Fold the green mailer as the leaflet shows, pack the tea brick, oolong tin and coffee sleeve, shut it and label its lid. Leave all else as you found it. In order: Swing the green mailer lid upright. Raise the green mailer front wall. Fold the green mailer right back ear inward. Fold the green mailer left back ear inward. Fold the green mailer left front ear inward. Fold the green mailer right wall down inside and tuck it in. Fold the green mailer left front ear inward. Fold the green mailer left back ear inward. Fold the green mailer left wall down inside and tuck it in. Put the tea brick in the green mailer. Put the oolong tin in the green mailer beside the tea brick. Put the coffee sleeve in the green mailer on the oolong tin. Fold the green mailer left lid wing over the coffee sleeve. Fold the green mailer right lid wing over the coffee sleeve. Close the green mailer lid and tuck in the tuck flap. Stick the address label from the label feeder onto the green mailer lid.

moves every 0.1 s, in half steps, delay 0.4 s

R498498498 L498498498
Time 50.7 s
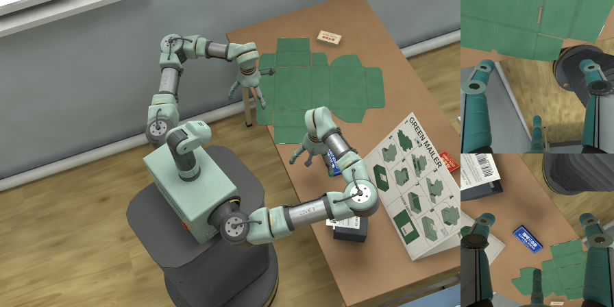C560 R538872457500600500439500580142t500418647i571541647m429541647e562814390 L483885540500600500560500420142t500582647i571459647m429459647e414832556

hold
L500498494
L502500490496502498500
L504504482494502498500
L506508476490502496500
L508510470486502496500e506514500
L511512464482504494500e504514500
L513514456478504494500e504514500
L515516448474502492500e504520500
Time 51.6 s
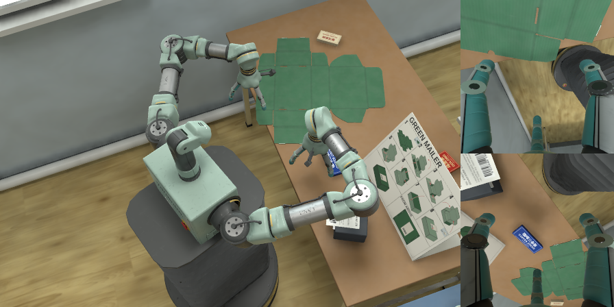C560 R538872457500600500439500580142t500418647i571541647m429541647e562814390 L483886539501600498560498420142t500582647i571459647m429459647e414832556

L517516440470502492500e506524500
L519514432466502489500e504526500
L521512426462500487500e502528500
L523508420458498487500e500532500
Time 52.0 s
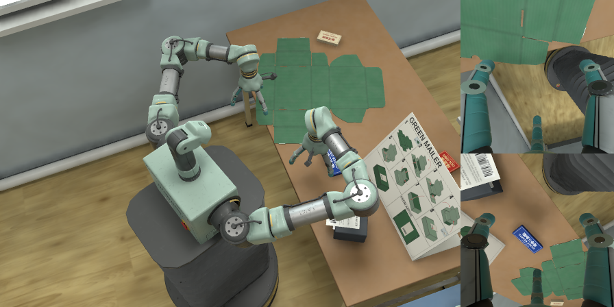C560 R538872457500600500439500580142t500418647i571541647m429541647e562814390 L485888533504599488558488419142t500582647i571459647m429459647e414834556

L523504414454494487500e502540498
L527496412450492487500e500540498
L529490408446488487500e502544496
L531484410442484487500e498542496
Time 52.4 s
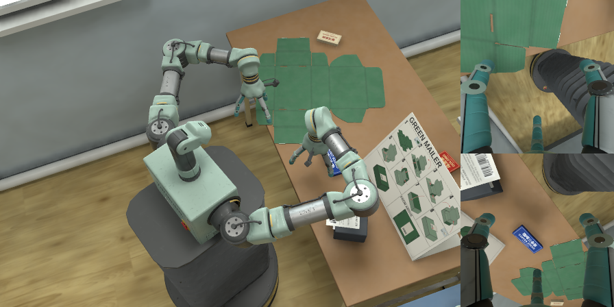C560 R538872457500600500439500580142t500418647i571541647m429541647e562814390 L489891522509595469556470423142t500582647i571459647m429459647e415838556

L535476413440480487500e494546496
L537466417436476489500e496548494
L541456425432470491500e492548494
L545450435430466493500e492550492
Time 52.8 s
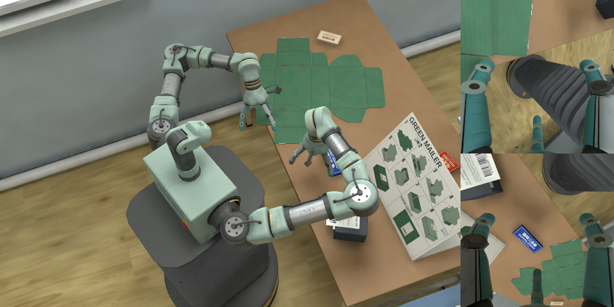C560 R538872457500600500439500580142t500418647i571541647m429541647e562814390 L493891507517582445556446437142t500582647i571459647m429459647e415844556

L549446449428460497500e490552490
L555444467426456501500e488558488
L558446483424450507500e486554488
L562452503422446511500e486556486
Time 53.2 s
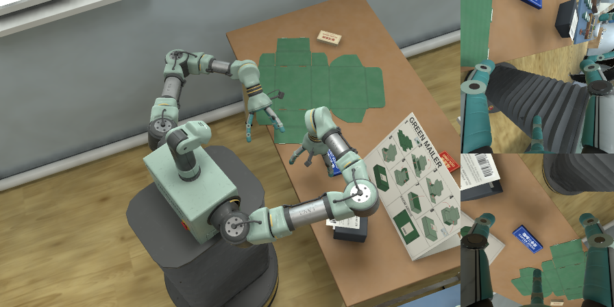C560 R538872457500600500439500580142t500418647i571541647m429541647e562814390 L500885493530557424559426468142t500582647i571459647m429459647e414851555

L562460523422444517500e484556484
L563472543422442523500e484558482
L563486559422440529500e484554482
L561504571421438535500e486548482
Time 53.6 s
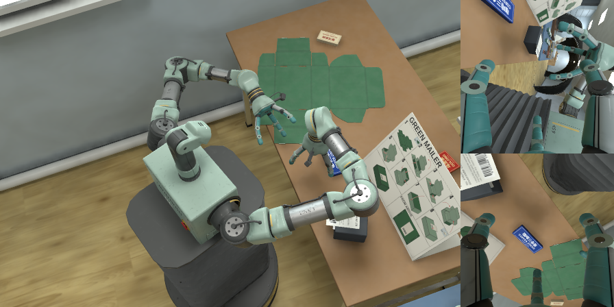C560 R538872457500600500439500580142t500418647i571541647m429541647e562814390 L510875488550524417562423515142t500582647i571459647m429459647e412859553

L557520579421438541500e488542484
L553534583423440545500
L547544581423444549500
L543552577425448553500
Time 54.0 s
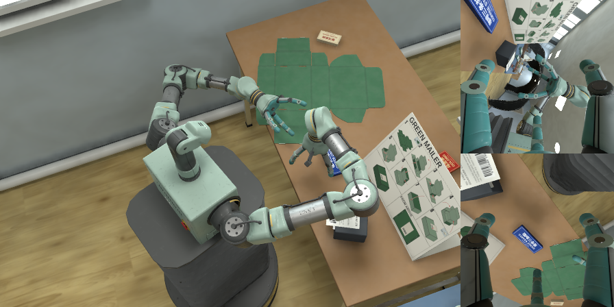C560 R538872457500600500439500580142t500418647i571541647m429541647e562814390 L521870496574499433558449564142t500582647i571459647m429459647e409867551

L539554571429450553500e516514494
L533554565433454555500e524506496
L527552554437456555500
L519548546441460557500
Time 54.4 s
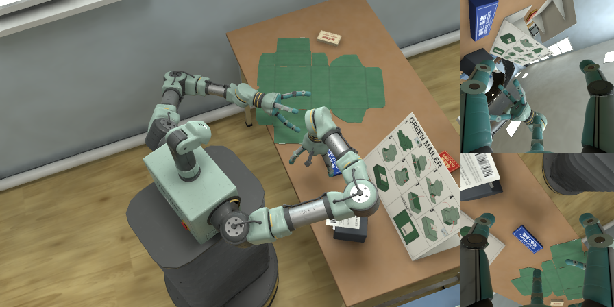C560 R538872457500600500439500580142t500418647i571541647m429541647e562814390 L530876510592497462538497592142t500582647i571459647m429459647e407873548

L511542536447464555500e538480507
L502536530453466557500e538472511
L492532522459470557500e538472509
L482524516465474557500e538466511
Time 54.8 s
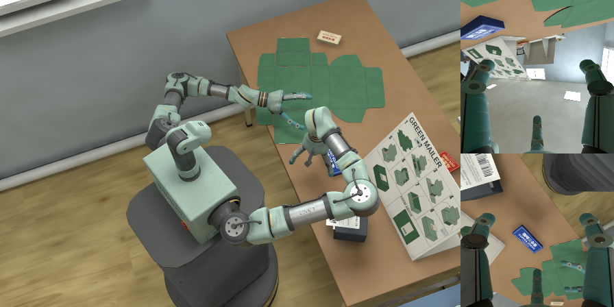C560 R538872457500600500439500580142t500418647i571541647m429541647e562814390 L536885521597516484508540591142t500582647i571459647m429459647e409875548

L472518508471478558500e536464511
L462512501475482556500e534460511
L454506495479486556500e532460511
L448500491481490554500e528458510
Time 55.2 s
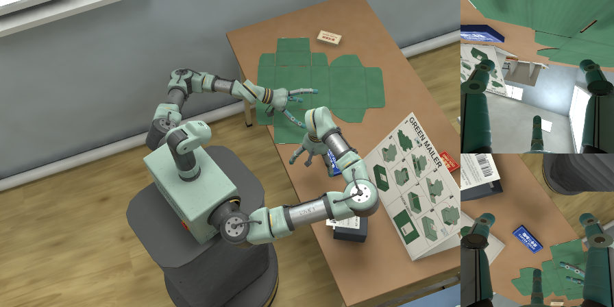C560 R538872457500600500439500580142t500418647i571541647m429541647e562814390 L536893527590543494476561576142t500582647i571459647m429459647e415872549

L442494487485492552500e528460508
L438488485489496552500e530460506
L434482483493500550500e526460506
L434478483495504548500e528462504
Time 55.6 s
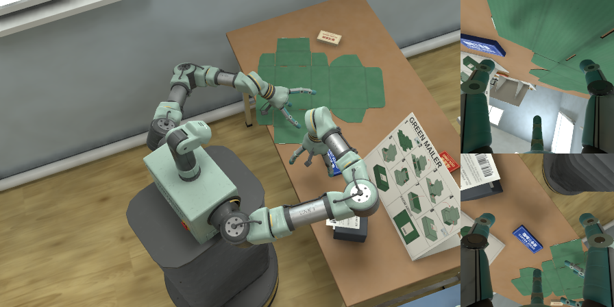C560 R538872457500600500439500580142t500418647i571541647m429541647e562814390 L530896528574567494450559563142t500582647i571459647m429459647e419866551

L432476485497508544500e522462504
L434476489501510540500e518466504
L436474493503512538500e516466504
L438474497505514534500e516470502
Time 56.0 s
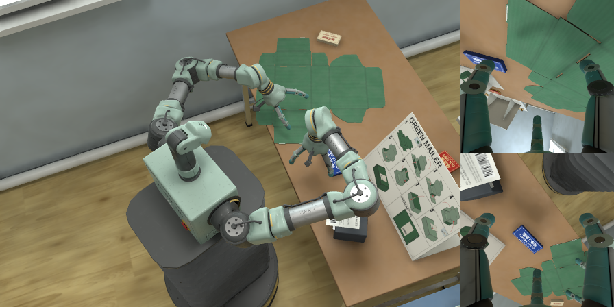C560 R538872457500600500439500580142t500418647i571541647m429541647e562814390 L519895525552585491434547559142t500582647i571459647m429459647e423859552

L444474499507516532500e520472500
L448474503510516528500e516474500
L454476505510518526500e516476500
L458476507512516522500e514476500
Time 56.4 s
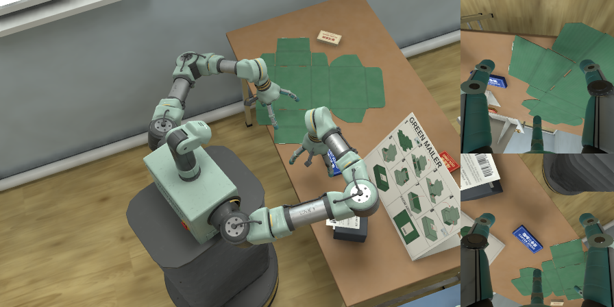C560 R538872457500600500439500580142t500418647i571541647m429541647e562814390 L508892524532594489428531562142t500582647i571459647m429459647e425853553

L462478507510516520500e512480500
L466480507510514518500e510482500
L472482510510514516500e508486500
L476484508508512512500e510490498
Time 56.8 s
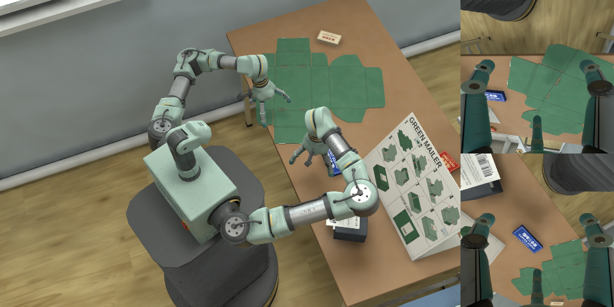C560 R538872457500600500439500580142t500418647i571541647m429541647e562814390 L500888525516598492431517570142t500582647i571459647m429459647e427849553

L480484508508510510500e510490498
L484486506506510508500e510490498
L488488504506508506500e504494500
L492492502e508494498
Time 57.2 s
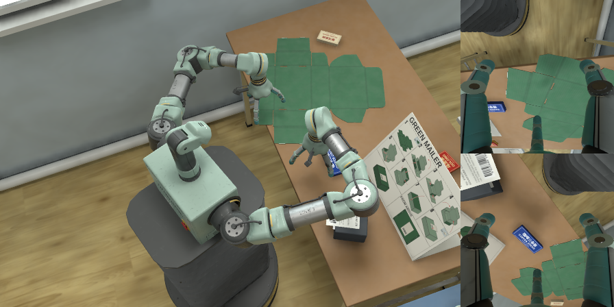C560 R538872457500600500439500580142t500418647i571541647m429541647e562814390 L494885527505600496435506576142t500582647i571459647m429459647e428845554

L494492502502502502500e506502498
L496496500e506504498
Le506502498
hold
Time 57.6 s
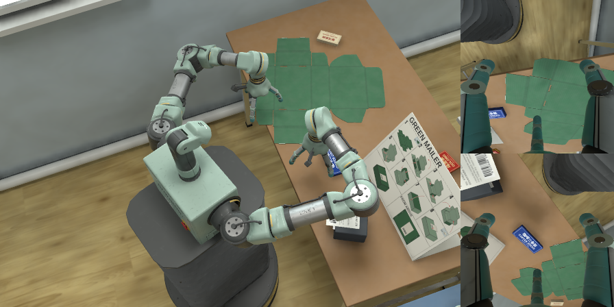C560 R538872457500600500439500580142t500418647i571541647m429541647e562814390 L491884528501600499439501580142t500582647i571459647m429459647e428843554

hold
hold
hold
hold
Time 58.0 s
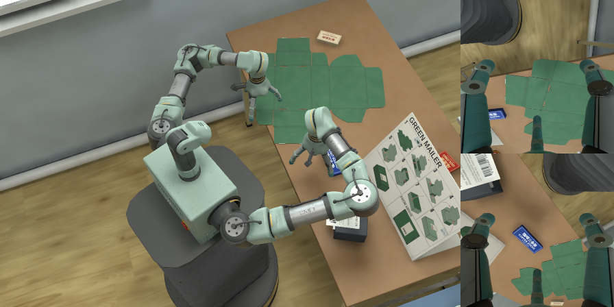C560 R538872457500600500439500580142t500418647i571541647m429541647e562814390 L491883528500600500440500580142t500582647i571459647m429459647e428843554

L498494498
L498494496
hold
hold
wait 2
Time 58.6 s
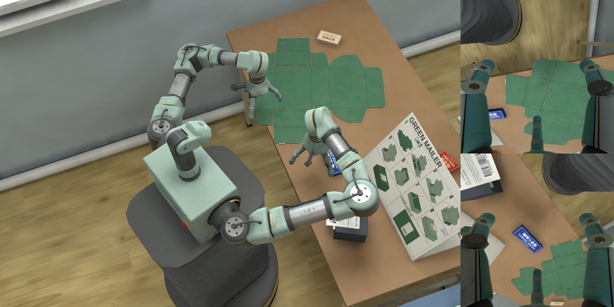C560 R538872457500600500439500580142t500418647i571541647m429541647e562814390 L491883528500600500440500580142t500582647i571459647m429459647e428843554

R500490498e500496502 L498490498e504496498
R500476498e500480502 L498476498e504482498
R500458498e500464502 L498458498e504464498
R498448498e500452502 L498448498e504454498
R498452496e500454502 L498450498e504456498
R498466498 L498466498
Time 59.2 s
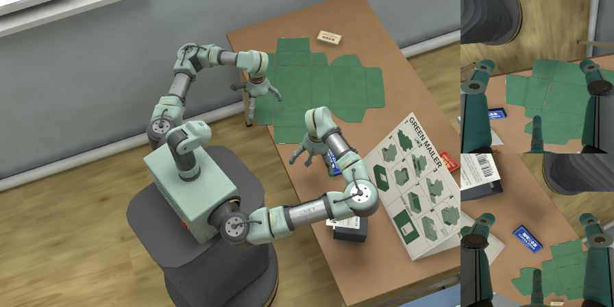C560 R538871457500600500439500580142t500418647i571541647m429541647e562814390 L491883528500600500440500580142t500582647i571459647m429459647e428843554

hold
hold
hold
hold
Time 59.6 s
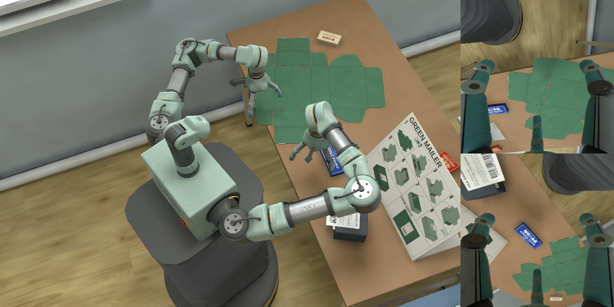C560 R538864456500600500439500580142t500418647i571541647m429541647e562807390 L491875528500600500440500580142t500582647i571459647m429459647e428836554

hold
B500501499
B501507496
R498498498 B502517490
B503529483
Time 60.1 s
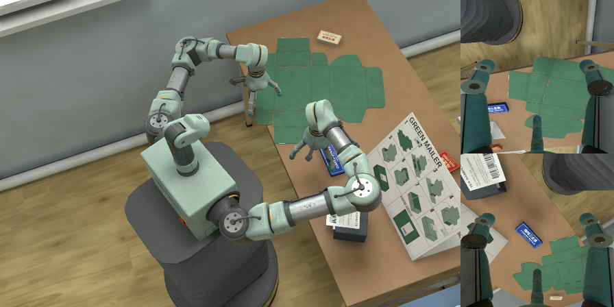C560 R539863457500600500439500580142t500418647i571541647m429541647e562805390 L491874528500600500440500580142t500582647i571459647m429459647e428834554

B504540477
B506550472
B507557467
B508563463
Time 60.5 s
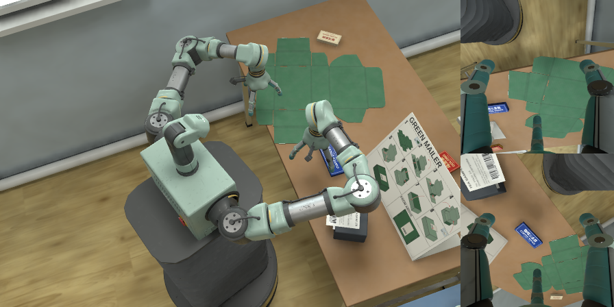C560 R538863457499600500440499580142t500418647i571541647m429541647e560805391 L491874528500600500441500581142t500582647i571459647m429459647e428834556

B508567461
B509569460
B509568460
B509566462
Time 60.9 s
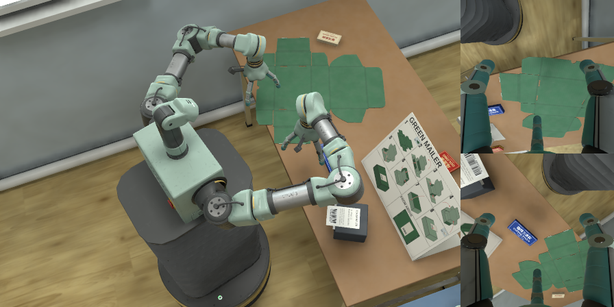C560 R531863466500600500447500584142t500418647i571541647m429541647e549805398 L490874541500600500447500585142t500582647i571459647m429459647e429834573

B508563464
B507557468
B506548472
B504538477
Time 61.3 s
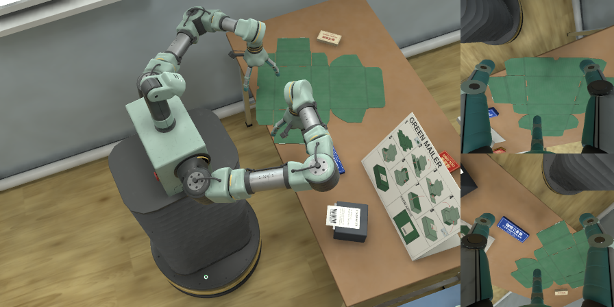C560 R523863479500600500456500590142t500418647i571541647m429541647e533805409 L490874558500600500457500590142t500582647i571459647m429459647e434834596

B503528483
B501517490
hold
hold
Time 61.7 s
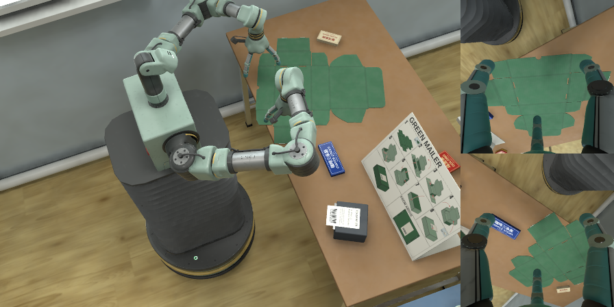C560 R517863492500600500465500594142t500418647i571541647m429541647e521805420 L492874574500600499465501594142t500582647i571459647m429459647e440834616

hold
hold
hold
L498498502
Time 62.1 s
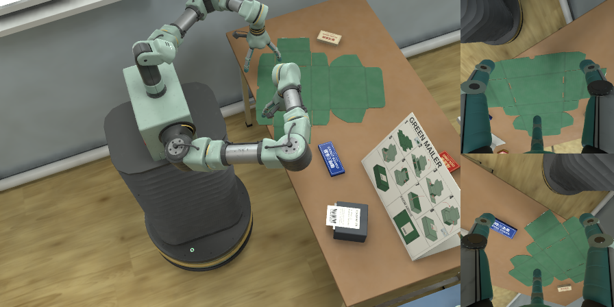C560 R515863495500600500468500595142t500418647i571541647m429541647e516805424 L493874578500600500468500595142t500582647i571459647m429459647e442834622

hold
R496498498502500502500
R492498498504498504500
R488500500506496506500e500504494
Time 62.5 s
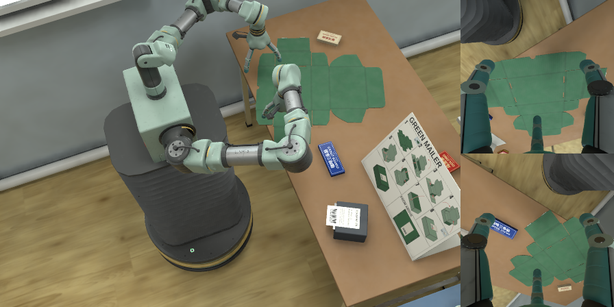C560 R515863495500600500468500595142t500418647i571541647m429541647e516805424 L493874577500600500468500595142t500582647i571459647m429459647e442834622

R484500502508496508500e498500492
R480500504510494512500e498502490
R474498506512494514500e498504488
R470498508514492518500e498506484
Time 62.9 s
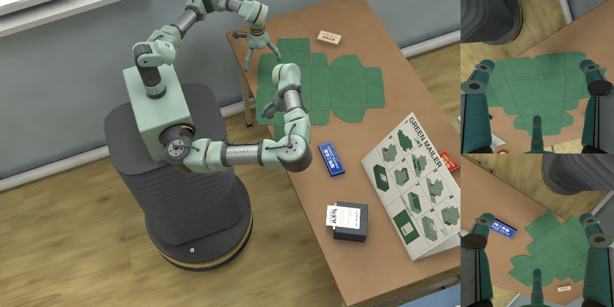C560 R515863495499600501468499595142t500418647i571541647m429541647e516805424 L493874578500600500468500595142t500582647i571459647m429459647e442834622

R466496509518492520500e498508482
R462494511520492522500e498510480
R458490513524492524500e496510474
R456488515528494526500e496514476
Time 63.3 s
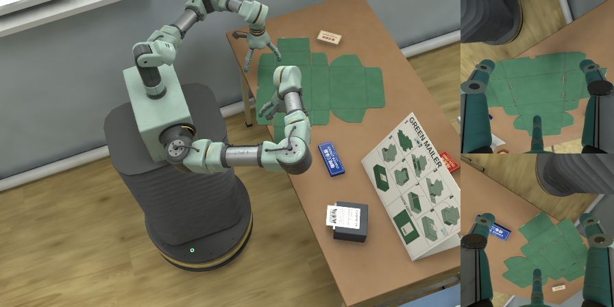C560 R512863496493600505465493593142t500418647i571541647m429541647e516805422 L493874577500600500468500595142t500582647i571459647m429459647e442834622

R454482519530496530500e494512470
R452474521533498533500e494516470
R452468525537500533500e493514468
R454460527541502535500e491514464
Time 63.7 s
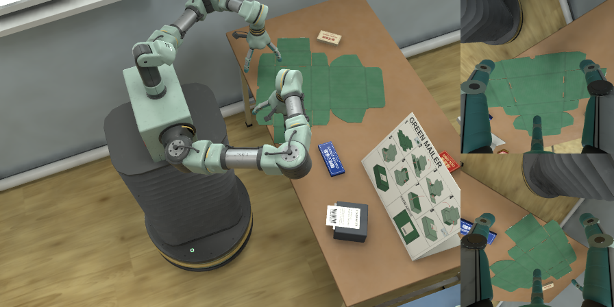C560 R506862498481597515463479590142t500418647i571541647m429541647e516806419 L493874577500600500468500595142t500582647i571459647m429459647e442834622

R457450531543506535500e491516462
R465442531545510537500e489514462
R473432534547516537500e489518462
R483426534549520537500e487518458
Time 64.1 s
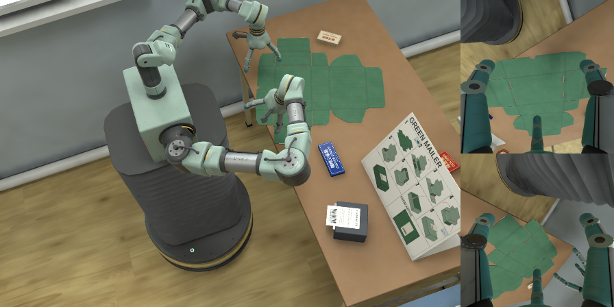C560 R498859502465588530466458584142t500418647i571541647m429541647e514808414 L493874577500600500468500595142t500582647i571459647m429459647e442834622

R495418532549526537500e485520456
R510414530549532537500e483520454
R528412524547538539500e481520454
R544412519547544539500e479518454
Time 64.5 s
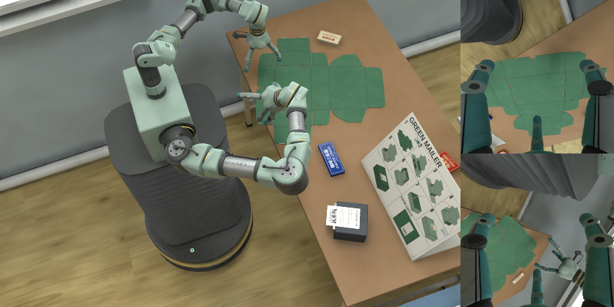C560 R492850508451570552481433572142t500418647i571541647m429541647e513810407 L493874577500600500468500595142t500582647i571459647m429459647e442834622

R562416513543550539500e479522454
R578424503539556539500e477522454
R594434494533562539500e477524458
R608448484529564536500e475522456
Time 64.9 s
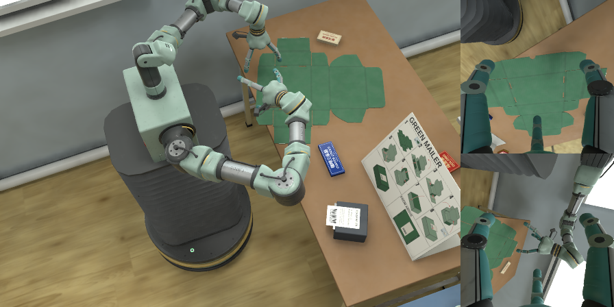C560 R493836514450542576507415552142t500418647i571541647m429541647e510812400 L493874577500600500468500595142t500582647i571459647m429459647e442834622

R618462474523568536500e475522458
R627480466517570532500e479520468
R629500460510570530500
R627520458500570524500
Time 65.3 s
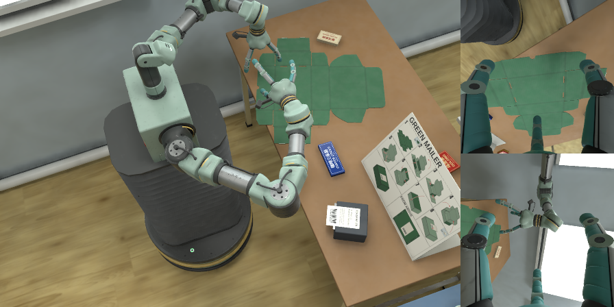C560 R505823516469513594538411525142t500418647i571541647m429541647e506815392 L493874577500600500468500595142t500582647i571459647m429459647e442834622

R621540460488566520500e496512494
R609558466476562514500e504510502
R592574473464554507500e514512514
R574584481452546501500e524508530
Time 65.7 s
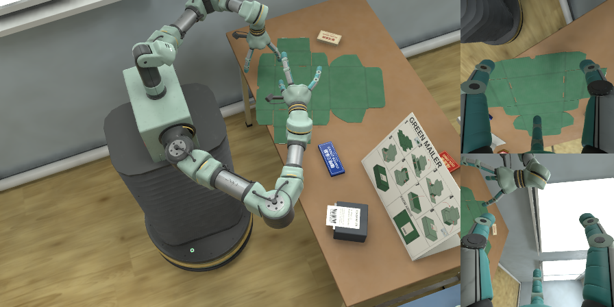C560 R526818512505500600558419497142t500418647i571541647m429541647e501818385 L493874577500600500468500595142t500582647i571459647m429459647e442834622

R556590487444534497500e529506540
R540592491436524495500e531502543
R524594492430512493500e533504549
R508592490426504493500e533506551
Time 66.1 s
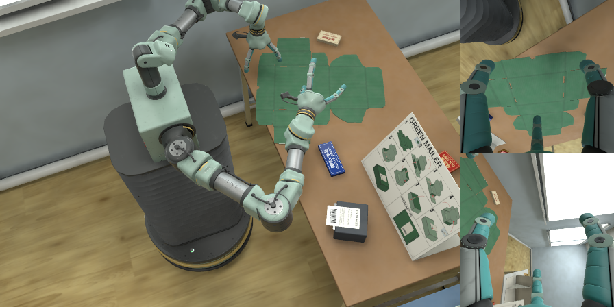C560 R546827505539511591562423483142t500418647i571541647m429541647e501819385 L493874577500600500468500595142t500582647i571459647m429459647e442834622

R496590488422494493500e533504555
R484588482422486495500e529506548
R474586474422476499500e525508544
R467582465422468501500e521512538
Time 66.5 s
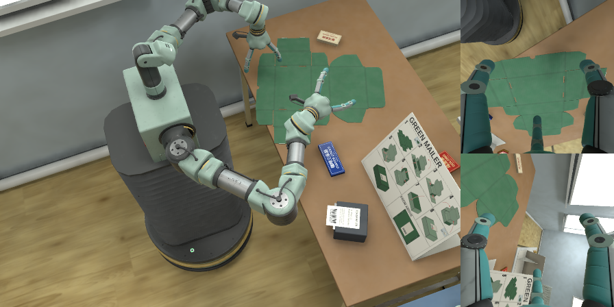C560 R555843503553538576558419500142t500418647i571541647m429541647e505820390 L493874577500600500468500595142t500582647i571459647m429459647e442834622

R459574459424462505500e519514536
R455568455428456507500e516516528
R451560451432450511500e514520524
R449554449438444513500e510518518
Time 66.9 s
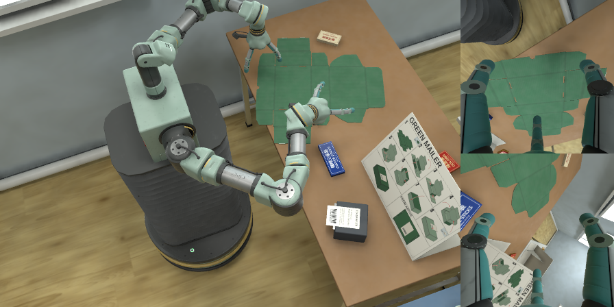C560 R554858500551565557554425538142t500418647i571541647m429541647e510821397 L493874577500600500468500595142t500582647i571459647m429459647e442834622

R449544449444442515500e510522518
R451538449450442517500e506520512
R453530451458442517500e506520512
R455526455464444517500e506518508
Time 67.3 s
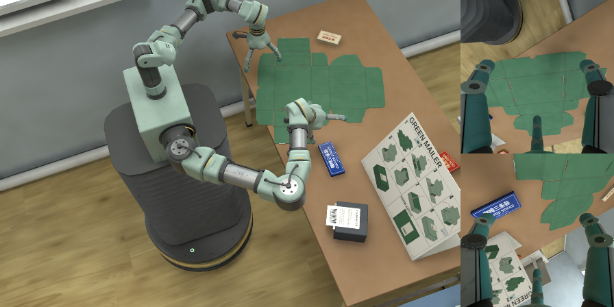C560 R547871492538585536542449575142t500418647i571541647m429541647e512824402 L493874577500600500468500595142t500582647i571459647m429459647e442834622

R459518459470448518500e504512508
R463514463474452516500e504510508
R469512467478456516500e504508508
R472508472482460514500e502510504
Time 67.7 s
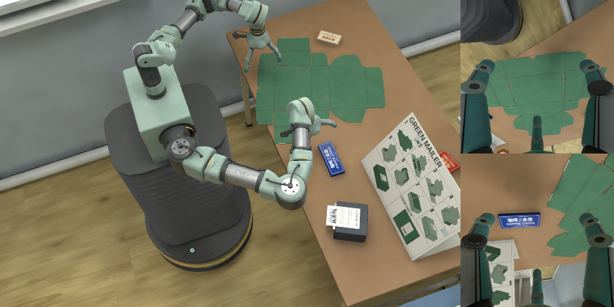C560 R539879484521596519516478596142t500418647i571541647m429541647e513827404 L493874577500600500468500595142t500582647i571459647m429459647e442834622

R476504476486466512500e502508504
R480502482490472510500e502508504
R484502486492478508500e502506504
R488502490494484506500e502508504
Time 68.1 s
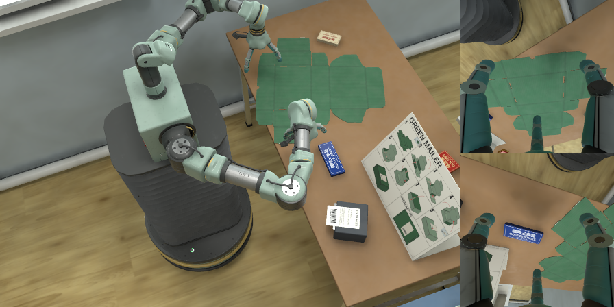C560 R532882477509599508489493599142t500418647i571541647m429541647e513829404 L493874577500600500468500595142t500582647i571459647m429459647e442834622

R492498494496490504500e502508504
Re502508504
hold
hold
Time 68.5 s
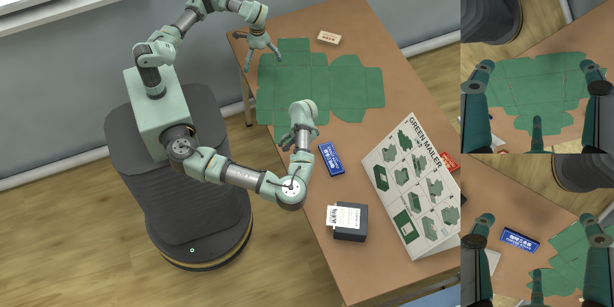C560 R529883474502600502472499596142t500418647i571541647m429541647e513830404 L493874577500600500468500595142t500582647i571459647m429459647e442834622

hold
hold
hold
hold
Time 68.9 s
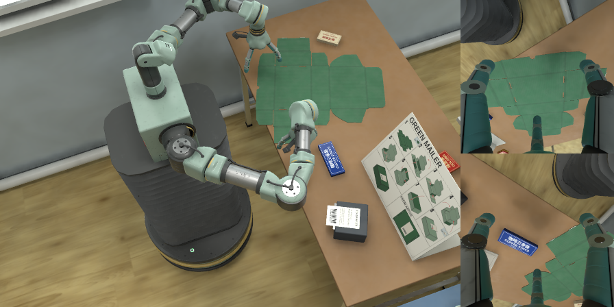C560 R528883473500600500468500595142t500418647i571541647m429541647e513830404 L493874577500600500468500595142t500582647i571459647m429459647e442834622

R496496498
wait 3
R525506534502490490500 L536508513506506492500
R553516569502480478500 L574520527512512482500
R574526601504470470500 L605530540516518476500
R582530611505468466500 L617532548518518474500e541578459
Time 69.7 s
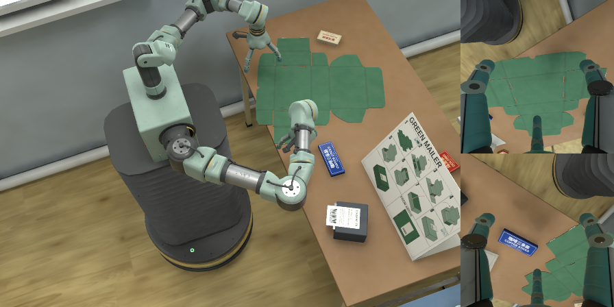C560 R528883473500600500468500595142t500418647i571541647m429541647e513830404 L493874577500600500468500595142t500582647i571459647m429459647e442834622

R584530611505466466500 L617532548518518472500
R584528609505466464500 L617530546518518470500
R584530609505466464500 L615532546518520470500
R584530609507468464500 L617532546520520470500
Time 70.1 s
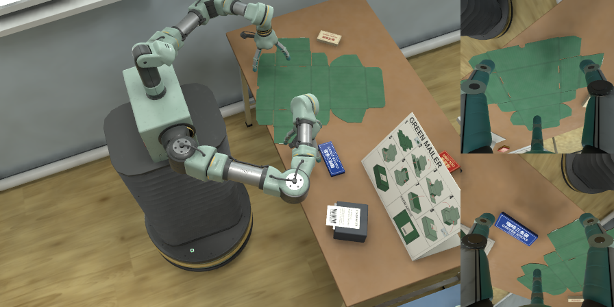C560 R537886483510599502458503591142t500418647i571541647m429541647e516833411 L505877582509599505474497597142t500582647i571459647m429459647e445838620

R584530609507468464500 L617534546520518472500
R584530609507468462500 L617534546520518472500
R584530609505466462500 L617532546520518470500
R586530609505466462500 L617532548520520470500
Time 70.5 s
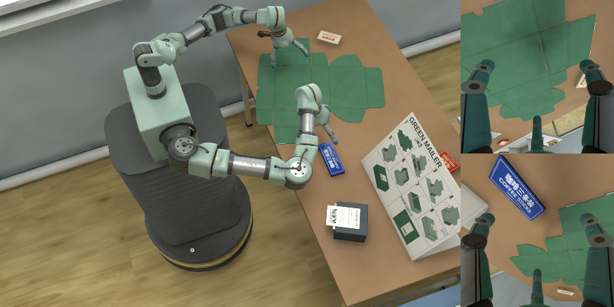C560 R551891501527596508443510582142t500418647i571541647m429541647e519842427 L525882590525596513484491598142t500582647i571459647m429459647e451851612

R586530607505466462500 L617532548521520468500
R580528601507468464500 L619530548521520468500
R557518573504476472500 L619530546521520468500
R531508539 L617528546520518470500
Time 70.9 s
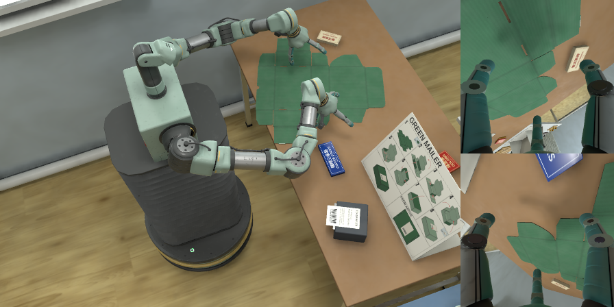C560 R565896520543589517432519571142t500418647i571541647m429541647e518851441 L544888597539590519492483598142t500582647i571459647m429459647e457862602

L603524540518516472500
L589520533516514476500
R498498498 L578516529514512478500
R496510502 L554522519510510484500
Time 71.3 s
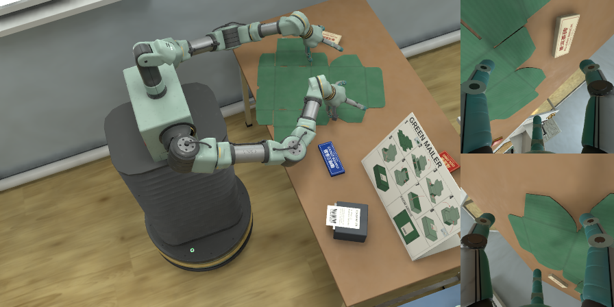C560 R578900536553580527425530560142t500418647i571541647m429541647e515856455 L564894605555581522499474597142t500582647i571459647m429459647e462862596

R496526506 L528532506
R494530514502498500500 L506530490504504496500
R494518524502498498500 L494518476
R494504528 L488506470500502502500
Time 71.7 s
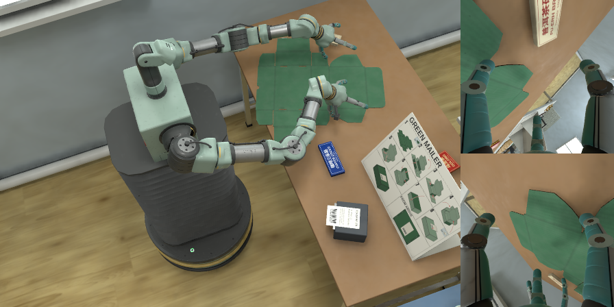C560 R579901536555579528425531559142t500418647i571541647m429541647e515856456 L580899611566571523503466594142t500582647i571459647m429459647e470857588

R494502530502498498500 L489506468
R492504516 L478506470498502504500i503496498
R488504496500500500500i500503500 L462506469496500506500i504495498
R482504478498502502500i500504499 L443506467496500510500i506494497
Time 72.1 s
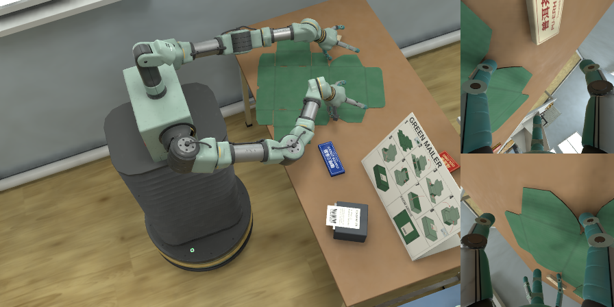C560 R578904539555579529425531558142t500418647i571539647m429541647e514858458 L583902610568569524505464593142t500582647i569462648m429459647e473855583

R477506466498502504500 L429506463496500514500i508493497
R473506460498502506500i504504498 L417508461496502516500i509493496
R471506456498502508500i506504497 L411510457494502518500i511493495
R471506456496502508500i507504497 L409512453494502518500i511493494
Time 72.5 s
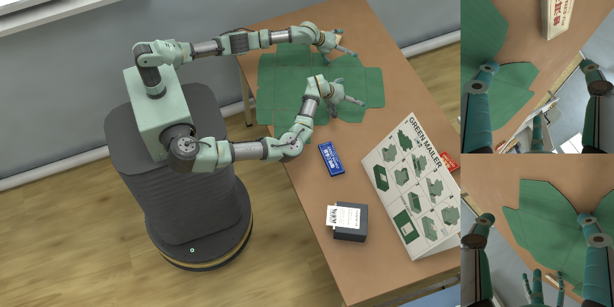C560 R577904541554579529424531558142t500418647i568538648m429541647e514858461 L580903605566571522507465593142t500582647i566463649m429459647e470859585

R471506458496502508500i508503497 L411512451494502518500i512493494
R471506460496502508500i509503497 L413514451494502518500i511493494
R471506462496502508500 L415514453494502518500i511493494
R477508462496502506500i508502497 L427514453496502516500i511493494
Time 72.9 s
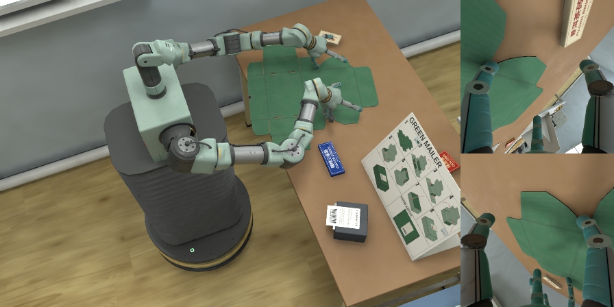C560 R573905535552581528424529558142t500418647i566541648m429541647e514859455 L567904599560577520510468594142t500582647i567461649m429459647e462867592

R483508462496502506500i508502496 L441512451496502512500
R491506468 L463510461498502508500
Ri507501497 L478508474i509494495
R500494482500502500500 L488496492
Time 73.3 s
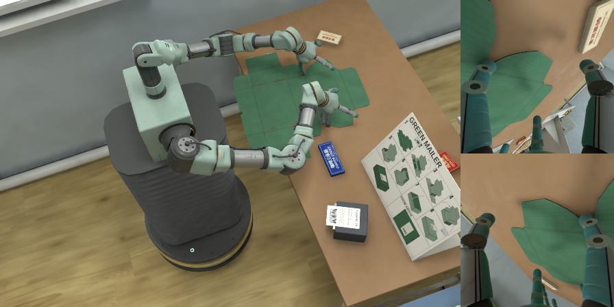C560 R569905529549584525423527558142t500418647i570542647m429541647e515860449 L554905592553583516514472595142t500582647i570460647m429459647e456872596

R504480482 L492482506
R506474482 L494478512i506494496
R504476488i499499500 L496478510500498498500i503497498
Ri495498502 Li496503502
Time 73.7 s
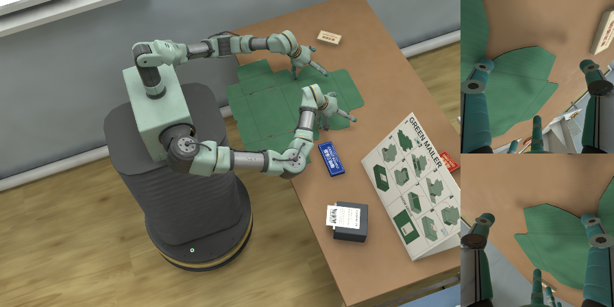C560 R567906525547585524423526558142t500418647i572543646m429541647e515860445 L548906586549586515516474595142t500582647i573459646m429459647e454875596

Li493505504
R498496498 Li493505504
Ri498500501
R496496498 L494496508
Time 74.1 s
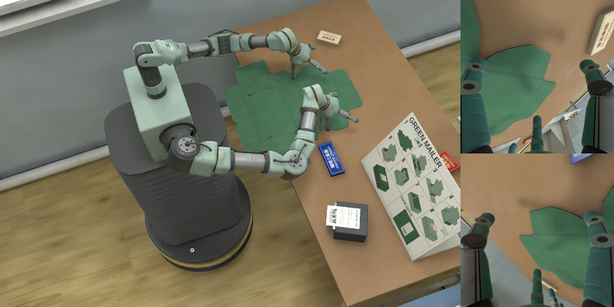C560 R568903523547585523424526559142t500418647i575542645m429541647e516859443 L547904588549586515516474595142t500582647i579453642m429459647e453874597

R490494496 L481494534500496502500
R486498496500500502500 L473498552500494502500
R486514500 L477514544
R486528508 L488528516
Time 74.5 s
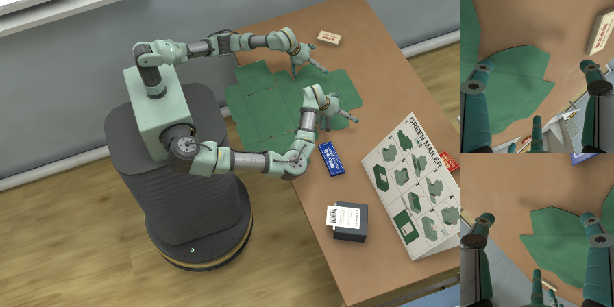C560 R568903523547585523424526559142t500418647i572541646m429541647e516858443 L547904588549586515516474595142t500582647i572459646m429459647e453873598

R486526518500498500500 L498526488500500500500
R484514524500496500500 L502514470500502500500
R484504526 L503506466498504500500
R486504524 L505506466i499497500
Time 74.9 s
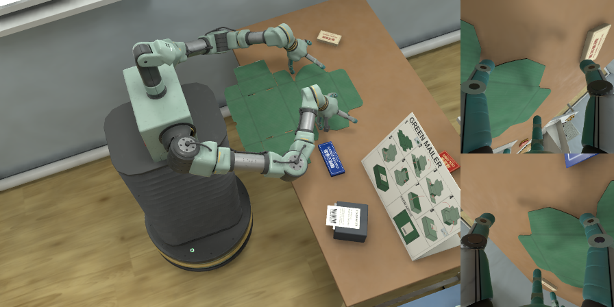C560 R567904522547585523423526559142t500418647i571541647m429541647e516859442 L544905595548586516514474596142t500582647i571459646m429459647e450873601

R496502514500498498500 L506504474
R506502502502500498500i500503499 L510504478500502498500i500495499
R512502494502502496500 L512504482i500494499
R514502490i499503500 L512502484i500494499
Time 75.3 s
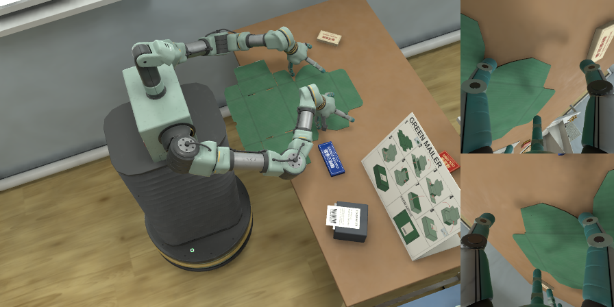C560 R564906526546586524422526558142t500418647i571539647m429541647e515860445 L544907591547587515515475596142t500582647i571462647m429459647e451874600

R512502492 L508502488500500496500i500494499
R508498492 L504498494
R508486488i497497502 L500486504500498496500i498495500
R508476484502502496500i496495502 L498476510
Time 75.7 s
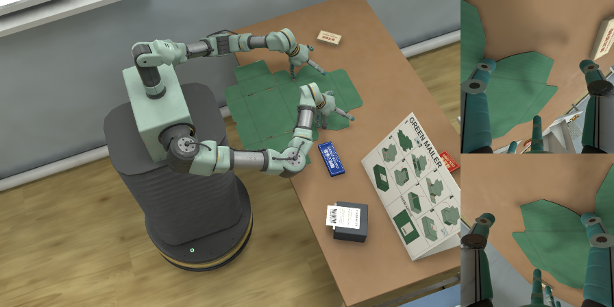C560 R565906527546586524422526557142t500418647i573542645m429541647e515860446 L546907589547587515517475595142t500582647i572461647m429459647e452874598

R506474484 L496474510
R500480490i500498500 Li499502500
R498490496500500500500 Li500504500
hold
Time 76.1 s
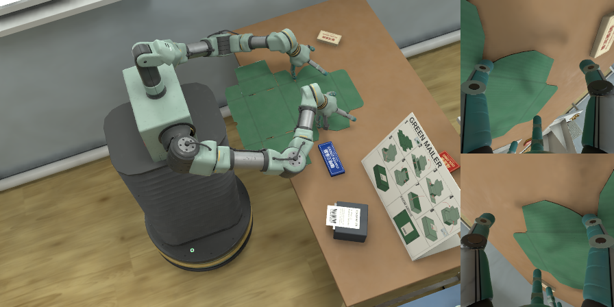C560 R567906526546585523423526558142t500418647i572543646m429541647e515860446 L547906588548587514516475595142t500582647i572456646m429459647e453874597

hold
R496494488 L492494520500496500500
R494496480500502502500 L485494536
R492510482 L485508536
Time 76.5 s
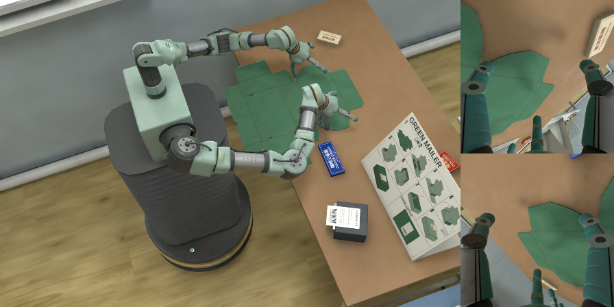C560 R568903524547585524424526559142t500418647i570540647m429541647e516859444 L546903589549586515516475595142t500582647i570458646m429459647e453873599

R490526496 L490524514
R488528512500498500500 L498528490
R486516524 L502518472500502500500
R484504526500496500500 L505504466
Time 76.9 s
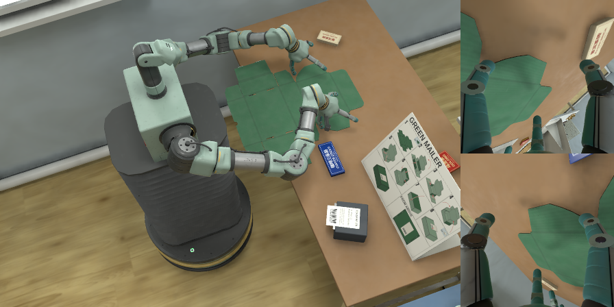C560 R567903523547585523423526559142t500418647i570540647m429541647e516858443 L546903593548586516514475596142t500582647i570459646m429459647e452873600

R486502524i500502500 L503504466500504500500i500498500
R494502514500498498500 L504504472
R504502504i501503500 L506502478i501496500
R510502494i500504500 L508502482
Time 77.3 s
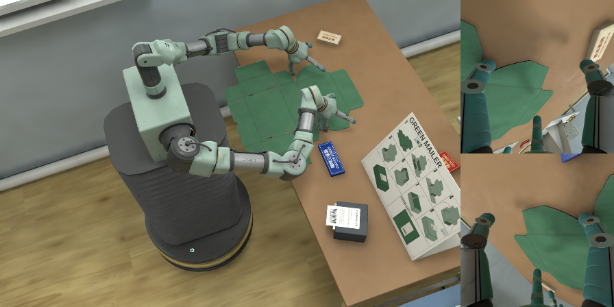C560 R566906524546585523423526558142t500418647i571539647m429541647e515860443 L545906592548586515515475596142t500582647i571461646m429459647e450874600

R512502490502502498500 L508502484i501495499
Ri499502500 L506504488500500496500i501495499
R506500492i499500500 L502502492i500495499
R506488488i499498500 L498490502
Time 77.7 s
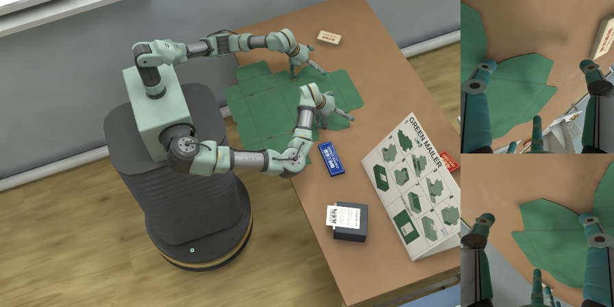C560 R565906527546585524422526557142t500418647i572540647m429541647e515860446 L546906588548587515516475595142t500582647i571462647m429459647e452874598

R508476484500502496500i499497501 L496478510500498498500i498495500
R508474484i499497501 L496476510
Ri500498500 L496478508i499500500
Ri500499500 Li499503500
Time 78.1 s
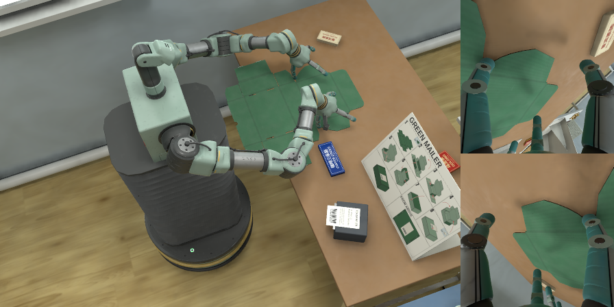C560 R566906526546586524423526558142t500418647i572545646m429541647e515860446 L547906587548586515517475595142t500582647i573460647m429459647e453874597

Li500503500
hold
hold
R496494494504512512500t500509500i493496500m507496500 L478498480496488504500
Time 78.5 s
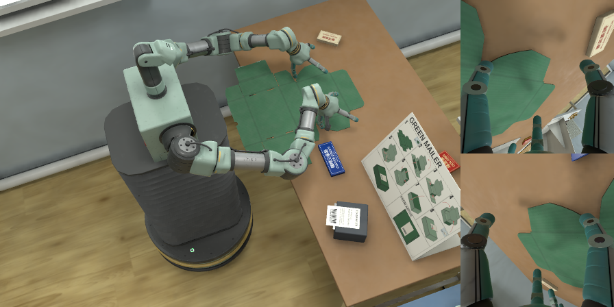C560 R568903524548585523424527559142t500418647i571541647m429541647e516859444 L547904589548586515516475595142t500582647i571456647m429459647e453873598

R494490490506524522500t500512500i490494500m510494500 L457500459490474508500
R494486486510532530500t500511500i490494500m510495500 L439502443486464512500
R494488484509536534500t500508500i491495500m509495500 L433502439484460514500
R494488482509536534500t500506500i490494500m509495500 L433502439484460516500
R494488482509536534500t500505500i490494500m509494500 L433502439484458518500
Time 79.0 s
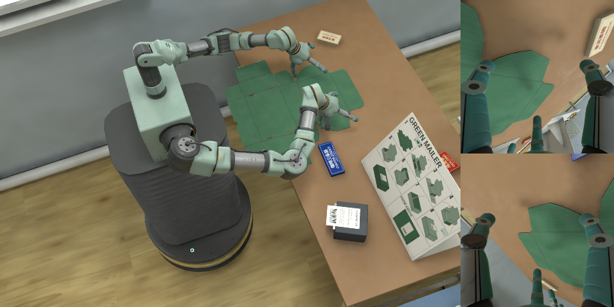C560 R568903524547585523424526559142t500421647i569540647m431540647e516858444 L546904589548586515515475596142t500582647i571459647m429459647e453873599

R492490482507536534500t500505500i491494500m509495500 L433502439484458518500e512504484
R492490482507536534500t500507500i490494500m509495500 L433502439484458516500
R494488484507536534500t500508500i490494500m509495500 L433502439484460516500
R494488484509536534500t500508500i490495500m510494500 L433502441484460516500
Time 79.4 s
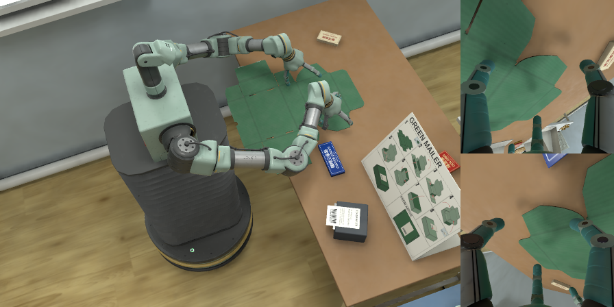C560 R567902521535592520433510574114t500434647i556532647m444532647e517855446 L536904580539591517496484599142t500582647i571459647m429459647e453875597

R494488484509536534500t500508500i490494500m510494500 L433502443484460518500
R492490482509536534500t500508500i490495500m510494500 L433502443484458518500
R494488482509536534500t500508500i495497500m505497500 L433502441482458516500
R492490482509536534500t500511500i496498500m505497500 L431502441482458516500
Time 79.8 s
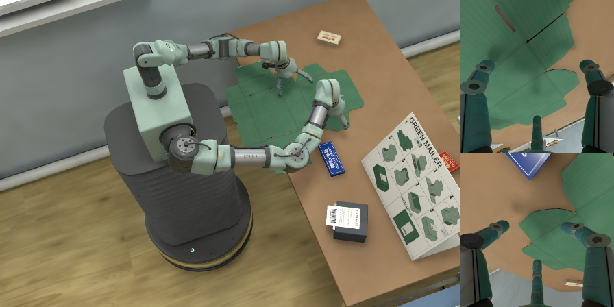C560 R566901519521596518449495586090t500442647i543525647m455526647e518852447 L525906570527595516474491596142t500582647i571459647m429459647e454875595

R494490482509536534500t500512500 L431504441482460516500e508478506
R492490482509536534500t500506498i490494497m510494497 L431504441484460518500e508484502
R494490480507536534500t500503500i499499500m501499500 L433502441484460516500
R492490482507536534500t500502500m499501500 L433502443484462516500
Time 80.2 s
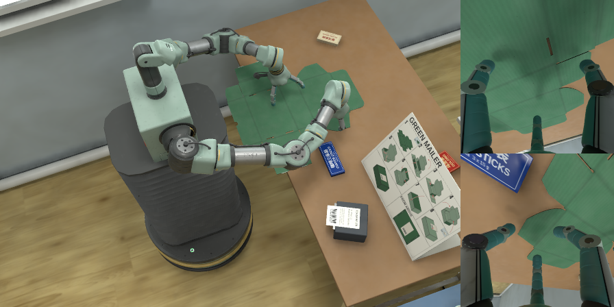C560 R565900516506598520470482594067t500452647i533519647m466520647e518850448 L515906560515598512454497589142t500582647i571459647m429459647e456869599

R492490482509536534500i504502501 L439502449
R492490482509536534500 L449504457494486506500
R492490480509536534500 L466514471
R492490480509534534500 L482524484
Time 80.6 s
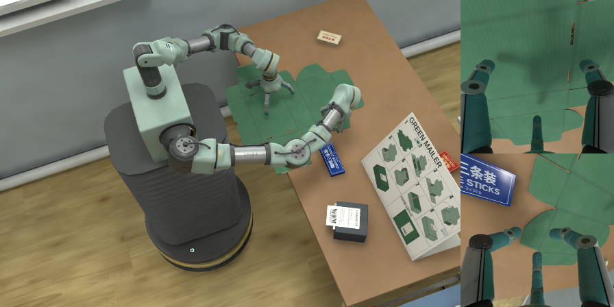C560 R564898513492596526494474596051t500462646i527515646m473516646e519848448 L504908551505600505435500576142t500582647i571459647m429459647e457866600

R492490480509536534500 L492532494e486540488
R492492482509536534500 L498536500
R490492482507536534500 L498536500
R490492482507536534500 L498534500500500498500
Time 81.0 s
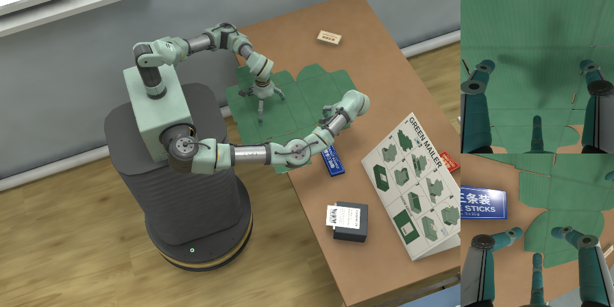C560 R563897511479592533519470594055t500464647i531517647m470518647e519847448 L495909543501600500427500568142t500582647i571459647m429459647e457864600

R490492482509536534500 L496524498502500490500
R490492482509536534500 L494512498504500482500
R490494482509536534500 L492508498508500476500
R490498482509536534500 L492508498508500472500
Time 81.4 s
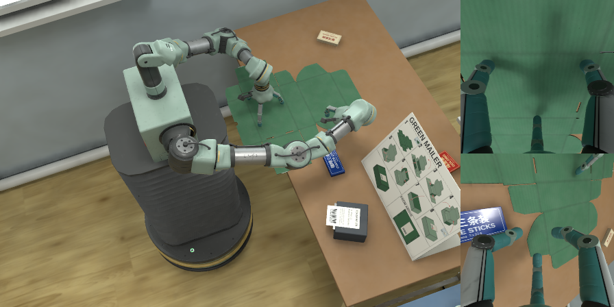C560 R562896508470585543543472586055t500464647i531517647m470518647e519847446 L494915543500600500427500568142t500582647i571459647m429459647e455870599

R490500484509536534500 L492508498508500470500t500498501e474536498
R488500486509536534500 L492510500508500472500e472538496
R488500488509536534500 L494510500506500478500
R488504490509536534500 Lt500497501m501499500
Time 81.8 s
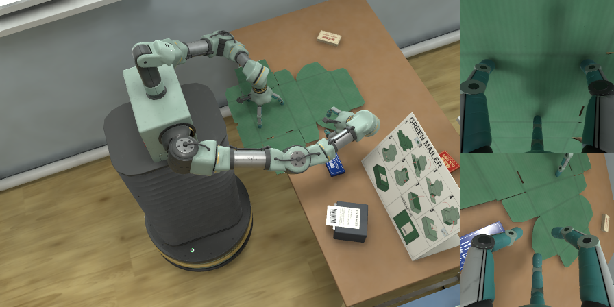C560 R561895506464576554564478574055t500464647i531517647m470518647e519849442 L494916542507600502427504568142t500583646i571459646m429459646e453873599

R488510492509536534500
R486518498509534534500 Lt500496501
R484540512508530530500 Lt500496502i499499501
R482560526506524524500
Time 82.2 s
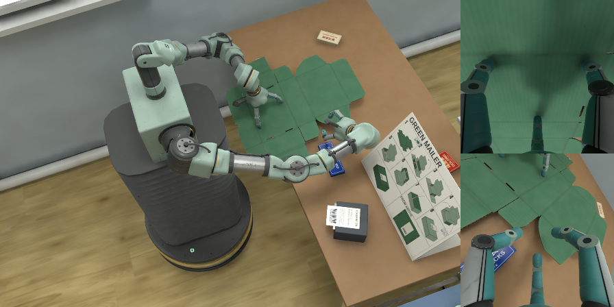C560 R559895503462566565581489558055t500464647i531517647m470518647e517853436 L494916542522597507428511568142t500583646i571459646m428460646e450876599

R484554526504516516500 Lm501499501
R490532518 Lt500496502
R496510506 Lt500495502
hold
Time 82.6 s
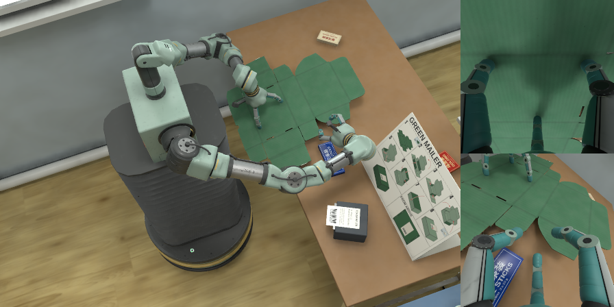C560 R557897503464556575591503541055t500464647i531517647m470518647e515860429 L494916542524597507428513568142t500583646i571459646m429459646e450877599

Lm501499500
hold
R494498516
R485498544 Lt500495502i498499500
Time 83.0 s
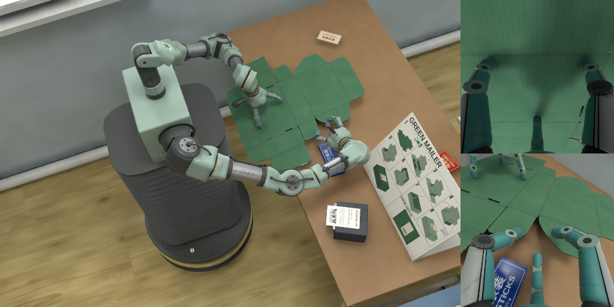C560 R556904506466552578593509535055t500464647i531517647m470518647e513865430 L494916542523597507428512568142t500583646i571459647m429459647e450877599

R477498572 Lm502499500
R471498590 Lt500494502
R470498594 Li498499500
R468496594
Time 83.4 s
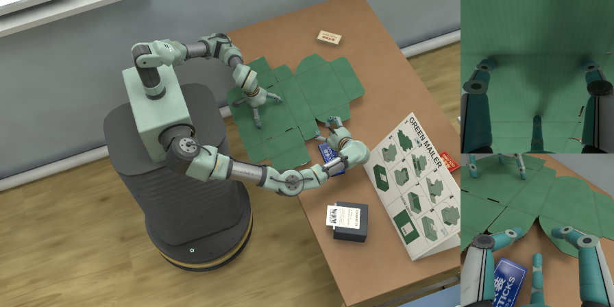C560 R555904507466552578593509535055t500464647i531517647m470518647e513865430 L494916542523597507428512568142t500583647i571459647m429459647e450877599

R475496578 L500512500498500506500
R483498550 L504514502492500522500
R488492522502500490500 L506518502487500536500
R484482504508496476500 L508522502485500544500i498501501m503500501
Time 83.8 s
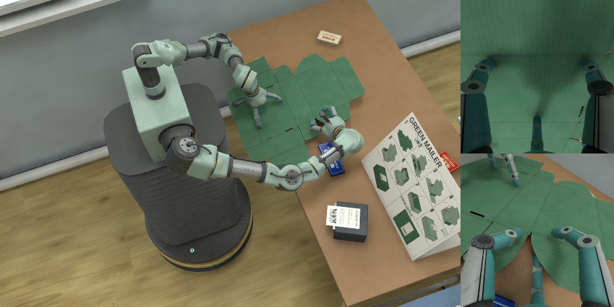C560 R551904521466552578593509535055t500464647i531517647m470518647e512867436 L493916542523597508428512568142t500583646i572459646m429459646e450876599

R474472494513494462500m501499500 L506522500487502540500i499502501
R468466491515492454500 L502522500492502526500
R466466489515494452500m504498500 Lm504500502
R464466489515494452500m505498499e475530440 L496518498498502506500i499503502
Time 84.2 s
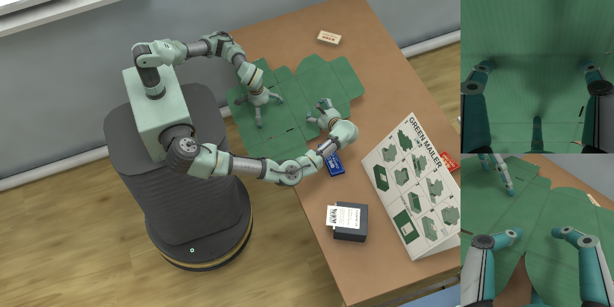C560 R549904529467553578593507535056t500464647i531517647m468518647e512867441 L494916542511599504426506567142t500582647i571457646m428458646e452874599

R462470487515494450500m506498499 Lm505500502
R462472487513492450500m507498499 Li500503501m506500502
R460476487513492450500 Lm506499502
R460478489513492450500m507498499
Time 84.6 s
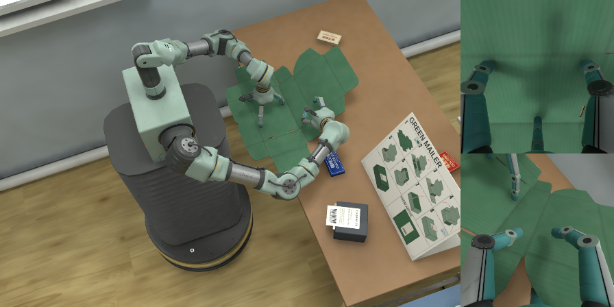C560 R544900527477553582591482537058t500464647i531517647m466519647e509871430 L495917543499600500426500567142t500582647i570457646m427459646e454871598

R458482489513492450500m507498498 Lm507499502
R456484489511494450500m507498498 Li500503501m507499503
R454486487511494450500m508499498 Li501504501
R452490487511494450500 Lm508499503
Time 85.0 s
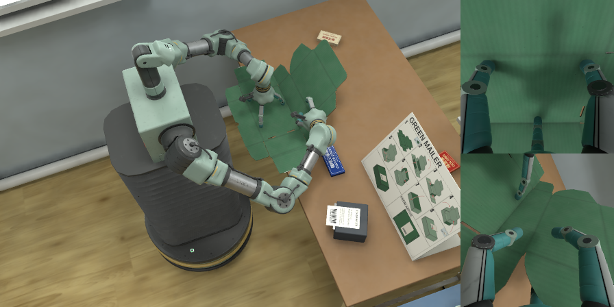C560 R539896525489551585581455537057t500464647i531517647m467518647e505877420 L495916543499600499426500567142t500582647i570458647m427459646e454872598

R450494487513496450500 Lt500494501i501504500
R446496487513496450500
R442498487513498450500 L492520498m508498502
R442500487513498450500e430550473
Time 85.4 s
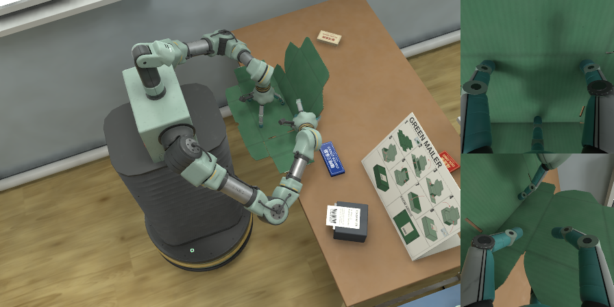C560 R532894523500546589565432535055t500464647i531517647m469517646e498882412 L495916543500600499425500567142t500582647i570458647m427460647e454872598

Rm506501499e452536485 Lm509498502
R492500504498500494500 Lt500494502
R522498514490500522500m505502500 Lt500495503
R542496521485500540500
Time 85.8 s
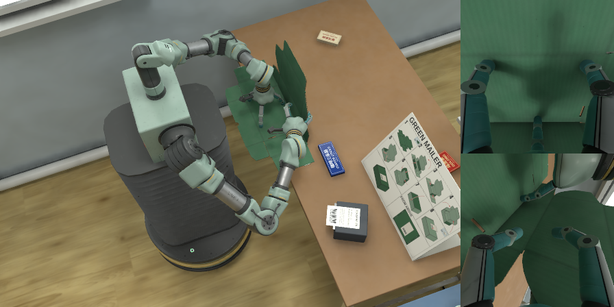C560 R525893520510537592543415529054t500464647i531517647m470516646e490888406 L495916543500600500425500567142t500582646i571459646m428459647e454872598

R548498523483500546500m503501500 Li499502501
R548500523483500548500
R546502521483500548500m501500500
R544502519483502548500m499500500 Li498501501
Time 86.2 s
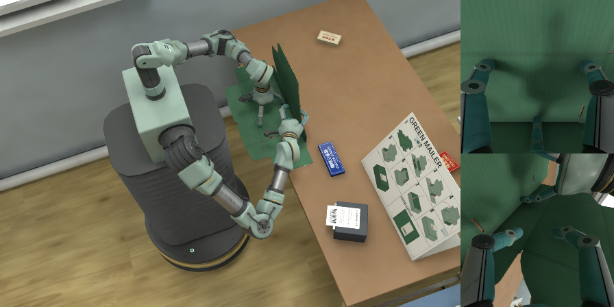C560 R524893520512535593540413528054t500464647i531517647m472518646e485891404 L495916542500600500426500567142t500582646i572460646m429459646e454872598

R544504519483504548500
R544506519483504548500m498499500
R544508519485504548500m498499500 Li498501501
R544510519485504548500
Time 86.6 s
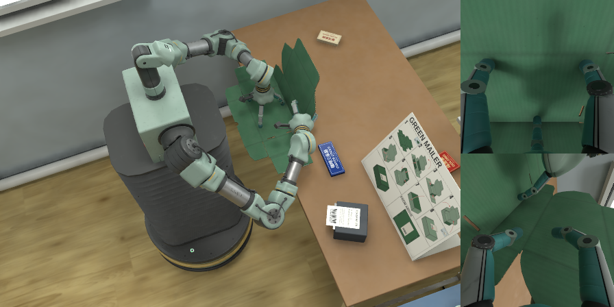C560 R531893522501544590561428534053t500464647i531517647m473519646e495884410 L495916542500600500426500567142t500582647i572460646m429459646e455871598

R544512519485506548500m499500500 Lt500496501i497501501m509499503
R544514519483506548500
R546516519483506548500
R546516519483504546500m500501501
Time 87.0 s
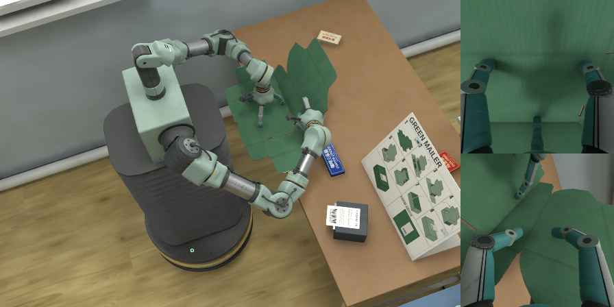C560 R538895525491549586578449537054t500464647i531517647m470517646e503878417 L495916542499600500426500567142t500581647i572459646m429459646e455871598

R540512515485504538500
R524508510490502524500
Rm501501500 Lt500497501
Lm510500503
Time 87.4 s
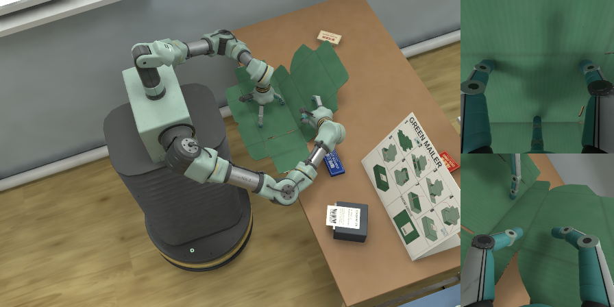C560 R545897527480552583589474537055t500464647i531517647m469517646e508873426 L495916543499600500425500567142t500581647i571459646m428459646e455871598

Li497502502
Rm500500499
hold
Lt500498501i497503502m511500503
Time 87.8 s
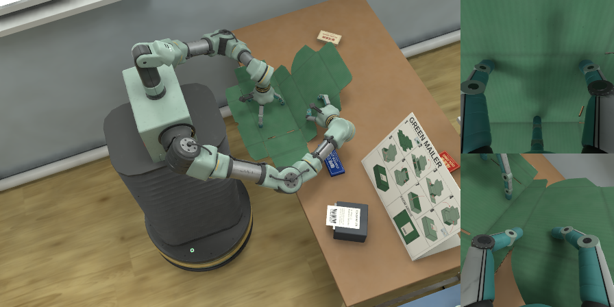C560 R549899529474553581592489537055t500464647i531517647m469518647e511869434 L495916543499600500425500567142t500581647i571458646m428458646e455871598

hold
R500500502
hold
Li497502501
Rm500499500
Lt500498501m511500504
hold
Rm500500501 L494516498t500495501i495503501m510503502
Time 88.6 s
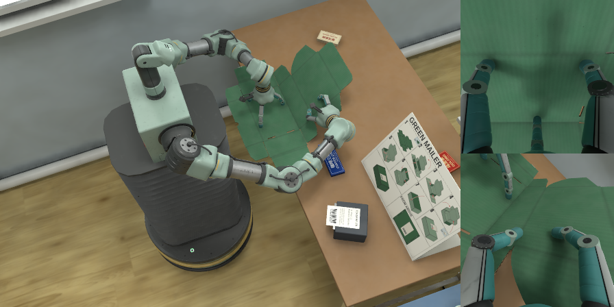C560 R549899529474553581592489537055t500464647i531517647m469518646e512868435 L495916543499600500425500567142t500582647i571459647m428459646e455871598

L494502500t500495500i495503500m506503500e500506494
L494484500m505503500e506490500
L494464498t500494501i494504501m507504502e512474504
R496496498500500500500 L494450502498504504500t500496500i495503501m508504502e516462510
L492456516498516502500t500497500i497502500
R496496498 L489474534500532500500t500498500
Rm500500499 L487490548500544500500t500493502i488507503m512507503
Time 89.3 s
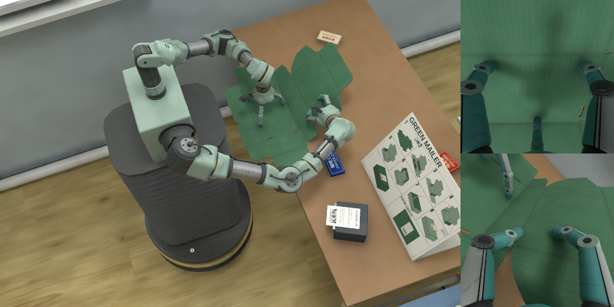C560 R549899529474553581592489537055t500464647i531517647m469518647e512868435 L495916543498600500426499567142t500578647i568460646m429459645e455871598

L487496554500550498500t500499500i499500500m500501500
L487498556500550500500t500496501i492504501m507504501e462518523
L487498556500550500500t500503498i505497498m495497498
L487500556500550500500t500502499
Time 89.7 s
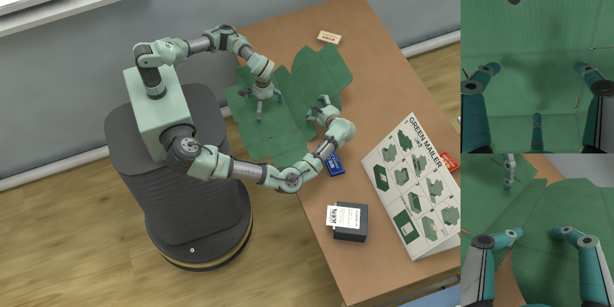C560 R549899529474553581592489537055t500464647i531517647m469518647e511869434 L494910544497600499431499572131t500574647i563463647m436463647e456866601

L487500554500550498500t500503499i506497499
Rm500500501 L487500554500550498500e464504527
L487498554500550498500
L487498556500548500500
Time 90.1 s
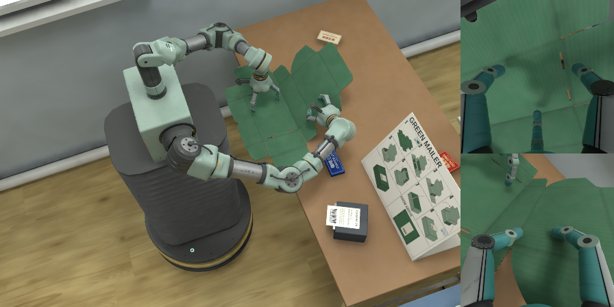C560 R549899529474553581592489537055t500464647i531517647m469518646e511868435 L492910553497600499454499589120t500570648i557467648m442467648e450868605

Rm501500500 L487498556500548500500
L487498554500550498500e464500523
L487498554500550498500
Rm500500499 L487498554500550498500
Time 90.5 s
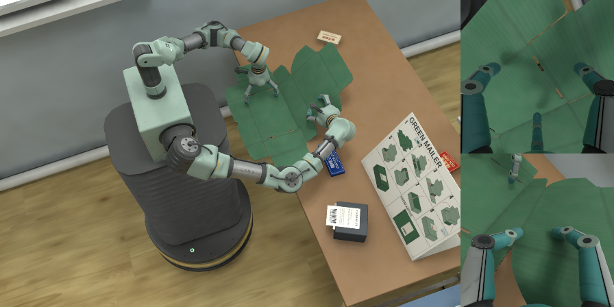C560 R549899529474553581592489537055t500464647i531517647m469518647e511868435 L490910562498600500480500598130t500573647i563463647m437464647e443869610

L489498556500550498500
L487500554500550500500e466504515
L487498554500550500500e466502515
L487498554500550500500e468502513
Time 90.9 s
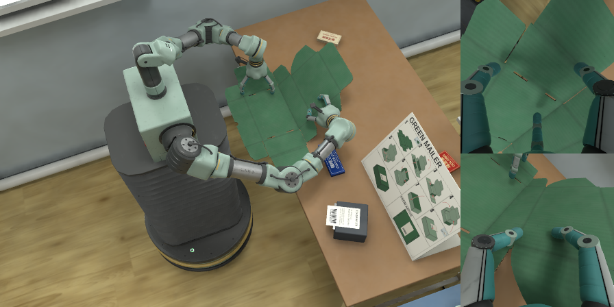C560 R549899529474553581592489537055t500464647i531517647m469518647e512868435 L489910571498600500508500600130t500573647i563463647m437464647e437869614

L487498554500550498500
L487500556500550498500
L487500556500546498500
Rm500500501 L487498558500534500500e472496514
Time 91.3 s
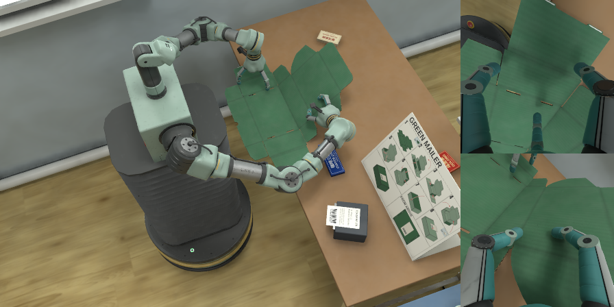C560 R549899529474553581592489537055t500464647i531517647m469518646e511868435 L487910580499600500535500594130t500573647i563463647m437464647e430870617

L487500556500520500500e472494516
L491516540
R496496498500500498500 L494534520
R486488496504498486500 L498548504
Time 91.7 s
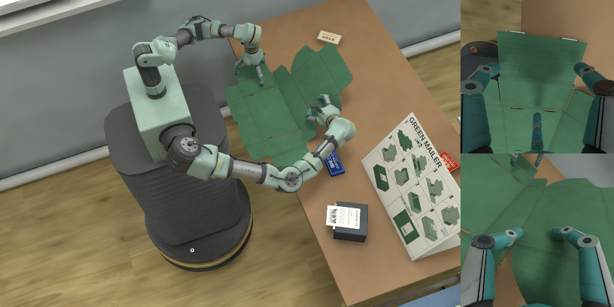C560 R549899529474553581592489537055t500464647i531517647m469518646e511868435 L485911589500600500560500580130t500573647i563463647m437464647e424871619

R474480494508494470500 L498552498
R464476489513492458500 L498538498
R458476489515490452500
R456482489515492452500m501499499
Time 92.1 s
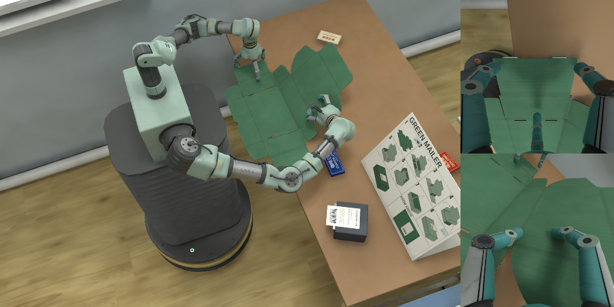C560 R549899529474553581592489537055t500464647i531517647m469518647e512869435 L484913597500600499566501575130t500573647i563463647m437464647e420872620

R454488489515492452500 Li498501501m500501501
R450490487515494452500
R448494487515494452500
R450494485515494452500m499500500 Li497502502m500502502
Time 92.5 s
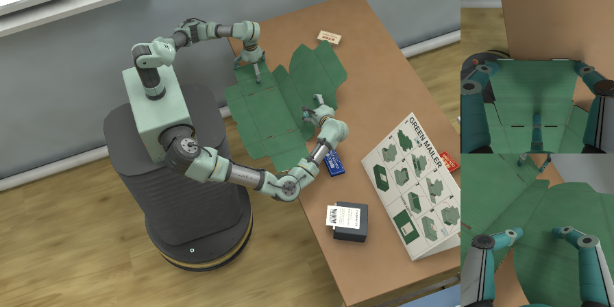C560 R545896528481553583587470539055t500464647i531517647m469518647e509872427 L484916597500600500566500575131t500573646i564463646m437463646e419875619

R450494487513496452500 Lm500503502
R450494487513496450500 Li497503502
R450496487513498450500
R448498485515498450500e437550463 Lm499503501
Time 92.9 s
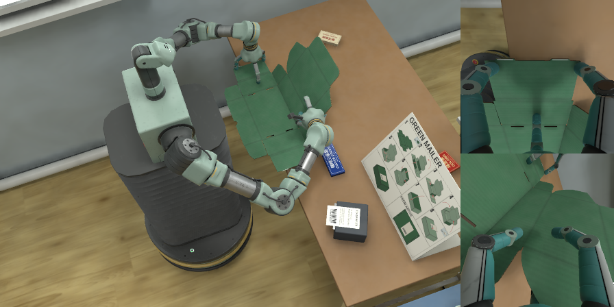C560 R538894525492549587574445539054t500464647i531517647m470517646e503878418 L484916597501600500566500575131t500573646i564462646m437462646e419875619

R446502485517498452500 Lt500500501i496503502
R446506485517498452500m501501501 Lm499504501
R444510485517500452500 Li496504503
R442516485515500452500
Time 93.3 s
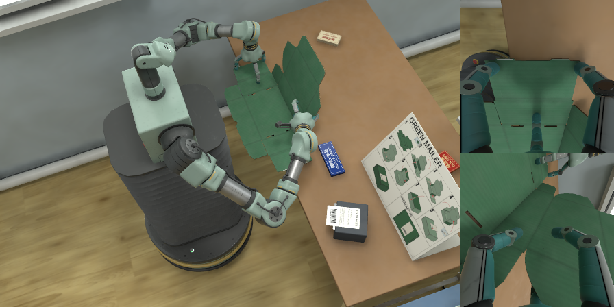C560 R530894523502543590555424535055t500464647i531517647m469517646e496884410 L484916597501600499566500575131t500573646i564462646m437462647e419875619

R436522483515500452500m503499500 Li495504502
R426532481513500460500
R416542477508500470500m504498499
R414546477500500496500 Li495504502m499504501
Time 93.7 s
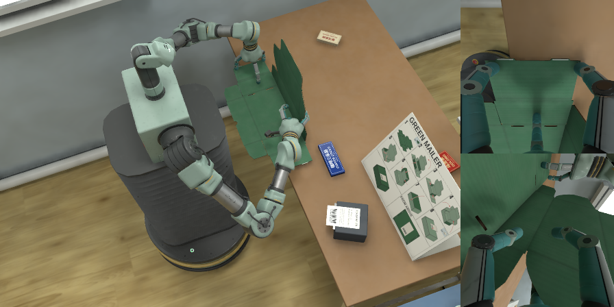C560 R522894520512533594532409528056t500464647i531517647m467519647e484892404 L484916597501600499566500575131t500573647i564463646m437463647e419875619

R422544479494500518500m505497499
R446532487492500524500e458512487
R470518494m505497499e476508496 Lm499504500
Rm506496498e488506502 Li494504502m498505500
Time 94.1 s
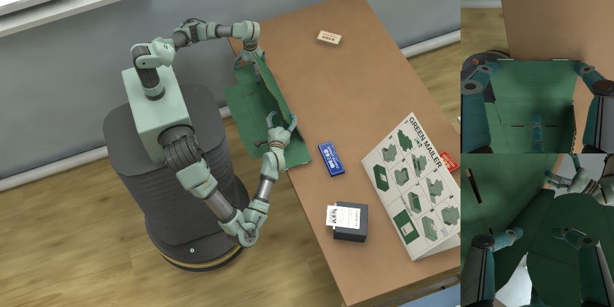C560 R511898516519522596510403520057t500464647i531517647m467520647e470899398 L484916597500600500566500575131t500573647i564463646m437463647e419875619

Rm507494498 Lt500499499i493504502
hold
Rm508493498 Lt500499500i492504503
Lm497506501
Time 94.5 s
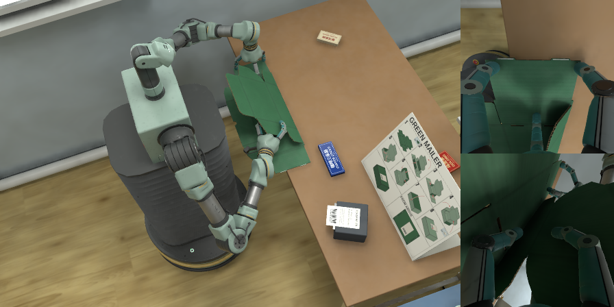C560 R502904513517525595517404523058t500464647i531517647m467521647e462901395 L484916597501600499567500574131t500573647i565463646m438462647e419875619

Rm509493497
R498502506m509492497 L496530498i491504503
R500502506m509492497 L500530500m497507501 B498500500
R504502506m510492497 L504530500 B496501500
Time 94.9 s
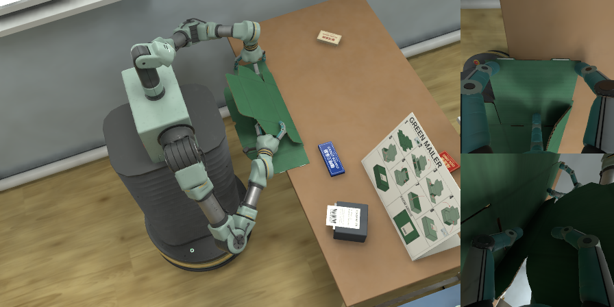C560 R501904513517526595518404523057t500464647i531517647m467520647e461901395 L484916597500600499567501574131t500574646i565463646m438462646e419875619

R508502504 L508530500t500498501i490504502 B494502500
R514502506m510492497 L512530500 B493502500
R518502506 L516530500m497507501 B491502499
R524502506m511492497 L520530500i490504503 B490503499
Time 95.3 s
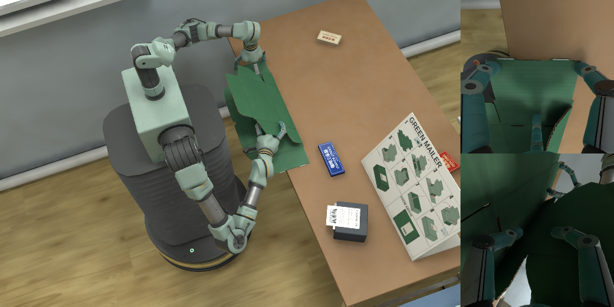C560 R501904513517525595518404522057t500464647i531517647m467519647e461901395 L484916597500600499568501574131t500574646i565463646m437463646e419875619

R526502506m511492497 L524530498 B488504499
R530502506 L526530498t500497502 B487504500
R532502507m511492497 L530530500 B485504500
R534502507m511492497 L532530501t500496502 B485504500
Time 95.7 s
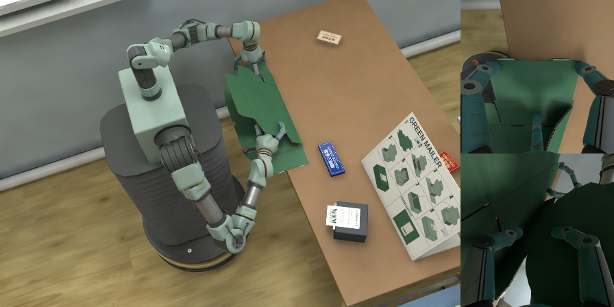C560 R501904512517525595518404522056t500464647i531517647m468519647e460900395 L484916597500600499568500573131t500574646i564464646m437463646e419875618

R538502509 L534532503i490503503e529528466 B484505499
R538502509m511492497 L534532503t500495501i489502503e531528464 B484505499
R540502509 L536532501 B483505499
R540504509 L536532501 B483504500
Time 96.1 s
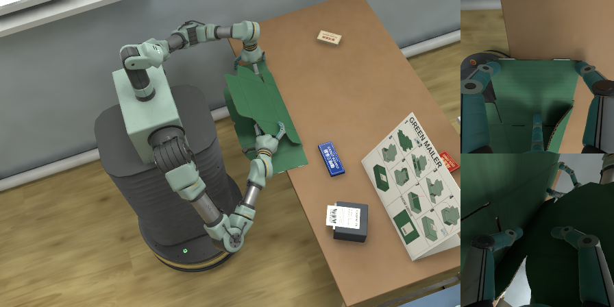C560 R501904512517525595517404522056t500464647i531517647m468518647e459898395 L484916597500600499568500573131t500575647i564465646m436464647e418875616

R540504507 L536532501t500495501 B483505500
R540502507 L534532501 B483505500
R538502507m510494497 L534532501t500494500m499506500 B484505499
R536502509 L530532500 B485504499
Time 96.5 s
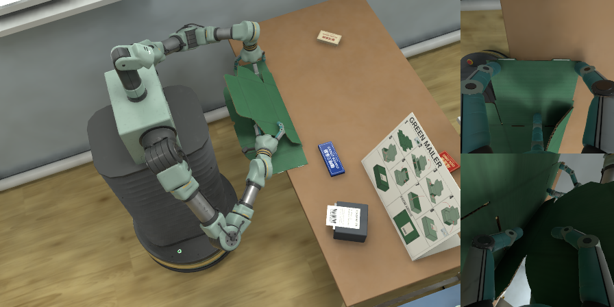C560 R500904512517525595518404522055t500464647i531517647m469517646e456896396 L484916597500600500569500573131t500574647i564464647m436464647e417876612

R534504509 L528530498m500506501 B486504499
R532502507 L526530498i490502502m501506501 B487503500
R528502506m509494498 L524530498500494498500 B489503500
R524502506m508494498 L520530498t500494502m502506502 B490503500
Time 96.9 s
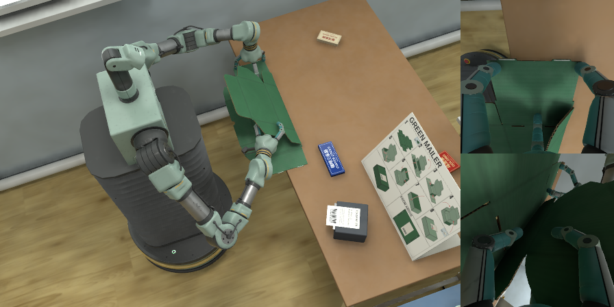C560 R500904512517525595518404522054t500464647i531517647m470517646e454894397 L483916597500600500569501573131t500574646i563464647m435464646e417875608

R522502506 L516530498 B492502499
R516502506m507495498 L512530498m502507502 B493502499
R512502506498498502500 L508530496 B496501500
Rm506495498 Lm503507502 B497501500
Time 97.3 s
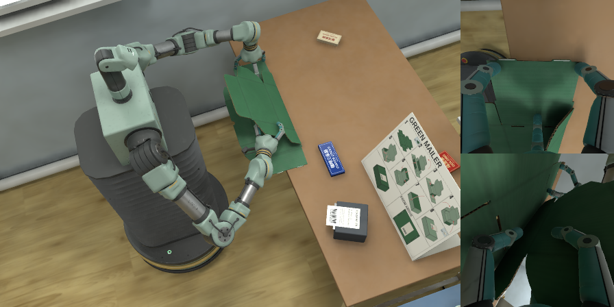C560 R500904512517526595518404523054t500464647i531517647m471517646e451893399 L484916597499600500568501573132t500573646i563464646m435463646e416875604

R504502506 Li489502503
Rm505496498 Lm503508502
hold
Lm503509502
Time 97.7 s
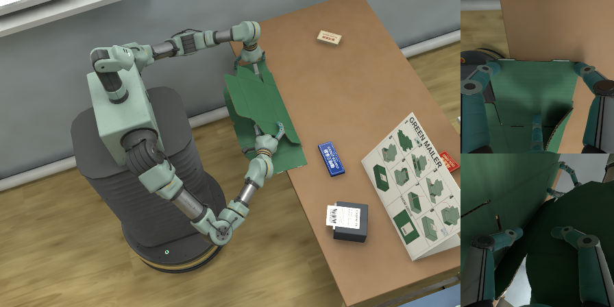C560 R501904512517526595518404523054t500464647i531517647m471517646e450893400 L484916597500600500568500573131t500573646i564463646m435462646e416874603

Rm504496499 Li488503503
Rm503496499 Lm504510502
Lt500496502
Rm502496499
Rm502497499 Lm504511502
Li487503503
Rm502497500 Lm505511502
Rm501497500 Lt500497500m505512502
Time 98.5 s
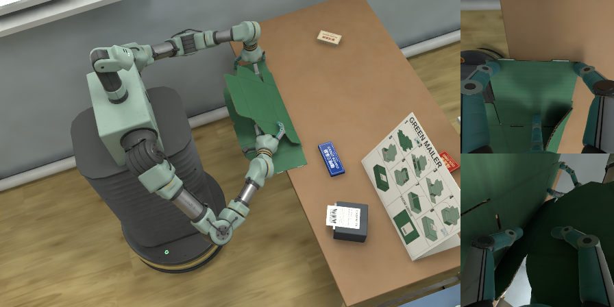C560 R501904513517526595518404523054t500464647i531517647m472517646e450893400 L484916597500600500568500573131t500572647i564463646m436462646e416874602

hold
R500500502500500500500 L500500502500500500500
R506494506500502496500t500494500i506504500m495500500 L500506502i486503503
R522482518504504486500t500485500i513508500m486505500 L500520502m506512503
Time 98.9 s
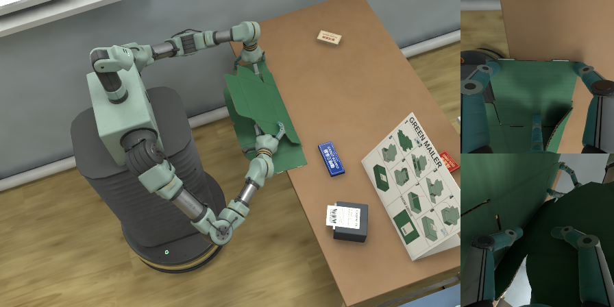C560 R501904513517526595518404523054t500464647i531517647m471517646e450893400 L484916597500600500568499573131t500572647i564463646m436462646e416874602

R544466527504506482500t500478500i519511500m476511499 L498532502
R566452531500504494500t500475500i522513500m469517498 L496534500t500500501i491505502m506507502
R580452531496502512500t500475500i523513500m465520495 Lt500501500i492505502m506506502
R580460529490502530500t500477500i519511500m466520491 Li492506502
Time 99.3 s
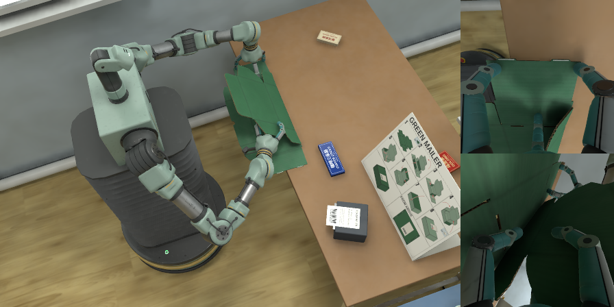C560 R501904513517525595517404522057t500463647i532518647m469518647e450893400 L484916597500600500569500573127t500571647i561463647m436467647e416874603

R572472523487502538500t500487500i514508499m476515491 Lt500502499i492506502m506505502
R564482515485502542500t500494500 Li493506503m506505502
R562490501485500542500t500496499m499502499 Lt500503500i493507503m505505502
R566498481487500540500t500498500m505498504 Lt500504500m505504502
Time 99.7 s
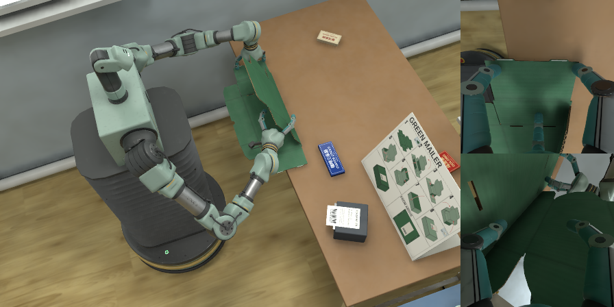C560 R509898516520523595514403521122t500433647i557533648m435535646e455891406 L484916597500600500568500573126t500570648i561462647m436467647e416874602

R565500453489500532500m510495507
R557502423t500501500m514493508 Lt500504499i493508502
R550500399m512494506 Lm504504501
R542500387m508496503 Li493509502m503503501
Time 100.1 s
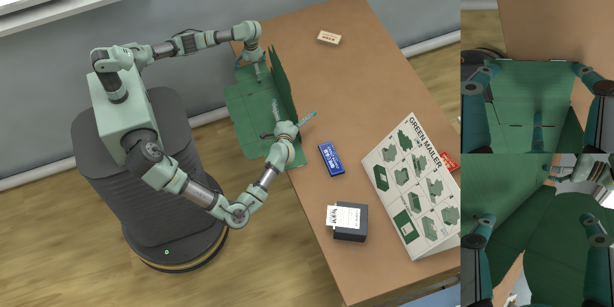C560 R520895519514534593534410527142t500418647i571541647m412550637e467882412 L485916597500600499568500573127t500571647i562462647m438465647e417874602

R536500397
R523500430 Li493509503
Lt500501500i493509503m503502502
Li493510503m502501502
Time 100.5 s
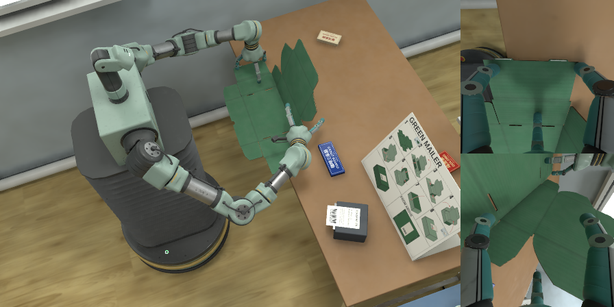C560 R530895509509540591546417531142t500418647i571541647m426543646e471876411 L485916597500600498568501573129t500573646i562461646m438465647e417874602

hold
Li494510503
Lm501501501
Li494511503m501500501
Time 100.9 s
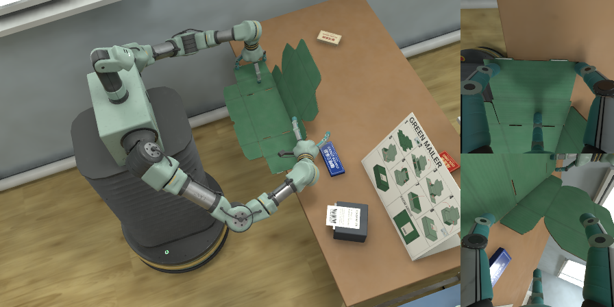C560 R535895495509540591546417531142t500418647i571541647m429541647e469875405 L485916597500600498568501574129t500574646i563462646m438465647e417874602

R500498504500500502500 Lt500500501
R500498506 Lm500500501
Lm500499501
R500500506 Li494512503
Lt500500499
Lm499499500
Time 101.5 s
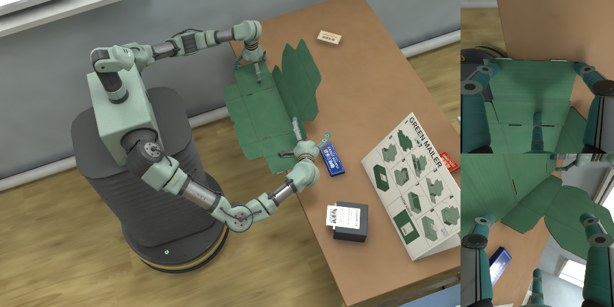C560 R535895495509540591547417531142t500418647i571541647m429541647e469875405 L485916597500600498567501574129t500573647i563462646m438465647e417874602

hold
R498498502498500500500 L492530500t500497500i494510502m501500500
R486496486490494494500 L492516500t500489501i490509501m508504500
R469492463478486488500 L492496500t500487500i489508500m510506500
R455490443468480483500 L492474500t500495501m512506501
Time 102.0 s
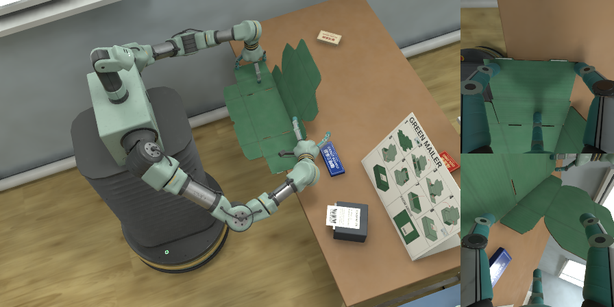C560 R535895495509539591547417531142t500418647i571541647m429541647e470875406 L485916597500600498567501574129t500573646i563462646m438465647e417874602

R445488431462478481500 L492456498t500500501i488508501m513507501
R441486427462476479500 L498452484502488498500i488507500m511506500
R441484425462476479500 L505464466502472498500i489506500m510506500
R443488429462474479500 L511482452500460498500i489506500m511506500e524492484
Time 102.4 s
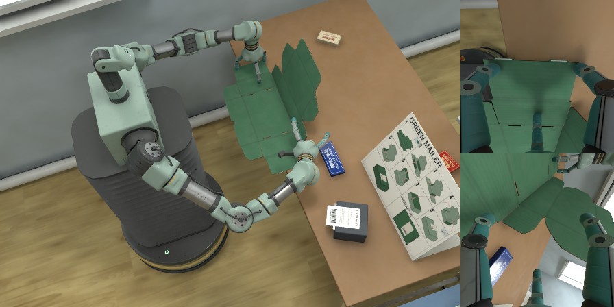C560 R534895493508543590544418536142t500418647i571541647m429541647e469873403 L485916597499600499567501574126t500571646i561464646m438465646e417873602

R443494431464474479500 L515494444500454500500i489506500m511506500
R443500439466474475500 L515498444500452500500i490506500m510506500
R441506445470474474500 L515498442500450500500t500488500i496502500m504502500
R441516453474472470500 L513496444500450500500t500475500i485509496m515509496
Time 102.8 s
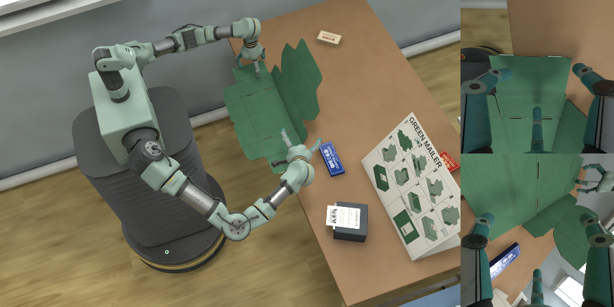C560 R525894482503560580529423557142t500418647i571541647m429541647e467866392 L485911596500600500564500577102t500571647i545474646m454473646e417869605

R441524461481470468500 L513496442500452500500t500488499i497502500m504502500
R442532471485470464500 L513496442500452500500t500490499
R444538479491470464500 L513498442500452500500t500489500
R444544485493470462500 L513496444498452498500t500488500
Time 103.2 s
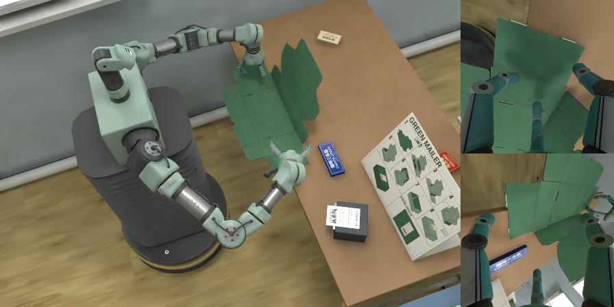C560 R516894471502574567510433574142t500418647i571541647m429541647e464859383 L487910587500600501541500591083t500568647i534480646m465480647e420868602

R446546487495470462500 L513496444498452498500t500488500m499500500
R446546491497470462500 L513496444500452498500t500493498i490506497m509506497e529498468
R446546491497470462500 L515496444500450500500t500499500i501500500m499500500
R446546491497470462500 L513498442500450500500t500496500i497502500m503502500
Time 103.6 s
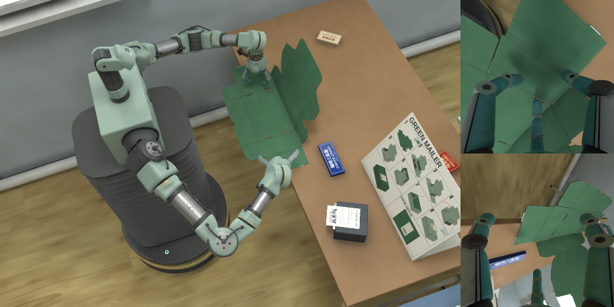C560 R507899465506580560486441579142t500418647i571541647m429541647e457859376 L490910577500600501515499599063t500548647i530482646m470482646e425866600

R446548489497470462500 L515498444500450500500t500498501i505497502m495497502
R448548491497470462500 L513498446500452500500i503498501m497498501
R448548491497470462500 L515496448498452500500
R448548491497470460500 L515498452498452500500
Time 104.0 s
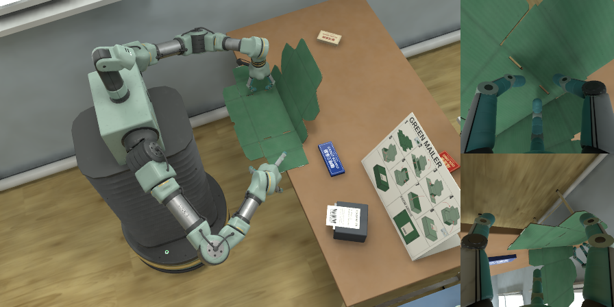C560 R499907463513579560461449576142t500418647i571541647m429541647e450861371 L492910568500600501488500599050t500538646i526485645m474485645e429865596

R446548491497470460500 L517498454498452498500
R446548491499470462500 L517500462500452498500
R446546491499470462500 L519502466500452498500
R458534493498478472500 L523504466500460500500
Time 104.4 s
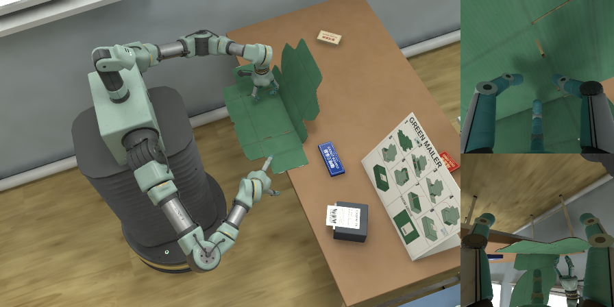C560 R491915461520577561438461568142t500418647i571541647m429541647e442862366 L495910559500600501461499592055t500536647i530482647m470482647e434863591

L527506464500470500500
L522518470e519514452
L512536482
L502552494
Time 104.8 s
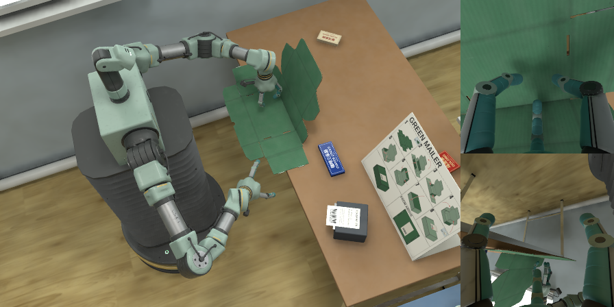C560 R483924460525572564421477557142t500418647i571541647m429541647e435862363 L498910552500600500438500578055t500536647i531482647m469482647e437862587

L498556500
L496544502
hold
hold
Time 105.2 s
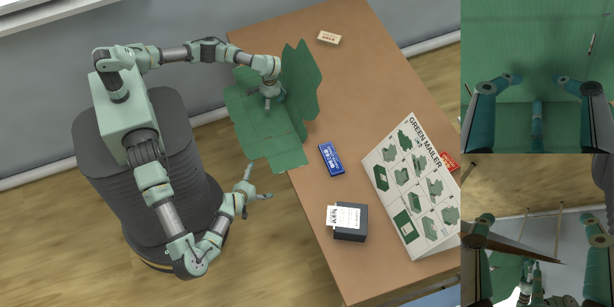C560 R480926459527571565417483552142t500418647i571541647m429541647e433863362 L502913547500600500428499570055t500536647i531482647m469482647e440863580

Lm499498501
Lt500500501i500498502
hold
Lm498497502
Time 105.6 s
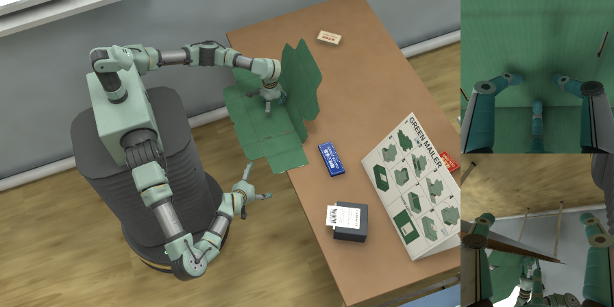C560 R480926459527571565417483553142t500418647i571541647m429541647e433863362 L503916547501600500428501570055t500536646i531483645m470483646e440865578

Li500497503
R502500500 Lt500500502m498496502
Li500496503
Lm498495502
hold
R502498502 Lt500500501i501496503m497495502
Li501495503
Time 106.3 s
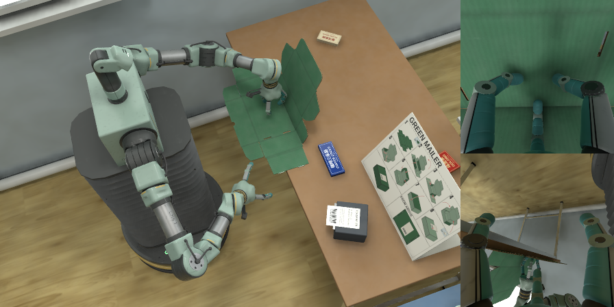C560 R480926459527571565417483553142t500418647i571541647m429541647e433863362 L503916547501600500428500570055t500536646i531483646m470484646e440865578

hold
R504514504500498500500 Lm497494502
R510552506500496500500
R512584518500494500500 Li501494503m496494502
R503590544
R491572576 Lm496493502
R476540606
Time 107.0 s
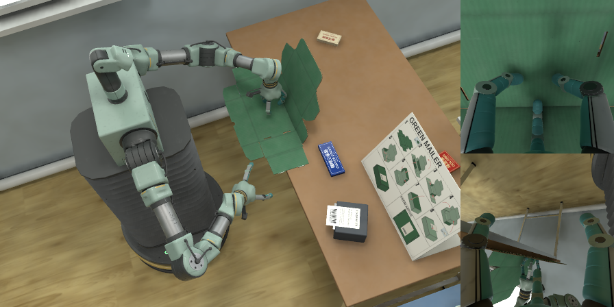C560 R480927459527571566416484552142t500418647i571541647m429541647e433863362 L503916547500600500428500570055t500536647i531483646m470483646e441865578

R468518623e487612584 Li501493503
R466500633e488608594
R468486621498502502500e495590590 Li502493503m495492502
R471460588498502506500e509554564 Lt500501501
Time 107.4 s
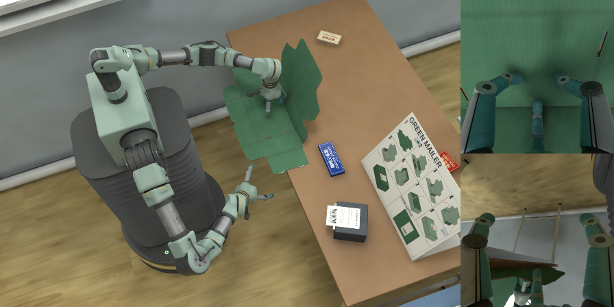C560 R480940466525570567415483550142t500418647i571541647m429541647e433874368 L503916547500600500428500570055t500536647i531483646m470483646e440865578

R475436552498504512500
R486418528494506520500 Li502493503
R494410520490508528500
R504408522481508532500m496501498
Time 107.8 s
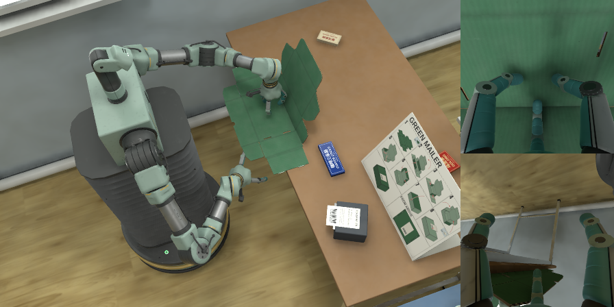C560 R474940486525571566415483550142t500418647i571541647m429541647e432891382 L503916547500600499428501570055t500535647i531483646m470483646e440865578

R510410526475510532500m494502498 Lt500502501i502492503m494492502
R514418528468512529500m492502497
R518426528464514527500m492502497
R520434526460514525500m492501497 Lm494492502
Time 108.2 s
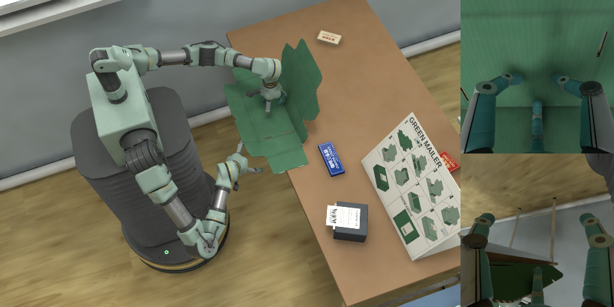C560 R471929491520575563419476554142t500418647i571541647m434539648e437893388 L503916547500600500428501570055t500535647i531483646m469483646e440865578

R524440524458512523500 Li503492503
R530446522456512521500m492501496 Li503491503
R536450521456510519500m492501496
R546456521454510515500
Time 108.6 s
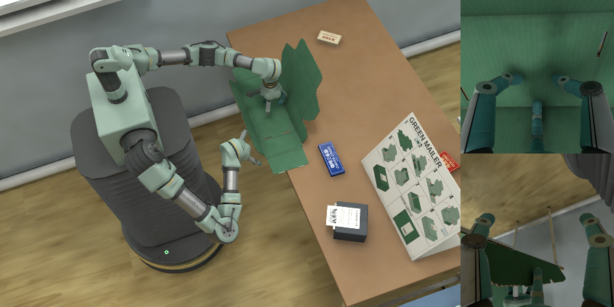C560 R472916494510587548427474563142t500418647i571541647m432541648e456886398 L503916547500600499428501570055t500536647i531483646m469482646e440865578

R558466523454508511500m490502496
R572480527456508505500m489502496e552422599
R572494525464506501500m488501496
R554500519m488500496 Lt500503502
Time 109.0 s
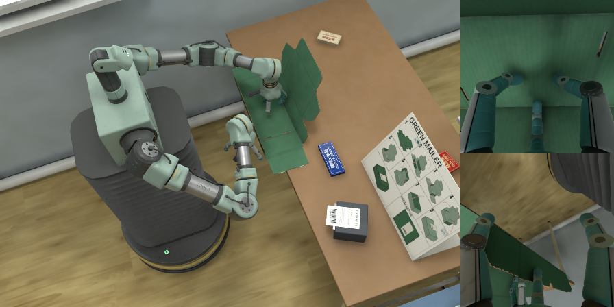C560 R476908497502597526433483572142t500418647i571541647m432541647e474873413 L503916547501600499428501570055t500535647i531483646m469482646e440865578

Rm490499496 Li504490503
R512502502496502500500 Lm493492503
Rm493498497 Lt500504501
Rm493497498
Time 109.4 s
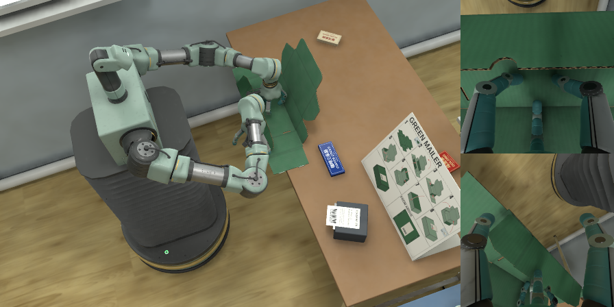C560 R486905501500600503436498576142t500418647i571541647m428543646e484859429 L503916547501600499428501570055t500535647i531483646m469482646e440865578

Lm493493502
Rm493496498
Rm493496498
Rm493495498 Lt500504501
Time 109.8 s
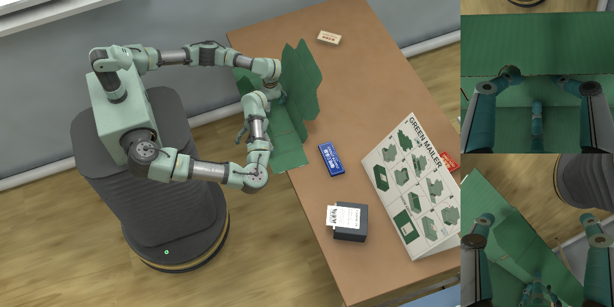C560 R487905501500600500435500576142t500418647i571541647m428544645e484858432 L503916547501600500428501570055t500535647i531482646m469482647e440865578

hold
Rm494495499 L494542502502498502500
Rm494494499 Lm492493502
Lt500505501i505489502
Rm494494499
Lt500505502
Rm494493499 Li505489503
Rm495493499
Li505489503
R508502498m495493499
R506502496t500503500i498499500m499493500
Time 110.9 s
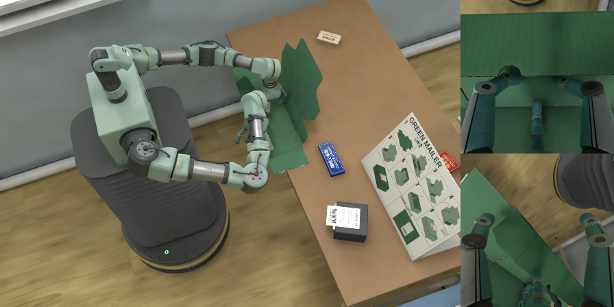C560 R487905501500600501435500576142t500418647i571541647m428542646e484858432 L503916547501600500428501569055t500535646i531482646m469482646e440865578

R492496484500504498500t500511500i490494500m509492501 Li505488503m491493503
R473488466500500492500t500512500i490494500m511492501
R457498445504496482500t500510500i491495500m512493501 Lt500506502m491494503
R453514435506492474500t500507500i492496500m510494500
R465534429506488470500t500505500i497498500m504497500
R483544430506486472500t500504500i497498500m503497500e457556417 Li505488504
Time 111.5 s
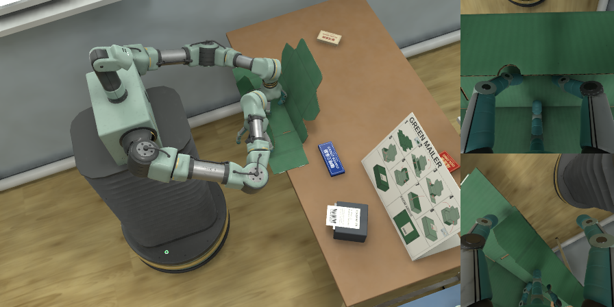C560 R487905501501600501435500576135t500426647i564537647m433538646e485857432 L503916547501600500428501569055t500535646i531483646m469482646e440865578

R499550428504486476500t500499501i493496501m507495501e447564415 Li505487504
R511550428502488478500t500509501i480488500m520488500 Lm490493503
R523544428502492482500t500521500i469482496m531482496 Li506487503
R535536435502496486500t500500499i506504499m493504499
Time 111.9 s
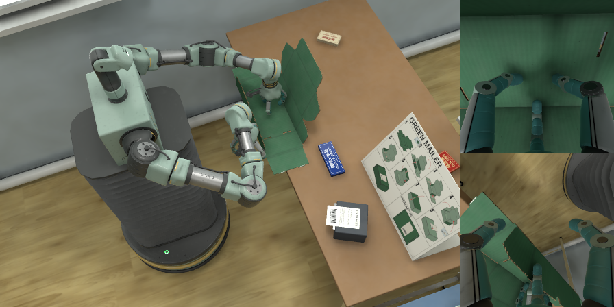C560 R481907490515599505432507573114t500435647i556533647m444533647e482859421 L503916547501600500428501570055t500536646i531483646m469482646e440865578

R549524459502498492500i517510500m483510500 Li506486503
R564512489
R570502523498500502500m492505499 Lt500506502m490493502
R567498545496500510500m496502499
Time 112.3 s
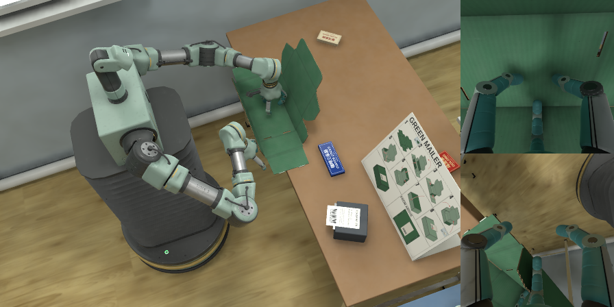C560 R483915479527596508429514569069t500449648i533519646m467519646e474869407 L503916547501600499428501570055t500536647i531483647m469482647e440865578

R555494563494498520500m496501500 Li507486503
R543490573490496528500 Li507485503
R529488580487490534500m497500500
R519486584485484538500
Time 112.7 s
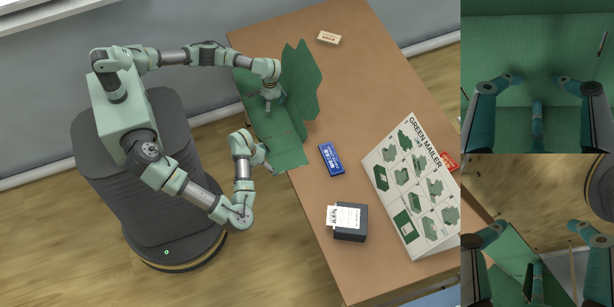C560 R492917477528596509428515568108t500437647i554531647m447532647e470870402 L503916547501600500428501570055t500536647i531483647m469482647e440865578

R503490586487480532500e532480609
R489492584492476522500
R467496573496478512500 Lm489493502
R453498563498480506500
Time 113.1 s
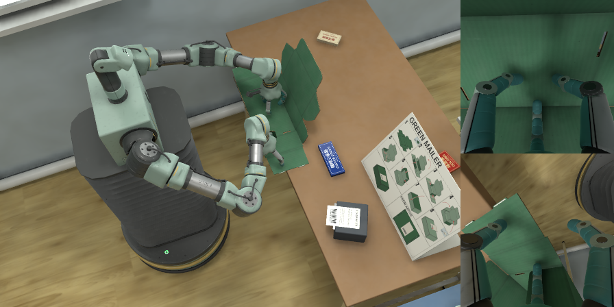C560 R499916488513599504425508565110t500437647i554531647m445532647e478867415 L503916547501600500428501570055t500536647i531483647m469482647e440865578

R457500543500486502500 Lt500506501i507484502
hold
R518498510m500501500
R558496505 Li508484503
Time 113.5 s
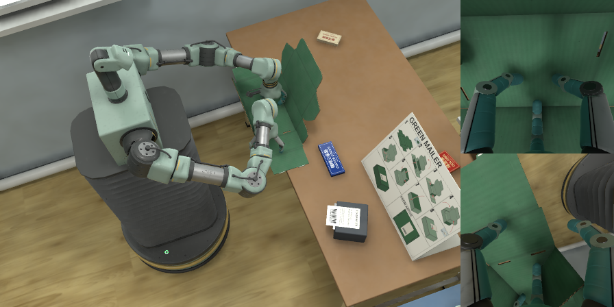C560 R496914500501600500417500555110t500437647i554531647m444531647e482864431 L503916547501600500428501570055t500536647i531483647m469482647e440865578

R588494495500502500500
R596494484500506500500m501502500
R583496457500512500500m501501500e500498482 Li508483503
R563498433500520500500m501500500
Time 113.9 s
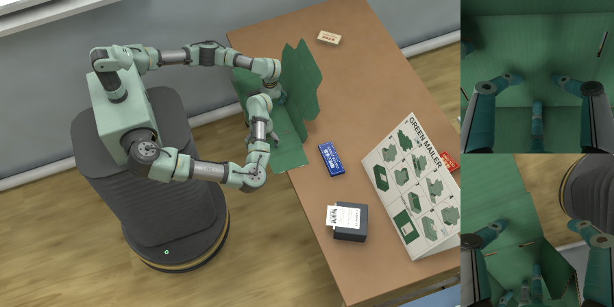C560 R493914505500600500414500551110t500437647i554531647m444531647e482864436 L503916547501600500428501570056t500536646i531483646m469482646e440865578

R543500411500526500500
R530500400500530500500
R522500396500532500500 Lt500505502
R518500398500534500500
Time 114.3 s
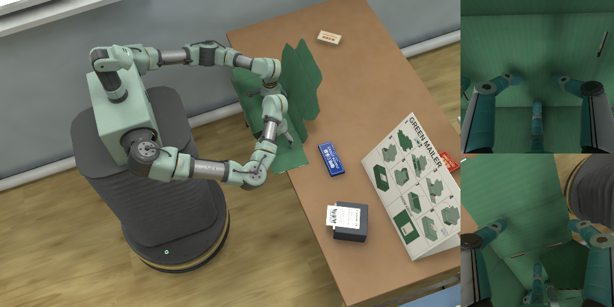C560 R507913501500600500416500554110t500437647i554531647m445532647e483863437 L503916547501600499428501570056t500536646i531483646m469482646e440865578

R513500422498526500500
hold
Li509483503
R502500498
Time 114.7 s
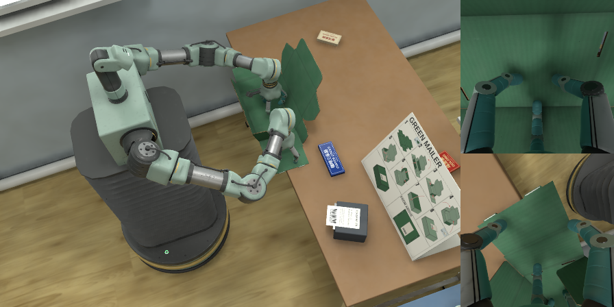C560 R512913485500600500426500567110t500437647i554531647m445532647e482862425 L503916547501600500428501570056t500536646i531482646m469482646e440865578

R502500502500500500500 Lm490494503
Li509482503
hold
R508500502500506502500
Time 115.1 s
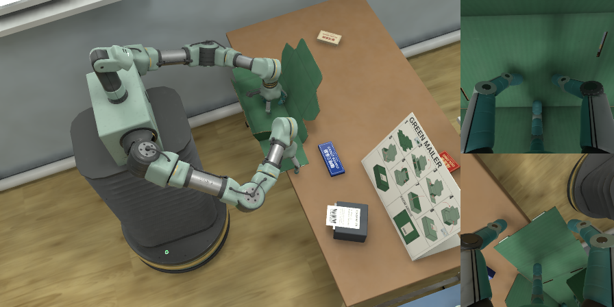C560 R513913478500600500433500574110t500437647i554531647m445532647e481861416 L503916547501600500428501570056t500535646i531482646m469481646e440865578

R522498502498518504500 Lm489495503
R538498505498532506500
R550498507496542508500 Li509482504
R562496513496542510500
R576494521494536512500 Lt500505502
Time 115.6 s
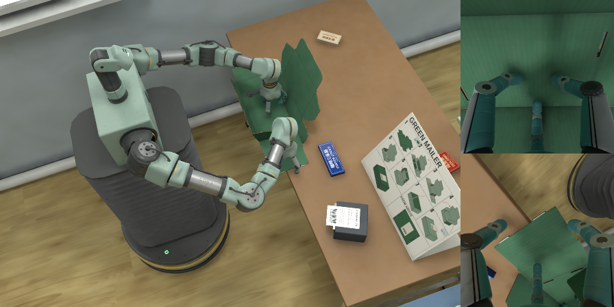C560 R514913477500600500434500575110t500437647i554531647m445532647e481861416 L503916547501600500428501570056t500535646i531482646m469481646e440865578

R584494531494526512500 Li510482503
R581494539494518512500
R567496545496512510500
R535498555 Li510481503
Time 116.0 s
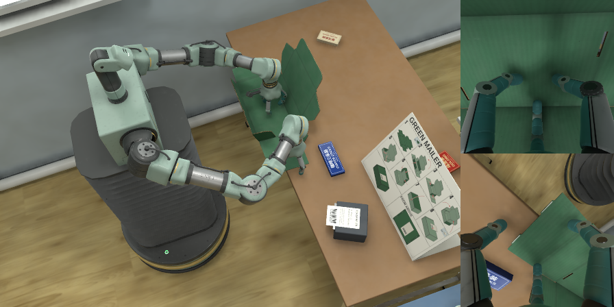C560 R521913478495600498451499587110t500437647i554531647m445532647e483858422 L503916547501600499428501570056t500536647i531482647m469482647e440865578

R501502556498498502500
R467504535500488498500
R446508509504478494500 L494542502
R432510487506470490500
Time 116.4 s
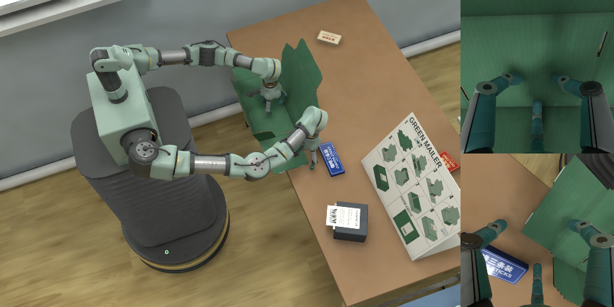C560 R533912485487599497461498592110t500437647i554531647m445532647e486853441 L503916547501600499428501570056t500536647i531482647m469482647e440865578

R426512483508468486500e484548400 Li511481502
R426510497508470484500 Lt500505501
R426510515506476484500m501500500
R433506535504488488500
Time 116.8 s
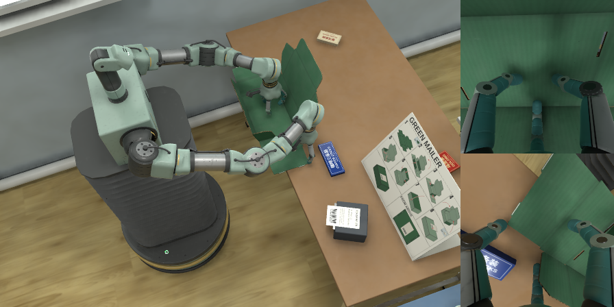C560 R529913490489599496455498589110t500437647i554531647m445532647e486854445 L503916547501600499428501570056t500535647i531482647m469482647e440865578

R441504549502500494500 Lm489495502
R451502563500514500500m501500500
R459500571500524502500
R469500576500532502500
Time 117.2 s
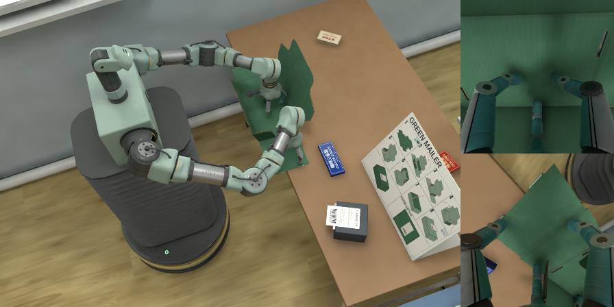C560 R517914489499600500441499581110t500437647i554531647m445532647e483861430 L503916547501600499428501570056t500536647i531482647m469482647e440865578

R475500576500534500500
R485500574500532500500
R493502574500526500500 Li512481502
R497502574500524500500m499502500
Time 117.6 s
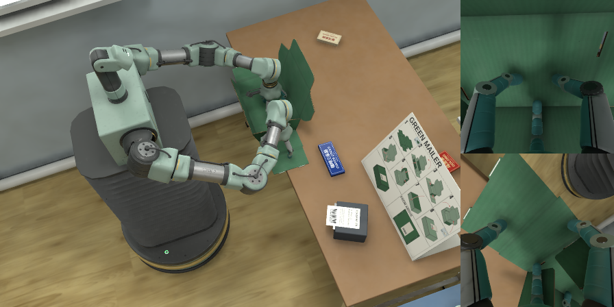C560 R509915499500600500448500585109t500437647i554531647m446530647e483862433 L503916547501600499428501570056t500536646i531482646m469482647e440865578

R501506568500520500500i501503500
R501512544i501503499
R500520518
R498526498i502502499e492524500
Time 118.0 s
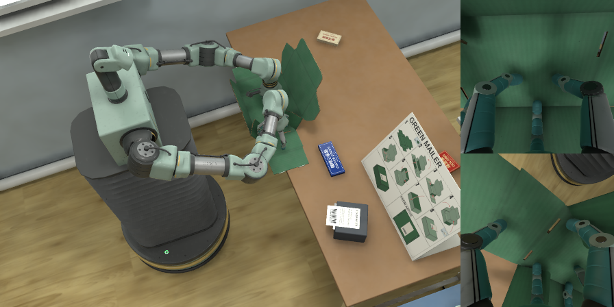C560 R506915510500600500463500593108t500437647i554530647m446530647e484860443 L503916547501600499428501570056t500536646i531482646m469482647e440865578

R498528490 Li511484502m489496502
R498530490m499502500 Li511485503
hold
Rt500499500m499501500 Li511486503
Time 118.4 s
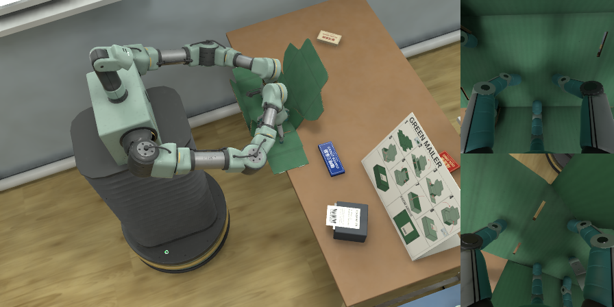C560 R506916517500600501470499595109t500437647i554531646m446531647e483860451 L503916547501600499428501570057t500536646i532480646m469482647e440865578

Ri503500501 Li511487503
Rt500498500m498500500
Lt500506501i512487503m488496502
Ri503499502 L494528502t500516501i520483501m479491501
L494508502t500527500i530478499m470485499
Rt500498500i504499501 L494488502t500538498i541472494m460479495
Ri504500501 L496468498t500535496i548471488m456476490
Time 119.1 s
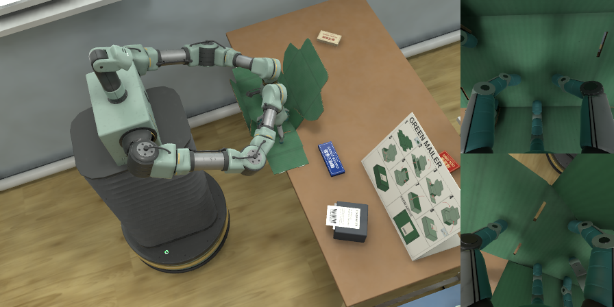C560 R506916517500600501470499595109t500438646i554533646m446532646e483861451 L503916547501600499428501570057t500535646i532479646m469481647e440865578

Ri504500501 L498460508502510500500t500522499i532485490m456475487
L496466524502526500500t500507502i507502501m460477484
Rt500498501i505500501 L485488536500540502500i493509507m485490492
L483494542500548500500t500501501i489509508m511505508
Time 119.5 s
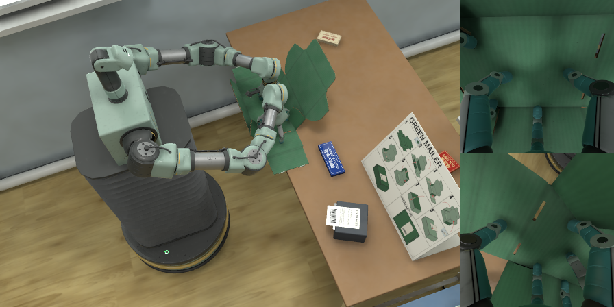C560 R506916517499600501470499596109t500437646i554532647m446532646e483861451 L502916547500600499428501569105t500562647i553463647m452474647e440865579

L481498542500550500500t500501500m518509512
L481500542500550500500i496503502m516508510
Ri506500500m497501500 L481500540500550502500t500499500
L481500542500550502500t500499500e480514520
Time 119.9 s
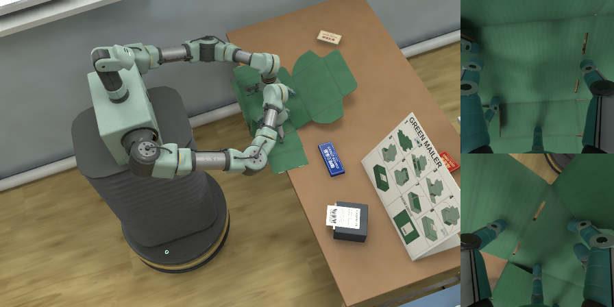C560 R506916517499600501471499596109t500437646i554532647m446532646e483861451 L501911550500600500436500576142t500582647i578453642m409449634e440862582

Rm497501501 L483500542500550500500
L483500542500550500500
L483500542502550500500
Rt500498500i507500500 L483500542502550500500
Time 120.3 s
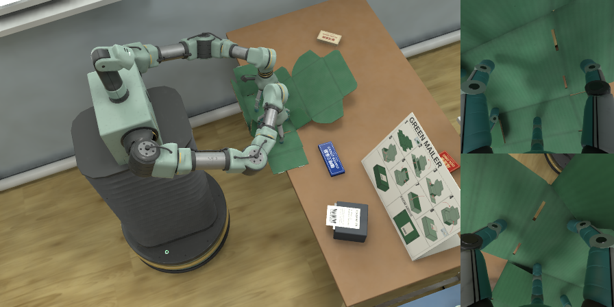C560 R506916517499600501471499596109t500437647i553532647m446531646e483861451 L498911556500600500459500591142t500583647i571459647m427458646e436863587

L483500540500550500500
Rm496501500 L483500540500550500500
L481500542500550500500
L483500542500550500500
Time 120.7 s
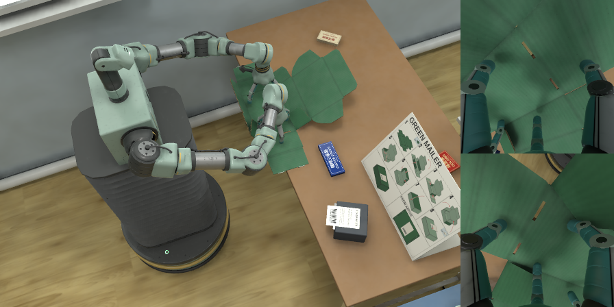C560 R506916517500600501471499596109t500437647i554531647m446531647e483861451 L495911563500600500486500599142t500582647i570459647m428459647e432866591

Ri508500499 L483500542500550500500e480514514
Rm496501499 L483500540500550502500e480516512
L481500542500550502500
L481500542502550500500
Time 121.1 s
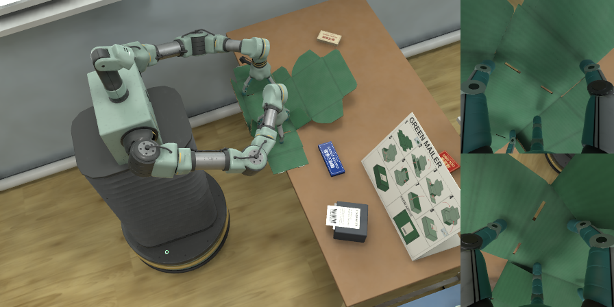C560 R506916517500600501471499596109t500437647i554531647m446531647e483861450 L493911570500600500515500599142t500582647i570459647m428459647e429867595

Rt500498500m495502500 L483500540502550500500
L483498540502550500500
Ri508501500 L491496540500550500500
L501496542500550500500
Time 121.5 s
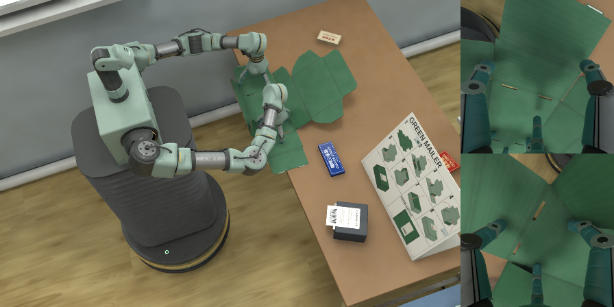C560 R506916517500600501471499596109t500437647i554531646m446531647e483861451 L490911577500600499542500591142t500582647i570459647m428459647e425869598

Ri509501500 L519492542500550500500
L539488543500550500500
L553482543500550500500e547486459
L561482543502550500500
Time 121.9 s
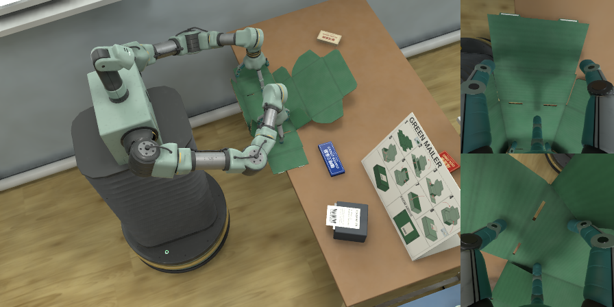C560 R506916517500600501471499596109t500437647i554531646m446531647e483861451 L487911584500600500566500575142t500582647i570459647m428459647e421870601

Rm494502500 L549484535502540500500
Ri509501500 L530490518502526500500
hold
hold
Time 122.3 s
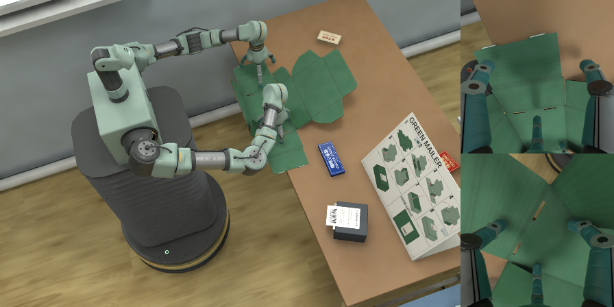C560 R506916517500600501471499596109t500437647i554531646m446531647e483861450 L492910591500600499584500554142t500582647i571459647m428459647e424869598

hold
hold
hold
hold
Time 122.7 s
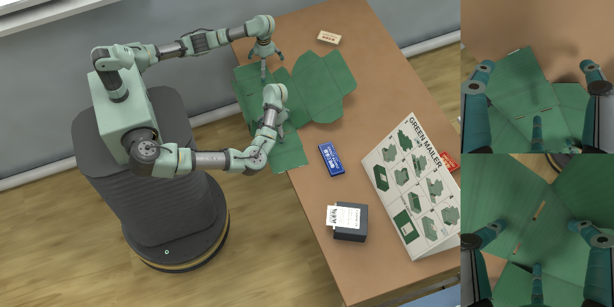C560 R506916517500600501471499596110t500437647i554531647m446531647e483861450 L498908596500600500592500538142t500582647i571459647m428459647e430866593

L500500498
Rm494503499
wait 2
Rm494502499
hold
Ri510501499 L492500486500492500500
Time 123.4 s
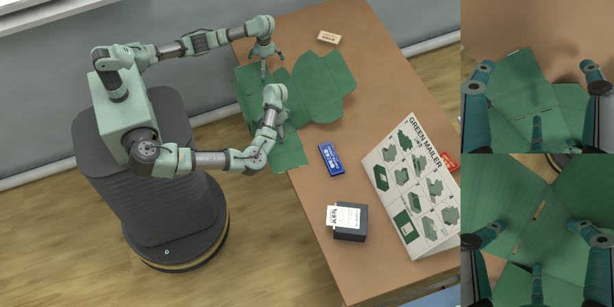C560 R506916517500600501471499596110t500437647i554531647m446531647e483861450 L498908596500600500592500538142t500582647i571459647m428459647e430866593

L480504472500478500500
L469508457500466500500
Rm496501500 L461510449500458500500
L461512445500456502500
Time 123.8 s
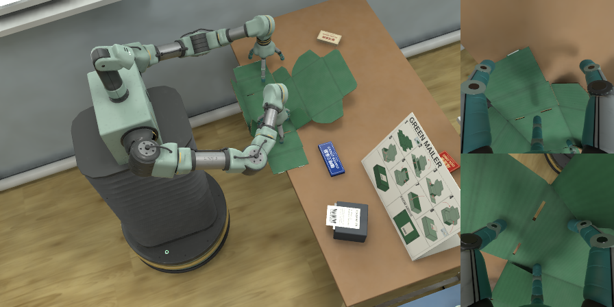C560 R506916517499600501471499596111t500437647i554531647m444532646e483861451 L498908596500600500592500538142t500582647i571459647m428459647e430866593

L459514443500456502500
Ri508501500m497501501 L465520445498462502500
L471528454498468500500
Ri507501500m498501501 L483538466498478500500
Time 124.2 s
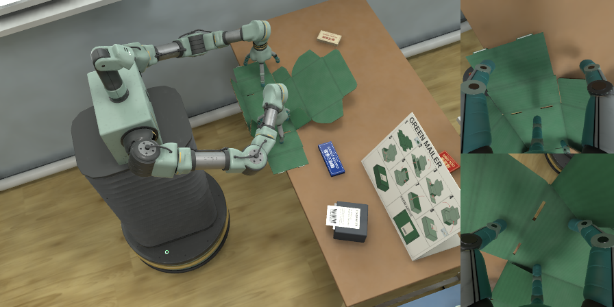C560 R506916517500600501471499596112t500437646i556532646m444532646e483861451 L493910590501600500584499554142t500582647i571459647m428459647e427869595

Rt500500501i502500500m500499500 L492544480500488500500e492536480
R500518492t500505501i494497501m506496501 L496540490e496532478
R504500496498500500500t500509501i488494501m512493501 Le498522482
R504494506i487493501m513493501
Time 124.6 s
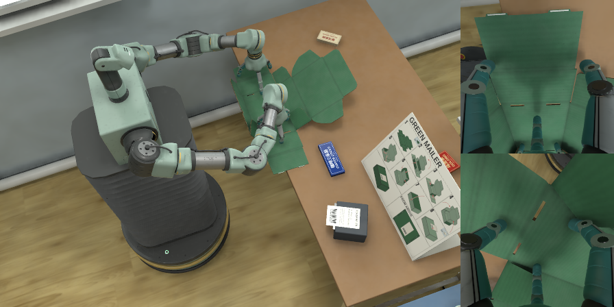C560 R506916517500600501471499596112t500437646i556532647m444532647e483861451 L488913582500600500571500571142t500582647i571459647m428459647e422872598

R502494522i489493501 Lm500502500
R495494536t500493499i507504499m495503499
R489496544i512507499m490506499 Li497501502m500503500
R487496550i513507498m488507498
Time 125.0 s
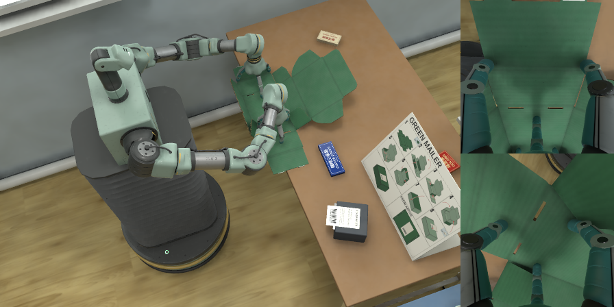C560 R506916517500600501471499596103t500442647i551530647m447530647e483861451 L488917580501600500568500573142t500582646i572459646m429457647e421875596

R483498552i507504499m494504499 Lm500504500
R481498556i501500500m499500500 Li496501502m500504501
R477498556i498499500m502499500 Lm500505501
R481510546 Lm500505502
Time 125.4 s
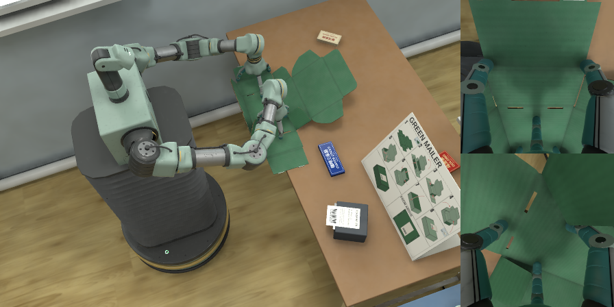C560 R506915523500600500471500596108t500438647i554531647m447531647e482860455 L488917580501600500568500573142t500582646i573458646m429457646e421876596

R488526528i498499500 Li495501502
R494534512 L496500498t500499501i495502502m501505502
L496470500m501506502
Ri498501501m500501501 L498456526500494500500
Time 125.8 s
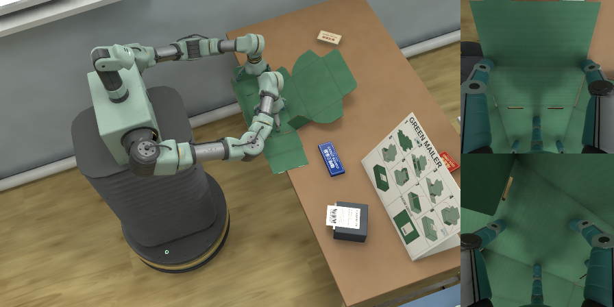C560 R503915531500600500471500596112t500437646i556532646m444532646e481859464 L488917580500600500568500573142t500582646i573458646m429457646e421875596

Rt500502501i497502502m500502501 L499456566500486500500i498500501m501502501
L496470602500480500500i502499499m500497499
Ri496503502m499503501 L494484622500476500500e484482530
R496528496t500503501i495503502 L500490622500472500500t500501499m500497499e492486520
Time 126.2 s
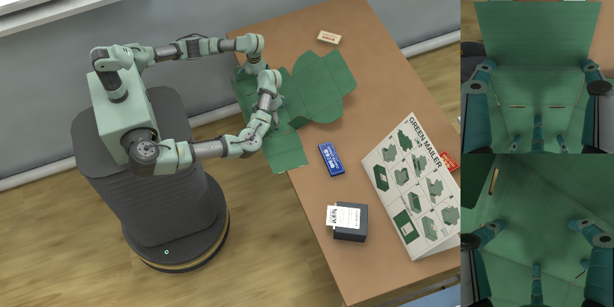C560 R502916534500600501471499596111t500435646i557530645m446530646e479859467 L487915580500600500568500573142t500582647i569460648m429462647e422875596

Ri495504502 L508496614502464502500
Rm499504502 L518500598504458502500i501500500
Rt500504501i494504502 L529502584504454502500
Rm499505501 L533502573504454502500
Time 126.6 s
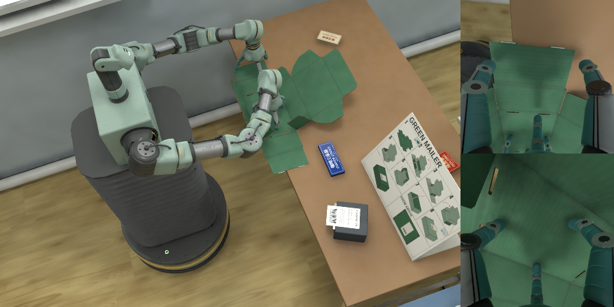C560 R502916534500600501471499596111t500436646i557530646m446530646e479859468 L487910595500600500560500580142t500581647i570459647m429460647e420869602

Ri493505501 L535504567504454502500
L527502552506462502500
Rm498505500 L517500532
Ri492505501
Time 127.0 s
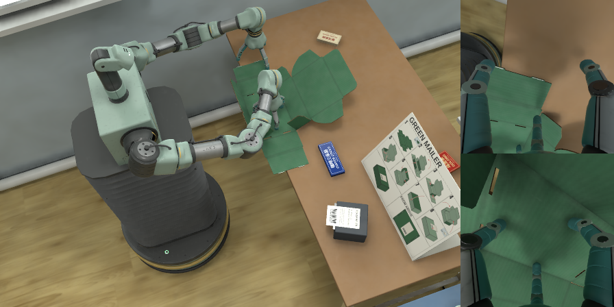C560 R502916534500600501471499596111t500436647i557530647m446530647e480860467 L489910612498600500540500592142t500582646i571459647m429459647e421866603

hold
L500500500
Rt500503500i491505501m498506500
hold
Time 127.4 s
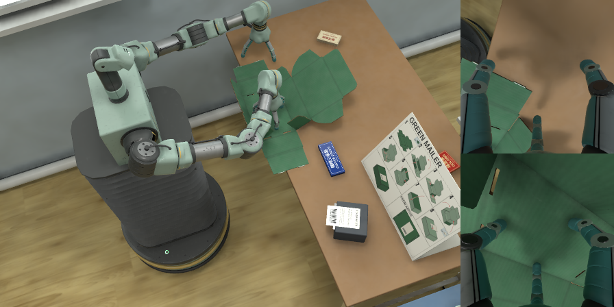C560 R502916534500600501471499596111t500437647i557531647m446530647e480860467 L493911620497600502522499598142t500582646i571459647m429459647e428860600

hold
Rt500503500i490505501m498506499 L500500500
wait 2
Ri489504501m498506500 L500500500
Rt500503501
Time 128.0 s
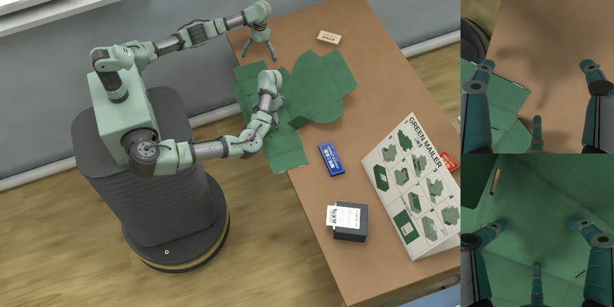C560 R502916534500600501471499596111t500437646i556532646m446531647e480860467 L494911620497600503521498598142t500582646i571459647m429459647e428860600

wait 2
Ri489504502 Lm499499500
Ri489504502 Lt500505497i505497497m495497497
Ri488503502 Lt500515492i513492492m487492492
Rm498506501 Lt500523485i520488486m480489486
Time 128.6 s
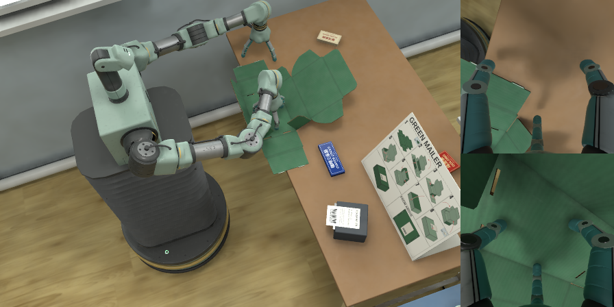C560 R502916534500600501471499596111t500437646i556532646m445531646e480860467 L494911620497600503521498598142t500582646i571459647m429459647e428860600

Lt500520484i519489485m481489485
Lt500512489i513493489m487493489
Ri488503501
Rt500503501
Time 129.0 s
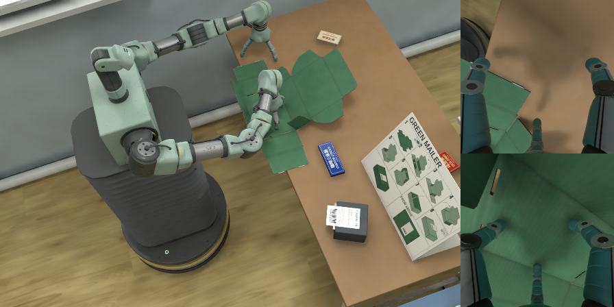C560 R502916534499600501471499596111t500437646i555532647m445532646e480859467 L494911620497600503521498598142t500593641i579454642m421454642e428860600

Ri487503501
L500506500
Ri487502501 L504530496
Rm499506500 L508550488500502500500
L516552470500504500500
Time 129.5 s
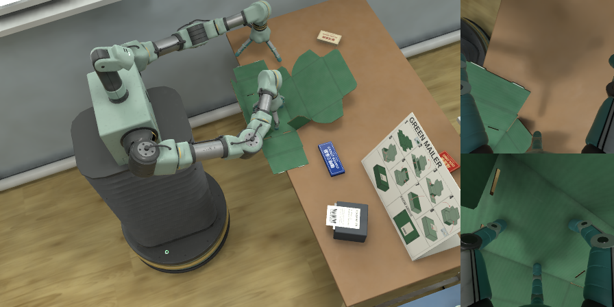C560 R502916534500600501471499596111t500437647i555532647m445531647e480860467 L494911620497600503521498598142t500609627i595445629m405445629e428860600

L523538456
L527518442500504500500
Ri488501501m499506499 L527508438500504500500
Rt500504500 L527502440
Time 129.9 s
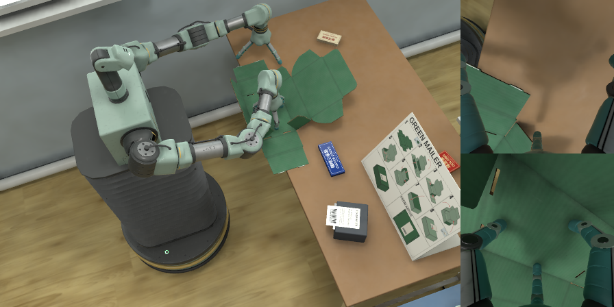C560 R502916534500600501471499596111t500437647i554532646m445532647e480860467 L494916619497600502522498598142t500609627i596445629m404445629e429861599

L529500434498506500500
Rm500504500 L531502428m497489493
Ri490503502 L531502424500510500500m495484490
Rt500506501m502503501 L527502424500512500500m494480488
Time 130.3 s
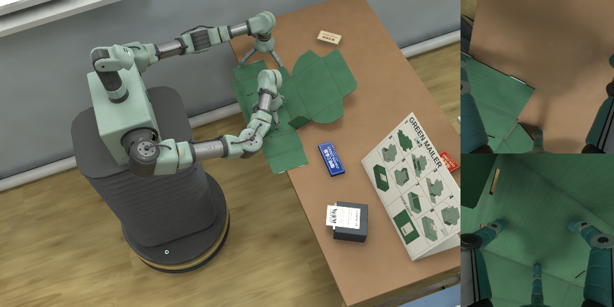C560 R502916534500600501471499596112t500436647i554532646m445532646e480859467 L498919612497600503522498597142t500609627i596445629m406452633e431863594

Ri491505502m503503501 L521502428500514498500m493478486
Rt500506501 L509498434498514496500m494477485
Rt500506501i490506502m502503501 L495494440496512494500m496477486
Rm501504501 L483490446494508494500m497478487
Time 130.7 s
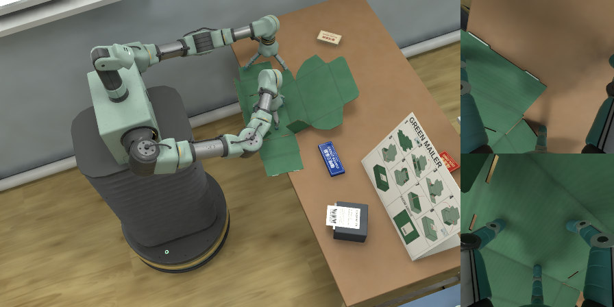C560 R502916534499600501471499596111t500436646i553529646m443533646e480859467 L502919605498600501519499598142t500609627i596445629m407460635e434862591

L475490450494506494500m500481489
Ri489505502 L471486466496500494500m500490493
L468484477496492492500m500494495
Ri489504501 L466484483494488494500m500497496
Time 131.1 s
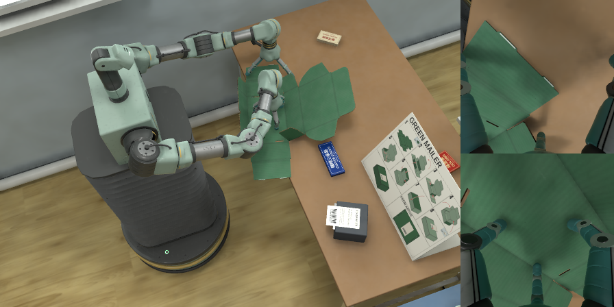C560 R502916534500600501471499596109t500437647i555530647m446531646e480860467 L504917598502600498518501598142t500609627i596445629m399448626e434864589

Rt500503500 L466486481494484494500i500499499m499500497
Rt500503500i489504501m500503500 L466486479494482494500i501496497m498502497
Rt500503500 L468486477494480496500i503494495m498503497
Rt500503500 L478490480i503489493m497502495
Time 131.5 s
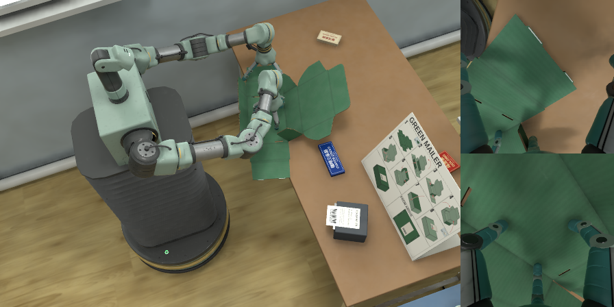C560 R502916534499600501471499596109t500439647i555532647m446532647e480859467 L500916591506600496517503598142t500609627i595447630m404433623e428871592

L490492484496488500500i502487493m496501493
Rt500503501m499504501 Li500487494m494500490
Lm494500489
Ri489505501 Li498488495m492499487
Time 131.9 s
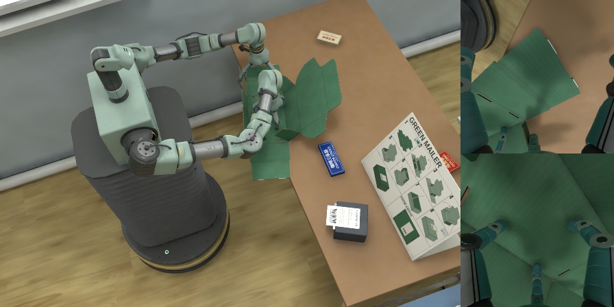C560 R502916534499600501470499596109t500438646i555531647m446531646e480860467 L494914589510599494510505599142t500609627i596454632m406437626e422874597

Rt500503501 Li498487495m492499487
Rm499505500 L510498496498496500500m493500488
Rm499506500 L514498502498504500500m494501490
Rt500503500 L520498508498512500500i500488494m496500491
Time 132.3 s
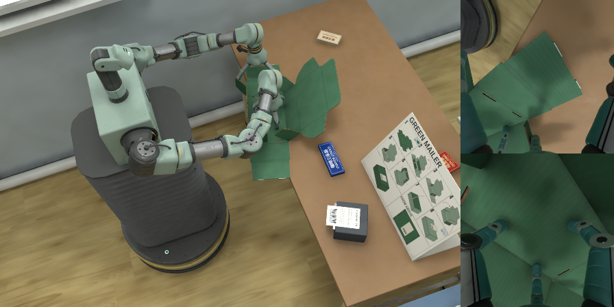C560 R502916534500600501470499596109t500437647i554531647m446530647e480860467 L492914588510599494509505599142t500609627i598450629m402439624e420875598

L522496512498518500500i500488494m497499492
R498518498i490504500 L518496512498516500500m498498492
R500500500m498506500 Li502492494m498498492
R502492494498492500500 L506498504m498498492
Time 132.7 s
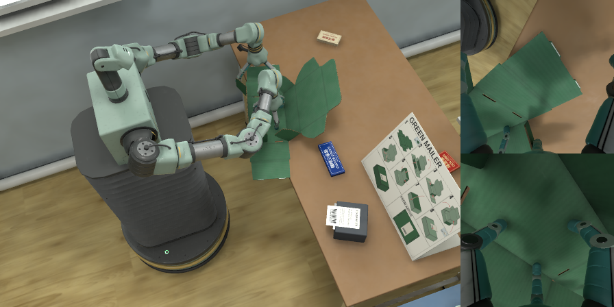C560 R502916534500600501471499596109t500437647i554532647m446530647e480860467 L493914589509599493513506599142t500609627i595446629m395441618e420875598

R504492482498476500500 Li503497496m498498492
R503492468498460498500t500499500i496502501 Li503499496m498498492
R501494456500452498500t500498500i503497501m500499500 Li503503499m499497492
R501494454500450500500t500498500i508496500m501496500 Li503506501m499497492
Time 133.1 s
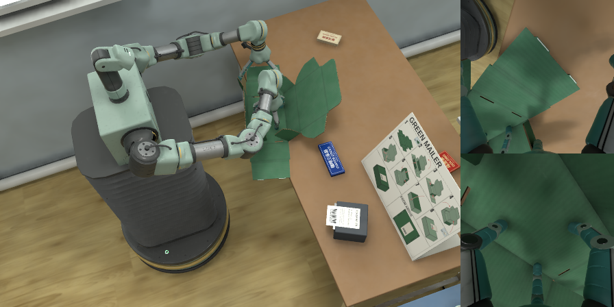C560 R502916534500600501471499596108t500439647i550535646m446532647e480859467 L496914591509599492521506597142t500609627i592437627m395441618e423873597

R503496454500448500500i509495499m501496500 Li504506500m498498492
R505498458500448500500m501497500 Lm498498492
R505498458500450500500 Li501503501m498499493
R511498464500456500500 Li501501500m502501498
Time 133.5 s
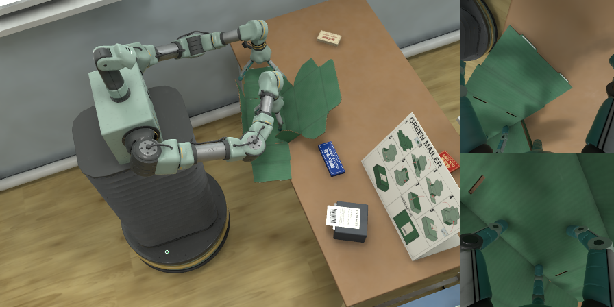C560 R503915530500600500452500588108t500438647i547535648m444536647e481859464 L496914591509599491521507598142t500609627i592439628m395440618e423873597

R518498472500468500500 Lm506504507
R528498482500474500500e496508504 Lm508505509
R534498489500478500500
R536498495500476500500t500499500 Lm501501501
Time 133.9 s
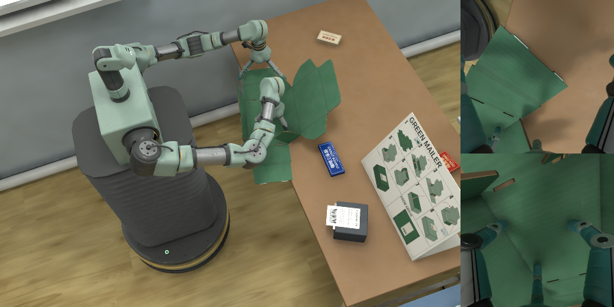C560 R504915523500600500429500570110t500438647i554531646m445532647e482861457 L496914591509599491521507598142t500609627i596444628m396439618e423873597

R534498497500474500500
R534498499500474500500
R534498499500474498500 Lm497498496
R514498502500480498500t500499499 Lm497498496
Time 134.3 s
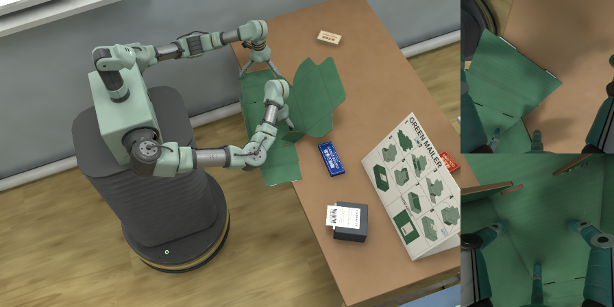C560 R509915521500600500419500558110t500438647i554531646m445532647e482862455 L496914591509599492521507598142t500609627i596444628m407446631e423873597

R484498508502486500500
R466508509t500499500
R470526506500498500500
R484530502
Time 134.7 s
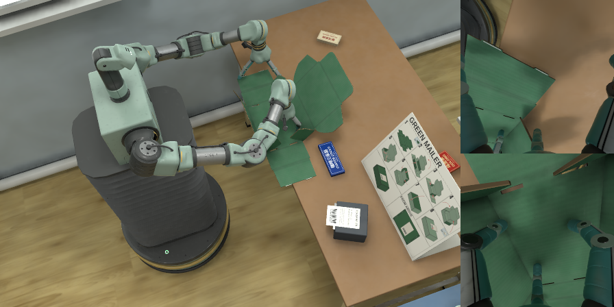C560 R515915521500600500411500546110t500438647i554531646m445532647e481861458 L496914591509599491521507598142t500609627i596444628m408447633e423873597

hold
R494528498
Rt500501500i500503501
Ri499504502
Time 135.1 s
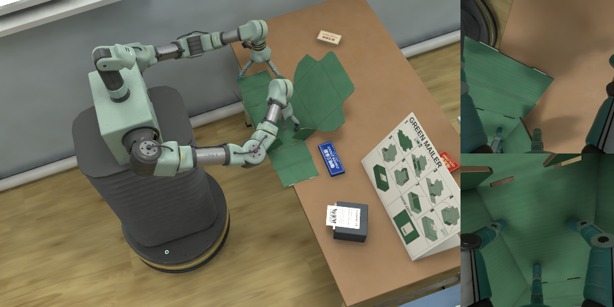C560 R512916522500600501409500542110t500437647i555530646m445531646e481862458 L496914591509599492521507598142t500609627i596444628m408447633e423873597

Rm501502501
Ri499504502
Ri499504502
L500496498
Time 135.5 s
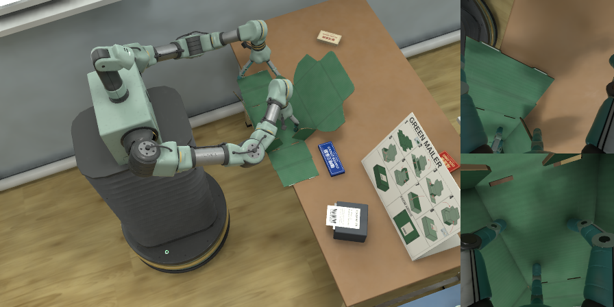C560 R511916522500600501409499542110t500437646i555530645m445531646e481863459 L496914591509599492521506598142t500609627i596444628m408447633e423873597

Ri499505501
Ri499505501m500502501
hold
Ri498506501 Lm495497494
Lm495497493
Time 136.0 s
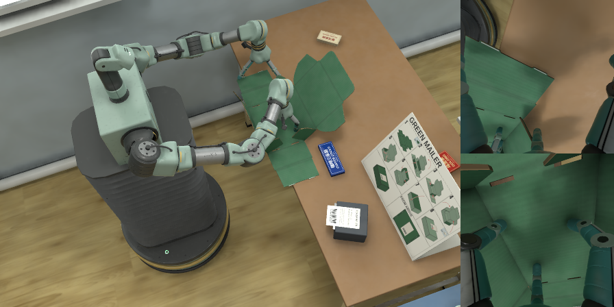C560 R512916522499600500409499542110t500437646i555530646m446531646e481862459 L496914591509599492521506598142t500609627i596444628m408447633e423873597

Lm495497493
Lm495497492
Rt500500501 L504500500502502500500m495497492
Ri498507502m500503502 L524510502504508504500m495497491
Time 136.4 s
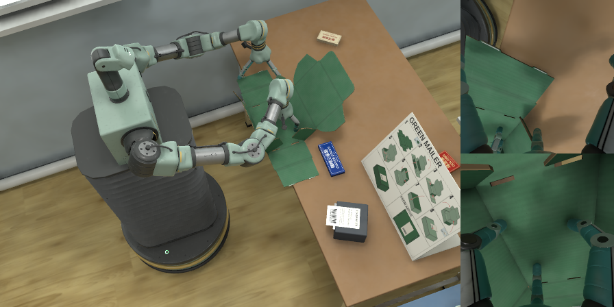C560 R512916522499600500409499542110t500437646i555530646m446531646e481862459 L496913591509599492521506598142t500609627i596444628m408447633e423873597

L546520503508514506500m497498495
Ri498507501 L566530503510518510500m499499498
L566530503510520510500
Ri498507500m500503500 L546522503
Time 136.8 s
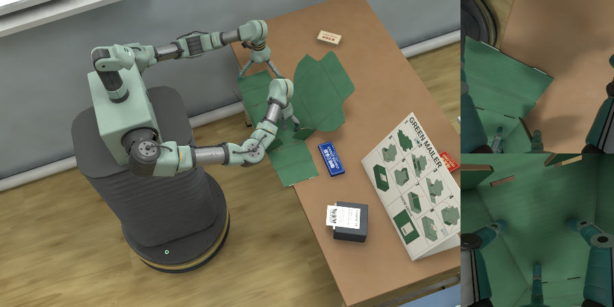C560 R512916522499600500409499542110t500437647i555530646m445531646e481862459 L496913591509599492521506598142t500609627i596444628m405446631e423873597

L524510502506508502500
Rt500499499
Rm500502500 Lm497498496
L498498498
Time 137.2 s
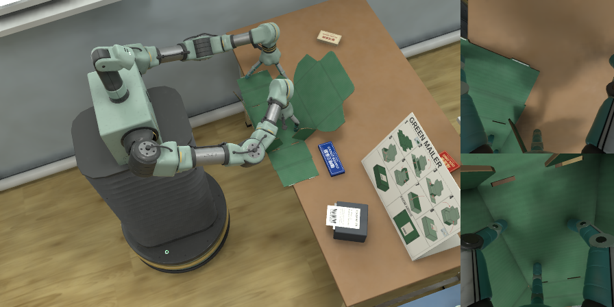C560 R512916522499600501409499542109t500438647i555531647m446532647e481862459 L506918592503600495530504595142t500609627i596444628m407446632e433868588

Ri497507500 L498498498500500500500m497498496
hold
hold
L500498496
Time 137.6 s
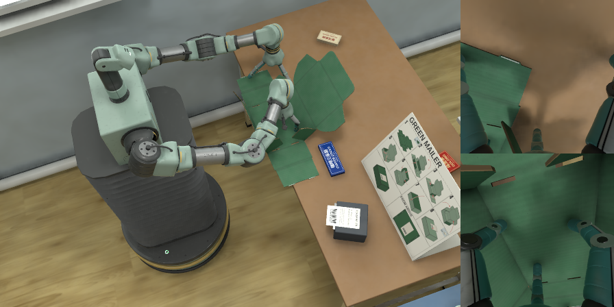C560 R512916522499600501409499542110t500437646i555531647m446532647e481862459 L508919592502600497532502595142t500609627i596444628m408447633e437865585

Ri497507501 L506496482500502500500
Rt500499501 L517496466498504500500
L525494452498506498500
L525492448
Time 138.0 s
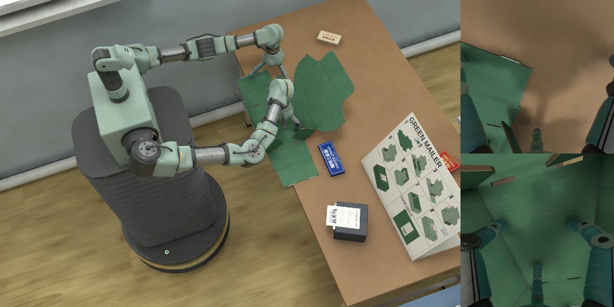C560 R512916522499600501409499542110t500437646i555532646m445532646e481862459 L508919592502600497532502595142t500609627i596444628m408447633e437865585

L511488452498500496500
Rm500502501 L493484462496494498500
Rt500499500 L476482472496488498500m495498494
L468480477498482498500m494497493
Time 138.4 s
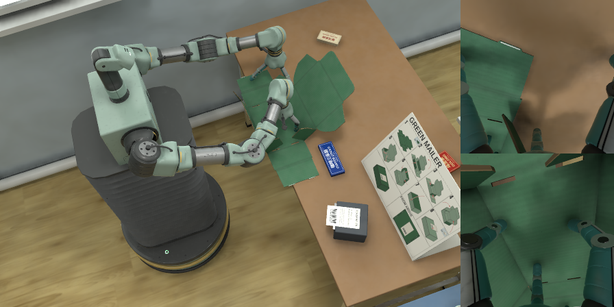C560 R512916522500600500409499542110t500437647i555531646m445532646e481862459 L511919587503600496534503594142t500609627i596444628m408447633e439864582

L464482479500480500500m494497491
Ri496507501 L462482477502478502500m494496491
L460484477502478504500m495496490
L462484477504478504500m494495489
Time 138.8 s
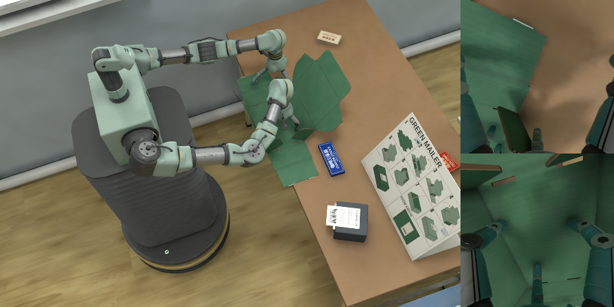C560 R512916522500600500409500542110t500437647i555532646m445532647e481862459 L510916581504600495531503595142t500609627i596444628m408447633e438866581

Rt500499499m500501500 L462484475504476506500m493495487
L464486477504478506500m492494485e492506508
L474488482502484504500m492494484e496504502
Rt500499500 Lm493494485
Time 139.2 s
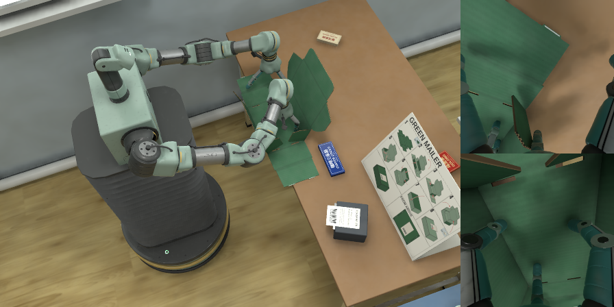C560 R512916522500600501409499542110t500437647i555532646m445532647e481862459 L504914578504600497519503598142t500609627i596444628m405446630e434871585

Rm500501501 Lm494495486
Lm495495487
Lm496495488
Rt500499501i496507502 Lm496495488
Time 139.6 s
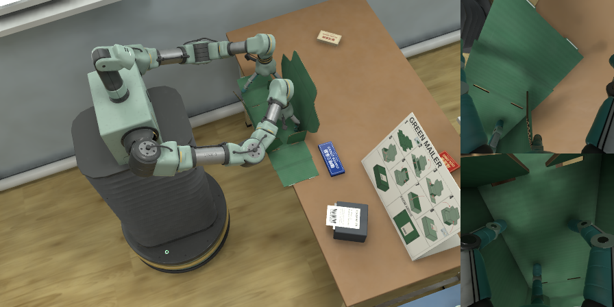C560 R512916522499600500409499542110t500437646i555531646m445532646e481862459 L499913575501600499506501600142t500609627i596444628m400443624e431872587

Rm500502502 Lt500493507i490506509m516506512
Lt500481514i487508511
Ri496507501 Lt500482514i486508511
Lt500488508i486508509
Lt500495503i488507507
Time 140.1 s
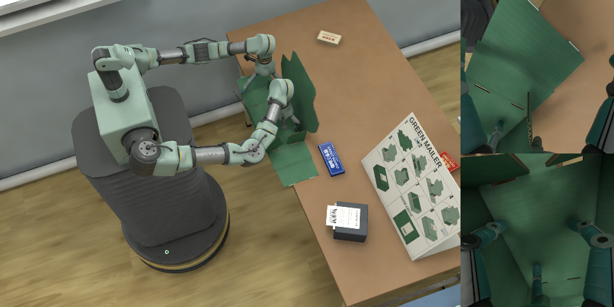C560 R512916522499600500409499542110t500437647i555531647m445531646e481862459 L498913575501600499505501600142t500609627i596445629m399442623e431872587

Ri496507500 Lt500499501i491505505
Rm500502500 Li493504503
Lt500499500i495503501
Lt500499500i496502501
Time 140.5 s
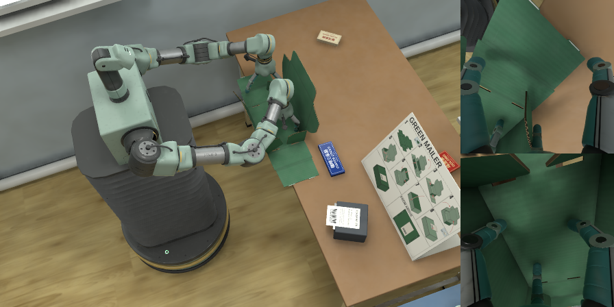C560 R512916522499600501409499541110t500436647i555531647m446531647e481862459 L498912575501600499505501600142t500590642i578455642m416451637e431872587

Rt500500499 Li496502500
Lt500498501i495503501
Ri495507500 Li495503500
Lt500498501i495503500
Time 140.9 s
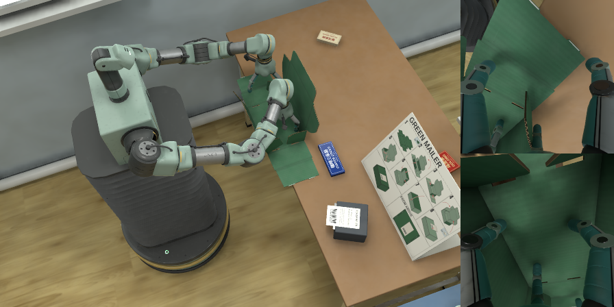C560 R512916522499600500409499541111t500436647i555532647m445531647e481862459 L498912575501600499505501600142t500588643i569460646m416451636e431872587

Lt500498501i496503500
Rt500501501
Ri495507501 L498500492498502496500t500498500
L494506488494500494500t500498500i499500500
L492512486492500492500t500498501
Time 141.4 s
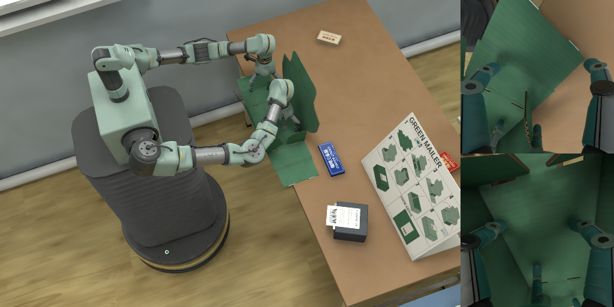C560 R512916522499600501409499541111t500436646i555532646m445532646e481862459 L499912575501600499505501600142t500587644i562464647m416451636e431872587

L490518486492500492500t500496501m499497498
Rt500501500i495506502 L492522488t500496501
L492528490
L494530492t500496501
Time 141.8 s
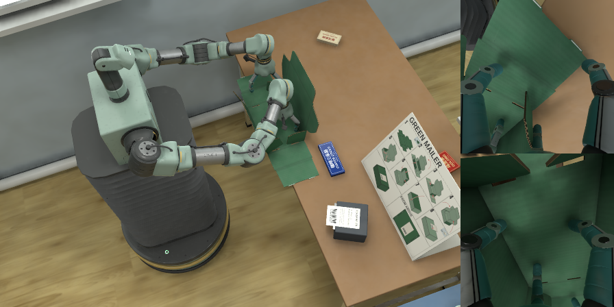C560 R512916522500600501409499541111t500437647i555532646m445532646e481862459 L498913574503600497504503600142t500584644i560465647m415452636e430873587

Ri495506501 L492532492
Rt500501500i495507501 L492534494t500498500
hold
Ri496507501 L492532494t500498500i500501502
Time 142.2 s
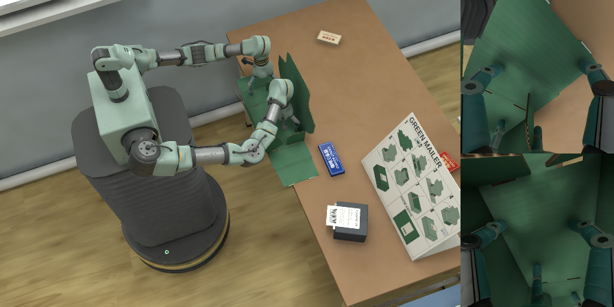C560 R512916522499600500409499542110t500437647i555531647m445531646e481862459 L497915573507600494503506600142t500580645i560465646m413451634e427877588

Rm502502501 Li499501503
Li497502503
hold
hold
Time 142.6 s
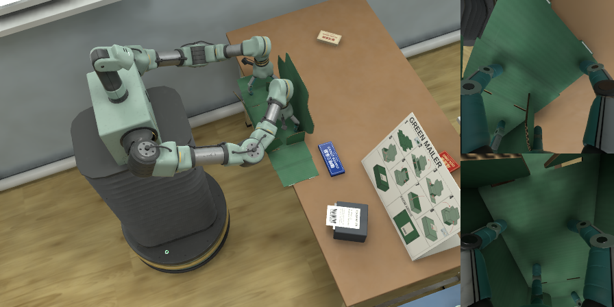C560 R512916522499600500409499542110t500437647i554531647m444531646e481862460 L497916573505600495503505600142t500581644i560465646m413451634e428877587

R494490500t500492501i505512501m495507501 L492532494498504498500
R496450500t500479500i514517500m485513500
R490406500t500480499i519519497m481515498 Li501499499
R490370494t500490499i512503498m489506498 L490530496496504498500
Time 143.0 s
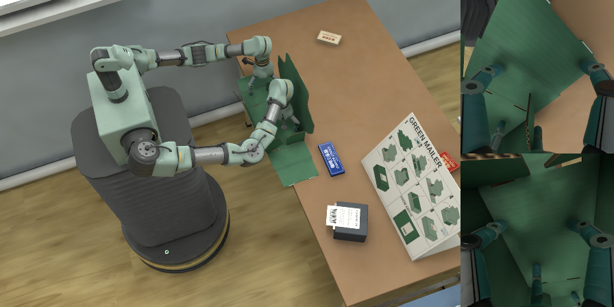C560 R512916522499600500409499542110t500437647i554531647m444531646e481862460 L497916573504600494503506600142t500581644i559466647m413451634e428876587

R490372478500508498500t500490497i504495500m498499500 Li501498499
R497394460500518498500t500492497i500493501m502496501 Li502498500
R507430438500530500500t500495497 L490528496496504498500
R519462420500540500500t500501499i500498500 Li501498502
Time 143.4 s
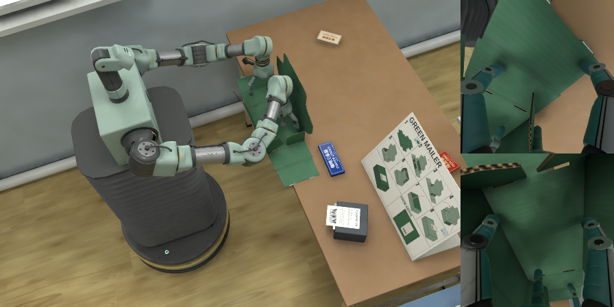C560 R510908522499600500410499543142t500422648i570549646m427545646e482859459 L497916573504600495503505600142t500581643i559466646m413450634e428876587

R525486410500546502500t500504501e509488422 L492528496
R530496406500550502500t500504502e505494422
R528498406500550502500e501496422
R530498406500550500500e499492422
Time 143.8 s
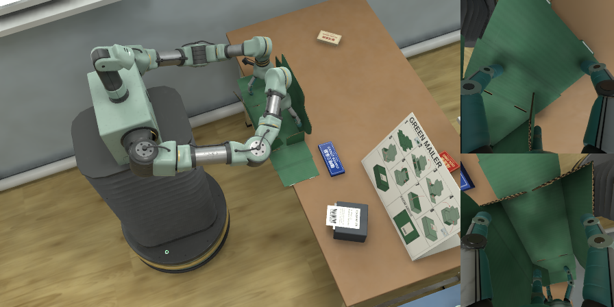C560 R510892515500600500414500552142t500413645i571542647m429541647e487847451 L497916573504600495503505600142t500582643i559466646m413450635e428876587

R530498406498550500500e495494424
R530498404500550500500
R524502402502548500500
R516508398504546498500
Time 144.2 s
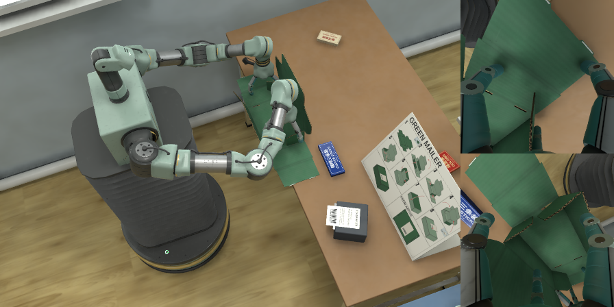C560 R515891500500600501432499573142t500418647i571541647m429541647e488845438 L497916573503600495503505600142t500581643i559466647m414450635e429876587

R492524392512536492500
R468542387518524484500
R444556387526512476500
R432562389528506472500
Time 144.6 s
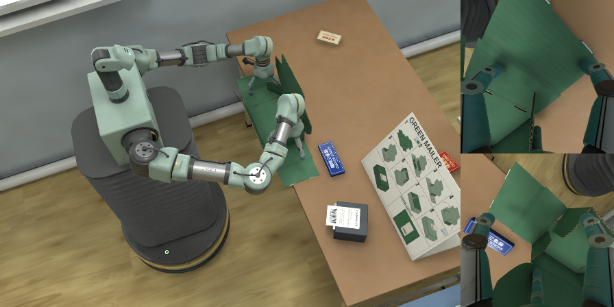C560 R519891485500600501454499589142t500418647i571541647m429541647e487844425 L497916573503600495503505600142t500581643i559466647m414450635e429876587

R424566397532502471500
R420570405532500471500
R417578423535500469500
R417582439535500469500
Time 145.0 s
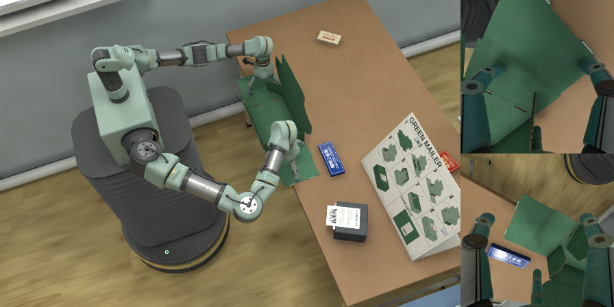C560 R515898467510599511467493594142t500418647i571541647m429541647e479849402 L497916573503600495503505600142t500581643i559466647m414450635e429876587

R419586457537500467500
R423586467535498469500
R436594477528498474500
R456604487520496482500
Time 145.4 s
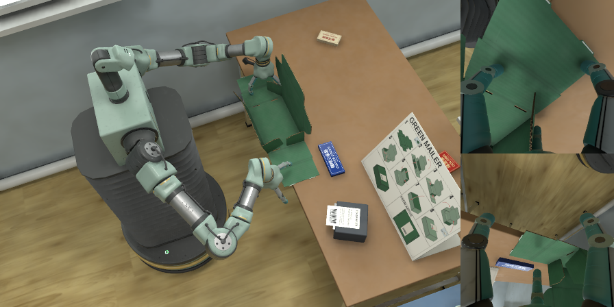C560 R503910452526592529466481592142t500418647i571541647m429541647e458856376 L497916572503600495503505600142t500582643i559466647m414450635e429876587

R488606500512498490500
R514598508
R544568519
R562532523
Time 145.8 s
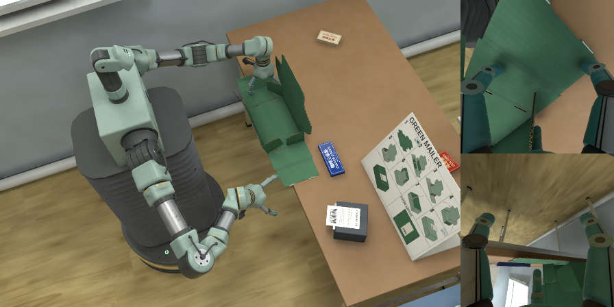C560 R492925446540580545461471588142t500418647i571541647m429541647e439855362 L497916572503600495503505600142t500582643i559466647m414450635e429876587

R556480519500500500500
R536438509502498502500
R518408506504494502500
R512396510506492504500
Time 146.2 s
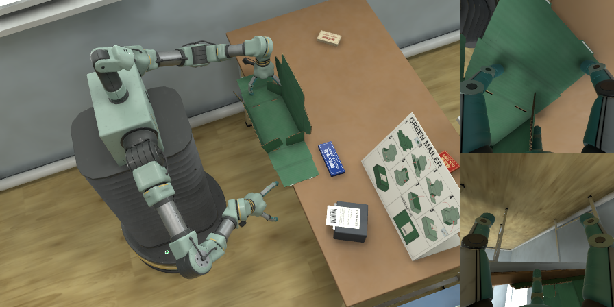C560 R494940448542577548460468586142t500418647i571541647m429541647e436864364 L497916572503600495503505600142t500582643i559466647m414450635e429876587

R510396524508488508500
R507398536508488512500
R507402548506488514500
R507408558502492516500
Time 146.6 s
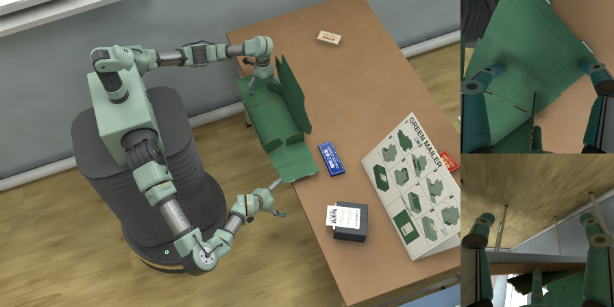C560 R501931449541576550459467585142t500418647i571541647m429541647e441862365 L497916572503600495503505600142t500581643i559466647m414450635e429876587

R509416568496500516500m499501499
R509424576490510514500
R503438576486522506500m498502499
R495454572484534500500
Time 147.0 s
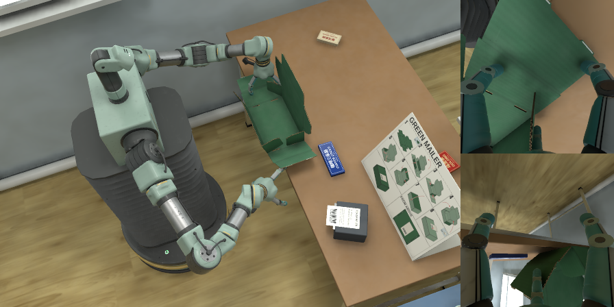C560 R502915455533577555456461581142t500418647i571541647m430540647e445854365 L497916572503600495503505600142t500581643i559466647m414450635e429876587

R487472560484542494500
R483484552486546490500m498503499
R483490544486546492500
R483492540486546494500
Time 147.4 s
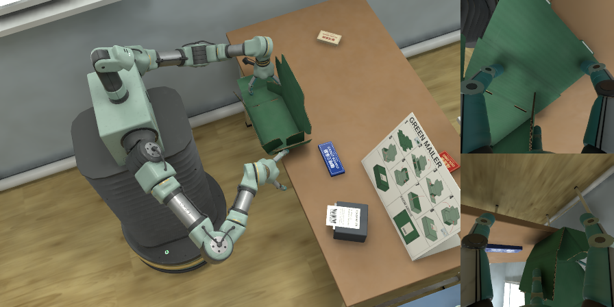C560 R503904466531582549463463585142t500418647i571541647m430540647e454855372 L497916572503600495503505600142t500581643i559466647m414450635e429876587

R487490538482546500500m500502499
R491490538480544504500
R509486540480534506500
R529486540482520508500e551486591
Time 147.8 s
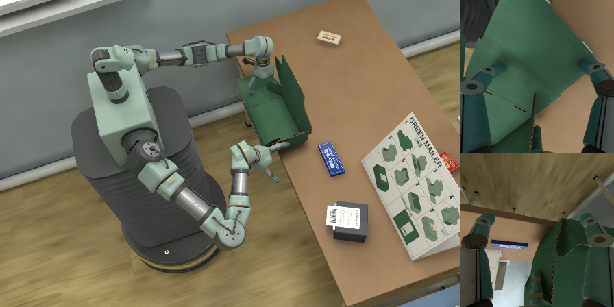C560 R501901473544583533485471594142t500418647i571541647m428541647e464860384 L497916572503600495503505600142t500581643i559466647m414450635e429876587

R541486543482502508500m501501500e539484577
R543486545482486506500m501500500
R533488549480472504500
R525492550480464504500
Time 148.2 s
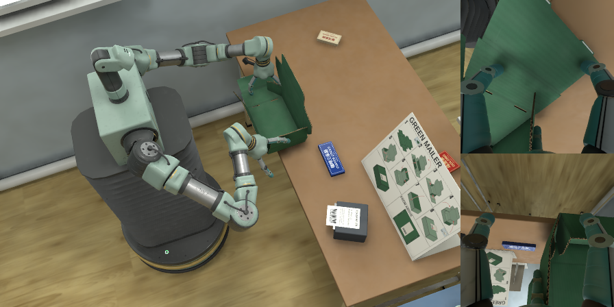C560 R500899479548586514507480598142t500418647i571541647m428542646e474861400 L497916572503600495503505600142t500581643i559466647m414450635e429876587

R515498552480460510500
R513504552482462516500i498502500m500501500
R509514550484466526500
R507524546487472534500m501505500
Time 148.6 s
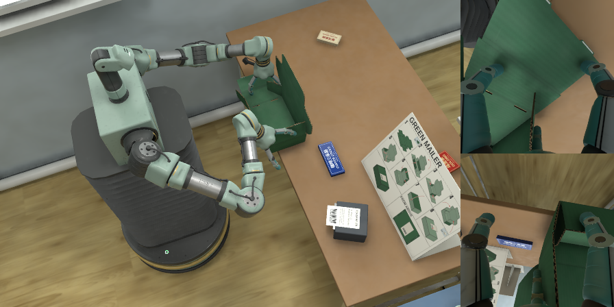C560 R507897486545589508500491600142t500418647i572540646m429541646e480858411 L497916572503600495503505600142t500581643i559466647m414450635e429876587

R505534532487478542500i497501501
R504538514489484546500i497501501m502506500
R508532488487490546500m504505501
R511522468487496544500i498500501
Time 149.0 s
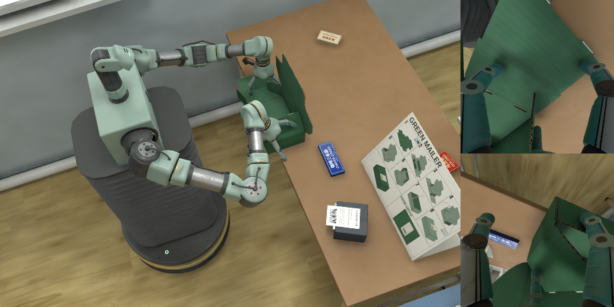C560 R509898493535593507480500598142t500418647i573541646m428537646e483857419 L497916572503600495503505600142t500582643i559466647m414450635e429876587

R511512466489498532500m506501502
Rm507497503
Ri499499501m508495504
Rm508494504
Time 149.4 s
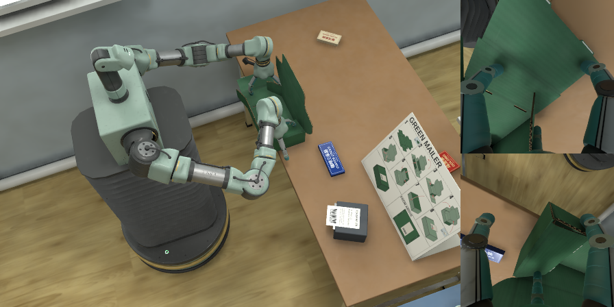C560 R509903495511599504472499596142t500418647i571542646m425545645e484856426 L497916572503600495503505600142t500581643i559466647m414450635e429876587

R500502496498502502500i499498501m509493505
Rm509492505
Rm510491505
Rm510491505
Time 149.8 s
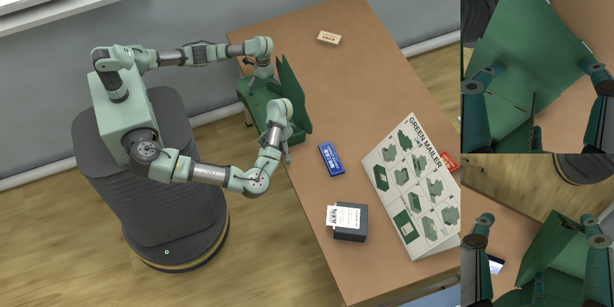C560 R510904492501600501471499596142t500418647i571542647m426548644e485854426 L497916572503600495503505600142t500581643i559466647m414450635e429876587

Rm509490505
Rm509489504
Rm508489504
Ri498499500m507489504
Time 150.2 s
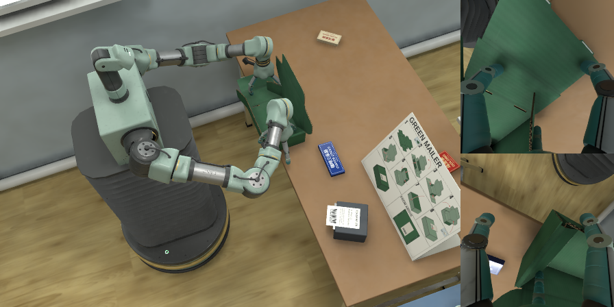C560 R510904492501600501471499596142t500418647i571541647m429547645e485854426 L497916572503600495503505600142t500581644i559466647m414450635e429876587

Rm505489503
Ri499499500m505489503
Rm505489503
Rm504490503
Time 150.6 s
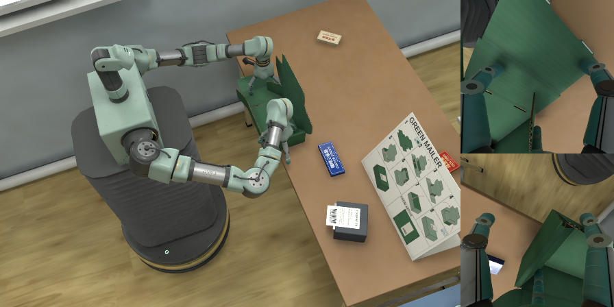C560 R510904492501600501470499596142t500418647i571541647m431543647e485854426 L497916572503600495503505600142t500581644i559466647m414450635e429876587

hold
Ri501500500m503491502
hold
hold
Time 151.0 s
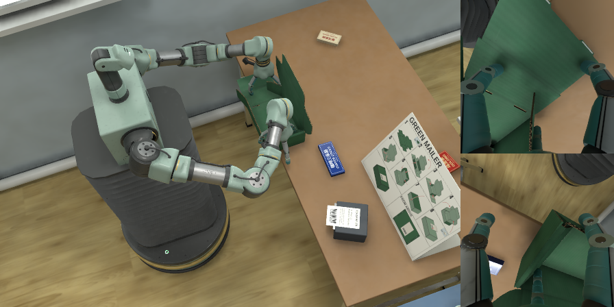C560 R510904492500600501470499595142t500418647i570540647m431541647e485854426 L497916572503600495504505600142t500581644i559466647m414450635e429876587

R510492490494498512500t500503500i497499500m504493501
R516484488492494522500t500511500i490495500m509494500
R518476490487494532500t500512500i496499501m509494500
R516478496487498534500t500510499i502502500m509493500
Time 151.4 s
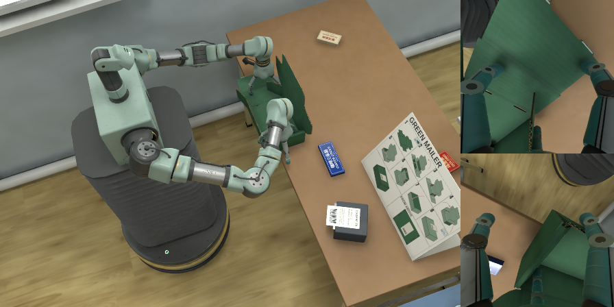C560 R510904492500600501470499595142t500418647i571540647m431540647e485854426 L497916572503600495504505600142t500581644i559466647m414450635e429876587

R514482500490502528500t500507499i504503500m510491500
R512488502492502520500t500505500m505494501 Li500500499
R510494502494504514500t500504500m505494501
R510498504t500498501i496498502m504494502 Li501499499
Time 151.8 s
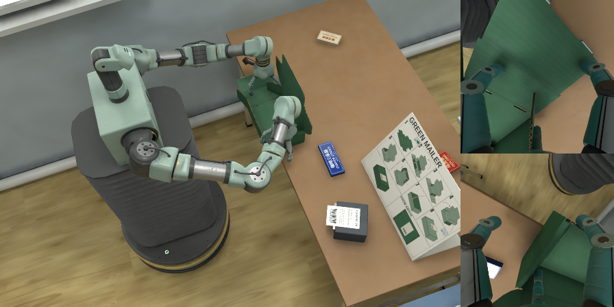C560 R511902491489599497466499594133t500430647i567538647m436540646e486851429 L497916572503600495504505600142t500581644i559466647m414450635e429876587

R510500504496502506500t500503502i484491505m515487502
R510502504t500515502i471483505m527480500 Li500499502
R512502504496502502500t500524500i463478502m536475496 Li497500503
R512502504496502502500t500522498i470482497m530478494
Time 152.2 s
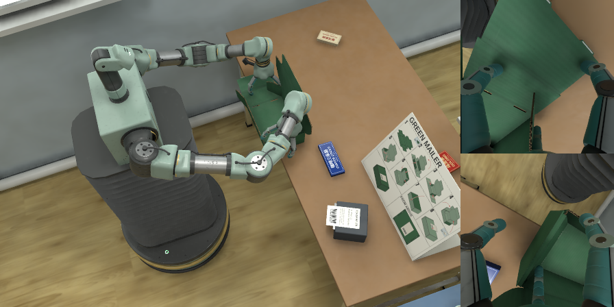C560 R513900492477597493466499594127t500436647i570541647m442538646e488846437 L497916572503600495504505600142t500581643i560466645m414450635e429876587

R514502504t500516496i480488493m518484495 Li499500501
R514504500496502502500t500480499i524513494m471512500 Li499499501
R514506498i533518495m462517500
R512508500498502498500m459517497 Li498499501
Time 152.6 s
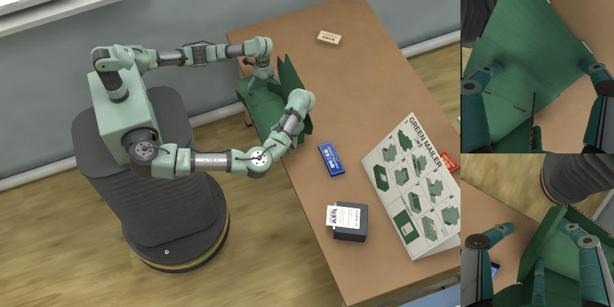C560 R514900493475596493467499594071t500454648i538522652m468525646e488846440 L497916572503600495504505600142t500581644i560466646m414449635e429876587

R502516506504502486500i508505499m474508494e494528486 Li498499502
R496524510508502470500i498499501m484502495e491546460 Li497499502
R490534510513502460500m490498497
R488540512513502458500m493496499
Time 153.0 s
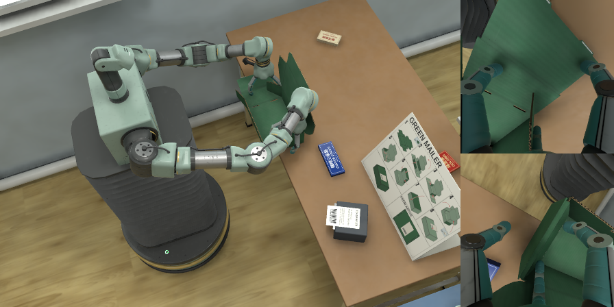C560 R516900494474596491467499594107t500440647i553531646m448536647e488845444 L497916572503600495504505600142t500581644i560466646m414450634e429876587

R490550514511502468500m497495500
R492558514506502480500m500495501
R496558506i499498501m503496501
R502550496m505497501
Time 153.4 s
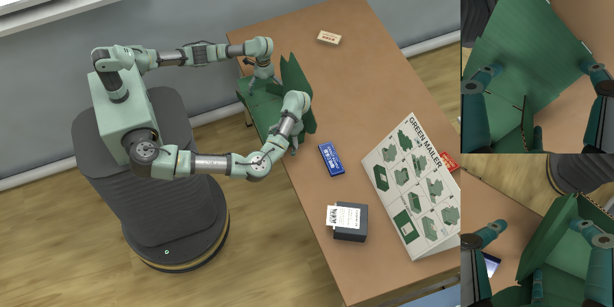C560 R516904496488599496467500594119t500437647i556532646m434538644e487850439 L497916572503600495503505600142t500580644i561465647m413451634e429876587

R506532482i498497501m505497501
R510516472m505498501
R511502466i498497500m506498501
R511496466m506499501 Li499501499
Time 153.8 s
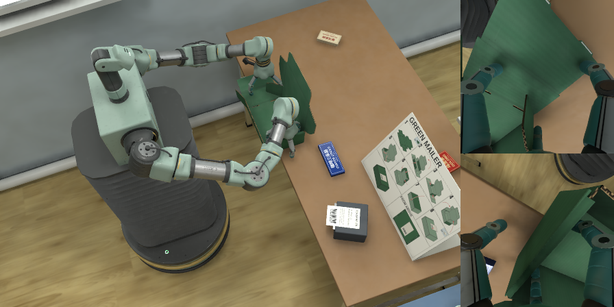C560 R515912498500600501467499594117t500437647i556533646m436532645e484859435 L497916572503600495503505600142t500580644i560465647m413451635e429876587

R508488472m506499501
R508482474 Li498502499
R508478476i499494501m505496501 L490528498
R508476476i499492501 Li497503502
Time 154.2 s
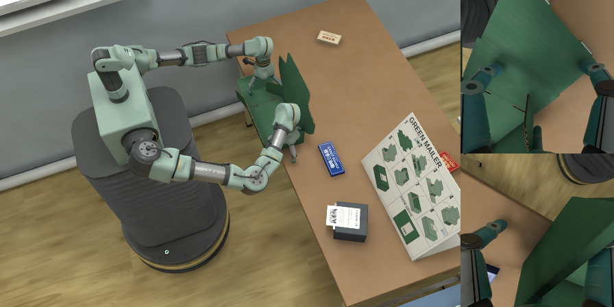C560 R517915494500600501468499595113t500437647i555533647m441532646e483862432 L497916572503600495504505600142t500580644i560465647m413451635e429876587

R508476476i498492501m504493501 Li495504504
R508474478i498491501
R508474480i498490501m503492500 Li499502502
R508474482i498489501m502492500 Li498504502
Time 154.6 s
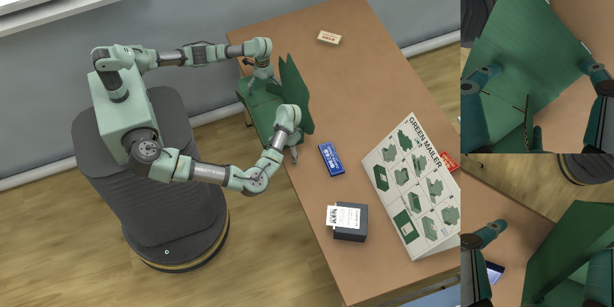C560 R517913491500600500468500595113t500437647i555536646m445535646e483860430 L497916572504600496504504600142t500580644i561464645m413450634e429876587

Ri498488500m501491500 Li498506502
R508484486i498488500m501491500 Li497509502
Ri499487500m501490500 Li497512502
Ri499487500m500490500 Li496515502
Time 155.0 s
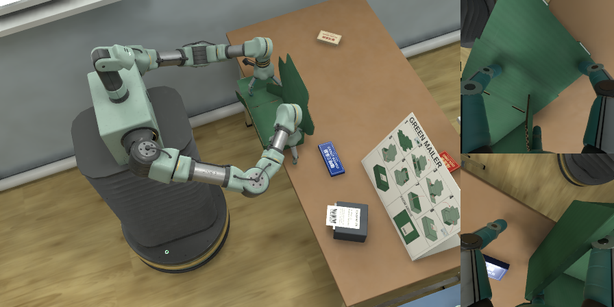C560 R518910489500600500468500595112t500437647i554536647m447535647e484858428 L498916572503600495504504600142t500578644i560463646m414450634e429876586

Ri500486500m500490500
hold
R506488486504498492500i501486500m499490500
R504480488508498478500i501486500m499490500
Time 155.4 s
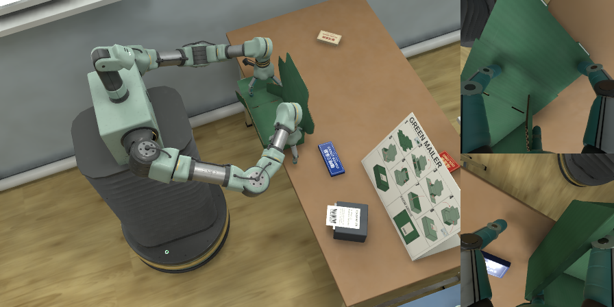C560 R518909489500600500468500595110t500437647i553534646m447533646e484857428 L498916571504600495504505600142t500578644i560463646m414449634e429876586

R502470488513498464500i501485500m499490500e485518450
R500464490515498456500m499490500e481524444
R500462492517500452500m499491500
R500462492517498452500m499491500
R500466490517504458500i498486500
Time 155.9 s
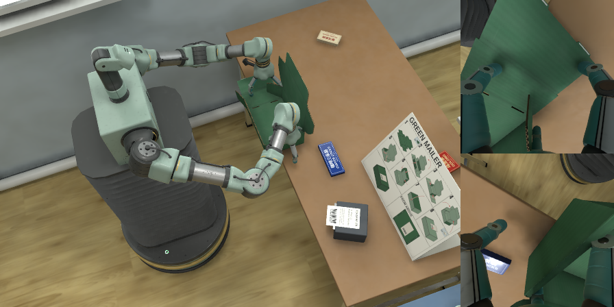C560 R518908490506600501468501595110t500437647i554533646m447532646e484857427 L498916571504600495504505600142t500578644i561465646m414449634e429876586

R502470486516514470500
R504484484514520484500i496487501
R508498482508516494500i494489501m500491500
R508514484i494489501
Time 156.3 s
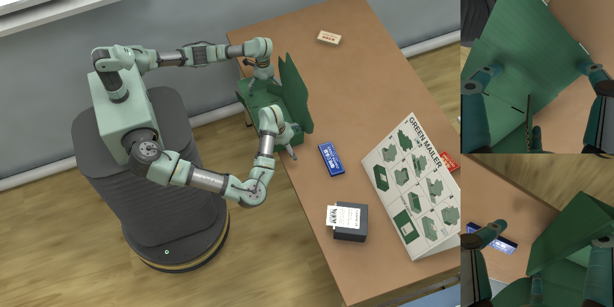C560 R518903490530595510468500595111t500437647i557531646m445531647e481861419 L498916571504600495504505600142t500578644i561465646m414449634e429876586

R508522486500504500500i493489501
R508526488500502500500i492490501m499486500
R508526488498500500500m499485500
R508522488498498500500i491490501m498485500 Li497500501
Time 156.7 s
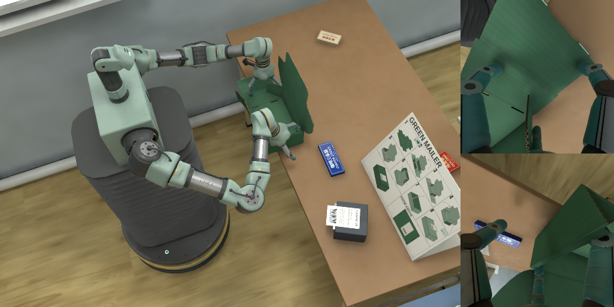C560 R517902490538592513475496597112t500437647i559528646m446536647e480863415 L498916571504600495504505600142t500578644i561465646m414449634e429876586

R510522486494496500500i491491500m499485500 Li496501501
R512520484492492498500i491492500m500485500 Li495501501
R514518482492490498500i492493500m502485500 Li495504501
R516518480492490496500i493493501 Li495507501
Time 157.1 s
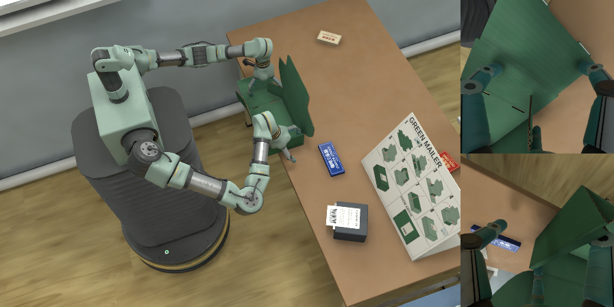C560 R517905489537592514474496597112t500437647i558528647m445534646e478865415 L498916571504600495504505600142t500578644i561465646m414449634e429876586

R516520478490490496500m504487501 Li495509502
R516520478492490496500m505488501
hold
Ri496489502m506489501
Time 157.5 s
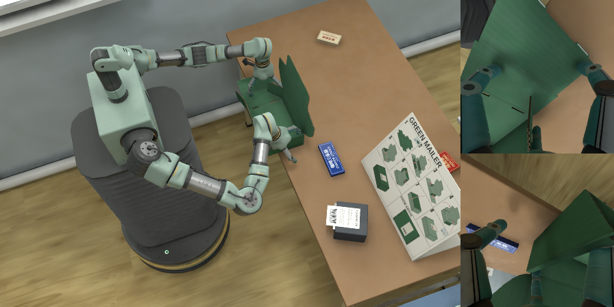C560 R517907489536592514469497595111t500437647i553531646m442531646e478866415 L497916571504600495505504600142t500576645i560463646m414449634e429876586

Ri497488502
Ri497487502m507490501
Ri497487502m507491501
Ri497486502m508491501
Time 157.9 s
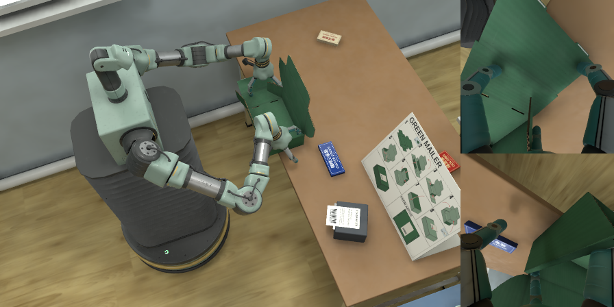C560 R518907489535593514465499594110t500437647i552534646m442528646e478866415 L497916571504600495505505600142t500576645i560463646m414449634e429876586

Ri497486502m508492502
R512516480496498496500i497486502m508492502
R506504492496502500500i497485502m509493502
R500494506496506506500i497485502m509493501
R494494514490506516500m509494501
R490500516484506526500i498487501
R488508514475504532500m506495500
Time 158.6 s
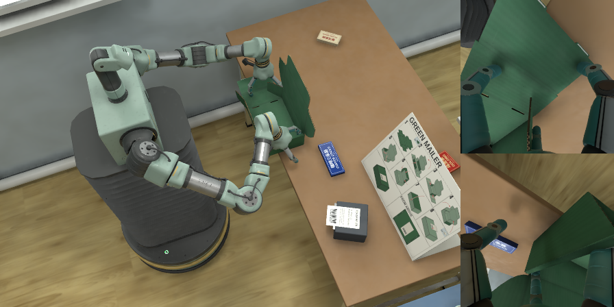C560 R518907489535593513466500594110t500437647i554533646m444529647e478866415 L497916571504600495505505600142t500576645i560463646m414449634e429876586

R486516510471502534500i499493500m503497500
R488524506467502531500i501495500m500500499
R492528500466502527500i503497499m498502500
R498524492470502520500i504498499m495505500
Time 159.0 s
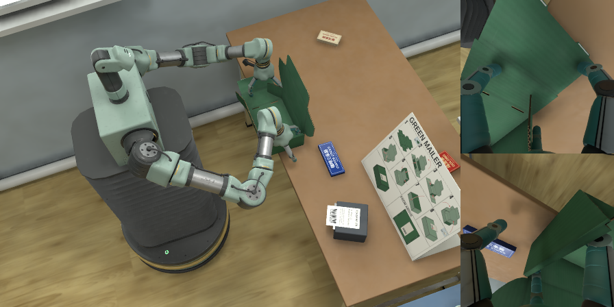C560 R517907491527596506470502595102t500437647i552525648m450527648e481863420 L498916571504600496504504600142t500577644i561464646m414449635e429876586

R504516484476500512500i505499499m495506500
R506504478484500506500i504500499m496504499
R506494476i503500499
R506488476i503498499
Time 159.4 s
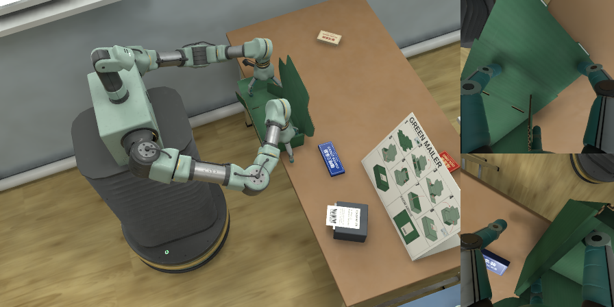C560 R515911491510599489471513595101t500437647i552524648m450526647e484858431 L498916571504600496504504600142t500577644i561464646m414449635e429876586

R506484478m498498500
R506492482m499496500
R506504484i503491500e494514492
R506514486m500493501
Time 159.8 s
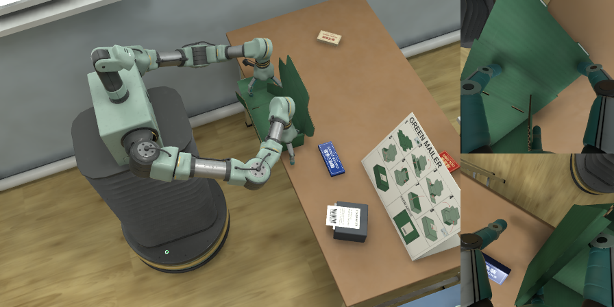C560 R515912488506598481471520594110t500437647i553533647m446535646e486855435 L498916571504600496504504600142t500577644i561464646m414449635e429876586

R504520488i503487501m501492501
Ri503485501m500490501
R504512488i503484501m500489501
Ri502486501m500488501
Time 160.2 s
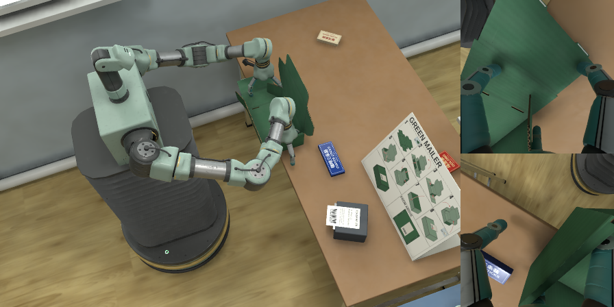C560 R516911487506598481470520593114t500437647i553538646m446539646e486855433 L498916571504600496504504600142t500576645i561463646m414449635e429876586

Ri502485501m500488501
Ri502484501m500487501
Ri502483501m500486501
Ri502483501m500485502
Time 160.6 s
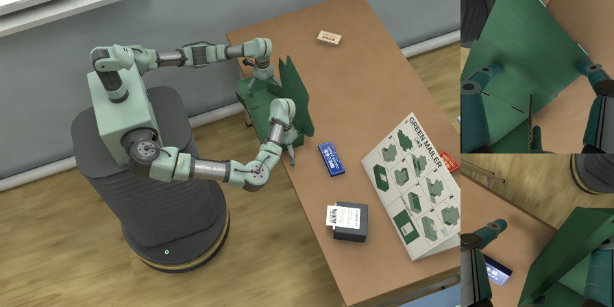C560 R516913487506598482470519594113t500437647i554537646m446538646e485857433 L497916571504600496505504600142t500577644i561463646m414449634e429876586

Ri502482500m500485501
R506502488498496492500i503481500m500484501
R504492496500488482500i503481500m500483501
R504480500504484470500i503481500
R504470504509482462500m499485500
R504464500511486458500i502482500
R504462496513492458500
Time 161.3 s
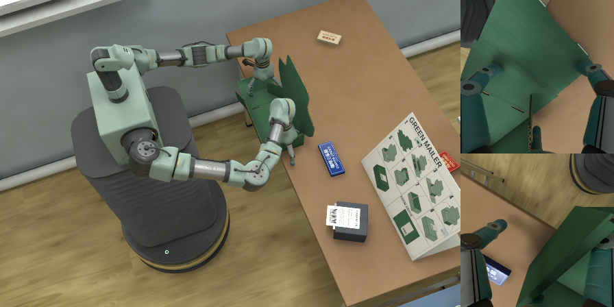C560 R516913488506598483470518594111t500437647i554534646m446534646e485857433 L497916571504600496505504600142t500576645i561463646m414449634e429876586

R502460492515498456500i499482500m499492499
R502460490517500456500m500494499
R502460488515504458500i496483500m500495499
R502462484513510462500i494484500m501496499 Li499505501
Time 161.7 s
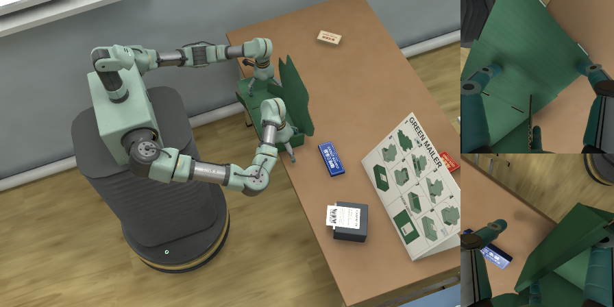C560 R516909490523597489466519592110t500437647i557532646m444525647e484858429 L498916571504600496504504600142t500576645i561463646m414449634e429876586

R502468482508520470500i493484500m501496500 Li498507502
R502476478504530480500i491483500m502496500 Li498510503
R504484480502532488500i489483500m502495500 Li497513503
R506488482i488483500 Li496516503
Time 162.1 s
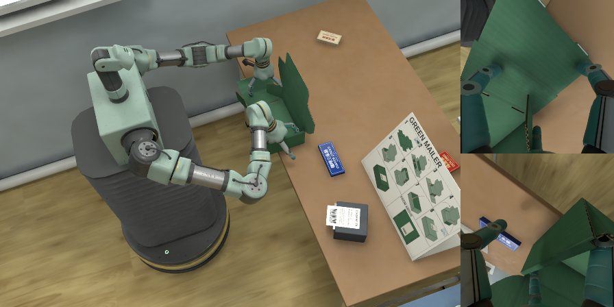C560 R516904490544590497470517594112t500437647i561530646m443525647e483860423 L498916571505600496504504600142t500576645i560463646m414449634e429876586

R508490484i487484500m502488501 Li495517503
Ri486486500m502484501
Ri484487500m502482501
Ri484487501m502480501
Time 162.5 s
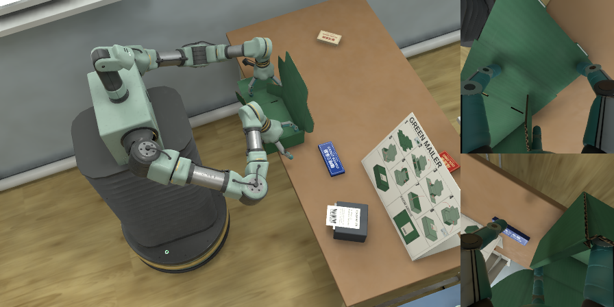C560 R515901489553585495484516597116t500437647i562528646m445537646e483859423 L498915571504600495504505600142t500576645i561463646m414449634e429876586

R510492486498502496500i483488501m503479501
R508500492498494496500i483488501m503478501e492518490
R506508500500484496500i482488501m504477501
R506508506500482494500i482489501m505479501
R506498510i484491501m505479500
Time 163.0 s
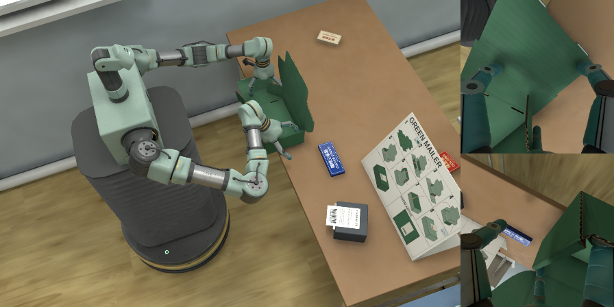C560 R515900489553585493488516598115t500437647i560527646m445540646e483858423 L498915571504600494504505600142t500576645i561465647m414449634e429876586

R506484506500502494500i487492500
R506474498502512494500i490493500m504486499
R506476488502524496500i494496500
R506484478502530496500i498498500m502489499
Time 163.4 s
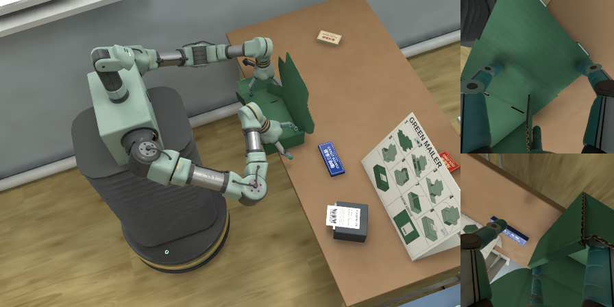C560 R515902490554584497480517596107t500437647i551528647m445530647e482861423 L498916571503600495504505600142t500577644i562466647m414449634e429876586

R510492472502522496500i500499500m500487499
R514498470500510496500i502499500m498485499
R514500474500502496500i503499500m498483500
Ri503498500m497482500 Li497500499
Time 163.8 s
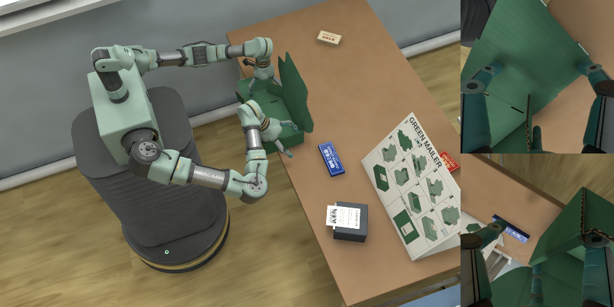C560 R515900490554584494484517597100t500437647i545526647m449530647e483860424 L498915571504600494504505600142t500577645i562466647m414449635e429876586

Ri501494500m497496500 Li497495498
R502498496i500493500m498509500 Li496492497
Ri500491500m498511500 Li494491498
Li492492500
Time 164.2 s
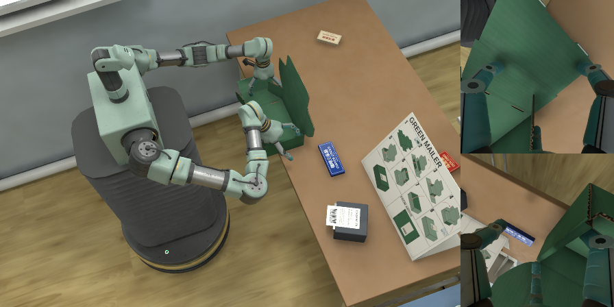C560 R516900487555583491489517598105t500437647i551535647m448522647e483859423 L498916571504600495504505600142t500576645i562469647m414449634e429876586

Ri500489501 Li493497503
hold
R502500500498492500500i500488501 Li501508503
R504502506498480500500i500487501 Li502513503
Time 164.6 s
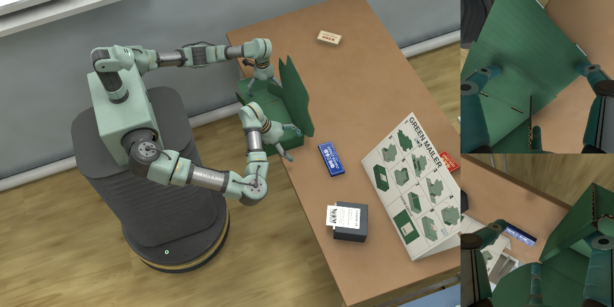C560 R517900486555583492491516598109t500437647i552537646m446529647e483859422 L497916571505600497505503600142t500575645i559461644m414449634e429877586

R506508506498474502500i501487501 Li501513504
R506516504496478504500i501486501 Li500514503
R506524500496488510500i502486501 Li500515503
R508528496494494512500i503486501 Li499515501
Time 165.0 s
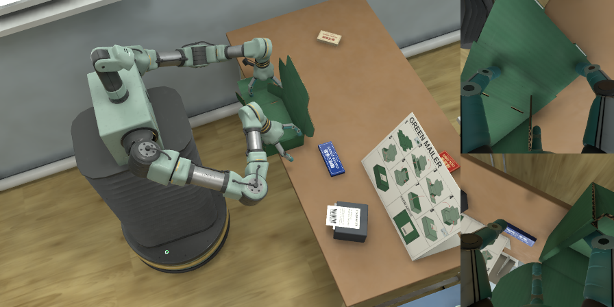C560 R517900487555583492489516598110t500437647i552536646m446531647e483859422 L497916571504600496505504600142t500575645i559461646m414449634e429876586

R508530494494498514500i503485501
R508534490492498516500i503484501
R508534488492500514500i503484500
Ri503484500m504496501
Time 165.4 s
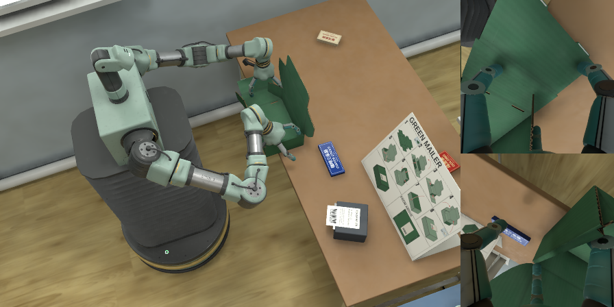C560 R517902488552585498479515597110t500437647i552535646m445531646e481861421 L498915571504600495504505600142t500577645i560464648m414449634e429876586

Ri503483500m505494502
Rm505493502
Ri504482500m505492502
Ri504482500m506491502
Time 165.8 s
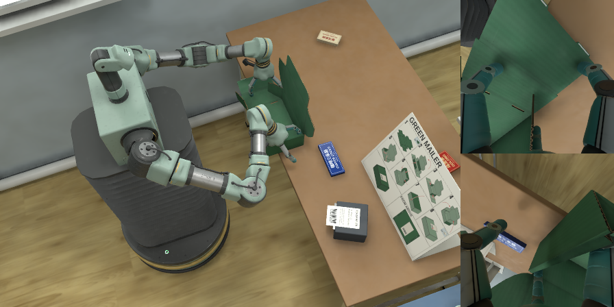C560 R518906488545589497477515596113t500437647i553534647m443536645e481862422 L498916571504600495504505600142t500577644i561466647m414449634e429876586

Ri504482500m506491501
Ri504482500m506490501
Ri504481500m506490501
Rm506489501
R504506490t500498500i506482500m504490501
R500500500498496502500
R494490510500496504500m504489501
R490468512504496508500i506484499
R488448506506498510500
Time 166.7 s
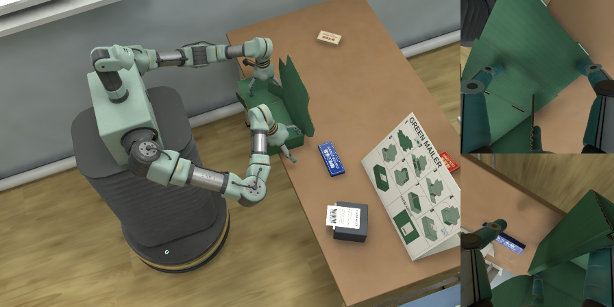C560 R518907489544590497478514596112t500437647i554532647m444534646e481862422 L498916571504600495504505600142t500577645i561466647m414449634e429876586

R490444492508510512500i504488499m501496501e510464488
R492456478508522510500i502492499m499497501
R496472478506522508500i501493499m499497500 Li494497499
R500484482i499494499m498493500 Li492494499
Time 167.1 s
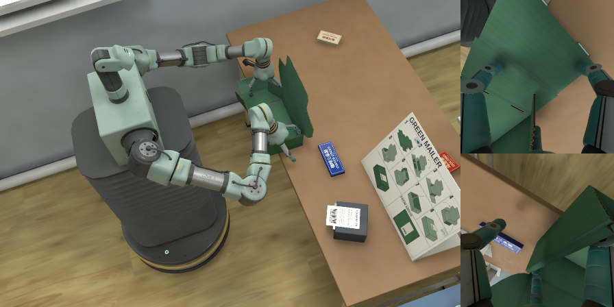C560 R517906490541591498476513596110t500436647i558527647m447528647e482861423 L498916571504600495504505600142t500577644i562467647m414449634e429876586

Ri498495499m498491500 Li490494499
Ri498496499m499489500 Li487497501
Ri498497500m499488500 Li485500503
Ri498497500m499486500 Li489502504
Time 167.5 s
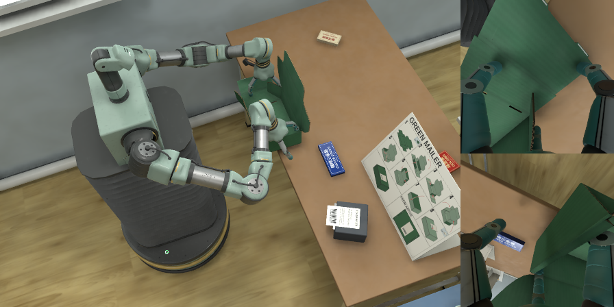C560 R515899489536593500483507598114t500435647i561525647m447537647e483856421 L498915571504600495505505600142t500575645i564466646m414449634e429876586

Ri497498500m499485500
R504500492500502498500i497498500m498484500
R502512492500496496500i497499501m498483501 Li499506501
R498524492500492496500i498497501m498482501 Li498509502
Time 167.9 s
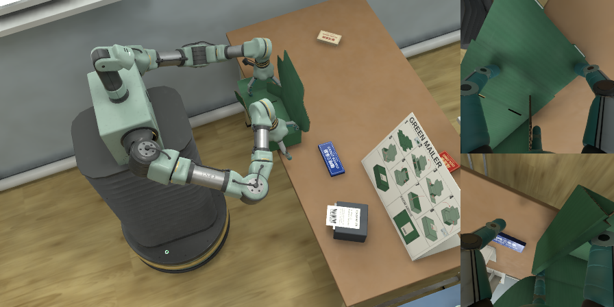C560 R514899489535594500484506599115t500435647i560526646m446540646e484856421 L497916572504600497506503600142t500573645i561461644m414449634e428876586

R496532494502488496500i498498501m499481500 Li497512502
R494528504502490496500i497499501m498481500 Li495513503
R492516520502492496500i497499500m499483499 Li492514503
R492492528i497500500 Li491512503
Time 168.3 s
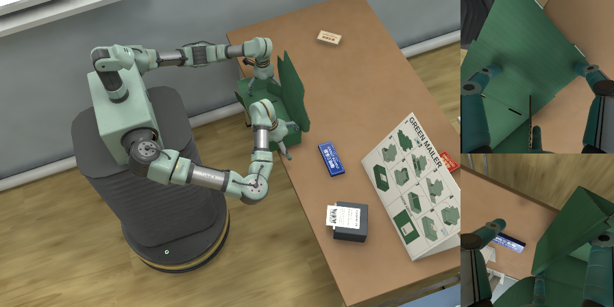C560 R514900489534594499483507598115t500435647i559528646m445538646e483856421 L497916571504600496506504600142t500573645i561462646m414449634e429876586

R494462526i498501500m500488499
R496448512500508500500i501503500m502495500
R496450494500518500500i502503500m501500500
R498470482500526502500m502510501
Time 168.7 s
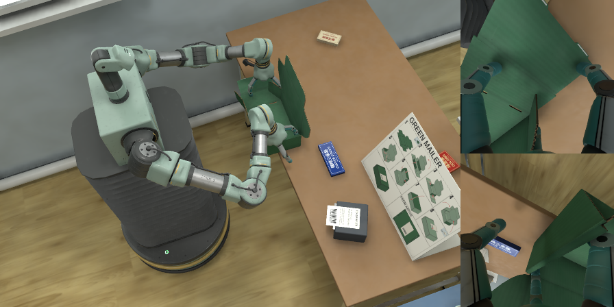C560 R513905489535594502476507597112t500435647i556529647m441528647e481861420 L498916571504600496505504600142t500576645i563466646m414449634e429876586

R498490476500526500500m501513501
R500502480500520502500
Rm500506500
hold
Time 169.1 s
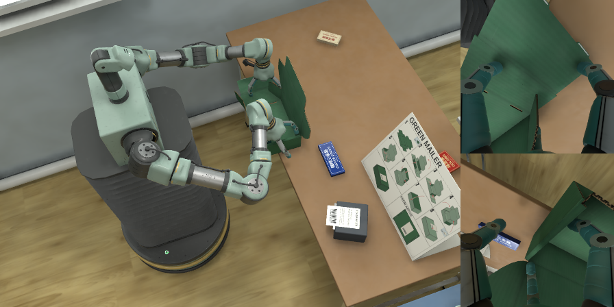C560 R513899491536593501478507597110t500435647i556531647m442518646e484856422 L498916570504600496505504600142t500577645i563467646m414449634e429876586

hold
hold
hold
hold
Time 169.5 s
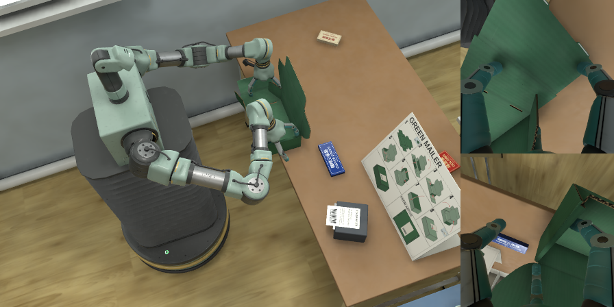C560 R513898487535594497490506599113t500435647i556532647m444531647e484853421 L498916570504600496505504600142t500577645i563467646m414449634e429876586

R498498504
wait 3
R498506502500496500500
R498514500500494500500e492524496
R500520500500492502500
R500522500498494506500
R502522500
R502524500498498508500
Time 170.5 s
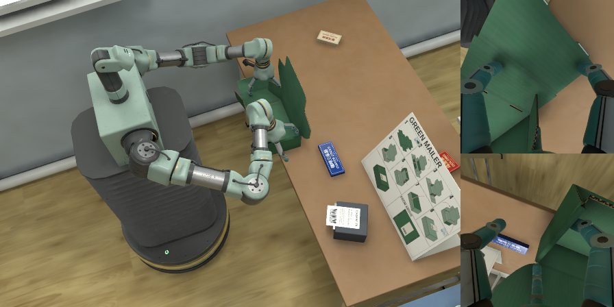C560 R512899487535594498490506599113t500435647i556532647m444532647e484853421 L498916570504600496505504600142t500577645i563467646m414449634e429876586

R502524498
R502522498m504500501
Ri500498500
R502518500m507499502
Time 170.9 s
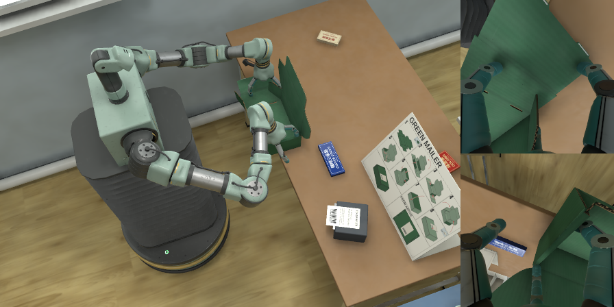C560 R512901487534594499487506599115t500435647i556534647m441532646e483857420 L498916570504600495505504600142t500577645i562467647m414449634e429876586

Rm508499503
Ri500497500m509499503
R500514498494498500500m510498503
R496506496496494488500i499496500m511498503
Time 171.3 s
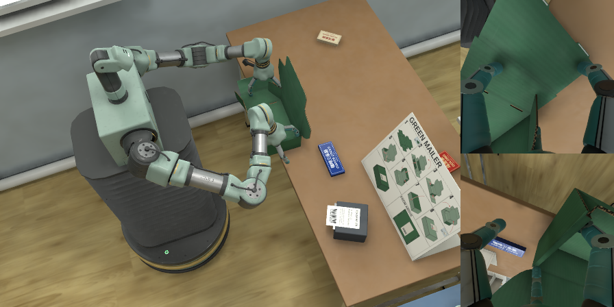C560 R513902487534594501486504599118t500435647i556534646m439534645e482858419 L497916570504600495505505600142t500577644i562467647m414449634e429876586

R496506492496488482500m511498503
R498508488496482484500m512498503
R502514488496484490500i499494501
R502522488i499492502
R504530490494496500500i500488502m506497500
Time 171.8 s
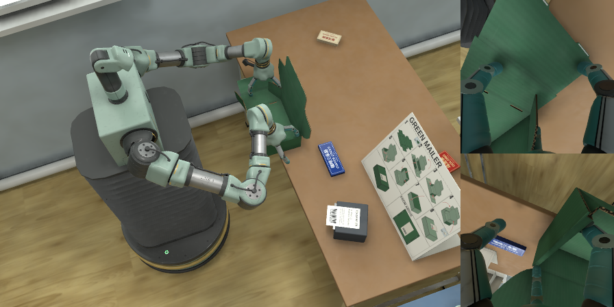C560 R513902487537593502485504599118t500435647i557535646m440533646e482859418 L497916571504600495505505600142t500577645i562467647m414449634e429876586

R504536490494498504500i499486502
R504538490i500485502m506495500
R504540488492500504500i500483502
R504534486i500482502m505493501
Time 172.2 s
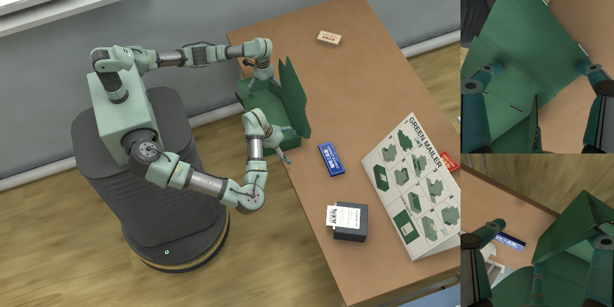C560 R513902486543590506478504598116t500435647i556540645m446534648e480861415 L497916571504600495505504600142t500577645i562466647m414449634e429876586

Ri500481502
Ri500480502m505491501
Ri501479502m504490501
Ri501478502
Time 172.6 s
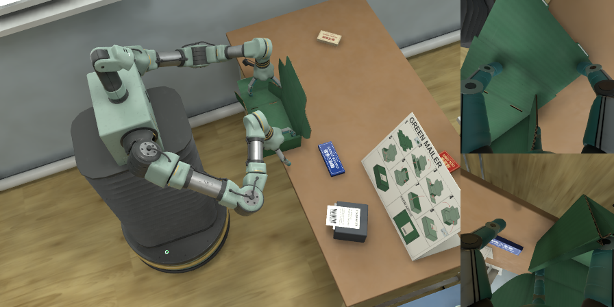C560 R512906487541591506478503597116t500435647i555540646m447538646e479864415 L497916571504600495505504600142t500577645i562466647m414449634e429876586

Ri501477501m504489501
Ri501477501m503488502
Ri500479501m503487502
Ri501478501m503487502
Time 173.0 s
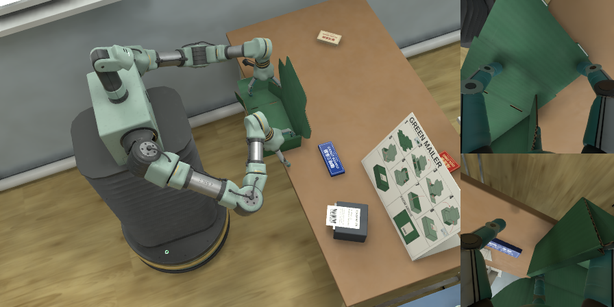C560 R512908487540591506478503598116t500435647i555539646m446538646e479865415 L497916571504600495505504600142t500576645i562466647m414449634e429876586

Rm503486501
R508512484t500498500i504479500m501486501
R510504486486494498500i505478500m500486501
R512496488482488498500i506478500m500485501
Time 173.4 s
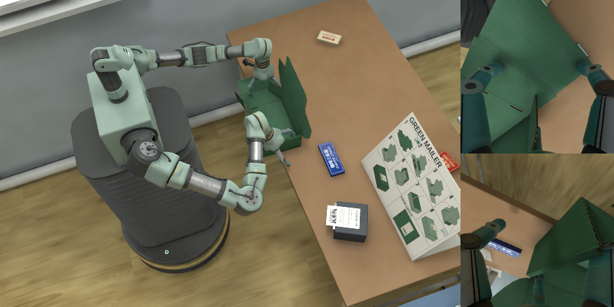C560 R512908487540591506478503598115t500435647i554537647m445537646e479865415 L497916571504600495505504600142t500576645i562466647m414449634e429876586

R512488490478486500500i507478500m499485501
R512482492480488502500i507481499
R510476488484492504500i506481499m498490500
R510476486488494504500m496492500e510480508
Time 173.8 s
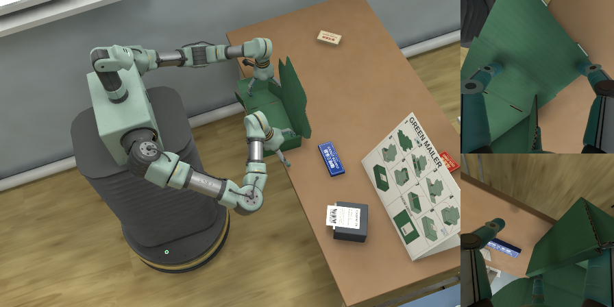C560 R512908487540591505477505597114t500434647i554533647m445534647e479865415 L497916571504600495505504600142t500576645i562466647m414449634e429876586

R508488484i505480498m496494500e502494502
R506506484492496502500m496494500
R506518484m496495500
R504524488494498500500i505480498m496496499
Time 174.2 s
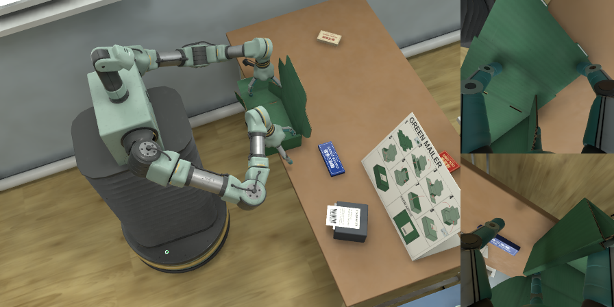C560 R513906488539592500471512595114t500433647i558533648m445529647e481861419 L498916571504600495505504600142t500576645i562466647m414449634e429876586

R498516504496502500500m496497499
R492504522500506502500i505480498m497498499
R490486530502508502500i505481498m497498499
R490468530506508502500i505485498m500503500
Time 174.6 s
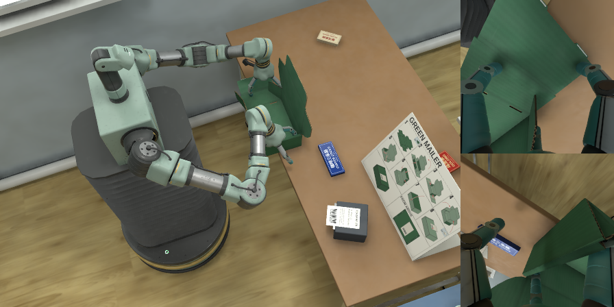C560 R513907488539592499471513595116t500434647i558534647m443529648e481862420 L498916571504600495505504600142t500575645i562466647m414449634e429876586

R492444518508506502500i504490498m502506500
R494432504510508500500i502496499
R494446486508518496500i501501500m502503500
R496472472504526492500i498510502
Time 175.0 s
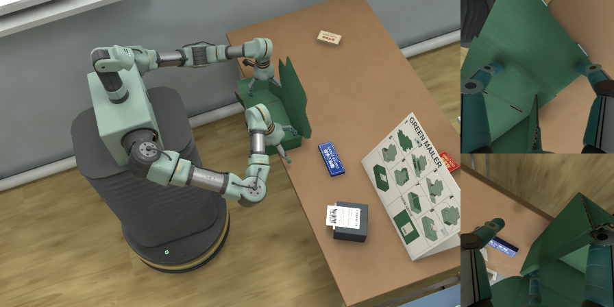C560 R512907490538592499476511596116t500433647i561521646m439527646e481863422 L498916570504600496505504600142t500576645i562467647m414449634e429876586

R503498468502510492500i496513502
R508510472500490492500i496512501m500501500
R510510482500480496500i497509500e481532466
Ri498503500
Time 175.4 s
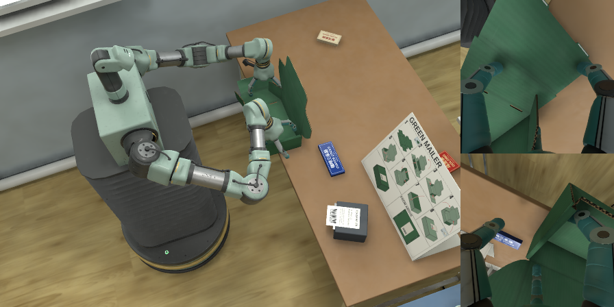C560 R511898490539592501483506598117t500433647i564516645m442533647e484856422 L498916570504600495505504600142t500577645i562467647m414449634e429876586

Ri497501501
Ri497499501
R500500502i497498501
Ri497497501
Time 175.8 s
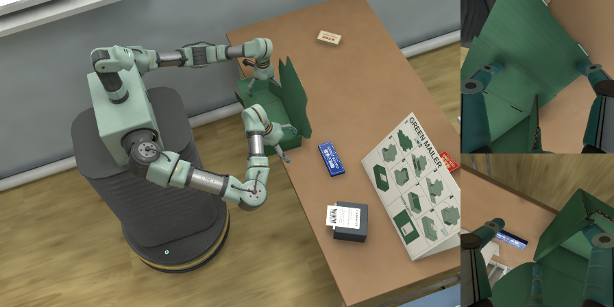C560 R512899486542591503481506598119t500433647i560534646m442534647e482857417 L498916570504600495505504600142t500577645i562467647m414449634e429876586

R500504502498502500500i497496501
R500510500498508502500i497495501
R502516498498512504500i497494501
R502520498498510508500
R504522500498506508500i498494501
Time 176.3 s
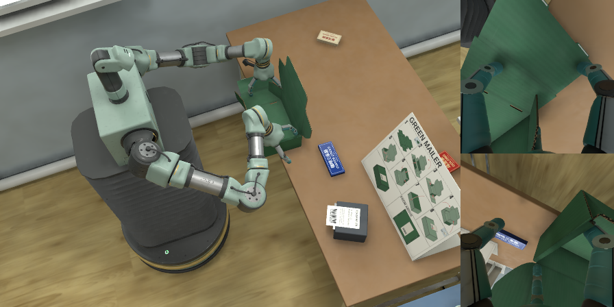C560 R513899486542591503479506598119t500433647i559537646m442534647e481859416 L498916571504600495505504600142t500577645i562467647m414449634e429876586

R504524500498502510500i498494501
R502524500496502508500i498494501
R502522498496502508500i498494501m504498501
Rm506497502
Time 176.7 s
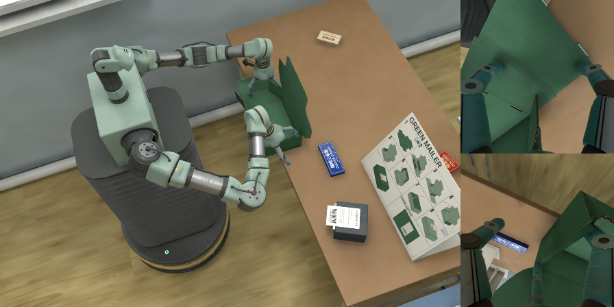C560 R513902485540592501484506599119t500433647i558536646m441534646e481859417 L498916571504600495505504600142t500577645i562467647m414449634e429876586

R504516498i499494500m508496503
Ri500494500m510495503
Rm511494503
Rm511494504
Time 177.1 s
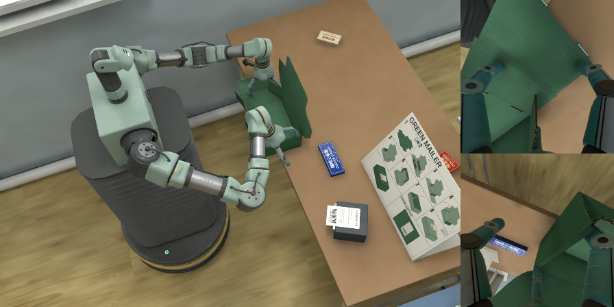C560 R513903485538593502485504599122t500433647i557534647m436536644e481860417 L497916570504600495505505600142t500577645i561467647m414449634e429876586

Rm512493504
R502512500492500504500t500503500i499497501m512493503
R498496504494500496500i499499500m509495502
R494478512496498488500t500503500i499499500m508496501
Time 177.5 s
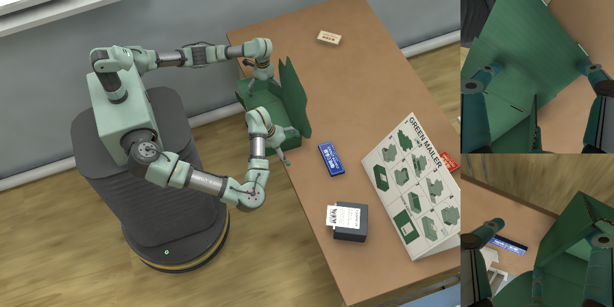C560 R513903486538592502485504599121t500433647i558533646m437536645e481860417 L497916571504600495505505600142t500577645i561467647m414449634e429876586

R498470530502488496500i500499500
R501468550504480510500t500499500i496497501m504498501
R497474572504478528500t500508501i484491501m513492502
R489476588499482538500t500518500i474485499m523486500
R478476602495488544500t500499500i499500500m501499500e526464604
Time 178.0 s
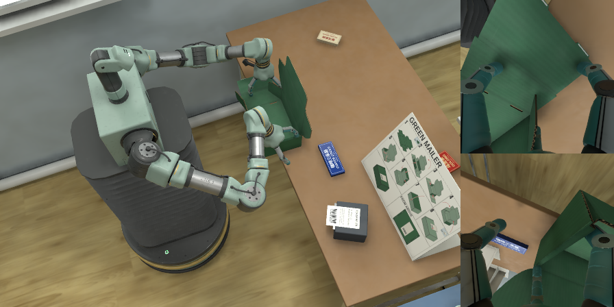C560 R513902486542591502485505599115t500436647i558534646m443533646e481860417 L498916571504600495505504600142t500577645i562467647m414449634e429876586

R470478608491494544500t500492499i511506499m490506499e524458620
R466484607489498544500e516460628
R466498601489500540500i507504499e506472624
R475532574492500530500
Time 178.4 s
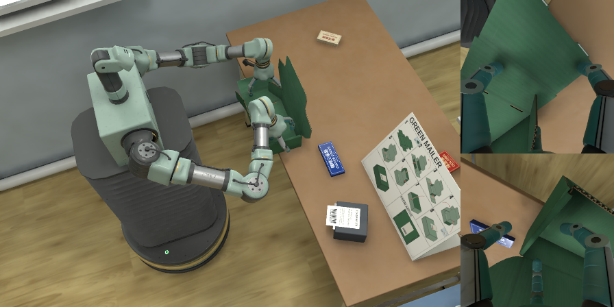C560 R512898497529596507474501596081t500448647i540523647m459523647e484856424 L498916571504600495505504600142t500577645i562467647m414449634e429876586

R485568542
R496588508
R504588488
R506576478
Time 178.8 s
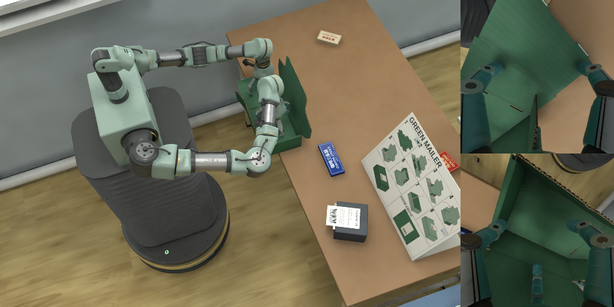C560 R506896513505600502472500596109t500437647i554531646m446531647e487850443 L498916571504600495505504600142t500577645i562467647m414449634e429876586

R506566476 L490528510
R504558484 L494514506496500498500
R502552492 L496500504498500498500
R502538496 L496490518498504498500
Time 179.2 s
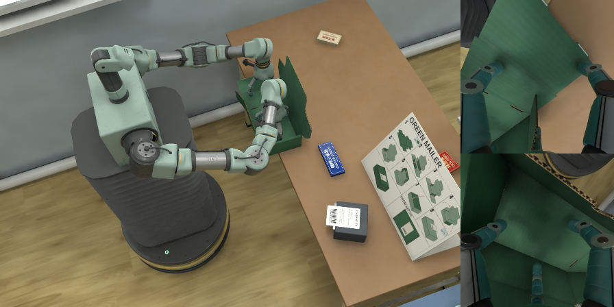C560 R505909515500600500472499596109t500437647i554531646m446531647e485857449 L498916571504600495505504600142t500577645i562467647m414449634e429876586

R498534494 L491482536500510496500i498496499
L483480554502516496500i501488497
Ri498502502m498501501 L471482566502516498500i503491498e469500542
L465488561502514500500i503498500e467500541
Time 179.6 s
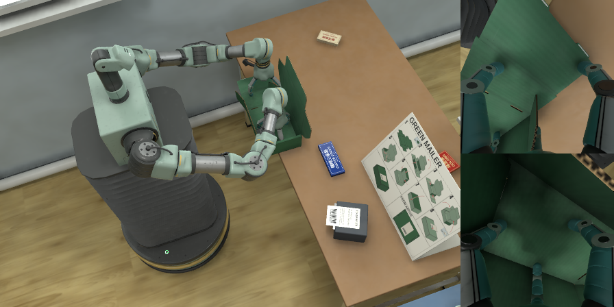C560 R506916513500600501472499596110t500437646i556530646m446531646e483863447 L497916571503600496504504600142t500578645i560470647m414449634e429876586

Rt500501501 L473494542i502502501
Ri497503502
Rm498502501
hold
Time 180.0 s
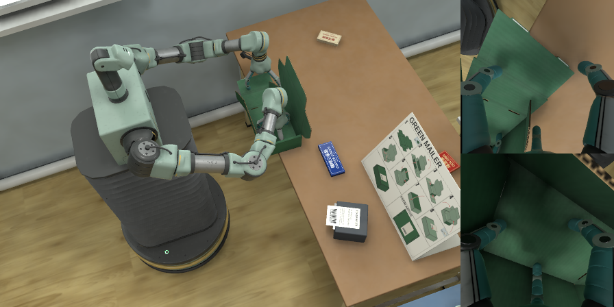C560 R506916513500600501472499596110t500436646i556530646m447531646e482863447 L494913579504600496512503599142t500578645i559463646m414449634e426875591

R502500498500500500500i497503502m497502500
hold
Ri497503501
Ri496503501m497501500
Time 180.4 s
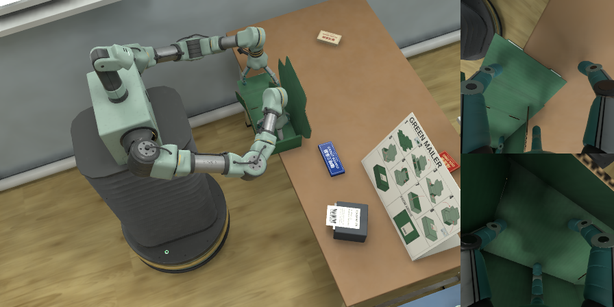C560 R506916513500600501472499596110t500437646i556531646m447531647e483863446 L491912583504600496515503599142t500579645i560465647m414449634e423875595

hold
R496502498i499502500
R494514494t500504500i496498500m505497500 L484496512502504500500
R490532490t500509500i491494500m512493501 L468492529504508500500e475488536
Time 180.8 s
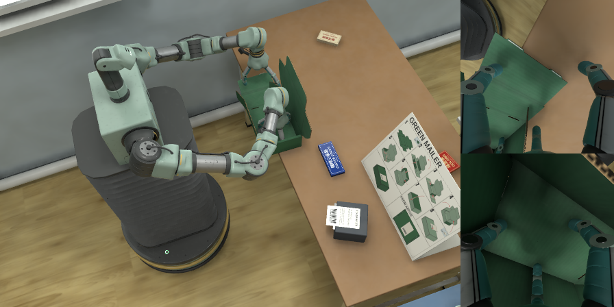C560 R507916513499600501472499596112t500437647i556532647m445532647e483862446 L492913583504600496515503599142t500579645i560465647m414449634e423875595

R490538488498502498500t500513500i485490500m517490500 L439488543506516504500e455482559
Rt500512500i487491501m513492500 L419484547506522506500e441474573
Rt500507500i490493501m508496500 L427488533506522506500e449476561
Rt500503501i493494502m503499501 L454494519
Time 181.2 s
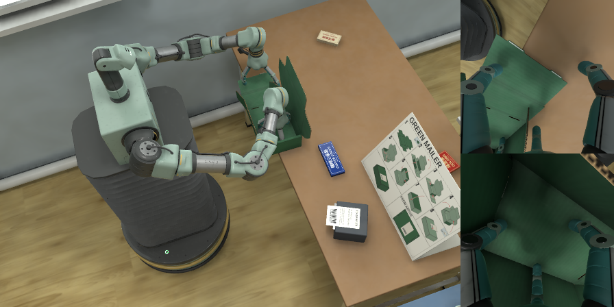C560 R507916513500600501472499596111t500437647i555533647m446531647e483862446 L491912584504600497515503599142t500579645i560465647m414449634e423875595

Rt500500501i496496501m500501501
Rt500499501i497496501m499501501
Rt500498500i498497501m498502501 L502498498500500502500
Rm497502500
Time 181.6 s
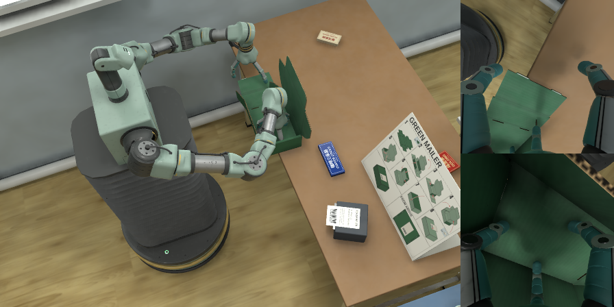C560 R506916513500600501472499596102t500441646i553533646m451528646e483863446 L479910591502600500526499597142t500579645i560465647m414449634e414871606

Rt500497500i499498501
Rm496502501
Li502499500m503502503
Lt500502501i506497500m508505507
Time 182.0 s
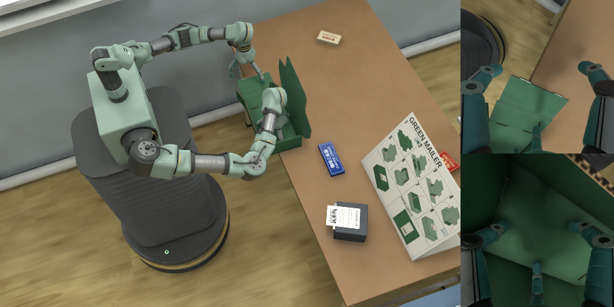C560 R506916513501600501472499596102t500441646i554532645m451528646e483863446 L478910591501600500527499596142t500579645i560465647m414449634e412870608

Lt500503502i509495500m512509510
Li508495499m512509509
Lt500501501m508506506
Li502499500
hold
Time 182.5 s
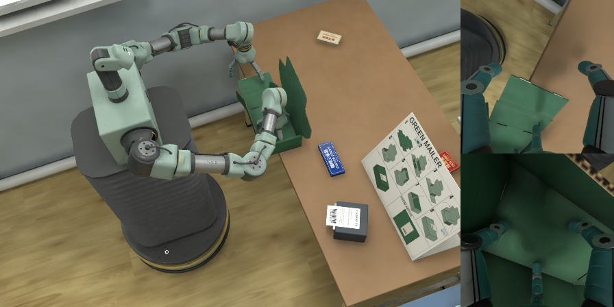C560 R506916513501600501472499596102t500441646i554533645m451528646e483863446 L478910591501600500527500596142t500579645i563464647m417450637e413870608

hold
L466500481500498498500t500494500i494504500m506503500
Rm496503501 L431504467500496494500t500488500i489506500m511506500
Ri500498502 L399506456502494492500t500489500i490506500m510506500
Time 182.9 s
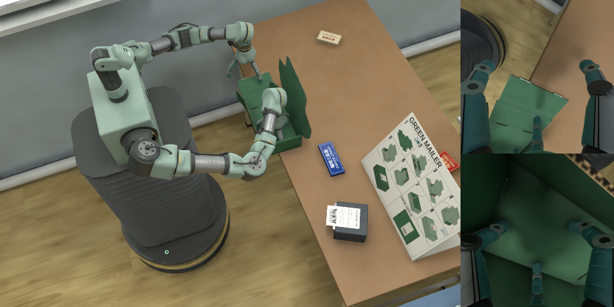C560 R506916513501600501472499596102t500441646i554533645m451528646e483863446 L478910591501600500527500596142t500582647i571459646m428459646e413870608

L389508452502492492500t500491500i491505500m510506500e415514539
Rm495503500 L387508450502492492500t500494500i496502500m504502500e415512535
L391508448500492492500t500495500i496502500m504502500e422514527
Rt500496500 L407510442502494490500t500501500m503502500
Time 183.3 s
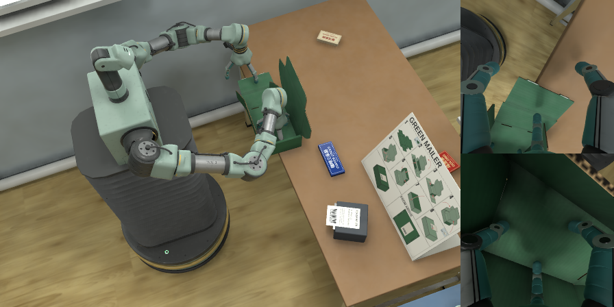C560 R506916513501600501472499596102t500441646i554532645m451528646e483863446 L472911589503600501526499597129t500573647i563464647m437464647e409871610

L431512437502496488500t500495501i485509501m516509501
L465516429504498484500t500498500i498501500m501501500
L497518430504500482500t500493500i492505500m508504500
Ri500499501 L531516448504502482500t500501499i506497499m493496499
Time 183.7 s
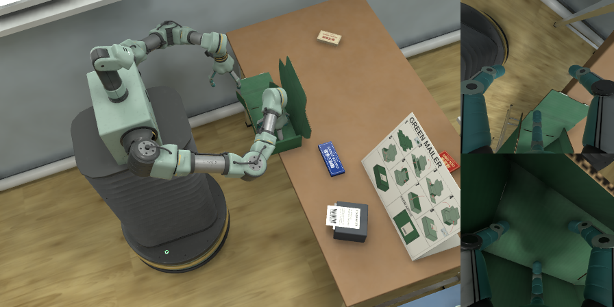C560 R506916513500600501472499596102t500441646i554532646m451528646e483863446 L454912581508600502522496598114t500564647i557467647m444467647e395873616

L556514475506504482500e521544458
L572510499506504482500e519542460
L578506511506504484500e519540460
L582502507504504492500m499500500e537524463
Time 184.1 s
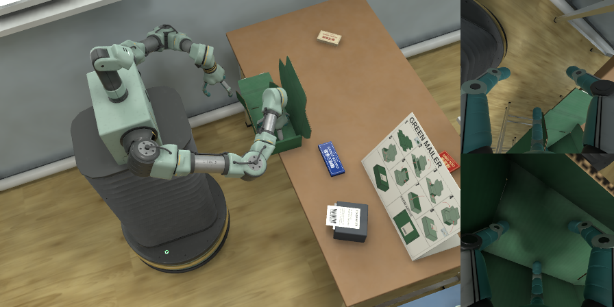C560 R506916513500600501472499596102t500441646i553532646m451528646e483863446 L449915570517598505520492598099t500560647i549472647m452472647e391876615

L582498495500502502500e559506463
L580494475496504516500e589484461
L577490461494506528500e607466460
L569488447491512536500
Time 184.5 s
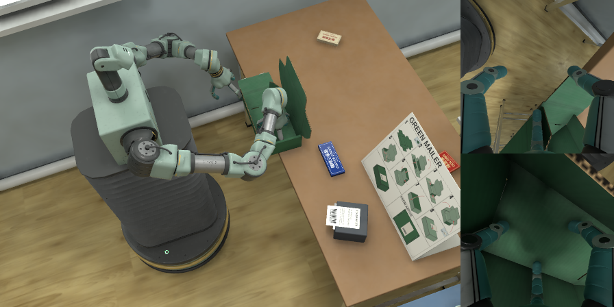C560 R506916513500600501472499596103t500441646i553532645m451528646e483863446 L460917570526596507521487597110t500563647i554469647m446468647e394883609

L561486437491516538500m498500500
L547488429493522532500
L531490422496524522500
L509494418498524512500
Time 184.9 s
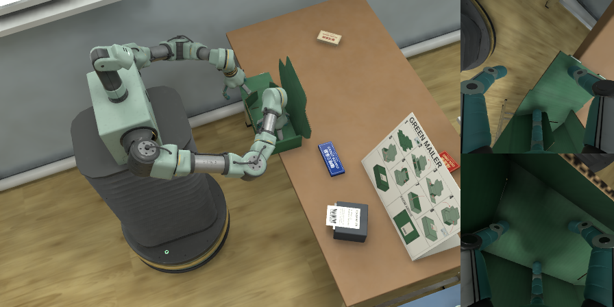C560 R506916513500600501472499596103t500441646i553532645m451528646e483863446 L472916567518598504525491596109t500563647i554469647m447469647e406882603

L493496422500520504500m499498499e533500461
L487498442m499498499
L496498470500506500500m499498499
L528496506e514492490
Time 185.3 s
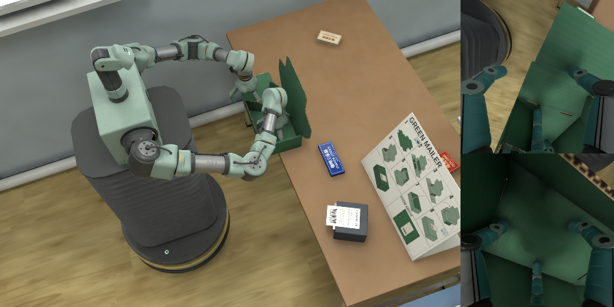C560 R506916513500600501472499596103t500441646i554532645m451528646e483863446 L479915555501600500537500593110t500563647i554469647m445470647e423875596

L561494537m500498500e522480490
L573492563500496500500
L561494583500488500500
L528496598500480500500m501501500
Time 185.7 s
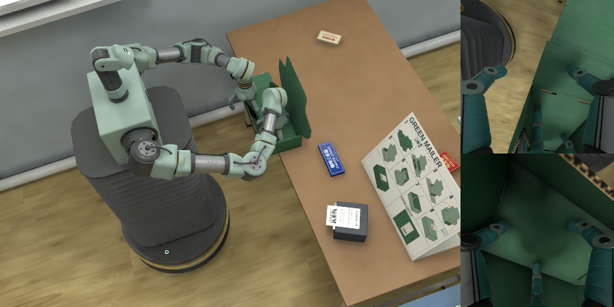C560 R506916513500600501472499596103t500441646i554533645m451528646e483863446 L478914547500600500543500590110t500563647i554469647m445469646e427874591

L496498608500472500500
L470498612500466500500e447496563
L462498607502462500500e443498563
L484500596502460500500
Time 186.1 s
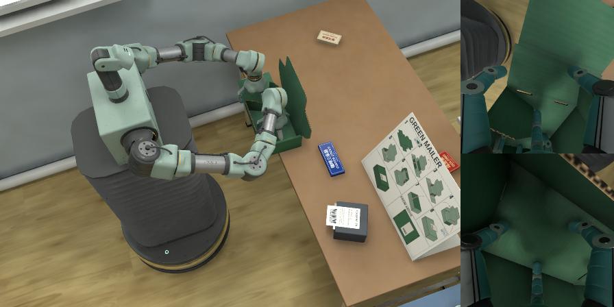C560 R506916513500600501472499596103t500441646i554533645m451528646e483863446 L488914557499600499540501592111t500563647i554469647m445467646e429871590

L521500578502456500500
L561500555500456500500
L582498531500458500500
L564500493500478500500
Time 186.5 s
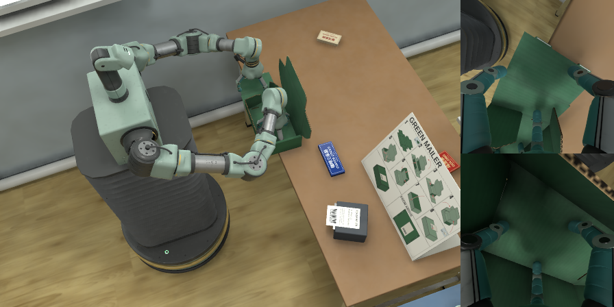C560 R506916513500600501472499596103t500441646i554532645m451528646e483863446 L484913575500600499523501597110t500563647i555469647m445468646e422870599

L531504460502496500500
L493504436502514498500
L469504429502518498500
L465502425
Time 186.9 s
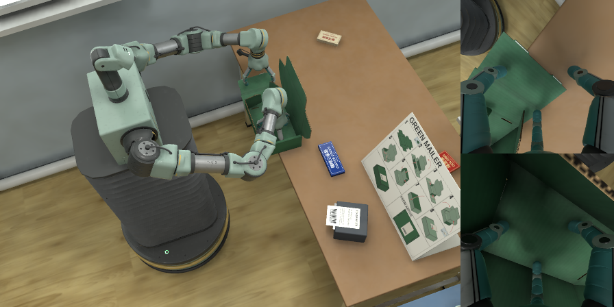C560 R506916513500600501472499596103t500441646i554532645m451528646e483863446 L493914584499600499499501600110t500563647i555469647m445468646e424868599

L473500422500504500500
L487498416500492502500e516506474
L499498412500480502500m500500501
L509498412500470502500
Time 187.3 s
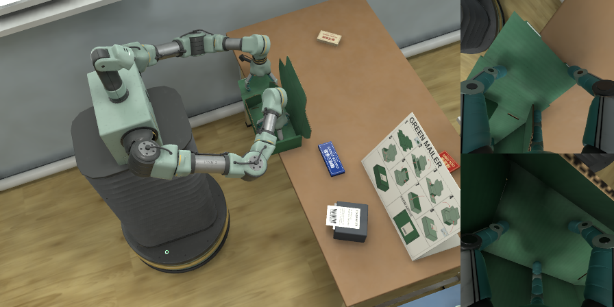C560 R506916513500600501472499596103t500441646i554532645m451528646e483863446 L492914575500600500504500600110t500563647i555469647m445468646e427868596

L517500414500464500500
L525500420500466500500m500498500
L533500427500470500500
L539502425500474500500i501495499m499497499
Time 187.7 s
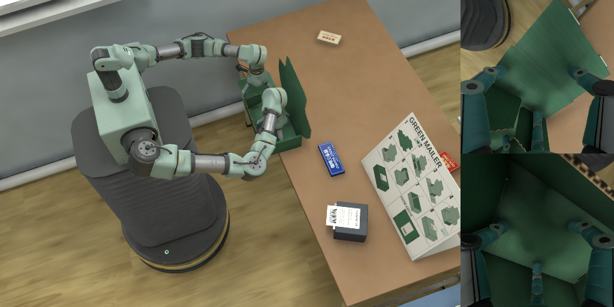C560 R506916513500600501472499596103t500441646i554532645m451528646e483863446 L490914562500600500499500600110t500563647i555469647m446470647e428870593

L539502433500478500500i503493499
L529502456500484500500i503494499m498498499e525500452
hold
L506498492i502497500m495498499
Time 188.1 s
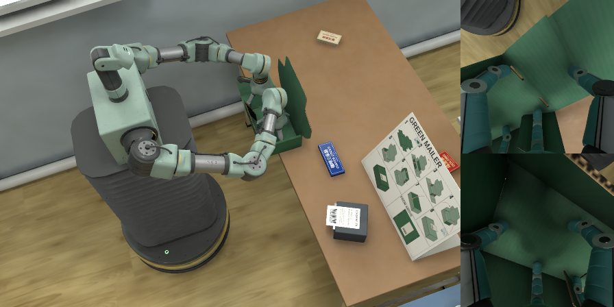C560 R506916513500600501472499596103t500440646i554531645m452528646e483863446 L494915550500600499481501598106t500563647i552473647m447469647e434868587

hold
Lm491496499
Li501500500m490496498
Lm490495498
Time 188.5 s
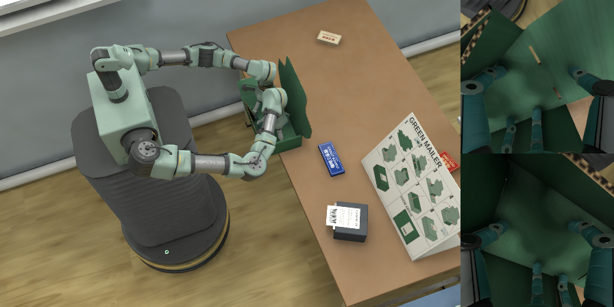C560 R506916513500600501472499596103t500440646i554532645m451528646e483863446 L498915543500600499472501596107t500563647i554467646m451470647e439868579

Li500501500m489495498
Lm489494498
Li500502500m488494497
Lm488494497
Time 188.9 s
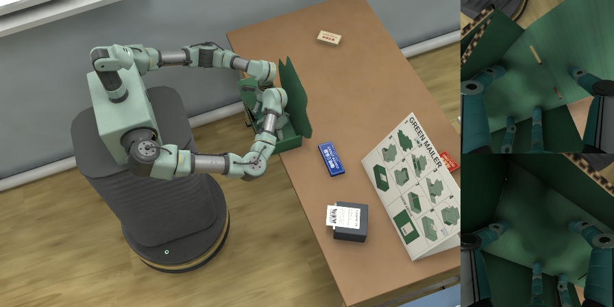C560 R506916513500600501472499596103t500440646i554532645m451528646e483863446 L498915543500600499472501596108t500563647i555466647m450471647e439868578

Lm488493497
L504498500i500501500m488493497
L498496520t500508500i508497500m480489496
L485490556t500516500i517491499m471483493
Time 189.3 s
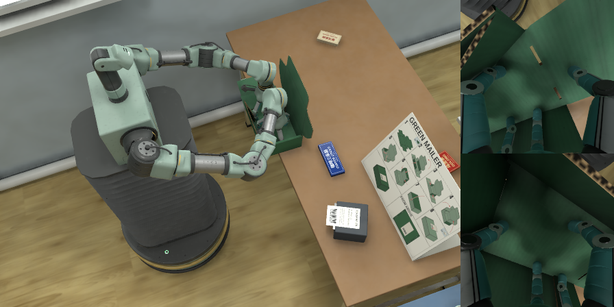C560 R506916513500600501472499596103t500440646i554532645m451528646e483863446 L498915543500600499472501596109t500563647i555467647m448470647e439868578

L475486592t500515500i518490498m470484491
L466482617i518491496m472488488
L460482625502498498500t500504500i517495495m473494488e443496589
L452482625500496496500i516497494m475498489e433498591
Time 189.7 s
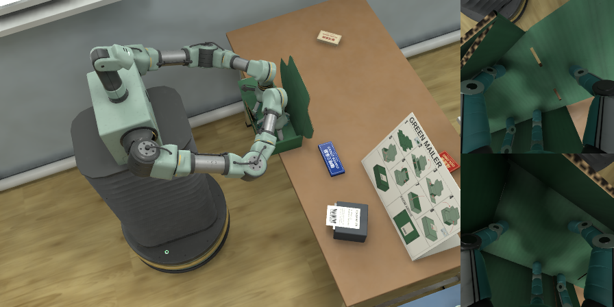C560 R506916513500600501472499596103t500440646i553532645m451528646e483863446 L497915544499600499472501596120t500568647i559466647m443465648e439868579

L434482611498496488500m479500491e410510597
L411480589494498478500i506501497m487501493e380520604
L387480564493500468500i494503503m511507507e350532604
L373480548493500460500i491504504m515506509e328538595
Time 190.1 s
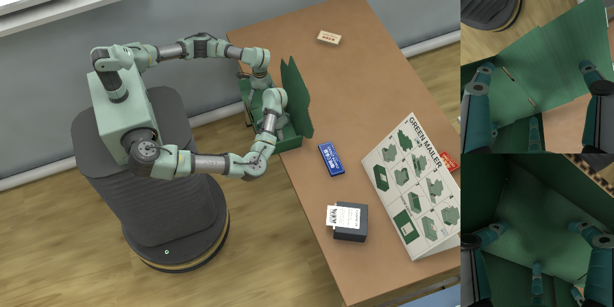C560 R506916513500600501472499596103t500441646i553532645m451528646e483863446 L492913560500600499473501596142t500581647i569456647m429451645e432867591

L373490534491500456500m511503506e317542575
L378504522491500456500m504501501e309546553
L388526508491500456500m500499498e303548531
L400548496491500456500e304532521
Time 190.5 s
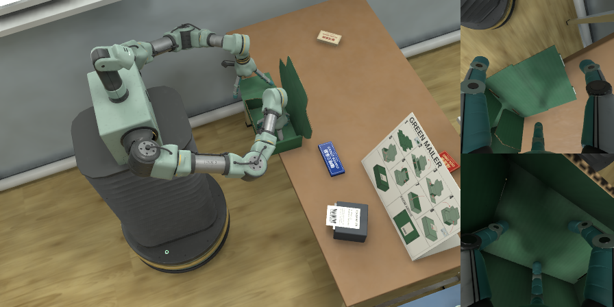C560 R506916513500600501472499596103t500440646i554532645m451528646e483863446 L478910575513599496472507596142t500582647i577457645m419456643e415870607

L410568489491500456500m499499498e310504517
L420580485491500456500e324480515
L434588483491502460500e352482502
L456598485492502472500
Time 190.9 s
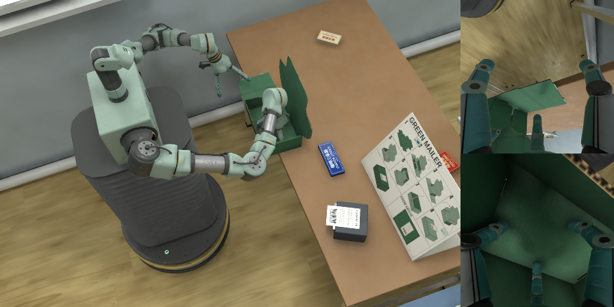C560 R506916513500600501472499596103t500440646i553532645m451528646e483863446 L459911578538592491475519595142t500581647i572459647m430460649e384877617

L482600492496502484500
L510596500498500492500
L536576509
L558546515
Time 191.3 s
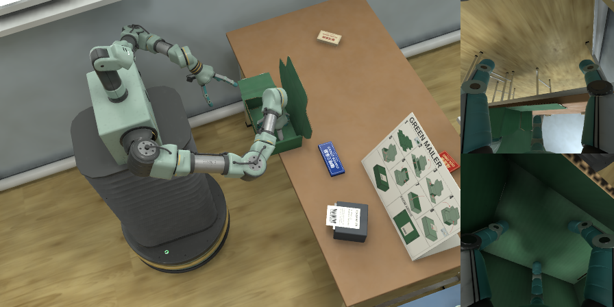C560 R506916513500600501472499596103t500440646i553532645m451528646e483863446 L447924576558580487480529594142t500582647i572459647m429459647e355877619

L562504519500500500500
L546456515500502500500
L526420510498504502500
L516398500494508502500
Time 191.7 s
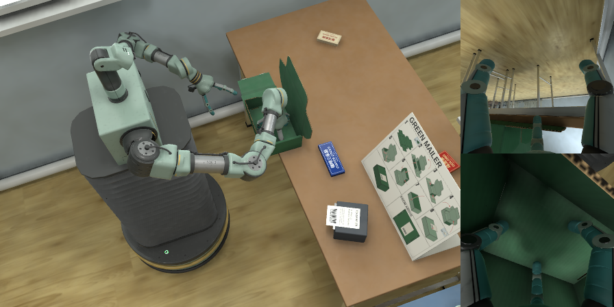C560 R506916513500600501472499596103t500440646i553532645m451528646e483863446 L448939576562577486482532593142t500582647i572459647m429459647e349882615

L518394492490510502500
L526396480486514504500m499500499
L535400469486512508500
L541404459488508512500
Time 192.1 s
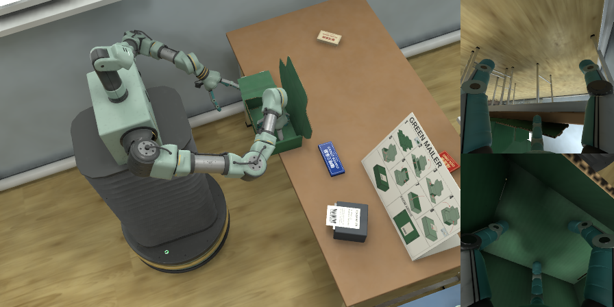C560 R506916513500600501472499596103t500440646i553532645m451528646e483863446 L455932579562577485484532593142t500582647i572459647m429459647e355882616

L547410451494502514500
L553418443500494516500m498498499
L557430439508484516500
L553446437514474512500m497497498
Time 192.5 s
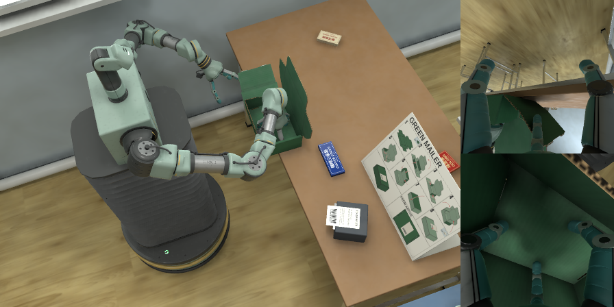C560 R506916513500600501472499596103t500440646i553532645m451528646e483863446 L459916576559577475488538592142t500582647i572459647m430460647e361873622

L547460437518466508500
L541474439522460502500e633510442
L541480441524458502500e637502432
L547482445526462508500e643486426
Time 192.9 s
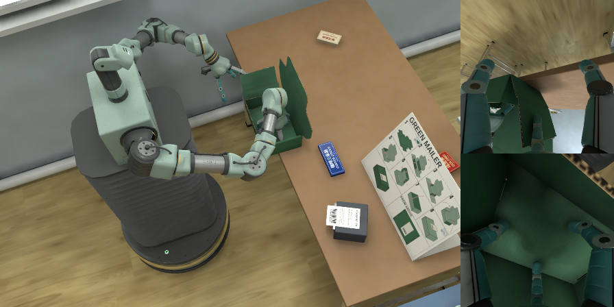C560 R506916513500600501472499596103t500440646i553532645m451528646e483863446 L467904567553582477481537591142t500582647i572459647m430460647e379872622

L555482449526472514500
L561484453526484520500m500498500
L561490457526498526500
L559496459520514530500
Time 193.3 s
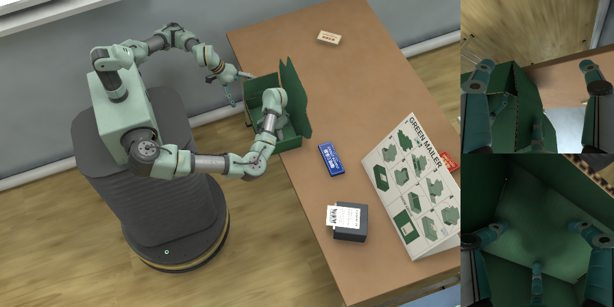C560 R506916513500600501472499596103t500440646i553532645m451528646e483863446 L474899558553585498461526588142t500582647i572459647m428459646e401873614

L551504463511524534500m501499501
L541516465499528538500
L530528470489526540500m503496500
L520538482483520544500i498499500e521514464
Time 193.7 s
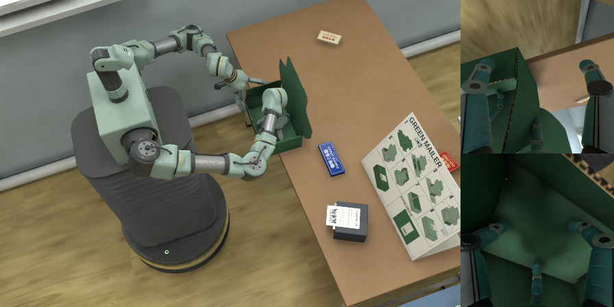C560 R506916513500600501472499596103t500440646i553532645m451528646e483863446 L483897552543589515452509587142t500582647i572459647m427459646e423866602

L508538500483514546500m504496500
L496528524483508546500
L491516536487504538500m504498501
L492506530492500524500m505500502
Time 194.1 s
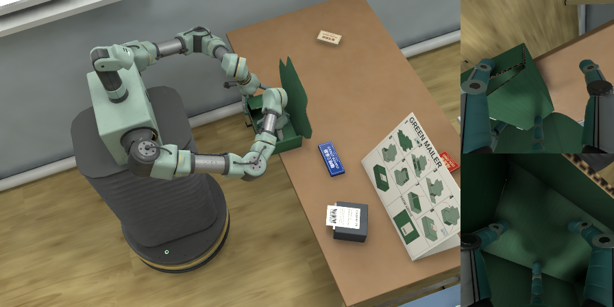C560 R506916513500600501472499596103t500440646i553532645m451528646e483863446 L489900547526596510463500593142t500582647i572460647m427460646e432861594

Lm506504503
Lm508505504
Li501500500m507510505
Lm508512505
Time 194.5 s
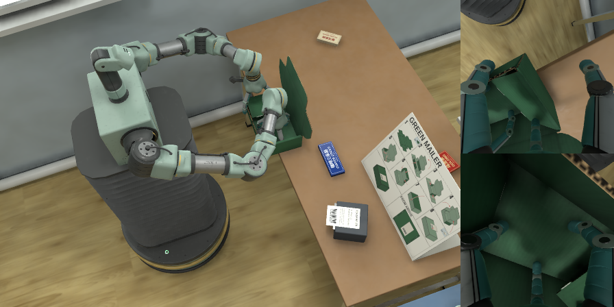C560 R506916513500600501472499596103t500440646i553532645m451528646e483863446 L488904549504600501468500595142t500582647i571459646m426452644e434861592

Lm508513506
Lm510511506
Lm509512505
L500502504500498502500m509512505
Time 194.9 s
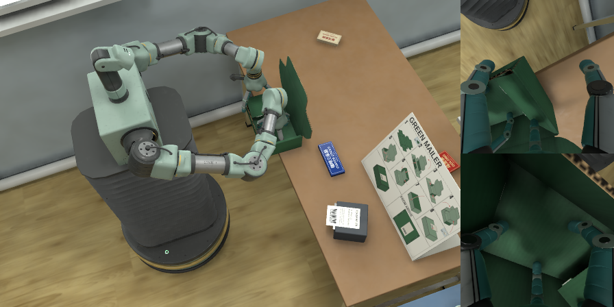C560 R506916513500600501472499596103t500440646i553532645m451528646e483863446 L488904550501600500468501595142t500582647i571459646m427451644e434860593

Lm508513504
Lm507513504
hold
Lm506511503
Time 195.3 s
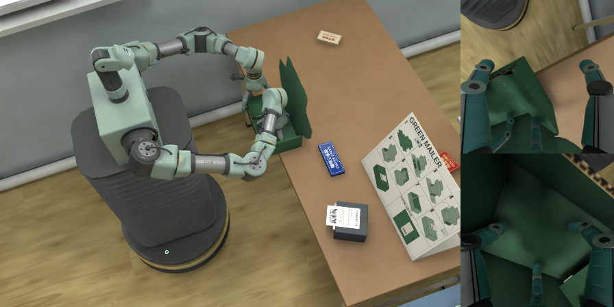C560 R506916513500600501472499596103t500440646i553532645m451528646e483863446 L488904550501600500468501595142t500582647i572459646m429455646e434860593

Lm505510503
hold
hold
L502494512498502512500t500495500i494503500m507506501
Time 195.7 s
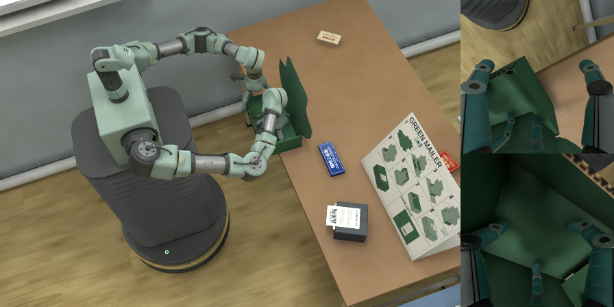C560 R506916513500600501472499596103t500440646i553532645m451528646e483863446 L488904550500600499469501595142t500582647i572459646m430459647e434860593

L506484518496506524500t500488500i489506500m510506500
L510478518491508534500i490506500m510506500
L512478512491504536500t500491499i497502500m510508500
L514482506494500528500t500494499i502498500m511509501
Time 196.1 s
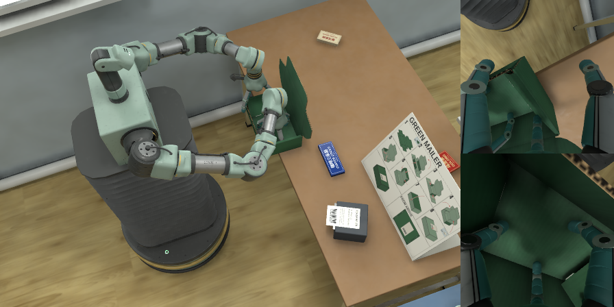C560 R506916513500600501472499596103t500440646i553532645m451528646e483863446 L488904550500600499469501595142t500581647i571459646m430460647e434860593

L514486504496498522500t500495500m506507502
L512494502498498514500t500496500m506508501
L512498504498498510500t500502500m505507501
L512502502t500502500
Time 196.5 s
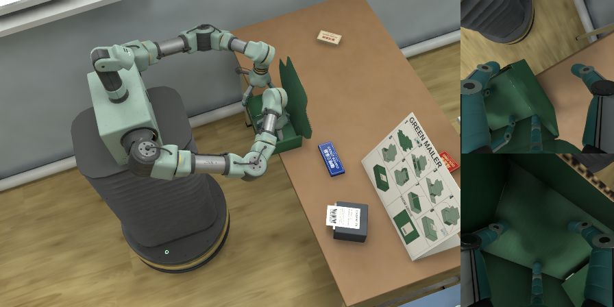C560 R506916513500600501472499596103t500440646i553532645m451528646e483863446 L489901551483598495473501596129t500568647i565464646m437460645e438854590

L512502502t500501500
L514502502502498504500
L514502504502498504500t500499500
L516502504502498504500t500499500
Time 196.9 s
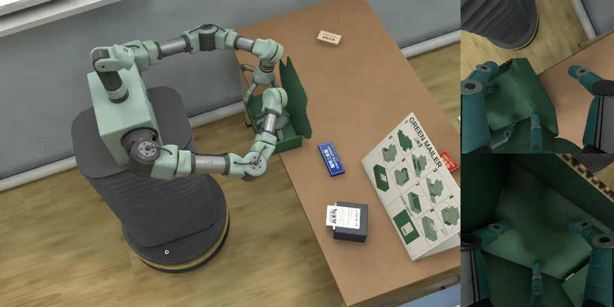C560 R506916513500600501472499596103t500440646i553532645m451528646e483863446 L491899551476597492473501596124t500565647i567462646m443463646e442850586

L516504504t500499500
L516504504t500499500
L512506502502498498500i493504502m503507501
L508514498506498486500t500491501i482510504m514513501
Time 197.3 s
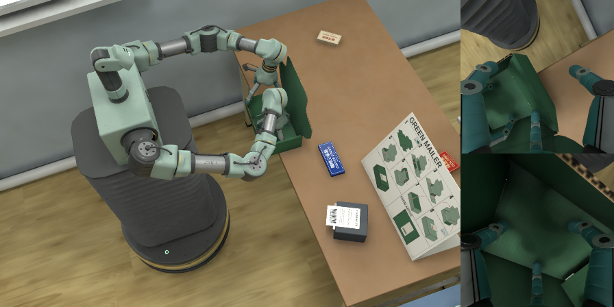C560 R506916513500600501472499596103t500440646i553532645m451528646e483863446 L493899551474596492473501596121t500565647i567462646m447465646e444850583

L502524492510498472500t500480501i469518503m526520498e474550520
L496536488515498460500t500474498i464520498m532523494e462568529
L494544484517498458500i475514496m521517496
L496552484518498470500t500518499i517490497m475490500
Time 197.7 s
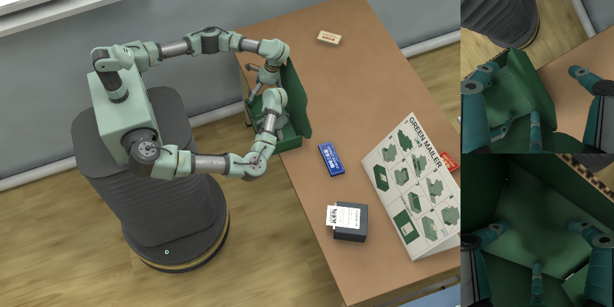C560 R506916513500600501472499596103t500440646i553532645m451528646e483863446 L495900551474596492473501596116t500564647i563464647m449466647e445849581

L498558484518500484500i529484498m462483501
L500554494518500496500i531484497m460483498
L498540504516500502500i520490496m476490495
L496522518516500504500t500502500i512495497
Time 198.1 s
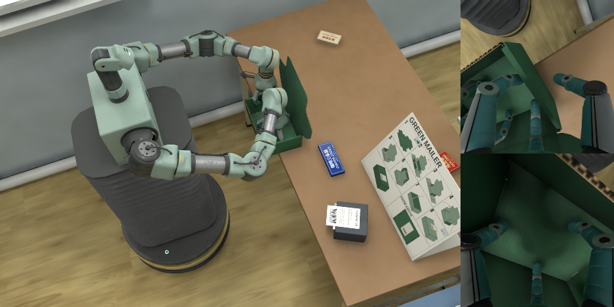C560 R506916513500600501472499596103t500441646i553532645m451528646e483863446 L495905549494600499472500596052t500538646i528482647m475482644e440857584

L492508530514500504500m496499498
L491498532512500502500i501501500m502502501
L491490532508500502500i498504501m506504502
L492486530506500502500i495506502m509507503
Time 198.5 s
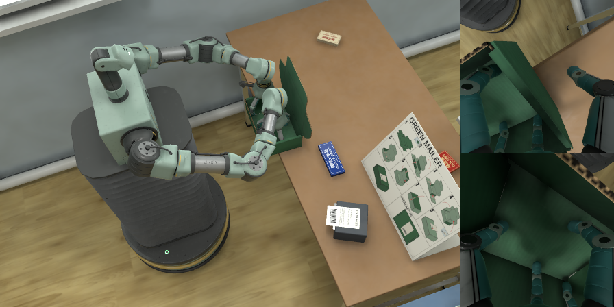C560 R506916513500600501472499596103t500440646i553532645m451528646e483863446 L495913549497600508472491596126t500562646i562463645m432462644e439863582

L494482530506500502500i493510502m511511503
L494480528i491512503m514514504
L496476526504500500500t500499500i489514503m516516504
L498474524504502498500i489518503m517518504
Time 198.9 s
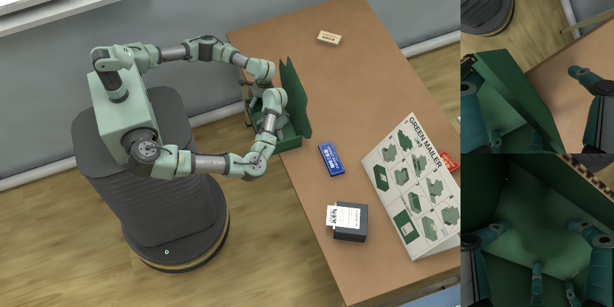C560 R506916513500600501472499596103t500441646i553532645m451528646e483863446 L494913552495599514472485595132t500563646i565458643m431457642e439862583

L502472518502506494500i489519503m517519504
L510468510502516486500i488517503m516519503e492504512
L518466504500524476500i488518502m514519502
L516466500501526468500t500501500i489519502m510517501
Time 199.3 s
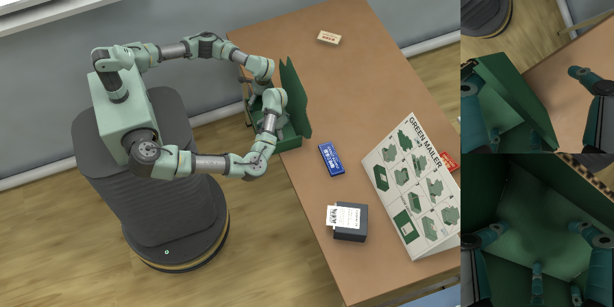C560 R506916513500600501472499596103t500441646i553533645m451528646e483863446 L493910554495599515473484595125t500563646i561458644m438458644e439860585

L510466502503520460500i490519502m505514500
L500466504503514456500i491519501m501509500
L494466506503506452500i491520501m498504500
L488470510501496458500i492520501m496501500
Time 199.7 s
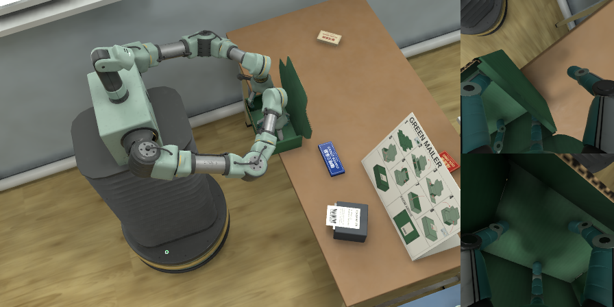C560 R506916513500600501472499596103t500441646i553533645m451528646e483863446 L495906554504599515480486597108t500562646i555462646m452471647e438859587

L486474512501486464500i493520500m495495500
L486486516500476476500i494520500m494490500e480514516
L488496516500472486500i496520499m495490499e490506508
L492500514502478496500m497493499e496502502
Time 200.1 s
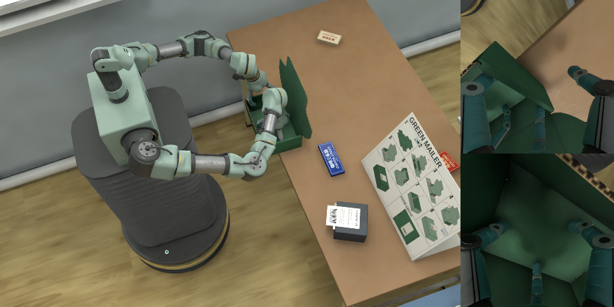C560 R506916513500600501472499596103t500441646i553532645m451528646e483863446 L496901553529595515483490598102t500563646i552465647m453481647e433864592

L496500512502488500500i496519499e500498502
Li497519499m499498500
Li498519499
hold
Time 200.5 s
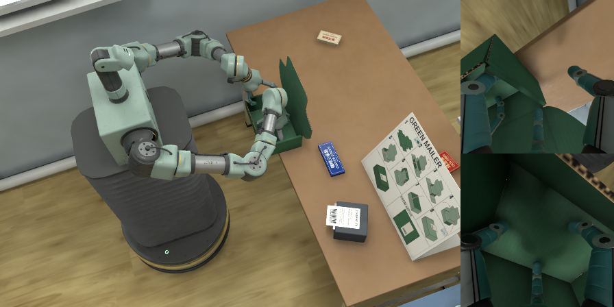C560 R506916513500600501472499596103t500441646i553532645m451528646e483863446 L494899554539590518469494595107t500563646i552468647m447471647e429867595

hold
L498506510502494502500i499518500
L498512512502484504500
L500520512500484508500
L502526512500490510500i499517500
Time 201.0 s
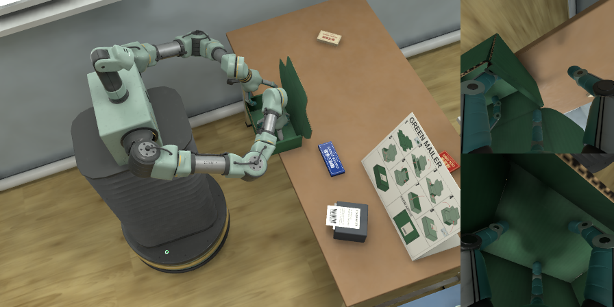C560 R506916513500600501472499596103t500441646i553532645m451528646e483863446 L493899554538590519465495593109t500563646i552469647m446468647e429867595

L502530512500498512500i500516500
L502530512500500512500i500515500
L500528512
Li500514500m502501501
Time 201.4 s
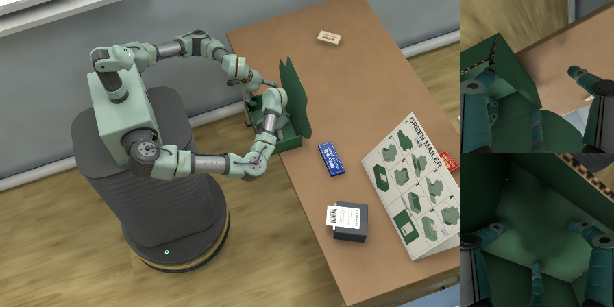C560 R506916513500600501472499596103t500441646i553533645m451528646e483863446 L493900555535591521458495591109t500563646i553470647m445468647e430866594

Li501513500m504502501
Lm506502502
Li502512500
Li502511501m508503503
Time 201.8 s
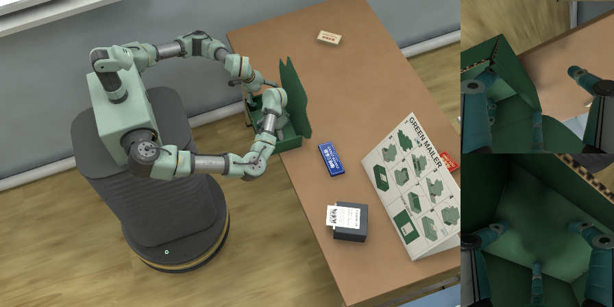C560 R506916513500600501472499596103t500441646i553533645m450528646e483863446 L493902554531593519457496590110t500563646i553471646m442467645e430866594

L498516510510498502500
L496504504516494492500i502511501m509504503
L496496498524490484500i501511500m509505503
L496490492530488478500i500511500m510506502
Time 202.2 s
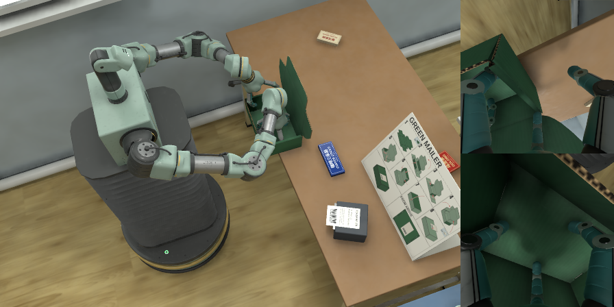C560 R506916513500600501472499596103t500441646i553533645m450528646e483863447 L493902555532593519457497590112t500563646i553471646m441467645e430867594

L496492492532488477500i499510500m507504501
L500498496532490479500m501500500e524480480
L500504506528498482500m496498499
L502504520520508490500m495498499e494494512
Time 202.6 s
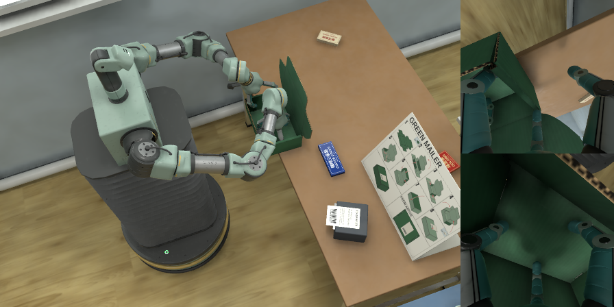C560 R506916513500600501472499596103t500441646i553532645m451528646e483863446 L493902554537589526453493588110t500563646i556471647m447469647e430866593

L500502528512516496500i496507501m496498499e480504526
L499496534506518500500i494508502
L499494532506516502500i492510502
L500488528506512502500i491514503
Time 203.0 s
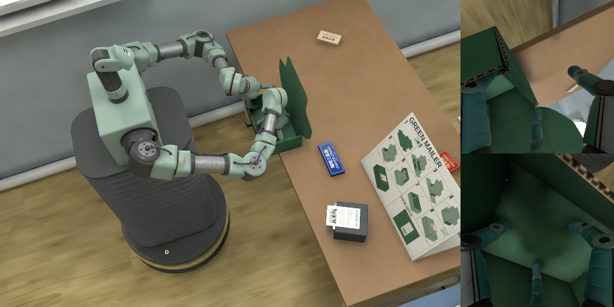C560 R506916513500600501472499596103t500441646i553532645m451528646e483863446 L493901553545580541448486584109t500563646i559472646m449470647e434863590

Li489519503
L500500516506504500500i486521503
L500510512506502498500i483523503
L500516510506500498500i483527502
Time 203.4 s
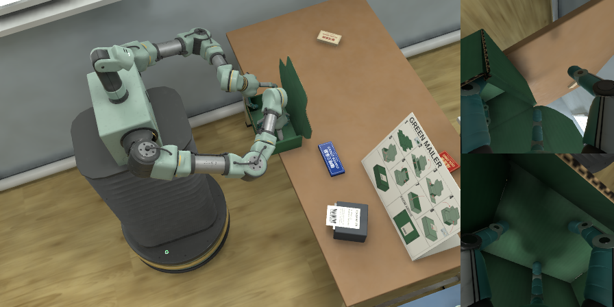C560 R506916513500600501472499596103t500441646i553533645m451528646e483863446 L493900556548579538454486588117t500563646i561459645m446469647e432863594

L500516502506496496500i482529502
L502514488504488496500i482530501
L504506480500486498500i481528501
L506496482494490506500i484528500
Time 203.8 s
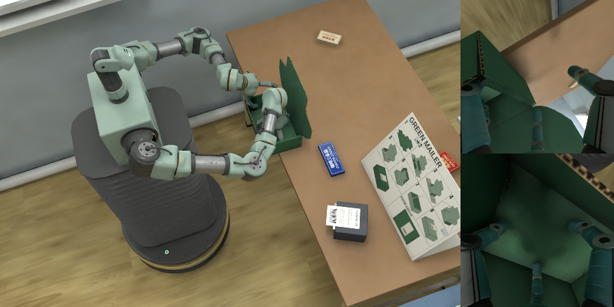C560 R506916513500600501472499596103t500441646i553533645m450528646e483863446 L493900557548579537455486588117t500563646i561458645m446469647e431863595

L506488492486498514500i486523500
L504480502480504522500i488518499
L500482512478512524500i491515499
L500486520484518520500i495512499
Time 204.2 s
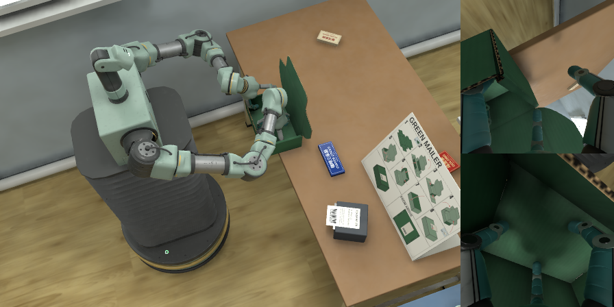C560 R506916513500600501472499596103t500441646i553533645m450528646e483863446 L493901554546580539449488585109t500563646i554471646m446469647e432864592

L500494522490518514500i497510499
L500496518496514508500i498509499
L500496514i499509499
Li499509499
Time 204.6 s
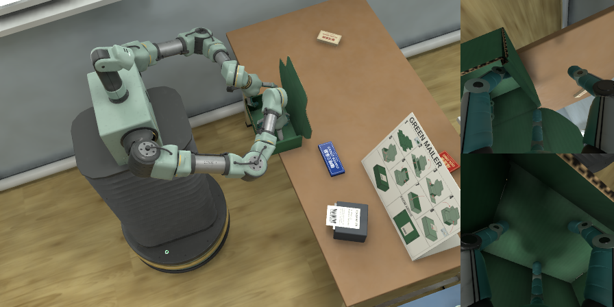C560 R506916513500600501472499596103t500441646i553532645m451528646e483863446 L493900553538588528452493587103t500563646i548478647m446469647e433861593

Li500510499
Li501510499
L500498502502504502500i501510500
L506502490506514506500i502510500
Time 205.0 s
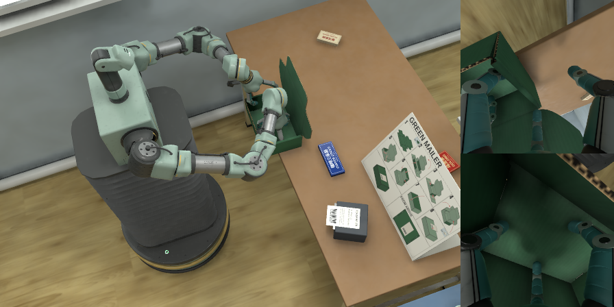C560 R506916513500600501472499596103t500441646i553532645m451528646e483863446 L493899554536591523458494590106t500563646i549472647m446469647e431862595

L512508478508524512500i502510500
L512520478506524524500i503509499e523506464
L510534486503514534500i504506499
L506542494501504542500i505503499
L506546498499500546500i505502500
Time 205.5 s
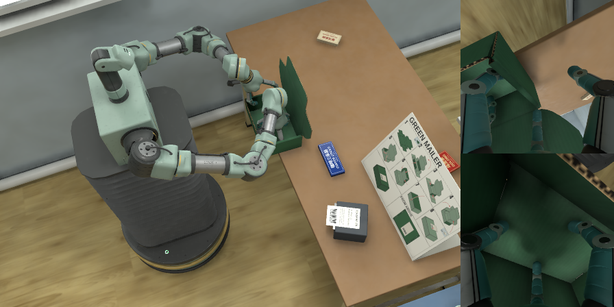C560 R506916513500600501472499596103t500441646i553532645m451528646e483863446 L494899554536591523459493591107t500563646i551471647m446469647e431862595

L504546500499498548500i505502500
L504546500499498546500i504501500
L500536510499498536500
L496524520500498524500i501501500
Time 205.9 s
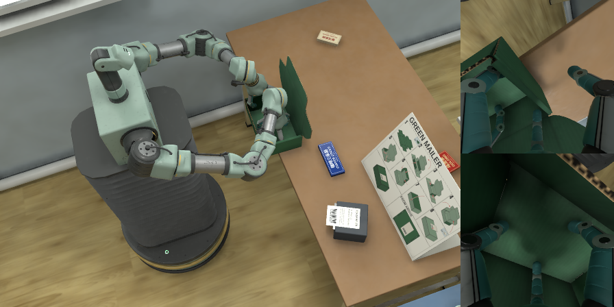C560 R506916513500600501472499596103t500441646i553532645m451528646e483863446 L495904552523595522469486594107t500563646i553475646m446469647e435861590

L492508528i500501501
L492500530i499501501
L491494532i499503501
L491492532i499507501
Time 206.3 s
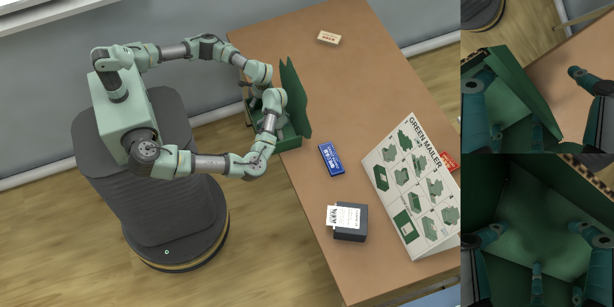C560 R506916513500600501472499596103t500441646i553532645m451528646e483863446 L495911552498598521472479594110t500563646i557472646m446469647e441859582

L494498528i498509501m502507501
L496504518i498510501m502508501
L498512514i498511501m504509501
L498516514i497512501m503513501
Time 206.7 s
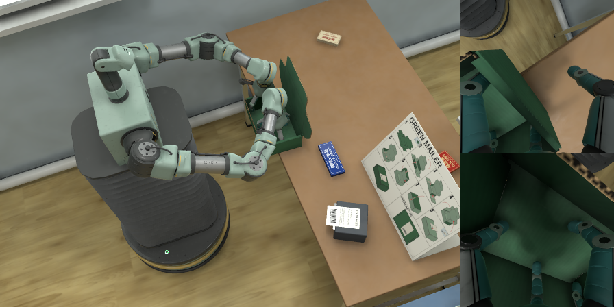C560 R506916513500600501472499596103t500441646i553533645m451528646e483863446 L494911554494598520472479594116t500563646i556463646m445462646e441858583

L498520516i497513501m505512502
L498522516i496514501m505513502
Li496515501m505514502
L496516518i496516501
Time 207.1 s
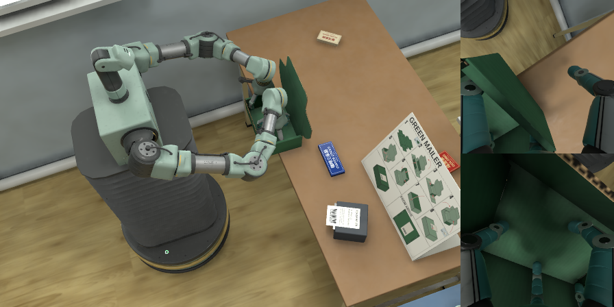C560 R506916513500600501472499596103t500441646i553533645m451528646e483863446 L493911556494598520472479594117t500563646i556463646m444461646e440858585

L496512518i496517501m505515501
Lm505516501
Li495517501m505517501
Li495517501m504517501
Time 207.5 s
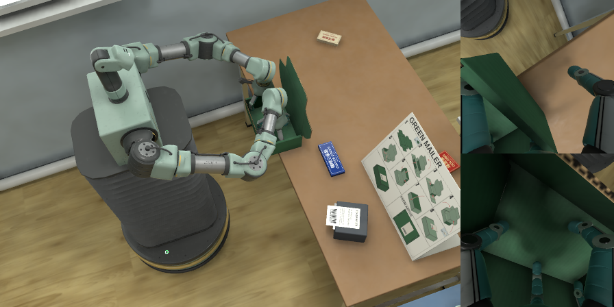C560 R506916513500600501472499596103t500441646i553533645m450528646e483863446 L494913556494598519472480594115t500563646i556464646m445463646e439860584

R496524494500500498500 L498506516504500500500t500502500i497516502m502517502
R498500498502500498500t500495501i502499502m495503501 L504498506500500496500i497516502e498510498
R504488508504500494500t500494501i503499502m494504501 L512494502498500494500m502517502
R514486522506500492500t500494500i503499501m495503500 L522492506498500492500
R527486532506500488500t500495499i504499500 L532490517498500488500i496511501
R539484539508498488500t500495499 L540490527500500486500i498508500m500508499
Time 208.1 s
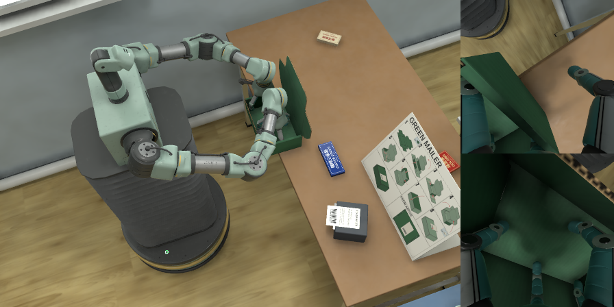C560 R506916513500600501472499596103t500441646i553533645m450528646e483863447 L494913555494598519472480594113t500564646i556467646m445466646e439860584

R547484543506498484500 L545490537502498484500i499503500m499506499
R553486545506498484500t500496499i500501500 L551490545504498484500i500499500m498502499
R557488549506498482500 L553490549504498482500i501497500m498500500
R557486551506498482500 L553490553504500482500i501493500m498498500
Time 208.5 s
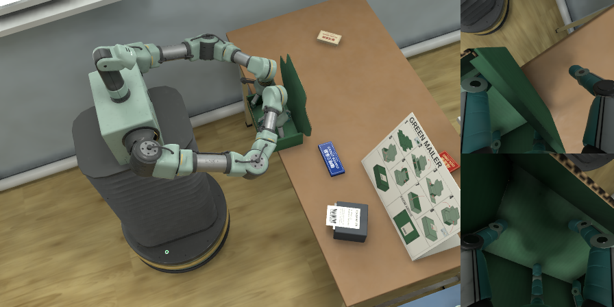C560 R508915516503600503472498596111t500437647i556532647m445532647e483862448 L497913556498599517472483595107t500565646i556479648m445477648e439861584

R557486551506498482500t500499500 L551490553504500482500i501490499m498497499
R555486551506498482500i499500500 L549488553506498482500i501490499m499497499
R553486549506498482500t500501500 L547488547506498482500m499496499
R549488547506498482500t500502500 L545488543506498482500m499497500
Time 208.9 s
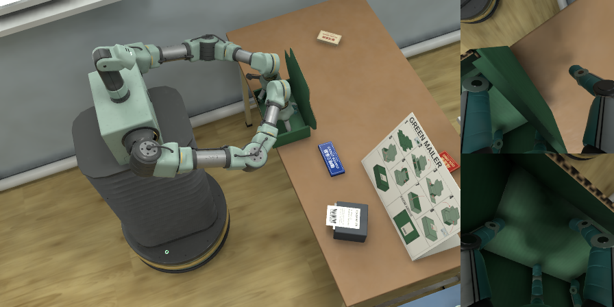C560 R516914523510599506471497596115t500434646i557533647m444532646e482861455 L506912562506598518470485594107t500565646i555480648m444478647e439862583

R541490541504498486500 L539492539504500486500m500496500
R535492535 L533494535m501495500
R530492528502500494500 L528496528m502496500
R522494520 L520496520
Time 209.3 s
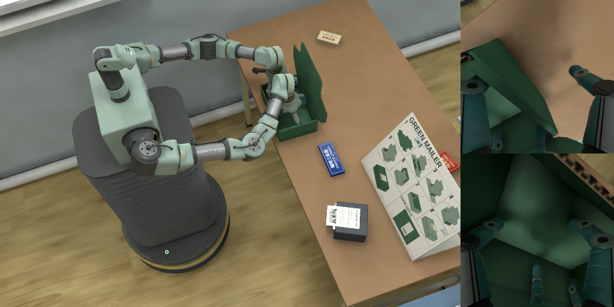C560 R526912532519598509469497595115t500433646i556533647m444532646e481859464 L514910571515597521468485594112t500565646i556469647m442474646e440861583

R514496512 L512496512500498498500
hold
R496482500 L498490492
R484458494500500500500 L492480476
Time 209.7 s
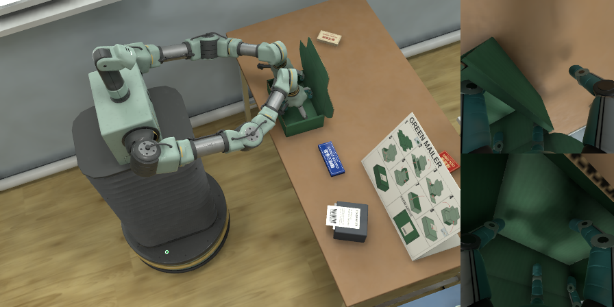C560 R533911538525596511468497595114t500434646i556533647m444532646e479855473 L521910577520595522467485593114t500565646i556468647m443469647e441859582

R478426492500500502500 L490456470496502500500
R478400488498500506500 L488428476490502500500
R470394474496500512500 L480406494486502504500
R451404451494500520500 L466402511482500508500
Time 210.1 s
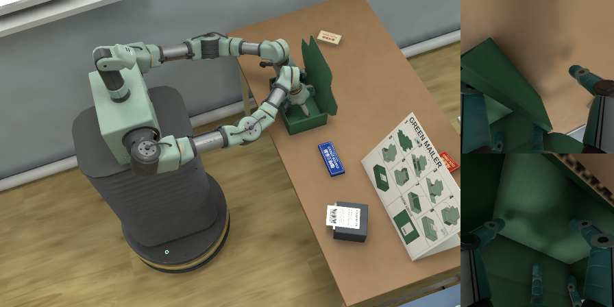C560 R535911540525596511469497595114t500434646i556533647m444532646e478854477 L523910579520595522466485593114t500565646i556468647m444468647e442858581

R429428423492500524500 L444416529478500514500
R420450399492500524500 L419440547476498522500
R420470381494500520500 L407462562478492524500
R422484371494500514500 L411480575482478522500
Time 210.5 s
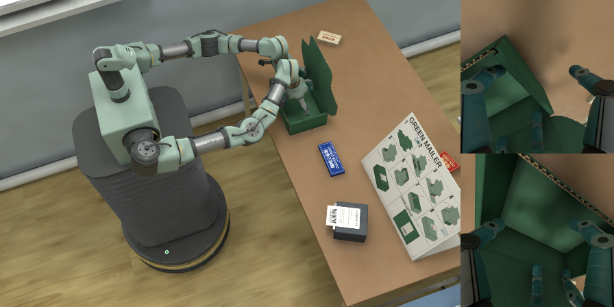C560 R532898539523597511469497595114t500434646i556533647m444532646e481849473 L522901575521596518467489594114t500565646i556468647m444468647e442855583

R426494367496500510500 L427494579486466516500
R428498365 L447504577490458512500
R430500363496500506500 L459510575494456508500
R430498363496500508500 L467512571498454504500
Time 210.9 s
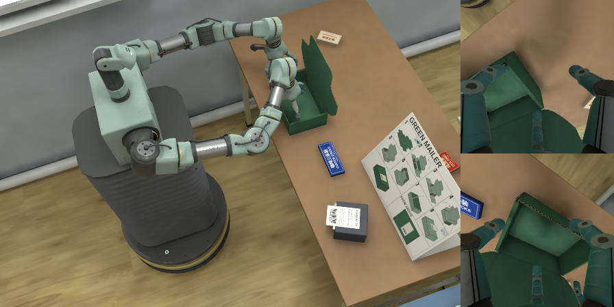C560 R521888525512599507469497595114t500434646i556533647m444532646e486847459 L511890581512599506467498594114t500565646i556468647m444468647e438849593

R430498363 L469512572498454502500
R430498365 L469512572500452502500
R430498365498500506500 L469510572498452502500
R430498365498500506500e456496375 L469510570498452504500
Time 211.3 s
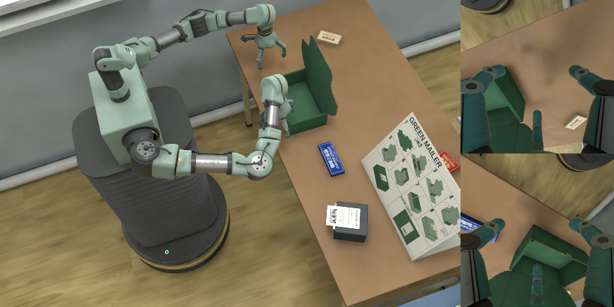C560 R510887504509599505469498595114t500434646i556533647m444532646e488847435 L501890594503600501448501586114t500565646i556468647m444468647e431847603

R430498365496500506500 L471510572498454502500
R430498365496500506500 L471512570498454502500
R432498365 L475510560500462502500
R432498367498500506500
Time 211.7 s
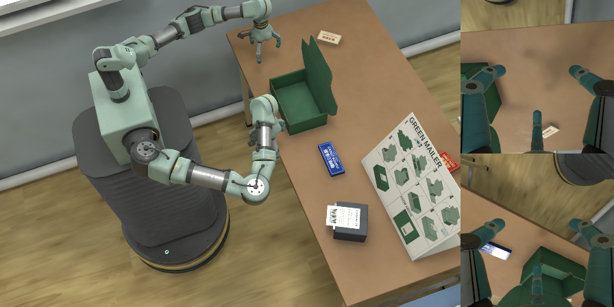C560 R499887482507600504469498595114t500434646i556533647m444532646e484844412 L496892605502600501428501569114t500565646i556468647m444468647e426847608

R432496367498500506500 L490500516500488500500
R430496367498500506500
R432496367
R432496367496502504500
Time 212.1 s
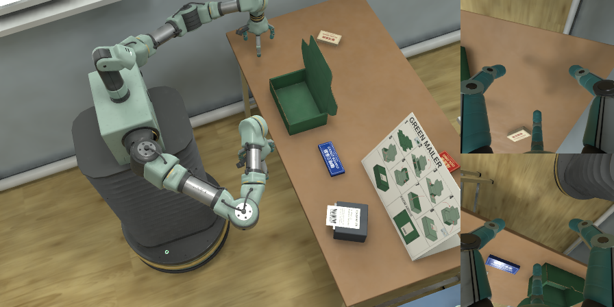C560 R489887461505600503469499595114t500434646i556533647m444532646e475843391 L492895617500600500413500549114t500565646i556468647m444468647e422847611

R444496389
R463496429
hold
hold
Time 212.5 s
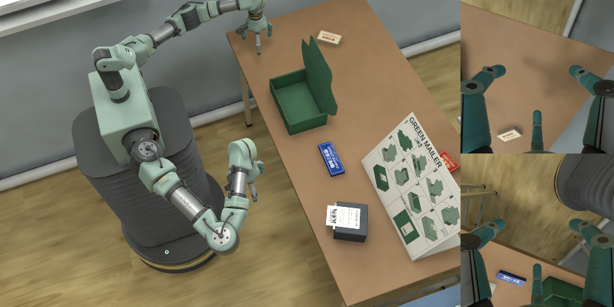C560 R478886439502600502469499595114t500434646i556533647m444532646e458839371 L491895619500600499410500544114t500565646i556468647m444468647e421846612

hold
hold
hold
L496496500
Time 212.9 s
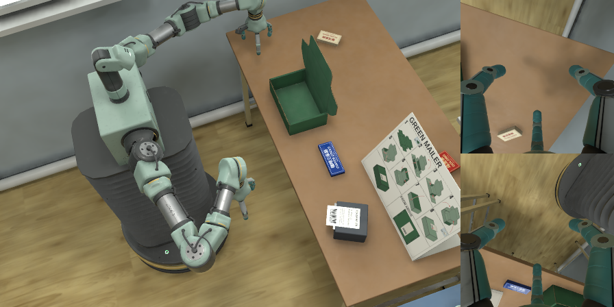C560 R471886425501600501470500595114t500434646i556533647m444532646e443833360 L491895619500600500410500544114t500565646i556468647m444468647e421847612

R496498498
R496498496
hold
R496496498
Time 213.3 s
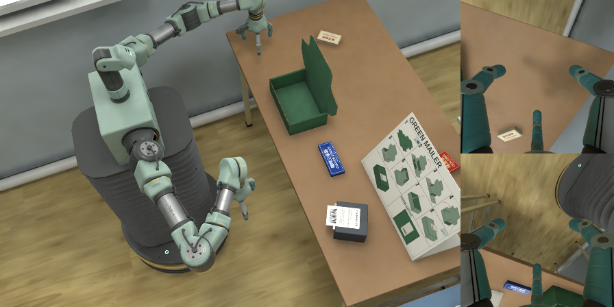C560 R471886425501600500470500595114t500434646i556533647m444532646e443833360 L491895619500600500410500544114t500565646i556468647m444468647e421847612

hold
hold
hold
hold
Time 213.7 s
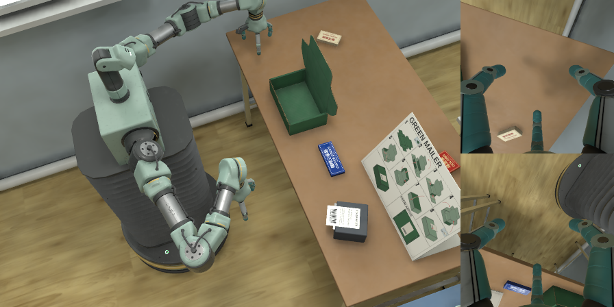C560 R471886424501600500470500595114t500434646i556533647m444532646e443833359 L491895619500600500410500544114t500565646i556468647m444468647e421847612

B503500500
B509499500
B518499500
B526498501
B535497501
B542496501
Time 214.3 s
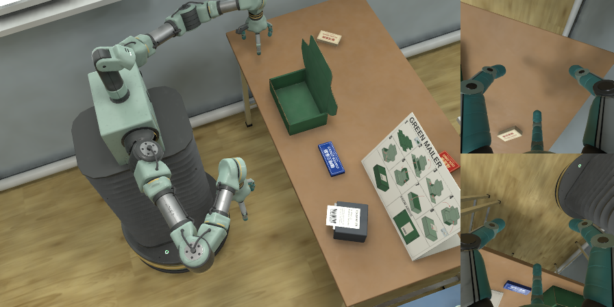C560 R471886424501600500470500595114t500434646i556533647m444532646e443833359 L491895619500600500410500544114t500565646i556468647m444468647e422847612

B548496500
B552496501
B556496501
R496498500 B559495501
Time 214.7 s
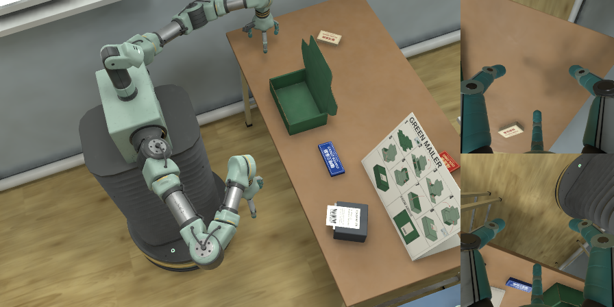C560 R480886427501600500470500595114t500434646i556533647m444532646e453833362 L500895621500600500410500544114t500565646i556468647m444468647e431847613

B559495501
B558495501
B556496501
B553496501
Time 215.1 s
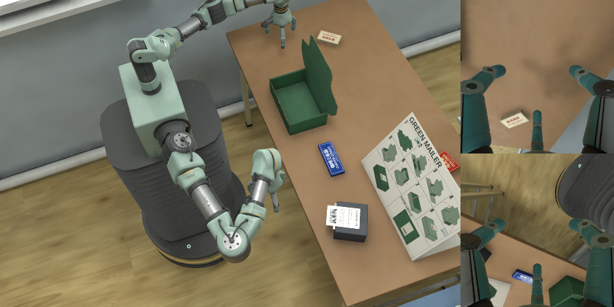C560 R500886432501600500469500595114t500434646i556533647m444532646e473833367 L520895626500600500410500543114t500565646i556468647m444468647e451847619

B548496501
B542497501
B535497501
B527498500
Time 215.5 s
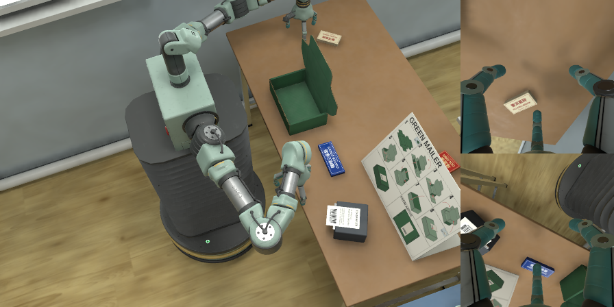C560 R523886437501600500469500595114t500434646i556533647m444532646e496833372 L543895632500600500410500543114t500565646i556468647m444468647e473847625

B518498500
B509500500
hold
hold
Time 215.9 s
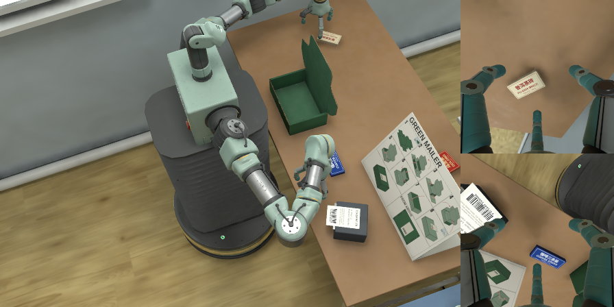C560 R541886442501600500469500595114t500434646i556533647m444532646e513832377 L560895637500600500410500543114t500565646i556468647m444468647e489846629

hold
hold
hold
hold
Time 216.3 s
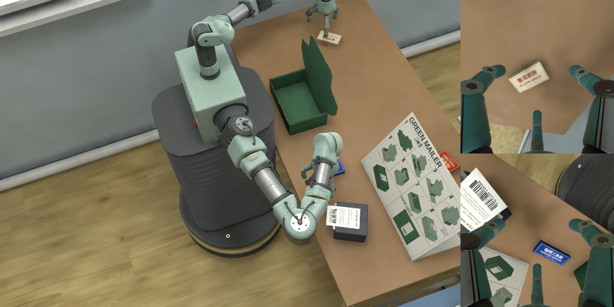C560 R545886443501600500469500595114t500434646i556533647m444532646e517832378 L564895638500600500410500543114t500565646i556468647m444468647e494846631

hold
hold
hold
hold
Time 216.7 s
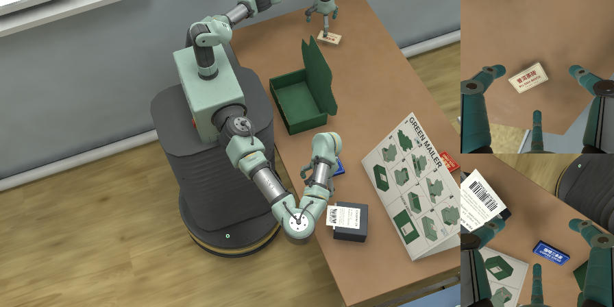C560 R545886443501600500469500595114t500434646i556533647m444532646e518833378 L564895638500600500410500543114t500565646i556468647m444468647e494847630

hold
L504524502t500494500i495502500m505503500
L508550502t500488500i490506500m511506500
L512572504t500489500i490506500m511506500
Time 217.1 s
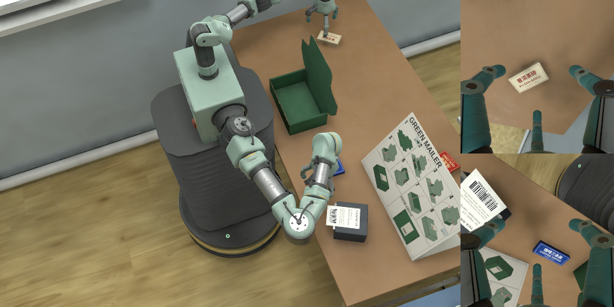C560 R545886443501600500469500595114t500434646i556533647m444532646e518833378 L564895638500600500410500543114t500565646i556468647m444468647e494846630

L512576504502502500500t500493500i490506500m511506500
L510568504t500496500i489506500m511506500
L504558502t500496500i489506500m510506500
L500550500t500494500i489506500m510506500
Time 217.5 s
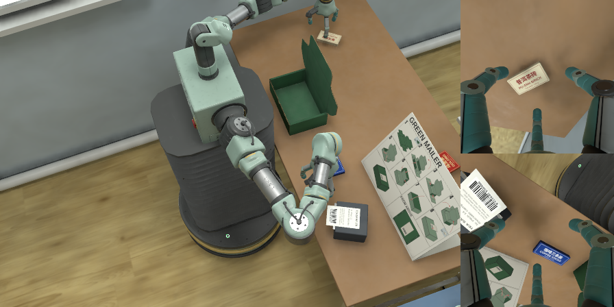C560 R545886443501600500469500595114t500434646i556533647m444532646e518833378 L565900638500600499410500543098t500557646i550472647m451472647e495848629

L496544500t500490500i489506500m510506500
L496530500t500488500i489506500m510506500
Lt500488500i499500500m500499500
Lt500488500
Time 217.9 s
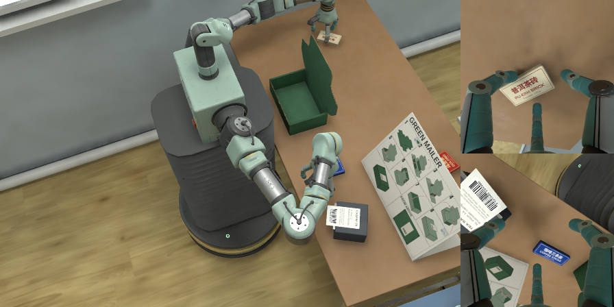C560 R545886443501600500469500595114t500434646i556533647m444532646e518833378 L567911639499600500410499544074t500550646i537479647m463479647e497853625

Lt500500499i493502498m506501498
Lt500498498i486506496m514506496
Lt500493497i479511493m521511494
Lt500488496i475512491m525512491
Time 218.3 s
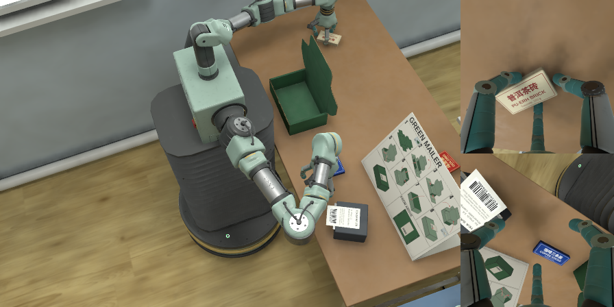C560 R545886443501600500469500595114t500434646i556533647m444532646e518833378 L567916639500600500410500544060t500536647i534482647m465482647e498856624

hold
Li475509492m524509492
hold
hold
hold
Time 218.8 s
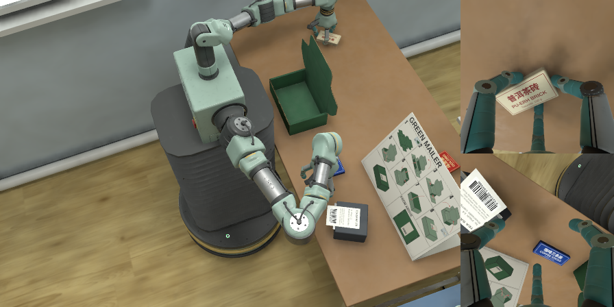C560 R545886443501600500469500595114t500434646i556533647m444532646e518833378 L567916639500600500410499544055t500533645i533485646m467485646e498856624

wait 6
L498486500
L496470498
L494438496
L486412492500504498500
L462404475500516498500
L433416457500530500500i475508491m525508492
L407438438498542500500
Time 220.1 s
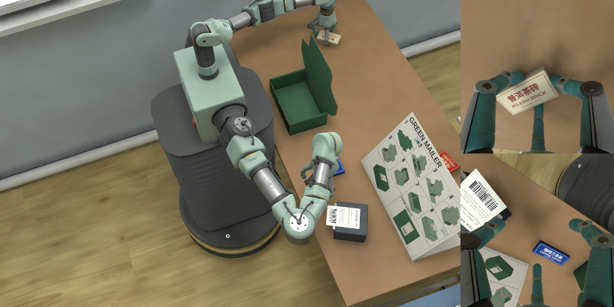C560 R545886443501600500469500595114t500434646i556533647m444532646e518833378 L567915639500600500410499544055t500533645i533485647m467484646e498856624

L393456428498548502500
L387466424498550502500
L383472422498550502500
L379472422498548502500
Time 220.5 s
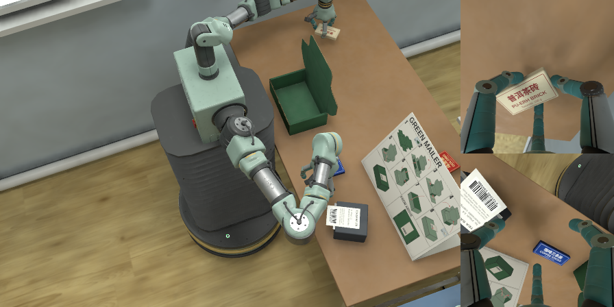C560 R545886443501600500469500595114t500434646i556533647m444532646e518833378 L563902636501600501413500550055t500533645i533485647m467484646e492851631

L373474424498546502500
L369476426498542502500
L367478428498540502500e428484529
L371480422498536502500e442486521
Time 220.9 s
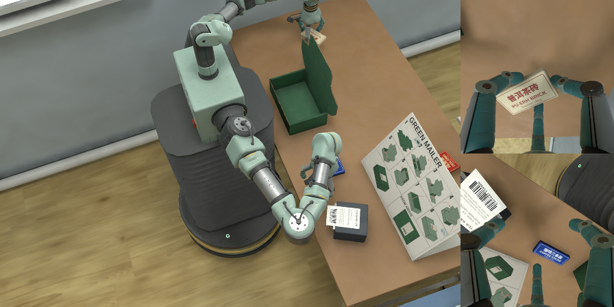C560 R545886443501600500469500595114t500434646i556533647m444532646e518833378 L546895624501600501430500571055t500533645i533485647m467484646e478850640

L385482410498534502500e468490511
L420486391498528502500
L458490371498522502500
L494494358498516502500
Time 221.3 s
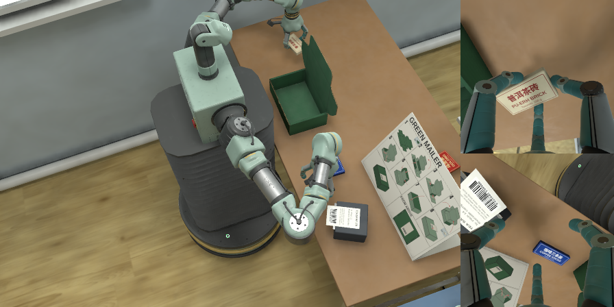C560 R545886443501600500469500595114t500434646i556533647m444532646e518833378 L525891612501600501449500586055t500533645i533485647m467484646e465846646

L516496354500512502500t500490497i474507491m526508491
L528498354500510502500e651502422
L536498359500508500500e647504410
L544498373498506500500
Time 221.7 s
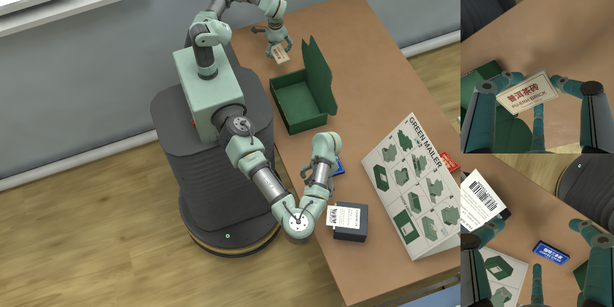C560 R545886443501600500469500595114t500434646i556533647m444532646e518833378 L511889596501600500464500593055t500533645i533485647m467484646e464845647

L554500391
L562502407498502500500
L565508419e571520423
L553530439
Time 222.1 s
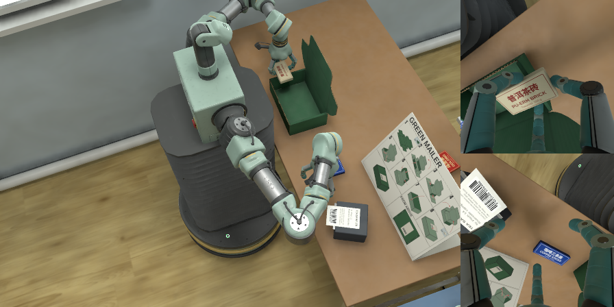C560 R545886443501600500469500595114t500434646i556533647m444532646e518833378 L515889573500600501470499595055t500533645i532484647m467484646e488844636

L535556461
L514578482
L502588494
L498590500e470594488
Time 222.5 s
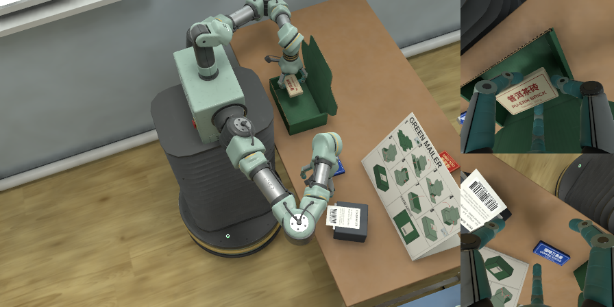C560 R545886443501600500469500595114t500434646i556533647m444532646e518833378 L524890556500600501471499596055t500533645i532484647m467484646e504844622

L498584502m527507492
L498570502
L498550502
L496528500
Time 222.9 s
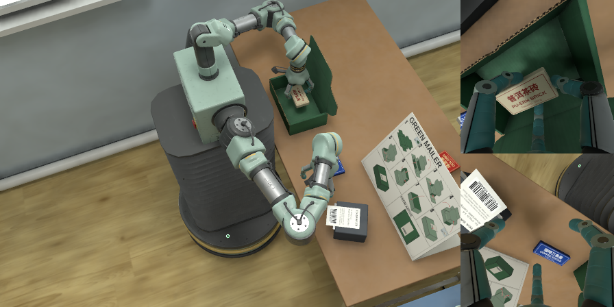C560 R545886443501600500469500595114t500434646i556533647m444532646e518833378 L529901551499600500471499596055t500533645i532484647m467484646e506855616

hold
hold
L498498502
hold
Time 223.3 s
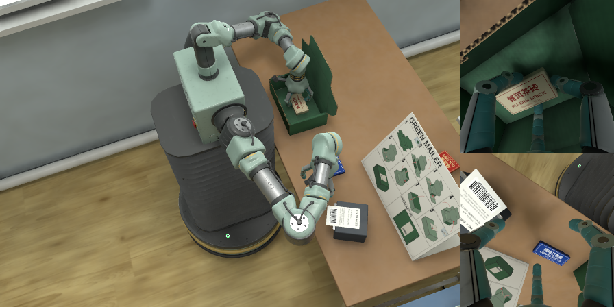C560 R545886443501600500469500595114t500434646i556533647m444532646e518833378 L529913551499600500471500596055t500532645i532484647m467483647e501867614

hold
R496498502500516500500t500501500i499499500m502499500 Lt500496499i486504497m514504497
R496498504500530500500t500508501i490494501m511494501 Lt500501500i499500500m500501500
R496500504500544500500t500503500i497498500m503498500 Lt500501500i501499500m499499500
R496500504500548500500t500507501i492495501m508495501 Lt500502500i502499500m498499500
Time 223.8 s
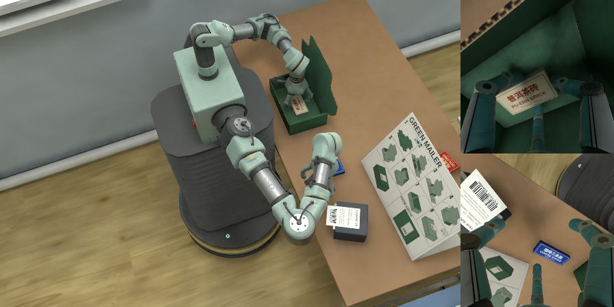C560 R545886443501600500469500595114t500434646i556533647m444532646e518833378 L529915551500600500471500596055t500532645i532484647m467483647e500869614

R496500504500548500500t500515500i482490499m518490499 L498498500t500503500i502498500m498498500
R496500504500548500500t500499500i499499500m500501500 L498494500t500508501i506495500m494495500
R496500504500548500500t500494499i508504499m491505499 L498468500t500509501m495495500
R494500504500548500500 L498436500t500508501i504496500m497496500
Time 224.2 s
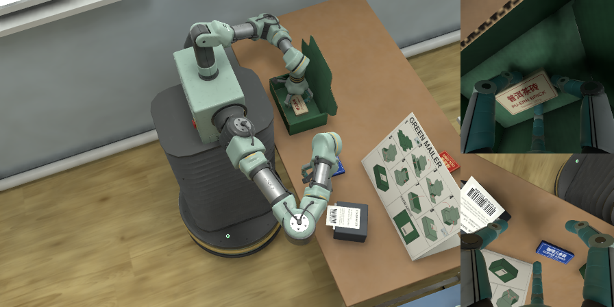C560 R545886443501600500481500598102t500439647i551529647m450529647e518833378 L529915551500600500471500596058t500534645i534483647m465483647e500869614

R494500504500548500500 L498404500e534418511
R494500504500548500500m498501500 L492390500i500499500m500499500e536404509
R496500504500550500500i501501500 L462394491
R496500504500550500500 L430408489
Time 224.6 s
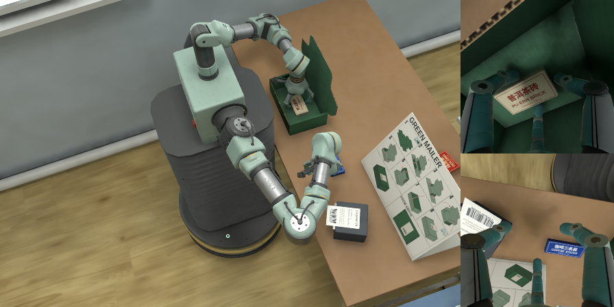C560 R545887444501600500508500600094t500442647i546526647m454527647e518833379 L529914551500600500471500596071t500541646i539479647m460479647e501868614

R494500504500550500500 L408430515
R494500504500548500500 L409446553e459448563
R494500504500548500500 L428464597e418470593
R496500506500548500500 L448474627e386490606
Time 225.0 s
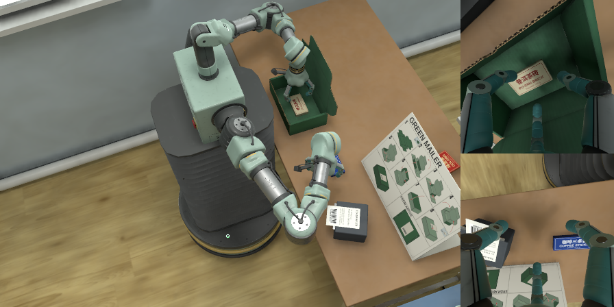C560 R544887444501600500535500594105t500439646i552530647m448530646e519833379 L528899551500600500471500596076t500545646i540478647m460477647e506853616

R496500506500548500500 L466482643e364498610
R496500504500548500500 L472486648e352502602
R496500502500548500500 L474486648e349498588
R496500500500546500500 L474486640e357500568
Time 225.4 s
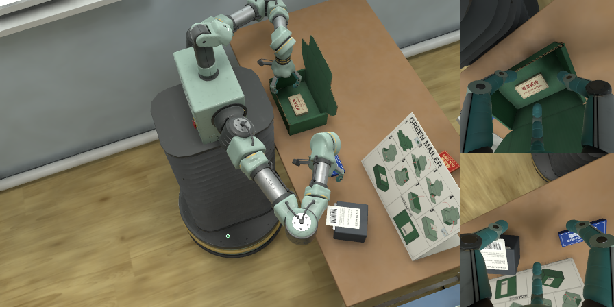C560 R544888444500600500559500580105t500439646i552530647m448530647e519833379 L514889556500600500471500596076t500545646i540477647m460477647e502843624

R496500500500534500500 L480488602e397498544
Le446498521
L496498520
R500498500
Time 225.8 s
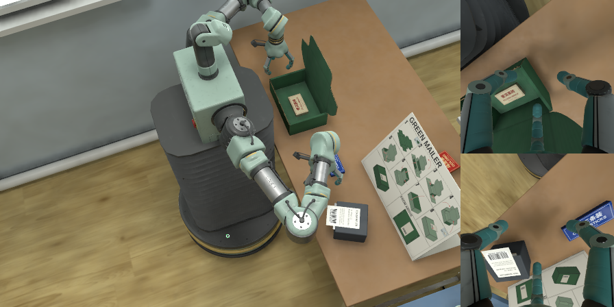C560 R543888445500600500579500561105t500439646i552530647m448530647e519833379 L510886579500600499471501596076t500545646i540477647m460477647e479842641

hold
hold
hold
hold
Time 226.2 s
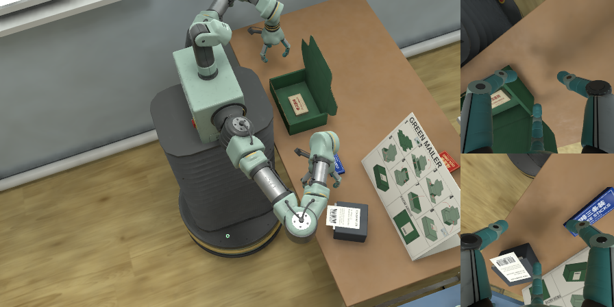C560 R543889445500600500587500549105t500439646i552530647m448530647e519833379 L507885592500600500471500596076t500545646i540477647m460477647e466842646

L496498500
hold
hold
R498496502
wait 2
R498498500
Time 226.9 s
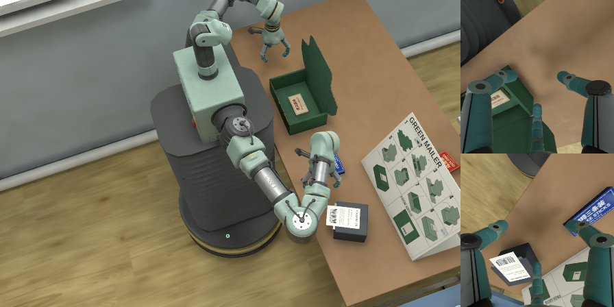C560 R543889445500600500587500549105t500439646i552530647m448530647e520833379 L507885592500600500471500596076t500545646i540477647m460477647e466842647

R498494500 L498492500
R498482500e502484502 L498480500e502484500
R498462500e502466502 L498462500e502466500
R498442500e502450502 L498444500e502448500
R498432500e502442502 L498432500e504438500
R498436500e504444502 L498434500e504440500
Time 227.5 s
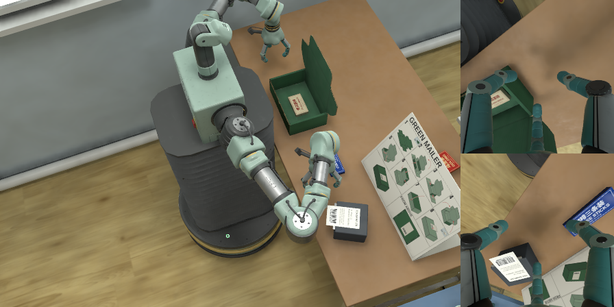C560 R543889446500600500587500549105t500439646i552530647m448530647e520833379 L507885592500600500471500596076t500545646i540477647m460477647e466842647

R498444500e504450502 L498444500e502448500
R498456500e502454502 L498456500e500458498
R498470500e502464502 L498472500e500472498
hold
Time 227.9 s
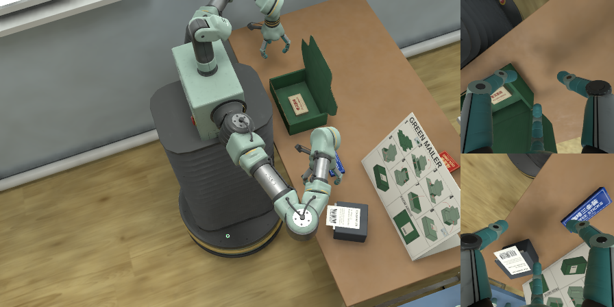C560 R543881446500600500587500549105t500439646i552530647m448530647e520826379 L507878592500600500471500596076t500545646i540477647m460477647e466835647

hold
hold
hold
hold
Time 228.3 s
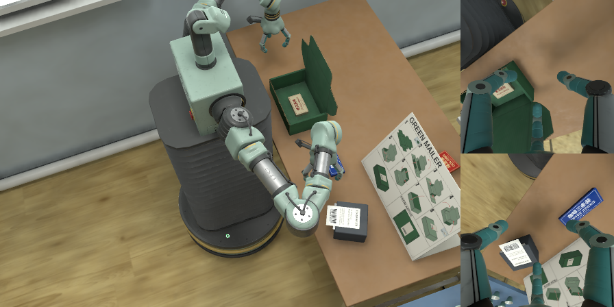C560 R543873445500600500587500549105t500439646i552530647m448530647e520818379 L507870592500600500471500596076t500545646i540477647m460477647e466827647

hold
B499499503
L498496500 B497496508
B493493515
B490490523
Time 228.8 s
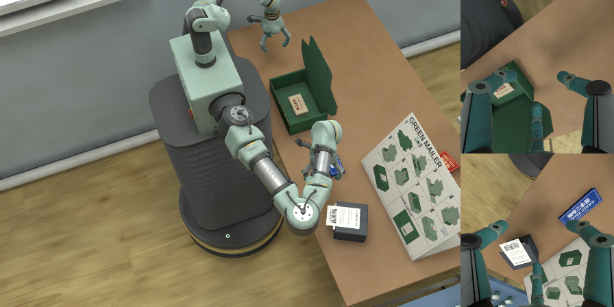C560 R543873446500600500587500549105t500439646i552530647m448530647e520817379 L507870592500600500471500596076t500545646i540477647m460477647e466826647

B487486531
B485482538
B482479544
B479477550
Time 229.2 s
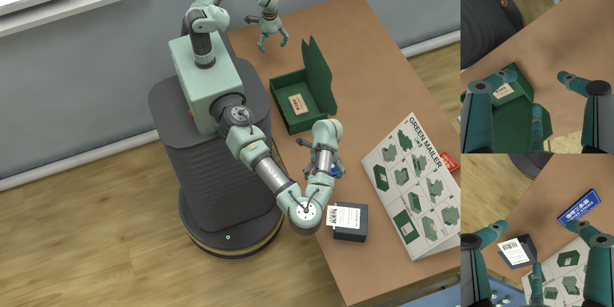C560 R544873446500600500586500552105t500439646i552530647m448530647e522817379 L504870592500600500469500595076t500545646i540477647m460477647e462826645

B477474557
B475471563
B473468568
B470466572
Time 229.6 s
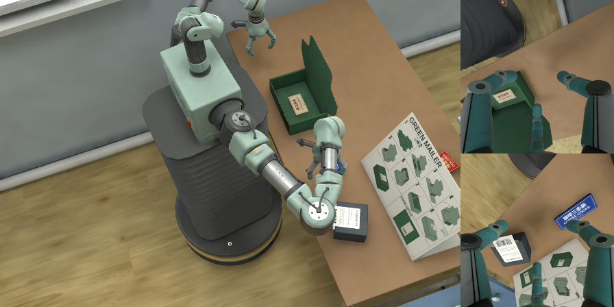C560 R546873448500600500579500561105t500439646i552530647m448530647e530817379 L490870589500600500458500591076t500545646i540477647m460477647e445826638

B469463577
B468461581
B467460584
B466459587
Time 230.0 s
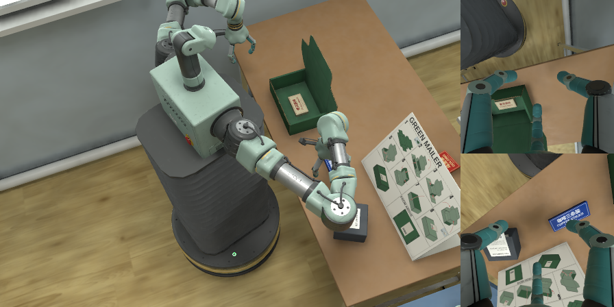C560 R549873452500600500567500574105t500439646i552530647m448530647e546817381 L469870581500600500443500582076t500545646i540477647m460477647e417826622

B465458589
B464456591
B464456591
B464456592
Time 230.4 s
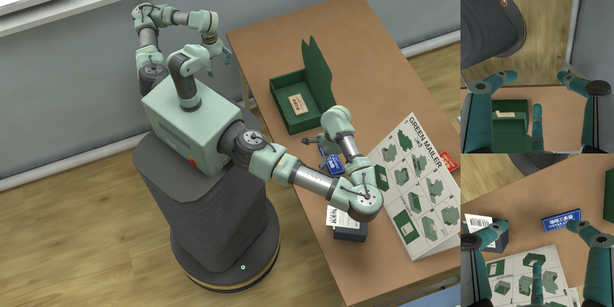C560 R552873458500600500549500587105t500439646i552530647m448530647e564817388 L445870564500600500426500567076t500545646i540477647m460477647e386826594

B465457591
B465457590
B465457589
L500498498 B466458587
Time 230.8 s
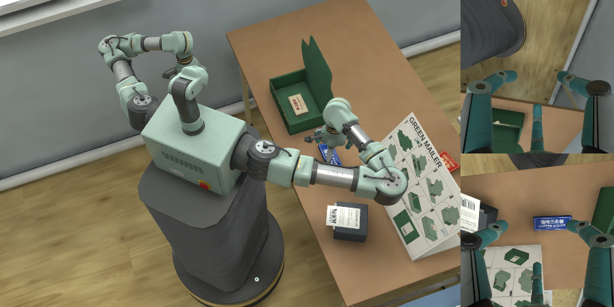C560 R554873465500600500525500597105t500439646i552530647m448530647e583817400 L423870541500600500411500546076t500545646i540477647m460477647e358826555

B467460584
B468462580
B470464576
B472466572
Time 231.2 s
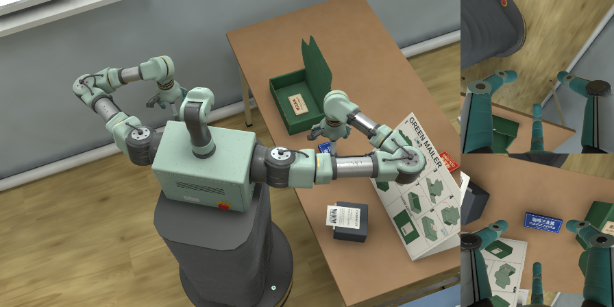C560 R554873472500600500500500600105t500439646i552530647m448530647e598817417 L408870513500600500403500522076t500545646i540477647m460477647e342826510

B473469567
B475472561
B477474555
B480477549
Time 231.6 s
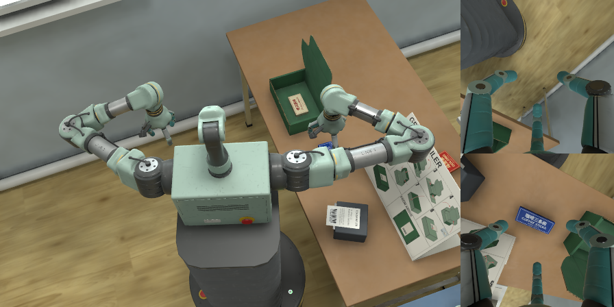C560 R552873478500600500478500598105t500439646i552530647m448530647e608817434 L402869486500600500400500500076t500545646i540477647m460477647e337826467

B482480543
B485483536
B488487529
B491490522
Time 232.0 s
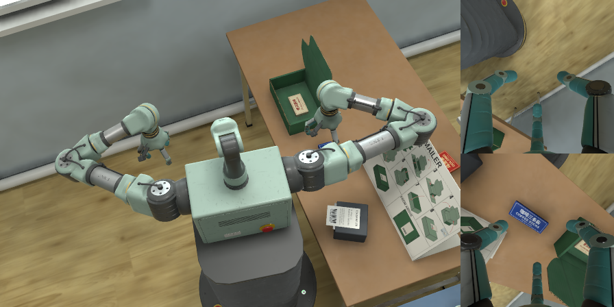C560 R550873482500600500462500593105t500439646i552530647m448530647e613817449 L400869465500600500401500484076t500545646i540477647m460477647e340826434

B494494515
hold
hold
hold
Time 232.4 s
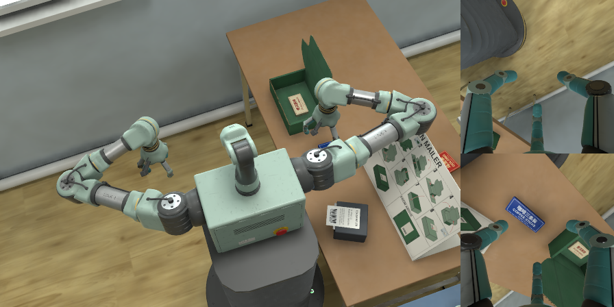C560 R549873485500600500453500588105t500439646i552530647m448530647e614817459 L402869453500600500403500474076t500545646i540477647m460477647e345826414

hold
hold
hold
R546494503500498500500
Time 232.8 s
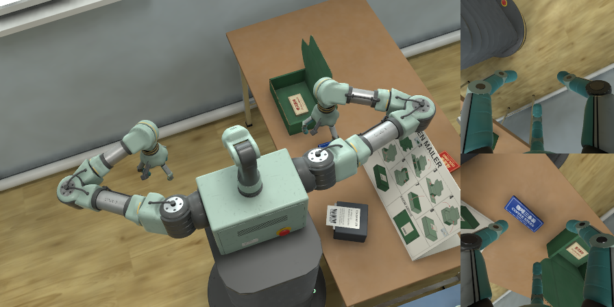C560 R548873485500600500452500588105t500439646i552530647m448530647e614817461 L401870450500600500404500472076t500545646i540477647m460477647e346826410

R588490511
R626488524500498500500
R635490532
R635492546502498500500
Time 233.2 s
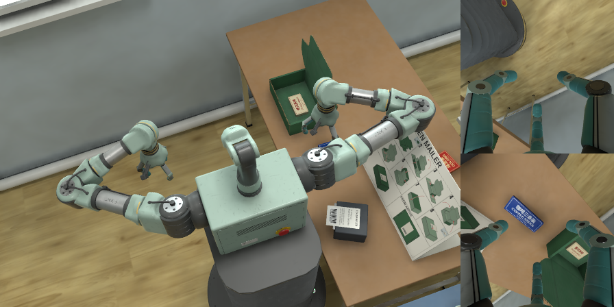C560 R548873485500600500452500588105t500439646i552530647m448530647e614817461 L401869450500600500404500472076t500545646i540477647m460477647e346826410

R629494558
R625494568
R621496572
R621496574
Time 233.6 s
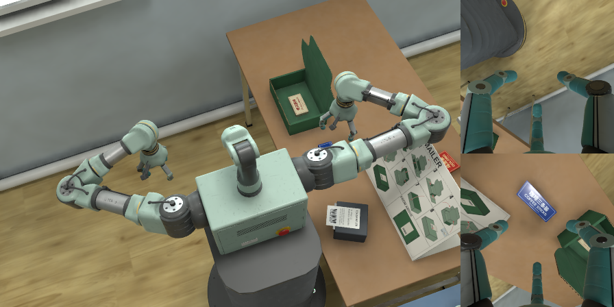C560 R567872489500600500451500587105t500439646i552530647m448530647e621811447 L401869450500600500404500472076t500545646i540477647m460477647e346826410

R621496574
R621496570
R623494564
R627492542
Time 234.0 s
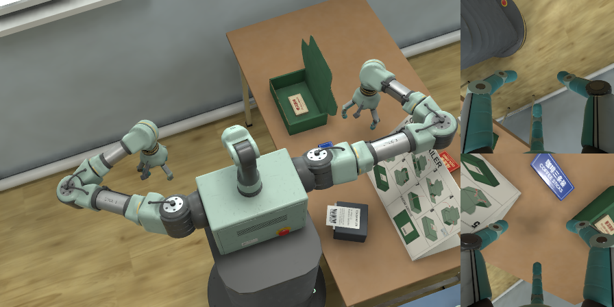C560 R587871500499600500450500587105t500439646i552530647m448530647e623808440 L401870451500600500404500472076t500545646i540477647m460477647e346826410

R632486518
R632482484
R631478456e513492466
R627480438
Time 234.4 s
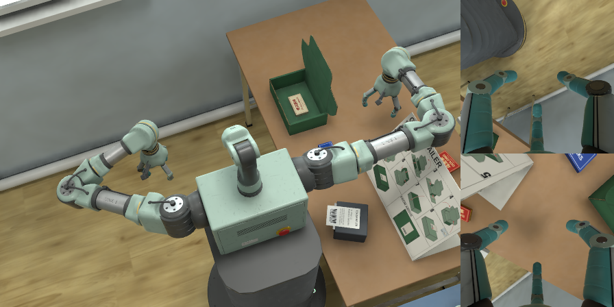C560 R607871512499600500450500587105t500439646i552530647m448530647e623809442 L401869451500600500404500472076t500545646i540477647m460477647e346826410

R623484430
R617502426
R611520424
R603544420
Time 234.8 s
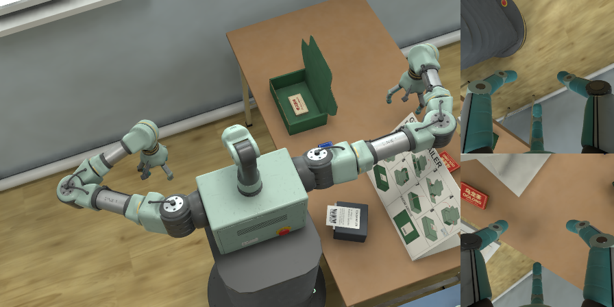C560 R629869510499600500450500587105t500439646i552530647m448530647e623809441 L401869451500600500404500472076t500545646i540477647m460477647e346826410

R591562417
R577572413
R565576409e507508462
R554576407e507512460
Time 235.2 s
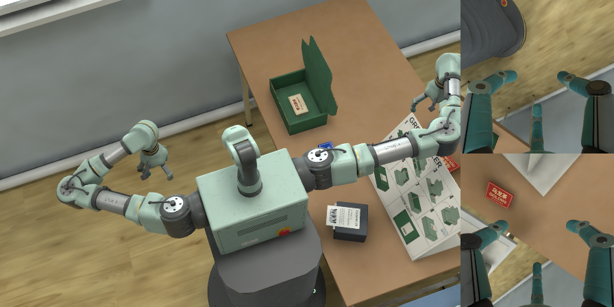C560 R648870499499600500450499587105t500439646i552530647m448530647e625807433 L401869450500600500404500472076t500545646i540477647m460477647e346826410

R544576405e507516458
R538576405
R534570407
R523550432
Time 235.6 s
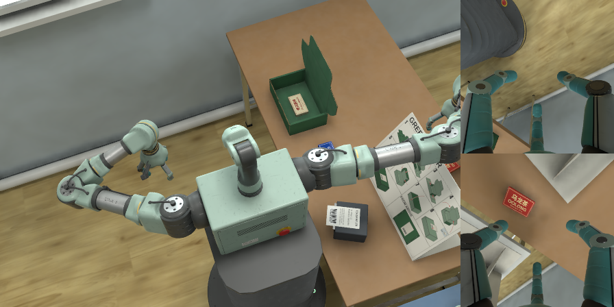C560 R661882486500600500450499587105t500439646i552530647m448530647e626807427 L402869451500600500404500472076t500545646i540477647m460477647e346826410

hold
R502506486
hold
hold
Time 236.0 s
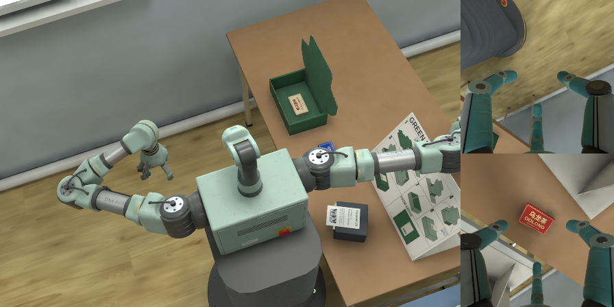C560 R667895471500600501450499587105t500439646i552530647m448530647e627809420 L401869450500600500404500472076t500545646i540477647m460477647e346826410

hold
R500522496t500509500i493496500m507496500
R500546492t500513500i490494500m511494500
R500566492i490494500m510494500
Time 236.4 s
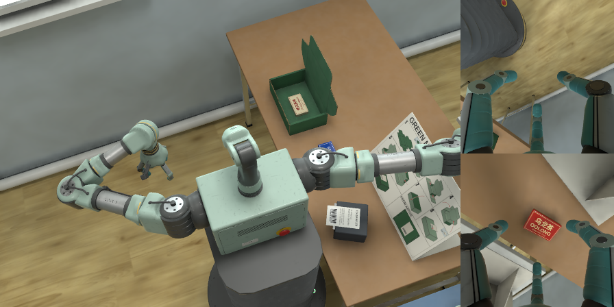C560 R669897468500600501450499587105t500439646i552530647m448530647e627810418 L401869451500600500404500472076t500545646i540477647m460477647e346826410

R500568492500502500500t500506500i490494500m510494500
R500560494t500503500i490494500m510494500
R498552494t500506500i489494500m510494500
R498544496t500511500i489494500m511494500
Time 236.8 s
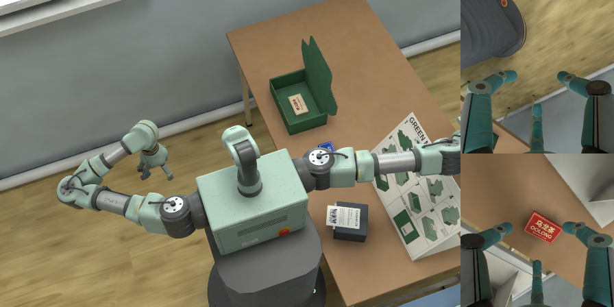C560 R669901467500600500450499587087t500449646i545526647m455526647e627811419 L401869450500600500404500472076t500545646i540477647m460477647e346826410

R498540496t500512500i490495500m510495500
R500526498t500512500i499499500m505498500
Rt500499500i496500500m503500500
Rt500501499i490496498m510496498
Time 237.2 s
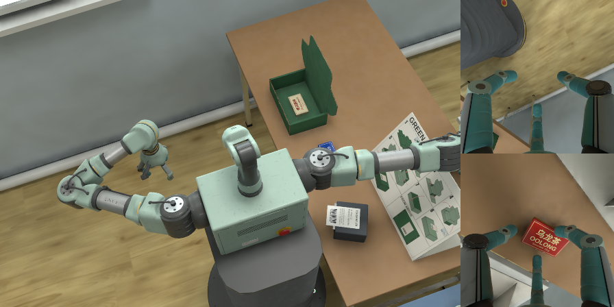C560 R669912467499600500451500587065t500456646i533519647m467519647e626815423 L402869451500600500404500472076t500545646i540477647m460477647e346826410

R502520496t500507497i482492495m518492494
Rt500513496i477490493m523489492
Ri477491493
R502518492
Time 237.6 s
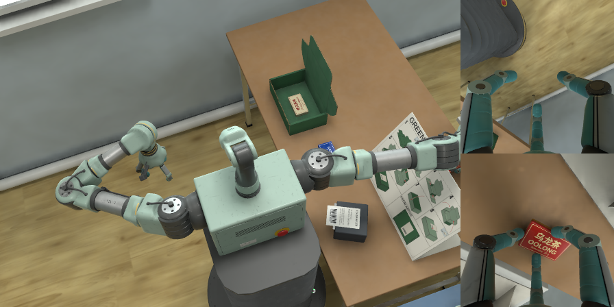C560 R668914467500600502451498587054t500465646i532516646m468516646e626817426 L400870450500600500404500472076t500545646i540477647m460477647e346826410

hold
hold
hold
hold
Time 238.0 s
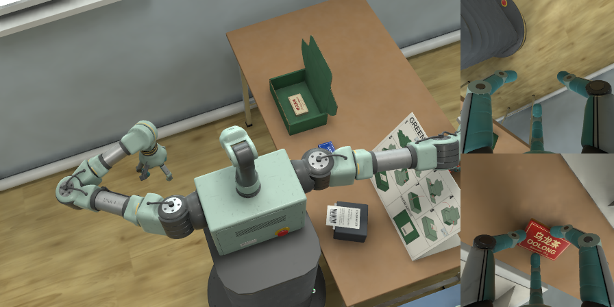C560 R668914467499600502451498587048t500473643i532514645m469514645e626818426 L401870450500600500404500472076t500545646i540477647m460477647e346826410

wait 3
R502508490
R502492490
R502460490
R502422494
R498390502
R494376510
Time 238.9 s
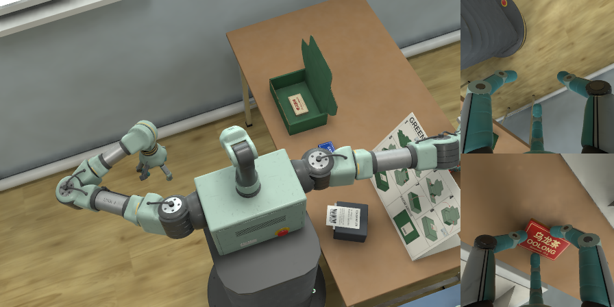C560 R668914467500600502451498587048t500473644i532514645m469514645e626817426 L401870450500600500404500472076t500545646i540477647m460477647e346826410

R483380534
R475390562
R465406589
R454420605e495494554
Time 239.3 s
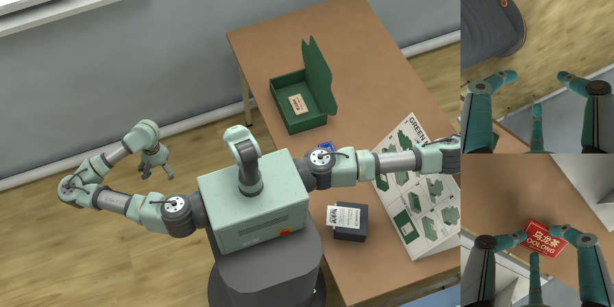C560 R669903467499600500451499587047t500472644i531512646m469511646e627812420 L402869451500600500404500473076t500545646i540477647m460477647e346826410

R444424607e495504558
R434424603
R422422593
R411426585
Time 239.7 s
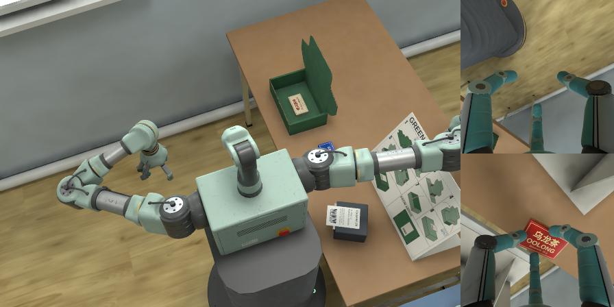C560 R665885477500600500451500587047t500472644i531512646m469511646e626806420 L401869450500600500404500472076t500545646i540477647m460477647e346826410

R399440578
R387460576
R379482572
R375500568
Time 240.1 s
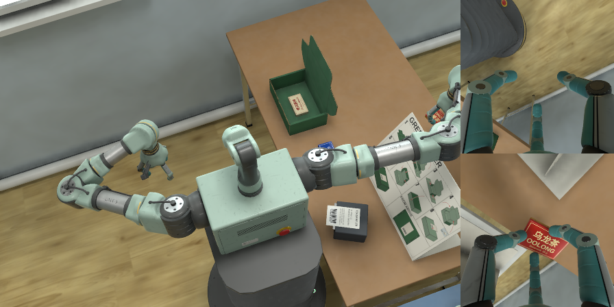C560 R654874494500600500451500587047t500472644i531512646m469511646e626806429 L401869451500600500404500472076t500545646i540477647m460477647e346826410

R371510560
R367514548
R362512522
R362508492
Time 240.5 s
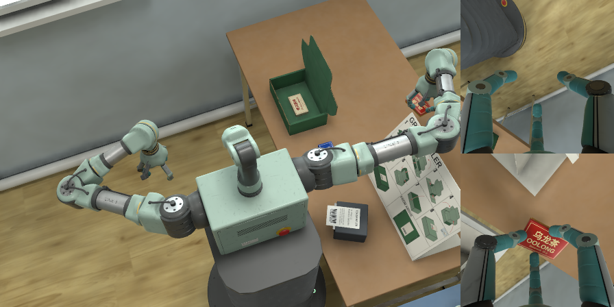C560 R636868506500600500451500587047t500472644i531512646m469511646e624807435 L401869450500600500404500472076t500545646i540477647m460477647e346826410

R365504460
R369500438
R373498424
R375498418e506500486
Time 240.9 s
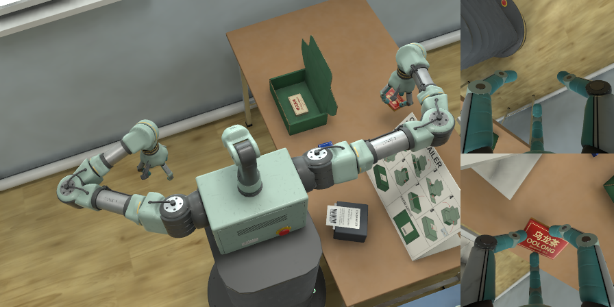C560 R615870514500600500451500587047t500472644i531512646m469511646e622809443 L401869451500600500404500472076t500545646i540477647m460477647e346826410

R377498418e502504494
R375498420
R373500426
R369502432
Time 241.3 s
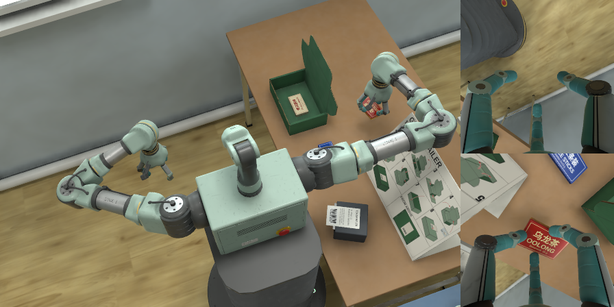C560 R594871505501600501451500587047t500472644i531512646m469511646e623808441 L401869450500600500404500472076t500545646i540477647m460477647e346826410

R367506444
R371506458
R406504472
R448502485
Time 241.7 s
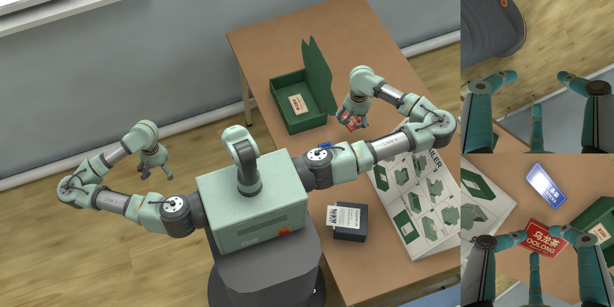C560 R574871492500600501451500587047t500472644i531512646m469511646e623808441 L401869450500600500404500472076t500545646i540477647m460477647e346826410

hold
hold
hold
R500496498
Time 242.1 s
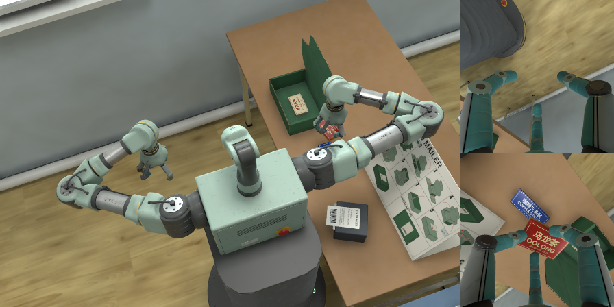C560 R555873486500600500451500587047t500472644i531512646m469511646e618815453 L401870451500600500404500472076t500545646i540477647m460477647e346826410

R486500506500504500500
R460506515500512498500
R438514527502520496500
R423518533502524496500
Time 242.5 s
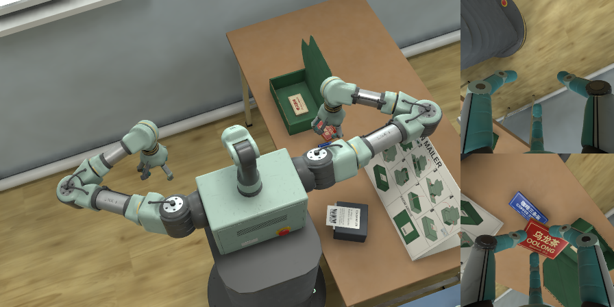C560 R554873485500600500451500587047t500472644i531512646m469511646e617816455 L401869450500600500404500472076t500545646i540477647m460477647e346826410

R423518541502524496500
R425518547502522496500
R433518557504518494500
R439520571504514494500
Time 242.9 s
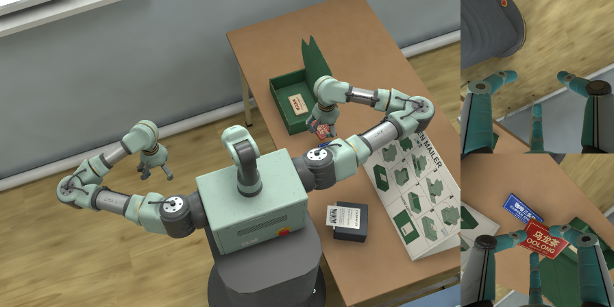C560 R548874488501600500457500590047t500472644i531512646m469511646e614819461 L401869450500600500404500472076t500545646i540477647m460477647e346826410

R447520583504508494500
R455522591502504494500
R462520595502500494500
R470520598502500494500
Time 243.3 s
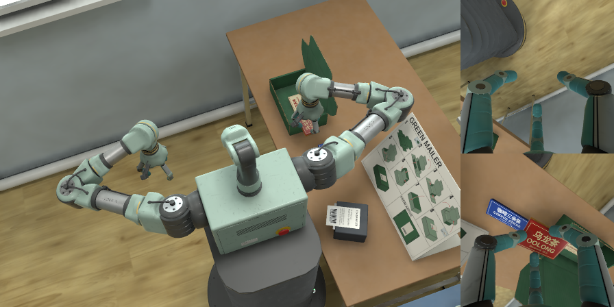C560 R536878496504600501468500595047t500472644i531512646m469511646e603825475 L401870451500600500404500472076t500545646i540477647m460477647e346826410

R478520598
R486522596504500496500
R497522592
R505522590e454534519
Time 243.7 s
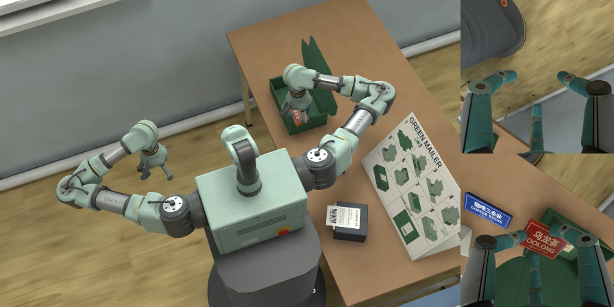C560 R529882511508600502471501596047t500472644i531512646m469511646e591829485 L401870451500600500404500472076t500545646i540477647m460477647e346826410

R511528584e458536515
R513540570
R515554552
R514564530
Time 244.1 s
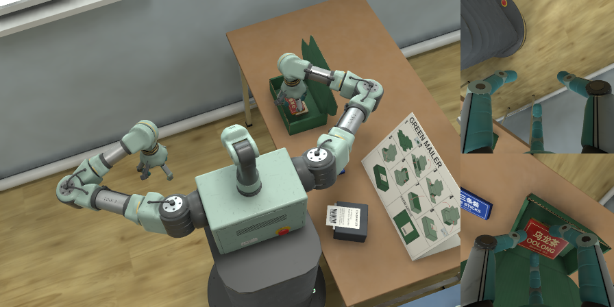C560 R526886527510600502471500596047t500472644i531512646m469511646e583832491 L401870450500600500404500472076t500545646i540477647m460477647e346826410

R512568514
R510564504
R508554500
R504542498
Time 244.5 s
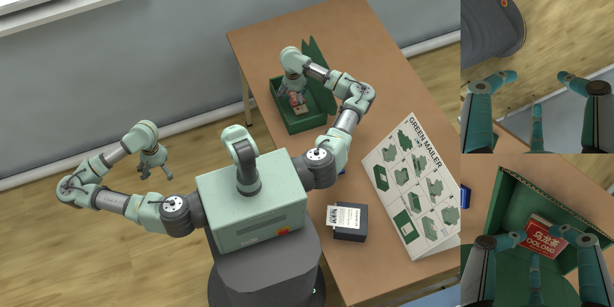C560 R528893539510600503471500596047t500472644i531512646m469511646e577838492 L401870450500600500404500472076t500545646i540477647m460477647e346826410

R502528498
R500514498
hold
hold
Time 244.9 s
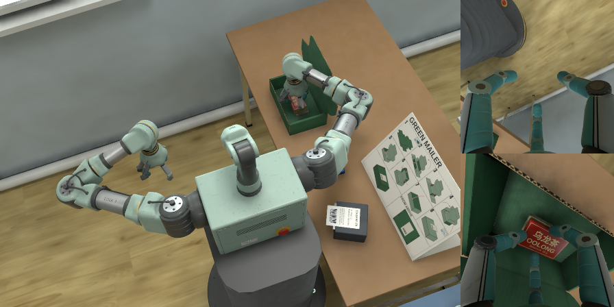C560 R530903540510599503471500596047t500472644i531512646m469511646e576844490 L401869450500600500404500472076t500545646i540477647m460477647e346826410

hold
Rt500502499i482494494m518494494
Rt500489502i497502499m503502499
Rt500473503i515513501m484513501
Rt500470502i522517501m479519501
Ri521516500m479517500
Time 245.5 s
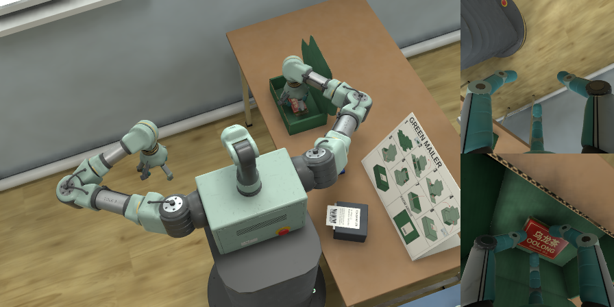C560 R530906540510599503471500596047t500472644i531512646m469511646e576846490 L401870450500600500404500472076t500545646i540477647m460477647e346826410

Ri510509499m490509499
Rt500497500i503504499
Rm499500500
hold
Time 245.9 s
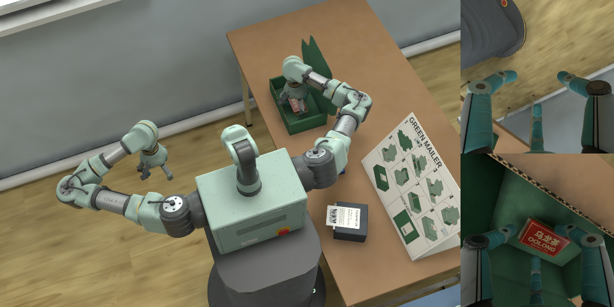C560 R530906540510599503471500596082t500448647i542522647m458522647e576846490 L401870450500600500404500472076t500545646i540477647m460477647e346826410

hold
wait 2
R500486498
R500464496
R498438494500498500500
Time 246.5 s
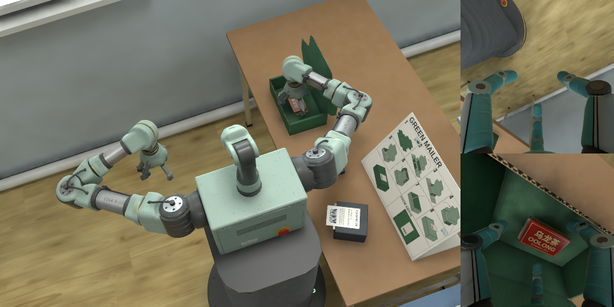C560 R530906540510599503471500596105t500439647i552531646m447530647e576846490 L401870450500600500404500472076t500545646i540477647m460477647e346826410

R492416490500492500500
R490418482498482500500
R488436472496470500500
R489460466496462500500
R487478462494456500500
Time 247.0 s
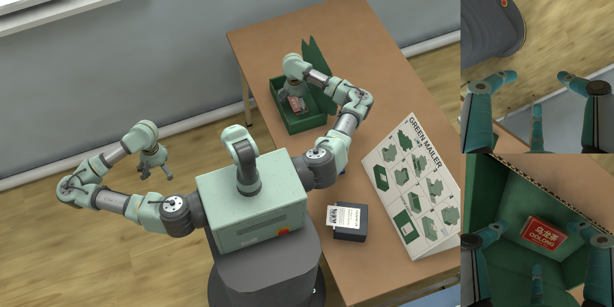C560 R529901540509599503470500595105t500439647i552531646m447530647e576844490 L401870450500600500404500472076t500545646i540477647m460477647e346826410

R489486460496454500500e502508496
R487488460494452500500
R489488460496452502500
R489488460496452502500
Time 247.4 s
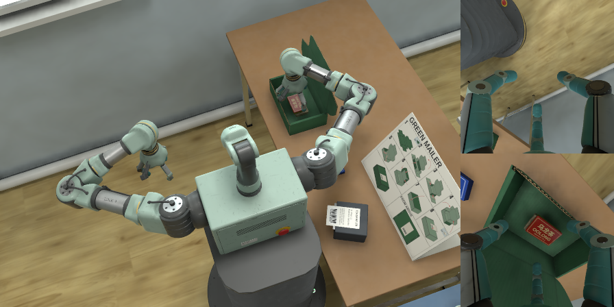C560 R527891536509600504455501589105t500439647i552531646m447530647e578838491 L401870450500600500404500472076t500545646i540477647m460477647e346826410

R491490460496454502500
R491490460496454500500
R493490462496454502500
R493492462496454502500
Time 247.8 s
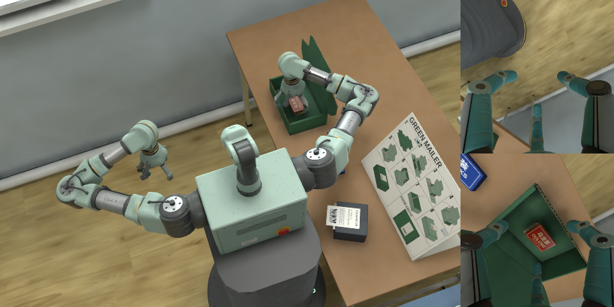C560 R525889530508600503433503574105t500439647i552531646m447530647e580838490 L401870450500600500404500472076t500545646i540477647m460477647e346826410

R497492462496454502500
R497492462496452502500
R499492464496452502500e508514490
R499494464496452502500
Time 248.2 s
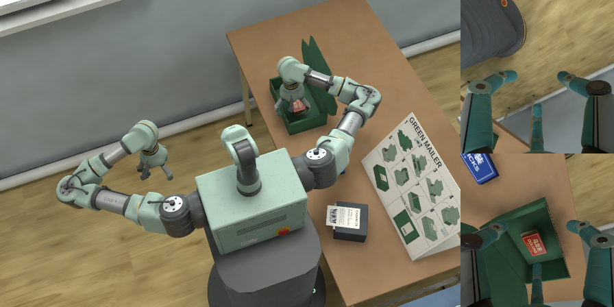C560 R524888524506600503416504554105t500439647i552531646m447530647e582839489 L401870450500600500404500472076t500545646i540477647m460477647e346826410

R501494464496454502500
R501496464496454504500
R503494464498454504500
R503496464498454504500
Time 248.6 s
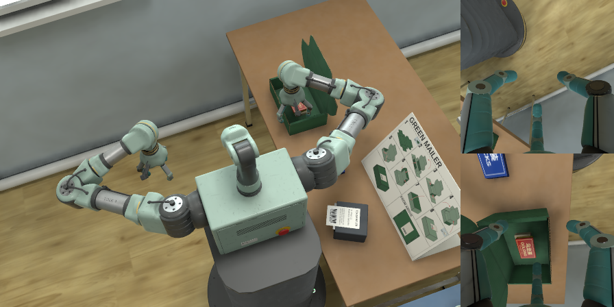C560 R523887518504600502405503530105t500439647i552531646m447530647e584839488 L401870450500600500404500472076t500545646i540477647m460477647e346826410

R503496464498454504500
R501496464496452504500
R500496470496460502500
R500496480
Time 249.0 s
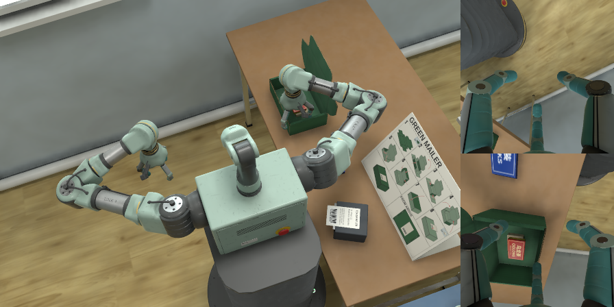C560 R523887513502600502400502504105t500439647i552531646m447530647e586841486 L401870450500600500404500472076t500545646i540477647m460477647e346826410

hold
hold
hold
hold
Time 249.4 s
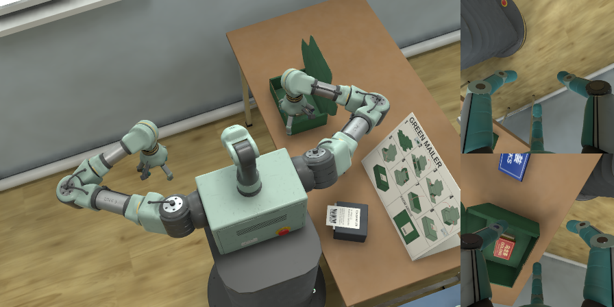C560 R523887507500600500402500479105t500439647i552531646m447530647e588842483 L401870450500600500404500472076t500545646i540477647m460477647e346826410

hold
hold
R502498500
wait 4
B501502497
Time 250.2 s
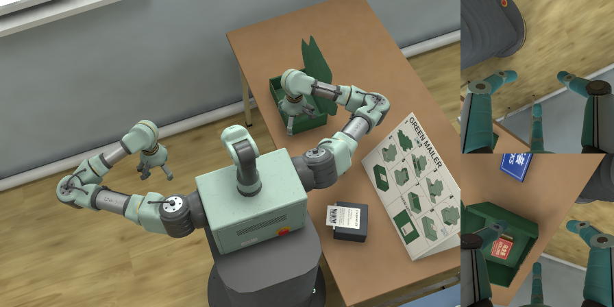C560 R523886507500600500403500477105t500439647i552531646m447530647e588842483 L401870450500600500404500472076t500545646i540477647m460477647e346826410

B503505490
B506509482
B509512475
B512516468
B514520461
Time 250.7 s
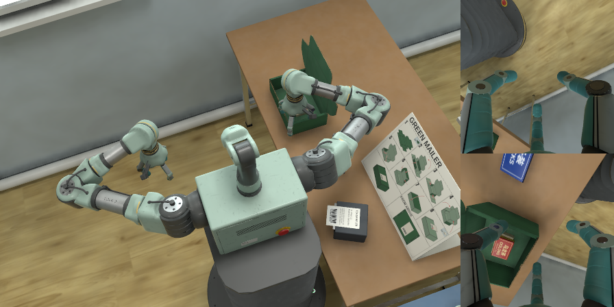C560 R524886507500600500403500478105t500439647i552531646m447530647e588842483 L401869451500600500404500473076t500545646i540477647m460477647e346826410

B517523454
B519526447
B522529441
B524532435
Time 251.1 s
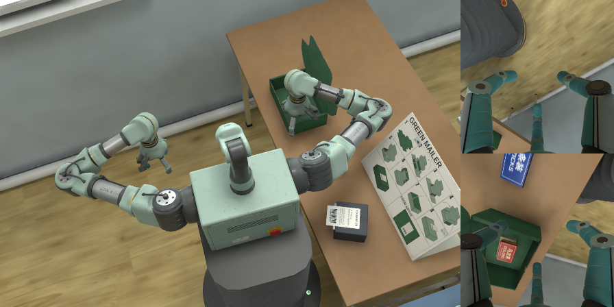C560 R527887506500600500401500485105t500439647i552531646m447530647e589842478 L400869459500600500402500480076t500545646i540477647m460477647e343826421

B526534430
B527536425
B529538421
B531540418
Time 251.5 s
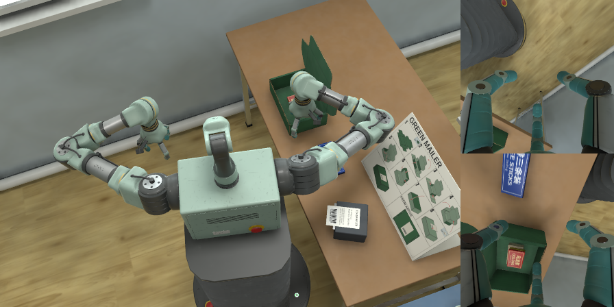C560 R531886503500600500400500500105t500439647i552531646m447530647e589842467 L399869476500600500400500495076t500545646i540477647m460477647e337826445

B533541415
B533542412
B534543410
R500498498 B534544409
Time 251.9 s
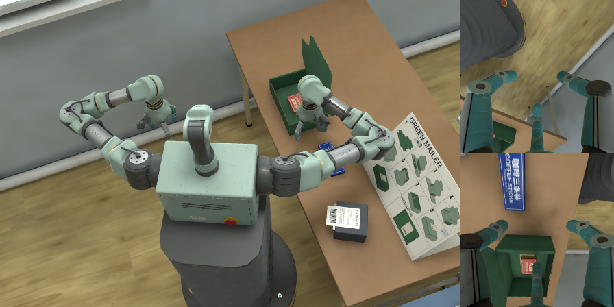C560 R537886498500600500402500521105t500439647i552531646m447530647e586842451 L402869499500600500401500516076t500545646i540477647m460477647e335826481

B535544409
B535544409
B534543410
B534543411
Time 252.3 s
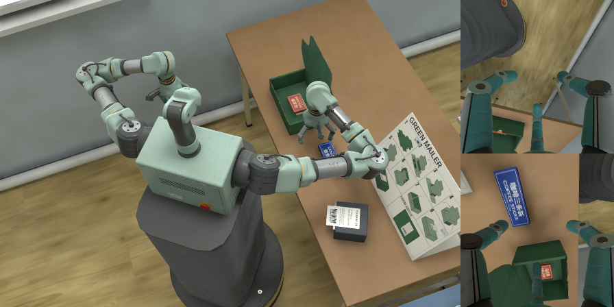C560 R542886491500600500410500545105t500439647i552531646m447530647e578842433 L412870525500600500408500540076t500545646i540477647m460477647e342826524

B533542413
B532541416
B530539419
B529537423
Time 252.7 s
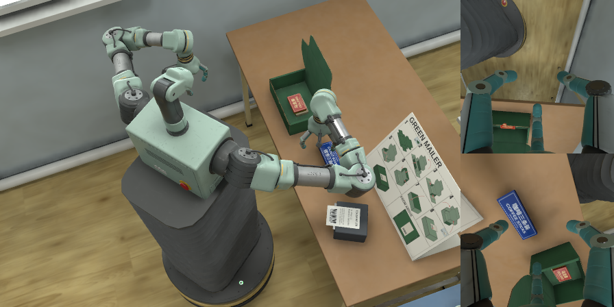C560 R546886482500600500425500566105t500439647i552531646m447530647e566842418 L428870549500600500421500562076t500545646i540477647m460477647e361826565

B527535427
B525533432
B523531437
B521528443
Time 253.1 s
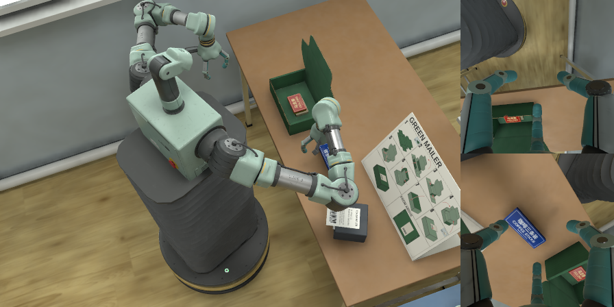C560 R547886474500600500442500581105t500439647i552531646m447530647e552842406 L448870566500600500438500578076t500545646i540477647m460477647e387826597

B518524450
B516521457
B513518464
B510515470
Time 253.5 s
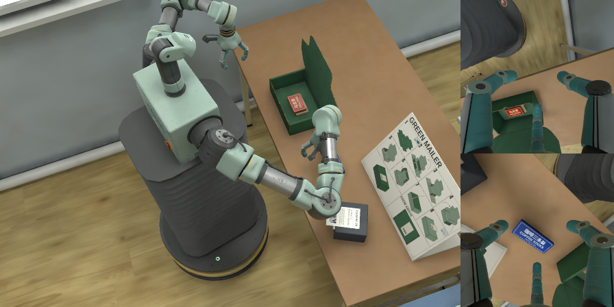C560 R547886467500600500458500591105t500439647i552531646m447530647e538842399 L467870576500600500454500589076t500545646i540477647m460477647e413826619

B507511477
B505508485
hold
hold
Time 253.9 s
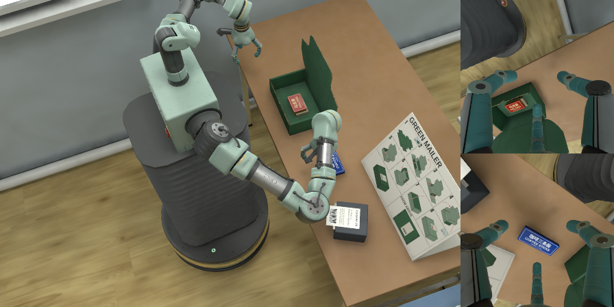C560 R546886463500600500469500595105t500439647i552531646m447530647e529842396 L479870580500600500464500593076t500545646i540477647m460477647e432826630

hold
hold
hold
hold
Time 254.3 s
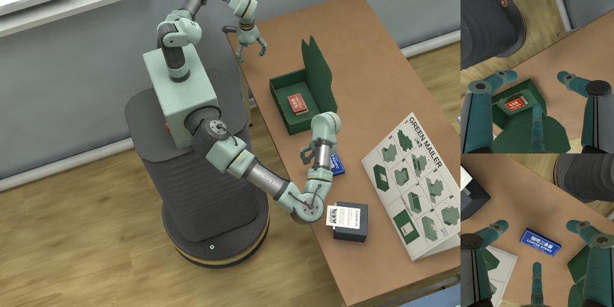C560 R545886462500600500473500596105t500439647i552531646m447530647e525842396 L483870581500600500468500595076t500545646i540477647m460477647e440826634

R528516514t500503500i498498500m502499500
R558536527t500504500i496497500m504498500
R581554537t500508500i490494500m510495500
R585564539t500501500i497498500m503499500
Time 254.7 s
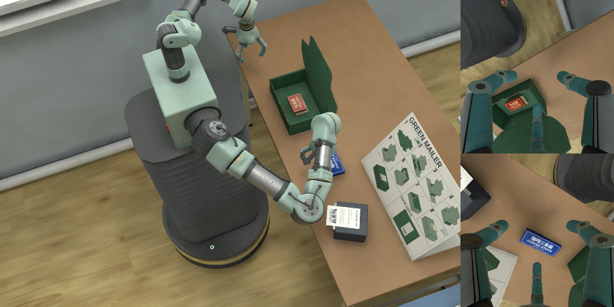C560 R545886461500600500473500596105t500439647i552531646m447530647e525842396 L483869581500600500468500595076t500545646i540477647m460477647e440826634

R567576533500502498500t500498500i502501500m498501500e501568566
R546580523e489570552
R520562510i503502500
hold
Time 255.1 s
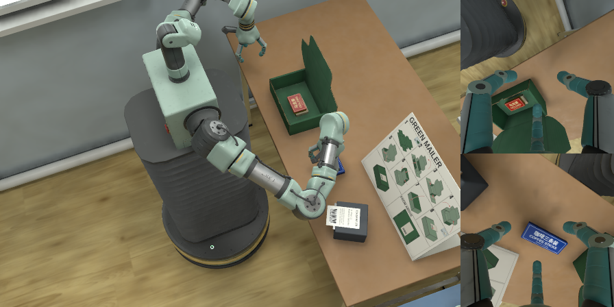C560 R554892465499600500473500596092t500445647i546527646m453527647e527846401 L483870581500600500468500595076t500545646i540477647m460477647e440826634

hold
hold
hold
R500516500t500505500i496498500m504498500
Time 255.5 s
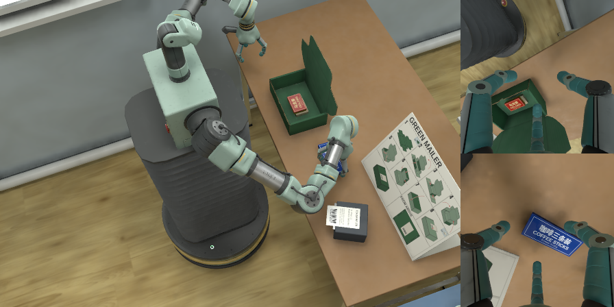C560 R562904469499600500473500596099t500442647i550528646m450529647e526856410 L483870581500600500468500595076t500545646i540477647m460477647e440826634

R500534500500498500500t500513500i489494500m510494500
R498546500i489494500m510494500
R498544500i489494500m510494500
R498540498t500509500i490494500m510494500
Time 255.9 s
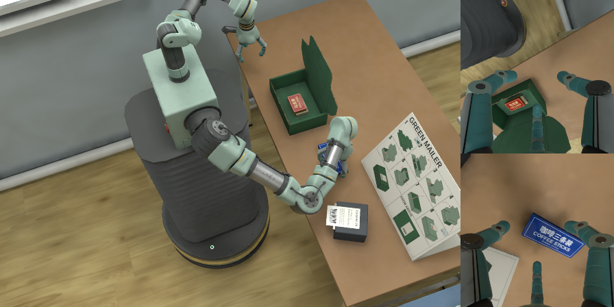C560 R562905469500600500473500596099t500442647i550529646m450529647e526857410 L483870581500600500468500595076t500545646i540477647m460477647e440826634

R500536498t500511500i490494500m511494500
R498526498t500512500i490494500m511494500
Rt500501500i498499500m502499500
Rt500503498i491496497m509496497
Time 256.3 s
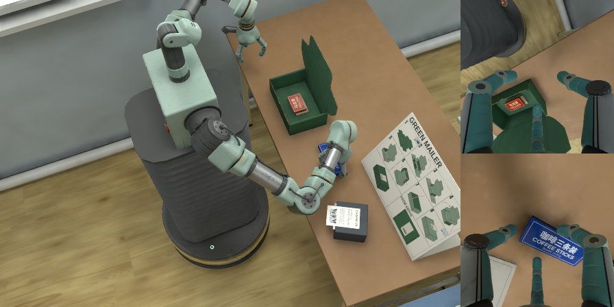C560 R562912469500600500473500596072t500455647i537522647m462522647e524861411 L483870581500600500468500595076t500545646i540477647m460477647e440826634

Rt500503498i489496497m510496497
Rt500505498i489496497m512496497
Ri488496497m512496497
Rt500505498i486495496m514495496
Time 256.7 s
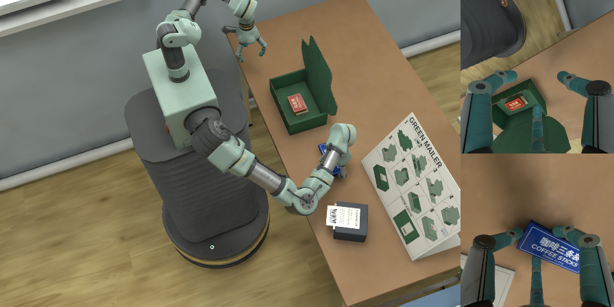C560 R562916469500600500473500596059t500464647i534518647m466518647e522863412 L483870581500600500468500595076t500545646i540477647m460477647e440826634

Rt500506498i485494496m515494496
Ri484494496m516494496
Rt500507498i483493495m517493495
Rt500508498i482493495m518493495
Rt500509498i481492494m519492494
Rt500510497i480492493m520492493
R498496500t500511497i479491493m522491493
R498486500i478491493
R498468500
R500428500e522466496
R498390502
R486366508
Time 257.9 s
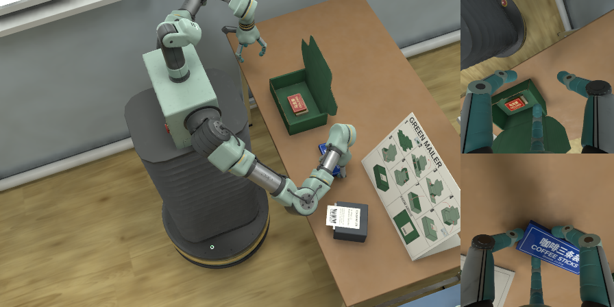C560 R562916469500600500473500596055t500467645i533516646m467516646e522864412 L483870581500600500468500595076t500545646i540477647m460477647e440826634

R468366515
R433400535
R403438552
R381472566e523480534
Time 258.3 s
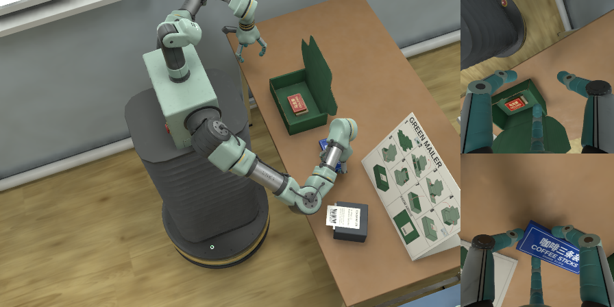C560 R562905470500600500473500596055t500467645i533516646m467516646e525859411 L483870581500600500468500595076t500545646i540477647m460477647e440826634

R375488576500498502500e523496550
R385494590e529502576
R400494606e534500603
R424492623e536496627
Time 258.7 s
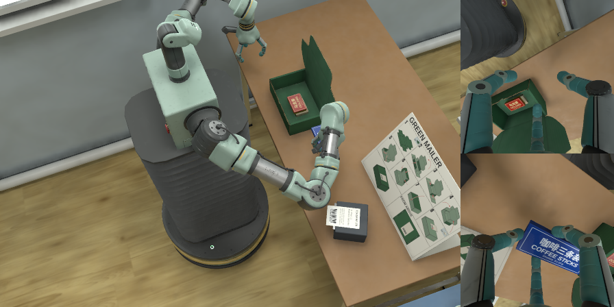C560 R552890475501600500473500596055t500467645i533516646m467516646e531846409 L483870581500600500468500595076t500545646i540477647m460477647e440826634

R444492633e530498641
R460492641502498500500e520500650
R470494642i478492493m523492493e510500648
R484496634e500502636
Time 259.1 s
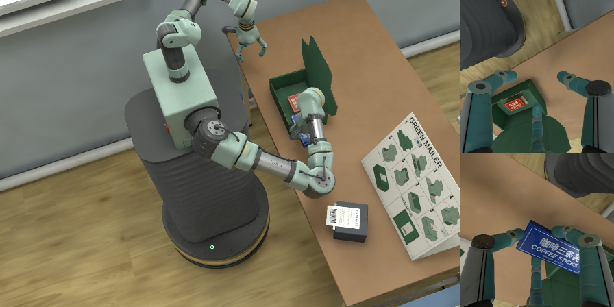C560 R534889490500600500472501596055t500467645i533516646m467516646e535845419 L483870581500600500468500595076t500545646i540477647m460477647e440826634

R500502622e490508622
R518506610e482514608
R528512600e476520598
R527532578e469538576
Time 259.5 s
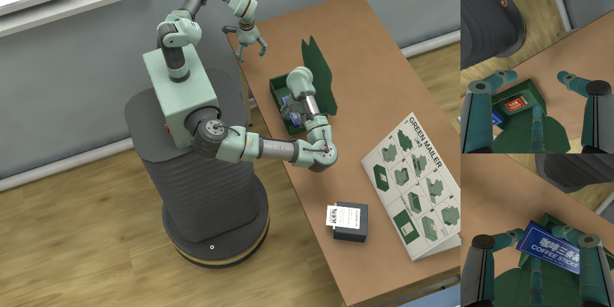C560 R527888513500600500471500596055t500467645i533516646m467517646e539844443 L483870581500600500468500595076t500545646i540477647m460477647e440826634

R521552554e463554553
R512572526e462568527
R504576508e462570511
R500568500e466562501
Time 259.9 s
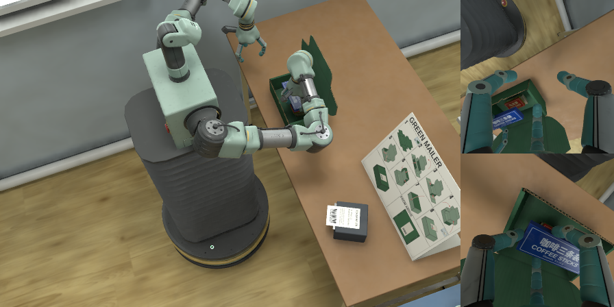C560 R530890531500600500471500596055t500467645i533516646m467517646e538845462 L483870581500600500468500595076t500545646i540477647m460477647e440826634

R498550496e474546502
R498528496
R498512496
hold
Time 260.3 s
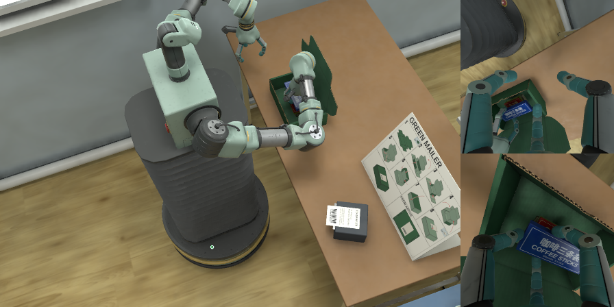C560 R532901537500600500471500596055t500467645i533517646m467517646e532854468 L483870581500600500468500595076t500545646i540477647m460477647e440826634

hold
Rt500510497i477492492
hold
hold
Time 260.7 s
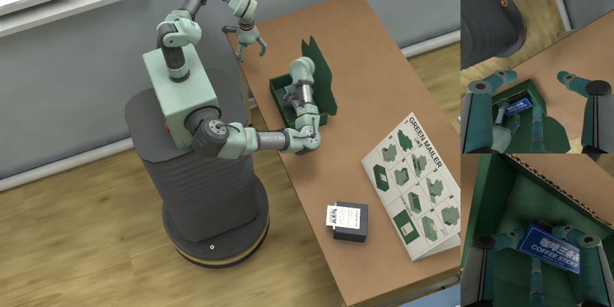C560 R532906537500600500471500596055t500467645i533516646m467517646e529860468 L483870581500600500468500595076t500545646i540477647m460477647e440826634

hold
hold
R500496496
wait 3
Rt500507498i483494495m518494495 L516492506500516500500t500505501i503498500m497498500
Rt500502499i494498499m506498499 L532488515500532500500t500513501i510493500m490494500
R498498498t500499500i501500500m499500500 L546486521500546500500t500520500i517489500m483490500
Rt500498500i501501500m498501500 L552486525500550500500t500523499i522487499m479487499
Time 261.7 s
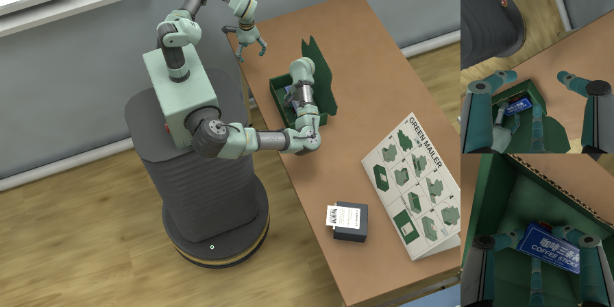C560 R532906537500600500471500596055t500468645i532517646m467517646e529860467 L483870581500600500468500595076t500545646i540477647m460477647e440826634

Rt500497500i502502500m498502500 L552486523500550498500t500523499i522488499m479487499
R498492498t500496500i503502500m497502500 L552484525500550498500t500513500e522502492
R498468498t500487501i510507500m491507500 L552484525500550498500t500506501
R494440496t500479501i516511500m485511500 L552482525500552498500t500505500m498499500
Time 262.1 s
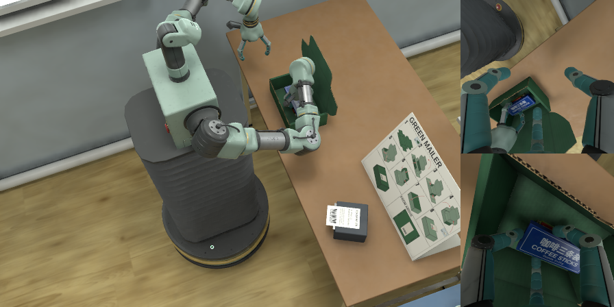C560 R532906537500600500471500596058t500466645i534517646m465517647e529860467 L488868584500600500484500599107t500562647i553469648m447470647e441826633

R472420490t500474501i520514500m480513500 L552484525500552498500t500503499e526498490
R448416479500498500500t500476501i522514500m478514500 L552484525500552498500t500501499e528490490
R435430465500486500500t500477500i518511500m480512499 L552484523500550498500t500499500e528488490
R441450453500474500500t500486500i513508499m487508499 L552484523500550498500e534492487
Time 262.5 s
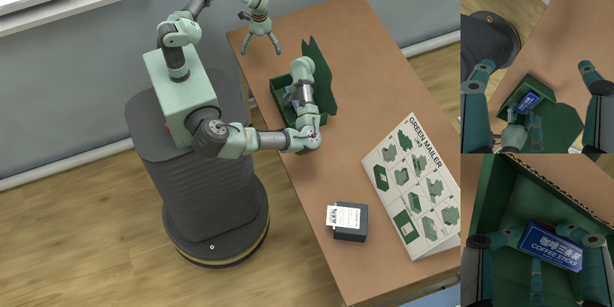C560 R532904537500600500471500596075t500456646i541522647m459522647e529859467 L497866588500600499512501599142t500580647i571459646m429459646e445827632

R461470447500462502500t500493500 L552482523500550498500e530492488
R483484450500454502500t500494499i503502500 L552484525500550498500e532494487
R501494452500452502500t500497499 L554484525500550500500e534496485
R511498456500450500500 L558484527500550500500e540496481
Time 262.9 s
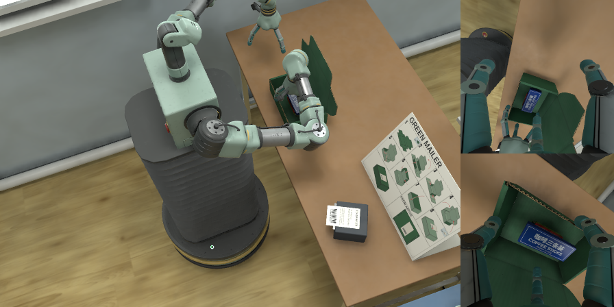C560 R525892534501600501468500595138t500424647i566538647m433539647e535849466 L505864592500600498540501592142t500582647i571459646m429458646e449826631

R517500458500452500500 L572480529500550498500e552488475
R517502460500454500500 L585480535502550498500e563486467
R512500470502466500500 L605478540502544498500
L619480544502536498500e597488438
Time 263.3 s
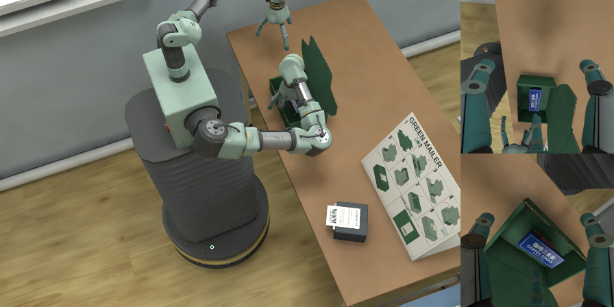C560 R522890526500600501446499584142t500418646i571541646m429541646e537848460 L514862597500600498564502577142t500582647i571459646m429458646e453824629

L617500542502528498500e595498432
L601528538502522498500
L562572529502516498500
L524608518
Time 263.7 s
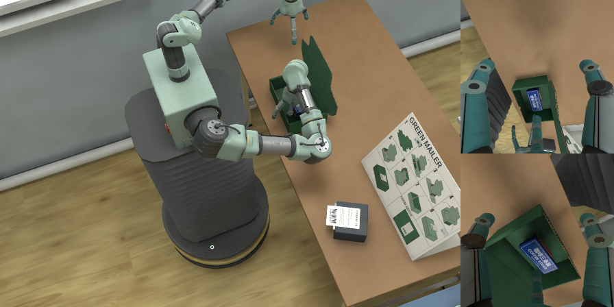C560 R525890520500600502427499569142t500418646i571541647m429541646e536851454 L529859603500600498582501557142t500582647i571459646m429458646e462822624

L496634512
L486636508
L488598504
R500498498 L494554500
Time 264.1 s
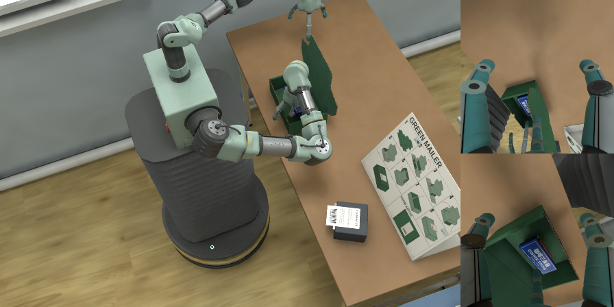C560 R525890520500600502426498567142t500418646i571541647m429541646e536852453 L544865609500600498589501546142t500582647i571459646m429459646e476823614

hold
R500502498
R498526498e490520498
R498554498e480540496
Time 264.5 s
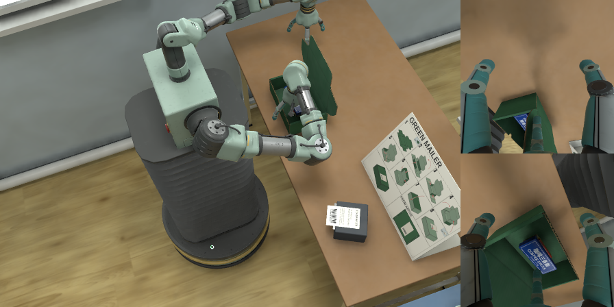C560 R525890520500600502426499568142t500418646i571541647m429541646e536852453 L543885611500600498589501546142t500582647i571459646m429459646e473838613

R498570498e470556494 L496496498
R498570496e466562493
R498558498500500500500e466556497
R498548498
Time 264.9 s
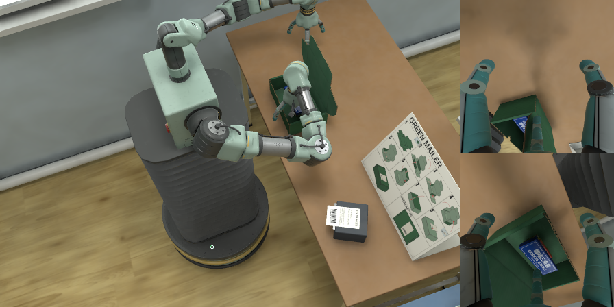C560 R525892520500600502426498568142t500418646i571541647m429541646e536852453 L543886611501600498589500546142t500582647i571459646m429459646e473839612

R498530498
hold
hold
R498508498m504498502
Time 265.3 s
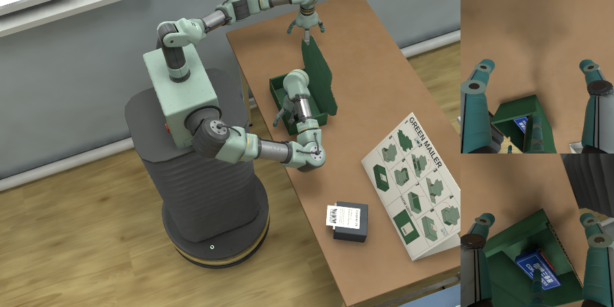C560 R525903520499600502426498568142t500418646i571541647m429541646e531861451 L543886611501600498589500546142t500582647i571459646m429459646e473840612

Rm505497503
hold
Rm506496504
hold
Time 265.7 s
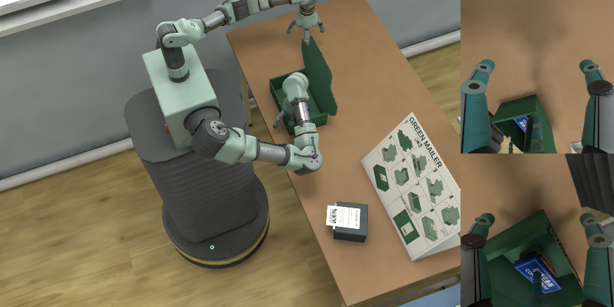C560 R525905520500600504426498568142t500418646i571541647m426543645e529865450 L543886611501600498589500546142t500582647i571459646m429459646e473839612

Rm507496504 L500496498
hold
Rm507496503
Rm508495503 L498496498
L498496498
Rm508495504
hold
Rm509495504 L488496494500498500500
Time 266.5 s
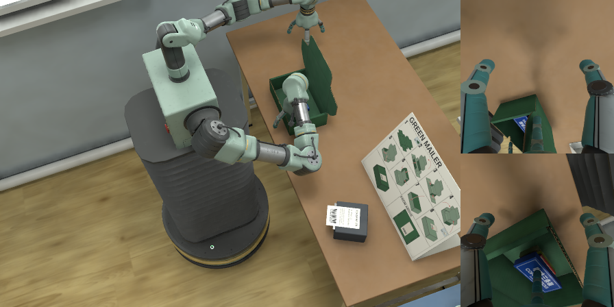C560 R525905520501600505426497568142t500418646i571541647m427542646e529865450 L543886611501600498589500546142t500582647i571459646m429459646e473839612

Rm509494504 L466498489500494500500
Rm510494504 L446498483500488500500
L432498479500480500500
L430498473500472500500
Rm510494504 L435498467498466502500
L439498459498462502500
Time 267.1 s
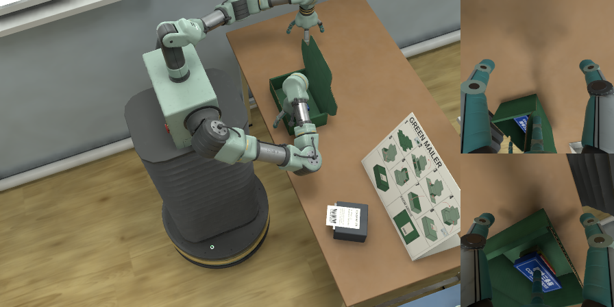C560 R525905520500600505426497568142t500418646i571541647m427542646e529865450 L542886610501600498588500547142t500582647i571459646m429459646e472839613

Rm510494504 L443498451498462502500m499495499
L449498445498460502500m497493498
L455498439498456502500m495491497
Rm509493504 L463496435498454502500m494490496e496496504
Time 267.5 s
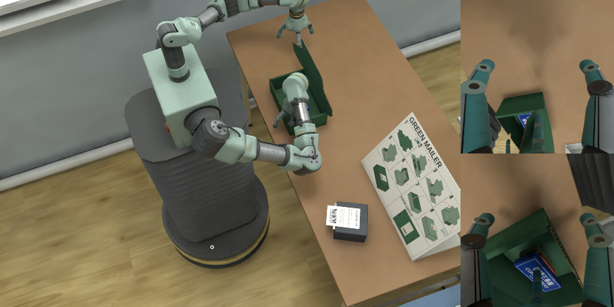C560 R525905521501600505426497568142t500418646i571541647m429542646e529865450 L531886607501600499581499559142t500582647i571459646m430463648e462840620

L471496434498452502500m493490496
L479496436498452502500m493490495
L485496438498452502500m493491495
L493496440500452500500m493493495
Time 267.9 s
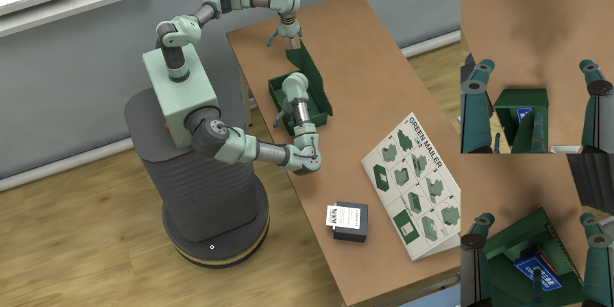C560 R525905521501600505426497567142t500418646i571541647m429542647e529865450 L523886600501600499565500576142t500582647i571459646m433464649e457838624

L501496440500452500500
L509496442500452500500
L515496444500452502500m494497498
Rm509493504 L521496450500452500500m495499498
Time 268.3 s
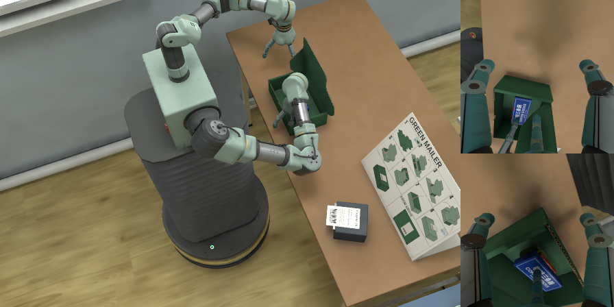C560 R525905521501600505426497567142t500418646i571541647m429541646e529865450 L518886590501600498542501591142t500582647i571459646m431458647e457837624

L527496454498450500500m496500499
L525496464500458500500m497501499
hold
Rm510492504 Lm497501499
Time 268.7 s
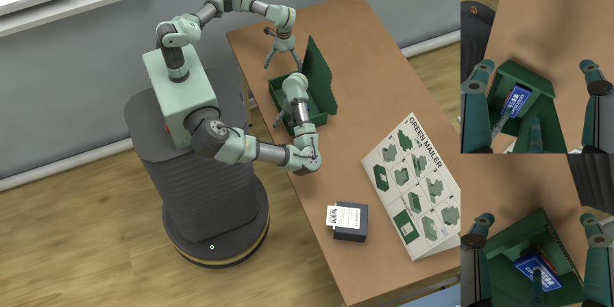C560 R525905520501600505426497567142t500418646i571541647m429541646e529865450 L519886581501600499516501599142t500582647i571459646m428455645e462835622

Lm497501499
Lm497501499
hold
Lm497502499
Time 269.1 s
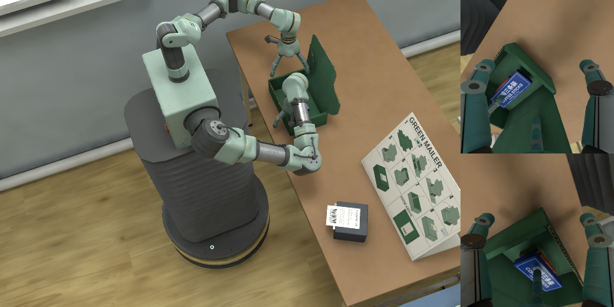C560 R525905520501600505426497567142t500418646i571541647m429542646e529865450 L523886575500600499492502600142t500582647i571459646m428456646e467833619

hold
Lm498502500
Lm498502500
hold
Lm498502500
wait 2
Rm510491504 L484498514500512500500
L466498525500526500500m499502499
Rm510491505 L444500527500538500500
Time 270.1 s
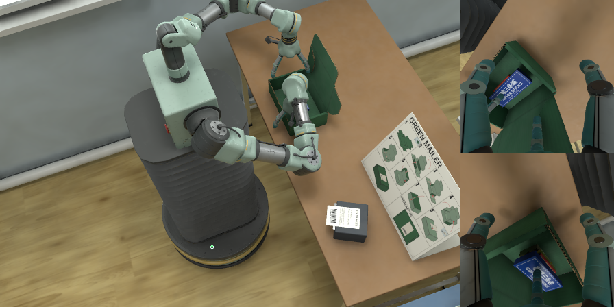C560 R525905520501600505426497567142t500418646i571541647m429541646e529865450 L523886574501600499491502600142t500582647i571459646m428459647e468833619

R498504496 L432502511500542500500e450518527
R498474496 L430508479500538500500
R500442494 L443514447500530500500m499499500
R504410488e552412509 L475520420500518500500m500498500
R508394476496496500500m499502499e550406497 L503530408
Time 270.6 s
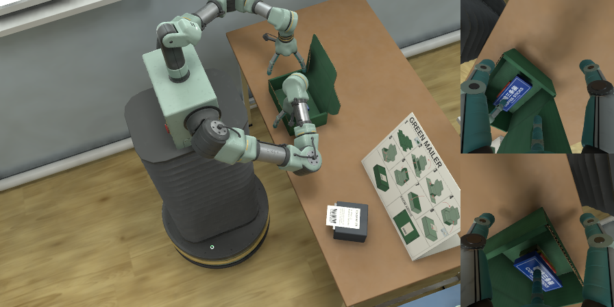C560 R525905521500600505426497567142t500418646i571541647m429541646e529865450 L519886578501600498502502600142t500582647i571459646m429461647e463833622

R521398448498488500500m493506496 L515548424m501499501
R533408421498480500500m492507496 L511564452
R546416401500472500500 L504568478500500500500
R552420399500466500500 L500564492m501500500
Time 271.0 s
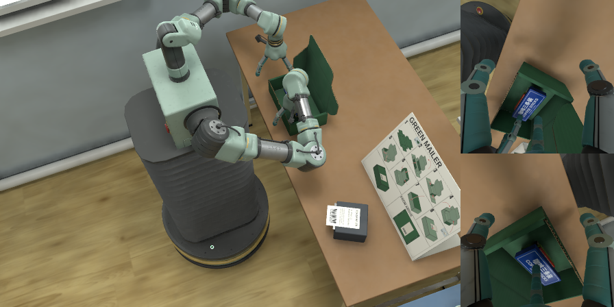C560 R525898520500600503426498568141t500418646i571541647m437533651e533858451 L509888572501600498520502598142t500582647i571459646m428460646e460836623

R557424417500460500500e511438418 L498554498
R561428439498456500500e511436442 L498546500
R563436461498452500500e511440464 L498530500
R562440475498450500500e510442480
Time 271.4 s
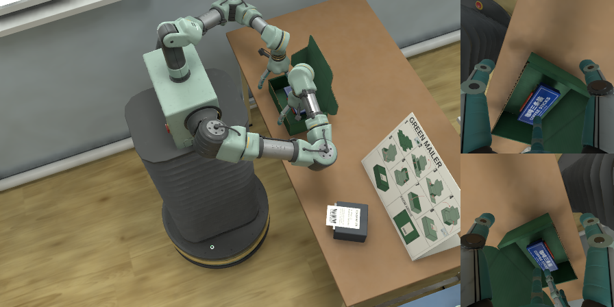C560 R530883510500600502421499561142t500418646i571541647m430540647e540844442 L512897563500600498521502598142t500582647i571459646m428459647e465843617

R564444481500450500500e508448488
R570444485500450500500e508448494 Lm504503502
R584448491500452498500e508454506 Lm505504503
R600452500500454498500e510456522 Lm506504503
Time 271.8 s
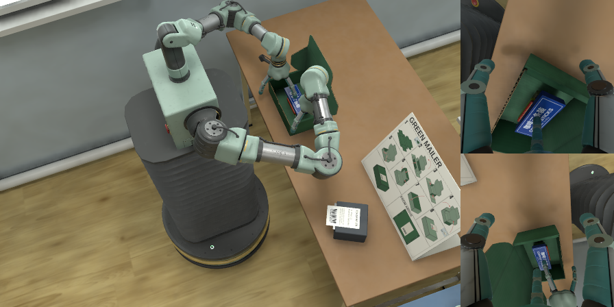C560 R540872498500600502409499540142t500418646i571541647m430540647e541834431 L512905562501600498522502598142t500582647i571459646m427457645e463849615

R616460514500460498500e511466546 Lm506505503
R624472524500466498500e511474562 Lm507505504
R618502528500474498500e507502570 Lm507505504
R600534522502480498500 Lm508505504
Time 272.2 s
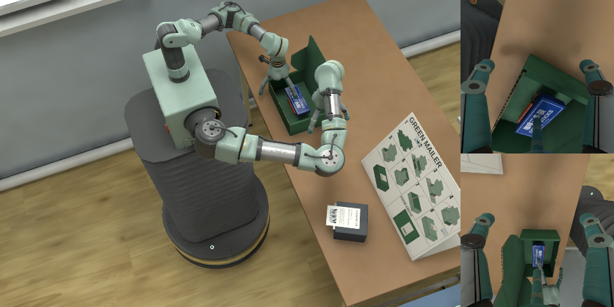C560 R551863496499600502401499514142t500418646i571541647m430540647e543825429 L512905562503600497522503598142t500582647i571459646m426457645e462850615

R564578509500486498500 Lm508506504
R530612496 Lm509506504
R504634488
R494634486 Lm509507504
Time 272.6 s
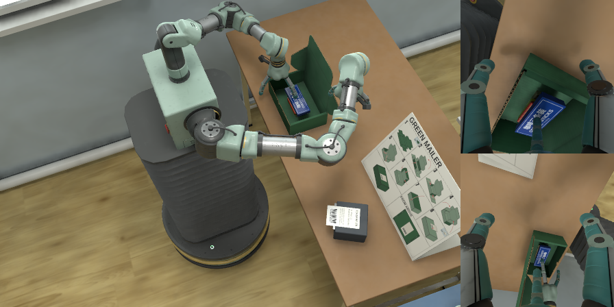C560 R570858499499600501400499493142t500418646i571541647m430540647e544820436 L512905562503600496522503598142t500582647i571459646m426457645e462850615

R494598490 Lm509507504
Lm510507504
Lm510507505
hold
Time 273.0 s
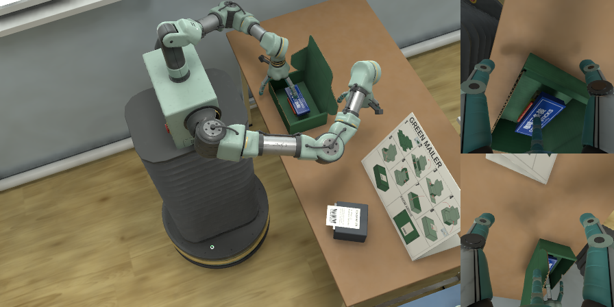C560 R579873500499600501401499487142t500418646i571541647m430540647e543832441 L512905562503600496522503598142t500582647i571459646m427457646e462850615

R496498500 Lm511507505
hold
R486498496500502500500e496510498
R466498493500504500500 Lm512508505
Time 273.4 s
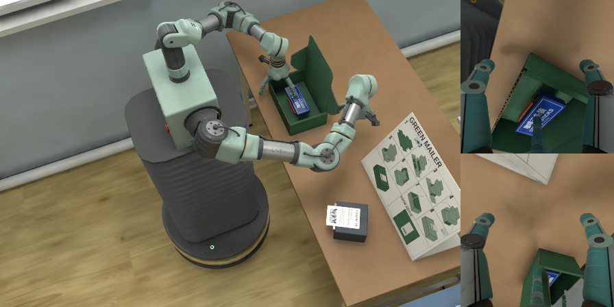C560 R578886498499600501401500487142t500418646i571541647m430540647e540841440 L512905562503600496522503598142t500582647i571459646m427458646e462850615

R446498487500510500500
R434498483500518500500
R430498483500528502500m499501500
R428498489500534502500 Lm512508504
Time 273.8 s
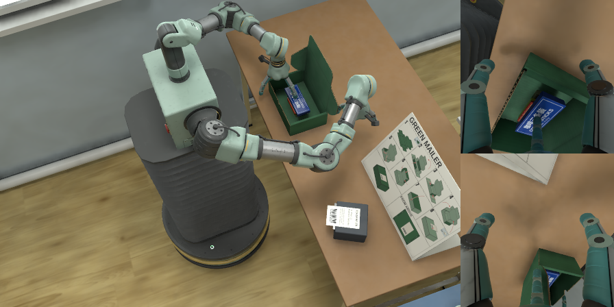C560 R578886498500600501401500487142t500418646i571541647m430540647e540842440 L512905562503600496522503598142t500582647i571459646m427458646e462850615

R426498499500538502500 Lm513508504
R426498507500538502500m498506498
R428498515500542502500m497507497
R430498521500544502500m497508497 Lm508507504
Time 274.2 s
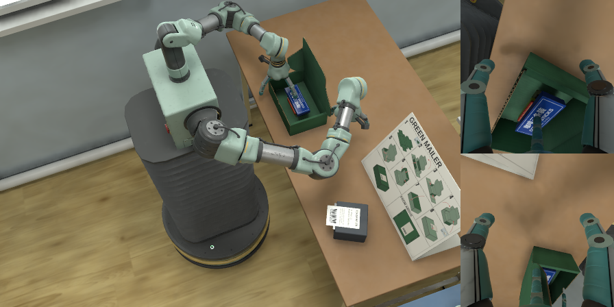C560 R569886496500600502400500496142t500418646i571541647m430538647e539842433 L512905562503600496522503598142t500582647i571459646m428458646e462850615

R434498529500546502500m494510496 Lm507507503
R439498535500546502500m493512495 Lm506507503
R445498541500546504500m491514494e507494532 Lm505507503
R451498545502546502500m490514494 Lm504507503
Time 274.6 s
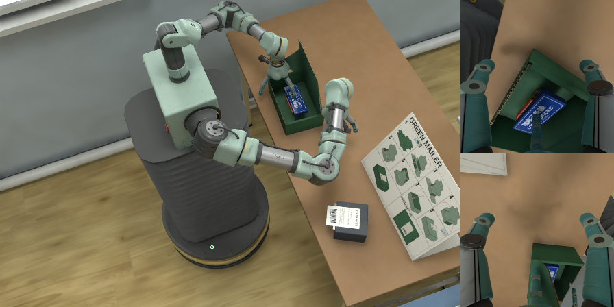C560 R558886496501600502402500518142t500418646i571541647m433535649e539840428 L512905562504600496522503597142t500582647i571459646m433459647e462850616

R457498547502546502500m489513493 Lm504506503
R465496549500546502500m489511493 Lm503506503
R473496552500546502500m490507494 Lm505505503
R481494554500548502500m492505496 Lm505505502
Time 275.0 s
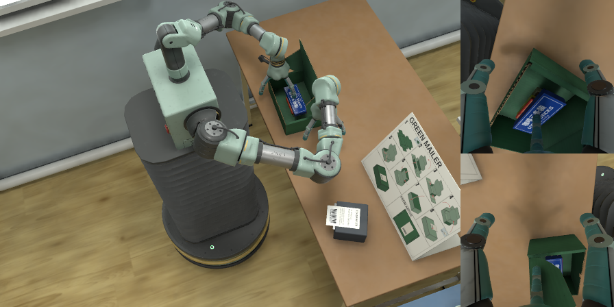C560 R549886500501600501410500544142t500418646i571541647m434537649e540837430 L512905562504600496522503597142t500582647i571459646m433460647e462850616

R489496554500548500500m494503497 Lm505504502
R497496552500550500500m496501498
R501498540500540500500m497500499 Lm505504502
R504498524502526500500m498499500 Lm505504502
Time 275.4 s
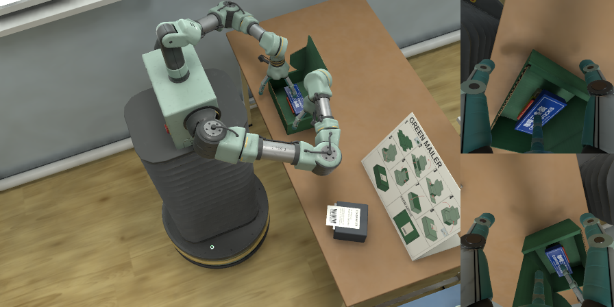C560 R542886507500600501425499566142t500418646i571541647m428547645e542835437 L512905562504600496522503598142t500582647i571459646m430461648e462850616

R502498510m498498500 Lm505504502
Rm498498500 Lm505504502
Rm497497500
Rm497496500 Lm505503502
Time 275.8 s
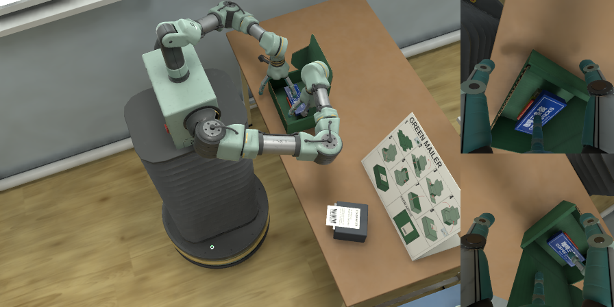C560 R541886516499600501445499583142t500418646i571541647m427548644e543833445 L512905562503600496522503598142t500582647i571459646m429460647e462850616

Rm498495500
Rm497495500
Rm497495500
hold
Rm497496499 Lm505503503
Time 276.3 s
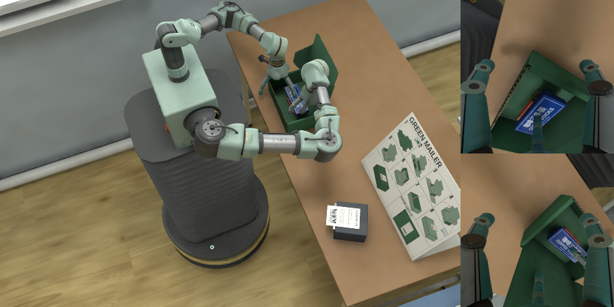C560 R541886517500600502449498586142t500418646i571541647m428544646e543832446 L512905563503600496522503598142t500582647i571459646m429459646e462850616

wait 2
R484498472500486500500 Lt500495500i495502500m506503501
R465498447500472500500m497499499e497510454 Lm505503500
R435500437500460500500e495516448 Lt500496500i496502500
R417500445500456498500e495516460 L496502498t500497500i496502500m506504501
R435488451500454498500m499501500e497502464 L494474502506502506500t500497500i497502500m508505502
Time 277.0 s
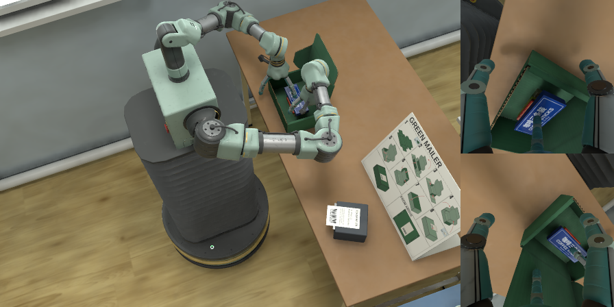C560 R541886517500600502449498586142t500418646i571541647m429540647e543832446 L512905563503600496522503598142t500582647i571459646m429459647e462850616

R469470449498452500500m500502500e499488460 L490442506t500497500
R509452444498452500500m502502501e499476448 L486414516t500499501i496502501m508505503
R531442438498452500500e497472442 L480406530t500492502i487508503m514508504
R545440439500452500500m502501500 L467430561500494502500t500484502i478513502m522512503
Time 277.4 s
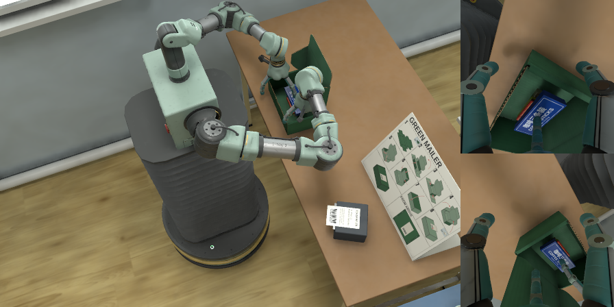C560 R533886509500600502434498575142t500418646i571541647m427538646e542834438 L512905562503600496522503598139t500576647i565462647m429459645e462850616

R553440445500450500500 L459460591498488502500t500502499i501500499m500500499e425474553
R567448463500450500500m501500500 L466488601492476502500t500508498i512493498m489494497e407496552
R580456485498450498500 L482502594484468500500
R598466508498450498500 L507508574476462500500i507496498m493496498
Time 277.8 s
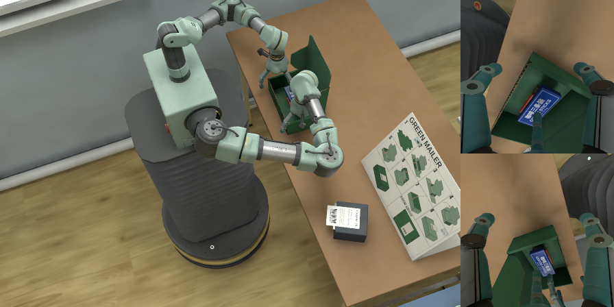C560 R531880501500600502417499555142t500418646i571541647m428541646e542831431 L510895565501600498523502597124t500572648i559466648m440466648e464841619

R612474524498450498500 L521510556472460500500
R619478534498452500500 L529510540472462500500
R621482538498452498500e509516578 L533510533472462498500
R621480540500452498500 L536510525472462498500
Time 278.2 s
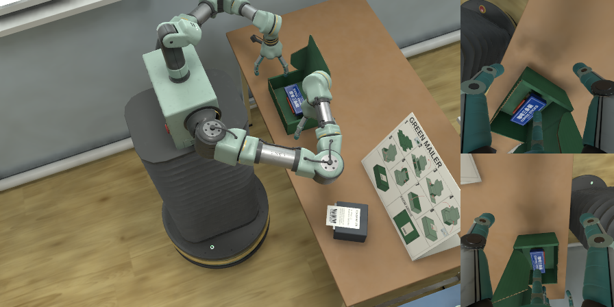C560 R542872494499600502405499530142t500418646i571541647m429541646e541828424 L505890579501600495512505599126t500573647i561465648m439465647e451838627

R617482542500450498500e506504598 L536514515472462498500
R609480552500452496500e506492614 L532522493478472498500
R591482565498456496500 L524530470486484498500
R545488589500470496500 L515536466
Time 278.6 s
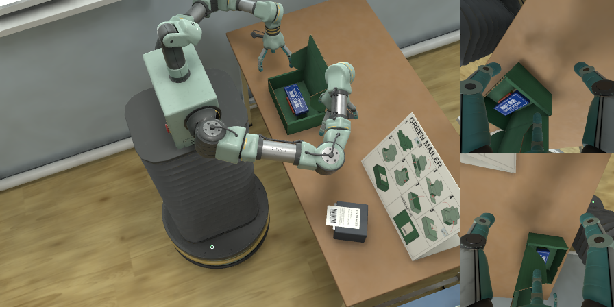C560 R561868498499600500400499503142t500418646i571541647m429541647e543827432 L510892587504598479491521597130t500573647i563464646m437464646e444840629

R498494608 L506538478
R460496623 L500540490500498500500
R446496631 L498536496
R442496633500500498500 L496532496
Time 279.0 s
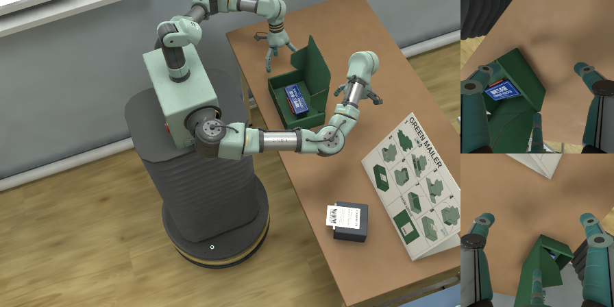C560 R579865507499600500403499476142t500418646i571541647m429541647e544827449 L515896587509594467475534591130t500573647i563464646m437464646e443844628

R444498631
R446498629 Li499503502m500504501
R448500621 Li498505503
R461498587 L496524490m500506502
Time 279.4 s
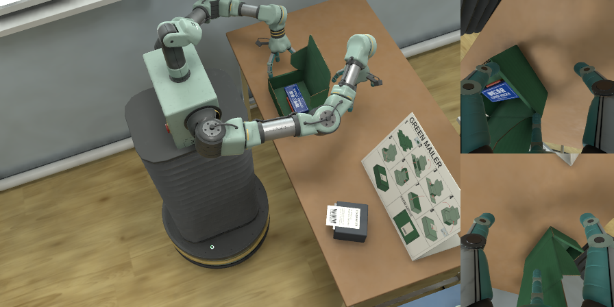C560 R577865525500600500405500469142t500418646i571541647m429541647e542825467 L517900585510593466474536590132t500573647i564462645m437461646e443847626

R477498546 Li497506503m500507502
Li497507503m499508502
Li496508503
Li496508503m499509502
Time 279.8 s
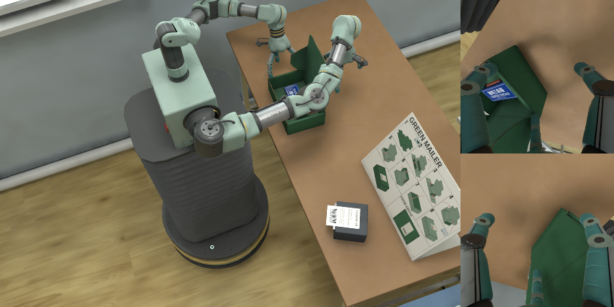C560 R568865547500600500405500469142t500418646i571541647m429541647e535822487 L517901585511592464474538589134t500573647i565460645m438459645e443848626

Li496508503m499509502
Lm499509502
R496498498 Li495508503m499509502
R474498492500498500500 Li495508502
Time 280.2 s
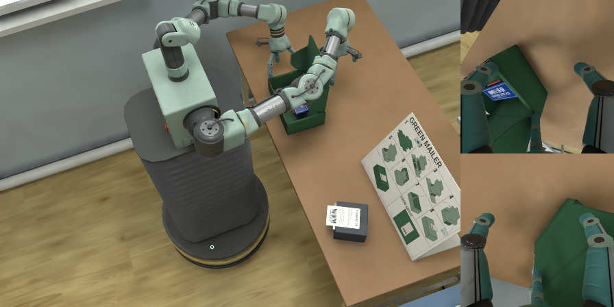C560 R565865553500600500405500469142t500418646i571541647m429541647e531821493 L517901585511592463474539589133t500573647i565461646m437460646e443848626

R450496485498496498500 Li495509502m500509501
R430496477496498494500 Li495509502
R422496475494500492500 Li494509502
R418500475490504486500m500501500
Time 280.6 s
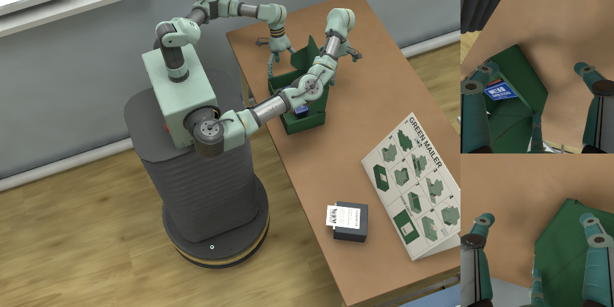C560 R565865553500600500405500469142t500418646i571541647m429541647e531821493 L517901585511592463474539589132t500573647i565462647m436462647e443848626

R418502475488508482500
R418504477484514476500 Li493509503
R418504477482518474500m500503500e500460508 Lm501508501
R422506477478524474500m500504499e492450524
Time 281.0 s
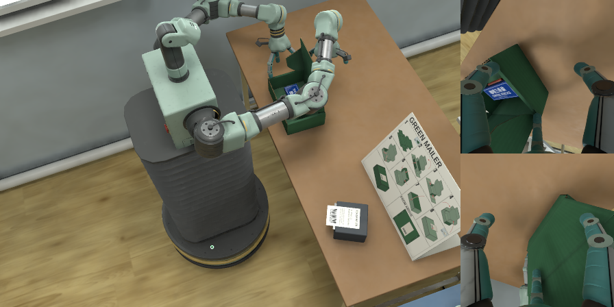C560 R555864550504600498405503469142t500418646i571541647m429539647e535823486 L517901585511592463474539589132t500573647i565463646m436463647e443848626

R426508479476528476500
R432510479476534480500m500505499 Li492509503
R434514481478536482500m500505499
R436518481482540486500m499505499 Lm502508502
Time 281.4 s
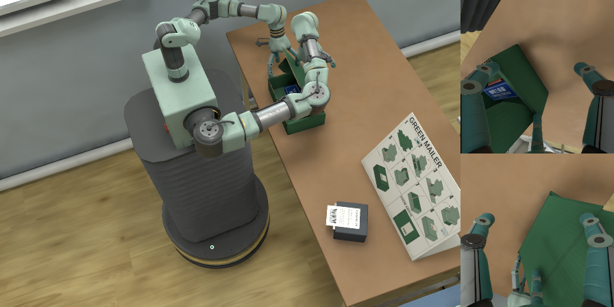C560 R542865546517598489404514476142t500418646i571541647m429538647e537819483 L517901585511592463474539589132t500573647i565463646m436463646e443848626

R436522483488536490500m500505499 Li492510504
R440524489500518496500 Li491510504
R444524497514494504500
R448522503524474508500 Lm503509502
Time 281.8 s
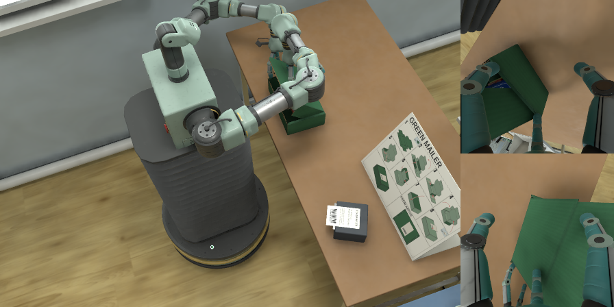C560 R531867543526593473403525492142t500418646i571541647m429540647e534809489 L517901585511592463474539588132t500573647i564463646m436463646e443848626

R454520507528464510500e521568466 Le506512492
R456518507528462510500 Li491511503
R458520509528462510500m499502499 Li490511503
R456526507528462512500
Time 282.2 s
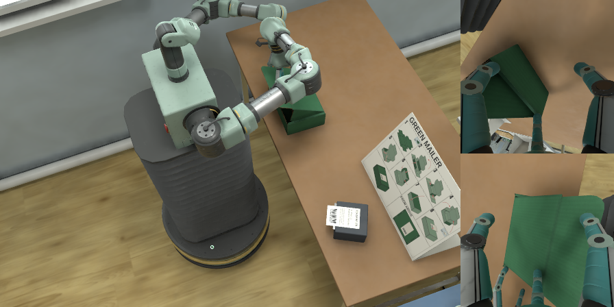C560 R521871541526592472404527500142t500418646i571541647m429542647e531806493 L517901585511592463474539588132t500573647i564463647m436463646e443848626

R458532505526464512500 Lm504508502
R460544501518474510500m500501500
R468556497510484508500m500500501 Li490510503
R472566496504494502500m500499500e484580494 Li489510503
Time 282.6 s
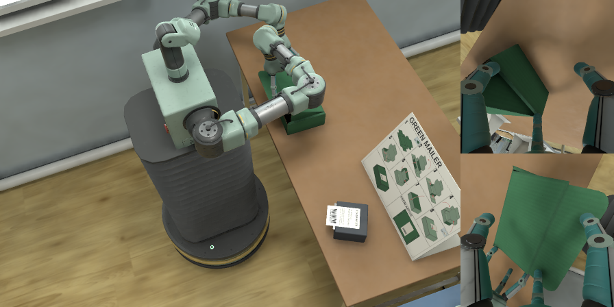C560 R514874544524597492404523484142t500418646i571541647m429543646e534817488 L517900585511592463474539588131t500573647i564463647m436464646e443848626

R478572494504498496500
R482574494504500488500m501499500 Lm505508502
R488574494504500482500
R498570496506500474500
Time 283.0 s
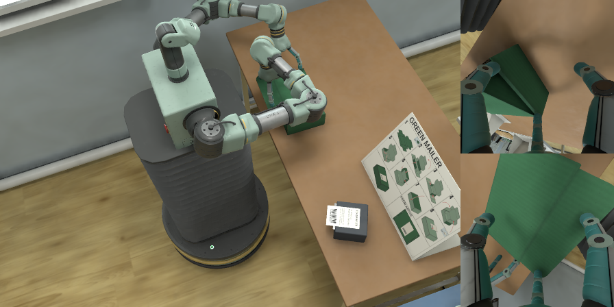C560 R507882544518598505406519473142t500418646i571541647m428543646e535830483 L517900585511592463474539588131t500573647i564463647m436464646e443848626

R508562500511500466500e476554504 Li488511503
R524546504513500462500m501499501e480544502 Lm506508502
R538532509511500462500e484534502
R536516507508500472500m501498501e490522500
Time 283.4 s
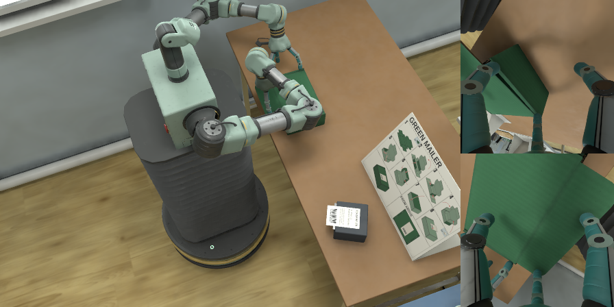C560 R505894544525597507407525473142t500418646i571541647m429542646e532841483 L517900585511592463474539588132t500573647i564463646m436464646e443848626

Ri498497501 Lm507508502
Ri498495501m501495501
R508500498i498493502m501493502 Li488511503
R488498494498500504500 Lm508508503
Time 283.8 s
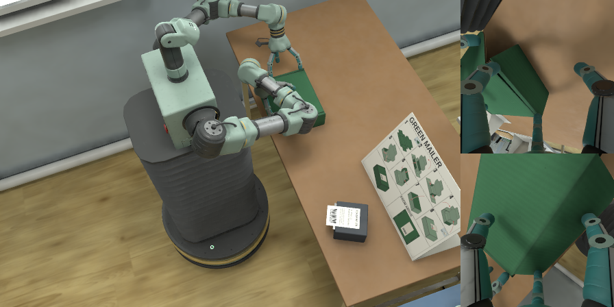C560 R508901545542590512414544475142t500418646i572544646m428544646e529848484 L517900584511592463474539588131t500573647i564464646m435464646e443848626

R464498487496500512500i497492502m502492502 Li487511503
R444498481494500520500i497492502m502492502
R436502479494502520500i497495502 Lm508508503
R452502483496500514500
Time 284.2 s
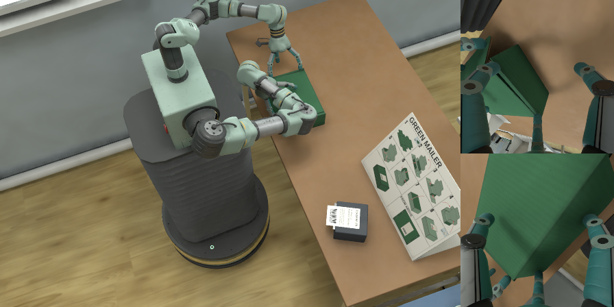C560 R509901545545588514415547475142t500418646i572545645m428545645e528850484 L517900584511592463474539588131t500573647i564463646m435464646e443848626

R474500490498500508500i499500501 Lm508508503
Ri501503499m500502500 Li486511504
Ri501504499m500504499 Lm509508503
Ri502503499m499504499 Li485511504
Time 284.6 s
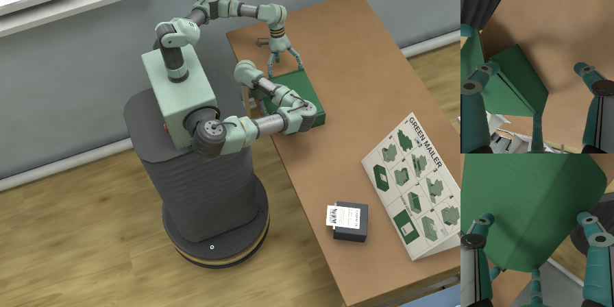C560 R501901543537592511411538474142t500418646i570537647m429537647e528848485 L517901585511592463474539588132t500573647i565463646m436463646e443848626

Rt500502501
Ri501501500
R500500498 Li484512504
R502502500t500502501
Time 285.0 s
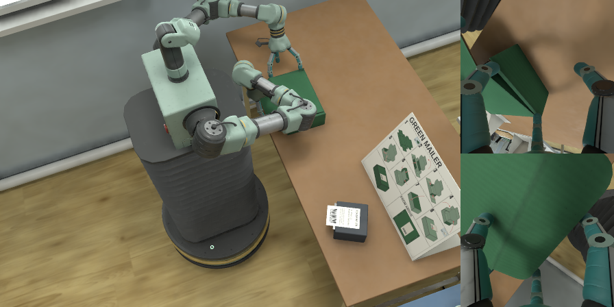C560 R499901542535593510411536473142t500417646i570540647m430539647e528848486 L517901585511592463474539588132t500573647i565463646m436463646e443848626

Lm510509503
hold
Rt500502501 Li483512504
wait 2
R514496502502500492500e498504500 Lt500502500i485511505m508508503
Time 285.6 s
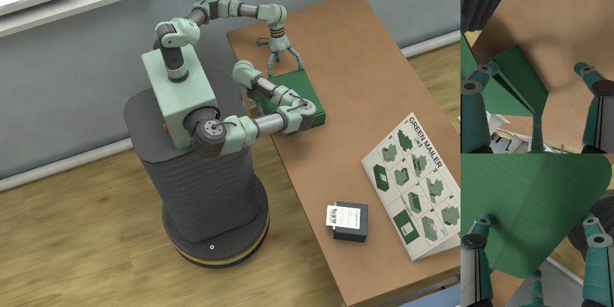C560 R499902542535593510411536473142t500418647i571541647m429541647e528848486 L517901585511592463474539588132t500573647i564463646m436463646e443848626

R528492506504500486500
R540486511504500484500
R544482513504500488500 Lm508507503
R548478513t500500499
R550476513i499497501 Lm508507503
R550474513500500504500i498496501m500497501 Li486511504
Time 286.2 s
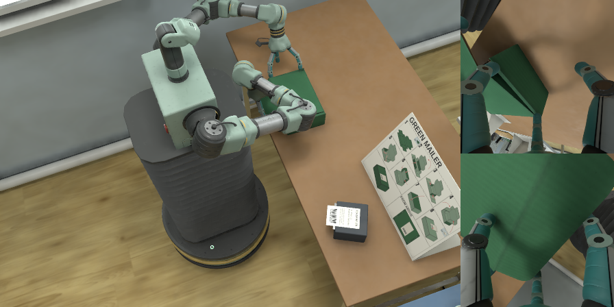C560 R500901543538592511412539474142t500419647i571541647m429541647e528848486 L517900585511592463474539588133t500575647i564463647m436463647e443848626

R548470511496500510500i498495501m500496501e512494480
R548470511494500520500t500501501 Li487511504
R546472511494500524500i498495501m501495501 Lm507507503
R550482513494502526500 Li487511503
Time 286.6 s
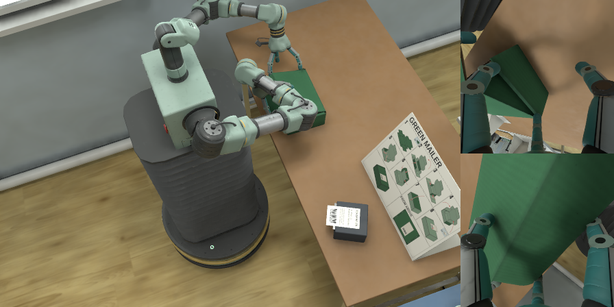C560 R507898545542590513414544475142t500418646i572544646m429544646e529846485 L517900585511592463474539588133t500575647i564463647m436463647e443848626

R548490511494500524500i499496501
R538498509t500501501 Lm506507502
R522500504498500510500
R510502500498500510500i500499501 Li488511503
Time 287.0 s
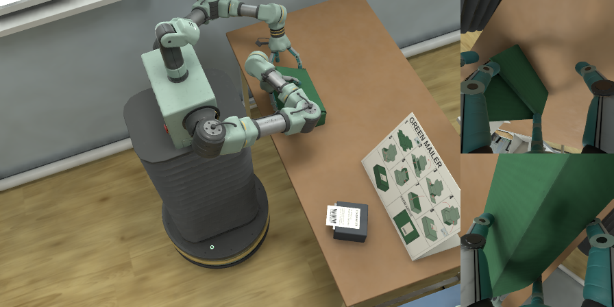C560 R513894547535593510411536473142t500418646i571541646m429542646e531845482 L517900585511592463474539588133t500575647i564463647m436463647e443848626

R506502500498500514500t500500499
R506504500496500518500
R506506500494500522500i499499501m500499501 Lm505507502
R504508500494500522500i499499501
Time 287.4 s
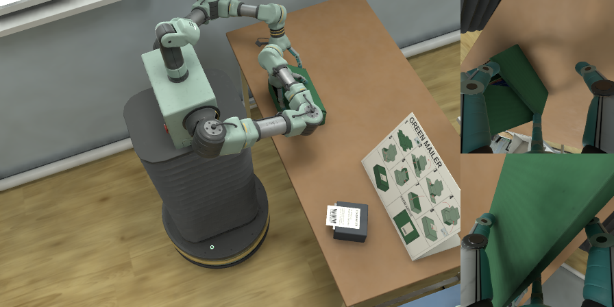C560 R519893548525597507407526473142t500418647i570539646m429540647e532845480 L517900585511592463474539588133t500575647i564463647m436463647e443848626

R502508498494500524500i499499501
R500510498494500524500t500504502m501499500 Li489511503m505506502
R496510498494500526500t500507503 L496526494
R490510496494500526500t500509505 L496512496
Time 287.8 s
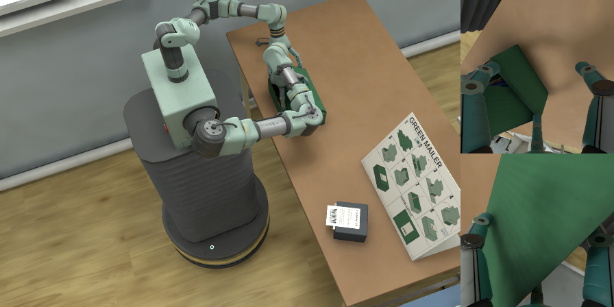C560 R520894548517598505406518472142t500416645i571540647m429540647e532846479 L517900585511592463474539588133t500575647i564463647m436463647e443848626

R484510494492500526500t500512506i498498501 L494496502
R476508490492500526500t500515507 L492482512
R472506490492500526500t500515506 L490468522
R466506487492500526500t500517506e494512502 L489458532i498502501m502502500
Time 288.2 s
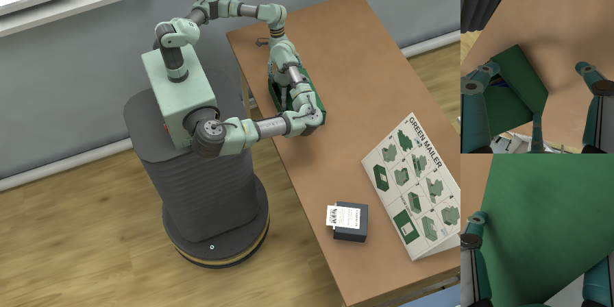C560 R520894548507600502404507472142t500410643i571541647m429541647e532846479 L517900585511592463474539588133t500575647i564463647m436463647e443848626

R462506485492500528500t500520507i500497500m500497501 L487452538i507493498m497496498
R466508487t500522508i501498500 L490464528i510491497m495495498
Rt500524509 Li508493498m496495499
Rt500519506i501499500m500498500
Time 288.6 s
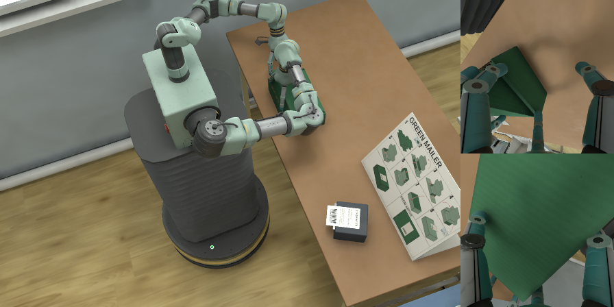C560 R518894548497600499404497472142t500410643i570542647m429542646e532845480 L516899586510593465474536590121t500575647i555472649m440468649e443846627

Ri500501500m500501500 Li502498499
Rt500512503 L498498498
hold
Rt500510502
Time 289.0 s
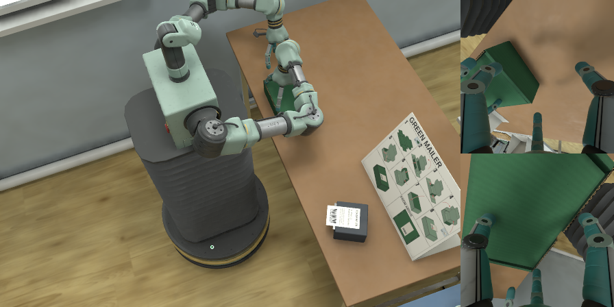C560 R513894547489599497405489472142t500421648i571540647m429539647e532846480 L514893592510594467474535590131t500575647i563465647m436464647e441842629

Rt500509502
R496494496496500514500t500508502m500501500
R504470498494500524500t500508502
R520454504t500507502
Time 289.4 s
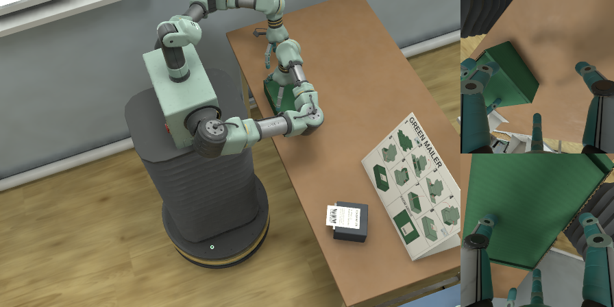C560 R514894547489599497405488472142t500422648i571540647m429540647e532846480 L514893592510594467474534590134t500575647i565463647m435462647e441842629

R542452511498500508500t500501501
R550472513504500488500t500492498
R544502511508500472500t500491497
R528526504511500466500t500493497
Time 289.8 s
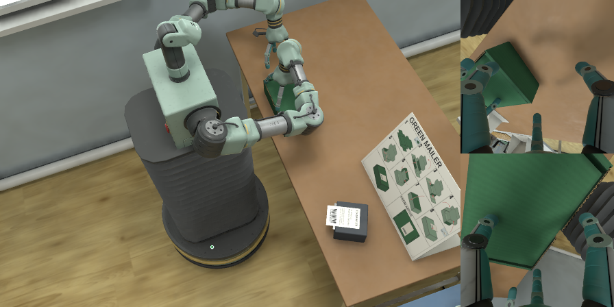C560 R513893546485599495405484472142t500425649i571540647m429541647e532845480 L514893592510594467474534590134t500575647i565463646m435462647e441842630

R512540500511500466500
R502544498508500470500e484548492
R496542498508500474500e482548494
R496532498506500480500e484540496
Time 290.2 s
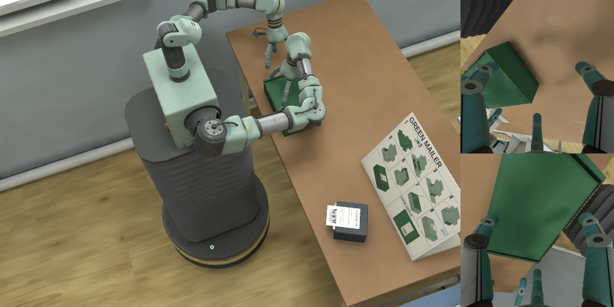C560 R520888549486599496405485472142t500422648i571540647m429541647e533840481 L514893592510594467474535590134t500575647i565463646m435462647e440842630

hold
hold
Ri499500500
hold
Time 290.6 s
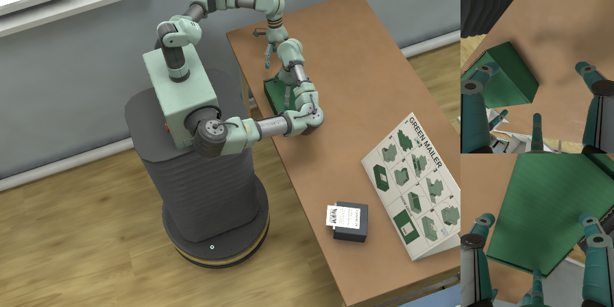C560 R523895549503600501404503472142t500418646i571540647m429541647e531846480 L514893592510594467474534590134t500575647i565463646m435462647e440842629

Rm501499500
hold
hold
R498466496t500509500i492495500m508495500 L492468494504500500500t500494500i495502500m503502500
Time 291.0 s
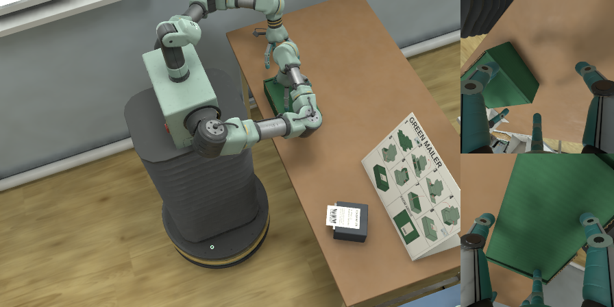C560 R523897549508600503404508472142t500418646i571541647m429542647e531849479 L514893592510594467474535590134t500575647i565463646m435462647e441842629

R498428496t500513500i489494500m511493500 L484442488508500502500
R502394492502504500500t500511500i489494500m511493500 L460430471516500504500i495503500m503502500
R504388486502510504500t500508500i490494500m510494500 L437440455526500508500i496503500m503502500
R510414476506522510500t500506500i490494500m510494500 L417454441532500511500t500499500i496503500m503502500
R517448464508534514500t500505500i489494500m511494500e523472460 L411460435536500511500t500498500i495503500m503502500
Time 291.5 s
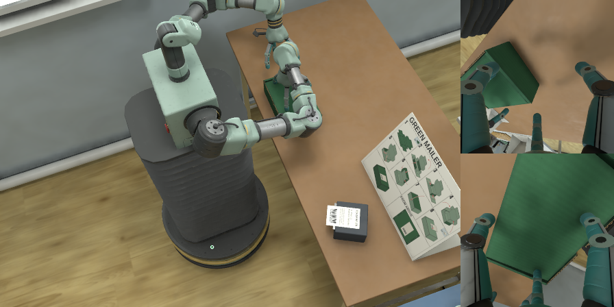C560 R522897549507600502404508472142t500421647i570540646m430541646e531848479 L514893592510594467474534590132t500574647i564463647m436463647e441842630

R523476456510542518500t500505500i490494500m510494500 L409464435538500511500t500497500i495502500m503502500
R525490454512544520500t500507500i489494500m510494500 L415468439536500511500t500497499i495503500m503502499
R525494454512544520500t500508500i489494500m511494500 L437476457526500508500t500497499i495503500m503502499
R525496454512544520500t500509500i490494500m510494500 Lt500497500i495503500m504502500
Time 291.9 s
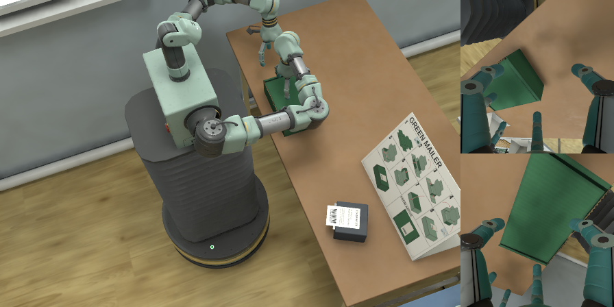C560 R523881548507600503403507476112t500435647i555532647m445532647e536834479 L506883586507597478473523593120t500569647i558467647m440466647e441834632

R525496454512546520500t500509500i490494500m510494500 Lt500496500i495503500m505503500
R525498454512546520500t500509500i490494500m510494500 Lt500496500i495503500m505503500
R525498452512546520500t500510500i490494500m510494500 Lt500496500i495503500m505503500
R525498450512544520500t500512500i491495500m509495500 Lt500496500i495503500m505503500
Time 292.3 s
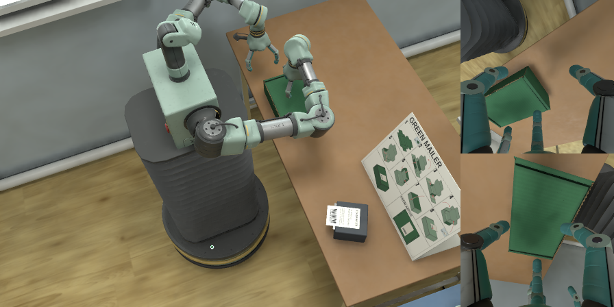C560 R527878541497600509400497500087t500443647i542524647m458524647e539834468 L492878577502600498472503596110t500565646i552470646m444468646e446825632

R525498450512544522500t500512500i496497500m505498500 Lt500496500i495503500m505503500
R525498452512546522500t500512500i497498500m503498500e495526428 Lt500496500i495503500m505503500
R523498452512546522500t500503499i495497499m505497499e491528430 Lt500496500i496503500m505502500
R523498454512546520500t500509497i485492495m514492495 Lt500496500i496502500m505503500
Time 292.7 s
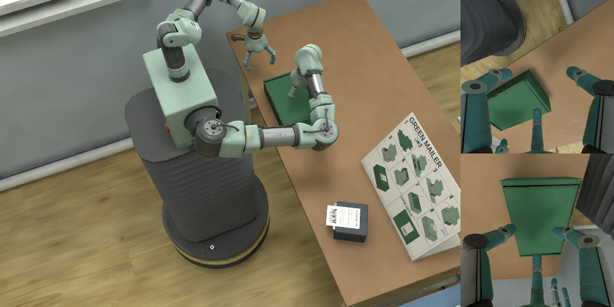C560 R531878535489598517404485525061t500455647i530517647m470517647e541837456 L491878577500600500472500596098t500560646i546474646m450471646e447824632

R523498452512546520500t500502500i498499500m502499500 Lt500496500i496502500m505503500
R523500452512546520500t500509498i493496497m507496497 Lt500495500i496502500m504503500
R523498452512544520500t500500501i507504502m493504502 Lt500495500i496502500m504502500
R525500452512544518500 Lt500495500i496502500m504502500
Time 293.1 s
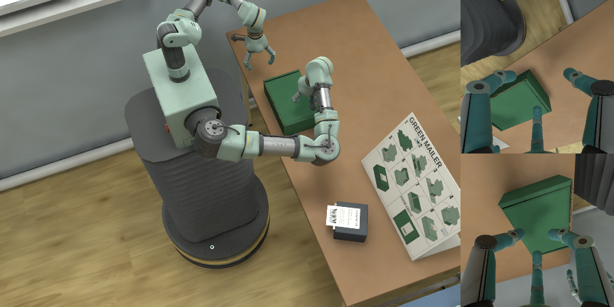C560 R535878528483595527416472547043t500468647i524514647m476514647e541840444 L491878577500600500472500596086t500555646i540477646m456475646e447824631

R525498452514544518500 Lt500495500i496502500m504502500
R523500452514546516500t500499501 Lt500495500i496502500m504502500
R523498452516546514500 Lt500495500i496503500m504502500
R521498452516548512500 Lt500495500i496503500m504502500
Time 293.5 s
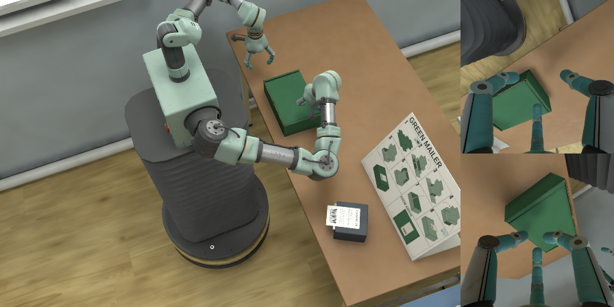C560 R539878521481591537434460564028t500475645i517510644m483510644e539843432 L491878577500600500472500596075t500550646i536479646m461478646e447824631

R521498450518548508500 Lt500495500i496502500m504502500
R521498450518548506500 Lt500495500i496502500m504502500
R521500450520546502500 L498498498t500495500i496502500m504502500
R521500452520546500500e449528431 Lt500495500i496502500m504503500
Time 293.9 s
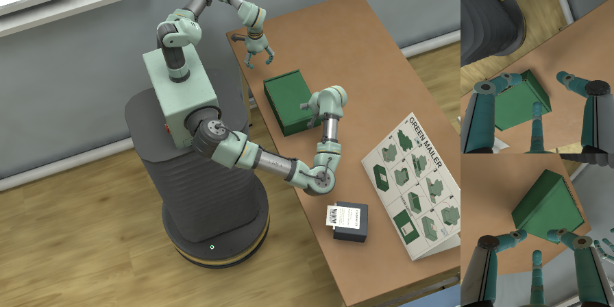C560 R543878514483586549456449574039t500472647i523513646m476514646e535846419 L491878577500600500472500596064t500543646i531482647m465480646e447824631

R521500452520546498500 Lt500495500i496502500m504503500
R521498454520546494500 Lt500496500i496502500m504502500
R521498454520546492500 Lt500496500i496502500m504502500
R519498456520546490500 Lt500496500i496502500m504502500
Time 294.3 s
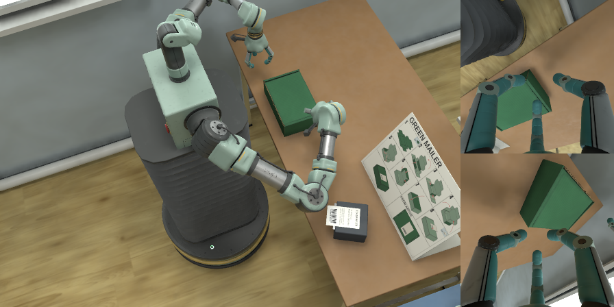C560 R547878506494580560479440578039t500472647i524514646m476514646e528849406 L491877577500600500472500596053t500537646i527485646m470482646e447824631

R517500456522546490500 Lt500496500i496503500m504502500
R517500456522544488500 Lt500496500i496503500m504502500
R517500456520544488500 Lt500496500i496503500m504502500
R519498456520544488500 Lt500496500i496502500m504502500
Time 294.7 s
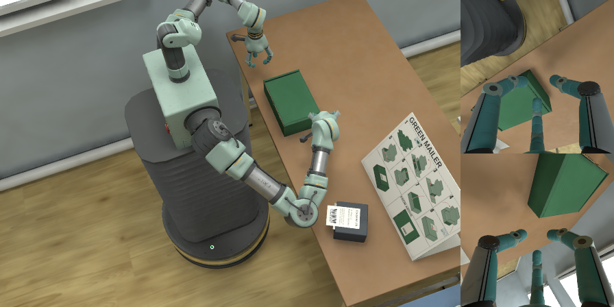C560 R552878499512573568498432573039t500472647i524514646m476514646e520852395 L491878576500600500472500596042t500531646i522487646m475485646e447824631

R519498458520546488500 Lt500496500i496502500m504503500
R519500458520546488500 Lt500496500i496502500m504503500
R519500458520546486500 Lt500496500i496502500m504503500
R519500460520546486500e434570509 Lt500496500i496503500m504502500
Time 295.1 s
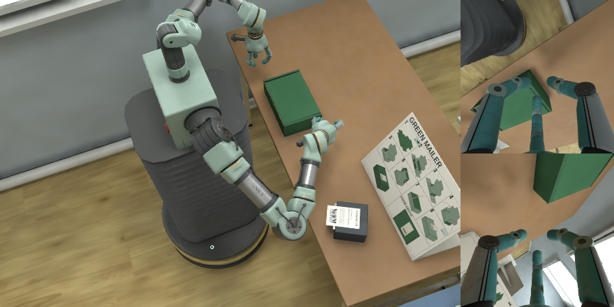C560 R556878492534563570511424564039t500472647i524514646m476514646e510855387 L491878576500600500472500596031t500526646i517490647m479488646e447824631

R519500460520546486500e432578521 Lt500496500i495503500m504502500
R519500460520546488500e429584531 Lt500495500i495503500m504502500
R519500458520546488500e431584541 Lt500495500i495503500m504502500
R519498458522546488500e431584551 Lt500495500i495503500m504503500
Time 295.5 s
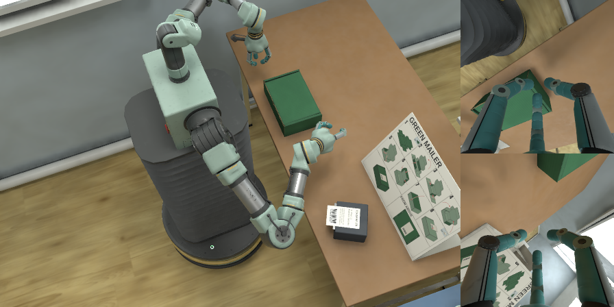C560 R560878485555553565521416550039t500472647i524514646m476514646e501861383 L491878576500600500472500596021t500521646i513493647m484491647e447824631

R521500458520548488500e431582559 Lt500495500m504503500
R521500458520548488500e433580569 Lt500495500m505503500
R521500460520548488500e437576577 Lt500495500m505503499
R519500462520544488500e443570579 Lt500495500m505503499
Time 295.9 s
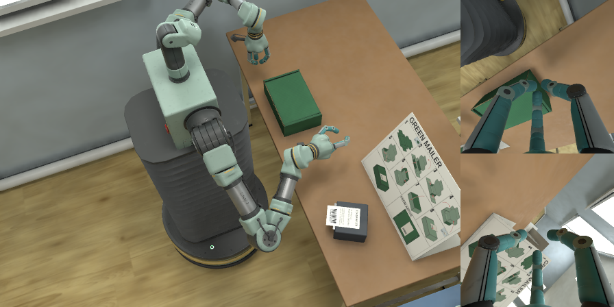C560 R564878478573542554526410534039t500472647i524514646m476514646e489873386 L491878576500600500472500596009t500515646i508496647m488493647e447824631

R512500472514532490500 Lt500494500i498501499
Lt500497498i495503497m505502497
Lt500495497i493504496m507504496
Lm507504496
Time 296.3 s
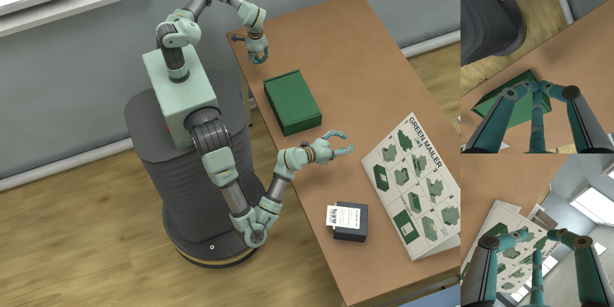C560 R568878471587531537527405517039t500472647i524514646m476514646e478886396 L491878576500600500472500596001t500510647i506497648m492496647e447824631

hold
hold
hold
R498496500
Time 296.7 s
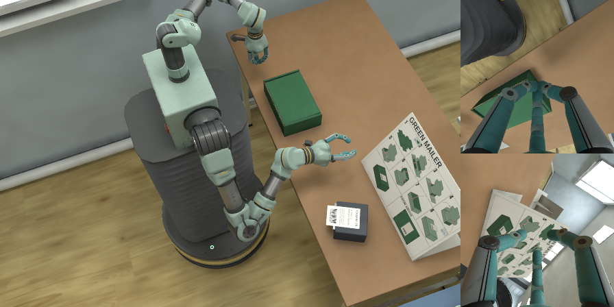C560 R570878467593526527525403507039t500472647i524514646m476514646e473892403 L491878577500600500472500596000t500508647i506497648m493496647e447824631

R496494502 Li494504496
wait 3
Lm506503497 B500501499
B497505492
Li495504497 B492515478
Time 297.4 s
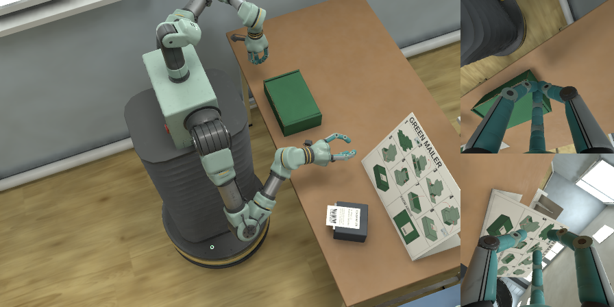C560 R569878467593526527525403507039t500472647i524514646m476514646e473892404 L491878576500600500472500596000t500508647i506497647m493497647e447824631

Lt500496498 B487526461
B482537446
B478544435
B476550428
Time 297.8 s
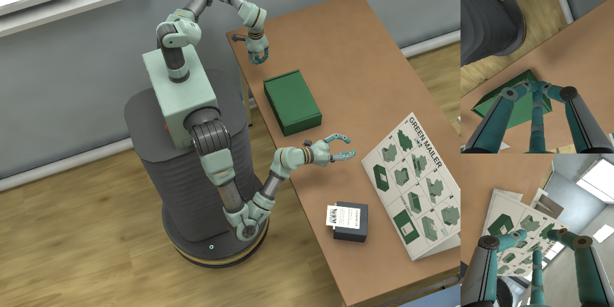C560 R569878466593526525525403507039t500472647i524514646m476514646e472892404 L491878576500600500473500596000t500508647i506497647m493497647e448824632

Lm505503497 B476552424
B477551425
B478547430
B481540440
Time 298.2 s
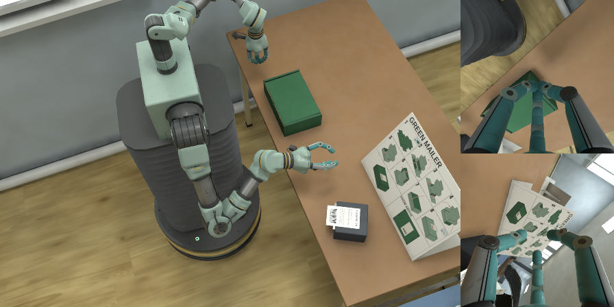C560 R550877456596526511525403503039t500472647i524514646m476514646e449892409 L491877577500600500488500599000t500508647i506497647m493497647e455824638

B484532453
B489521468
B495510484
hold
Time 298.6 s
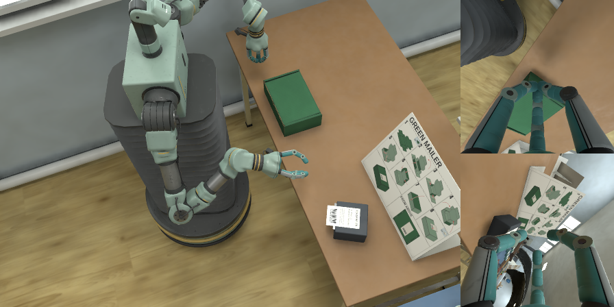C560 R525877448596526491526403498039t500472647i524514646m476514646e416892422 L492878578500600500509500600000t500508647i506497647m493497647e470824644

Li495503497
hold
Lt500497498
hold
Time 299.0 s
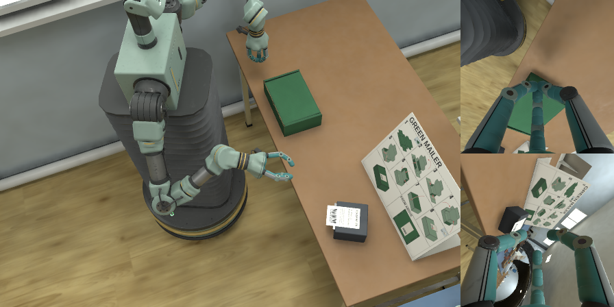C560 R515877446595525483525403496039t500472647i524514646m476514646e401892430 L492878579500600499516501599000t500508647i506497647m493497647e477824646

Li496503497
hold
Lt500496498
Lm504503497
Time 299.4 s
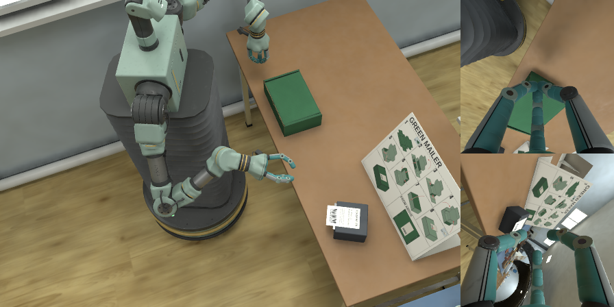C560 R516878445595526484525403496039t500472647i524514646m476514646e401892430 L492878578500600500516500599000t500509647i506497647m493497647e477824646

hold
hold
R510518470
R523540438
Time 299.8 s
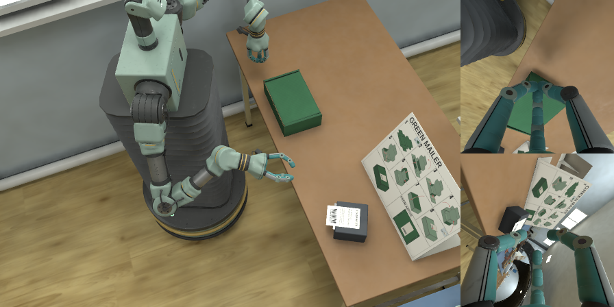C560 R516878446595526484525403496039t500472647i524514646m476514646e401892430 L492878578500600500516500599000t500509647i506497647m493497647e477824646

R533558409
R536564401
R538564399
R540564403
R547556417
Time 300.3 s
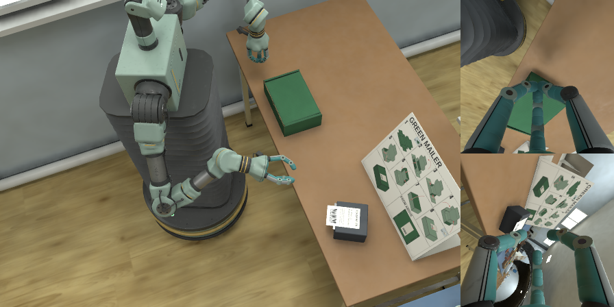C560 R517880442595526483525403496039t500472647i524514646m476514646e400891428 L492878578500600500516500599000t500509647i506497647m493497647e477824646

R555550433 Li496503497
R563540455
R562532471
R544520487
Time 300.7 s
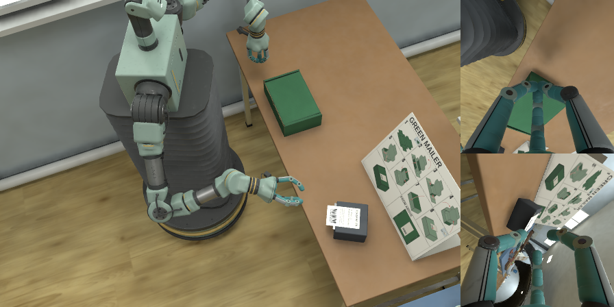C560 R524891426595526484525403495039t500472647i524514646m476514646e400887421 L492878578500600500516500599000t500509647i506497647m493497647e477824646

R524508494
Lt500497498
hold
hold
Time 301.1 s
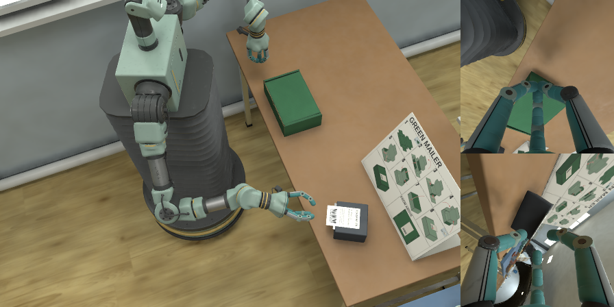C560 R534899417595525484525403496039t500472647i524514646m476514646e407885420 L492878578500600500516500599000t500508647i506497647m493497647e477824646

hold
R514498496
R532498495500498500500
R544498493
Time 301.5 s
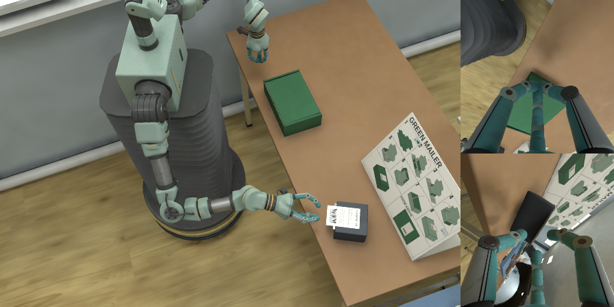C560 R537900416595526484525403495039t500472647i524514646m476514646e410886421 L492878578500600500516500599000t500509646i506497647m493497646e477824646

R546498493
R542498493500500502500
R536496493
R524496496
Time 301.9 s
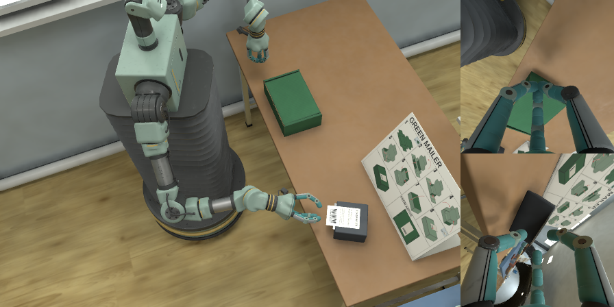C560 R539900416595526484525403496039t500472647i524514646m476514646e412885420 L492878578500600500516500599000t500509646i506497647m493497646e477824646

hold
hold
hold
hold
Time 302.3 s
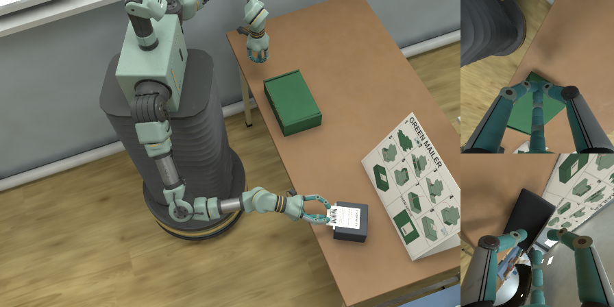C560 R546900415595526484526403496039t500472647i524514646m476514646e420884420 L492878578500600500516500599000t500509646i506497647m493497646e477824646

Rt500505500i496498500m503498500
hold
Rt500505500m504498500
Rt500505500i496498500m504498500
R498496500t500505500i496498500
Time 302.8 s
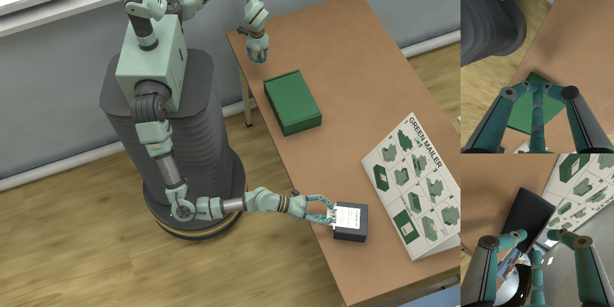C560 R548900414595526484526404496039t500472647i523514646m476514646e421883420 L492878578500600500516500599000t500509646i506497647m493497646e477824646

Rt500505500i496498500m504498500
Rt500505500i496498500m504498500
Rt500505500i496498500m504498500
Rt500505500i496498500m504498500
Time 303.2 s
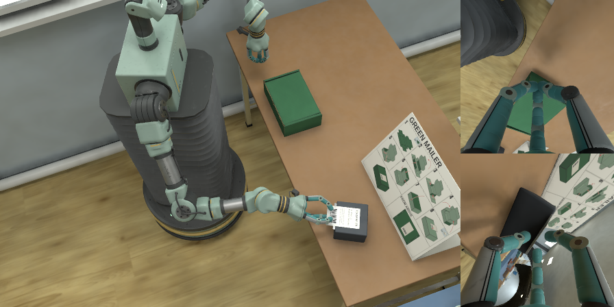C560 R548900414595526484526404496027t500479647i519511646m481511646e421883420 L492878578500600500516500599000t500509646i506497647m493497646e477824646

Rt500505500i496497500m504498500
Rt500505500i496497500m504498500
Rt500505500i496497500m504497500
Rt500505500i496498500m504497500
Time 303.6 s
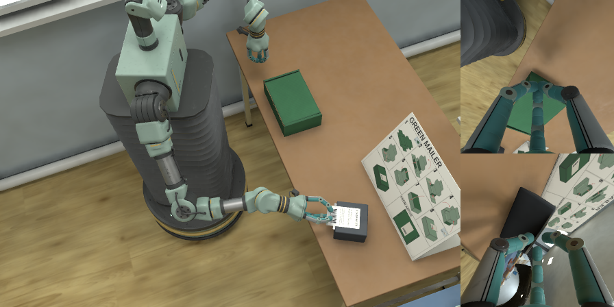C560 R548900414595526484526404496016t500486647i514509646m485509646e421883420 L492878578500600500516500599000t500509646i506497647m493497646e477824646

Rt500505500i495497500m504497500
Ri495496499m505497499
Rt500501499i494495499m505496499
Rm505496499
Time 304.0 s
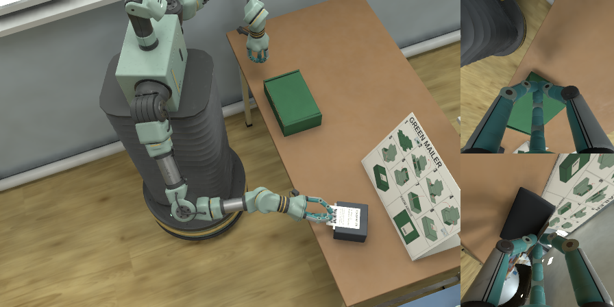C560 R548900414595526484526404496006t500491647i510506647m489507647e421883420 L492878578500600500516500599000t500509646i506497647m493497646e477824646

Rt500507497i495496497m504496498
Rt500511495i492494493m508495494
Rt500514493i488492491m511493492
hold
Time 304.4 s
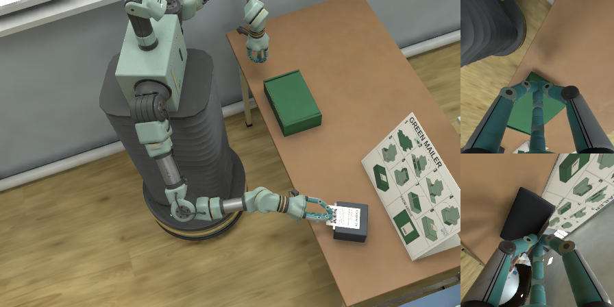C560 R548900414595526484526404496002t500491648i507505648m492505647e421883420 L492878578500600500516500599000t500509646i506497647m493497646e477824646

Rt500512494
hold
hold
hold
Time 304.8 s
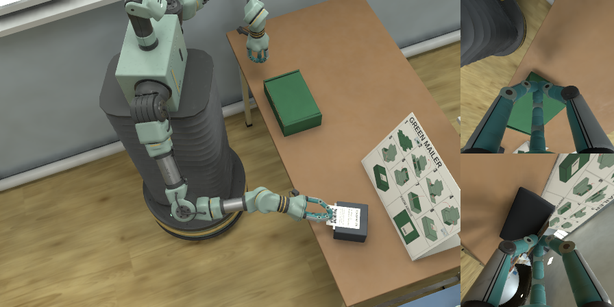C560 R548900414595526484526404496000t500493647i506506647m494506647e421883420 L492878578500600500516500599000t500509646i506497647m493497646e477824646

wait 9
R492492502
R482482504
R474470506e480490482
R464458507e474486476
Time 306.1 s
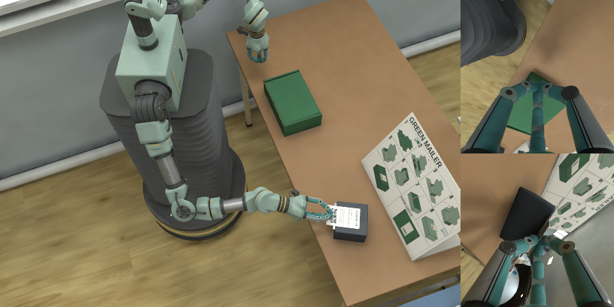C560 R548900414595526484526404496000t500494647i506506647m494506646e421883420 L492878578500600500516500599000t500509646i506497647m493497646e477824646

R466446505
R470434506
R474424504
R476414504
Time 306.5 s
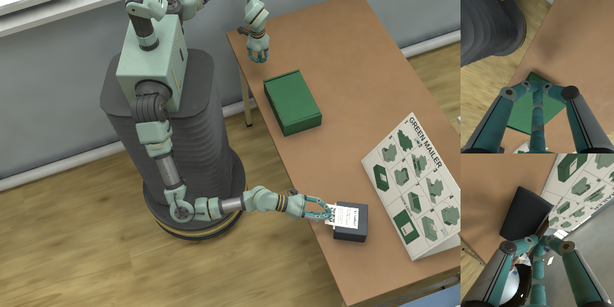C560 R546898415595527484526404496000t500494647i506506647m494505646e420883419 L492878578500600500516500599000t500509646i506497647m493497646e477824646

R480404504
R482392504
R486402504
R490434502
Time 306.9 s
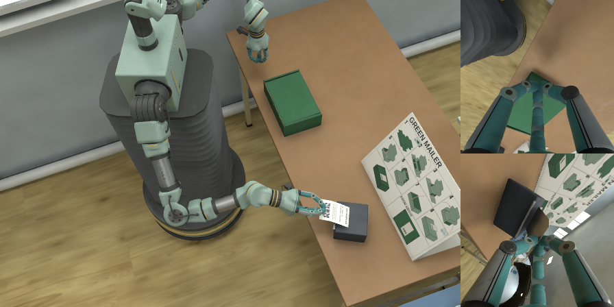C560 R541888415595526484526404496000t500494647i505505647m494505646e416880415 L492878578500600500516500599000t500509646i506497647m493497646e477824646

hold
hold
hold
hold
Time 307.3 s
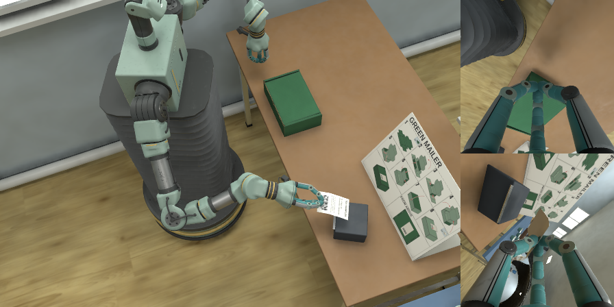C560 R538872416595526484526404496000t500494647i505505647m494505646e416873408 L492878578500600500516500599000t500509646i506497647m493497646e477824646

R491498544500494498500 L542496493498500506500
R485500588500490500500 L586496483496500514500
R478502626500486500500e511538538 L624494474494500518500
R476500636500486500500e517542544 L636494472494500520500
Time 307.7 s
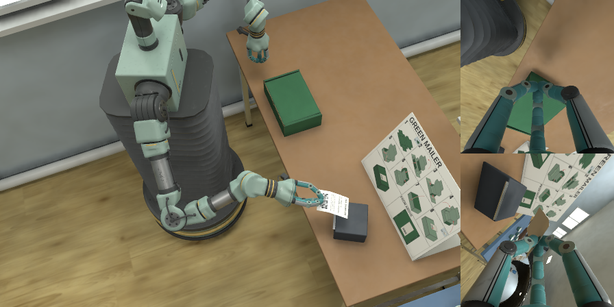C560 R538870416595526484526404496000t500494647i505505647m494505646e416872407 L492878578500600500516500599000t500509646i506497647m493497646e477824646

R476498638500484500500 L638494472494500520500
R474498638500484498500 L636492472494500520500
R474498634500484500500 L632492472494500518500
R476500630500484500500 L628492474494500518500
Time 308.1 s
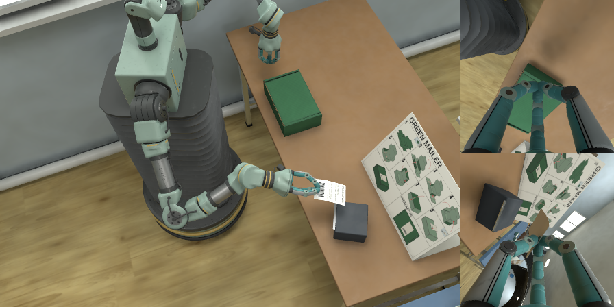C560 R536871429596526489526404497000t500494647i505505647m494505646e417875410 L505877575492600498516504599000t500509646i506497647m493497646e481825642

R478500616500486500500 L614494476494500516500
R482500600500488500500 L598494480496500514500
R483498586500490500500 L584496481496500510500
R483498588500490500500e519522548 L568494485498500508500
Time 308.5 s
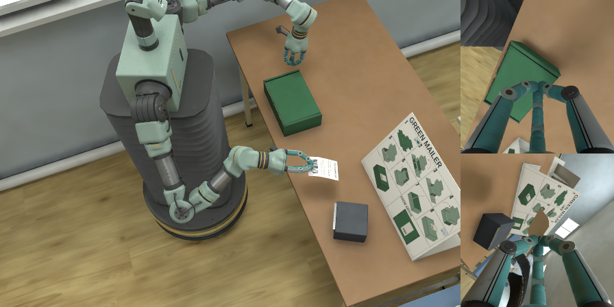C560 R532871451596526497526404499000t500494647i505505647m494505646e419883419 L527877570480598494515509598000t500509646i506497647m493497646e490824628

R480498604500488500500e521526558 L542496491
R478500622500486498500e525530572 L518496496
R476500634500484498500
R474500638500484500500
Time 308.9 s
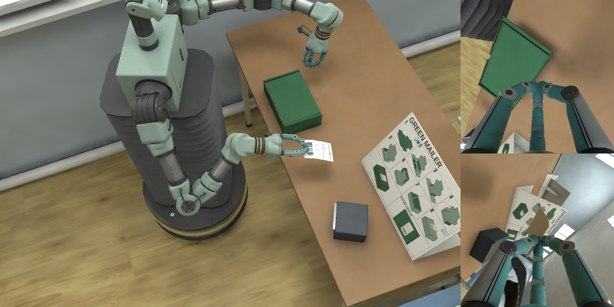C560 R530871468596527504526404501000t500494647i505505647m494505646e422889428 L544876567472596491514513598000t500509646i506497647m493497646e498823610

R474498638500484500500
R474500638500484500500e520524594
R476500636500484500500e519518592
R476500636500484500500e519514590
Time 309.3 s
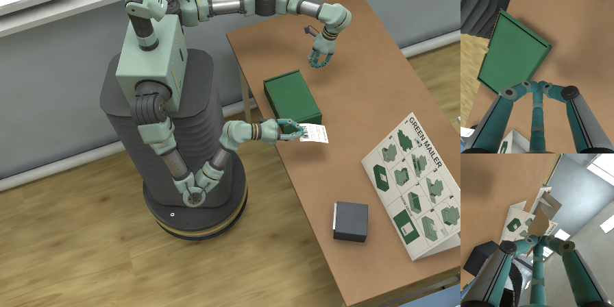C560 R526872487596526511526403503000t500494647i505505647m494505646e425893439 L548876566470595491514514598000t500509646i506497647m493497646e501821600

R476500636500484500500e517512590
R474508634500484500500e513508582
R476524626500484500500e511504558
R478534604500486500500e516498530
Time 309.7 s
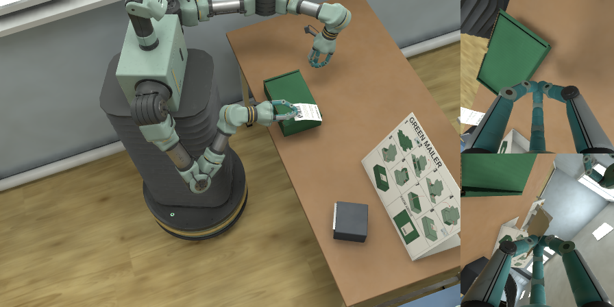C560 R522872509595526519526403506000t500494647i505505647m494505646e428898455 L548876566471595491514514598000t500509646i506497647m493497646e501821600

R485528566e514496508
R492514530e512496498
hold
hold
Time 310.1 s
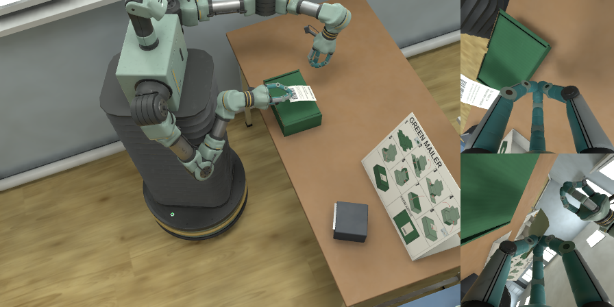C560 R519874531593526527525404508000t500494647i505505647m494505646e430900468 L548876566471595491514514598000t500509646i506497647m493497646e501821600

hold
hold
hold
R498498496
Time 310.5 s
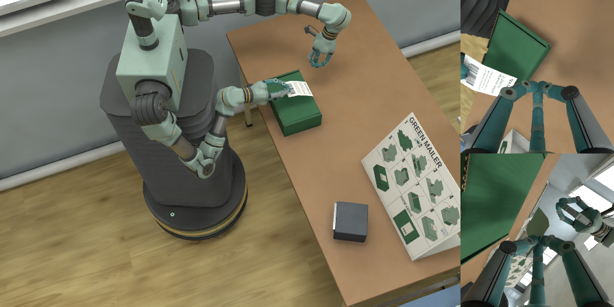C560 R518877537592526530525403509000t500494647i505505647m494505646e431900470 L548876566471595491514514598000t500509646i506497647m493497646e501821600

L494498500
hold
hold
hold
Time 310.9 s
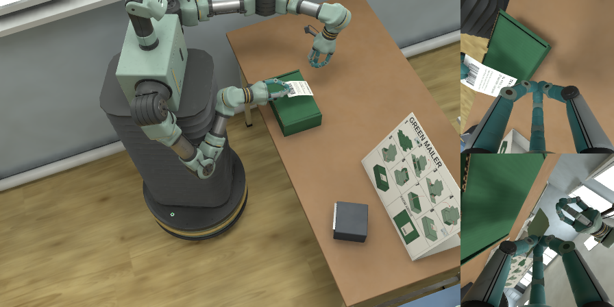C560 R517877537592526530525404509000t500494647i505505647m494505646e431899470 L548876566471595491514514598000t500509646i506497647m493497646e501821600

R502520498500500504500 L487510458500498500500
R504540498498498510500 L475526418
R502554498494498520500e506498496 L466538379500498500500
R496550496492498530500e522492502 L462544375
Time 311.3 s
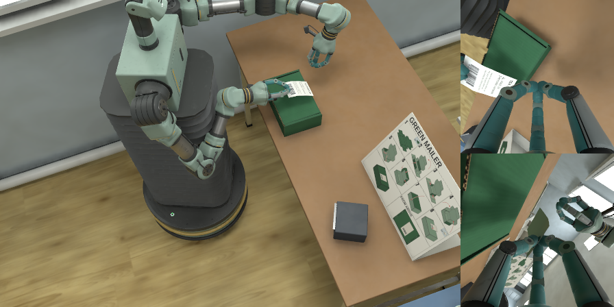C560 R518877537592526530525404508000t500494647i505505647m494505646e431899469 L548876566471595491514514598000t500509646i506497647m493497646e501821601

R490542496487500538500e536488511 L454544401500498500500
R486536496487500542500e544484515 L445550437
R488522498487500532500e536488513 L439550467
L438552481e486556524
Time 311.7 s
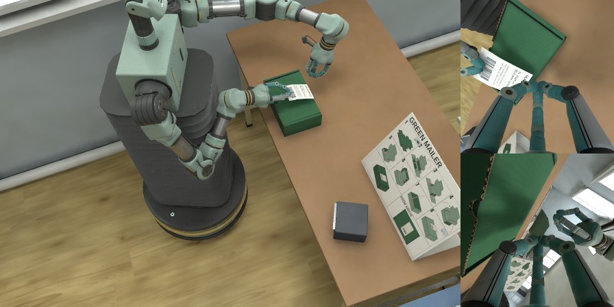C560 R518884537590533530531405510000t500494647i505505647m494505646e430900469 L545880554471595491513514598000t500509646i506497647m493497646e501824597

L454548487t500496499e488548514
L472542492
R498498498 L488538496t500496498
L496536498t500496498
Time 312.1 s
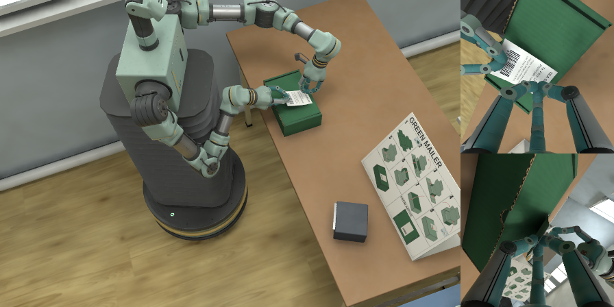C560 R516890536581552527549414516000t500494647i505505647m494505646e436898470 L537889543471595491513513598000t500509646i506497647m493497646e500830594

L498524500
L496522500t500489494i485509490m514509491
Lt500481489i475515480m524515481
Lt500477486i470518474m528518476
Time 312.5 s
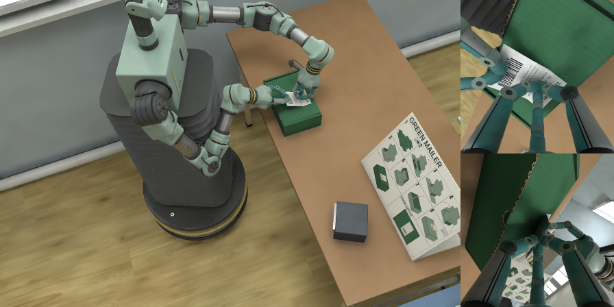C560 R516891536580554527551416517000t500494647i505505647m494505646e437898471 L532896542471595490512514598000t500508646i506497647m493497646e499837596

hold
Lm528518476
Li470518474
hold
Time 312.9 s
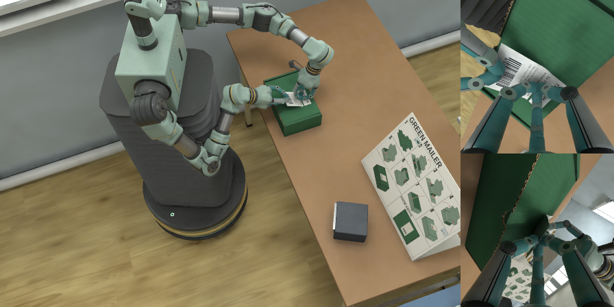C560 R516891536580553527551416517000t500494647i505505647m494505646e437897471 L533896542471595490512514598000t500506645i505497646m495496645e498837596

Rt500506497i495496497m505496497
Rt500499500i499500500m501500500 Li469518474m529518476
Rt500498500i501501500m499501500
Rt500497500i502501500m498501500
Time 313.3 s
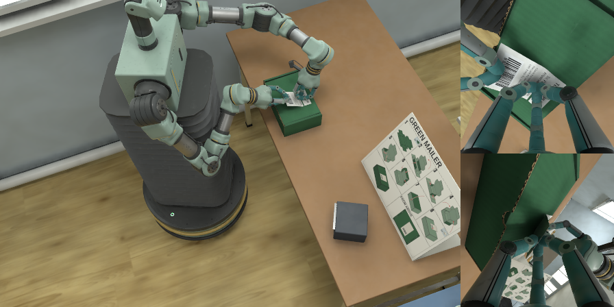C560 R516891536580553527551415517000t500494647i505505647m494505646e437897471 L533896542471595490512514598000t500505645i505496646m495496645e498838596

Rt500497499i503502499m497502499
Rt500492499i507503500m493503500
Rt500488498i509504500m491504500
Rt500489498
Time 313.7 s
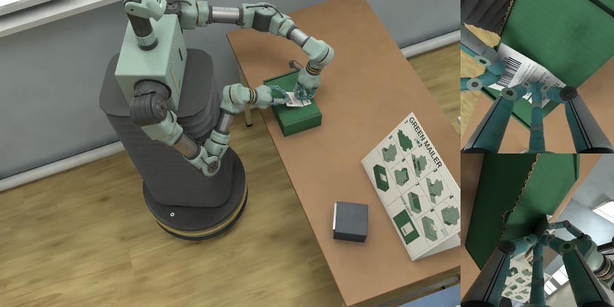C560 R516891536580553527550415517003t500491648i507506647m493506647e437897471 L533896542471595490512514598000t500505645i505497647m495496645e498838596

Rt500493498m496501500
Rt500498498i502500500
Rt500501498 Li469518473
Rt500503499
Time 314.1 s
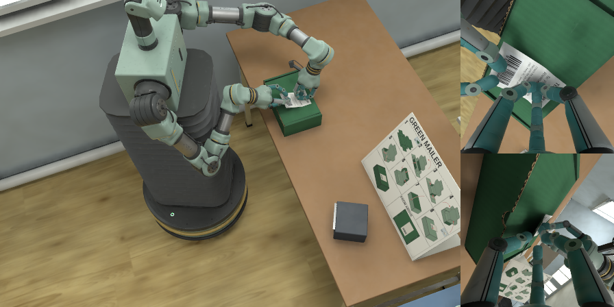C560 R516891536580553527550415517021t500479647i514509647m485509646e437897471 L533896542471595490512514598000t500505645i505497647m495496645e498837596

Rt500504499
Rt500504500
Rt500504500
hold
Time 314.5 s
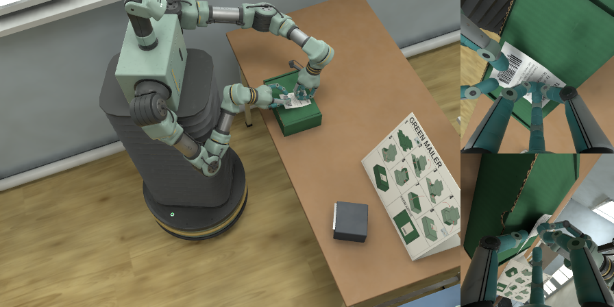C560 R517891536580553527550415517027t500475646i517510647m483510646e437897471 L533896542471595490512514598000t500505645i505497647m495496645e498837596

Rt500503500
hold
hold
hold
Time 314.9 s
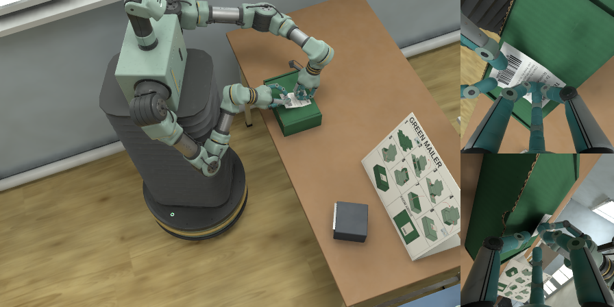C560 R516891536580553527550415517024t500479646i517510647m483510646e437897471 L533896542471595490512514598000t500505645i505497647m495496645e499837596

hold
hold
hold
R500500500
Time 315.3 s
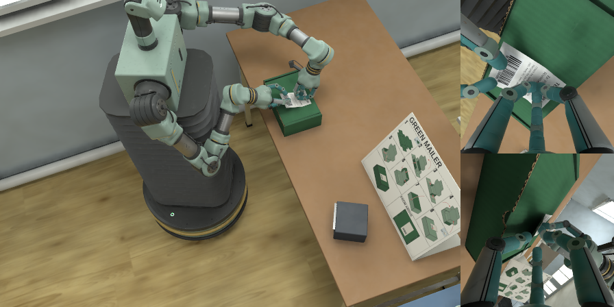C560 R516891536580553527550415517023t500481646i517510647m483510646e437897471 L533896542471595490512514598000t500505645i505497647m495496645e498837596

Rt500499500
hold
Rt500499501
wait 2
R490498496
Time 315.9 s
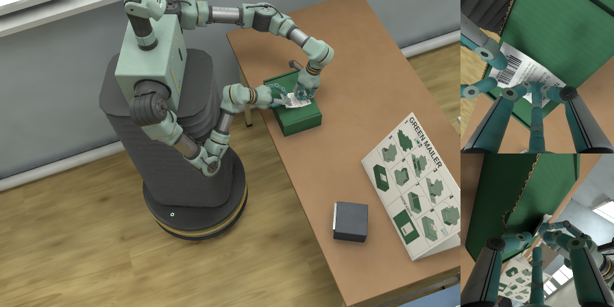C560 R516891536580553527550415517023t500481646i517510647m483510646e437897471 L533896542471595490512514598000t500505645i505497647m495496645e498838596

R478498492
R468498487
R464496485
R466492479
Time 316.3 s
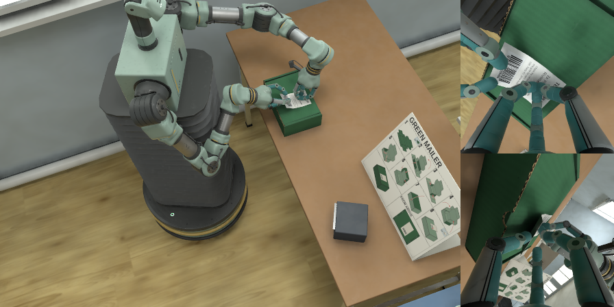C560 R516891536580553527550415517024t500480647i517510647m483510646e437897471 L533896542471595490512514598000t500505645i505497647m495496645e498838596

R472484472500500504500
R487460444498500508500
R501440414496500514500e526488490
R516432388496500516500e540482475
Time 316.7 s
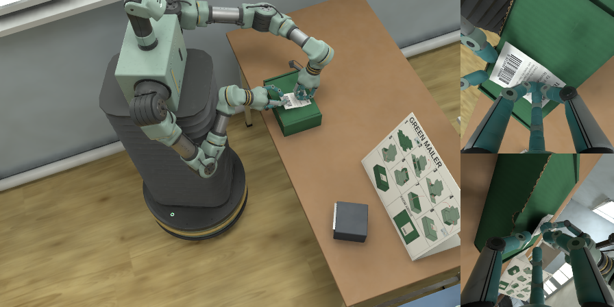C560 R511890534580553527550415517024t500480647i517510647m483510646e434899470 L533896542471595490512514598000t500505645i505497647m495496645e498838596

R524440372496500514500e547476455
R528450364496500512500e545472435
R528458368496500512500e541468423
R520470404
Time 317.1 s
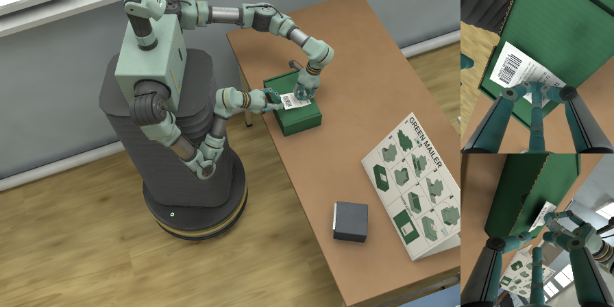C560 R509885525578557526554418518024t500480647i517510647m483510646e432899469 L533896542471595490512514598000t500505645i505497647m495496645e498838595

R511482446
hold
hold
hold
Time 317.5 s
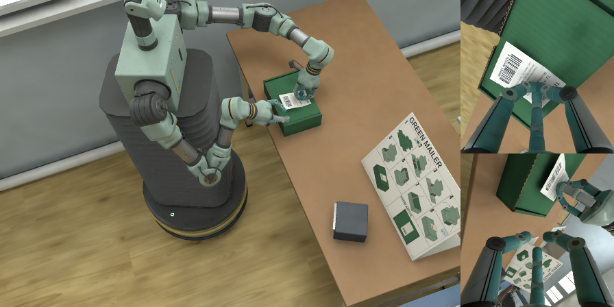C560 R514877504573563525560423520024t500480647i517510647m483510646e439895460 L533896542471595490512514598000t500505645i505497647m495496645e499838595

hold
hold
hold
R500500502
hold
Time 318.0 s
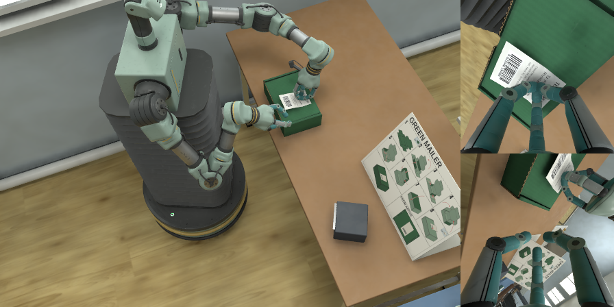C560 R514875500572564525561423521024t500480647i517510647m483510646e441893455 L533896542471595490512514598000t500505645i505497647m495496645e498837595

hold
R500500500
hold
hold
hold
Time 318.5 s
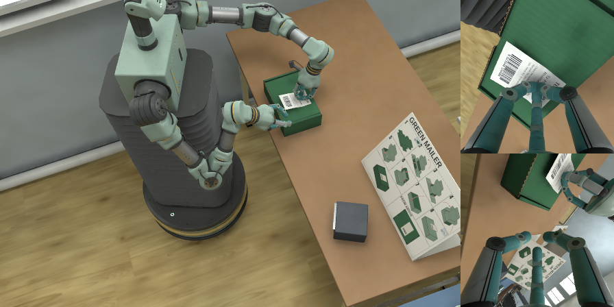C560 R514876500572564525561423521024t500480647i517510647m483510646e441893456 L533896542471595490512514598000t500505645i505497647m495496645e498837595

L494496498504498490500t500481488i473516477m526516479
L490476498508496478500t500495495i488507489m510507491
R500498500 L476466494513496468500t500512501i507496498m492496500
L460462489511498468500t500515501i514492500m485492501
L442476483508498472500t500514502
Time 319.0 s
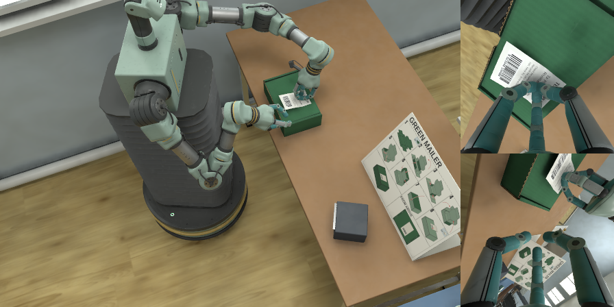C560 R514876500572564525561423521024t500480647i517510647m483510646e441893456 L533896542471595490512514598000t500505645i505497647m495496645e498837595

L432492481506500476500
L434504479506500480500
L440512481506500482500i502499500m499499500
L460524485
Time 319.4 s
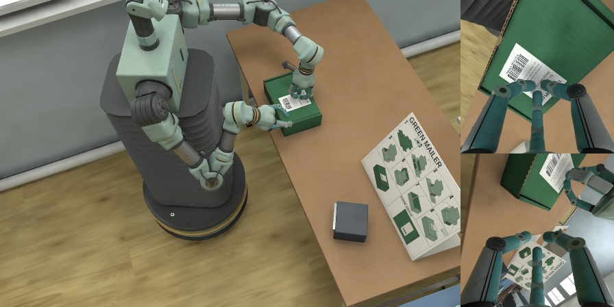C560 R515876500572564525561424520024t500480647i517510647m483510646e441893455 L530893541487599496512506599017t500518646i513492646m486492646e498835601

L476532494
L490526498
L496512500
L498488500
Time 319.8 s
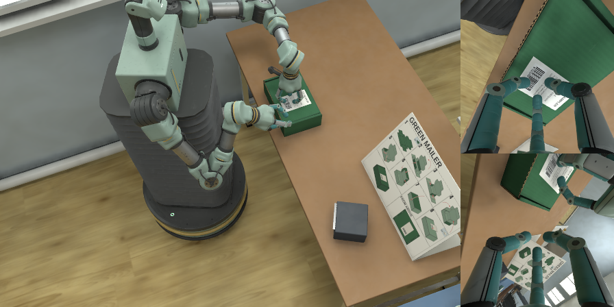C560 R515876500572564525561424520024t500480647i517510647m483510646e441893456 L520893537499600500512501599029t500523647i520489647m480489647e498834604

L502472502
L516470506
L530476512
L536494515
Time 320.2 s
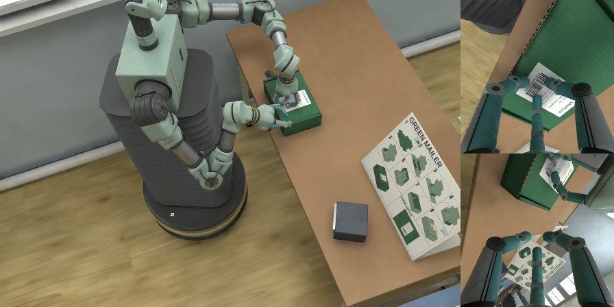C560 R515876500572564525561423520024t500480647i517510647m483510646e441893456 L518897537500600500512500599029t500523646i520489647m480489646e497837604

L532508513e496518496
L520520508
L508526504
L502520500
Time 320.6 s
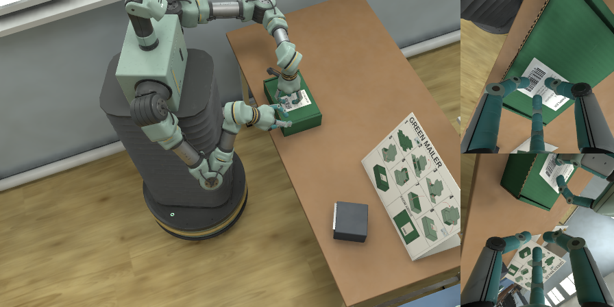C560 R515876500572564525561423520024t500480647i517510647m483510646e441893456 L521893538500600500512500599030t500523646i520489647m480489647e498834604

L498508500
L498488500
L502474502
L518470506t500501500
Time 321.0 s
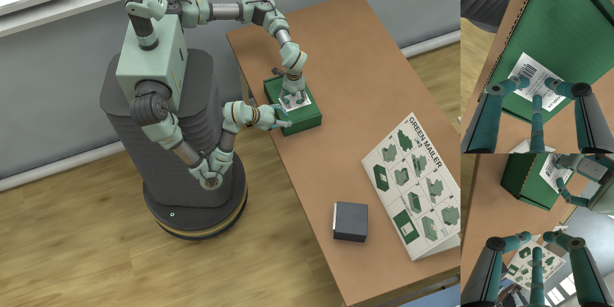C560 R515876500572564525561424520024t500480647i517510647m483510646e441893456 L525897539499600500512500599030t500523646i520489647m480489646e497837604

L532476511
L538494513
L534508513
L522520508
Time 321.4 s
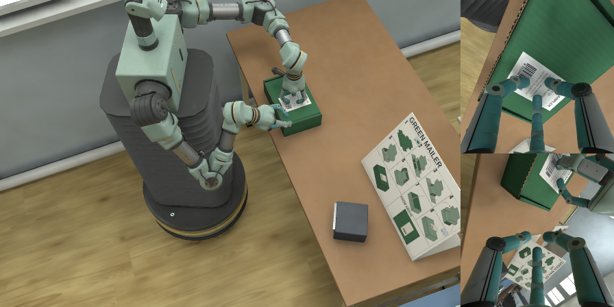C560 R515876500572564525561424520024t500480647i517510647m483510646e441893456 L525895539500600500512500599030t500523646i520489647m480489646e497837604

L510526504
L500522502
L498508500500500498500
L496490502
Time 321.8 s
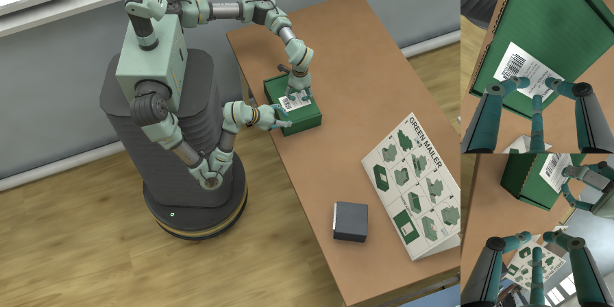C560 R515876500572564525561423520024t500480647i517510647m483510646e441893456 L531894541499600500512500599030t500523646i520489647m480489647e498835603

L496474500t500500501
L498470500m499499501
hold
hold
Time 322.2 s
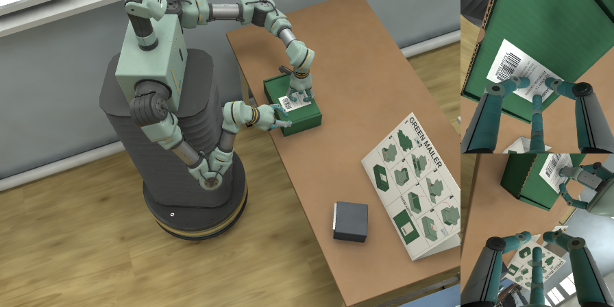C560 R514876500572564525561423520024t500480647i517510647m483510646e441893456 L532896541500600500512500599030t500523646i520489647m481489646e497837603

hold
hold
hold
hold
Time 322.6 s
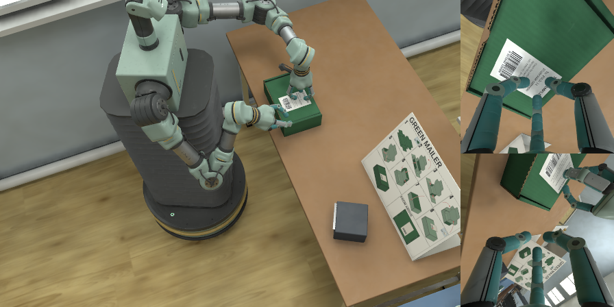C560 R515876500572564525561424520024t500480647i517510647m483510646e441893456 L532893541500600500512500599031t500523647i520489647m480488647e498835603

hold
hold
L498496502
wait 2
Rt500493499i507504500m493504500 L490460498t500508499i507496500m494496499
Rt500484499i514508500m486508500 L482424494t500515499i513492500m487493499
Rt500484500i515508500m486508500 L476392492t500513500
Rm490506500 L472388492m493496500
L478418494
L488452498
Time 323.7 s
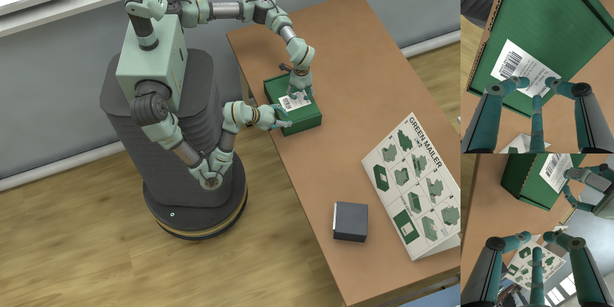C560 R515876500572564525561424520027t500478647i518511647m482511646e441893456 L532892542500600500512500599034t500525647i521488647m479487647e498834603

L494484500e502496494
Le500508496
hold
hold
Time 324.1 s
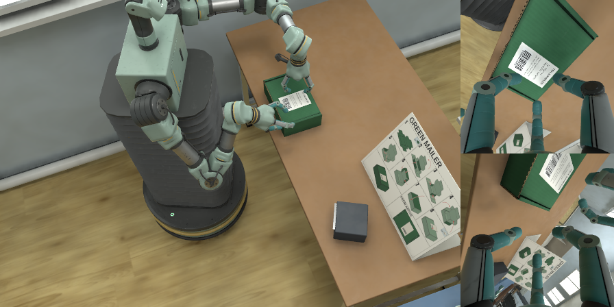C560 R515876500572564525561423520059t500463647i532518647m468519647e441893456 L529876540501600500512500599059t500538647i533481647m468481646e500821605

hold
hold
hold
R496496500
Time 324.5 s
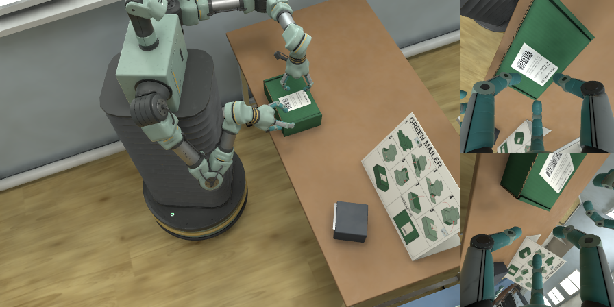C560 R515876500572564525561424520060t500462647i533519647m467519647e441893456 L528874540500600500512500599060t500538647i533481647m468481646e500821604

hold
R496494500
hold
hold
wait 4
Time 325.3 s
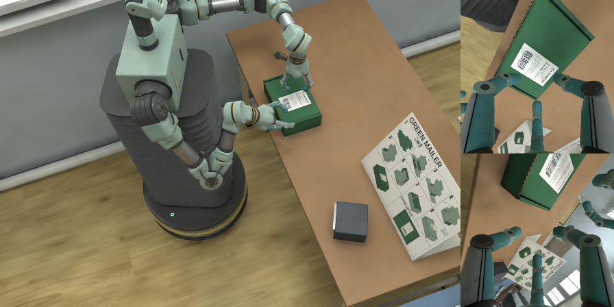C560 R514876500572564525561424520060t500462647i533519647m467519647e441893456 L528874540500600500512500599060t500538647i533481647m468481646e500821604

hold
hold
hold
hold
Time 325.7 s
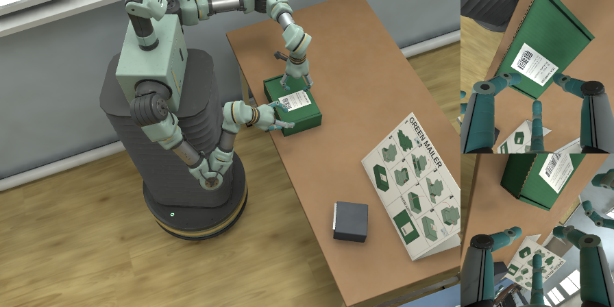C560 R514876500572564525561424520060t500462647i533519647m467519647e441893456 L528874540500600500512500599060t500538647i533481647m468481646e500821604

hold
hold
hold
hold
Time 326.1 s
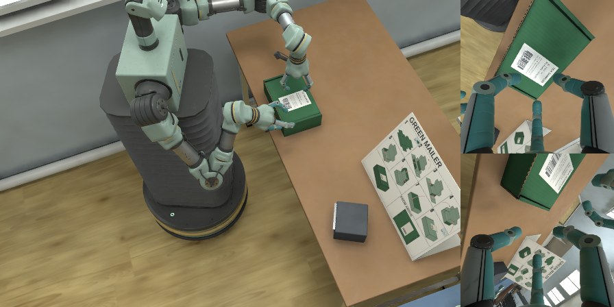C560 R514876500572564525561423520060t500462647i533519647m467519647e441893456 L528874540500600500512500599060t500538647i533481647m468481646e500821604

done
